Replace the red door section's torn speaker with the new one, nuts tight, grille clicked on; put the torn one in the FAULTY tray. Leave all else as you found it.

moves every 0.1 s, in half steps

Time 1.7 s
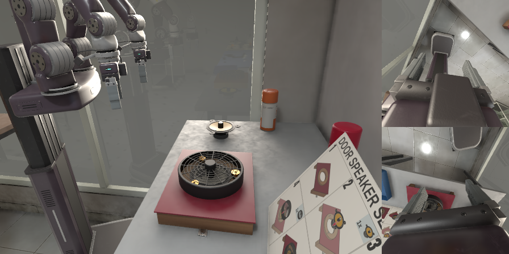C525 R437559430500600500478500598094e395448447 L442561514500600500521500402094e396454532

R498498502 L498498502
B502499497
B507495489
B514490478
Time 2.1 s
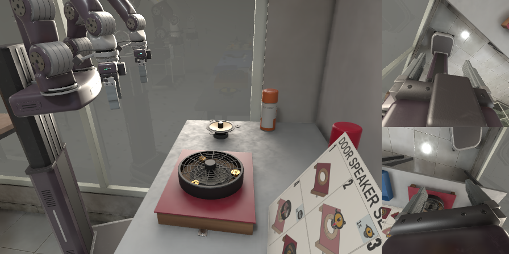C525 R436559429501600500480501598094e396448446 L443560513500600500519500402094e398454531

B521485467
B527480457
B533475447
B538471439
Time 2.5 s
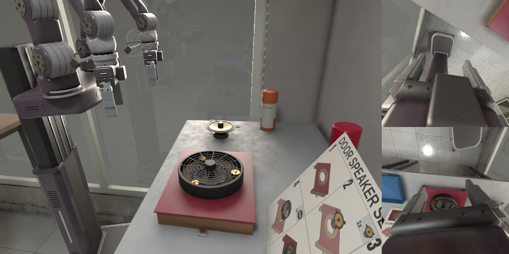C525 R441559411501600499494501600094e402448436 L459561493500600500505500400094e414454519

B542468432
B545465427
B547463423
B548462422
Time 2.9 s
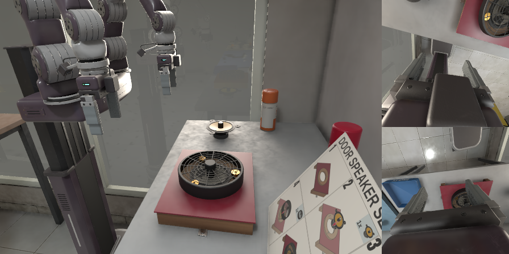C525 R442559383500600499517500599094e409448416 L478561458500600500483500402094e439454495

B548462420
B547463422
B546464425
B544466429
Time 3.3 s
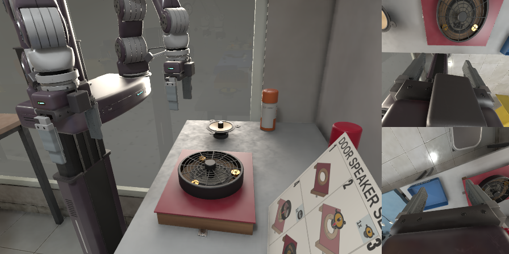C525 R436559353500600500539500592094e412448394 L489561418500600501460500408094e460454463

B539470436
B535473443
B530477451
B524482462
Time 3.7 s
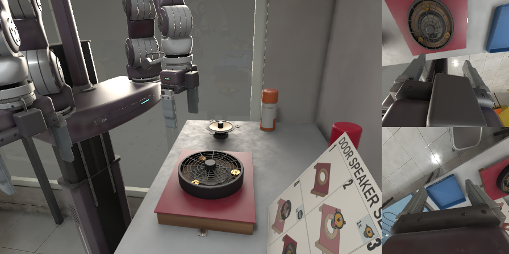C525 R428559333500600500553500585094e410448377 L490561389500600501446501416094e469454437

B518488472
B511493483
B504497493
hold
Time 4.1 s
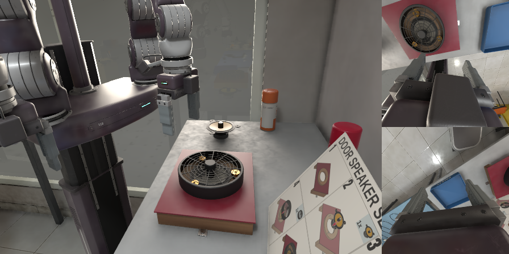C525 R425559329500600500557500582094e409448372 L490561382500600501442501418094e472453428

hold
hold
hold
hold
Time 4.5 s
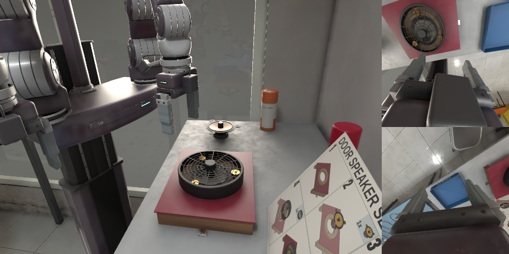C525 R425559329500600500557500582094e410448371 L490561382500600500442500418094e472454428

hold
hold
hold
R521508509500498500500 L510520519500500500462
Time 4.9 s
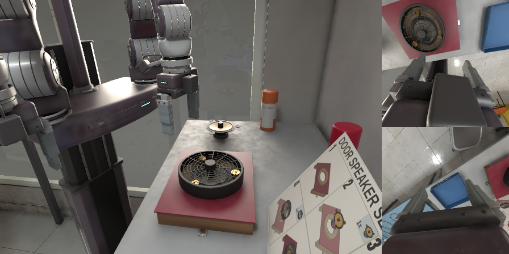C525 R425559329500600500557500582094e410448371 L490561382500600500442500418094e472454428

R542522514500494500500 L526544532
R565532521500492500500 L541564544
R578536528500490500460 L551572555
R578536544500490500460 L556574562
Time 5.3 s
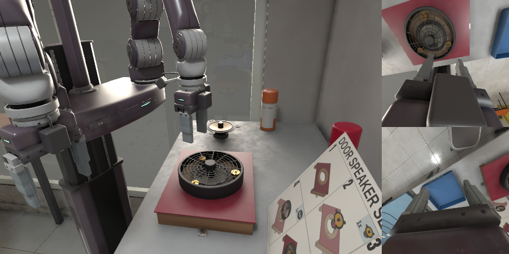C525 R440567334499600500552501586070e417451366 L499575392499600501442500418056e479458425

R570530561500490498460 L553566563
R561526573500488498488 L543552557498500498500
R556522580500488498500 L529536543
R553520582500490498500 L515516524
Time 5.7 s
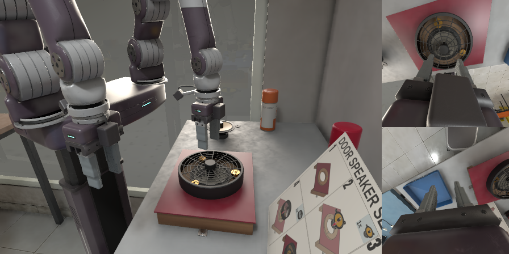C525 R453572349499600499545501589044e426453368 L508586403500600500442500418056e489464424

R553520575500490498500 L504504509
R542516561500492498500
R529512543502494498500
R515506524503496497500
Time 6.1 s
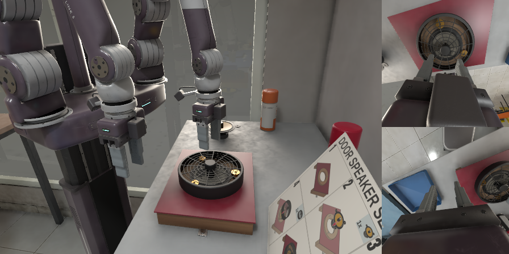C525 R462576360499600499540501592044e434455373 L508586403500600500442500418056e490464424

hold
L498498502
hold
hold
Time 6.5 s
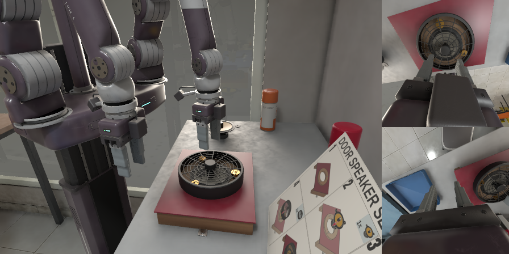C525 R462576361500600500539500592044e434456373 L508586403500600500442500418056e490464424

hold
R499498504
R497496503
hold
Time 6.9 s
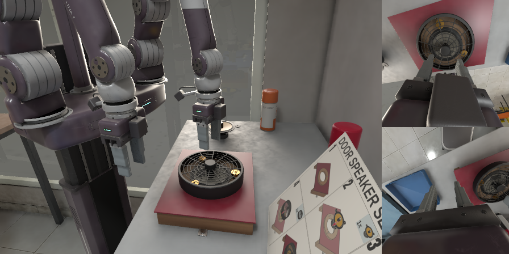C525 R462576361500600500539500592044e434455373 L508586403500600500442500418056e490464424

R498498502
hold
hold
R500504502 L500502502
R498516502e502518500 L498516502e500516500
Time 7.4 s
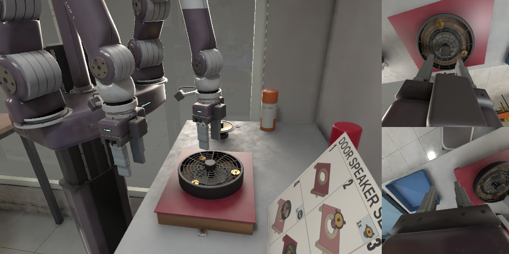C525 R462576361500600500540500592044e434456373 L508586403500600500442500418056e490464424

R498532502e500534500 L498532502e500534500
R498540502e500542500 L498540502e500542500
R498536502e500538500 L500536502e500538502
R498526502e498530502 L498526502e499528504
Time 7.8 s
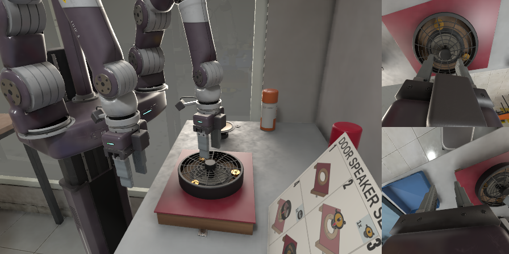C525 R462584361500600500539500592044e435463373 L508594403500600500442500418056e491472424

Re495514503
hold
hold
L500500502
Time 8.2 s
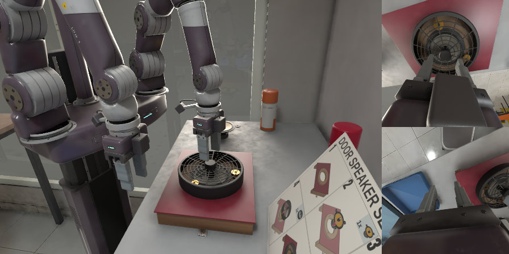C525 R462585361500600500539500592044e434465373 L508596403500600500442500418056e490474424

hold
L500506502
L495526503
L495544503
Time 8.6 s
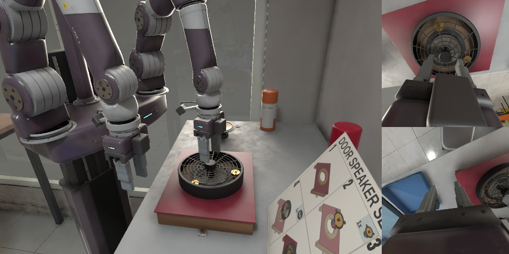C525 R462585361500600500539500592044e434465373 L508597403500600500442500418056e491476422

L498546502
L498536502
L497520503
hold
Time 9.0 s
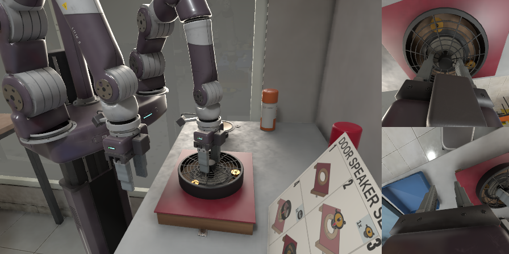C525 R462585361500600500539500592044e434465373 L508606403500600500442500418056e495482418

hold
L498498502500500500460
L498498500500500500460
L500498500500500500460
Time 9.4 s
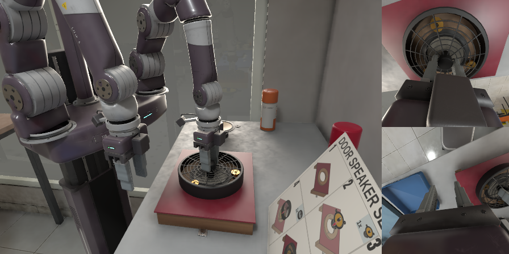C525 R462585361500600500539500592044e434465373 L508606403500600500442500418034e495482418

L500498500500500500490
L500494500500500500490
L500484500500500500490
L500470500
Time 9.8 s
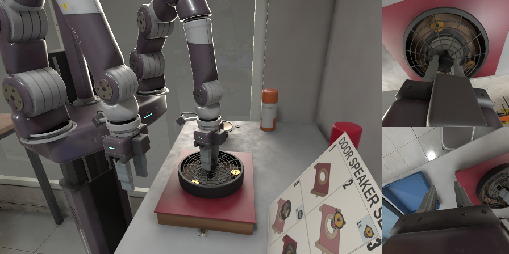C525 R462585361500600500539500592044e434465373 L508606403500600500442500418034e494481419

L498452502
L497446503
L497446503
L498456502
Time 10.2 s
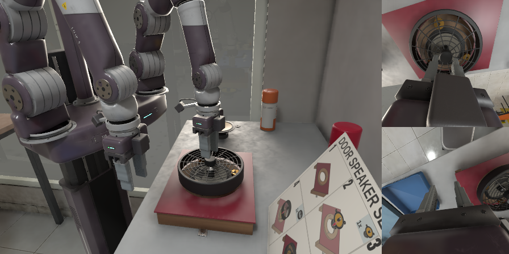C525 R462585361500600500539500592044e434465373 L508595403500600500442500418035e490473425

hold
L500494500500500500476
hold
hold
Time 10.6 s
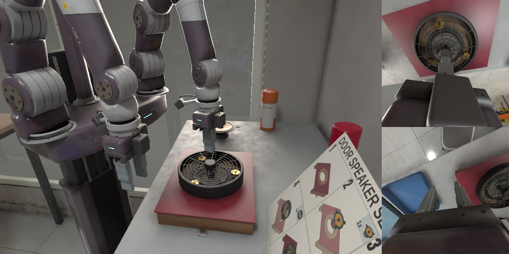C525 R462585361500600500539500592044e434465373 L508592403500600500442500418000e488472426

hold
L498498502500500500540
L498498502500500500540
L498498502500500500540
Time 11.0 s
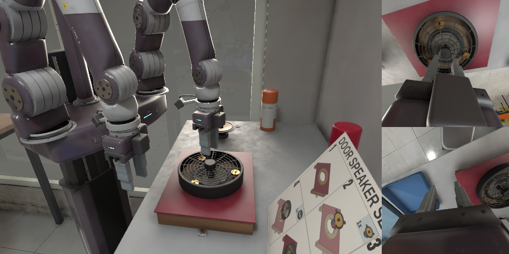C525 R462585361500600500539500592044e434465373 L508592403500600500442500418034e488472426

L500498502500500500522
hold
hold
L498506502
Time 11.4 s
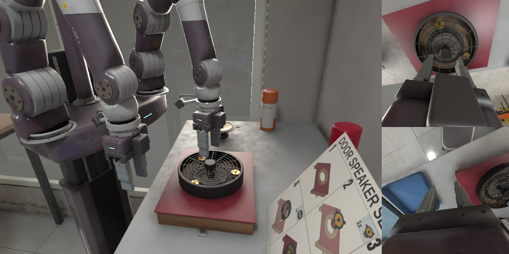C525 R462585361500600500539500592044e434465373 L508592403500600500442500418056e488471426

L498524502
L498540502
L498548502
L498546502
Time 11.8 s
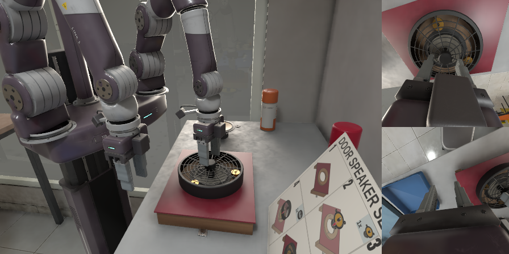C525 R462585361500600500539500592044e434465373 L508601403500600500442500418056e492477422

L498538502
L497526503
hold
hold
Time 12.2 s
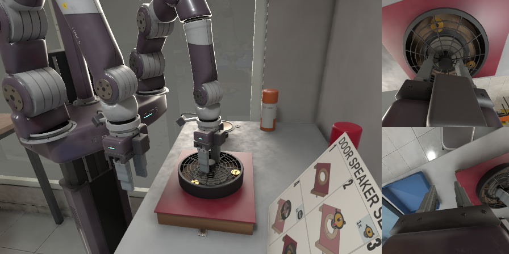C525 R462585361500600500539500592044e434465373 L508606403500600500442500418056e494481419

hold
L500500500498500500460
L500500500500500500460
L498498502500500500460
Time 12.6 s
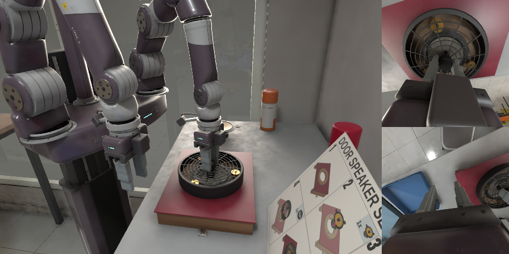C525 R462585361500600500539500592044e434465373 L508606403500600500442500418034e495482419

L498498502500500500490
L498498502500500500490
L498498502500500500490
L498496502
L498492502
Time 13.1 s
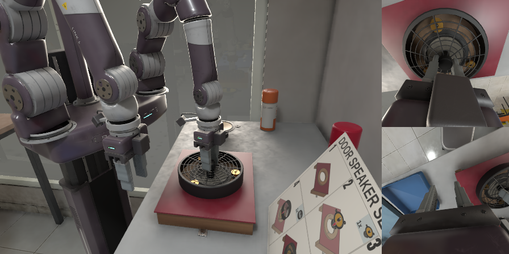C525 R462585361500600500539500592044e434465373 L508606403500600500442500418034e494481419

L498486502
L498484502
L500486502
hold
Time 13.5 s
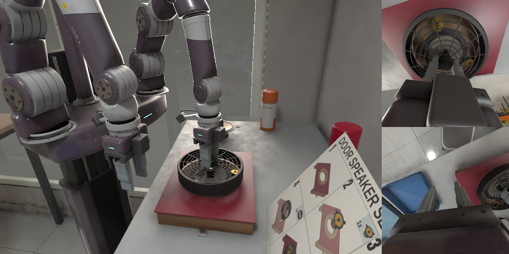C525 R462585361500600500539500592044e434465373 L508603403500600500442500418034e493479420

hold
hold
L498474502
L498450502
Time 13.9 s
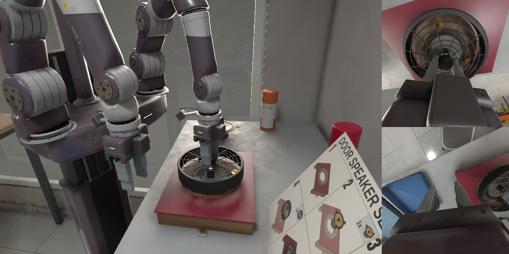C525 R462586361500600500539500592044e434465373 L508600403500600500442500418034e493478421

L497444503
L497454503
L498472502
hold
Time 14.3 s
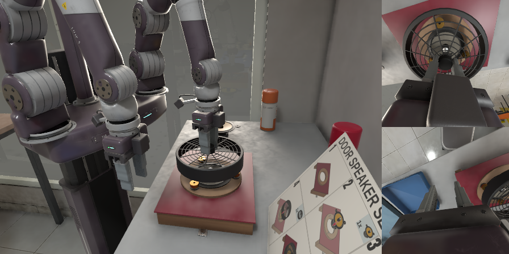C525 R462585361500600500539500592044e434465373 L507592403500600500442500418034e488471426

L500498500
hold
L502498502
L522498511
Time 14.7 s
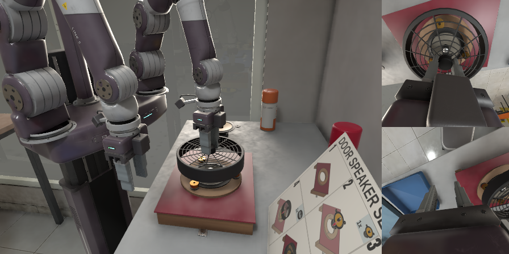C525 R462585361500600500540500592044e434465373 L508592403500600500442500418034e488471426

R501500506 L549498521
R522506521500498500500 L575498529
R544512541500494500500 L593498535
R565520560500492500500 L600498539
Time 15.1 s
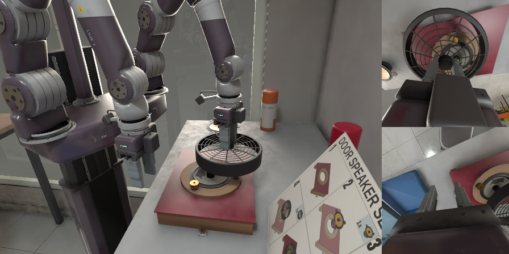C525 R468588367500600500537500593044e438467375 L525592410499600500442499418034e497474431

R576524570500490500500 L600498539
R581524576500490500500 L598498538
R581524578500490498500 L598496536
R579526575502490498500 L596496536
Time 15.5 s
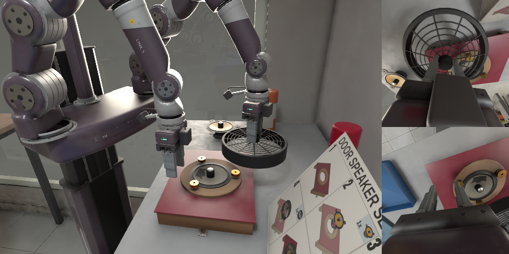C525 R486593383499600499530501595044e451474383 L547592417499600500442499418034e508478436

R579526575502490498500 L598496536
R581526576502490498500 L598498536
R580524573502490498500 L598498536
R566520560500492498500 L595498536
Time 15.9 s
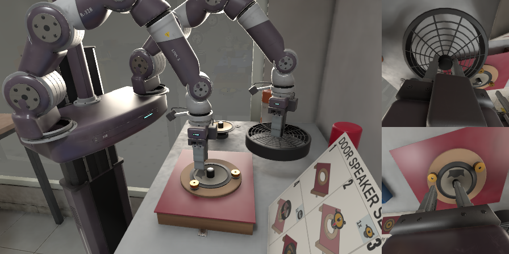C525 R503599398499600499523501597044e462484392 L568592425499600500442499418034e518486441

R545514545500494498500 L587502532
R523506524 L561524522
L532550511
L512576503
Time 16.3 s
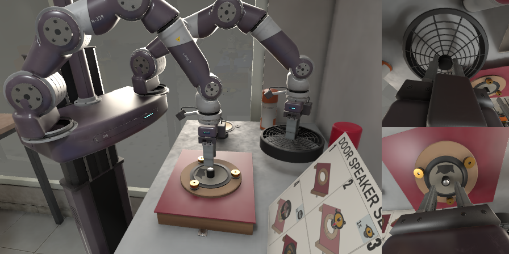C525 R508600403500600499522501598044e466488396 L580600430499600500442499418034e526498444

L500590500
L498584500
L498568500
L498544500
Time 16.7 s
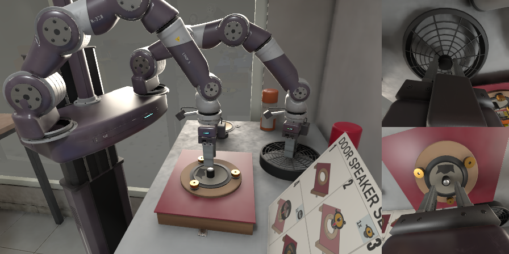C525 R508600403500600500522500598044e466488396 L580617430499600500442500418034e531510443

L496526499
L494510499
hold
hold
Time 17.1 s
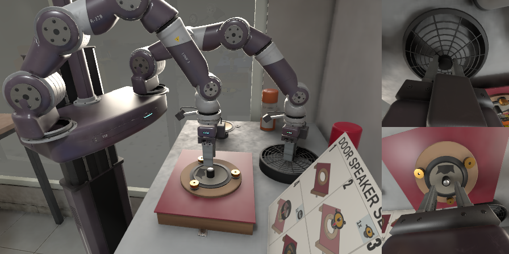C525 R508600403500600500522500598044e466488396 L580619430500600500442500418034e532513443

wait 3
R496498499
R497498497
R497498497
hold
hold
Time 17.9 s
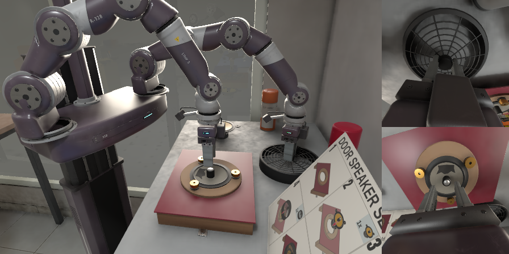C525 R508600402500600500522500598044e466488396 L580619430500600500442500418034e532513443

R509500498500524500500 L498502502500500500521
R524502495500550500500 L498498502
R530504494500574500500 L498474500500492500500
R530504494500590498500 L498448502500484500493
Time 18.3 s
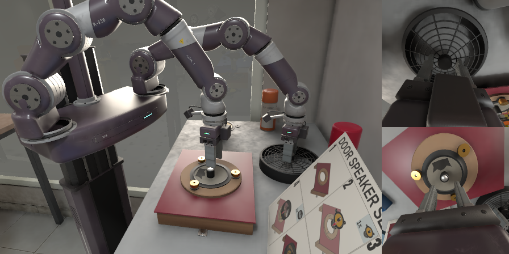C525 R511601402499600500545500589044e468491395 L580619430500600500443500418055e531511443

R528502494500598498500 L488432510500476500500
R526502494498598500500 L479432522500470500500
R526502494498598500500 L461456545500468500500
R528502494498600498500 L446482568500468500500
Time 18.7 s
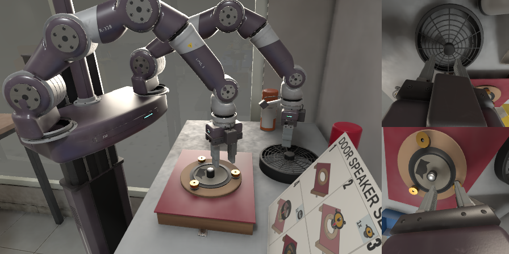C525 R519602400499600500596501528044e471495394 L576606435500600500463500407048e527499446

R530504494500598498500 L439496581500470500500
R528506494500598498500 L437500582500470502500
R524512495500598500500 L434500584500468502500
R517518496498598500500 L432500583502468500500
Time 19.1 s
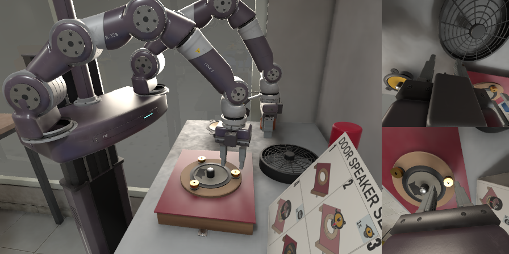C525 R525603399500600500594500465044e474500393 L565606450500600499482499402048e523490457

R509524498498598498500 L434500584502468500500
R502526498498596498500 L434500584502470502500
R498528500500580498500 L434500584502470502500
R498526500500560500500 L434502584502468500500
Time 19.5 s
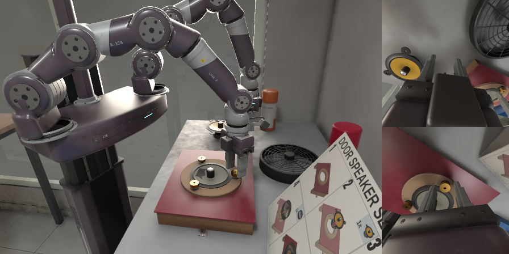C525 R527610399500600500543500410044e476505393 L549606470500600499508499400048e518485468

R496516499500534500500 L434502584502468500500
L434500584502470500500
L434500584502468500500
Re498502500 L437502580500470500500e482494564
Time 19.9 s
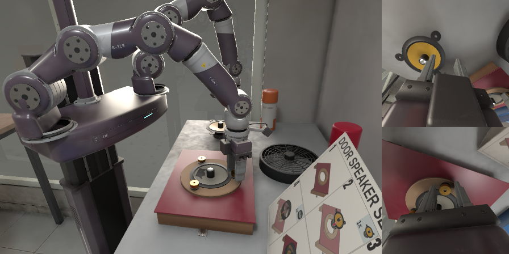C525 R527612399500600500528500404044e477507393 L536607488501600500531499405048e513483481

L448500566500474500500
L463500547502480502500
L480500524
R498498498
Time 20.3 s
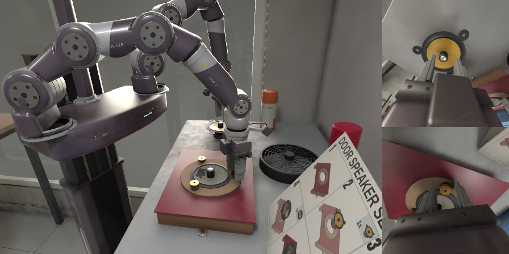C525 R527612399500600500529500404044e477507393 L528607498500600499545499411048e510482489

hold
hold
L496498501
hold
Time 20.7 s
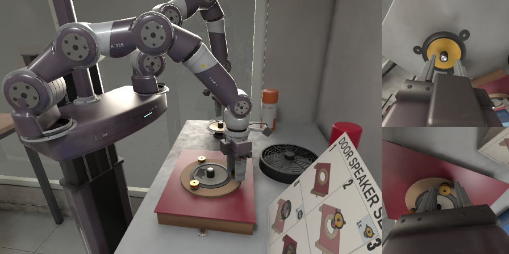C525 R527612399500600500529500404044e477507393 L528607498500600500545500410048e510482489

R496498501
hold
hold
hold
R498498500500500500460
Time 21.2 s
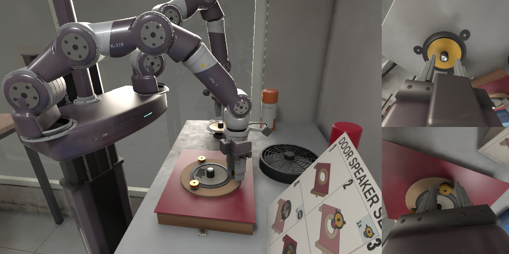C525 R527612399500600500529500404044e477507393 L528607499500600500545500410048e510482489

R498498502500500500460
R496498501500500500474
hold
R496498499500476498500
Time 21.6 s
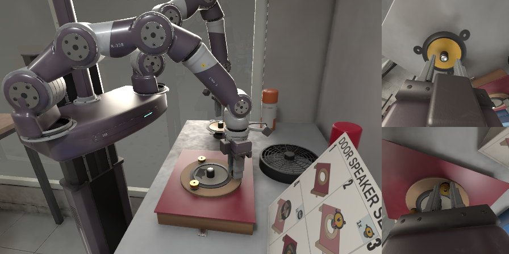C525 R527612399500600500529500404024e477507393 L528607499500600500545500410048e510482489

R496498499500430498500
R496498499500398500500
R496498499500388500500
R496498499500386500500
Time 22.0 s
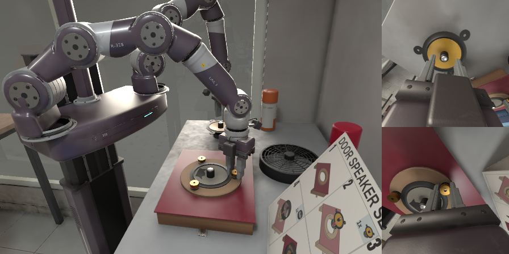C525 R527612399500600500581500442024e477507393 L528607499500600500545500410048e510482489

R496498501500386500500
R496498501500388500500
R496498501502388500500
R496498501502386500500
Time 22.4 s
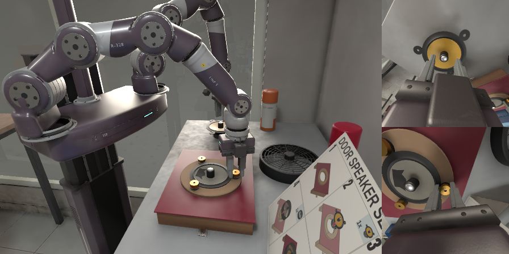C525 R527612399500600500598500522024e477507393 L528607498500600500545500410048e510482489

R496498501502386500500
R496498501502388500500
R496498501502386500500
R496498501502386500500
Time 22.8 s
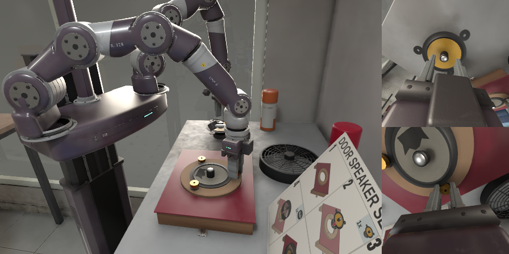C525 R527612399500600499557501582024e477507394 L528607499500600500545500410048e510482489

R496498501502388500500
R496498501502388500500
R496498501502386500500
R496498501502386500500
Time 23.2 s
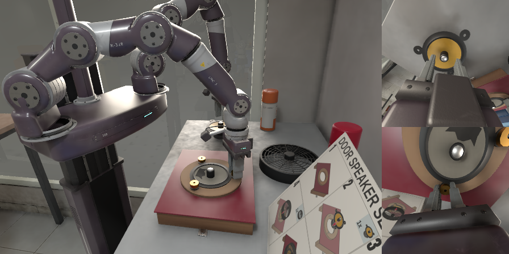C525 R527612399501600499466501594024e476507394 L528607499500600500545500410048e510482489

R496498501502386502500
R496498501502386502500
R496498501502386502500
R496498501502388502500
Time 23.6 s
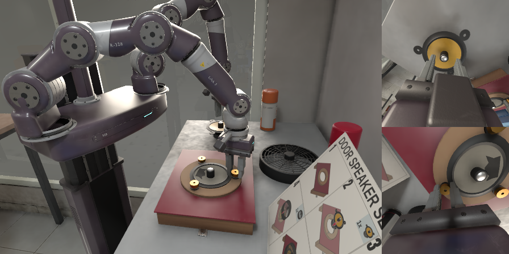C525 R527612399501600499407501536024e476507394 L528607499500600500545500410048e510482489

R496498501502388502500
R496500501502388502500
R496500501500386500500
R496500501500386500500
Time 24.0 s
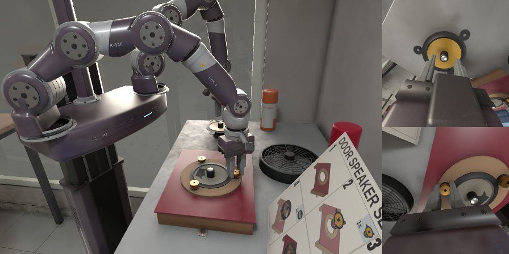C525 R527612399500600500406500465024e476507393 L528607498500600500545500410048e510482489

R496500501500386500500
R496500501500386500500
R496500501500386500500
R496500501500414500500
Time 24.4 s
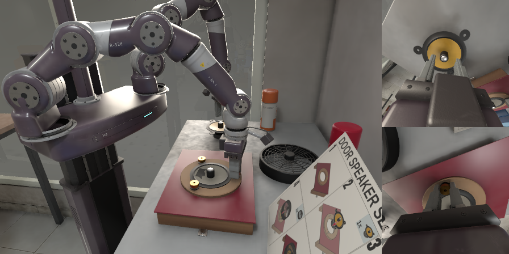C525 R527612399501600500475500403024e476507393 L528607498500600500545500410048e510482489

R496500501500458500500
hold
R496500501500498500500
hold
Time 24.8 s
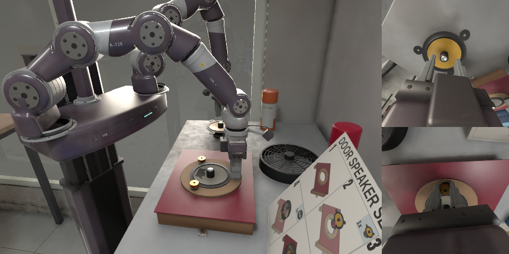C525 R527612399501600500494500400024e476506393 L528607499500600500545500410048e510482489

hold
R496500501500502500526
hold
hold
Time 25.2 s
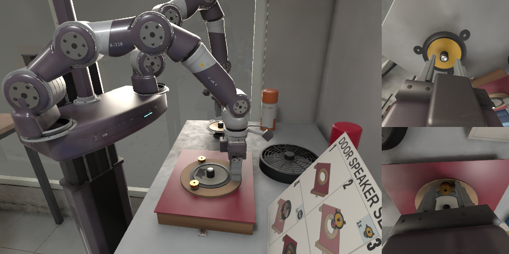C525 R527612399500600500494500400050e476507394 L528607499500600500545500410048e510482489

hold
R498498498500526500500
R498498498500570500500
R498498500500602500500
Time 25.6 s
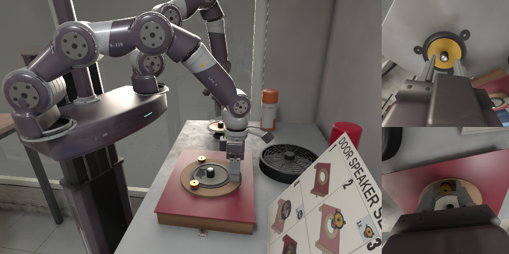C525 R527612399500600500470500405050e476507393 L528607499500600500545500410048e510482489

R498498502500612500500
R498498502500614500500
R498498500498614500500
R497498497498614500500
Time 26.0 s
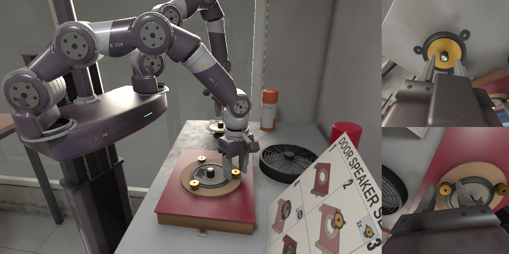C525 R527612399500600500414500450050e476507394 L528607499500600500545500410048e510482489

R496498499500614500500
R496498499500614500500
R498498500500614500500
R498498500500612500500
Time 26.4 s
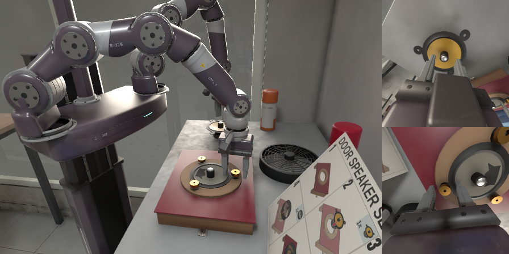C525 R527612399500600500409500541050e476507393 L528607499500600500545500410048e510482489

R496498499500614500500
R496498499498614500500
R498498500498614500500
R498498500500612500500
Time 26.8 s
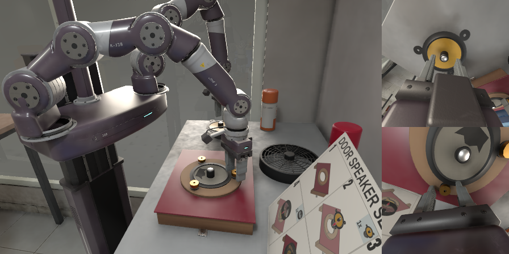C525 R527612399500600499472501596050e476507394 L528607499500600500545500410048e510482489

R496498499500614500500
R496498499500614500500
R496498501500614500500
R498498500500614500500
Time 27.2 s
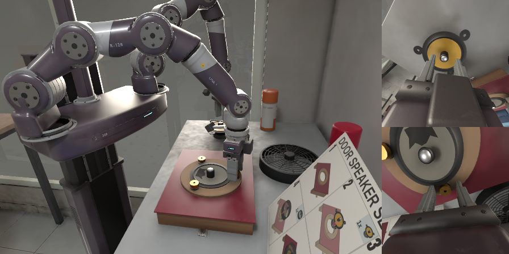C525 R527612399500600500553500585050e476507393 L528607499500600500545500410048e510482489

R498498500500614500500
R496498499498614500500
R496498499498614500500
R496498499500614500500
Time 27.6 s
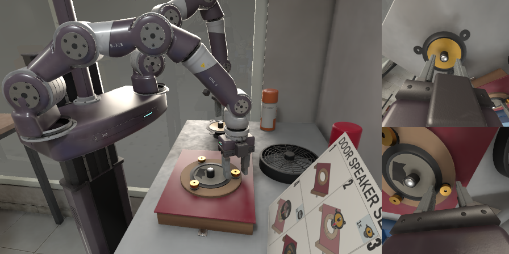C525 R527612399500600500599500516050e476507394 L528607499500600500545500410048e510482489

R496498499500614498500
R498498500498614500500
R498498500498614500500
R498498502500614500500
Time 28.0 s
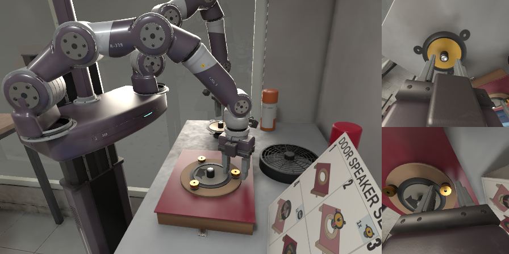C525 R527612399500600500577500436050e476507393 L528607499500600500545500410048e510482489

R496498501500614500500
R496498499498588500460
R496498499498544500460
R498498500500512498460
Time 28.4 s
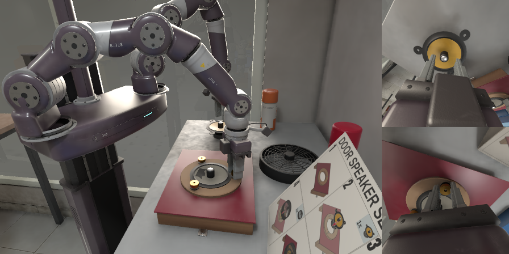C525 R527612399500600500526500403026e476507393 L528607498500600500545500410048e510482489

hold
R498498502500474500500
R498498502500428500500
R498498502502396500500
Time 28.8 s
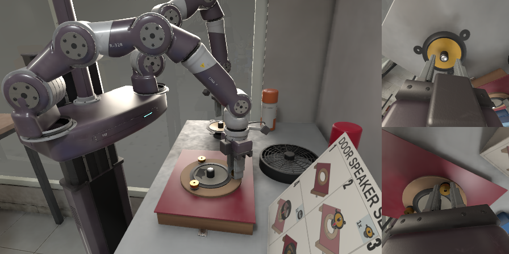C525 R527612399500600500547500412025e476507393 L528607498500600500545500410048e510482489

R498498502502386500500
R498498502502384500500
R496498501502384500500
R495498503502384500500
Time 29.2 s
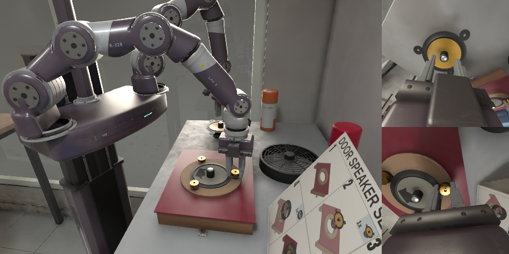C525 R527612399500600499594499467025e476507394 L528607498500600500545500410048e510482489

R495498503502384500500
R495498503502384502500
R495498503502386502500
R495498503502384502500
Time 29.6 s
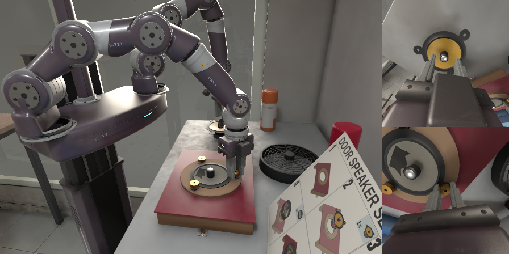C525 R527612399501600499581499558025e476507394 L528607498500600500545500410048e510482489

R495498503502384502500
R495498503502384502500
R496498501500386502500
R494498501500384502500
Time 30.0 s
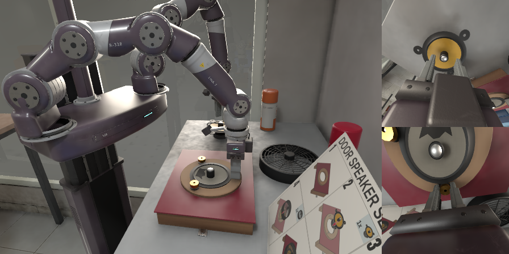C525 R527612399501600500510500600025e476507393 L528607499500600500545500410048e510482489

R494498501500386502500
R494496501500386502500
R494496501500384502500
R496496501500384502500
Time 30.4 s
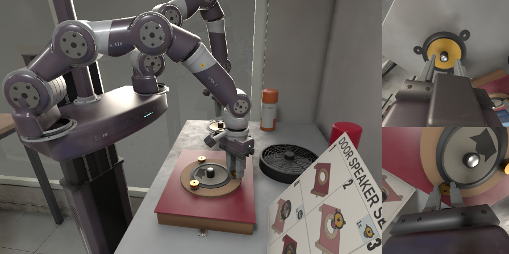C525 R527612399501600500432500573025e476507393 L528607499500600500545500410048e510482489

R496496501500384500500
R496496501500384500500
R496496501500386500500
R496496501500386500500
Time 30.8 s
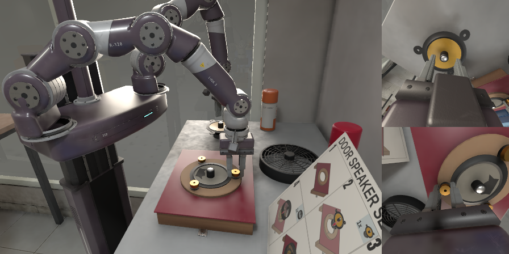C525 R527612399501600500400501496025e476507393 L528607499500600500545500410048e510482489

R496496501500386500500
R496496501500386500500
R496496501502386500500
R496496501502384500500
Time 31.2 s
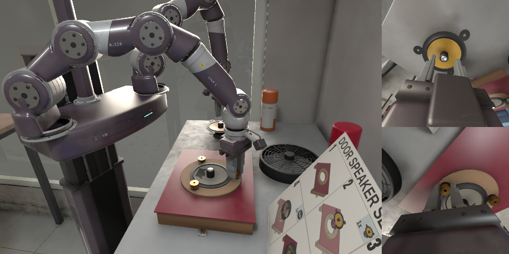C525 R527612399501600500437500422025e476507393 L528607498500600500545500410048e510482489

R496496501500386500500
R496496501500412500500
R498496502500456500500
hold
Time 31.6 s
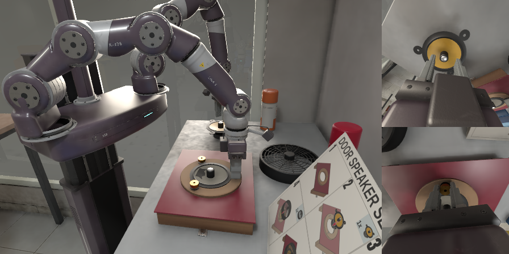C525 R527612399501600500494500400025e476507393 L528607498500600500545500410048e510482489

hold
hold
R498496502500500500525
hold
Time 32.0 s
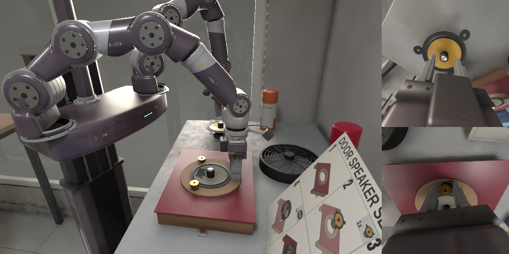C525 R527612399501600500494500400037e476507393 L528607498500600500545500410048e510482489

hold
hold
R497500497500528500500
R497500497500572500500
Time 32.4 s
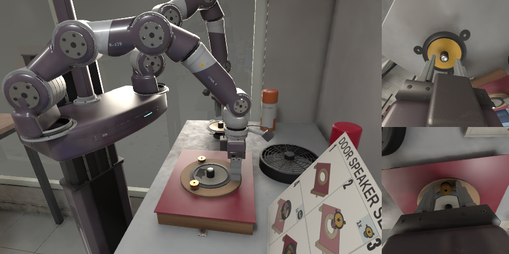C525 R527612399500600500479500402050e476507394 L528607499500600500545500410048e510482489

R496498499500602500500
R496498499500612500500
R498498500500614500500
R498498500500616500500
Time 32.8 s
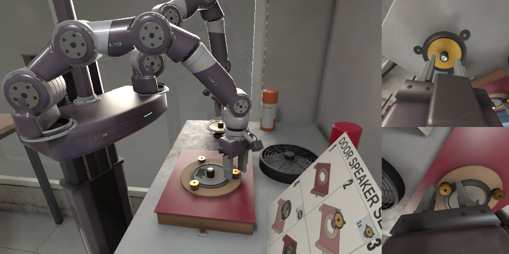C525 R527612399500600500414500450050e476507393 L528607499500600500545500410048e510482489

R496498499500616500500
R496498499498612500500
R496498499498612500500
R498498502500614500500
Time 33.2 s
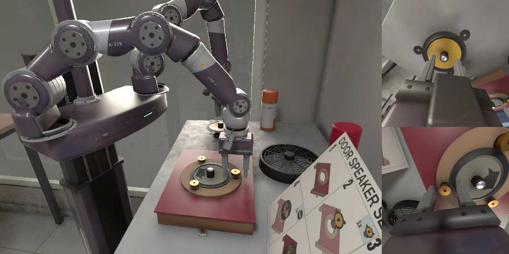C525 R527612399500600500405501532050e476507393 L528607499500600500545500410048e510482489

R498498500500614500500
R496498499500614500500
R496498499500614500500
R498498500500614500500
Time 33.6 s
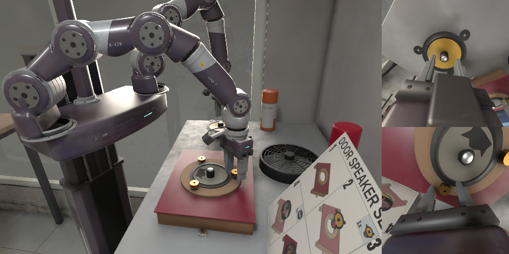C525 R527612399500600500462500592050e476507393 L528607499500600500545500410048e510482489

R498498500500614500500
R496498499500612500500
R496498499500614500500
R496498499500614500500
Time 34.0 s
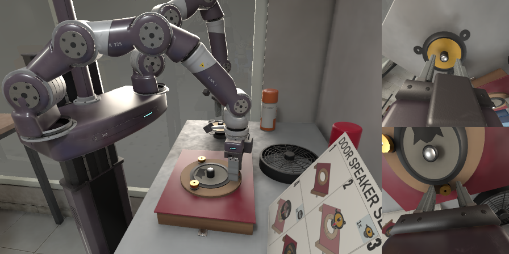C525 R527612399500600500544500590050e476507393 L528607499500600500545500410048e510482489

R498498500498614500500
R498498500498614500500
R496498501500612500500
R496498499500614500500
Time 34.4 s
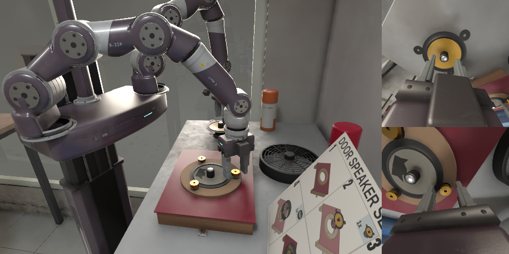C525 R527612399500600500596500526050e476507393 L528607499500600500545500410048e510482489

R496498499500614500500
R498498500500614500500
R498498500498614500500
R498498500498614500500
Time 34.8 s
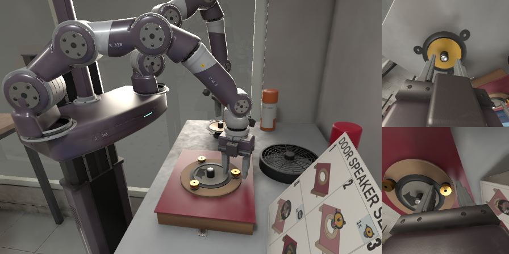C525 R527612399499600500583500444050e476507393 L528607499500600500545500410048e510482489

R496498499498614498500
R496498499498612498500
R496498499500588500460
R498498500500544500460
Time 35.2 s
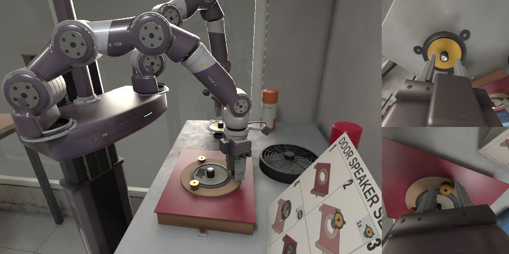C525 R527612399500600500527500404030e476507393 L528607499500600500545500410048e510482489

R498498500500512500460
R498498502500500500490
R498498502500474500490
R498498502500430500490
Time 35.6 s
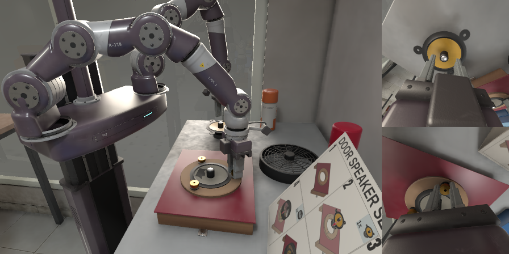C525 R527612399500600500538500408024e476507393 L528607498500600500545500410048e510482489

R498498502500398500500
R498498502502386500500
R498498502502384500500
R497498503502386500500
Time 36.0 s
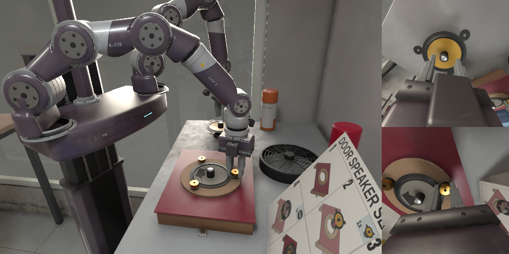C525 R527612399500600499589500455024e476507393 L528607498500600500545500410048e510482489

R497496503502386500500
R495496503502384500500
R495496503502386500500
R495496503502386502500
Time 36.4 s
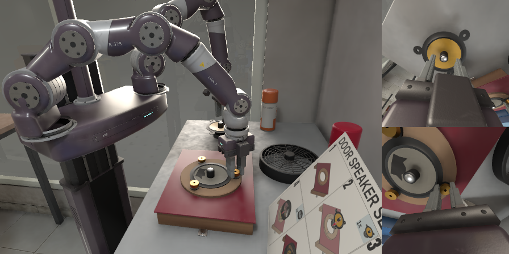C525 R527612399501600499589500546024e476507394 L528607498500600500545500410048e510482489

R495496503502386502500
R495496503502386502500
R495496503502386502500
R493496503502386502500
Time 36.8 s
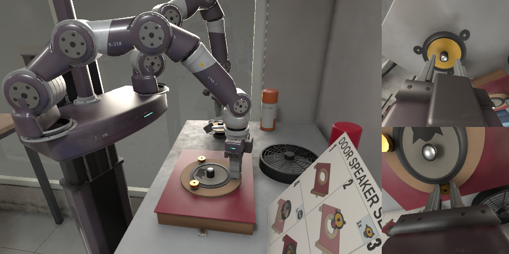C525 R527611399501600500525500597024e476507393 L528607498500600500545500410048e510482489

R493496503502386502500
R494496501500384502500
R494496501500384502500
R494496501500386502500
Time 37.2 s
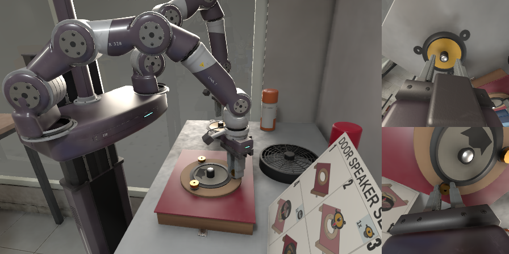C525 R527611399501600500445501583024e476507393 L528607499500600500545500410048e510482489

R494494501500386502500
R494490501500386502500
R494488501500410502500
R496488501500456500500
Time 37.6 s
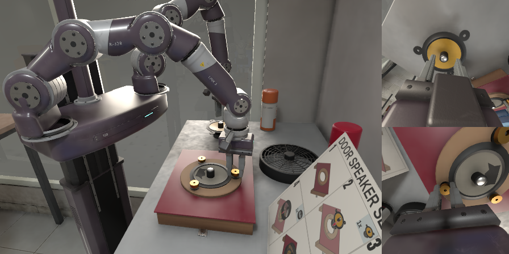C525 R527611399501600500404501528024e476507393 L528607499500600500545500410048e510482489

hold
hold
R496488499500460500500
R496490499500420500500
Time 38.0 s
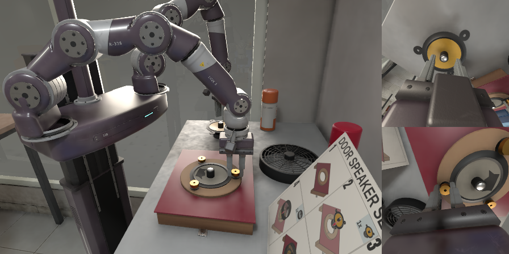C525 R527611399500600500400500508024e476506393 L528607499500600500545500410048e510482489

R496490499500406500500
R496490499500402500500
R496492499500402500500
R496492499500404500500
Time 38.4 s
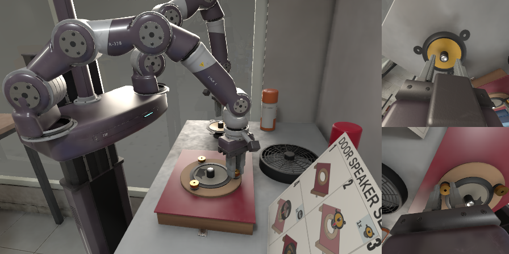C525 R527611399500600500419500441024e476507393 L528607499500600500545500410048e510482489

R496492499500404500500
R496492499500402500500
R498490500500404500500
R498488502500412500500
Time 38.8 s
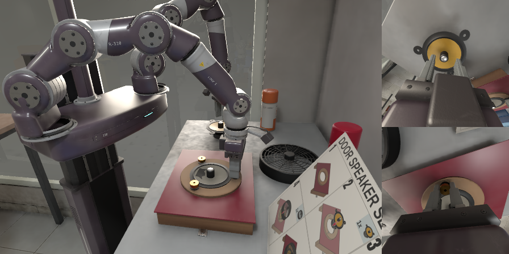C525 R527611399501600500477500403024e476507393 L528607499500600500545500410048e510482489

R498488502500444500500
hold
R498488502500496500500
hold
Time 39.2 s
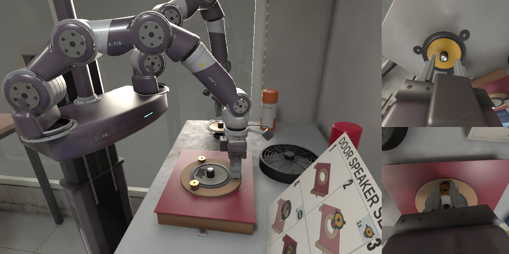C525 R527611399500600500494500400024e475506393 L528607498500600500545500410048e510482489

hold
R498488502500502500526
hold
hold
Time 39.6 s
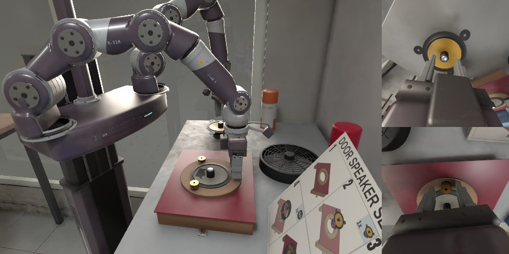C525 R527610399501600500494500400050e475506393 L528607499500600500545500410048e510482490

hold
R497500497500506502500
R497500497500544500500
R496500499500584500500
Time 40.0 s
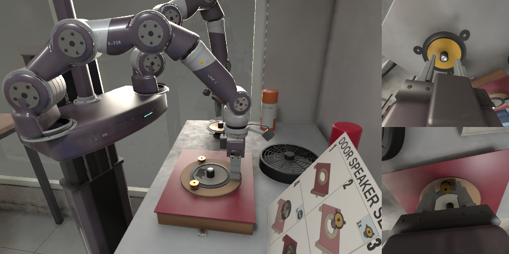C525 R527610399500600500472500404050e475506393 L528607499500600500544500410048e510482489

R496498499500600500500
R496498499498604500500
R498500500498606500500
R498500500500604500500
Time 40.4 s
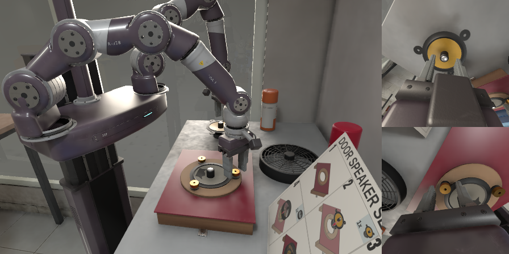C525 R527610399500600500412500452050e476506393 L528607499500600500545500410048e510482489

R498498500500604500500
R496498499500606500500
R496500499500606500500
R496500499500604500500
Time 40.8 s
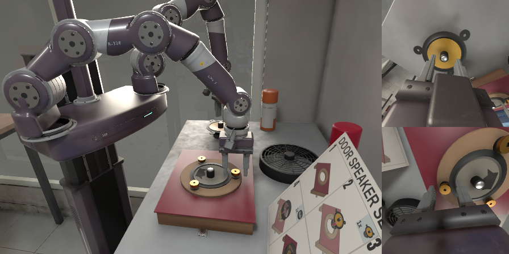C525 R527611399500600500404500528050e476506393 L528607499500600500545500410048e510482489

R498498500500604500500
R498498500498606500500
R496500499498606500500
R496500501500604500500
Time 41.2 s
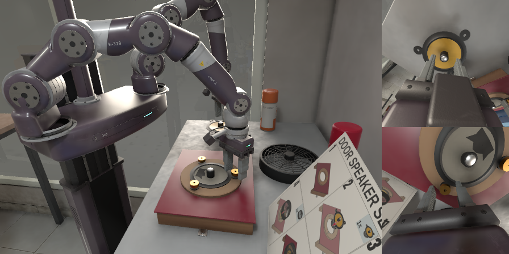C525 R527611399500600499452501588050e476507393 L528607499500600500545500410048e510482489

R498498500500604500500
R498498500500606500500
R496500499500606500500
R496500499500604500500
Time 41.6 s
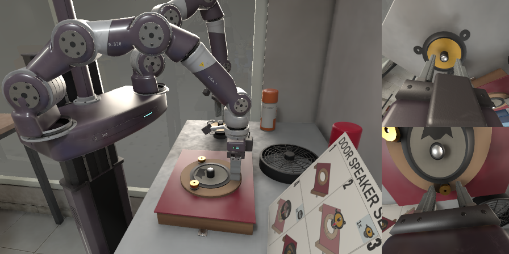C525 R527611399500600500528500596050e476507393 L528607499500600500545500410048e510482489

R496500499500604500500
R496498499500596500460
R496498499500560500460
R498498500500524500465
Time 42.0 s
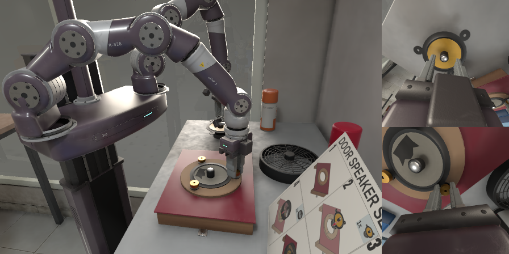C525 R527611399500600500574500567024e476507393 L528607499500600500545500410048e510482489

hold
R498498500500492498500
R498498500500454498500
R498498500500416500500
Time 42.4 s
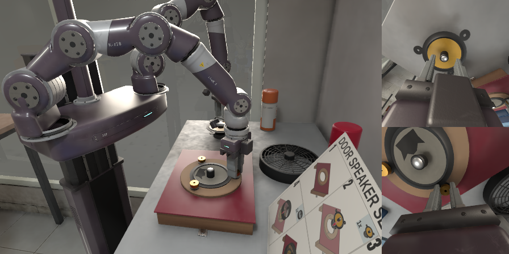C525 R527611399500600500565500576024e476507393 L528607499500600500545500410048e510482489

R498498500500400500500
R498498500500396498500
R498496500500394498500
R498496502502394500500
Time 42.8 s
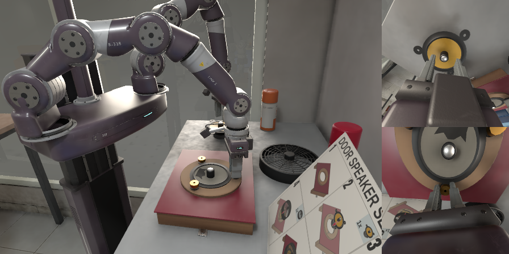C525 R527611399500600499484501599024e476507393 L528607499500600500545500410048e510482489

R498496502502396500500
R498496502502396500500
R498492502502394500500
R498488502502402500500
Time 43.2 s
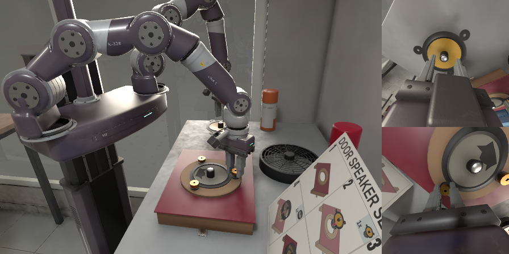C525 R527611399500600500420500560024e476507393 L528607499500600500545500410048e510482489

R498490502502438500500
R498496502500478500500
hold
hold
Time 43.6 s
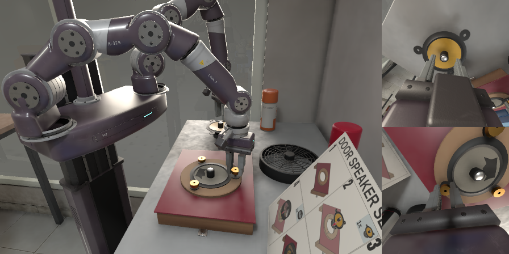C525 R527610399500600499410500544024e475506393 L528607499500600500545500410048e510482489

R496474501502510498500
R493454494502522498500
R482462469500546500500
R470480440500568502500
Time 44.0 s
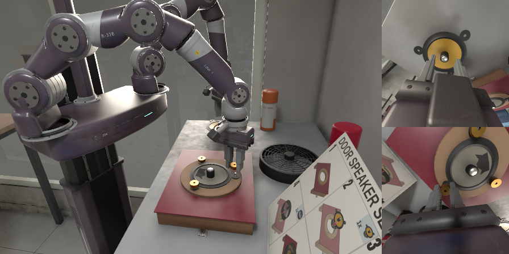C525 R525603395501600500424501565024e473500392 L528607499500600500545500410048e510482489

R463492418500578502500
R458498404500580502500
R458502403498580500500
R460510413498578500500
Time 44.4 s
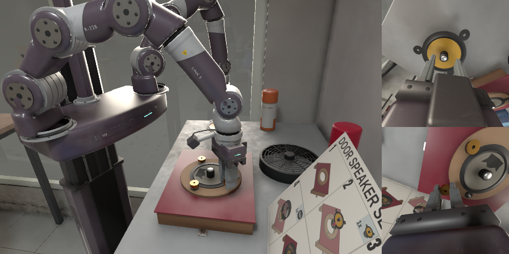C525 R517603375501600500473500596024e470495381 L528607498500600500545500410048e510482489

R470534440498576502500
R484556472500568502500
R494554490500544500500
R497538497498520498500
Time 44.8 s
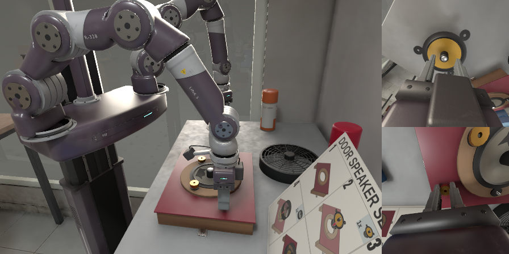C525 R514613369499600500513500599024e471501375 L528607499500600500545500410048e510482490

R498516500
R496504499500502500500
hold
hold
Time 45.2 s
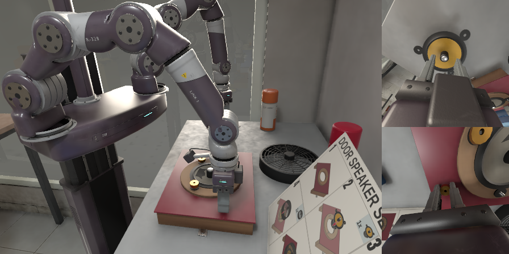C525 R514615369500600500516500599024e472503375 L528607499500600500545500410048e510482489

R498500500500498500518
hold
R498498500
hold
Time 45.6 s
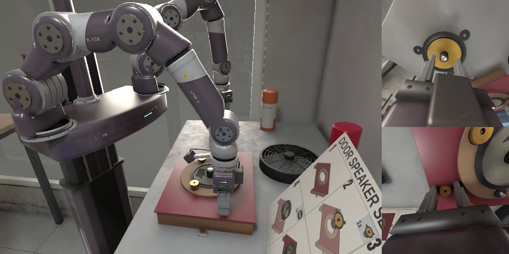C525 R515615369500600500515500599042e472503375 L528607499500600500545500410048e510482489

R496492499500504498500
R496470499500524500500
R497448503500548500500
R494442519500570500500
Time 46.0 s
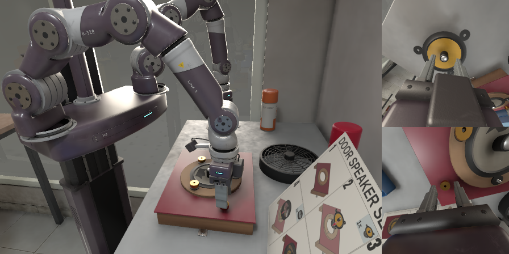C525 R514608370500600500539500592042e470499376 L528607499500600500545500410048e510482489

R487450538500584500500
R481470567500590500500
R476490591500592500500
R473498603500592500500
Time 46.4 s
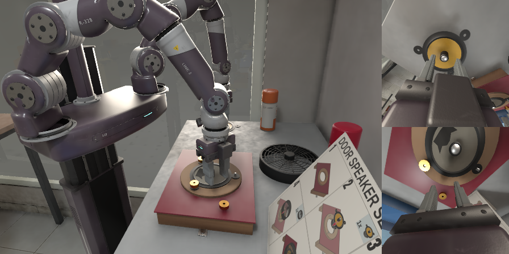C525 R511603386501600499588500548042e466492384 L528607499500600500545500410048e510482489

R471498604500592500500e496488563 Le498500500
R471498602502590500500
R473500603502590500500
R473500603500592500500
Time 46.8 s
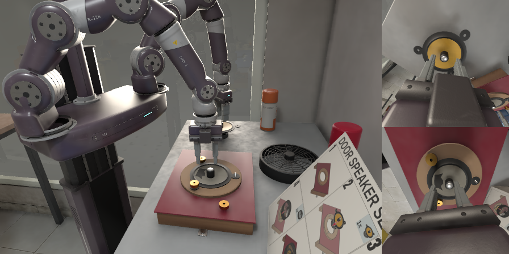C525 R505603408500600499598500482042e465490397 L528607499500600500545500410048e510482489

R474504597500592500500
R480518571502592500500
R486534542502588498500
R494542517500576498500
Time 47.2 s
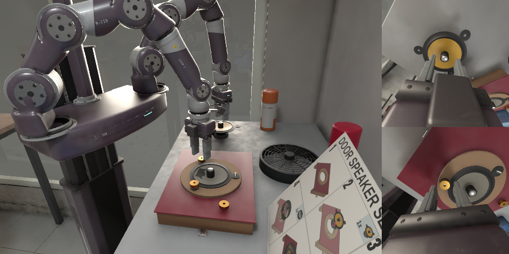C525 R502608421500600499567499426042e464493407 L528607499500600500545500410048e510482489

R497536503500558500500
R498522500502532500500
hold
hold
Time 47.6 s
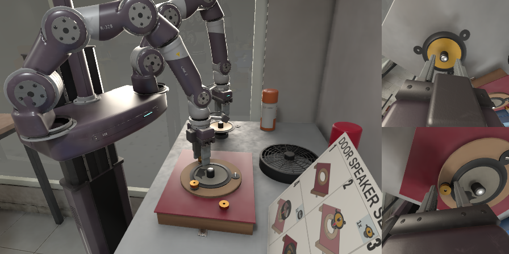C525 R502612422500600500550500414042e466497408 L528607499500600500545500410048e510482489

hold
R496498499500500500460
R498498500500500500460
R498498500500500500470
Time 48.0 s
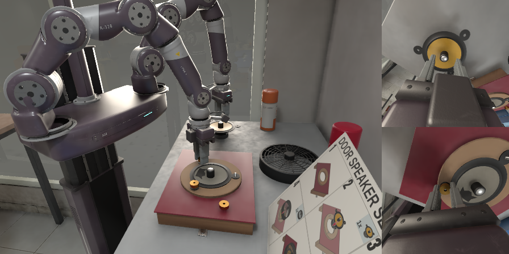C525 R502612421500600500550500414025e466497408 L528607498500600500545500410048e510482489

hold
R498498500500474498500
R498498500500430498500
R498498500500398500500
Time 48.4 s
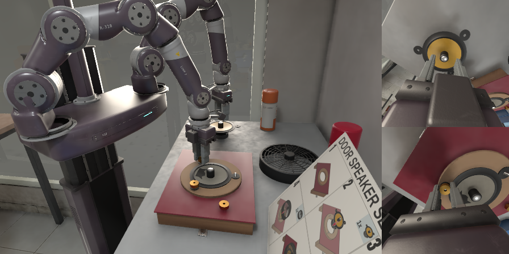C525 R502612421500600500570500428025e466496408 L528607499500600500545500410048e510482489

R498498502500388500500
R498498502500386500500
R496498501500388500500
R496498501502386500500
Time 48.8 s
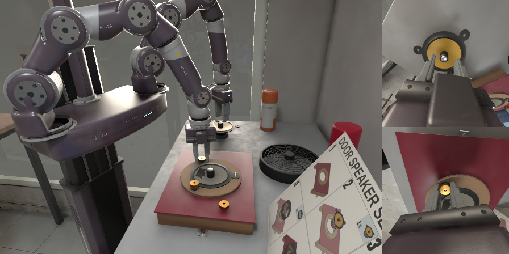C525 R502612421500600500599500514025e466496408 L528607498500600500545500410048e510482489

R496498501502386500500
R496498501502388500500
R496498501500388502500
R496498501500386502500
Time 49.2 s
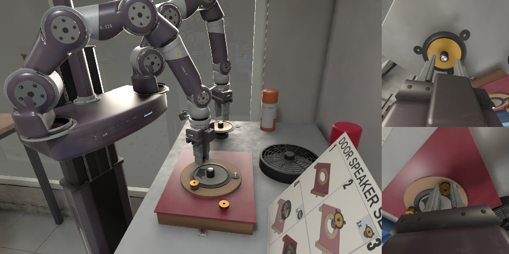C525 R502612421501600500555500583025e466496408 L528607499500600500545500410048e510482489

R494498501502386502500
R494498501500386502500
R494498501500386502500
R494498501500386502500
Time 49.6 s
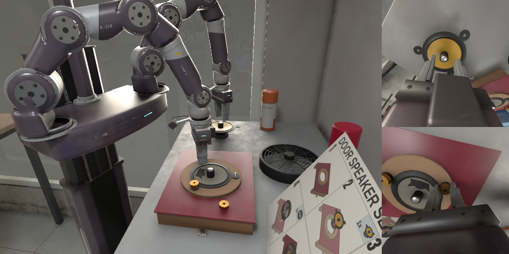C525 R502612422501600500473500596025e465496408 L528607499500600500545500410048e510482489

R494498499500386502500
R494498499500388502500
R494498499500386502500
R494500499500386502500
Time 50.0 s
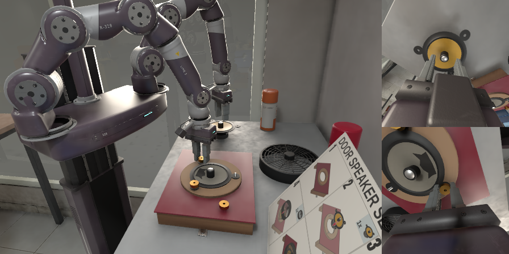C525 R502612422501600500410501544025e465496408 L528607499500600500545500410048e510482489

R496500499500386502500
R497500497500386502500
R497500497500386502500
R497500497500386502500
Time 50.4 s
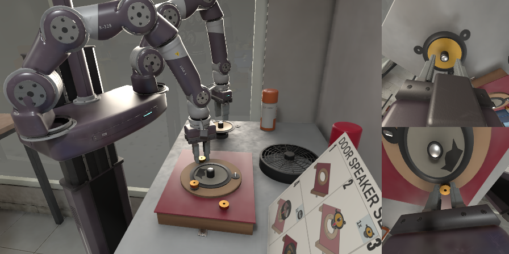C525 R502612422501600500408501461025e465496408 L527607499500600500545500410048e510482489

R498500498500388502500
R498500498500388502500
R498500498500386502500
R498500500500386500500
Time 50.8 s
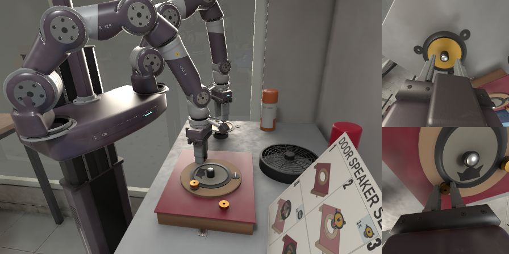C525 R502612422500600500468500405025e466496408 L527607499500600500545500410048e510482489

R500500500500386500500
R500500500500412500500
R500500500500458500500
R500500500500488500500
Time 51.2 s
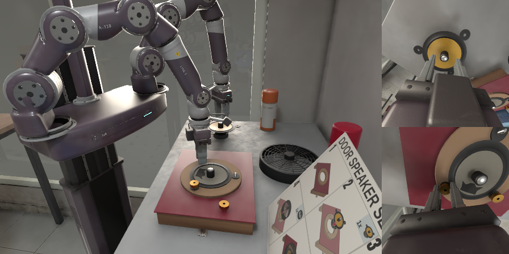C525 R502612421500600500518500402025e466496408 L528607499500600500545500410048e510482489

hold
hold
R500500500500502500525
hold
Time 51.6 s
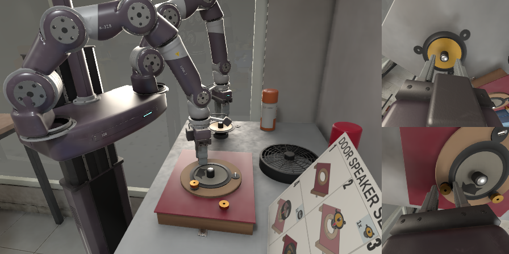C525 R502612422500600500518500402050e466497408 L528607499500600500545500410048e510482489

hold
hold
R496498499500526500500
R496498499500570500500
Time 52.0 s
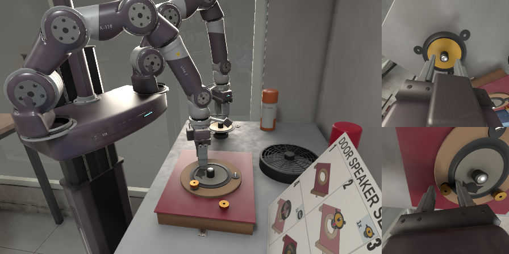C525 R502612422500600500511500401050e466497408 L528607499500600500545500410048e510482489

R498498500498602500500
R498498500498612500500
R498498500500616500500
R498498500500616498500
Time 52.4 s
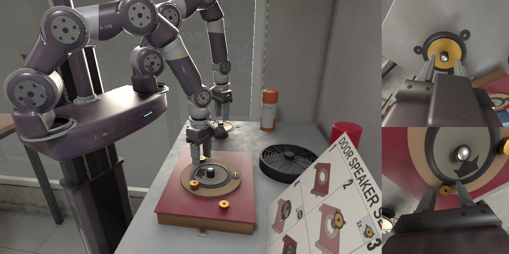C525 R502612422500600500428500431050e466497408 L528607499500600500545500410048e510482489

R496498499498614500500
R496498499498612500500
R498498500500614500500
R498500500500614500500
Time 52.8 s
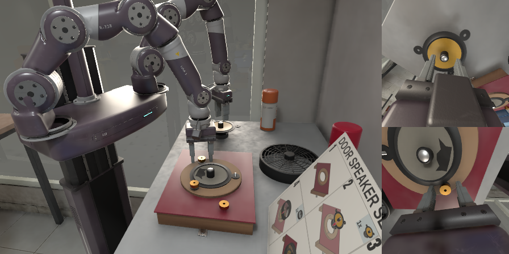C525 R502612422500600500400500508050e465497408 L528607499500600500545500410048e510482489

R498500500500614500500
R496498499500614500500
R496498499500614500500
R498498498498614500500
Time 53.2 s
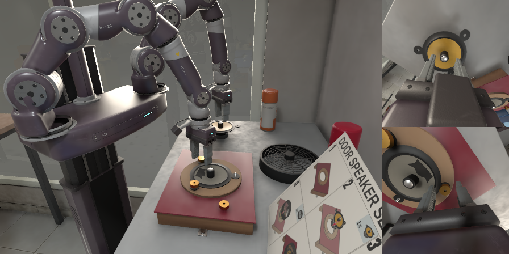C525 R502612422500600500440500580050e466497408 L528607499500600500545500410048e510482489

R498498498498614500500
R498498500500614500500
R498498500500614498500
R496498499500614498500
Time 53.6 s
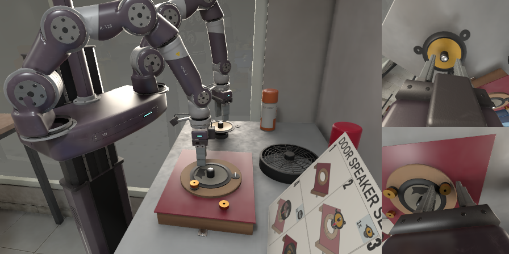C525 R502612422501600500521500598050e466497408 L528607499500600500545500410048e510482489

R496498499500614500500
R498500500500614500500
R498500500500614500500
R498498500500614500500
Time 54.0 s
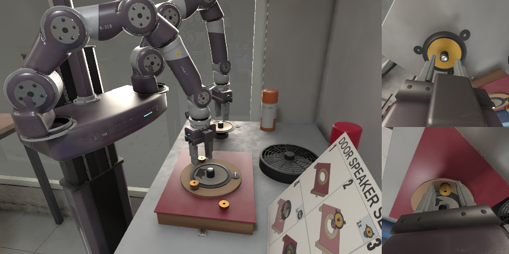C525 R502612422500600500582500558050e466497408 L528607499500600500545500410048e510482489

R498498500500614500500
R498498500498614500500
R496498499498614500500
R496498499500614498500
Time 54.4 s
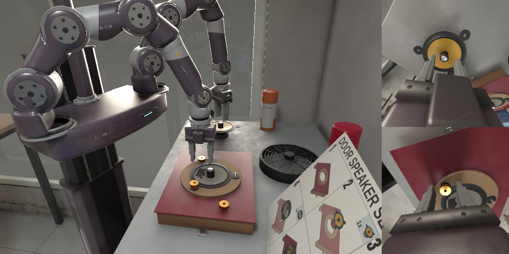C525 R502612422500600500597500476050e466497408 L528607499500600500545500410048e510482489

R498498500500612498500
R498498500498614500500
R498498500498588500460
R498498500500544500460
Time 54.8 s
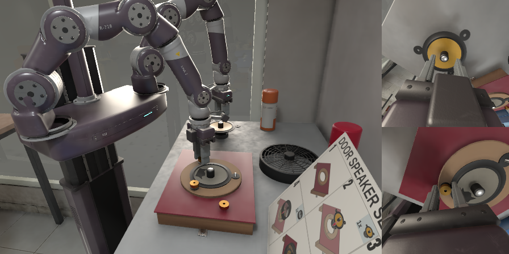C525 R502612422500600500550500413025e466497408 L528607499500600500545500410048e510482489

R496500499500512500468
hold
R496500499500474500500
R496498499500428500500
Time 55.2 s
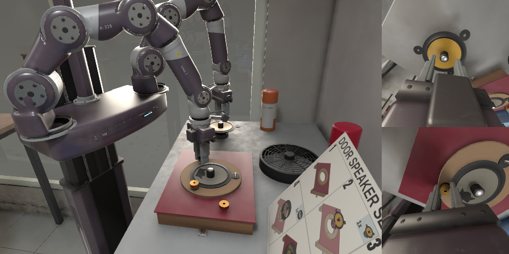C525 R502612422500600500560500420024e466497408 L528607499500600500545500410048e510482489

R496498499502396500500
R496498499502388500500
R496498499502388500500
R496498499502386500500
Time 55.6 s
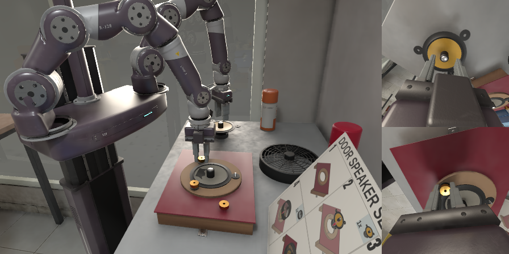C525 R502612422501600499600499491024e465497408 L528607499500600500545500410048e510482489

R498498500502384500500
R498498500502386502500
R498498500500388502500
R498498500500386502500
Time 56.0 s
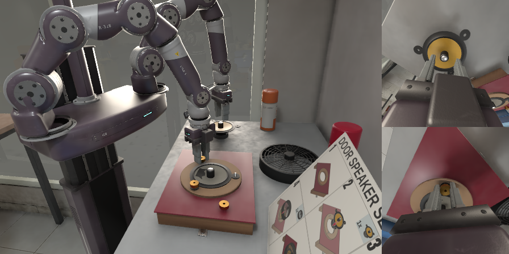C525 R502612422501600500572499569024e465497408 L528607499500600500545500410048e510482489

R498498500500386502500
R498498500500386502500
R498498500500386502500
R498498500500386502500
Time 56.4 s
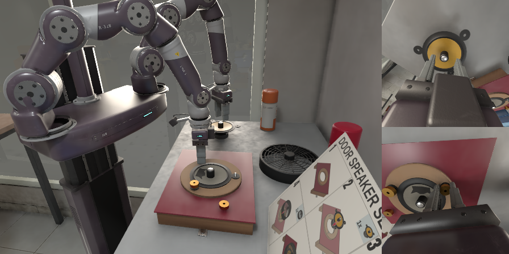C525 R502612422500600500496500600024e465496408 L528607499500600500545500410048e510482489

R498498500500386500500
R498498500500386500500
R498498500500386500500
R498498500500386500500
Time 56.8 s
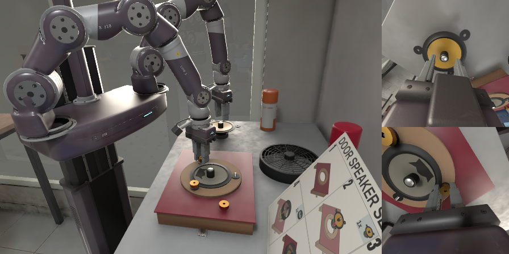C525 R502612421500600500422500562024e465497408 L528607499500600500545500410048e510482489

R498498502500386500500
R498498502502386500500
R498498502502388500500
R498498502502386500500
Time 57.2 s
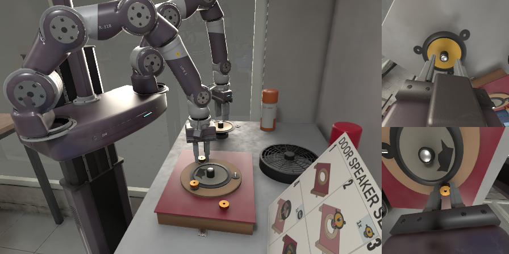C525 R502612421500600500401500483024e465496408 L528607498500600500545500410048e510482489

R498498502502386500500
R498498502500386500500
R498498502500386500500
R498498502500386502500
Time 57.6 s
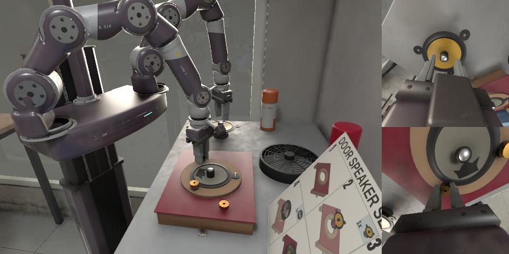C525 R502612421501600500439500421024e465496408 L528607498500600500545500410048e510482489

R496498501502386502500
R496498501502386502500
R496498499500412500500
R496498499500458500500
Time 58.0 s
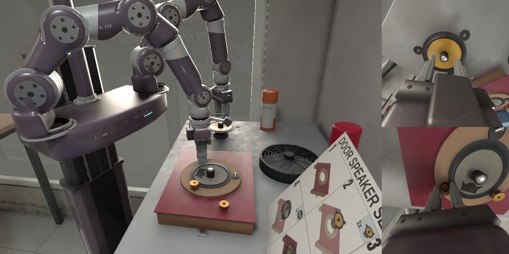C525 R502612422500600500517500401024e465497408 L528607499500600500545500410048e510482489

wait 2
R496498499500500500500
hold
R496498499500500500526
hold
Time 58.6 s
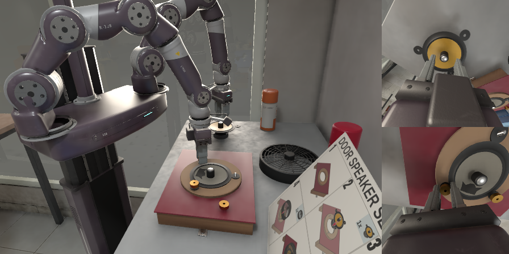C525 R502612422500600500518500402042e465497408 L528607499500600500545500410048e510482489

hold
hold
R498498500500526500500
R498498500500570500500
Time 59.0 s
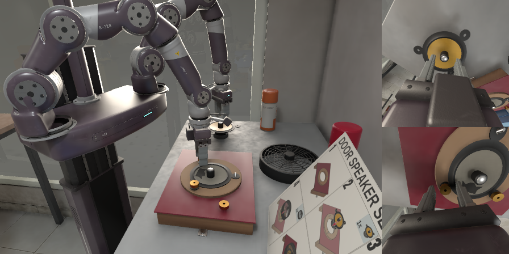C525 R502612422500600500516500401050e465496408 L528607499500600500545500410048e510482489

R498498500500602498500
R498498500500612498500
R498500500500614500500
R498500500500614500500
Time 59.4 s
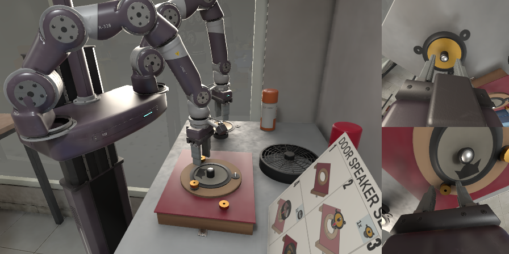C525 R502612422500600500436500423050e465496408 L528607499500600500545500410048e510482489

R498498500498614500500
R496498499498612500500
R496498499500612500500
R496498499500614500500
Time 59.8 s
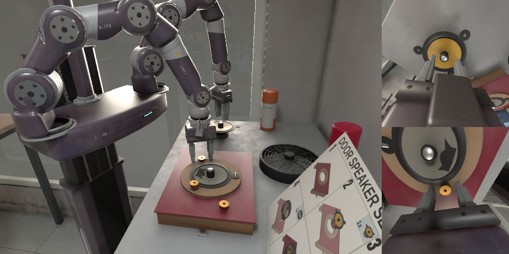C525 R502612422500600500400500497050e465496408 L528607499500600500545500410048e510482489

R498498500500614500500
R498498500500614500500
R498498500500614500500
R498498500500614500500
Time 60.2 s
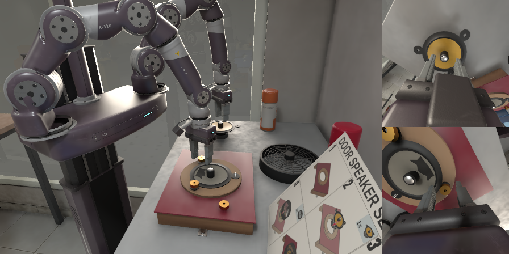C525 R502612422500600500432500574050e465496408 L528607499500600500545500410048e510482489

R498500500500612500500
R496500499500614500500
R496498499498614500500
R498498500498612500500
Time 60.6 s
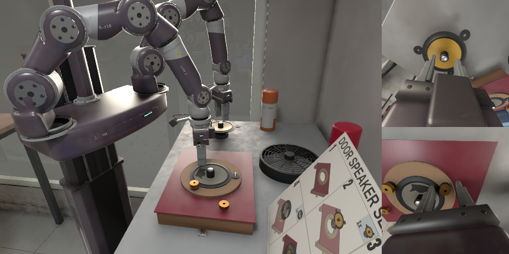C525 R502612422500600500511500599050e465497408 L528607499500600500545500410048e510482489

R498498500500612498500
R498498500500614498500
R497498497500614500500
R496498499500614500500
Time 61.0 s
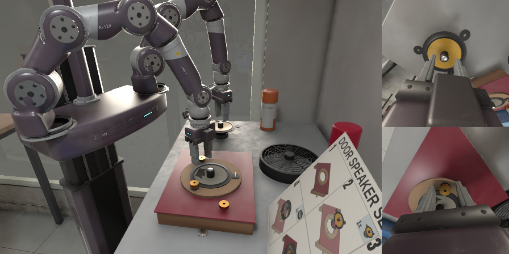C525 R502612422500600500581500558050e465497408 L528607499500600500545500410048e510482489

R498498500500614500500
R498498500500612500500
R498500500498614500500
R498500500498614498500
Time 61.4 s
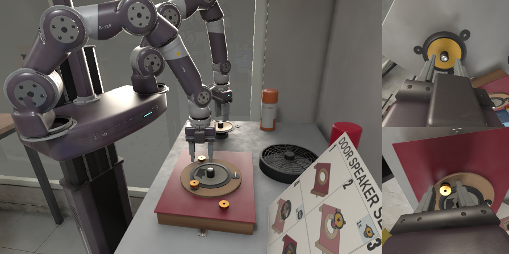C525 R502612422500600500599500487050e465497408 L528607499500600500545500410048e510482489

R498498500500614498500
R496498499500614500500
R496498499500590500460
R498498500500544500460
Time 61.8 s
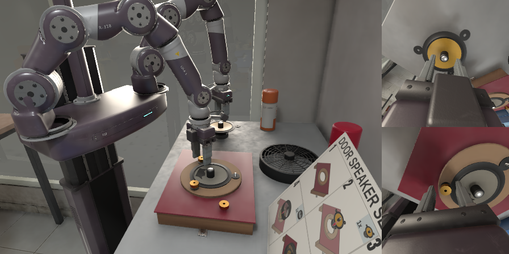C525 R502612422500600500553500415038e465497408 L528607499500600500545500410048e510482489

R498498500500512500462
hold
R496498499500474500500
R496498499500428500500
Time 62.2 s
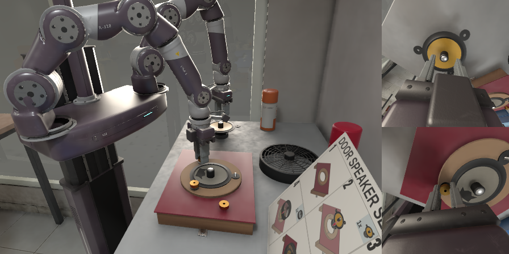C525 R502612422500600500554500416025e465497408 L528607499500600500545500410048e510482489

R496498499500396500500
R496498499500388500500
R496498499500386500500
R496498499500386500500
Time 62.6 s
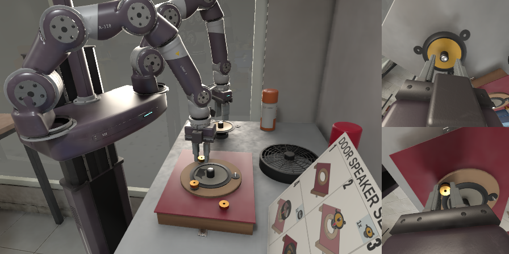C525 R502612422500600500596500470025e465497408 L528607499500600500545500410048e510482489

R498498500502386500500
R498498500502388500500
R498498500500388500500
R498498500500386500500
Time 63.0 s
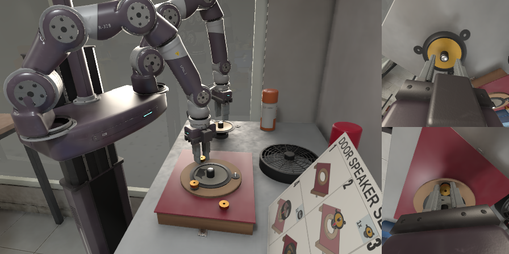C525 R502612422500600500585500552025e465496408 L528607499500600500545500410048e510482489

R498498500500386500500
R498498500500384500500
R498498500502386500500
R498498500502388502500
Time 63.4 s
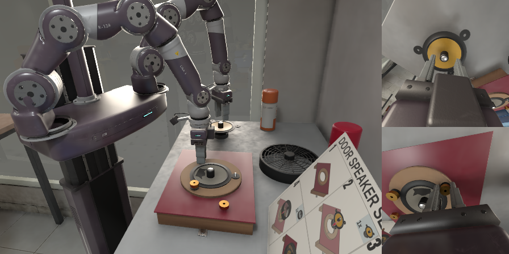C525 R502612422501600500506500600025e465496408 L528607499500600500545500410048e510482489

R498498500500386502500
R498498500500386500500
R498498500502386500500
R498498502502386500500
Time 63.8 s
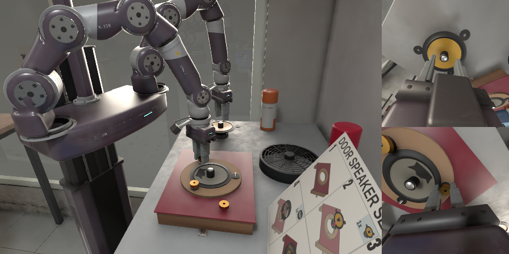C525 R502611421500600500437501578025e465496408 L528607499500600500545500410048e510482489

R498498502502386500500
R498498502502386500500
R498498502502386502500
R498498502500386502500
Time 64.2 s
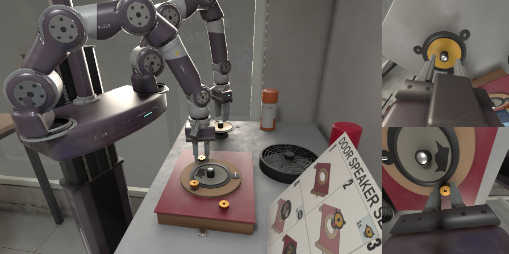C525 R502611421501600500400501503025e465496408 L528607498500600500545500410048e510482489

R498498502500388502500
R498498502500388502500
R498498502500386502500
R496498501500386502500
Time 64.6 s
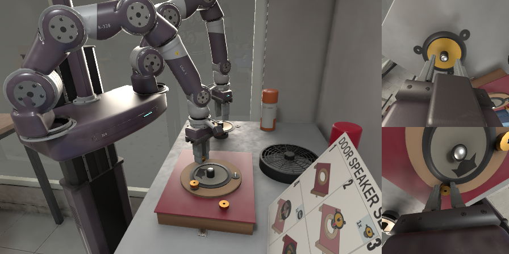C525 R502611421501600500439500420025e465496408 L528607498500600500545500410048e510482489

R496498501500386502500
R496498501500386502500
R496498501500412502500
R496498499500456500500
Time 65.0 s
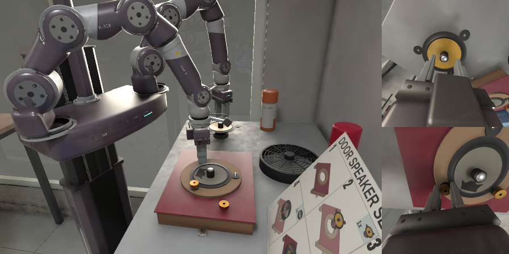C525 R502611422500600500513500401025e465496408 L528607499500600500545500410048e510482489

hold
hold
hold
R496498499500500500525
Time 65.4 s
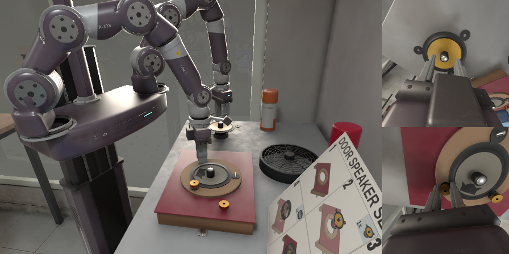C525 R502611422500600500518500402025e465496408 L528607499500600500545500410048e510482489

hold
hold
hold
R498498500500524500500
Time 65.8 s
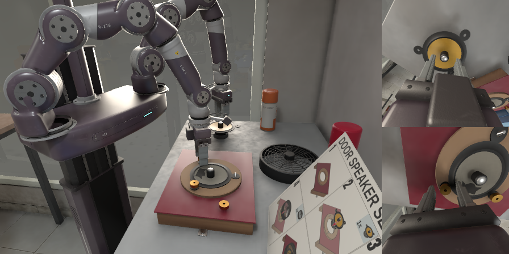C525 R502611422500600500518500402050e465496408 L528607499500600500545500410048e510482489

R498498500500566500500
R498498500500594500500
R498498500500604500500
R498498500500604500500
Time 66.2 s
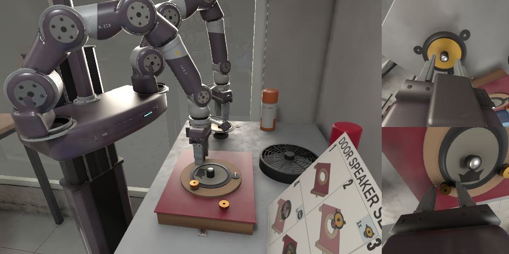C525 R502611422500600500458500409050e465496408 L528607499500600500545500410048e510482489

R498498500498604500500
R498498500498606500500
R496500499500606500500
R496500499500606498500
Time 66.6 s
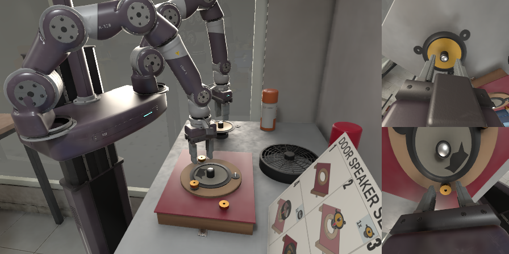C525 R502611422500600500406500465050e465496408 L528607499500600500545500410048e510482489

R498498500498604500500
R498498500500604500500
R498498500500606500500
R496498499500584500460
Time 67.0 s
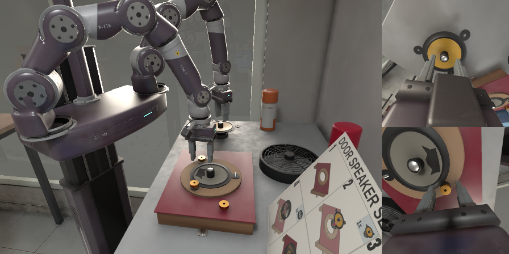C525 R502611422500600500409500541050e465496408 L528607499500600500545500410048e510482489

R496498499500540500460
R496498499500510500462
R496498499
R496498499500476500500
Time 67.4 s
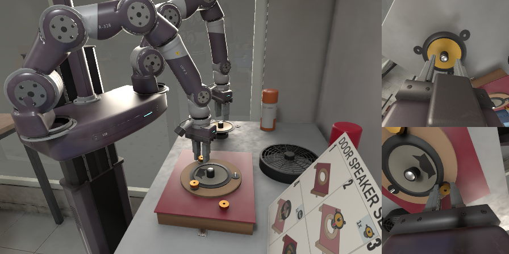C525 R502611422500600500418500557025e465496408 L528607499500600500545500410048e510482489

R496498499500434500500
R496498499500404500500
R496498499500394500500
R498498500500394500500
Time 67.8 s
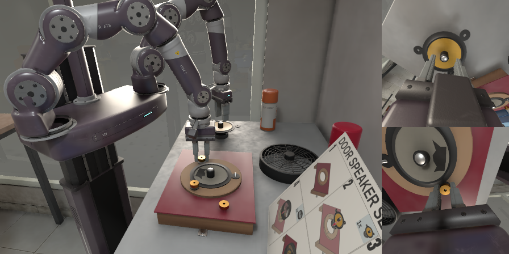C525 R502611422500600500400500499025e465496408 L528607499500600500545500410048e510482489

R498498500500396500500
R498498500502396500500
R498496500502394500500
R498496500500396500500
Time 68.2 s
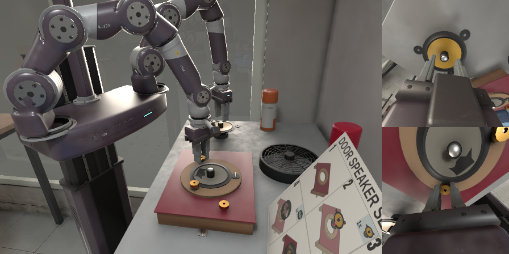C525 R502611422500600500430500429025e465496408 L528607499500600500545500410048e510482489

R498496500500396500500
R498496500502396500500
R498492500502394500500
R498492500500418500500
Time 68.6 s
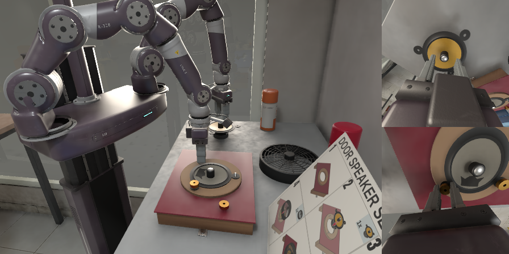C525 R502610422500600500501500400025e465496408 L528607499500600500545500410048e510482489

R498494500500460500500
hold
hold
hold
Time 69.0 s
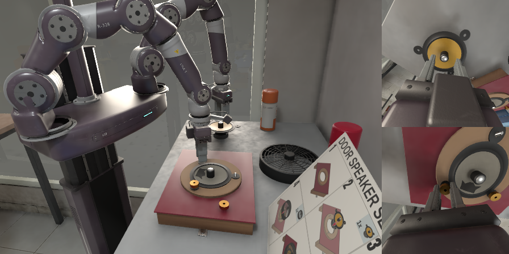C525 R502610422500600500518500402025e465495408 L528607499500600500545500410048e510482489

R497476497500514498500
R495456493500534498500
R487462475500566500500
R481480455500594502500
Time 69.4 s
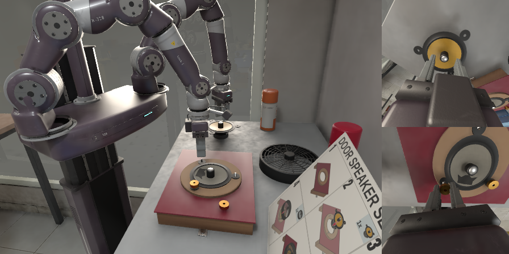C525 R501604419501600500491500400025e462490405 L528607499500600500545500410048e510482489

R478492444500606502500
R475498439498610502500
R477498439498610500500
R477498439498610500500
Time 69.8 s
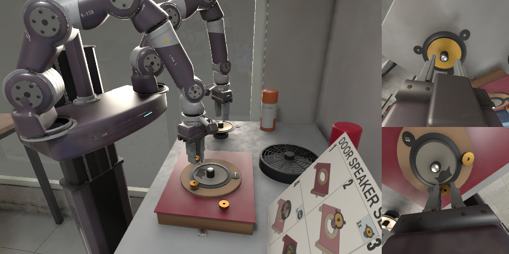C525 R498603408500600500429500430025e460487398 L528607498500600500545500410048e510482489

R475500439498610500500
R475498439498610500500
R475498439500610502500
R477500439500612502500
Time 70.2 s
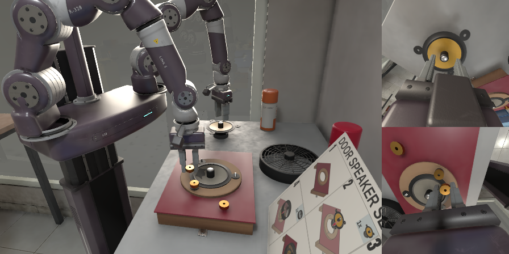C525 R492603394500600500401500516025e459484390 L528607499500600500545500410048e510482489

R478500442498610500500
R476500441498610500500e500490465 Le498500500
R476504443500608500500
R479514448500608502500
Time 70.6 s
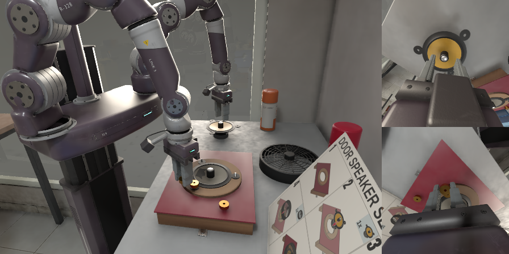C525 R488603381501600501445500583025e458483382 L528607499500600500545500410048e509482489

R484534464498606502500
R492550482498598500500
R497548495498564500500
R496536499500530500500
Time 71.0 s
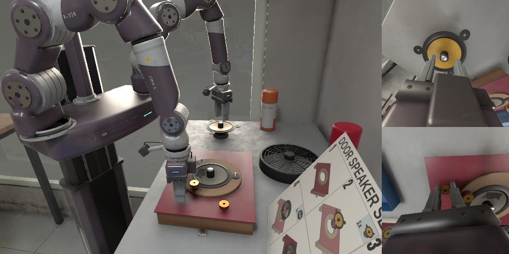C525 R486613376500600500508500600025e462490379 L528607499500600500545500410048e509482489

R498518500500510498500
R496504499
hold
R496498499500500500500
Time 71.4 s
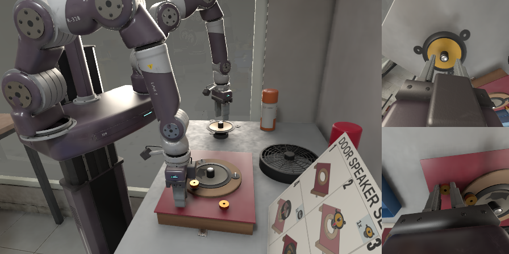C525 R486615376500600500513500599025e463492378 L528607499500600500545500410048e509482489

hold
R498500500500500500517
hold
hold
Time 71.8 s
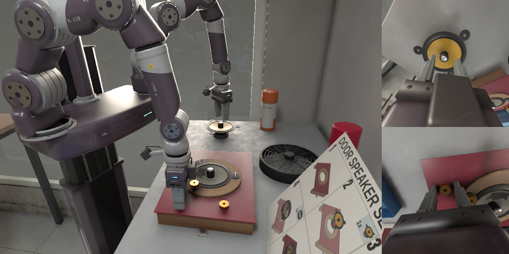C525 R486615376500600500513500599042e464492378 L528607499500600500545500410048e509482489

hold
R498494500500504500500
R498482500500528500500
R498468500500554500500
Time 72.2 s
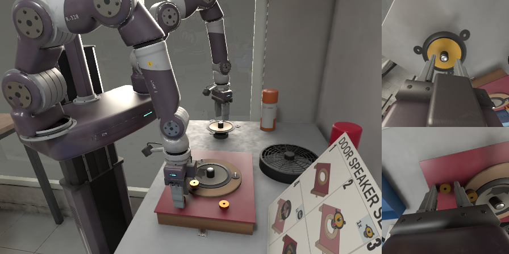C525 R486614376500600500522500598042e463491378 L528607499500600500545500410048e509482489

R496460499500578500500
R498458502500596500500
R503464507500602500500
R509468514500604500500
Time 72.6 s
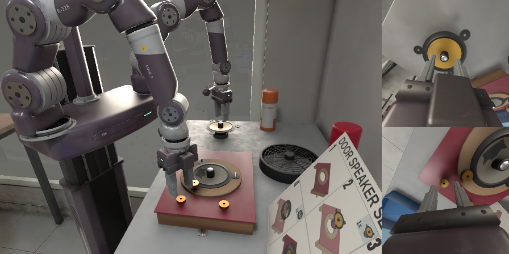C525 R487606376500600500577500564042e459484379 L528607499500600500545500410048e509482489

R513478523500604500500
R518490529500604500500
R522498531500604500500
R522500531500604500500
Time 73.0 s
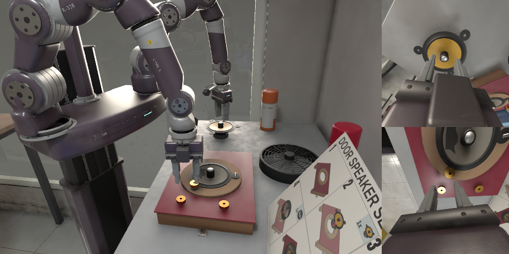C525 R491603382500600500600500491042e459483383 L528607499500600500545500410048e509482489

R520502531500604500500
R518508529500604500500
R510520519500604500500
R504530509498602498500
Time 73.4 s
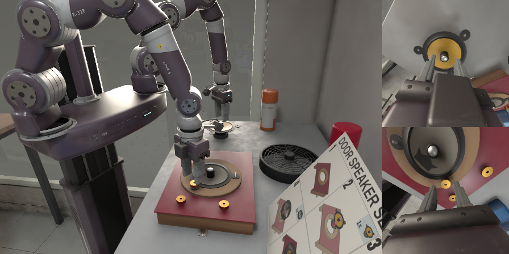C525 R495606388499600500557500418042e462487387 L528607499500600500545500410048e509482489

R500534502498586498500
R498532500500566498500
R498520500500536500500
R498506500500512500500
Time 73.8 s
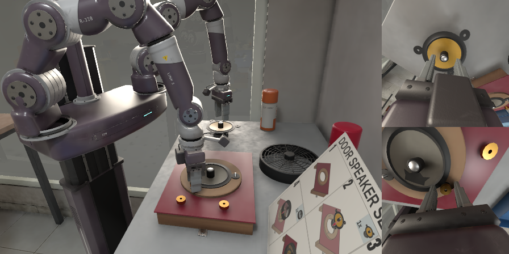C525 R495612389499600500521500402042e465492388 L528607499500600500545500410048e509482489

hold
hold
R496498499500500498460
R496498499500500498460
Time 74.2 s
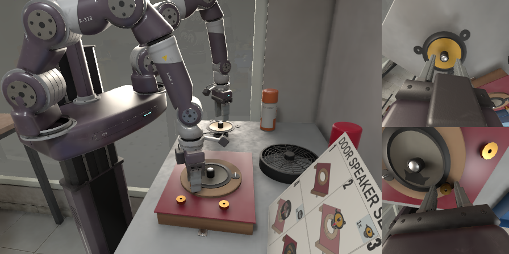C525 R495612389500600500520500402042e465492387 L528607499500600500545500410048e509482489

R496498499500500500460
R498498502500500500476
R498498502500492500500
R498498502500452500500
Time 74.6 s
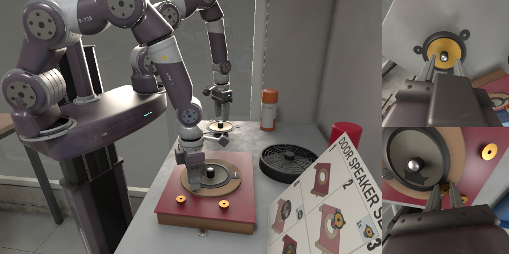C525 R495612388500600500522500402024e465491387 L528607498500600500545500410048e509482489

R498498502500410500500
R498498502500390500500
R498498502500386500500
R498498502500384500500
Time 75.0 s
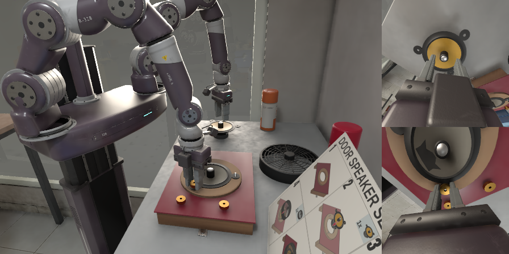C525 R495612388501600500588499452024e465491388 L528607498500600500545500410048e509482489

R496498501500386500500
R496498501500384500500
R496498501500384500500
R496498501500384500500
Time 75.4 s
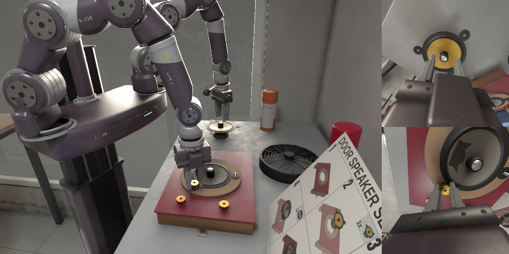C525 R496612388501600500594499534024e465491387 L528607499500600500545500410048e509482489

R496498501500386500500
R495498503500384500500
R496498501500386502500
R496498501500386502500
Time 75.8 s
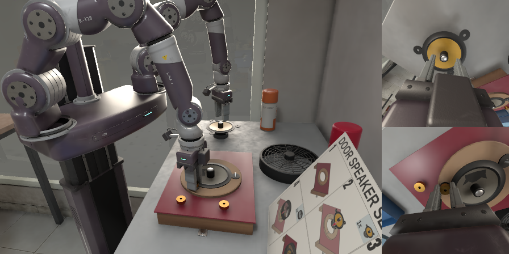C525 R496612388501600500536500593024e465491388 L528607498500600500545500410048e509482489

R496498501500386500500
R496498501500386502500
R496498501500386502500
R496498501500386500500
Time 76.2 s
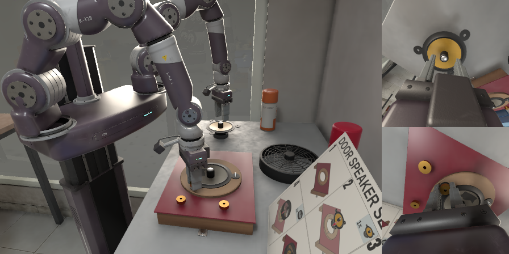C525 R496612389501600500454500589024e465491387 L528607499500600500545500410048e509482489

R496498501500384500500
R496498501500386502500
R496498501500386500500
R496500501500386500500
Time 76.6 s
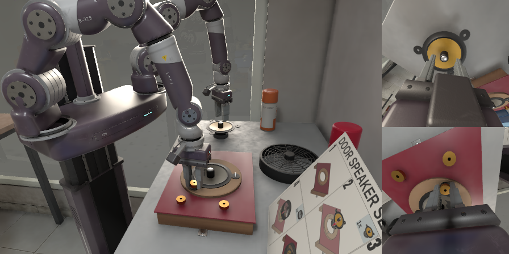C525 R495612389501600500403501524024e465491387 L528607498500600500545500410048e509482489

R496500501500386500500
R496500501500386500500
R496500501500386500500
R496500501500386500500
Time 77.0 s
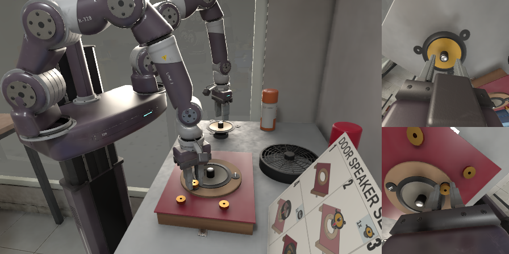C525 R495612389501600500418501443024e465491387 L528607498500600500545500410048e509482489

R496500501500384500500
R496500501500386500500
R496500501500394500500
R496500501500434500500
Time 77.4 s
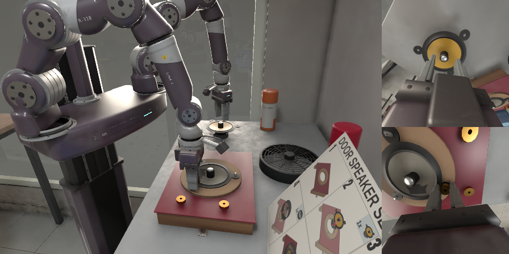C525 R495612389500600500477500403024e465491387 L528607498500600500545500410048e509482489

R498500502500476500500
hold
hold
R498500502500502500527
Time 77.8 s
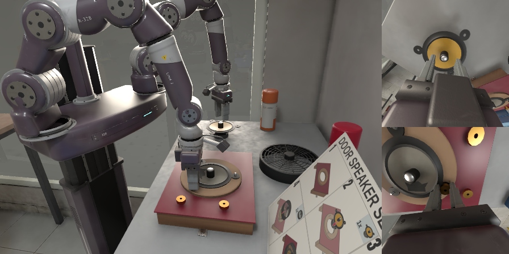C525 R495612388500600500488500401024e465491387 L528607498500600500545500410048e509482489

hold
hold
R496498499500500500500
R497498497500508500500
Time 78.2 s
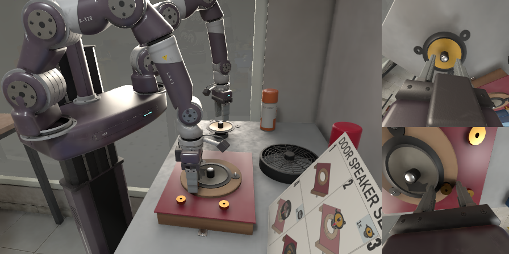C525 R495612389500600500487500401051e465492388 L528607499500600500545500410048e509482489

R497498497500548500500
R496498499500590500500
R498498500500610500500
R498498500500612500500
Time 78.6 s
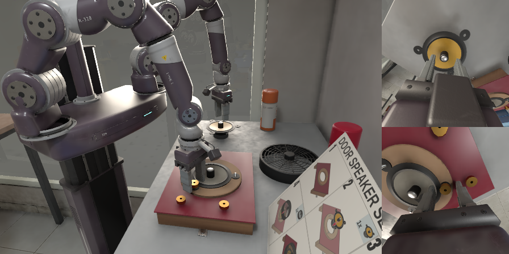C525 R495612389500600500429500430051e465491387 L528607499500600500545500410048e509482489

R498500500498614500500
R496500499498614500500
R496498499500614500500
R498498500500614500500
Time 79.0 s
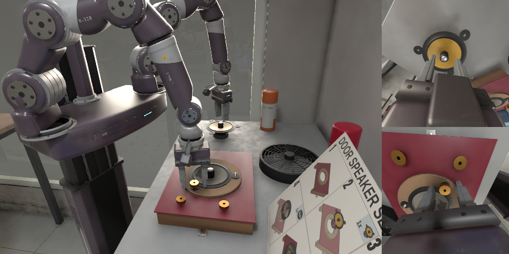C525 R495612389500600500400500508051e465491387 L528607499500600500545500410048e509482489

R498498500500612500500
R498498500500612500500
R496498499500614500500
R496500499500614500500
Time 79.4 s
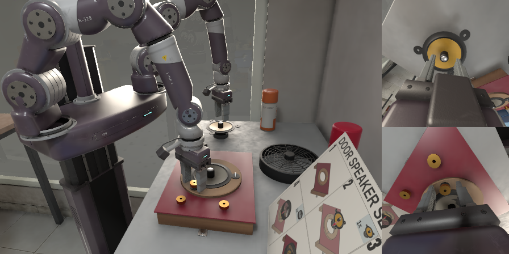C525 R495612389500600500440500580051e465491387 L528607499500600500545500410048e509482489

R496498499500614500500
R498498500500614500500
R498498500498612500500
R498500502498614500500
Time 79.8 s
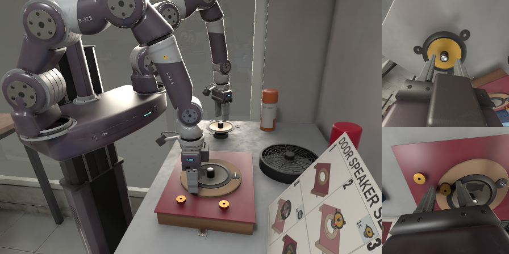C525 R495612389500600499520501598051e465491387 L528607499500600500545500410048e509482489

R496498501500614500500
R496498499500614500500
R498498498500614500500
R498500500500614498500
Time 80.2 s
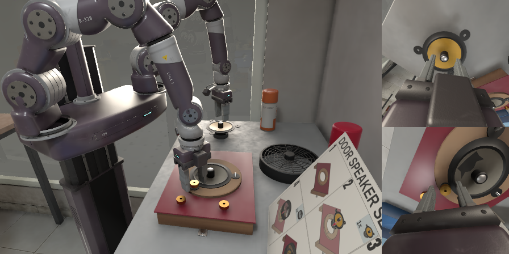C525 R495612389500600500587500549051e465492388 L528607499500600500545500410048e509482489

R498498500500614498500
R496498499500614500500
R496498499500612500500
R498500500498614500500
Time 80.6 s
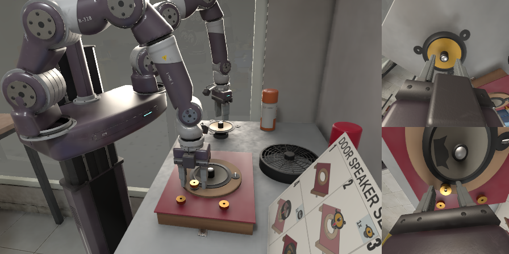C525 R495612389500600500597500477051e465492387 L528607499500600500545500410048e509482489

R498498500498614500500
R496498501500614500500
R496498499500612498500
R496498499500606500460
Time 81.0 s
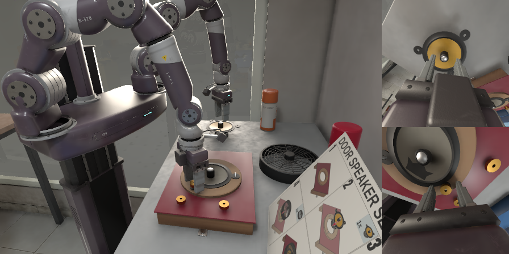C525 R495612389500600500538500408050e465492387 L528607499500600500545500410048e509482489

R498498500500566500460
R498500500500524500464
hold
R498500502498492500500
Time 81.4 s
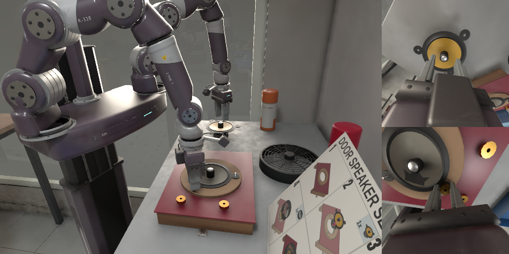C525 R495612388500600500519500402025e465492387 L528607498500600500545500410048e509482489

R498500502500452500500
R498500502500408500500
R498500502500388500500
R498500502500386500500
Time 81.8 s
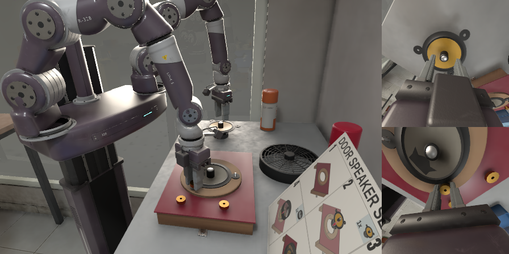C525 R495612388500600499575500434025e465491388 L528607498500600500545500410048e509482489

R498500502502384500500
R498500502502384500500
R496500501502384500500
R495500503502384500500
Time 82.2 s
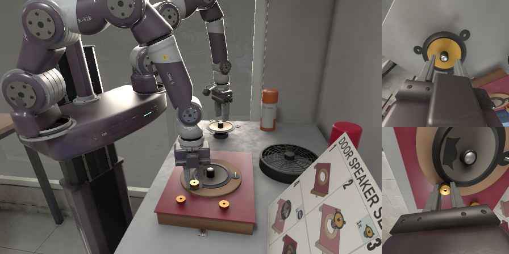C525 R495612388501600499599499513025e465491388 L528607499500600500545500410048e509482489

R495500503502384500500
R495500503502384500500
R495500503502384502500
R495498503502386502500
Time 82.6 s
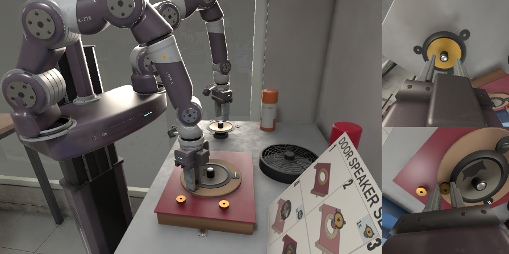C525 R496612388501600499564500577025e465491388 L528607498500600500545500410048e509482489

R496498501502386502500
R496498501500384502500
R496498501500384500500
R496498501500386500500
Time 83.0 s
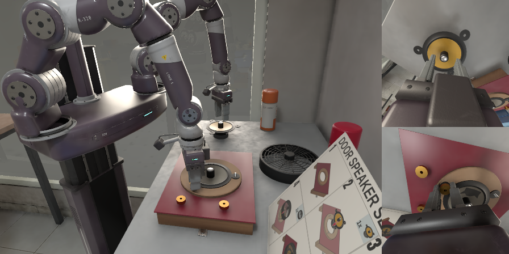C525 R496612389501600500484500599025e465491387 L528607499500600500545500410048e509482489

R496498501500386500500
R496498501500386500500
R496498501500384500500
R496498501500386500500
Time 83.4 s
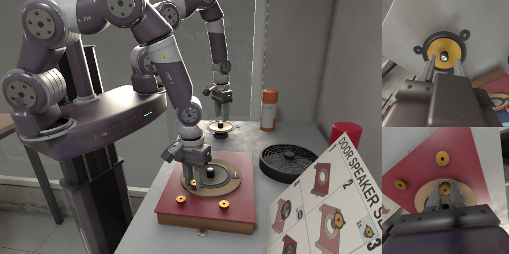C525 R496612389501600500410501544025e465491387 L528607499500600500545500410048e509482489

R496498501500388502500
R496498501500386502500
R496498501500386500500
R496498499500386500500
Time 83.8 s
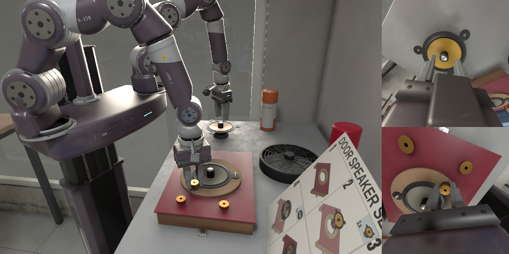C525 R495612389501600500404501472025e465491388 L528607498500600500545500410048e509482489

R496498499500386502500
R496498499500386502500
R496498501500386502500
R496498501500394502500
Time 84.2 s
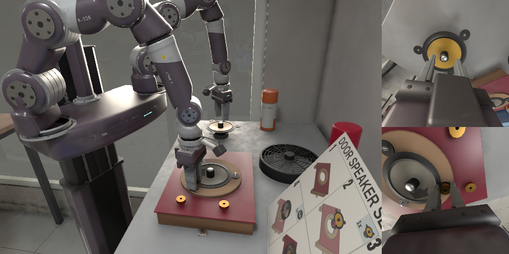C525 R495611389501600500468500405025e465491387 L528607498500600500545500410048e509482489

R498498502500432502500
hold
hold
R498498502500500500500
hold
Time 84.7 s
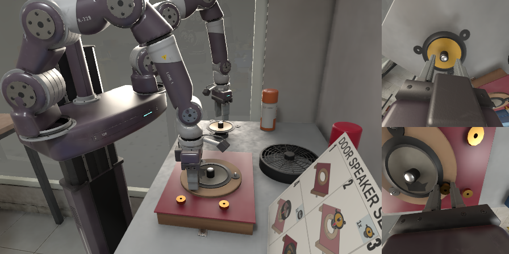C525 R495611389500600500488500401025e465491387 L528607498500600500545500410048e509482489

hold
R498498502500502500525
hold
hold
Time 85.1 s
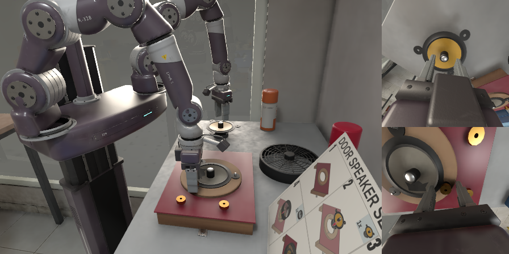C525 R495611389500600500487500401050e465491388 L528607499500600500545500410048e509482489

hold
R497500497500508500500
R497500497500548500500
R498498500500590500500
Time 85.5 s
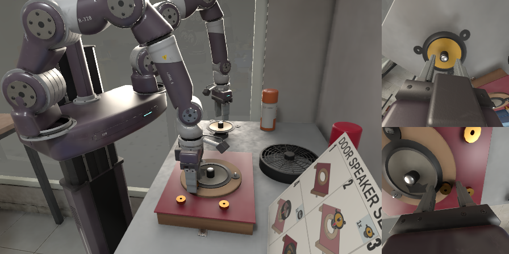C525 R495612389500600500472500404050e465491387 L528607499500600500545500410048e509482489

R498498500500608500500
R498498500498612500500
R496498499498614500500
R496498499500614500500
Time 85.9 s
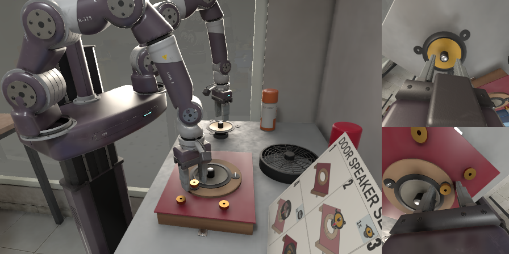C525 R495611389500600500411500455050e465491388 L528607499500600500545500410048e509482489

R496498499500614500500
R498498500500614500500
R498498500498614500500
R498500500498612500500
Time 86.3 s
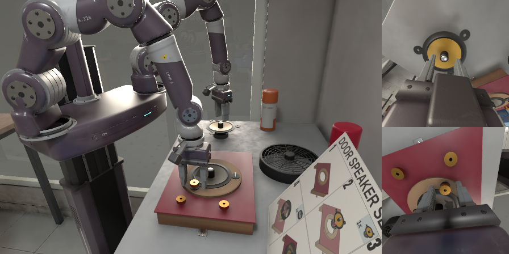C525 R495611389500600500408500539050e465491387 L528607499500600500545500410048e509482489

R496500501500612500500
R496498499500614500500
R496498499500614500500
R498498500500614498500
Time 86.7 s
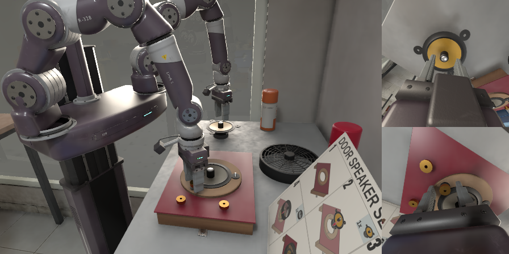C525 R495611389500600500468500595050e465491387 L528607499500600500545500410048e509482489

R498498500500614500500
R496498499500614500500
R496500499500612500500
R498500500500612500500
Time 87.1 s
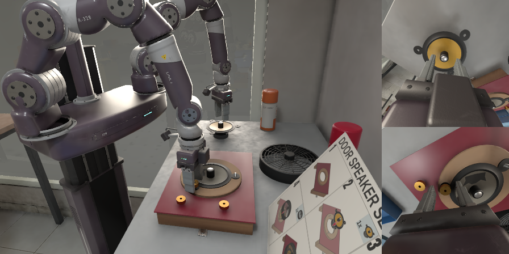C525 R495611389500600500550500587050e465491387 L528607499500600500545500410048e509482489

R498498500500614500500
R498498500498614500500
R496498499498614500500
R496498499500614500500
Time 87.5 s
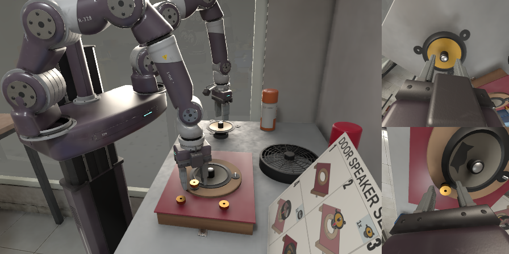C525 R495612389500600499595500530050e465491388 L528607499500600500545500410048e509482489

R498498500500614498500
R498498500500614498500
R496498499500612500500
R496500499500614500500
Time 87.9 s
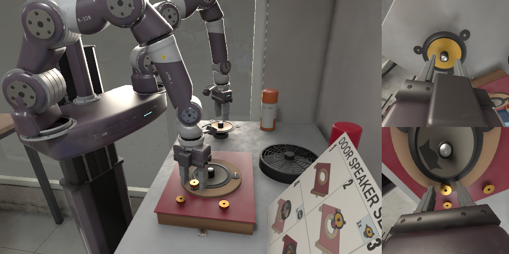C525 R495611389500600500579500439050e465491387 L528607499500600500545500410048e509482489

R498500500498614500500
R498498502498606500460
R498498502500566500460
R496498499500524500460
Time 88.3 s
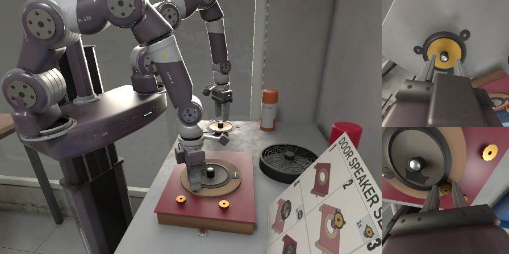C525 R495611388500600500520500402024e465491387 L528607499500600500545500410048e509482489

R496498501500502500476
R498498502500490500500
R498498502500452500500
R498498502500410500500
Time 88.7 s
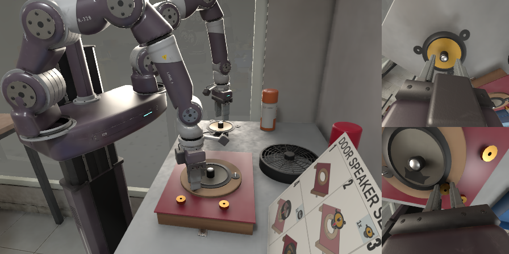C525 R495611388500600500525500403024e465491387 L528607498500600500545500410048e509482489

R498498502500388500500
R498498502500386500500
R496498501502386500500
R496498501502382500500
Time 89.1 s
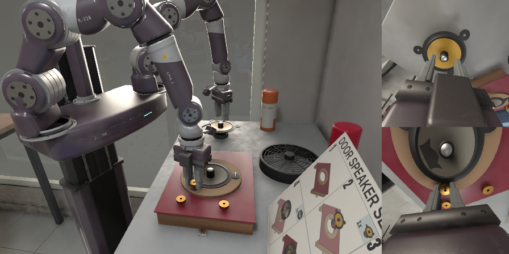C525 R495611388500600499592500460024e465491388 L528607498500600500545500410048e509482489

R496498501502384500500
R496498501502384500500
R496498501502384500500
R496498501502384500500
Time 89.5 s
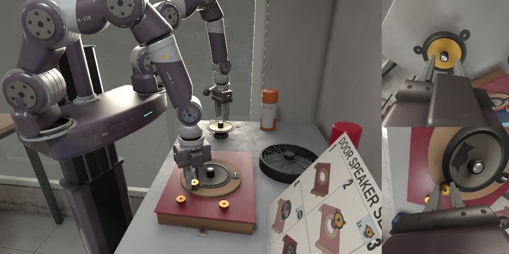C525 R496611388501600499590499543024e465491388 L528607499500600500545500410048e509482489

R496498501502384502500
R496498501500386502500
R496498501500386502500
R496498501500386502500
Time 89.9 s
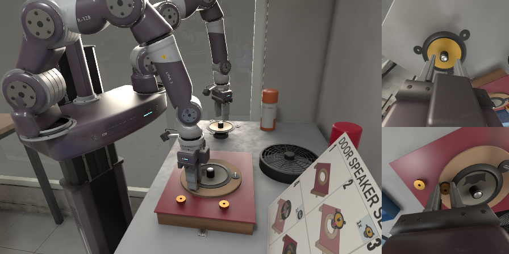C525 R496611388501600500527500596024e465491387 L528607498500600500545500410048e509482489

R496498501500384502500
R496498501500386502500
R496498501500386502500
R496498501500386502500
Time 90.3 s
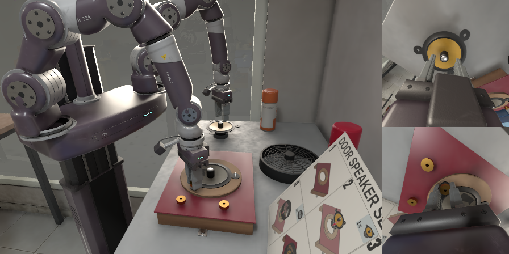C525 R496611389501600500444500583024e465491387 L528607498500600500545500410048e509482489

R496498501500388500500
R496498501500386500500
R496498501500386500500
R496498501500386500500
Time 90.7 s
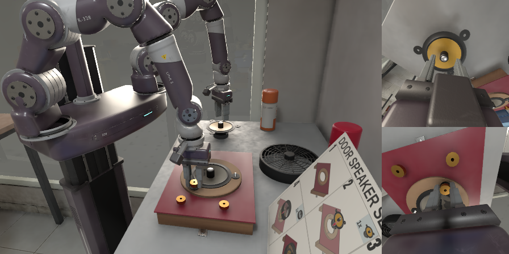C525 R495611389501600500403500524024e465491387 L528607499500600500545500410048e509482489

R496498501500386500500
R496498501500386500500
R496498501500386500500
R496498501500386500500
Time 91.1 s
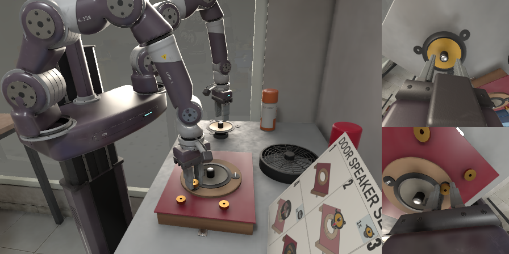C525 R495611389500600500425500434024e465491388 L528607498500600500545500410048e509482489

R496498501500386500500
R496498501502394500500
R496498501502432500500
R496498501500474500500
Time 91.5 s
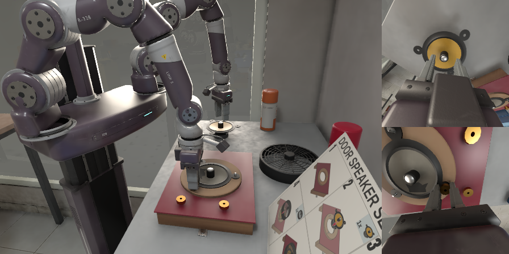C525 R495611388500600500485500401024e465491388 L528607499500600500545500410048e509482489

hold
hold
R498498502500502500526
hold
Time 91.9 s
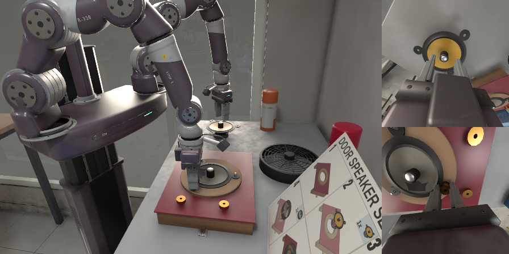C525 R495611389500600500488500401029e465491388 L528607498500600500545500410048e509482489

hold
hold
R497498497500508500500
R497498497500544500500
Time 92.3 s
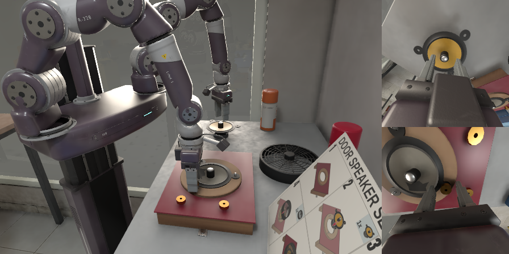C525 R495611389500600500485500401050e465491388 L528607499500600500545500410048e509482489

R496498499500582500500
R498498500500602500500
R498498500500606500500
R498500500500606500500
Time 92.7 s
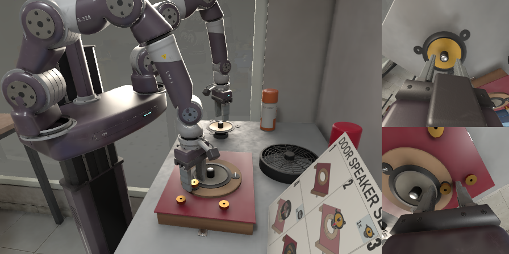C525 R495611389500600500425500433050e465491387 L528607499500600500545500410048e509482489

R496500499500604500500
R496498499498606500500
R498498500498604500500
R498498502500604500500
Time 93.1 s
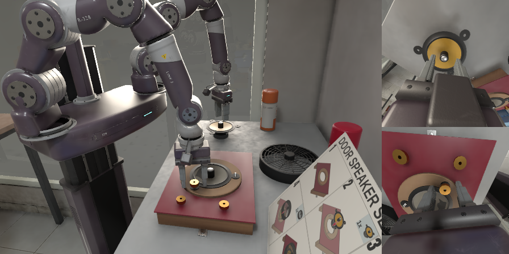C525 R495611389500600500400500496050e465491388 L528607499500600500545500410048e509482489

R496498499500604500500
R496498499500606500500
R498500500500598500460
R498500500500562500460
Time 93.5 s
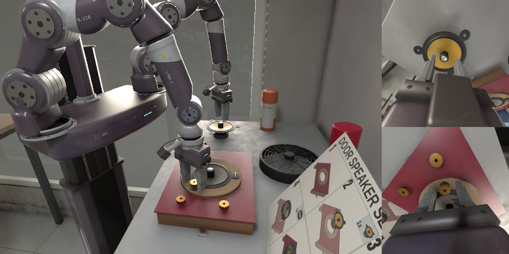C525 R495611389500600500432500573035e465491387 L528607499500600500545500410048e509482489

R498498500500522500465
hold
R496498501500492500500
R496498501500454500500
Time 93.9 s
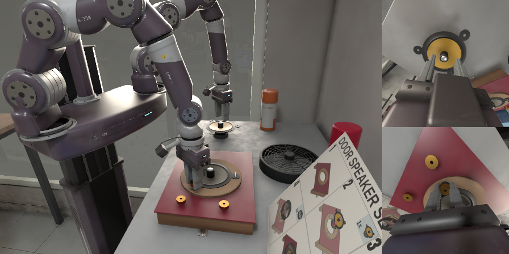C525 R496611389500600500438500578024e465491387 L528607498500600500545500410048e509482489

R496498501500416500500
R496496501500398500500
R496496501500394500500
R496496501500392500500
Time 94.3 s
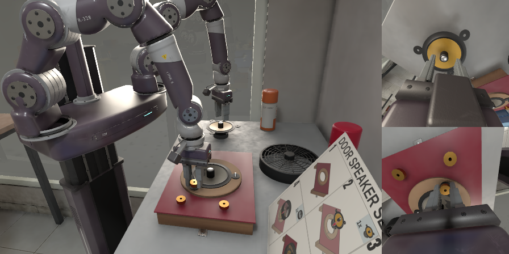C525 R495611389500600500405500531024e465491388 L528607498500600500545500410048e509482489

R496496501500392500500
R496496501502394500500
R496496501502394500500
R496496501502394500500
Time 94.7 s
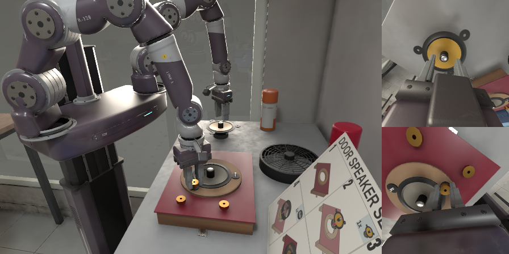C525 R495611389500600500416500446024e465491388 L528607499500600500545500410048e509482489

R496494501502394500500
R496492499500394500500
R496492499500400500500
R498494500500440500500
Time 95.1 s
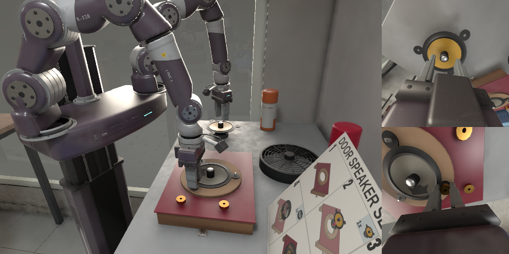C525 R495610389500600499477499403024e464490388 L528607499500600500545500410048e509482489

R498496500502478500500
hold
hold
R496484499500512498500
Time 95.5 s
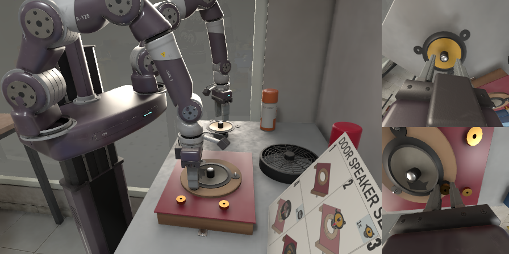C525 R495610389500600500487500401024e464490387 L528607499500600500545500410048e509482489

R496470499500528498500
R497466495500558500500
R501470488500584502500
R503480478500600502500
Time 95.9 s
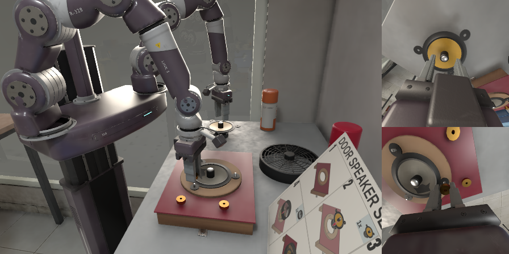C525 R495604387500600500449501414024e461486386 L528607499500600500545500410048e509482489

R505492470498604500500
R504498466498604500500
R504498466500602500500
R504498466500602500500
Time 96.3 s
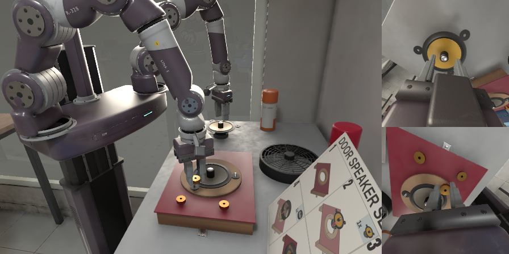C525 R497603381500600500403500474024e461485382 L528607499500600500545500410048e509482489

R504498466498604500500
R505500468498604500500
R505502468500604500500
R503508470500602500500
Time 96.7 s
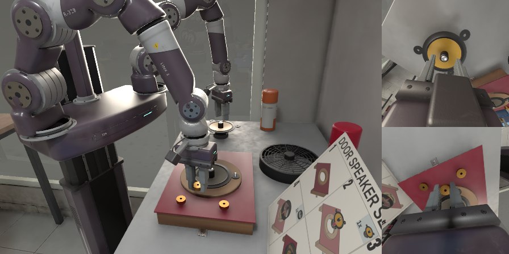C525 R498603374500600500413500549024e462486378 L528607499500600500545500410048e509482489

R502514472498604500500
R500522482498604500500
R498528489500604500500
R499530496500598500500
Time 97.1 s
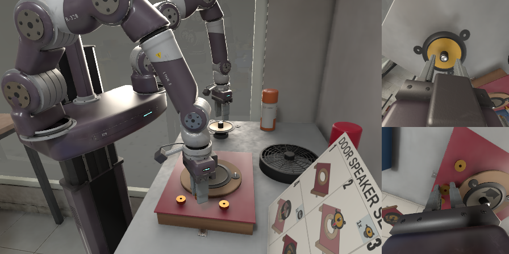C525 R499608369500600500472500596024e464490375 L528607499500600500545500410048e509482489

R498530500500588500500
R498528502500558500500
R498524500500528498500
R496514499
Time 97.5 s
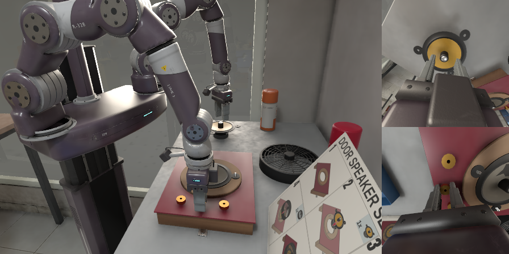C525 R499614369500600500517500599024e467495375 L528607499500600500545500410048e509482489

R496504499
hold
hold
R496498499500500500520 L492510498500514498500
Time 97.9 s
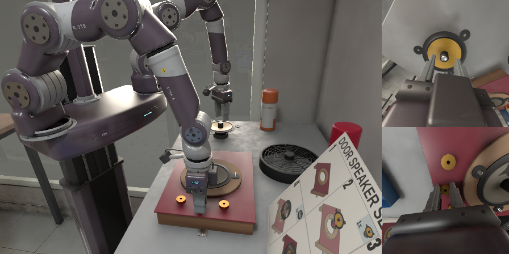C525 R499615369500600500518500598024e467496374 L528607499500600500543500410048e509482489

R498494500 L488522499500532498500
R498468500 L488528499500552500500
R499442504 L492528498500566500500
R503440525 L496526499500558500500
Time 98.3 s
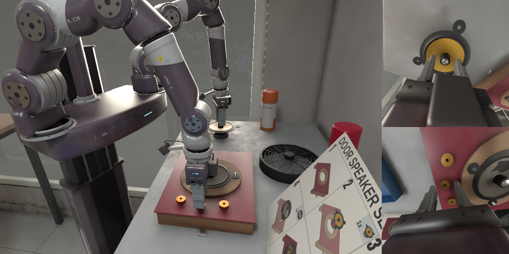C525 R500607370501600500518500598044e464491375 L526614498500600500505500400048e512487491

R509452549500502500500 L498522500500542498500
R518472576 L496512499500522500500
R523490597
R525500606
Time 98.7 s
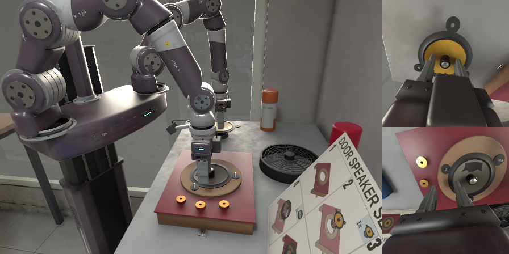C525 R503602385501600500519500598044e464488385 L526616498500600500491500400048e513490492

R524502602500502500500 L498498500500500498500
R519516580
R511532552
R505540524
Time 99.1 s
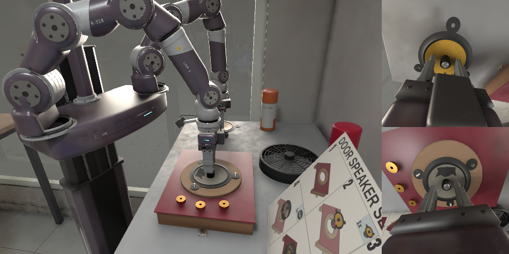C525 R508607403500600499520501598044e467493396 L526616498500600500491500400048e513490492

R501538506502502498500
R498524500
hold
hold
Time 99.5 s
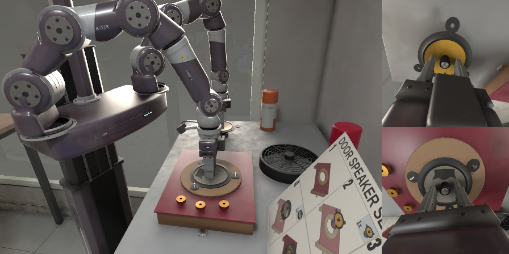C525 R508612403500600500520500598044e469497397 L526616498500600500491500400048e513490492

hold
hold
hold
R498500498 L497498497
hold
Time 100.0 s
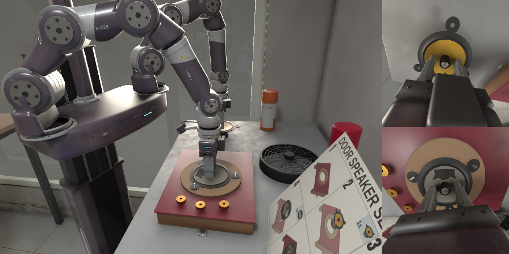C525 R508612403500600500520500598044e469497396 L526616498500600500491500400048e513490492

hold
hold
R496498499500500500460 L496496499500500500460
R496498499500500500460 L496496499500500500460
R496498499500500500462 L498498500500500500464
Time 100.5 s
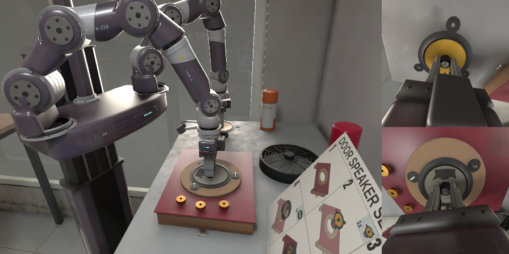C525 R508612403500600500520500598025e469497396 L526616498500600500491500400025e513489491

R498498500
R498490500 L496482499
R498474500 L496454499
R498454500 L497426487
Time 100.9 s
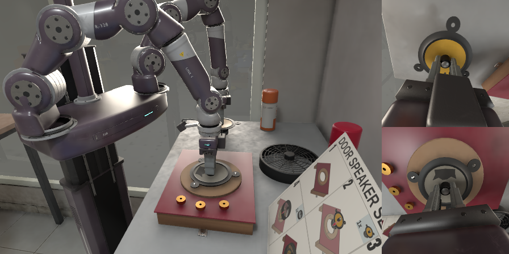C525 R508609403500600500520500598025e468495396 L526610498500600500491500400025e511486490

R496438499 L493404468
R494424492 L488406444500502500500
R490420481 L485424421500504500500
R481438459 L487452403
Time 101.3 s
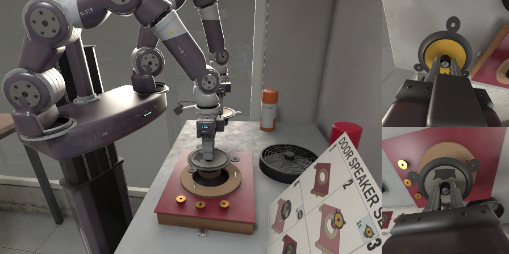C525 R507595402501600500520500598025e462485394 L524594487500600500490500401025e501471478

R471468430 L487476395500504500500
R461488409 L486490390498504500500
R456496402 L484494388498504500500
R455496400 L480496389
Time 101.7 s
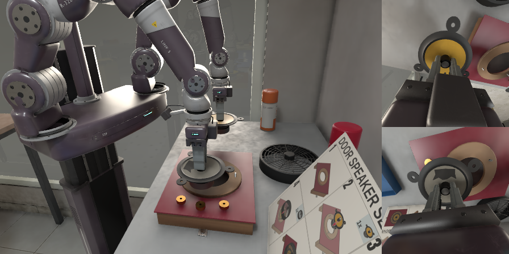C525 R500591381500600500520500598025e457479384 L522592461500600501487501401025e499468463

R453498399 L478496388498504500500
R453498399 L475496390498504500500
R455496398 L474496390498504500500
R455496398 L472498389498504500500
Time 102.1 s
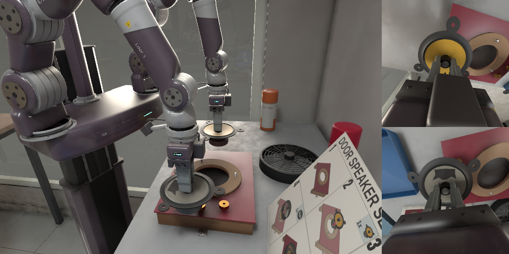C525 R491591359501600500520500598025e452477373 L517592438500600500484500401025e496468448

R455498400 L469498391498504500500
R455498400 L467498392
R455498398 L467496392498504500500
R455498398500500500500 L467498398
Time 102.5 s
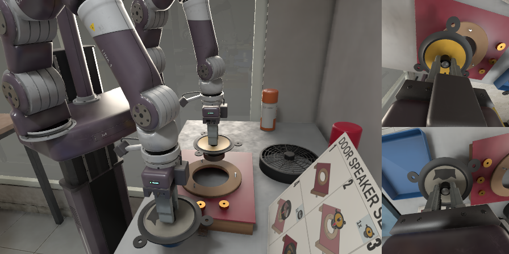C525 R482591337500600500520500598025e447477361 L511593415501600500482501402025e491470434

R455498400 L472504408498502502500
R457496400 L480520434500502502500
R459496401 L489542467
R460500405 L496554491
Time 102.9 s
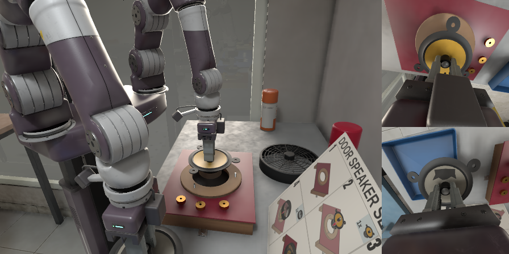C525 R473592316500600501520499598025e442480348 L507600403500600501481501402025e490476423

R462508412 L500550502498500500500
R470518432 L499532504
R480534461 L499512504
R491532486
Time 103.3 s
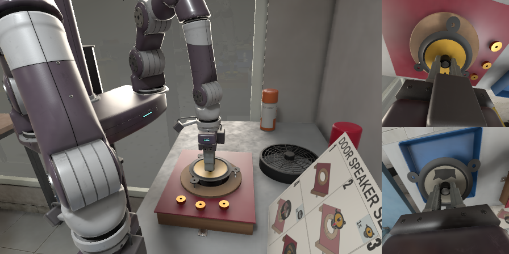C525 R467598303500600501521499598025e440485339 L507606403500600500481500402025e494482419

R496514499
R499500504
R499496504
hold
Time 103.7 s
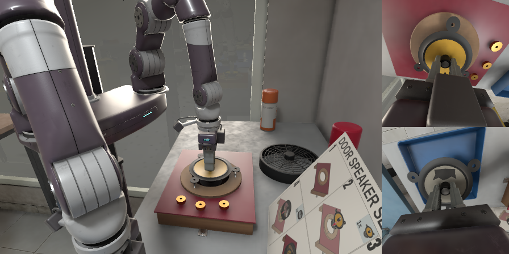C525 R467599303500600500520500598025e440487338 L507606403500600500481500402025e494482419

hold
Le506500491
R501496504 L499496504
hold
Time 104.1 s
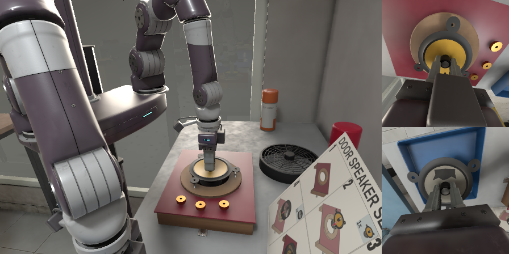C525 R468599303500600500520500598025e440487338 L508606403500600500481500402025e494482419

hold
hold
hold
R497520503 L499504504e500510502
R499544504 L499512506
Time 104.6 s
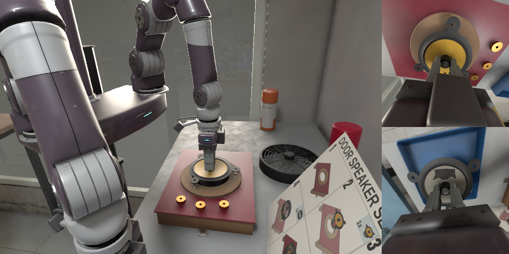C525 R468601303500600500520500598025e441489338 L508607403500600500481500402025e494482419

R499556504 L497516505
R500552502 L500512502
R497542503 L500506502
R497524503
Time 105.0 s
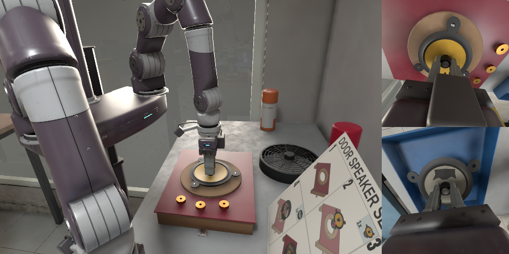C525 R468613303500600500520500598025e444497334 L507611403500600500480500402025e495485418

R497506503
hold
R499500504
hold
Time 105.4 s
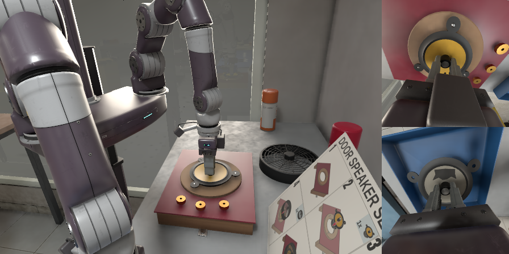C525 R468614303500600500520500598025e444498334 L507611403500600500480500402025e495485418

L500498502
L500506502
L498512502
L498508502
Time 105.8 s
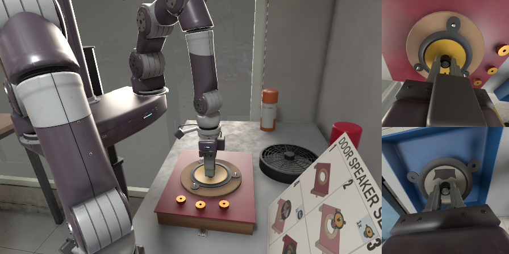C525 R468614303500600500520500598025e444498334 L507613403500600500481500402025e496487417

hold
L499498504
hold
R500502502500500500518 L499502504500500500518
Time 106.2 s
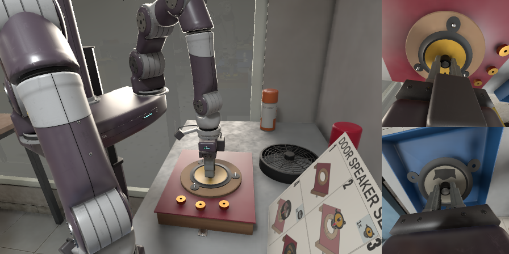C525 R468614303500600499520501598030e444498334 L507613403500600500481500402025e496487417

hold
hold
hold
R497492503 L498494502
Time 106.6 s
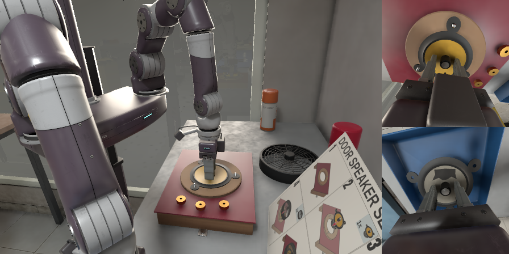C525 R468614303500600500520500598043e444499334 L507613403500600500481500402043e496488416

R497468503 L498472502500504500500
R501442506500498500500 L503448505500508500513
R512440521 L524448513500510500500
R526456541 L549462521500512500500
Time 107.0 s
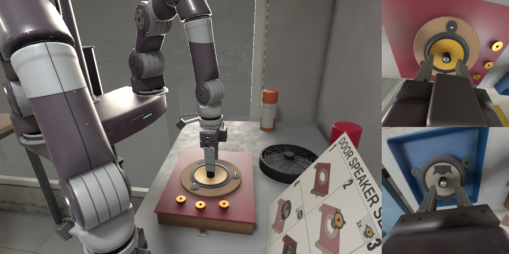C525 R469604306500600499520501598043e443492337 L511604405500600500475500403056e494481421

R545476565502498500500 L575480529500514500500
R561492585 L595494536500514500500
R565498593500498500500 L602502539500514500500
R565500594500498500500 L604500540500514498500
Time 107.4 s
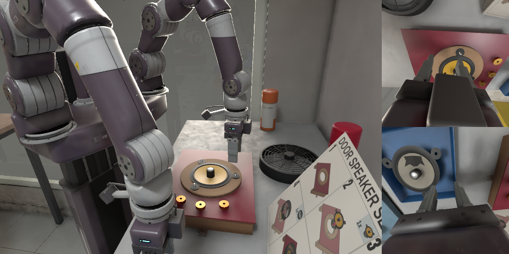C525 R482602323500600499518501598043e449488347 L531603412499600499464499407056e504482429

R565498594 L602500539500512498500
R563498594 L600500539500512498500
R563498594500498498500 L600500539500514498500
R565500593 L602500537501514496500
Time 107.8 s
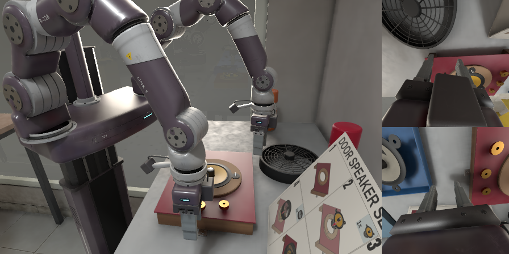C525 R494602341500600499517501598043e457489359 L550603419499600499457499410056e515488436

R565500593502496498500 L602500537503514497500
R563500592 L600500537502512498500
R562500590 L595502534500512498500
R559504585500498500500 L585508531500514498500
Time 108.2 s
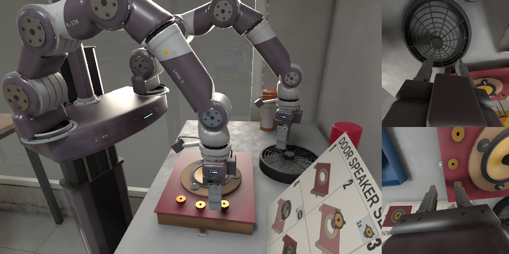C525 R510603363500600499516501599043e465492371 L574604427499600500447499415056e524497442

R540528558 L557522521500512498500
R522552531502498498500 L528534510500508498500
R506558512 L508524502
R498548500
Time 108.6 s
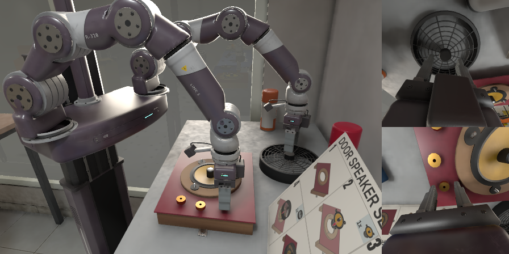C525 R515611370499600500515500599043e471500376 L580609430499600500443499418056e529505443

R496526499
hold
hold
R498498500
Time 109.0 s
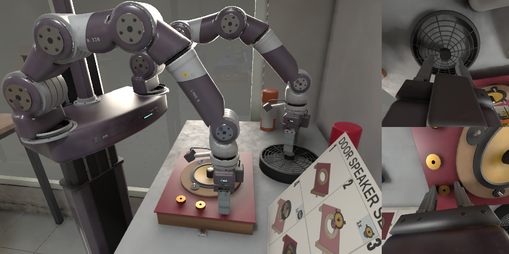C525 R515615370500600500515500599043e472503376 L580609430500600500443500418056e529505443

hold
hold
R497498497 L497498497
R495498495 L495496497
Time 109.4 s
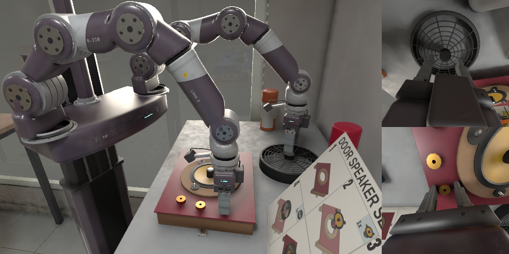C525 R515615369500600500515500599043e472503375 L580609429500600500443500418056e529505443

hold
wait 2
R496500499
R496502499500500500460
R496502499500500500460
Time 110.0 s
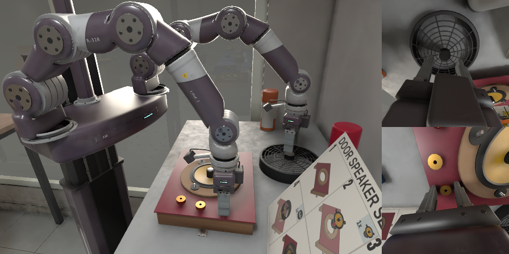C525 R515615369500600500515500599031e472503375 L580609429500600500443500418056e529505443

R498500500500500500469
hold
R498496502500498500500
R496480499500484500500
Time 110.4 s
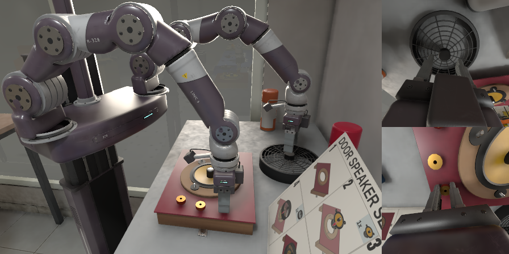C525 R515615369500600500513500599024e472503375 L580609429500600500443500418056e529505443

R496462499500464498500
R498454502500434500500
R497454503500408500500
R502456511500394500500
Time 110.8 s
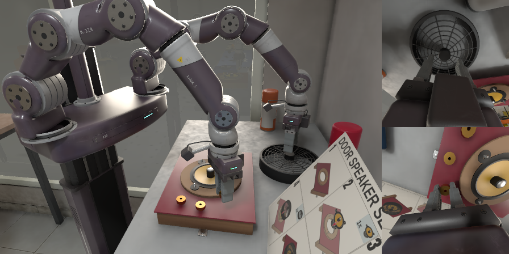C525 R515605369500600500459500591024e469497376 L580609429500600500443500418056e529505443

R505464522500392500500
R511476533500394500500
R514488540502392500500 L498498500
R516496540502392500500
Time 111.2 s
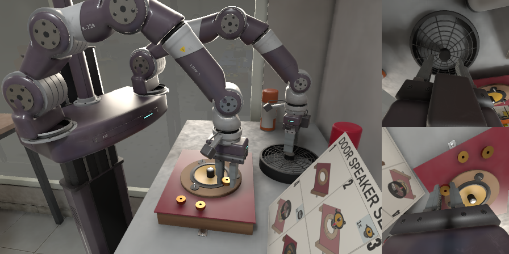C525 R517601376500600500409500543024e469494380 L580609429500600500443500418056e529505443

R515500542500392500500
R515498542500392498500
R515498542502392498500
R515498542502392500500
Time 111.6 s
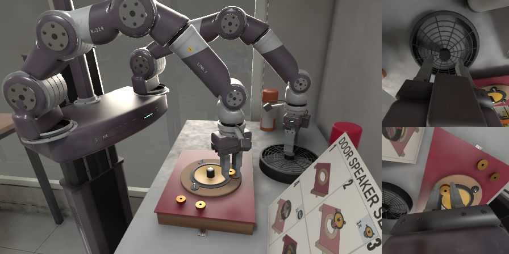C525 R522601386500600500411500454024e470496385 L580609429500600500443500418056e529505443

R515498542500392500500
R515498542502394498500
R515498542502396498500
R512498540502410498500
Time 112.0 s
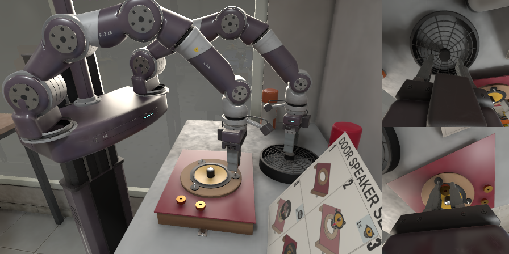C525 R526601395500600500468500405024e472499391 L580609429500600500443500418056e529505443

R511498533500430498500
R506500520500460500500
R501498506
hold
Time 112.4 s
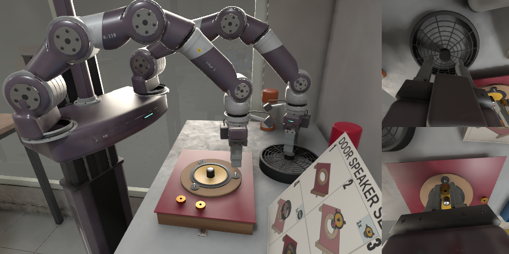C525 R527602399500600500493500400024e473500393 L580609429500600500443500418056e529505443

hold
hold
hold
R496498501
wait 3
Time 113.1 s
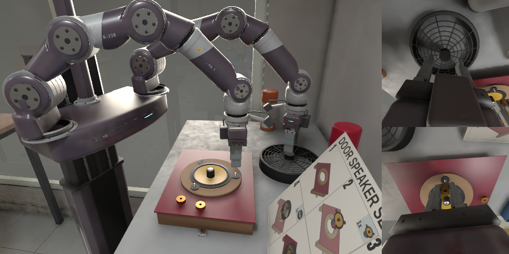C525 R527602399500600500492500400024e473500393 L580609429500600500443500418056e529505443

R498514500500496500500
R498530500500494500500
R498534500500496498500
R498528498
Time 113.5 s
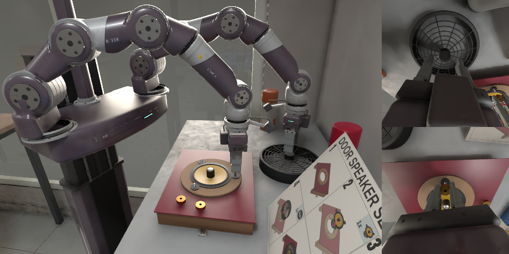C525 R527607399500600500495500400024e474504394 L580609429500600500443500418056e529505443

R496522499
R496514499
hold
hold
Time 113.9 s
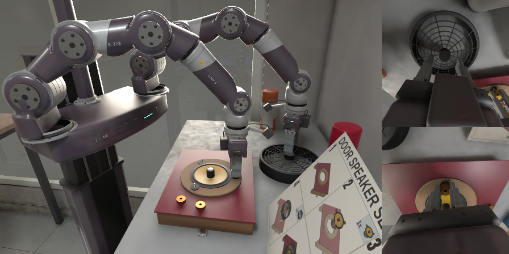C525 R527610399500600500495500400024e475506393 L580609429500600500443500418056e529505443

hold
R496504499
R496508499500508500500
R496506499500546500500
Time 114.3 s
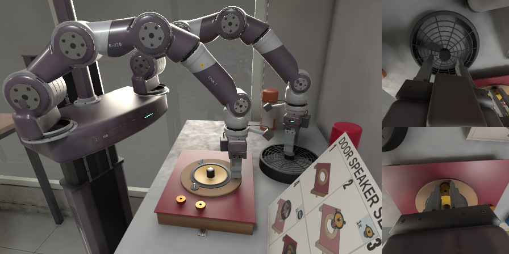C525 R527611399501600499493500400024e475507394 L580609429500600500443500418056e529505443

R496502501500588500500
R496502501500610500500
R496502501500616500500
R496502501500614500500
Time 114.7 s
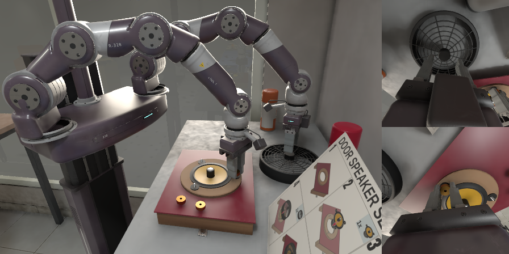C525 R527611399500600500428500431024e476507394 L580609429500600500443500418056e529505443

R496502501500614500500
R496502501500616500500
R496502501500616500500
R496502501500616500500
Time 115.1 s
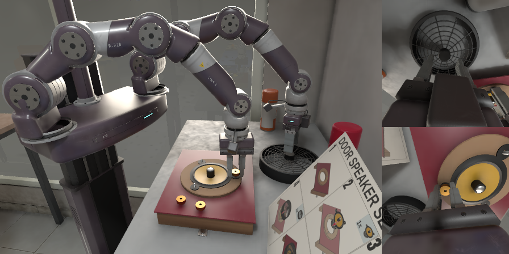C525 R527611399500600500400500508024e476507393 L580609429500600500443500418056e529505443

R496502501500616500500
R496502501500616500500
R496502501500616500500
R498502502500614502500
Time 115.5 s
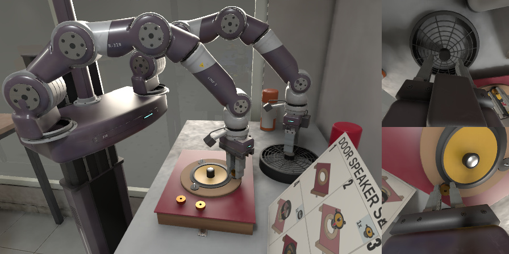C525 R527612399500600500450500586024e476507393 L580609429500600500443500418056e529505443

R498502502500614502500
R498502502500616500500
R498502502500618500500
R498502502500616500500
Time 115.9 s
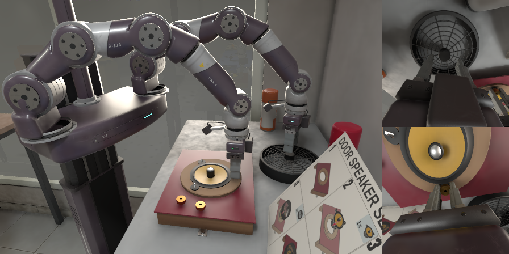C525 R527612399500600500532500595024e476507393 L580609429500600500443500418056e529505443

R498502502500614500500
R496502499500614500500
R496502499500616500500
R496502499500614502500
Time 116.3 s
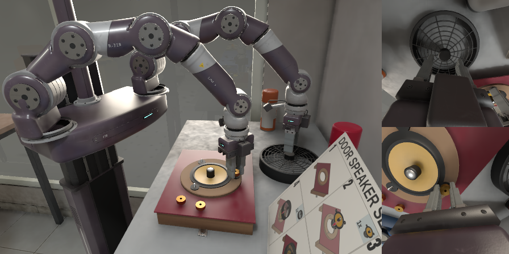C525 R527612399500600500592499538024e476507393 L580609429500600500443500418056e529505443

R496502499500616502500
R496502499500616502500
R496502499500616502500
R496502499500616502500
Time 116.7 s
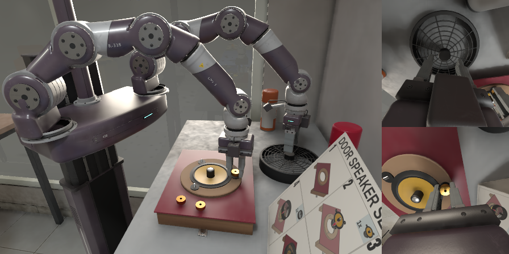C525 R527612399501600500590500456024e476507393 L580609429500600500443500418056e529505443

R496502501500614502500
R496502501500614502500
R496502501500608502500
R496502501500570502500
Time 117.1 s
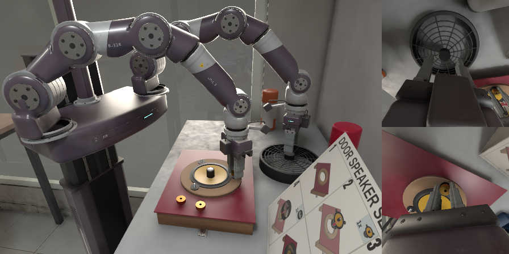C525 R527612399501600500532500405024e476507393 L580609429500600500443500418056e529505443

R496502501500526502500
hold
hold
R496502501500500502527
hold
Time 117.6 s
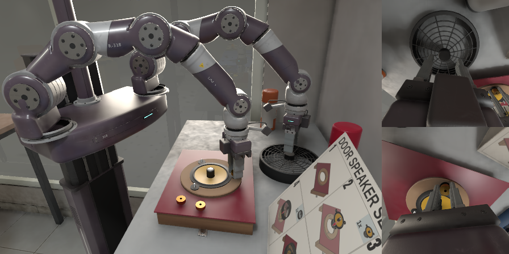C525 R527612399501600500528500404026e476507393 L580609429500600500443500418056e529505443

hold
hold
R497498497500494500500
R497498497500454500500
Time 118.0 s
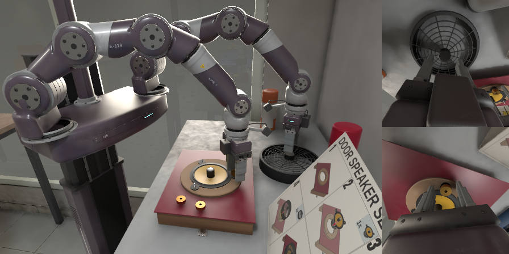C525 R527612399500600500530500404051e476508394 L580609429500600500443500418056e529505443

R496498499500410500500
R498496502502390500500
R498496500502386500500
R496498499502386500500
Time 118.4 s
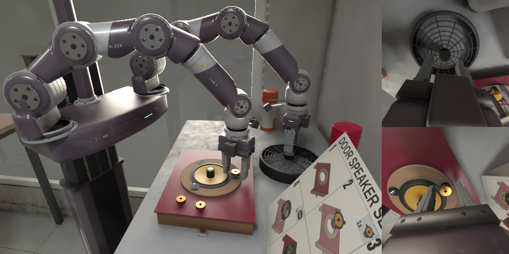C525 R527612399500600500586500450051e476508394 L580609429500600500443500418056e529505443

R496498499500386498500
R496498499500386498500
R498498500500386500500
R498498500502386500500
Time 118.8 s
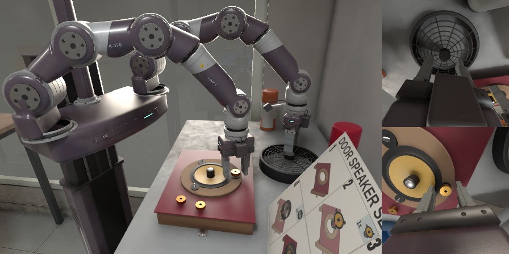C525 R527612399500600500598500522051e476507394 L580609429500600500443500418056e529505443

R498498500502388500500
R496498499500386500500
R496496499500386500500
R496496499500386500500
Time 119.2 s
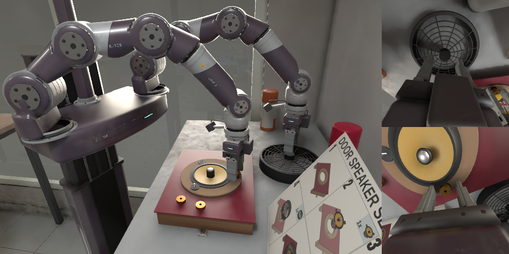C525 R527612399500600500538500592051e476507393 L580609429500600500443500418056e529505443

R498498500500388500500
R498498502500386500500
R496498499502386500500
R496498499502386500500
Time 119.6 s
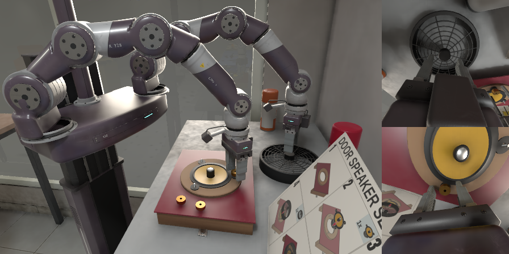C525 R527612399500600500456500590051e476507393 L580609429500600500443500418056e529505443

R496498499500386500500
R498498500500386498500
R498498500500386498500
R496496499500388500500
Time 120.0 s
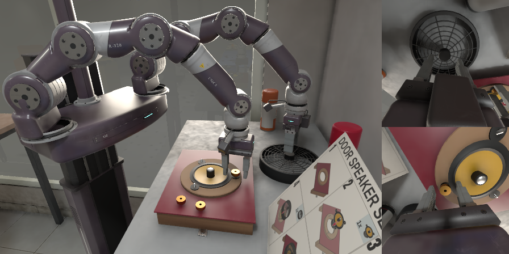C525 R527612399500600500403500525051e476507393 L580609429500600500443500418056e529505443

R496496499500388500500
R498498500500386500500
R498498500500386500500
R496498499502386500500
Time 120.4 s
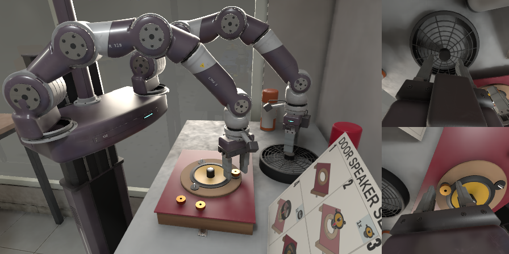C525 R527612399500600500417500445051e476507394 L580609429500600500443500418056e529505443

R496498499502386500500
R496498499500388498500
R498498500500394498460
R498498502500432500460
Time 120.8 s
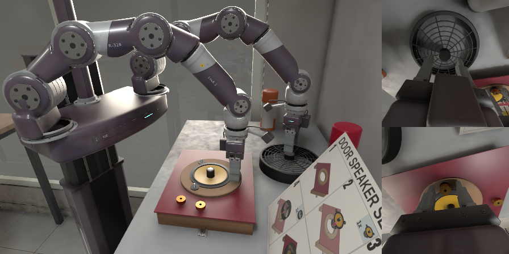C525 R527612399500600500484500401042e475507394 L580609429500600500443500418056e529505443

R496498499500474500460
R496498501500498500490
R496498501500510500490
R496498501500548500490
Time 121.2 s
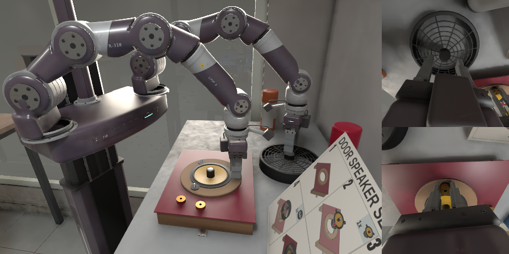C525 R527612399500600500495500400025e475507394 L580609429500600500443500418056e529505443

R496498501500590500500
R496498501500610500500
R496498501500616500500
R496498501500616500500
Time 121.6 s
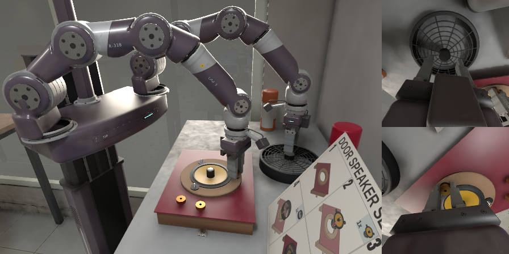C525 R527612399500600500436500423025e475507393 L580609429500600500443500418056e529505443

R496498501500616500500
R496498501498616500500
R496498501498616500500
R496498501500614500500
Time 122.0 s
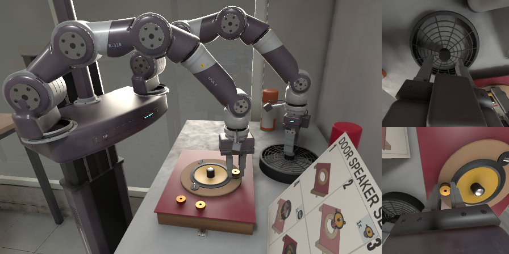C525 R527612399500600500400500498025e475507394 L580609429500600500443500418056e529505443

R496498501500614500500
R496498501500616500500
R496498501500616500500
R496498501500616500500
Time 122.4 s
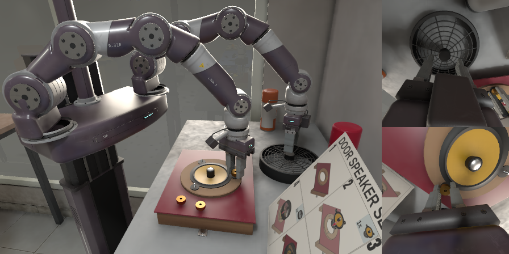C525 R527612399500600500432500574025e475507393 L580609429500600500443500418056e529505443

R496498501500616500500
R496498501500616500500
R496498501500616502500
R496498501500616502500
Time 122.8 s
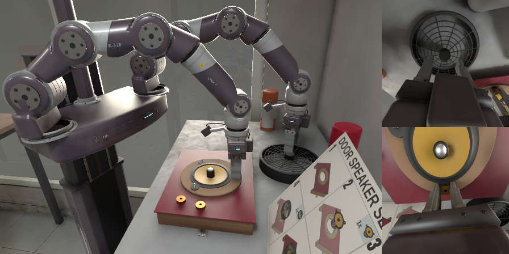C525 R527612399500600500511500599025e475507393 L580609429500600500443500418056e529505443

R496498501498614502500
R496498501498616502500
R496498501498616500500
R496498501498614500500
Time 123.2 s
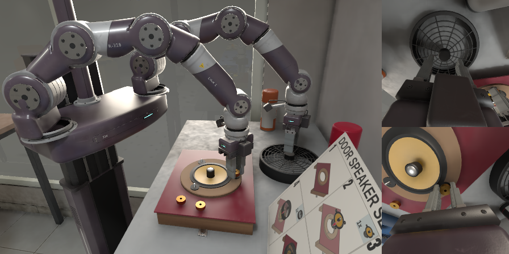C525 R527612399500600500582499557025e475507393 L580609429500600500443500418056e529505443

R496498501500614502500
R496498501500616502500
R496498501500616502500
R496498501500614500500
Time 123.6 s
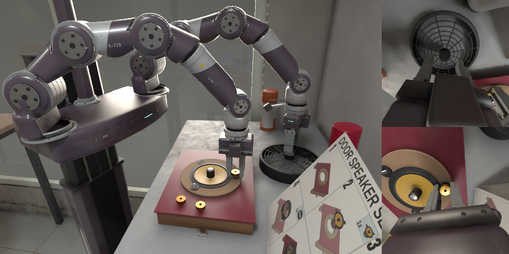C525 R527612399501600500594499465025e475507394 L580609429500600500443500418056e529505443

R496498501500614500500
R496498501500614502500
R496498501500606502500
R496498501500568500500
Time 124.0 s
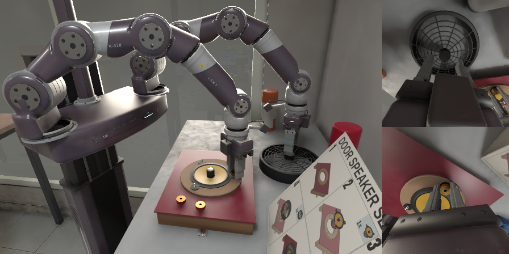C525 R527612399500600500538500408025e475507394 L580609429500600500443500418056e529505443

R496498501500526500500
hold
hold
R496498501500500500525
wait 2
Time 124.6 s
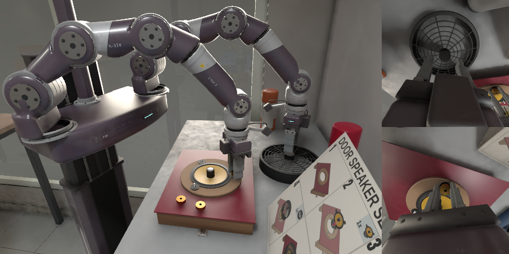C525 R527612399500600500527500404025e475507394 L580609429500600500443500418056e529505443

hold
hold
hold
R498498498500492500500
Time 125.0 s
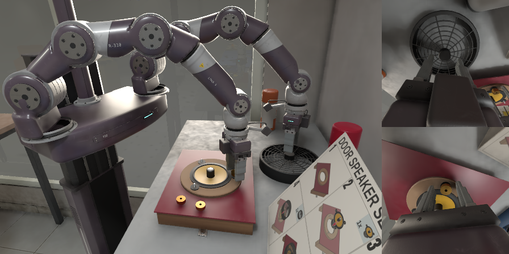C525 R527612399500600500528500404050e475507394 L580609429500600500443500418056e529505443

R498498498500452500500
R498498500500410500500
R496498499502390500500
R496498499502386500500
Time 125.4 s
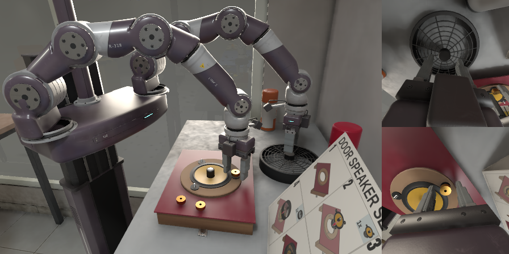C525 R527612399500600500581500441050e476508394 L580609429500600500443500418056e529505443

R496498499500386500500
R496498499500386500500
R498498500502386500500
R498498500502386500500
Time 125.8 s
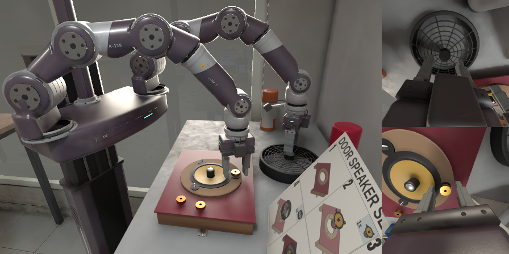C525 R527612399500600500598500522050e476508393 L580609429500600500443500418056e529505443

R496498499502388500500
R496498499500386500500
R496498499500386498500
R496498501502386500500
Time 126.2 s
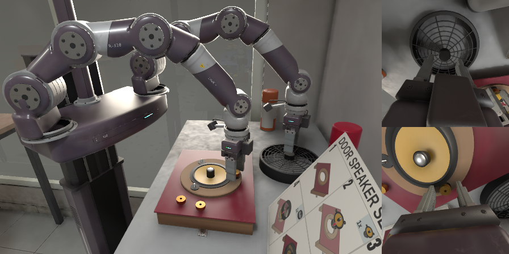C525 R527612399500600500548500588050e475507394 L580609429500600500443500418056e529505443

R498498500502386500500
R498498500500386500500
R496498499500386500500
R496498499500388500500
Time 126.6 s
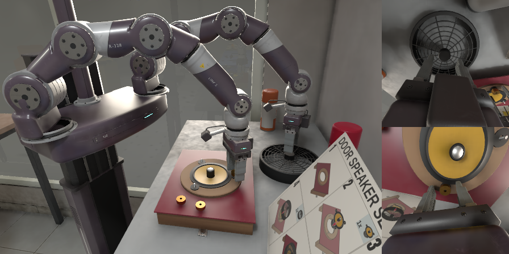C525 R527612399500600500466500594050e476508394 L580609429500600500443500418056e529505443

R498498500500386498500
R498498500500386500500
R496498499500386500500
R496498499502388500500
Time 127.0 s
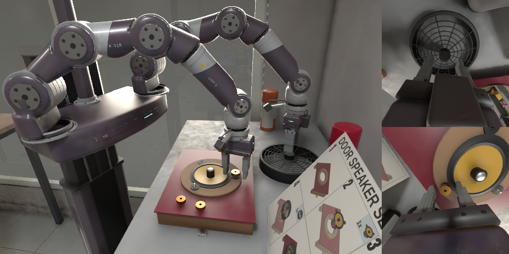C525 R527612399500600500407500536050e476508394 L580609429500600500443500418056e529505443

R496498499502386500500
R498498500500386500500
R498498500500386498500
R496498501500386498500
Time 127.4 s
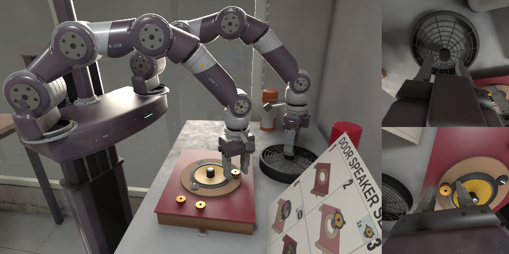C525 R527612399500600500412500453050e476508393 L580609429500600500443500418056e529505443

R496498499500386500500
R496498499500386500500
R498498500502386500500
R498498500502394500460
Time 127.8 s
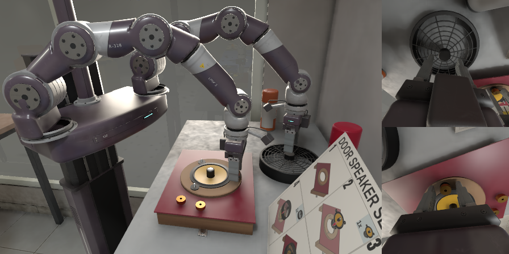C525 R527612399500600500476500403049e476508394 L580609429500600500443500418056e529505443

R496498499500434500460
R496498499500476498464
hold
R496498501500508500500
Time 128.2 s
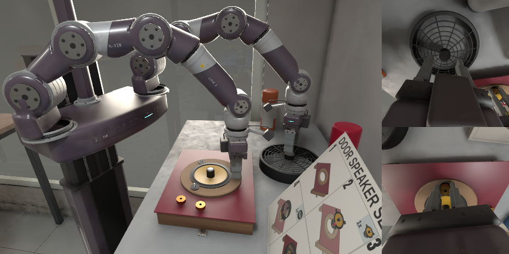C525 R527612399500600500496500400024e475507393 L580609429500600500443500418056e529505443

R496498501500548500500
R496498501500590500500
R496498501500612500500
R496498501498616500500
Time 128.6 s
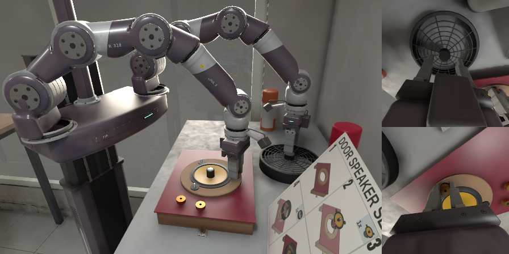C525 R527612399500600500436500423024e475507393 L580609429500600500443500418056e529505443

R496498501498616500500
R496498501498616500500
R496498501500614502500
R496498501500614502500
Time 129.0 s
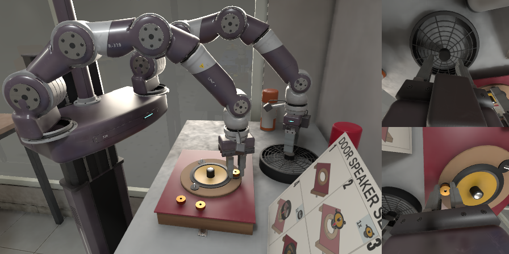C525 R527612399501600500400501497024e475507393 L580609429500600500443500418056e529505443

R496498501500616502500
R496498501500616502500
R496498501500616502500
R496498501500616502500
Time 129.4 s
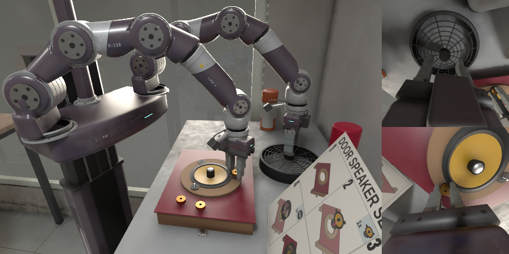C525 R527612399501600500433501574024e475507393 L580609429500600500443500418056e529505443

R496498501500616502500
R498498502500616502500
R498498502500614500500
R498498502500614500500
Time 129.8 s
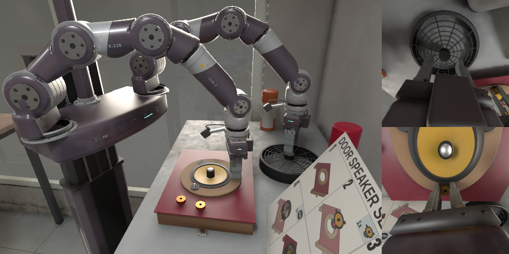C525 R527612399500600500511500599024e475508394 L580609429500600500443500418056e529505443

R498498502500614500500
R498498502500614500500
R496498501500616500500
R496498499500616500500
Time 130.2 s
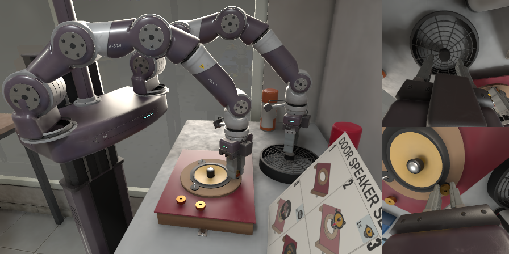C525 R527612399500600500576500566024e476508393 L580609429500600500443500418056e529505443

R496498499498616500500
R496498499498614500500
R496498499500612500500
R496498499500614502500
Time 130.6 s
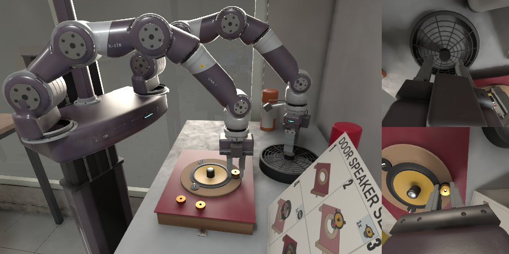C525 R527612399500600500597500475024e475508393 L580609429500600500443500418056e529505443

R496498499500614502500
R496498501500614502500
R496498501500614502500
R496498501500606502500
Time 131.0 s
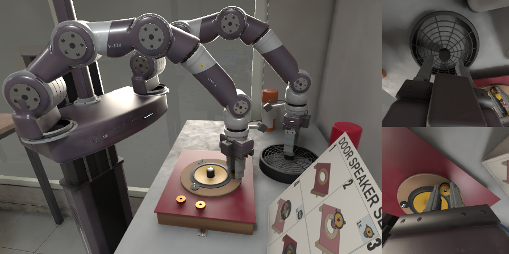C525 R527612399501600500546500411024e475507393 L580609429500600500443500418056e529505443

R496498501500566502500
R496498501500524502500
hold
hold
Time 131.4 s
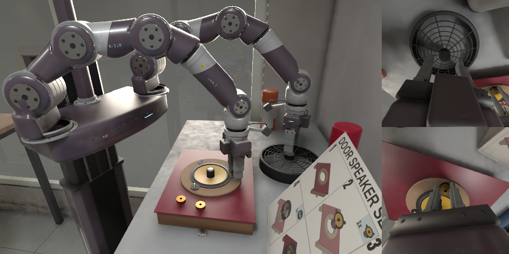C525 R527612399500600500527500404024e475508393 L580609429500600500443500418056e529505443

R496498501500500500526
hold
hold
hold
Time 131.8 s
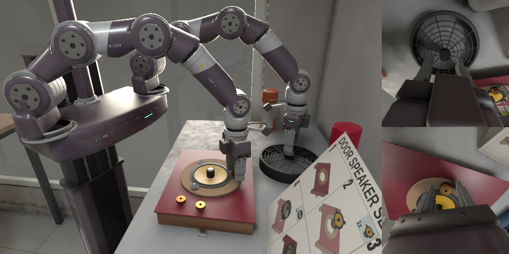C525 R527612399500600500527500404050e475508394 L580609429500600500443500418056e529505443

R498498498500492500500
R498498498500456500500
R496498499500416500500
R496498499500398500500
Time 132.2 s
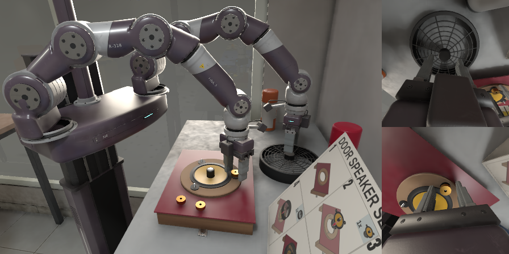C525 R527612399500600500564500423050e476508394 L580609429500600500443500418056e529505443

R496498499502396500500
R496498499502394500500
R498498500500394500500
R498498500500396500500
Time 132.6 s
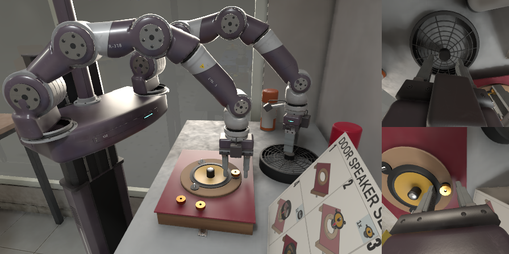C525 R527612399500600500600500491050e476508393 L580609429500600500443500418056e529505443

R496498501500396500500
R496498499502396500500
R496498499502394500500
R498498500500396500500
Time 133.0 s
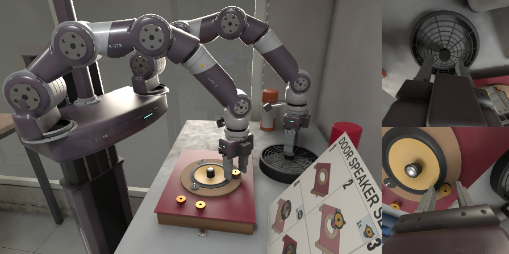C525 R527612399500600500577500564050e476508393 L580609429500600500443500418056e529505443

R498498500500402500500
R496498499500438500500
R496498499
hold
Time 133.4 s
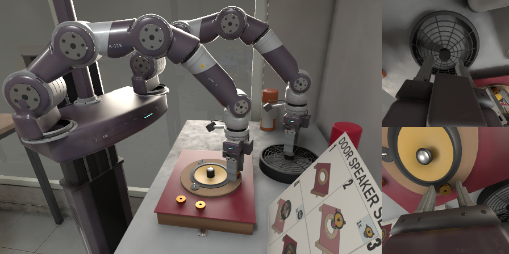C525 R527612399500600500548500587050e476508394 L580609429500600500443500418056e529505443

R498498500500500500460
R498498500500500500460
R496498499500500500460
hold
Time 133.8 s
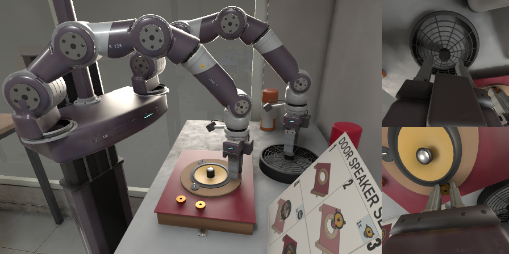C525 R527612399500600499548501588024e476508394 L580609429500600500443500418056e529505443

R496498501500508498500
R496498501500542498500
R496498501500576500500
R496498501500594500500
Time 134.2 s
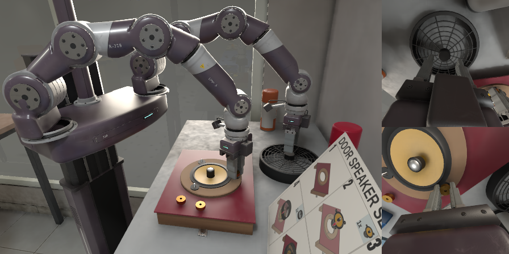C525 R527612399500600500577500563024e476508394 L580609429500600500443500418056e529505443

R496498501500592500500
R496498501500560500500
hold
hold
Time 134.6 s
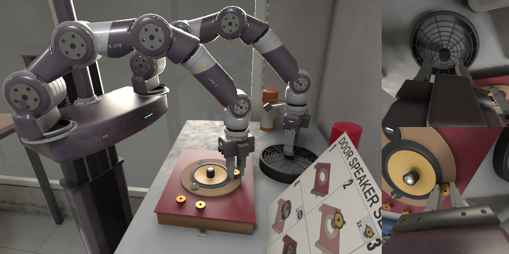C525 R527612399500600500595500533024e476508393 L580609429500600500443500418056e529505443

hold
R496498501500540500500
R496498501500582500500
R496498501500598500500
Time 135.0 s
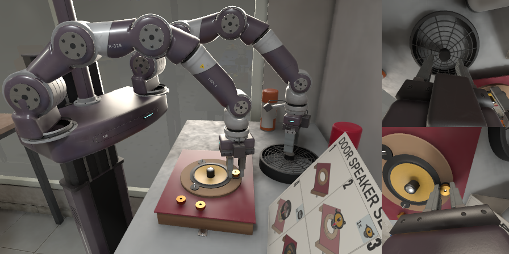C525 R527612399500600500600500495024e476508393 L580609429500600500443500418056e529505443

R496498501500592500500
R496498501500558500500
R496498501500522500500
hold
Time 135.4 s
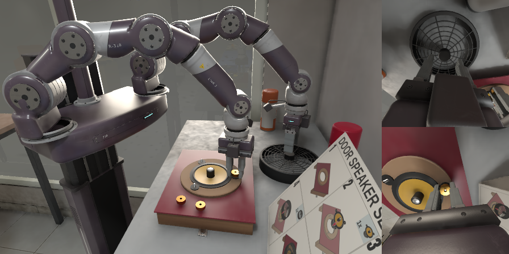C525 R527612399500600500592500461024e475508393 L580609429500600500443500418056e529505443

hold
R496498501500534500500
R496498501500566500500
R496498501500580500500
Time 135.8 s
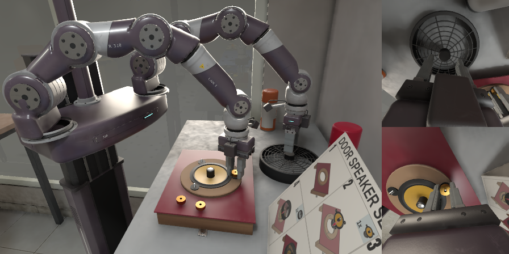C525 R527612399500600500577500436024e475508393 L580609429500600500443500418056e529505443

R496498501500582500500
R496498499500584500500
R496498499500578502500
R496498499500552502500
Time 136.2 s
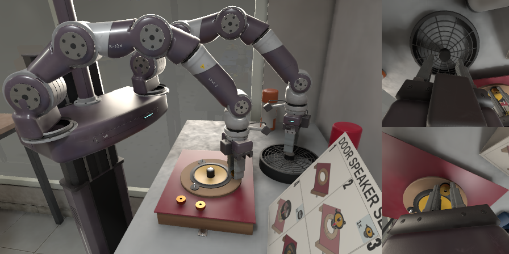C525 R527612399500600500537500407025e476508393 L580609429500600500443500418056e529505443

R496498501500522500500
R496498501
hold
R496498501500504500518
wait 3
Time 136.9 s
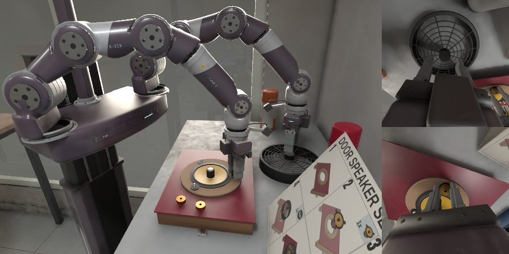C525 R527612399500600500529500404025e476508394 L580609429500600500443500418056e529505443

hold
hold
hold
hold
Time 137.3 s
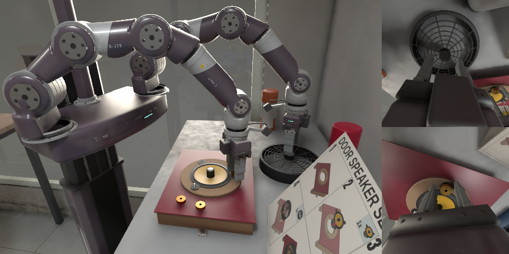C525 R527612399500600500528500404043e476508394 L580609429500600500443500418056e529505443

R497494497500496500500
R497476497500474500500
R495456497500448500500
R481454492500422500500
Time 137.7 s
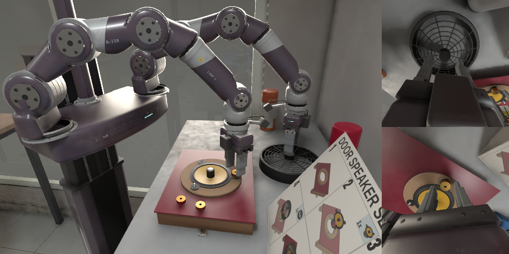C525 R527606399500600500552500415043e474504393 L580609429500600500443500418056e529505443

R465464482502406500500
R450480475502400500500
R443492469500398500500
R440498466500396500500
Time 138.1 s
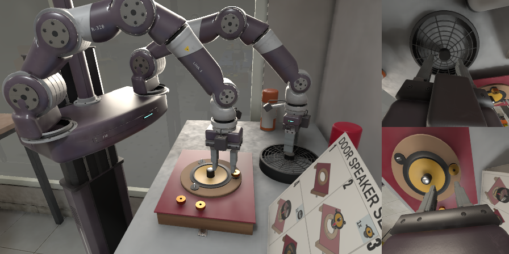C525 R516603393501600500596499474043e469495390 L580609429500600500443500418056e529505443

R440498466500396500500
R440498468500398502500
R441498468500398502500
R441498468502398500500
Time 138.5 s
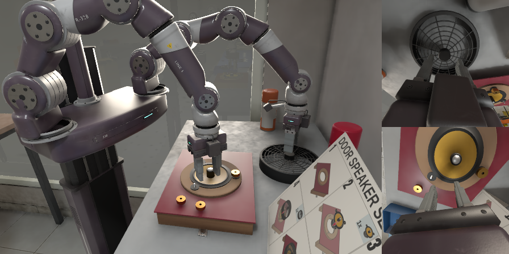C525 R506603387501600500592500539043e463489386 L580609429500600500443500418056e529505443

R440500468500398500500
R440500468500398502500
R441498468500398502500
R441502468500396500500
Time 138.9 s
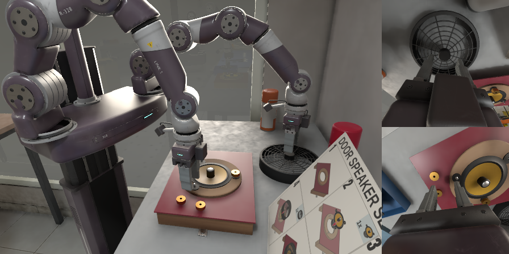C525 R492603379501600500530500595043e458485382 L580609429500600500443500418056e529505443

R447512472500400500500
R466532480500416502500
R482550490500438502500
R493552496500466500500
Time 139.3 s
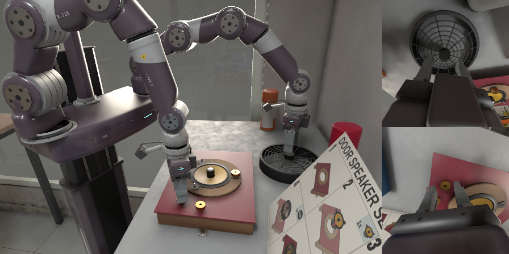C525 R486611376500600500475499597043e459488379 L580609429500600500443500418056e529505443

R496542499498488500500
R498520502
R496504501
R496498499500500498500
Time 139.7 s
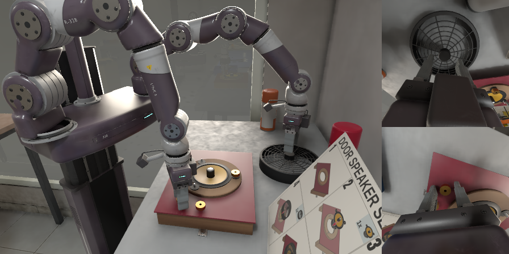C525 R486615376500600500473500596043e462493379 L580609429500600500443500418056e529505443

hold
hold
hold
hold
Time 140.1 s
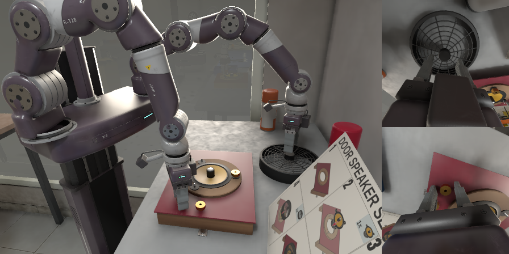C525 R486615376500600500473500596043e461492379 L580609429500600500443500418056e529505443

R498500502
hold
R498498500
hold
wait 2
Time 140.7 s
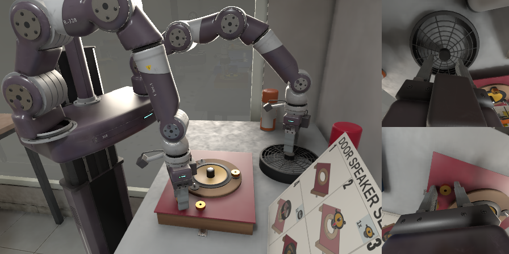C525 R486615376500600500473500596043e462493379 L580609429500600500443500418056e529505443

R498500500500500500460
R498500500500500500460
R498498500500500500466
hold
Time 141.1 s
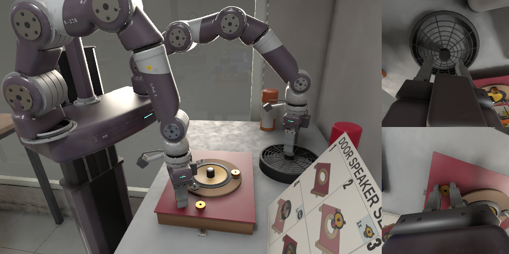C525 R486616376500600500473500596025e462493379 L580609429500600500443500418056e529505443

R496486499500492500500
R496464499500476500500
R497448503500452500500
R500442510500424500500
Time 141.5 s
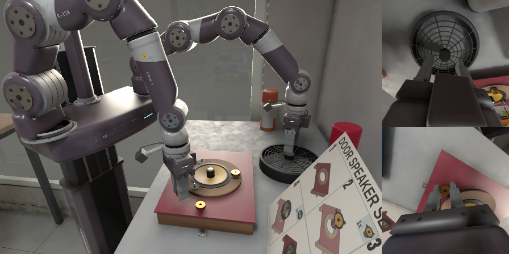C525 R486609376500600500456500590025e458488379 L580609429500600500443500418056e529505443

R505450524502404500500
R513468542502398500500
R519486553500398500500
R519496560500400500500
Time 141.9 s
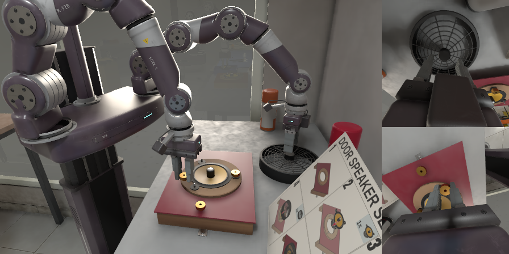C525 R489602384500600499407500536025e456483385 L580609429500600500443500418056e529505443

R519498560502400500500
R519498560502398500500
R519498560502398498500
R519498560502398498500
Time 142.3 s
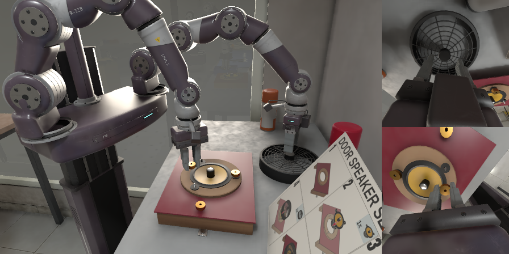C525 R494602399500600499412500453025e458485393 L580609429500600500443500418056e529505443

R517500559502398500500
R519500560502398500500
R519498562502398498500
R519498560502400498500
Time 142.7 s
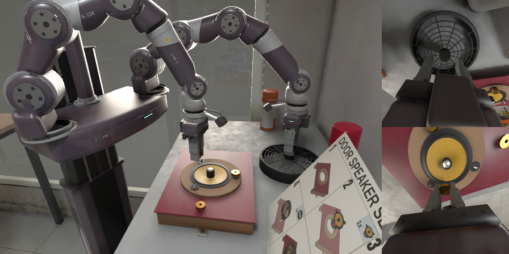C525 R498602411500600499460499408025e460487401 L580609429500600500443500418056e529505443

R516498555502408500500
R515498551502424500500
R509498535502450498500
R503498515502478498500
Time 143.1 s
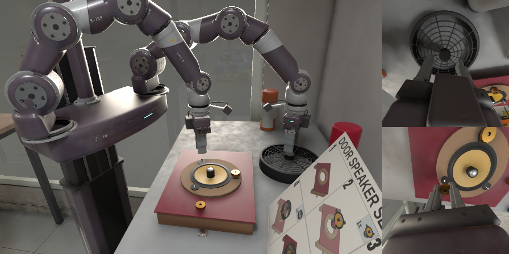C525 R502602422500600500516500401025e461490406 L580609429500600500443500418056e529505443

hold
hold
hold
R498498500
R498502500
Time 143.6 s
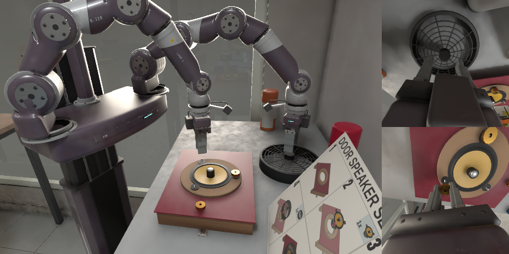C525 R502602422500600500517500401025e461490406 L580609429500600500443500418056e529505443

R496514499500498500500
R496528499500496500500
R498532500
R498528500
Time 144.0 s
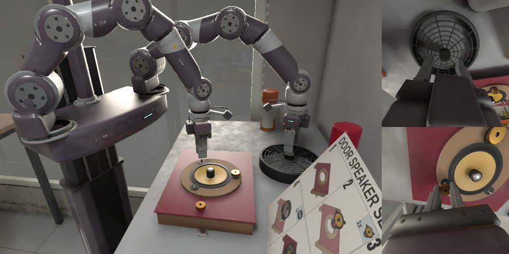C525 R502607422500600500518500402025e463494407 L580609429500600500443500418056e529505443

R496522499
R496514499
hold
hold
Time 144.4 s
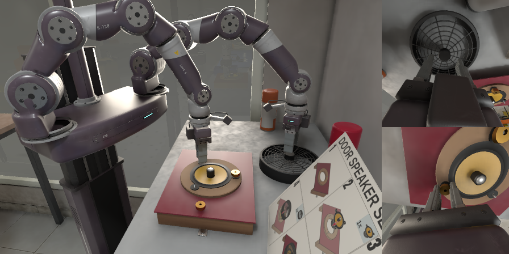C525 R502611422500600500518500402025e464496408 L580609429500600500443500418056e529505443

R498500500
hold
hold
R498502500
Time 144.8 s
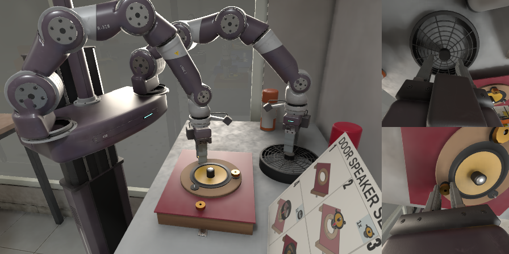C525 R502611422500600500518500402025e464496408 L580609429500600500443500418056e529505443

R498508500500508498500
R498506500498548498500
R498502500498590500500
R498502500500610500500
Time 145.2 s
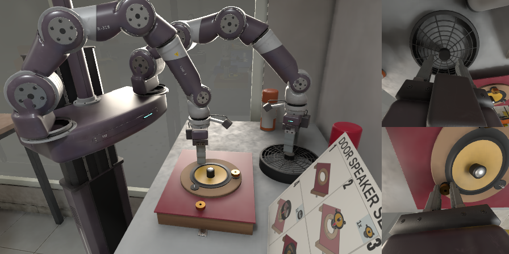C525 R502612422500600500495500400024e465497408 L579609429500600500443500418056e529505443

R498502500498614500500
R498502498498614500500
R498502498500616500500
R498502498498616500500
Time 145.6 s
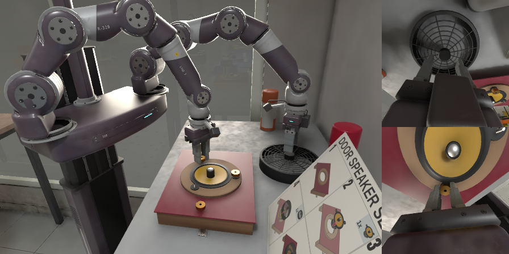C525 R502612422500600500416500446024e465497408 L580609429500600500443500418056e529505443

R498502498498614500500
R498502498500616500500
R498502498500616500500
R497502497500614500500
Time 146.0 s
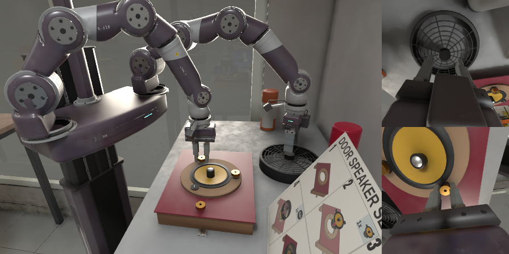C525 R502612422500600500404500528024e465497408 L580609429500600500443500418056e529505443

R497502497500616500500
R497502497498616500500
R496502499498614500500
R496502499500614500500
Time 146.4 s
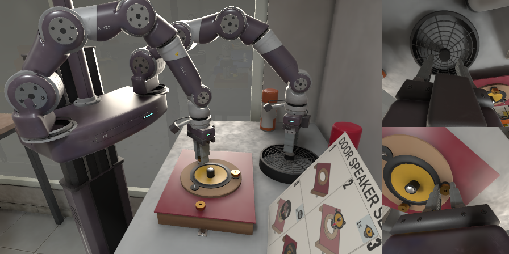C525 R502612422500600500457500590024e465497408 L580609429500600500443500418056e529505443

R496502499498616500500
R496502499498616500500
R496502499500616500500
R496502499500616500500
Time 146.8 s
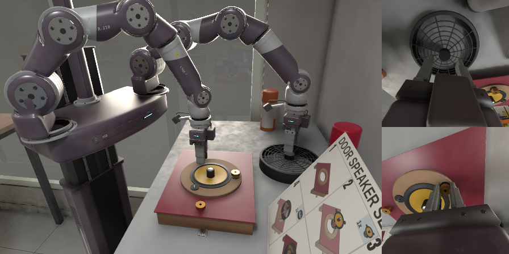C525 R502612421500600500540500591024e465497408 L580609429500600500443500418056e529505443

R496502499500614500500
R496502499500614500500
R496502499500616500500
R496502499500616500500
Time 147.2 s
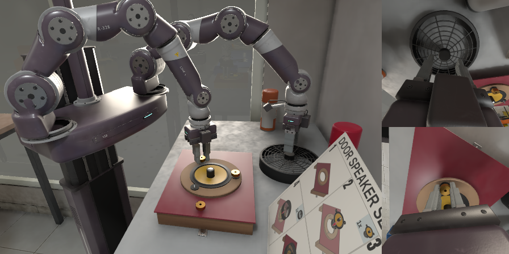C525 R502612421501600500595499530024e465497408 L580609429500600500443500418056e529505443

R498502502498614502500
R498502502498614502500
R498502502500616500500
R498502500500616498500
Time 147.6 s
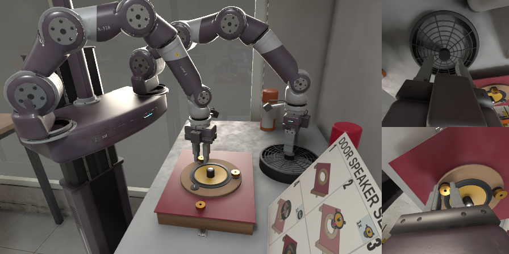C525 R502612421500600500586500448024e465497408 L580609429500600500443500418056e529505443

R498502500500608498500
R498502500500568498500
hold
R498502500500506500500
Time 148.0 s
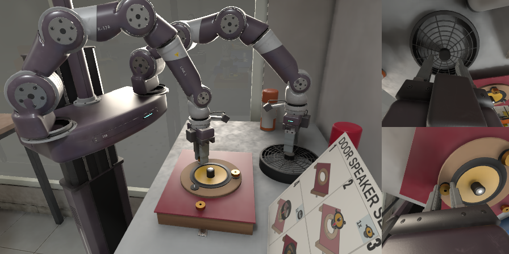C525 R502612421500600500549500413024e465497408 L580609429500600500443500418056e529505443

hold
hold
R498502500500500500526
hold
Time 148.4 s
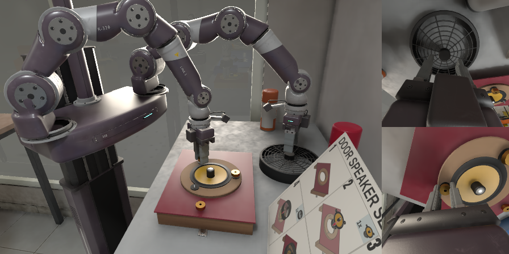C525 R502612421500600500548500413036e465497408 L580609429500600500443500418056e529505443

R498502500
hold
R496498499500492498500
R496498499500452498500
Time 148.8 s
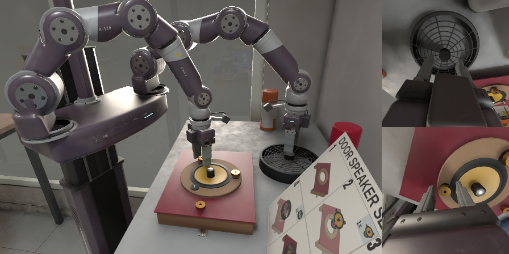C525 R502612421500600500550500414050e465498408 L580609429500600500443500418056e529505443

R496498499500410500500
R498498500500390500500
R498498500500386500500
R498498500500386500500
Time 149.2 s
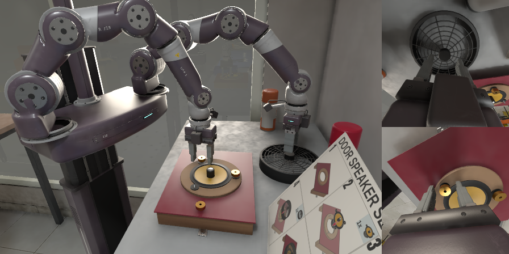C525 R502612421500600500596500471050e465498408 L580609429500600500443500418056e529505443

R496498499502386500500
R496498499502388500500
R496498499500386500500
R498498500500386500500
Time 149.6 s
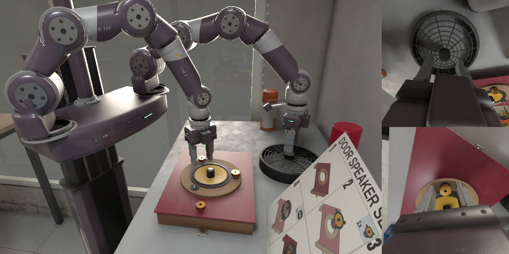C525 R502612421500600500585500553050e465497408 L580609429500600500443500418056e529505443

R498498502500386500500
R498498500500386500500
R496498499500386500500
R496498499502386500500
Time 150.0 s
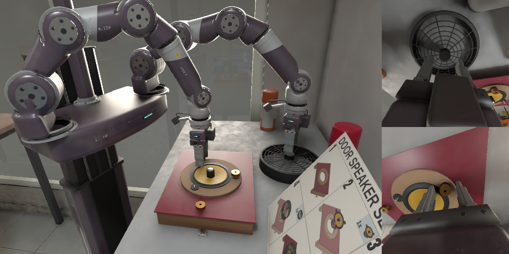C525 R502612421500600500516500599050e465497408 L580609429500600500443500418056e529505443

R496498499500386502500
R498498500500386500500
R498498500500388500500
R496498499500386500500
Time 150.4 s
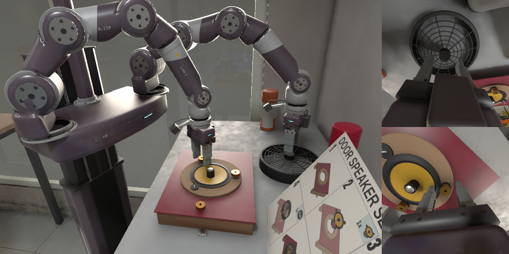C525 R502612421500600500436500577050e465497408 L580609429500600500443500418056e529505443

R496498499500386500500
R498498500502386500500
R498496500502386500500
R498498500500386500500
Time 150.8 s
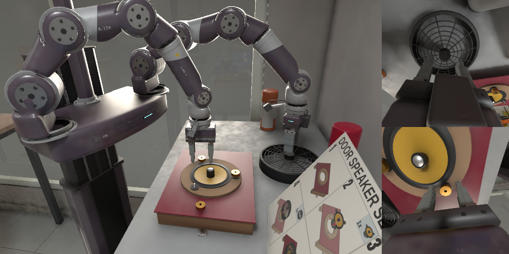C525 R502612421500600500400500503050e465497408 L580609429500600500443500418056e529505443

R496498499500386500500
R496498499500386500500
R496498499500386500500
R496498499502386500500
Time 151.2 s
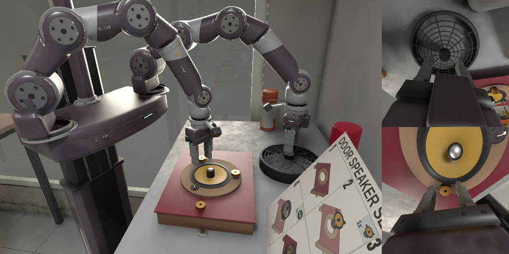C525 R502612421500600499432499427050e465497408 L580609429500600500443500418056e529505443

R498498500502386500500
R498498500502386500500
R496498499500394500460
R496498499500434498460
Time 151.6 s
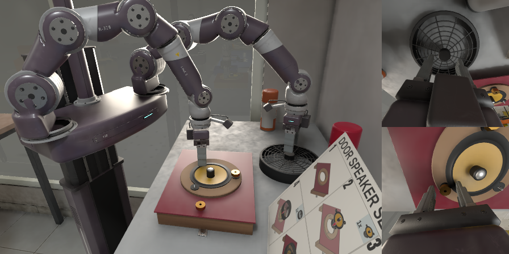C525 R502612421499600500499500400050e465497408 L580609429500600500443500418056e529505443

R498498500500476498460
R498498500500496500474
R498498500500508500500
R498498500500548500500
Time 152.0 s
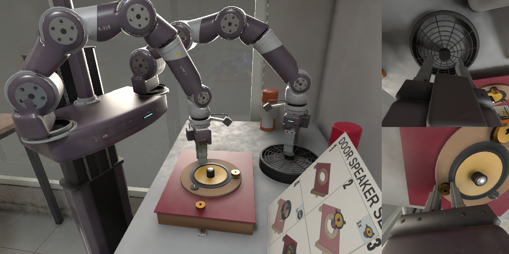C525 R502612422500600500517500401025e465497408 L580609429500600500443500418056e529505443

R498498500500590500500
R498498500500610500500
R498498500500614500500
R498498500498614500500
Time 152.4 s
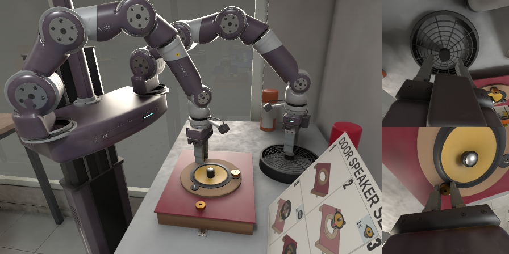C525 R502612422500600500455500411025e465497408 L580609429500600500443500418056e529505443

R498498500498616500500
R498498500498616500500
R498498500498614500500
R498498500498614500500
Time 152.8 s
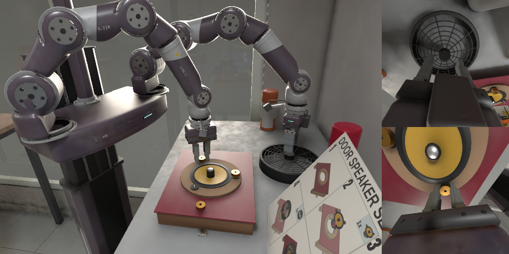C525 R502612422500600501401500486025e465497408 L580609429500600500443500418056e529505443

R498498500498614500500
R498498500498612500500
R498498500498614500500
R498498500498614500500
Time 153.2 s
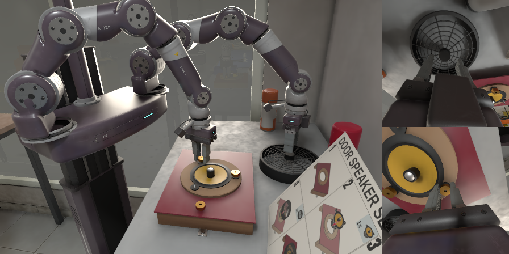C525 R502612422500600500424500565025e465497408 L580609429500600500443500418056e529505443

R498498500500614500500
R498498500500614500500
R498498500498614500500
R498498500498614500500
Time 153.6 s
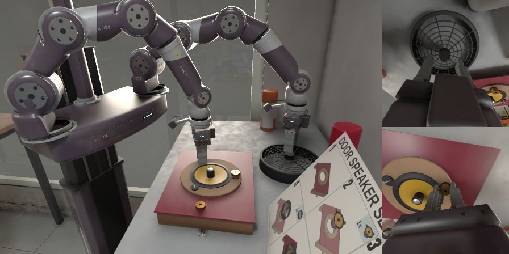C525 R502612422500600500500500600025e465497408 L580609429500600500443500418056e529505443

R498498500498612500500
R498498500498614500500
R498498500498616500500
R498498500498614500500
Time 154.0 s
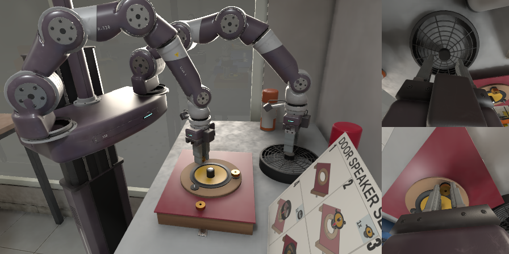C525 R502612422500600501568499574025e465497408 L580609429500600500443500418056e529505443

R498498500498612502500
R498498500498612502500
R498498500498614502500
R498498500498614500500
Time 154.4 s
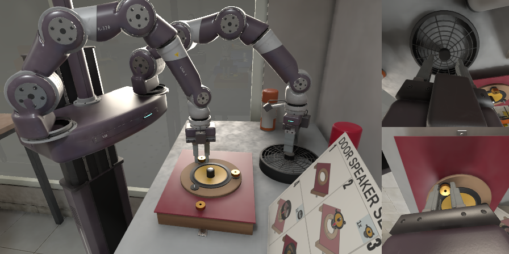C525 R502612422500600500599500487025e465497408 L580609429500600500443500418056e529505443

R498498500500614500500
R498498500500614500500
R498498500500606500500
R498498500500566500500
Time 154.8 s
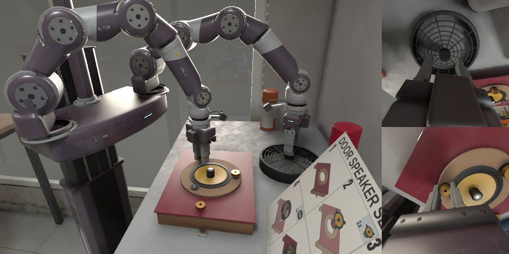C525 R502612422500600500565500424025e465497408 L580609429500600500443500418056e529505443

R498498500500524500500
hold
hold
R498498500500500500525
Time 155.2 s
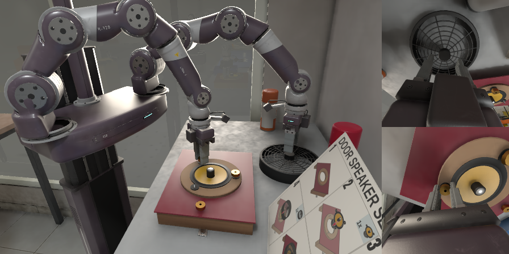C525 R502612422500600500549500413025e465497408 L580609429500600500443500418056e529505443

hold
hold
hold
R494500499500492500500
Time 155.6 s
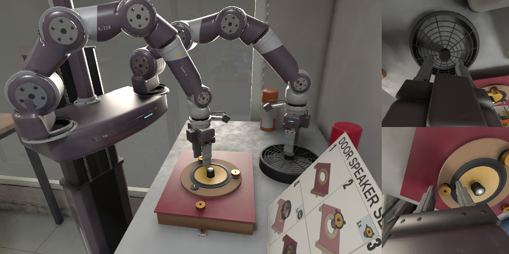C525 R502612422500600500548500413050e465497408 L580609429500600500443500418056e529505443

R496498499500452500500
R496498499500410500500
R498498500500390500500
R498498500500386500500
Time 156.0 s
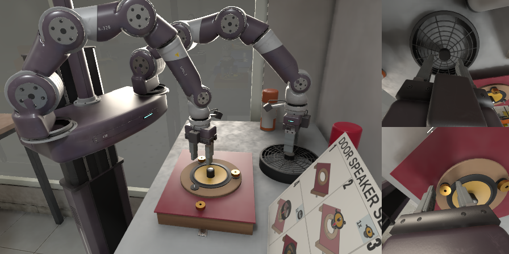C525 R502612421500600500582500442050e465497408 L580609429500600500443500418056e529505443

R498498500500386500500
R496498499502388500500
R496500499502388500500
R496500499500386500500
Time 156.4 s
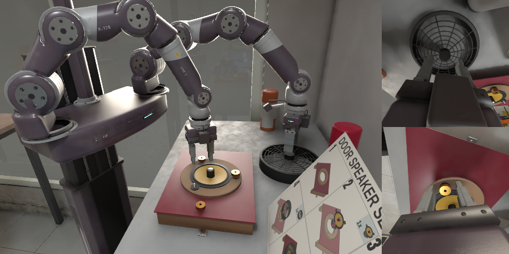C525 R502612421500600500594500533050e465497408 L580609429500600500443500418056e529505443

R496498499500386500500
R498498500500384500500
R498498500500386500500
R498498500500386500500
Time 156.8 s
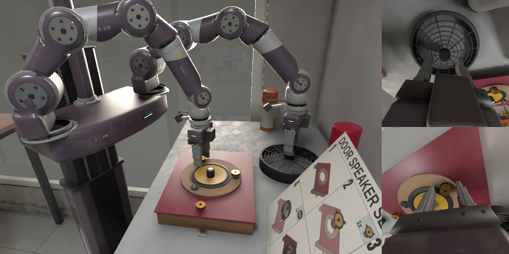C525 R502612421500600500536500593050e465497408 L580609429500600500443500418056e529505443

R496498499502388500500
R496498499502386500500
R496498499500386500500
R498498500500386500500
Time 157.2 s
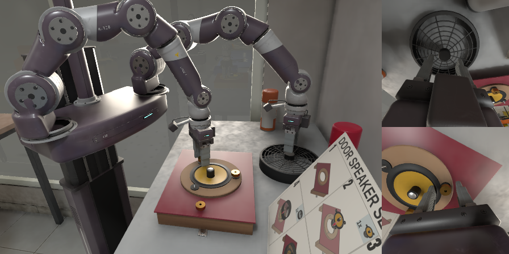C525 R502612421500600500454500589050e465497408 L580609429500600500443500418056e529505443

R498498500500386500500
R498498500500386500500
R496498499500386500500
R496498499500386500500
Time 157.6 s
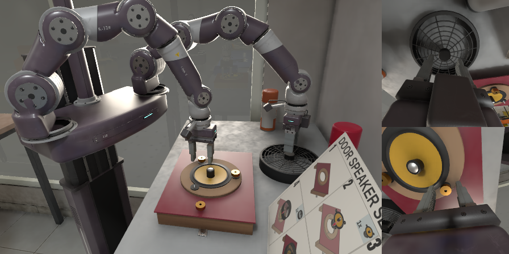C525 R502612421500600500403500524050e465497408 L580609429500600500443500418056e529505443

R496498499500388500500
R498498500500388500500
R498500500502386500500
R498500500502386500500
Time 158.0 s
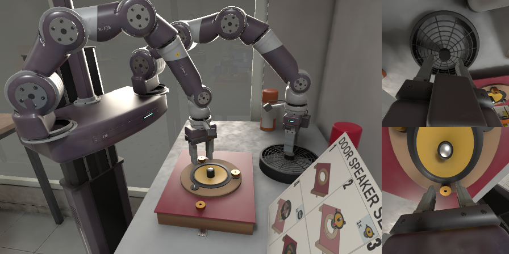C525 R502612421500600500418500443050e465497408 L580609429500600500443500418056e529505443

R496498499500386500500
R496498499500386500500
R496498501502388500500
R498498500502394500460
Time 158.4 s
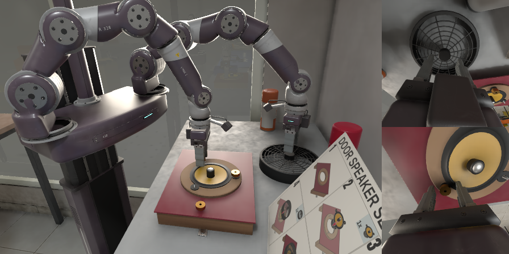C525 R502612422500600500489500401050e465497408 L580609429500600500443500418056e529505443

R498498500500434498460
R496498499500476498462
R496498499
R496498499500508500500
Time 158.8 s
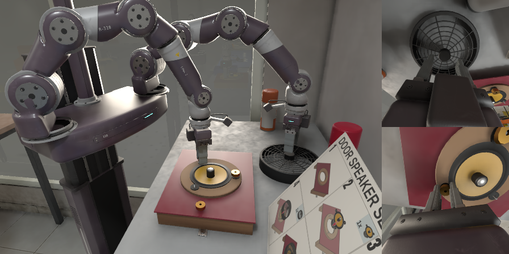C525 R502612422500600500519500402024e465497408 L580609429500600500443500418056e529505443

R496498499500548500500
R496498499500590500500
R496498499500610500500
R496498499500614500500
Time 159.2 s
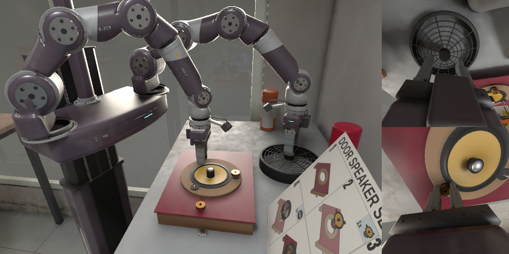C525 R502612421500600500464500407024e465497408 L580609429500600500443500418056e529505443

R496498499498614500500
R496498499498614500500
R496498501498614500500
R496498501498614500500
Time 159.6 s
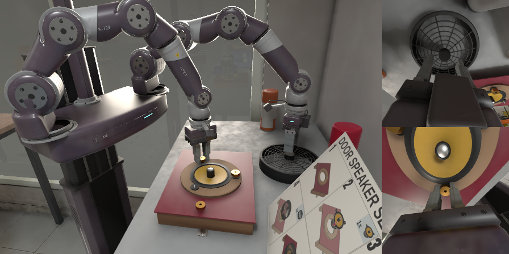C525 R502612421500600500406500466024e465497408 L580609429500600500443500418056e529505443

R498498502498612500500
R498498502498612500500
R498498502498614500500
R498498500498614500500
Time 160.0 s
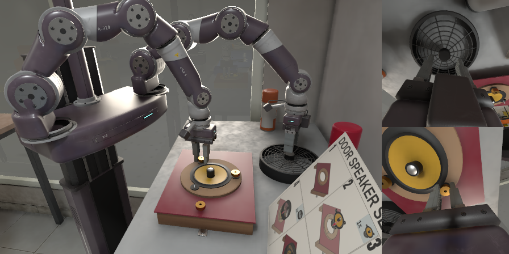C525 R502612421500600500412500548024e465497408 L580609429500600500443500418056e529505443

R498498500498614500500
R498498500498614500500
R498498500498614502500
R498498500498612502500
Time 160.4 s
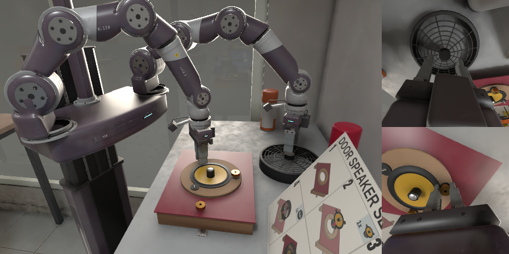C525 R502612421500600500478500598024e465497408 L580609429500600500443500418056e529505443

R498498500498614500500
R498498500498614500500
R498498500498614500500
R498498498498614500500
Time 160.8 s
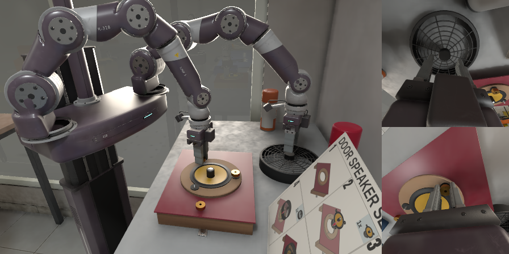C525 R502612422500600501559499581024e465497408 L580609429500600500443500418056e529505443

R498498498498614502500
R498500498498614502500
R498500498498614502500
R498500498498614502500
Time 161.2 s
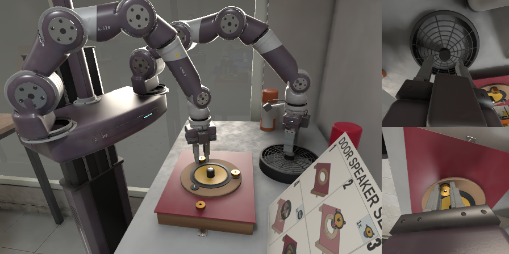C525 R502612422501600500600499509024e465497408 L580609429500600500443500418056e529505443

R497500497498614502500
R497500497498614502500
R497500497498612502500
R497500497500606500500
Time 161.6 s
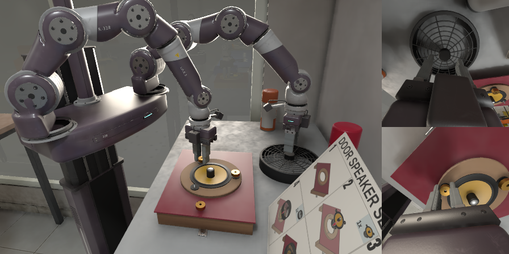C525 R502612422500600500573500431024e465498408 L580609429500600500443500418056e529505443

R496500499500568500500
hold
R496500499500504500500
hold
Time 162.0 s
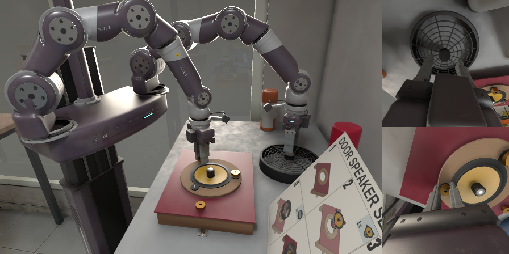C525 R502612422500600500549500413024e465498408 L580609429500600500443500418056e529505443

hold
R496500499500500500527
hold
hold
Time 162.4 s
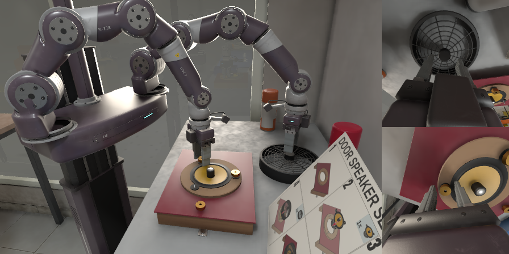C525 R502613422500600500548500412045e465498408 L580609429500600500443500418056e529505443

hold
R498496500500492500500
R498496500500456500500
R498498500500416500500
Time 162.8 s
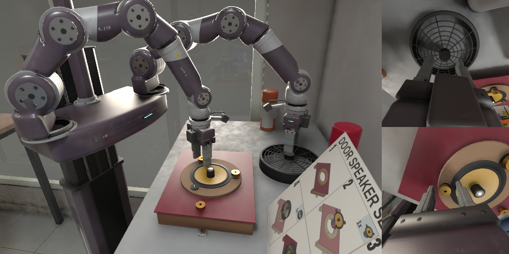C525 R502612422500600500560500420051e465498408 L580609429500600500443500418056e529505443

R496500499500398500500
R496498499500396500500
R496498499500394500500
R498498500502396500500
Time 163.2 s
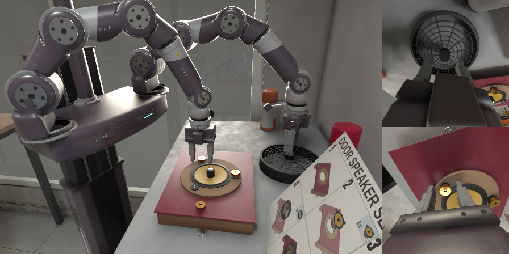C525 R502612422500600499599500485051e465498408 L580609429500600500443500418056e529505443

R498498500502396500500
R498498500500396500500
R496498499500394500500
R496498499500394500500
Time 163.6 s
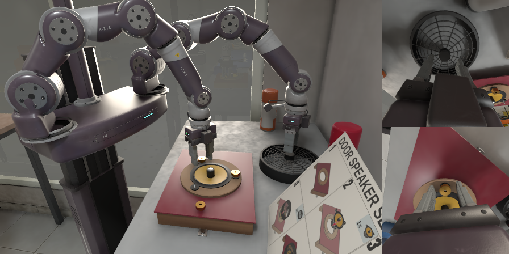C525 R502612422500600500581500559051e465498408 L580609429500600500443500418056e529505443

R496498499502396500500
R498498500502402500460
R498498500500438500460
R496500499500478500460
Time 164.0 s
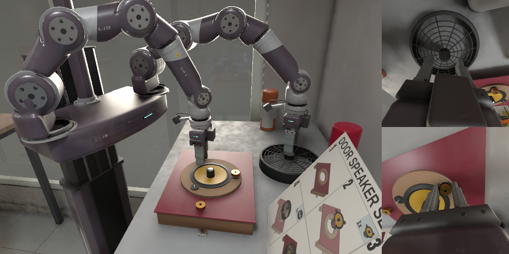C525 R502612421500600500531500595033e465498408 L580609429500600500443500418056e529505443

R496500499500498500476
R496500499500508500500
R496500499500548500500
R496500499498590500500
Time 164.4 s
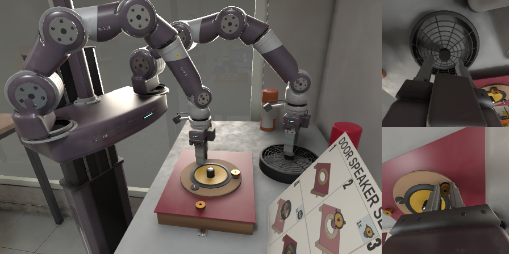C525 R502612421500600500541500591024e465498408 L580609429500600500443500418056e529505443

R496500499498608500500
R496500499498612500500
R496500499498612500500
R496500499498612500500
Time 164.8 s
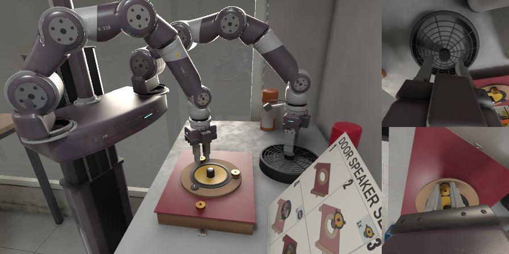C525 R502612421500600500595500533024e465497408 L580609429500600500443500418056e529505443

R498498500498612500500
R498498500498612500500
R498498500498614500500
R498498500500606500500
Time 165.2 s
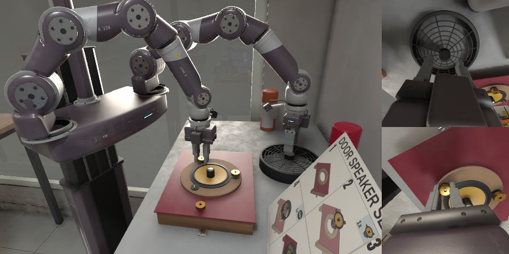C525 R502612421500600500593500462024e465498408 L580609429500600500443500418056e529505443

R498498500500568500500
R498498500500528500500
hold
hold
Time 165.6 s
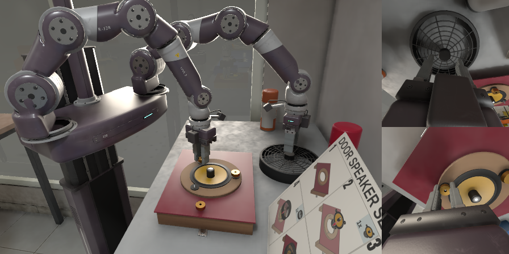C525 R502612421500600500571500430024e465498408 L580609429500600500443500418056e529505443

R498498500500506500519
hold
hold
hold
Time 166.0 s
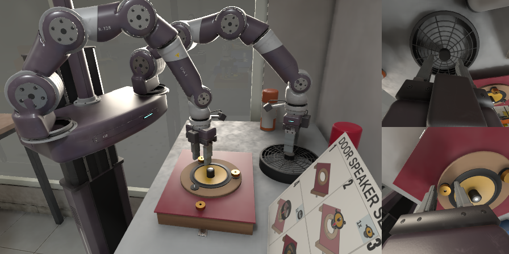C525 R502612421500600500570500429043e465498408 L580609429500600500443500418056e529505443

R496494499500496500500
R496474499500476500500
R497454495500452500500
R495454474500430500500
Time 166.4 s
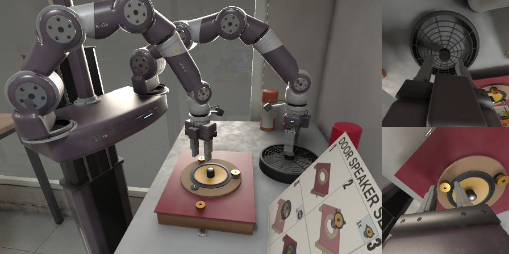C525 R502607421500600500581500442043e463494407 L580609429500600500443500418056e529505443

R493468447500412500500
R491484420500406500500
R491494404500406500500
R492498398500406500500
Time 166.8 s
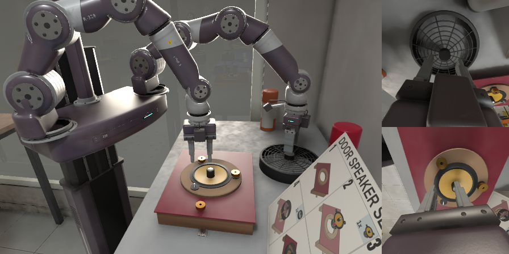C525 R502603408501600500600499497043e461489397 L580609429500600500443500418056e529505443

R491500395500404500500
R491500393500404500500
R491498395498406502500
R492500400498406500500
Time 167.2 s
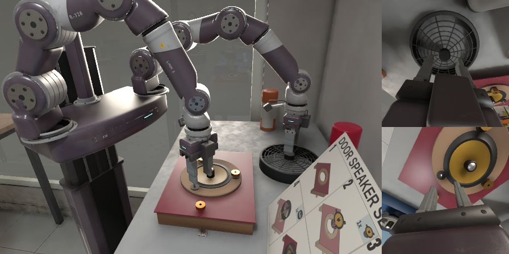C525 R500603383500600501572500569043e461488384 L580609429500600500443500418056e529505443

R491508410500406500500
R493532441498422500500
R496554470498442500500
R498556489498468500500
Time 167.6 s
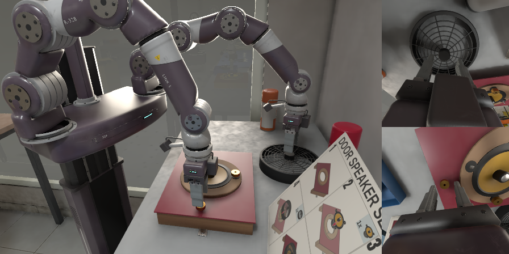C525 R499608370500600501526499596043e464492375 L580609429500600500443500418056e529505443

R497542497
R498522500
hold
hold
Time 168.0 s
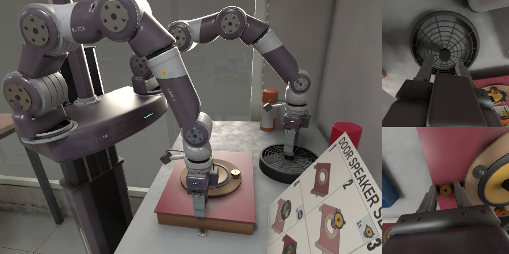C525 R499616369500600500518500598043e466497375 L580609429500600500443500418056e529505443

hold
R496498499500500500460 L496520501
R496496499500496500460 L497542503
R498486500500484500472 L497546503
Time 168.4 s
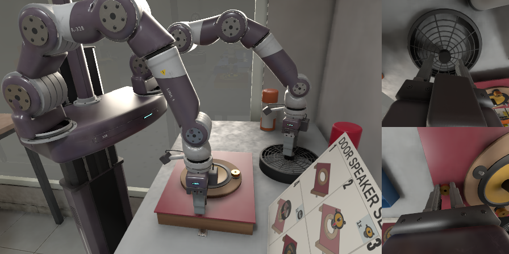C525 R499616369500600500517500598024e466497375 L579612430500600500443500418056e530509443

R498472502500466500500 L498534502
R498466502500434500500 L496516499
R496466499500408500500 L496502499
R496466501502398500500
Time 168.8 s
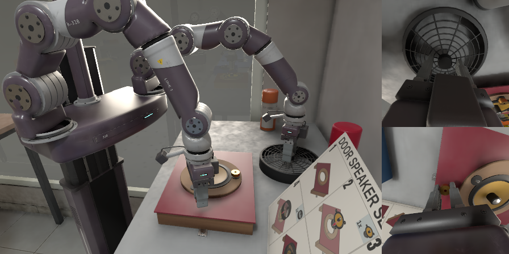C525 R499609369500600500471500596024e463492375 L579619430500600500443500418056e531512443

R497468503502396500500
R496470509500394500500
R494474517500392500500
R492482525500394500500
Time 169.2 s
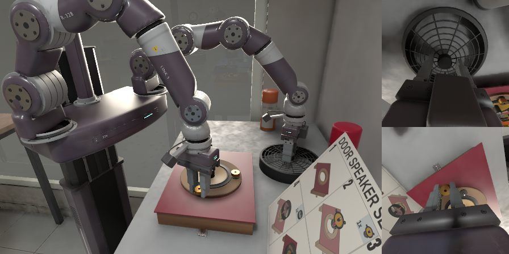C525 R499603371500600500412500547024e460487377 L579619430500600500443500418056e531512443

R491488529502394500500
R489494530502394500500
R491498531502394498500
R491500531500394498500
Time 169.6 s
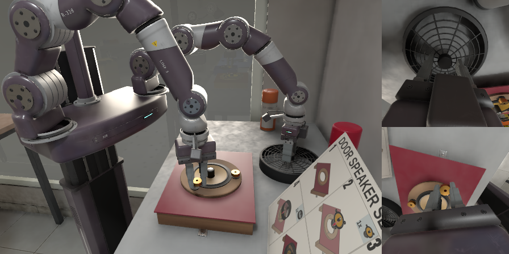C525 R498602378500600500405500470024e459486381 L579619430500600500443500418056e531512443

R491498531500392500500
R491498531500394500500
R491498531502396500500
R490500528502412500500
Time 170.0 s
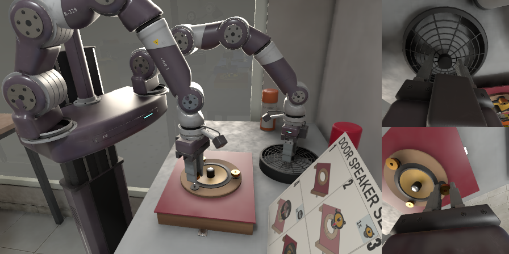C525 R496602385500600499455499411024e459485385 L579619430500600500443500418056e531512443

R490498526502434500500
R494498517500462500500
R497498505
hold
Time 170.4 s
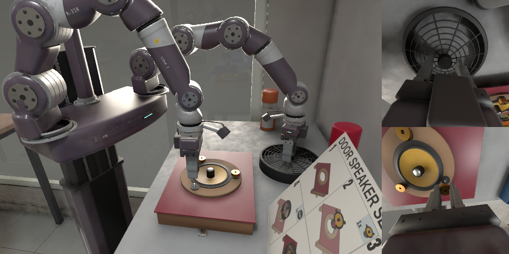C525 R495602389500600499485499401024e459485388 L579619430500600500443500418056e531512443

hold
hold
R496514499502496498500
R496530499502492498500
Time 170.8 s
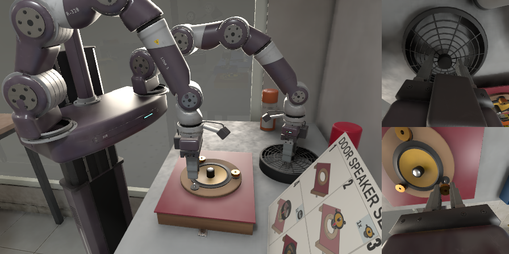C525 R496602389500600500485500401024e459486387 L579619430500600500443500418056e531512443

R496536499
R496530499
R496522499
R498514500
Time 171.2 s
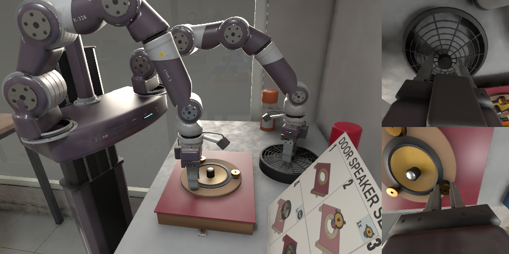C525 R495610388500600500488500401024e462491387 L580619430500600500443500418056e531512443

hold
hold
hold
R496502499
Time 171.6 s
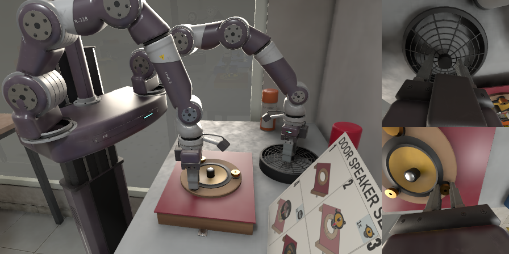C525 R495611388500600500488500401024e463491387 L579619430500600500443500418056e531512443

R496506499500506500500
R498506500498546500500
R498502500500590500500
R496502499500612500500
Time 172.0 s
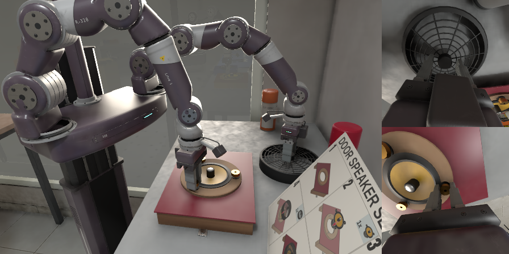C525 R495612389500600500447501415024e463492387 L579619430500600500443500418056e531512443

R496502499500616500500
R497502497500616502500
R497502497500616502500
R497502497500616502500
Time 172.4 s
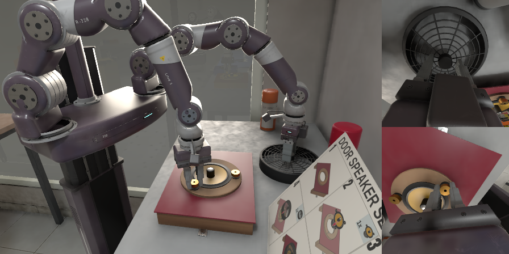C525 R495612389501600500401501484024e463492387 L579619430500600500443500418056e531512443

R497502497500616502500
R497502497500616502500
R495502497500616502500
R495502497500618502500
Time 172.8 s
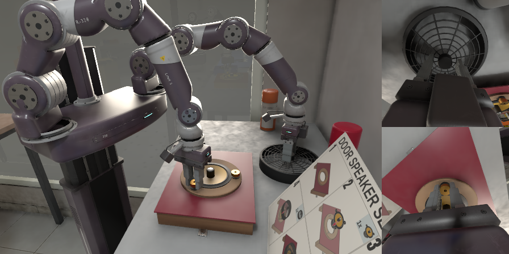C525 R496612389501600500423501564024e463492387 L579619430500600500443500418056e531512443

R494502499500616502500
R494502499500616502500
R494502499500616502500
R494502499500616502500
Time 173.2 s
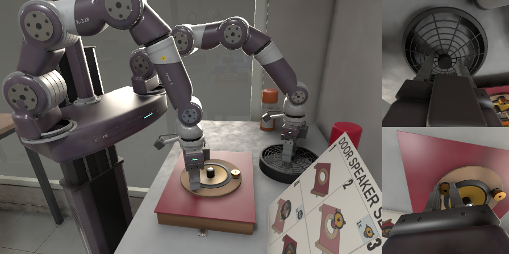C525 R496612388501600500488500599024e464492387 L579619430500600500443500418056e531512443

R494502499500616502500
R494502499500616502500
R494502499500614502500
R494502499500616500500
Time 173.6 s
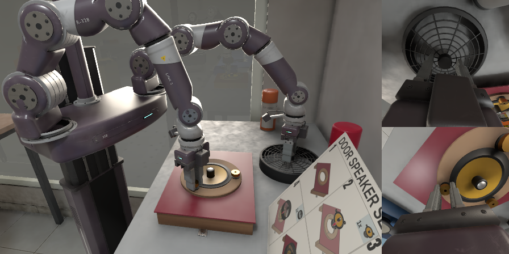C525 R496612388501600500574500567024e464492387 L579619430500600500443500418056e531512443

R494502501502616500500
R494502501502616500500
R496502501500618500500
R496502501500616500500
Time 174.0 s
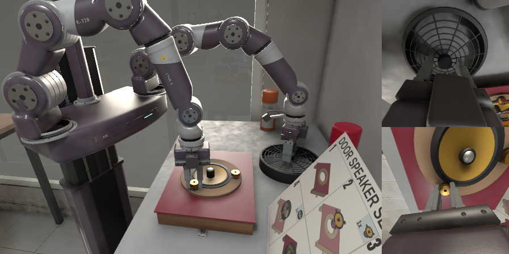C525 R495612388500600500599499487024e464492388 L579619430500600500443500418056e531512443

R496502501500614500500
R496502501500616500500
R496502501500616500500
R496504499500616500500
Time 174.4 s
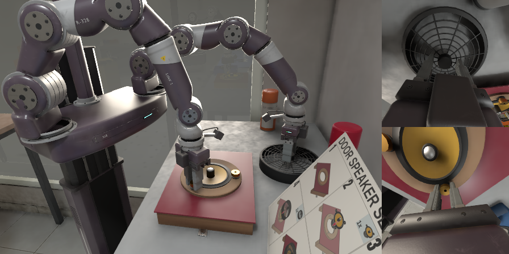C525 R495612388500600500556500417024e464492388 L579619430500600500443500418056e531512443

R496504499500608500500
R496504499500570500500
R498502500500526500500
hold
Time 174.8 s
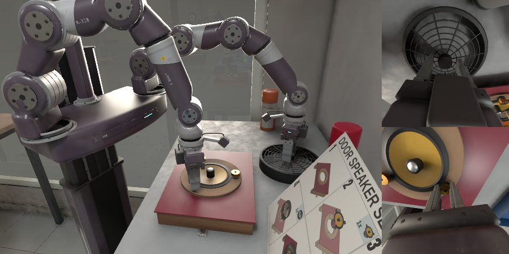C525 R495612388500600500518500402024e464492387 L579619430500600500443500418056e531512443

hold
R498504500500500500527
hold
R496502499
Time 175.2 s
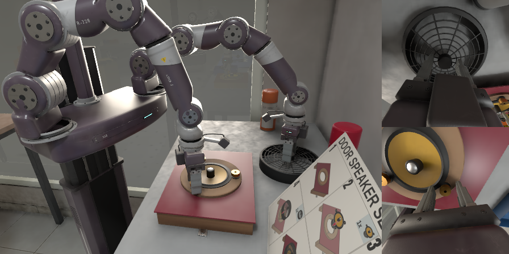C525 R496613388500600500518500402051e464493387 L579619430500600500443500418056e531512443

hold
R496498499500492500500
R496498499500454500500
R496498499500412500500
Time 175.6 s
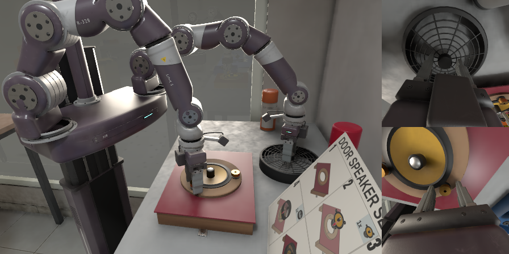C525 R495612388500600500540500408051e464493387 L579619430500600500443500418056e531512443

R496498501500390500500
R498498502502386500500
R498498500502386500500
R497498497502386498500
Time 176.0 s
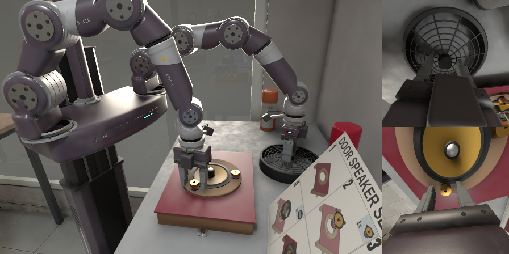C525 R495612388500600500595500470051e464493387 L579619430500600500443500418056e531512443

R496498499500388498500
R498498500500386500500
R498498500500386500500
R498498500500386500500
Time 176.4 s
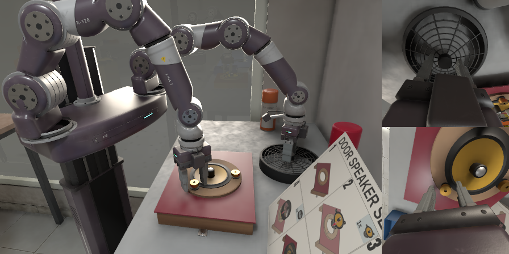C525 R495612388500600500586500552051e464492387 L579619430500600500443500418056e531512443

R496498499500386500500
R496498499502386500500
R496498499502386500500
R498498500500386500500
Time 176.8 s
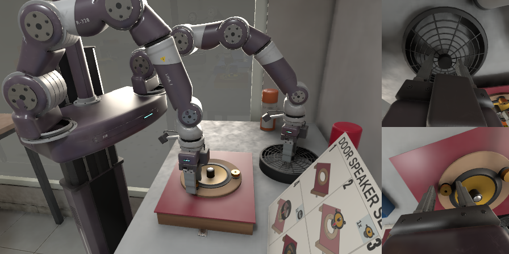C525 R495612388500600500528500596051e464492387 L579619430500600500443500418056e531512443

R498498500500386500500
R498498502500386500500
R496498499500386500500
R496498499500388498500
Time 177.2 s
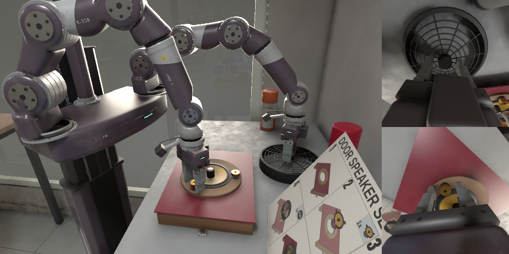C525 R495612388500600500437500578051e464492387 L579619430500600500443500418056e531512443

R496498499502388498500
R498498500500386500500
R498498500500386500500
R498498500500386500500
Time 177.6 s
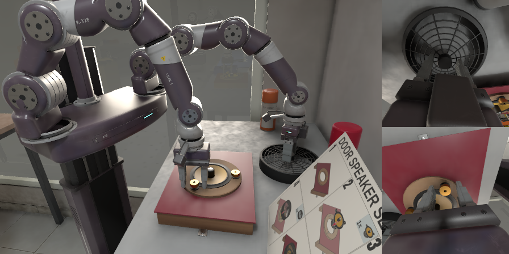C525 R495612388500600500401500515051e464492387 L579619430500600500443500418056e531512443

R496498499500386500500
R496498499500388500500
R496498499502386498500
R498498500502386498500
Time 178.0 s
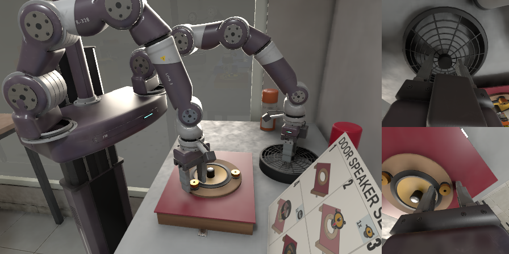C525 R495612388500600500424500435051e464492387 L579619430500600500443500418056e531512443

R498498500500388500500
R498498500500394500460
R496498499500432500460
R496500499500476498460
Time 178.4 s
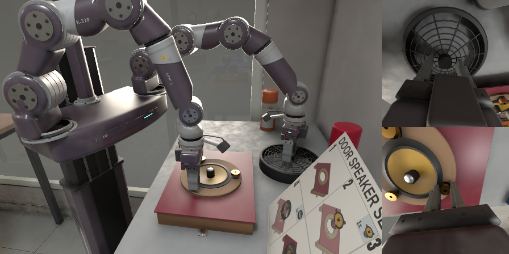C525 R495612388500600500486500401026e464492387 L579619430500600500443500418056e531512443

R496500499500498498474
R496500499500508500500
R496500499500548500500
R496500499500590500500
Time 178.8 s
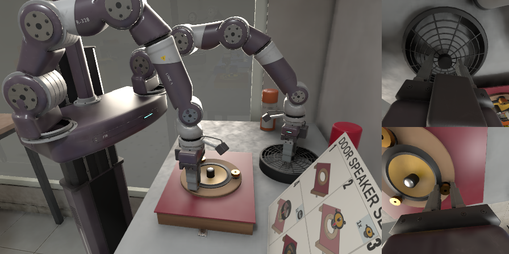C525 R495612388500600500463500407025e464492387 L579619430500600500443500418056e531512443

R496500499500612500500
R496500499500614500500
R496500499500614500500
R496500499500614500500
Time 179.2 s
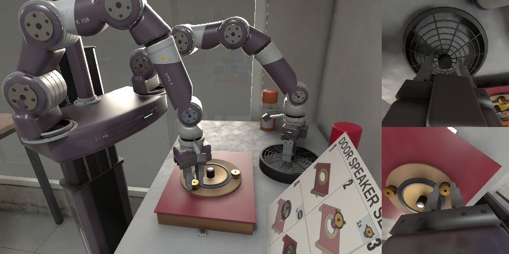C525 R495612389500600500406500467025e463492387 L579619430500600500443500418056e531512443

R496500499498614500500
R496500499498614502500
R496500499500614502500
R496500499500614500500
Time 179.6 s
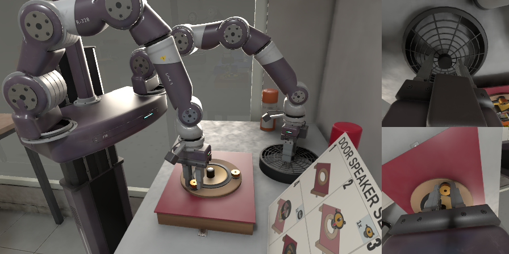C525 R495612389501600500413500549025e464492387 L579619430500600500443500418056e531512443

R496500499500612500500
R496500499500612500500
R496500499500614502500
R496500499500616502500
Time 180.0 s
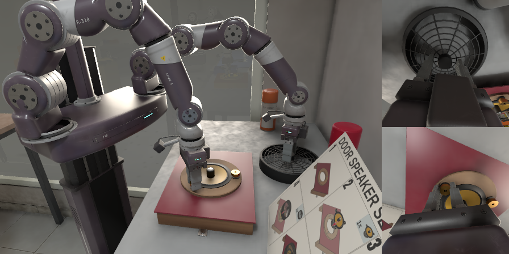C525 R496612388500600500469500595025e464492387 L579619430500600500443500418056e531512443

R496500499500614500500
R496500499500614500500
R496500499500614500500
R496500499500614502500
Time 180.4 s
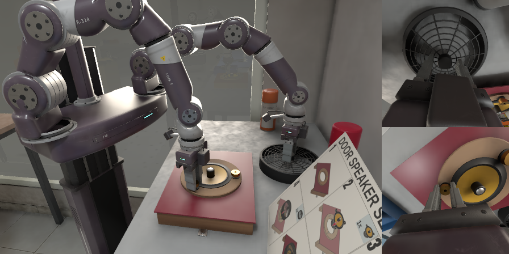C525 R496612388501600500560499580025e464492387 L579619430500600500443500418056e531512443

R496500499500614502500
R496500499500614502500
R496500499500612502500
R496500499500612502500
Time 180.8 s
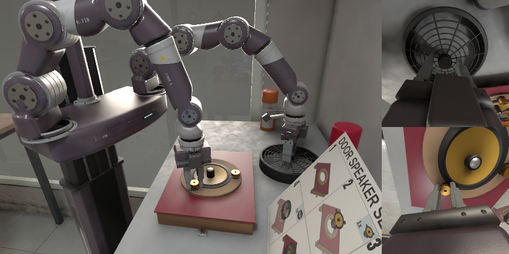C525 R495612388501600500600499508025e464492387 L579619430500600500443500418056e531512443

R496500499500614502500
R496500499500614502500
R496500499500614502500
R496500499500614502500
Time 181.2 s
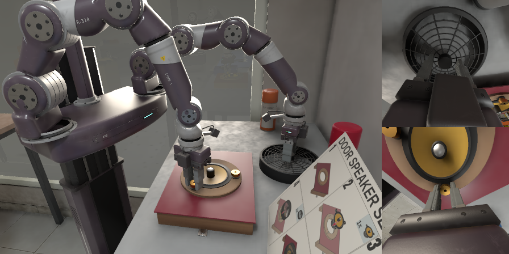C525 R495612388501600500572499430025e464492387 L579619430500600500443500418056e531512443

R496500499500614502500
R496500499500608502500
R496500499500568502500
hold
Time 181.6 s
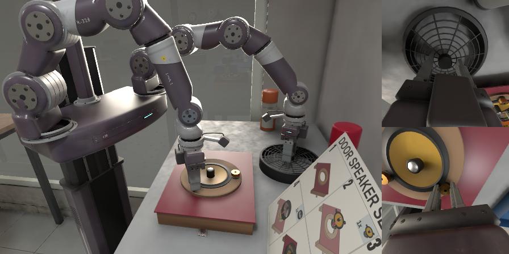C525 R495612388501600500518500402025e464492387 L579619430500600500443500418056e531512443

hold
hold
R496500499500500500525
hold
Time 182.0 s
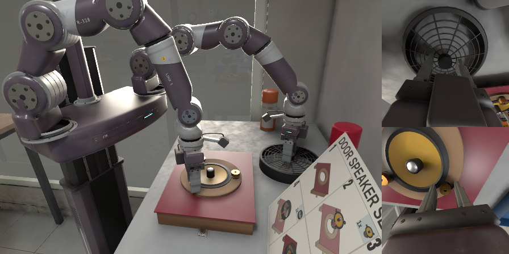C525 R495612388500600500517500402043e464492387 L579619430500600500443500418056e531512443

hold
hold
R498498500500474500500
R498498500500430500500
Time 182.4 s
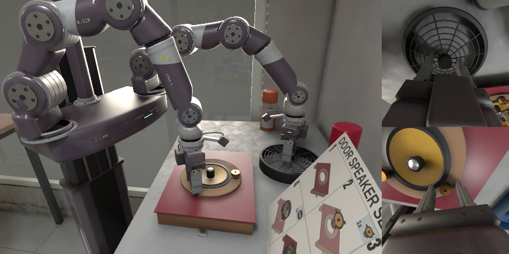C525 R495612388500600500532500405050e464492387 L579619430500600500443500418056e531512443

R498498500500398500500
R498498500502388500500
R496498499502386500500
R496498499500386500500
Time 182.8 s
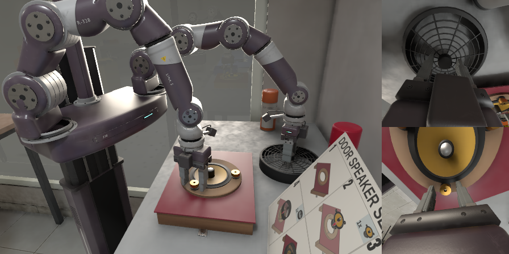C525 R495612388500600500591500459050e464492387 L579619430500600500443500418056e531512443

R498498500500384500500
R498498502502384500500
R496500499502386500500
R496500499500386498500
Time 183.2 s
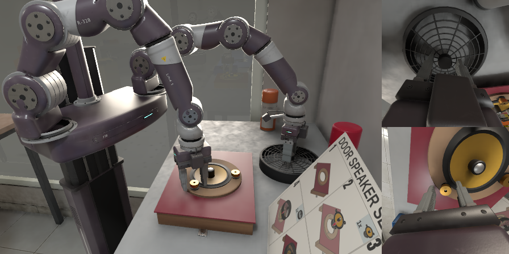C525 R495612388500600500591500542050e464492387 L579619430500600500443500418056e531512443

R498498500500386498500
R498498500500386500500
R496498499500386500500
R496498499500386500500
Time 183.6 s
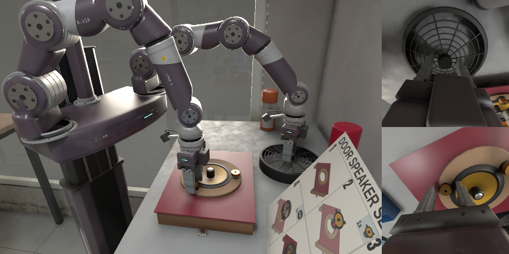C525 R495612388500600500538500593050e464492387 L579619430500600500443500418056e531512443

R498498500500388500500
R498500500500386500500
R496500499500386500500
R496498499500386500500
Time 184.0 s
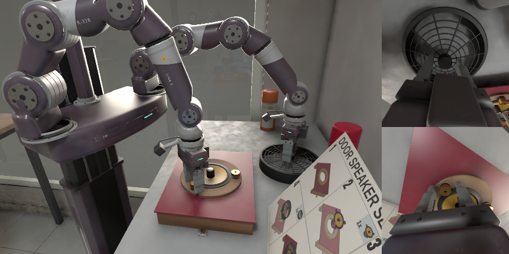C525 R495612388500600500446500584050e464492387 L579619430500600500443500418056e531512443

R498498500502386500500
R498498500502386500500
R496498499500386500500
R496498499500386498500
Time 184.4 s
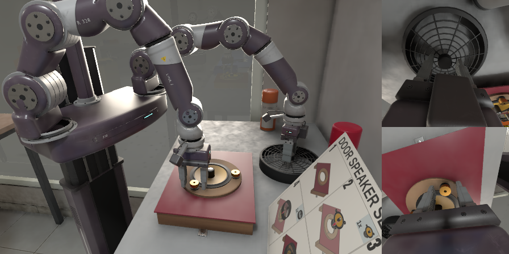C525 R495612388500600500403500525050e464492387 L579619430500600500443500418056e531512443

R498498502500388498500
R498498500500386500500
R496498499500386500500
R496498499500386500500
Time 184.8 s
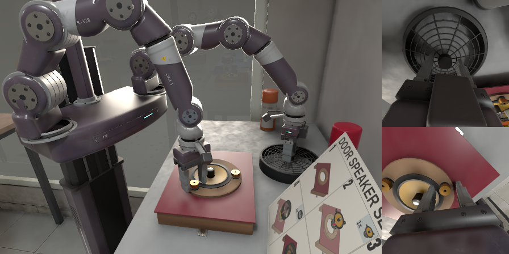C525 R495612388500600500417500444050e464492387 L579619430500600500443500418056e531512443

R498498500500388498500
R498500500502388498500
R496500499500412500460
R496498499500456500460
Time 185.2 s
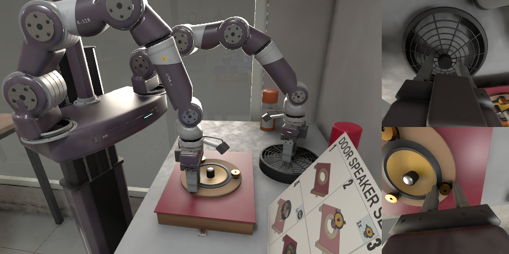C525 R495612388500600500484500401025e464492387 L579619430500600500443500418056e531512443

R498498500500488500464
hold
R498498500500526500500
R498498500500572500500
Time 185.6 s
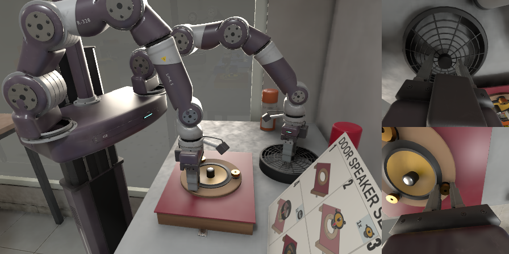C525 R495612389500600500472500404024e464492388 L579619430500600500443500418056e531512443

R498498500500604500500
R498498500500614500500
R497498497500614500500
R497498497498614500500
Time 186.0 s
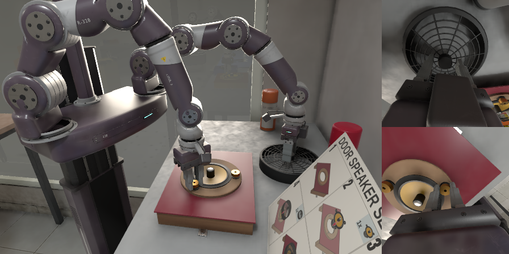C525 R495612389500600500410500457024e464492387 L579619430500600500443500418056e531512443

R497498497498614500500
R497498497500614500500
R497498497500614500500
R497498497498614500500
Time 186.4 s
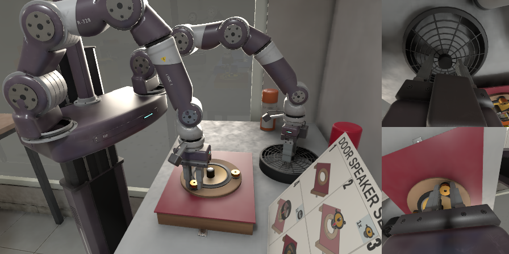C525 R496612389501600500408500540024e464492387 L579619430500600500443500418056e531512443

R495498497498614502500
R495498497500612502500
R494498499500612500500
R494498499500614500500
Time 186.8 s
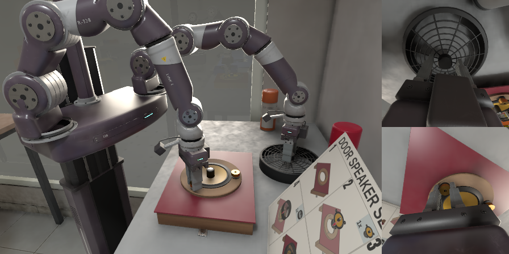C525 R496612389501600500459500591024e464492387 L580619430500600500443500418056e531512443

R494498499500614500500
R494498499500616502500
R494498499500614502500
R494498499500612500500
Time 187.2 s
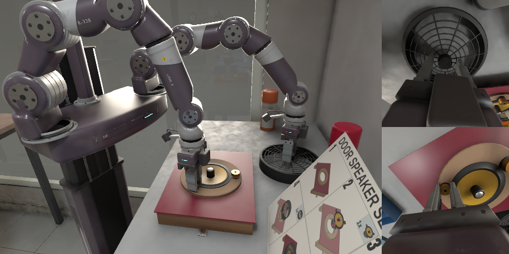C525 R496612388500600500551500586024e464492387 L579619430500600500443500418056e531512443

R494498499500614500500
R494498501500614500500
R494498501500614500500
R496498501500614502500
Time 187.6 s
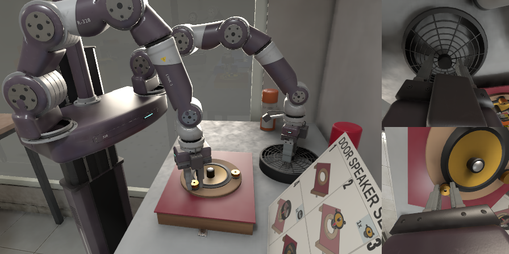C525 R495612388501600500598499518024e464492387 L579619430500600500443500418056e531512443

R496498501500612502500
R496498501498614502500
R496498501498614502500
R496498501500614500500
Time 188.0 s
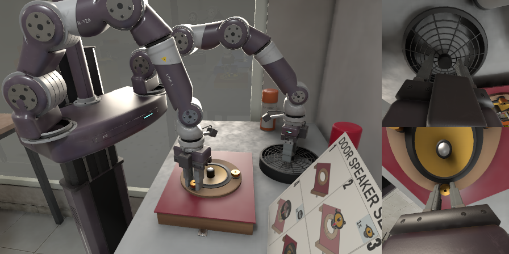C525 R495612388500600500578500438024e464492388 L579619430500600500443500418056e531512443

R496498501500612500500
R496498499500614500500
R496498499500590500500
R498498500500544500500
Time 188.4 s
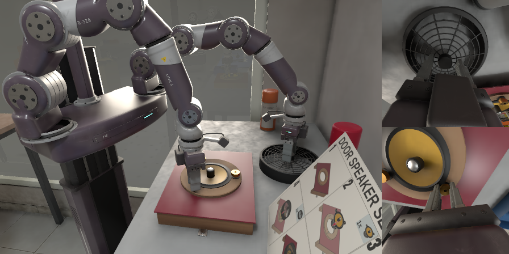C525 R495612388500600500523500403024e464492387 L579619430500600500443500418056e531512443

hold
hold
R498498500500500500500
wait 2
R498498500500500500526
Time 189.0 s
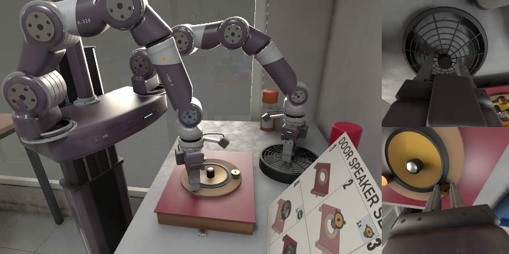C525 R495612388500600500518500402024e464492387 L579619430500600500443500418056e531512443

hold
hold
hold
R496500499500476500500
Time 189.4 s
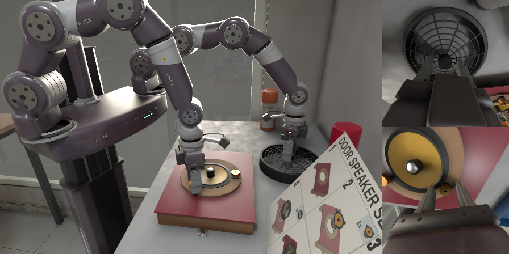C525 R495612388500600500518500402050e464492387 L579619430500600500443500418056e531512443

R496500499500434500500
R496498499500406500500
R496498499502396500500
R498498500502394500500
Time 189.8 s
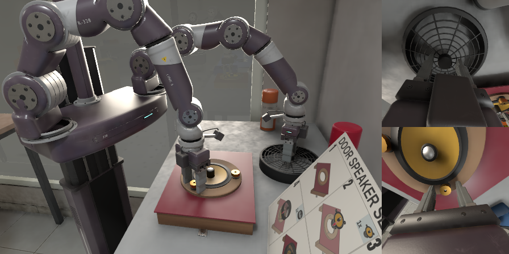C525 R495612388500600500571500429050e464492387 L579619430500600500443500418056e531512443

R498498500500396500500
R496498501500394498500
R496498501502394500500
R498498500502396500500
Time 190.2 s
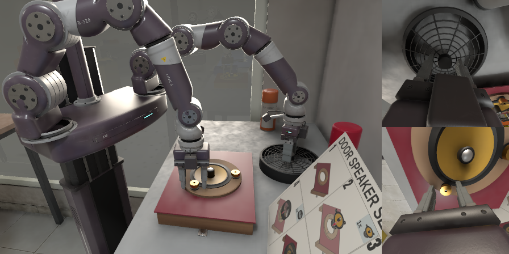C525 R495612389500600500600500501050e464492388 L579619430500600500443500418056e531512443

R498498498500396500500
R496498499500396500500
R496500499500396500500
R498500500500418500460
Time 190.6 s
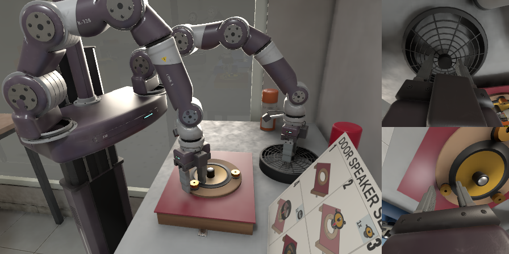C525 R495612388500600500577500563050e464492388 L579619430500600500443500418056e531512443

R498498500500460500460
R498498500500490500460
R496498499502500500476
hold
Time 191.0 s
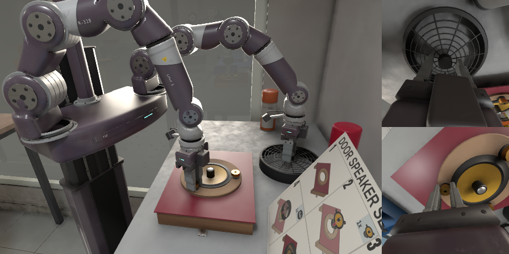C525 R495613388500600500557500582024e464493387 L579619430500600500443500418056e531512443

hold
R496498499500526498500
R496498499500570500500
R496498499500602500500
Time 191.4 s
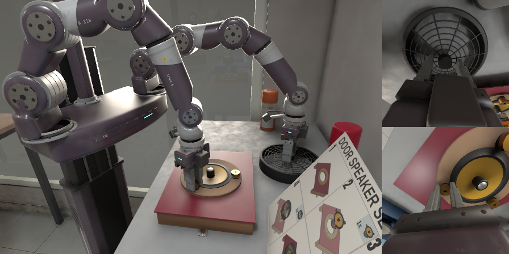C525 R495613389500600500568500573024e464492387 L579619430500600500443500418056e531512443

R496498499500612500500
R496498499500612500500
R496498499498612500500
R496498499498612500500
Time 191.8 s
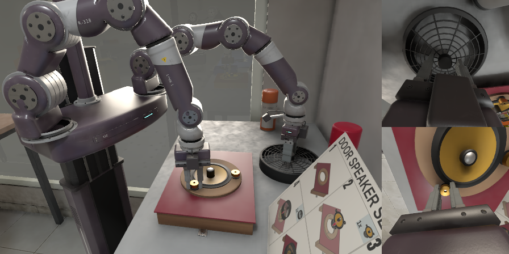C525 R495613389500600500599500490024e464492387 L579619430500600500443500418056e531512443

R496498499500612500500
R496498499500612500500
R496498499498612500500
R496498499498588502500
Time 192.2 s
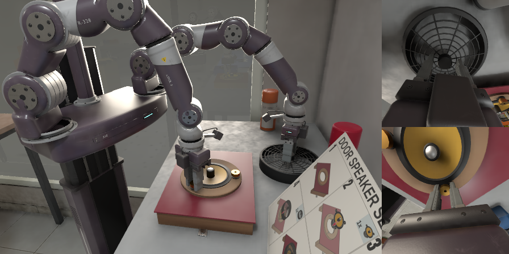C525 R495613388501600500560500420024e464492387 L579619430500600500443500418056e531512443

R496498499500548500500
hold
hold
R496498499500504500519 L498496500500500498460
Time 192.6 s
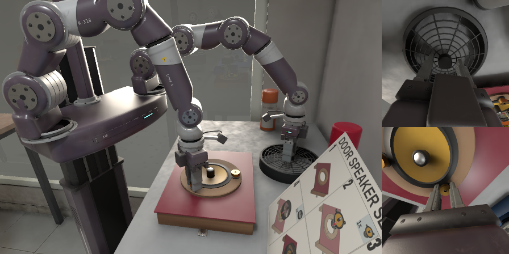C525 R495613388500600500544500410024e464492387 L579619430500600500443500418056e531512443

L498496500500500498460
L496498499500500500460
hold
R498494500500498500500 L496492499
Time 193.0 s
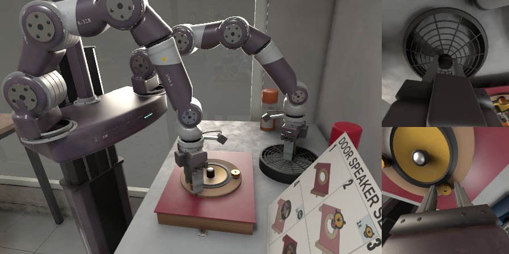C525 R495613388500600500543500410043e464492387 L579619430500600500443500418034e531512443

R498472500500476500500 L496468499
R496448499500450500540 L498436500
R487432495500426500540 L496406501
R478426487502410500521 L492392500
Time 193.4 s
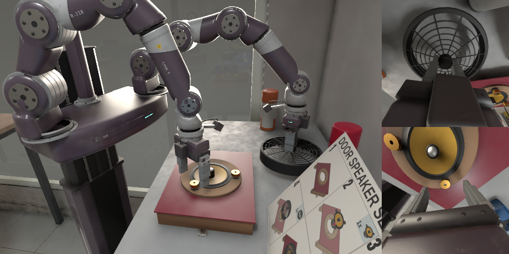C525 R495603388500600500571500429083e459485387 L580607430500600500443500418034e528503444

R461436471502402500500 L480406496
R446454457500400500500 L468430489
R436470449500400500500 L438460476
R432478448500400502500 L409484465
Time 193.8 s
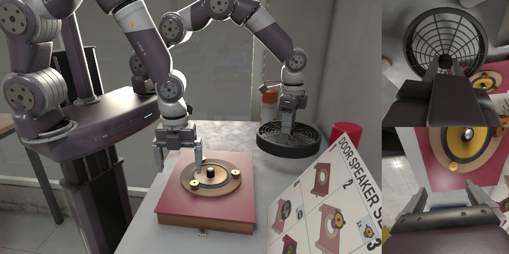C525 R485592380501600500600499495094e448475382 L573592427501600500443500418034e521490443

R428480447500400502500 L392496461
R428480447500400500500 L390498461
R428480447500400500500 L388498461
R431482450498404502500 L390498461
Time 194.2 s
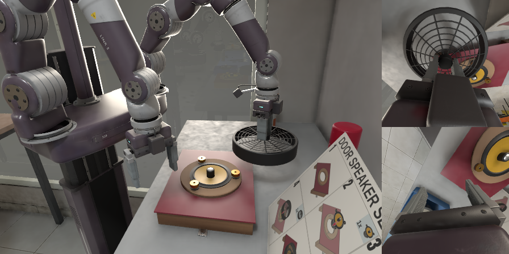C525 R470588369501600501577498564094e438470377 L550592419501600500443501418034e509480438

R442484456498418502500 L390500461
R456488468500438502500 L390500461
R475494482500466502500 L390500461
R489498493 L392500461
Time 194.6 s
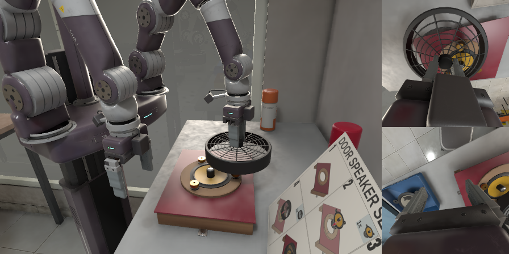C525 R461586362500600501540499592094e431467374 L527592410501600500443501418034e497475432

L396500462
R498498502498500500500 L407504467
L437520480
L467530491
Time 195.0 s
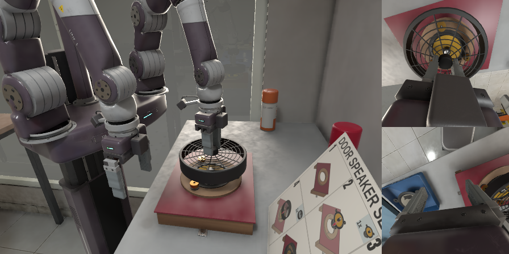C525 R461586361500600500539500592094e431467374 L510593404501600501443501418034e488474427

L488522497
hold
hold
L498498502
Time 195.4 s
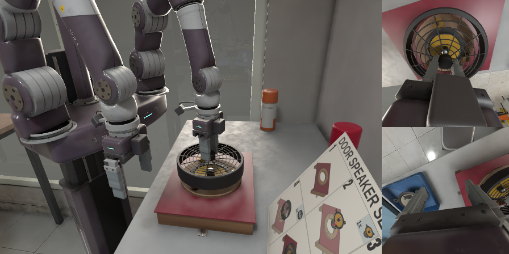C525 R461586361500600500539500592094e431467374 L507597403500600500443500418034e489476425

hold
hold
L500500502
L501500504
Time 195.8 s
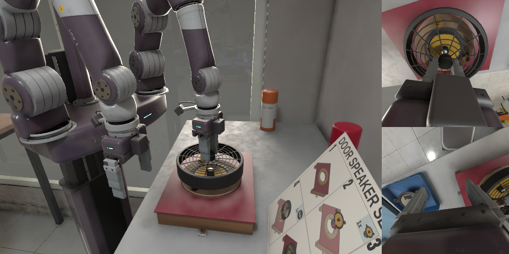C525 R461586361500600500539500592094e431467374 L507597403500600500443500418034e489476425

hold
hold
hold
L498516502
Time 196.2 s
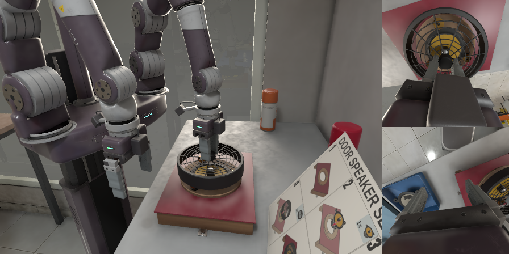C525 R461586361500600500539500592094e431467374 L508597403500600500443500418034e489476425

L498536502
L498538502
L500530502
L498524502
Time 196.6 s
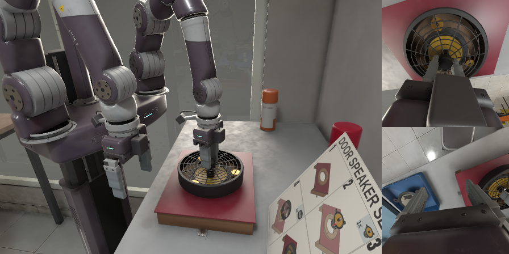C525 R461586361500600500539500592094e431467374 L508605403500600500443500418034e492481421

L498524502
L498528502
Re498502500 L498536502e517526477
L498538502
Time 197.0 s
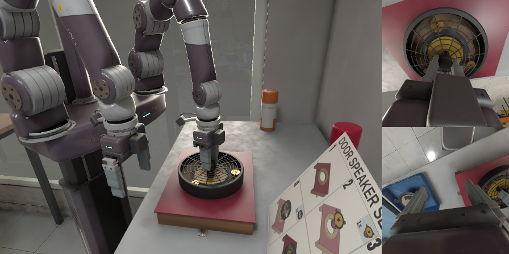C525 R460586362501600500539500592094e431467374 L508606403501600500443500418034e494482420

hold
L505502497500500500500
hold
R502498498
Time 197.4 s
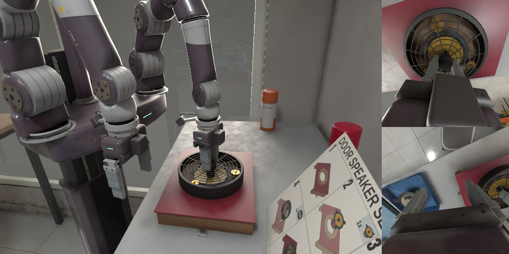C525 R461586361500600500539500592094e431467374 L508606403501600500443500418034e493482420

hold
hold
hold
L503500497
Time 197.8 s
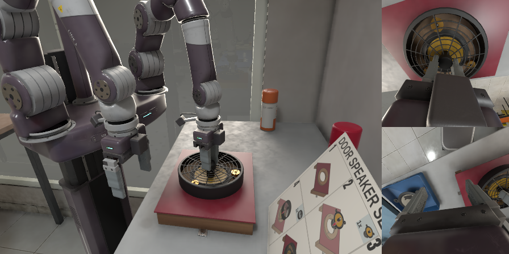C525 R461586361500600500539500592094e431467374 L508606403501600500442500418034e493482420

L500498498
hold
hold
L498496498500500500500
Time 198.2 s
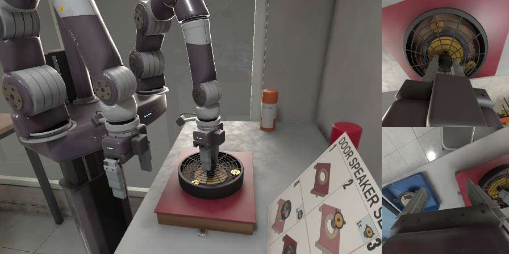C525 R461586361500600500539500592094e431467374 L508606403501600500442500418034e493482420

L498494498500500502500
hold
hold
hold
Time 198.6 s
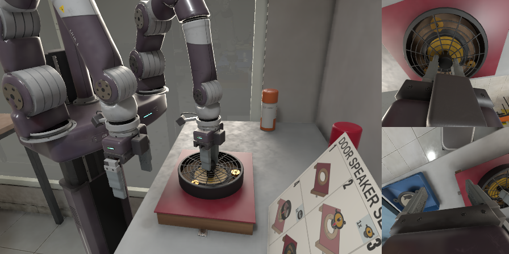C525 R461586361500600500539500592094e431467374 L508606403500600500442500418034e493482420

L498496498500498500521
hold
hold
hold
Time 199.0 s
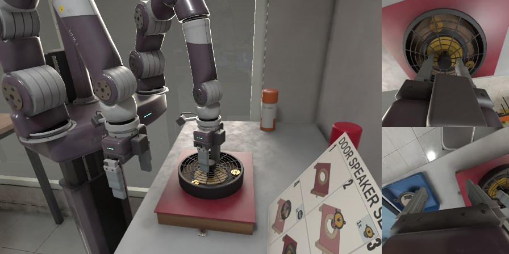C525 R461586361500600500539500592094e431467374 L508605403500600500443500418055e493482420

L500488502
L500468502
L505448505500500500539
L518432510
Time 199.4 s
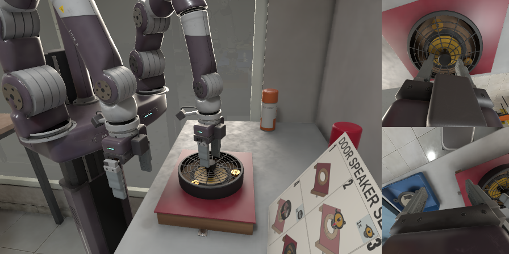C525 R461586361500600500539500592094e431467374 L508601403500600500443500418055e491477423

L537432517
L560448526
L568466527
L557480521
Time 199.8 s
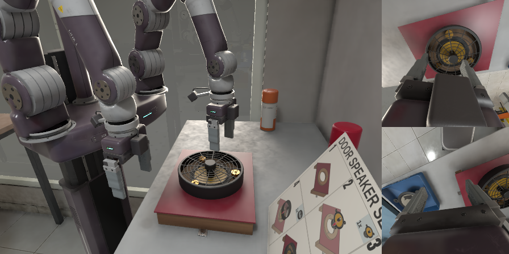C525 R461586361500600500539500592094e431467374 L518589407500600499443499418082e492471432

L534490514
L513496507
L502496502
hold
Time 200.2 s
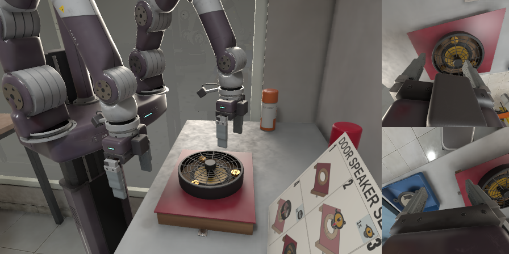C525 R461586361500600500539500592094e431467374 L524587409500600500443500418094e494471434

hold
hold
hold
hold
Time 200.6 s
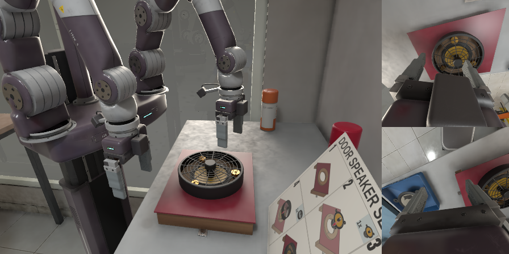C525 R461586361500600500539500592094e431467374 L524587409500600500443500418094e494471434

hold
hold
hold
hold
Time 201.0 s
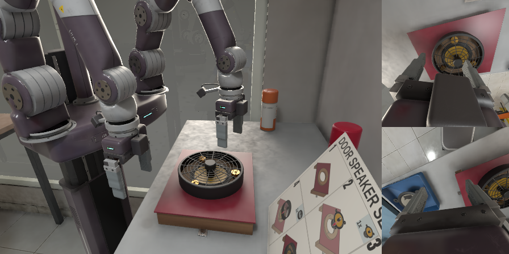C525 R461586361500600500539500592094e431467374 L524587409500600500443500418094e494471434

hold
hold
hold
hold
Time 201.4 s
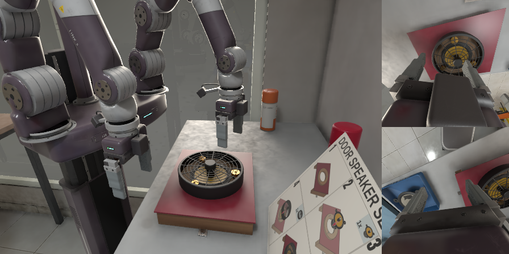C525 R461586361500600500539500592094e431467374 L524587409500600500443500418094e494471434

done
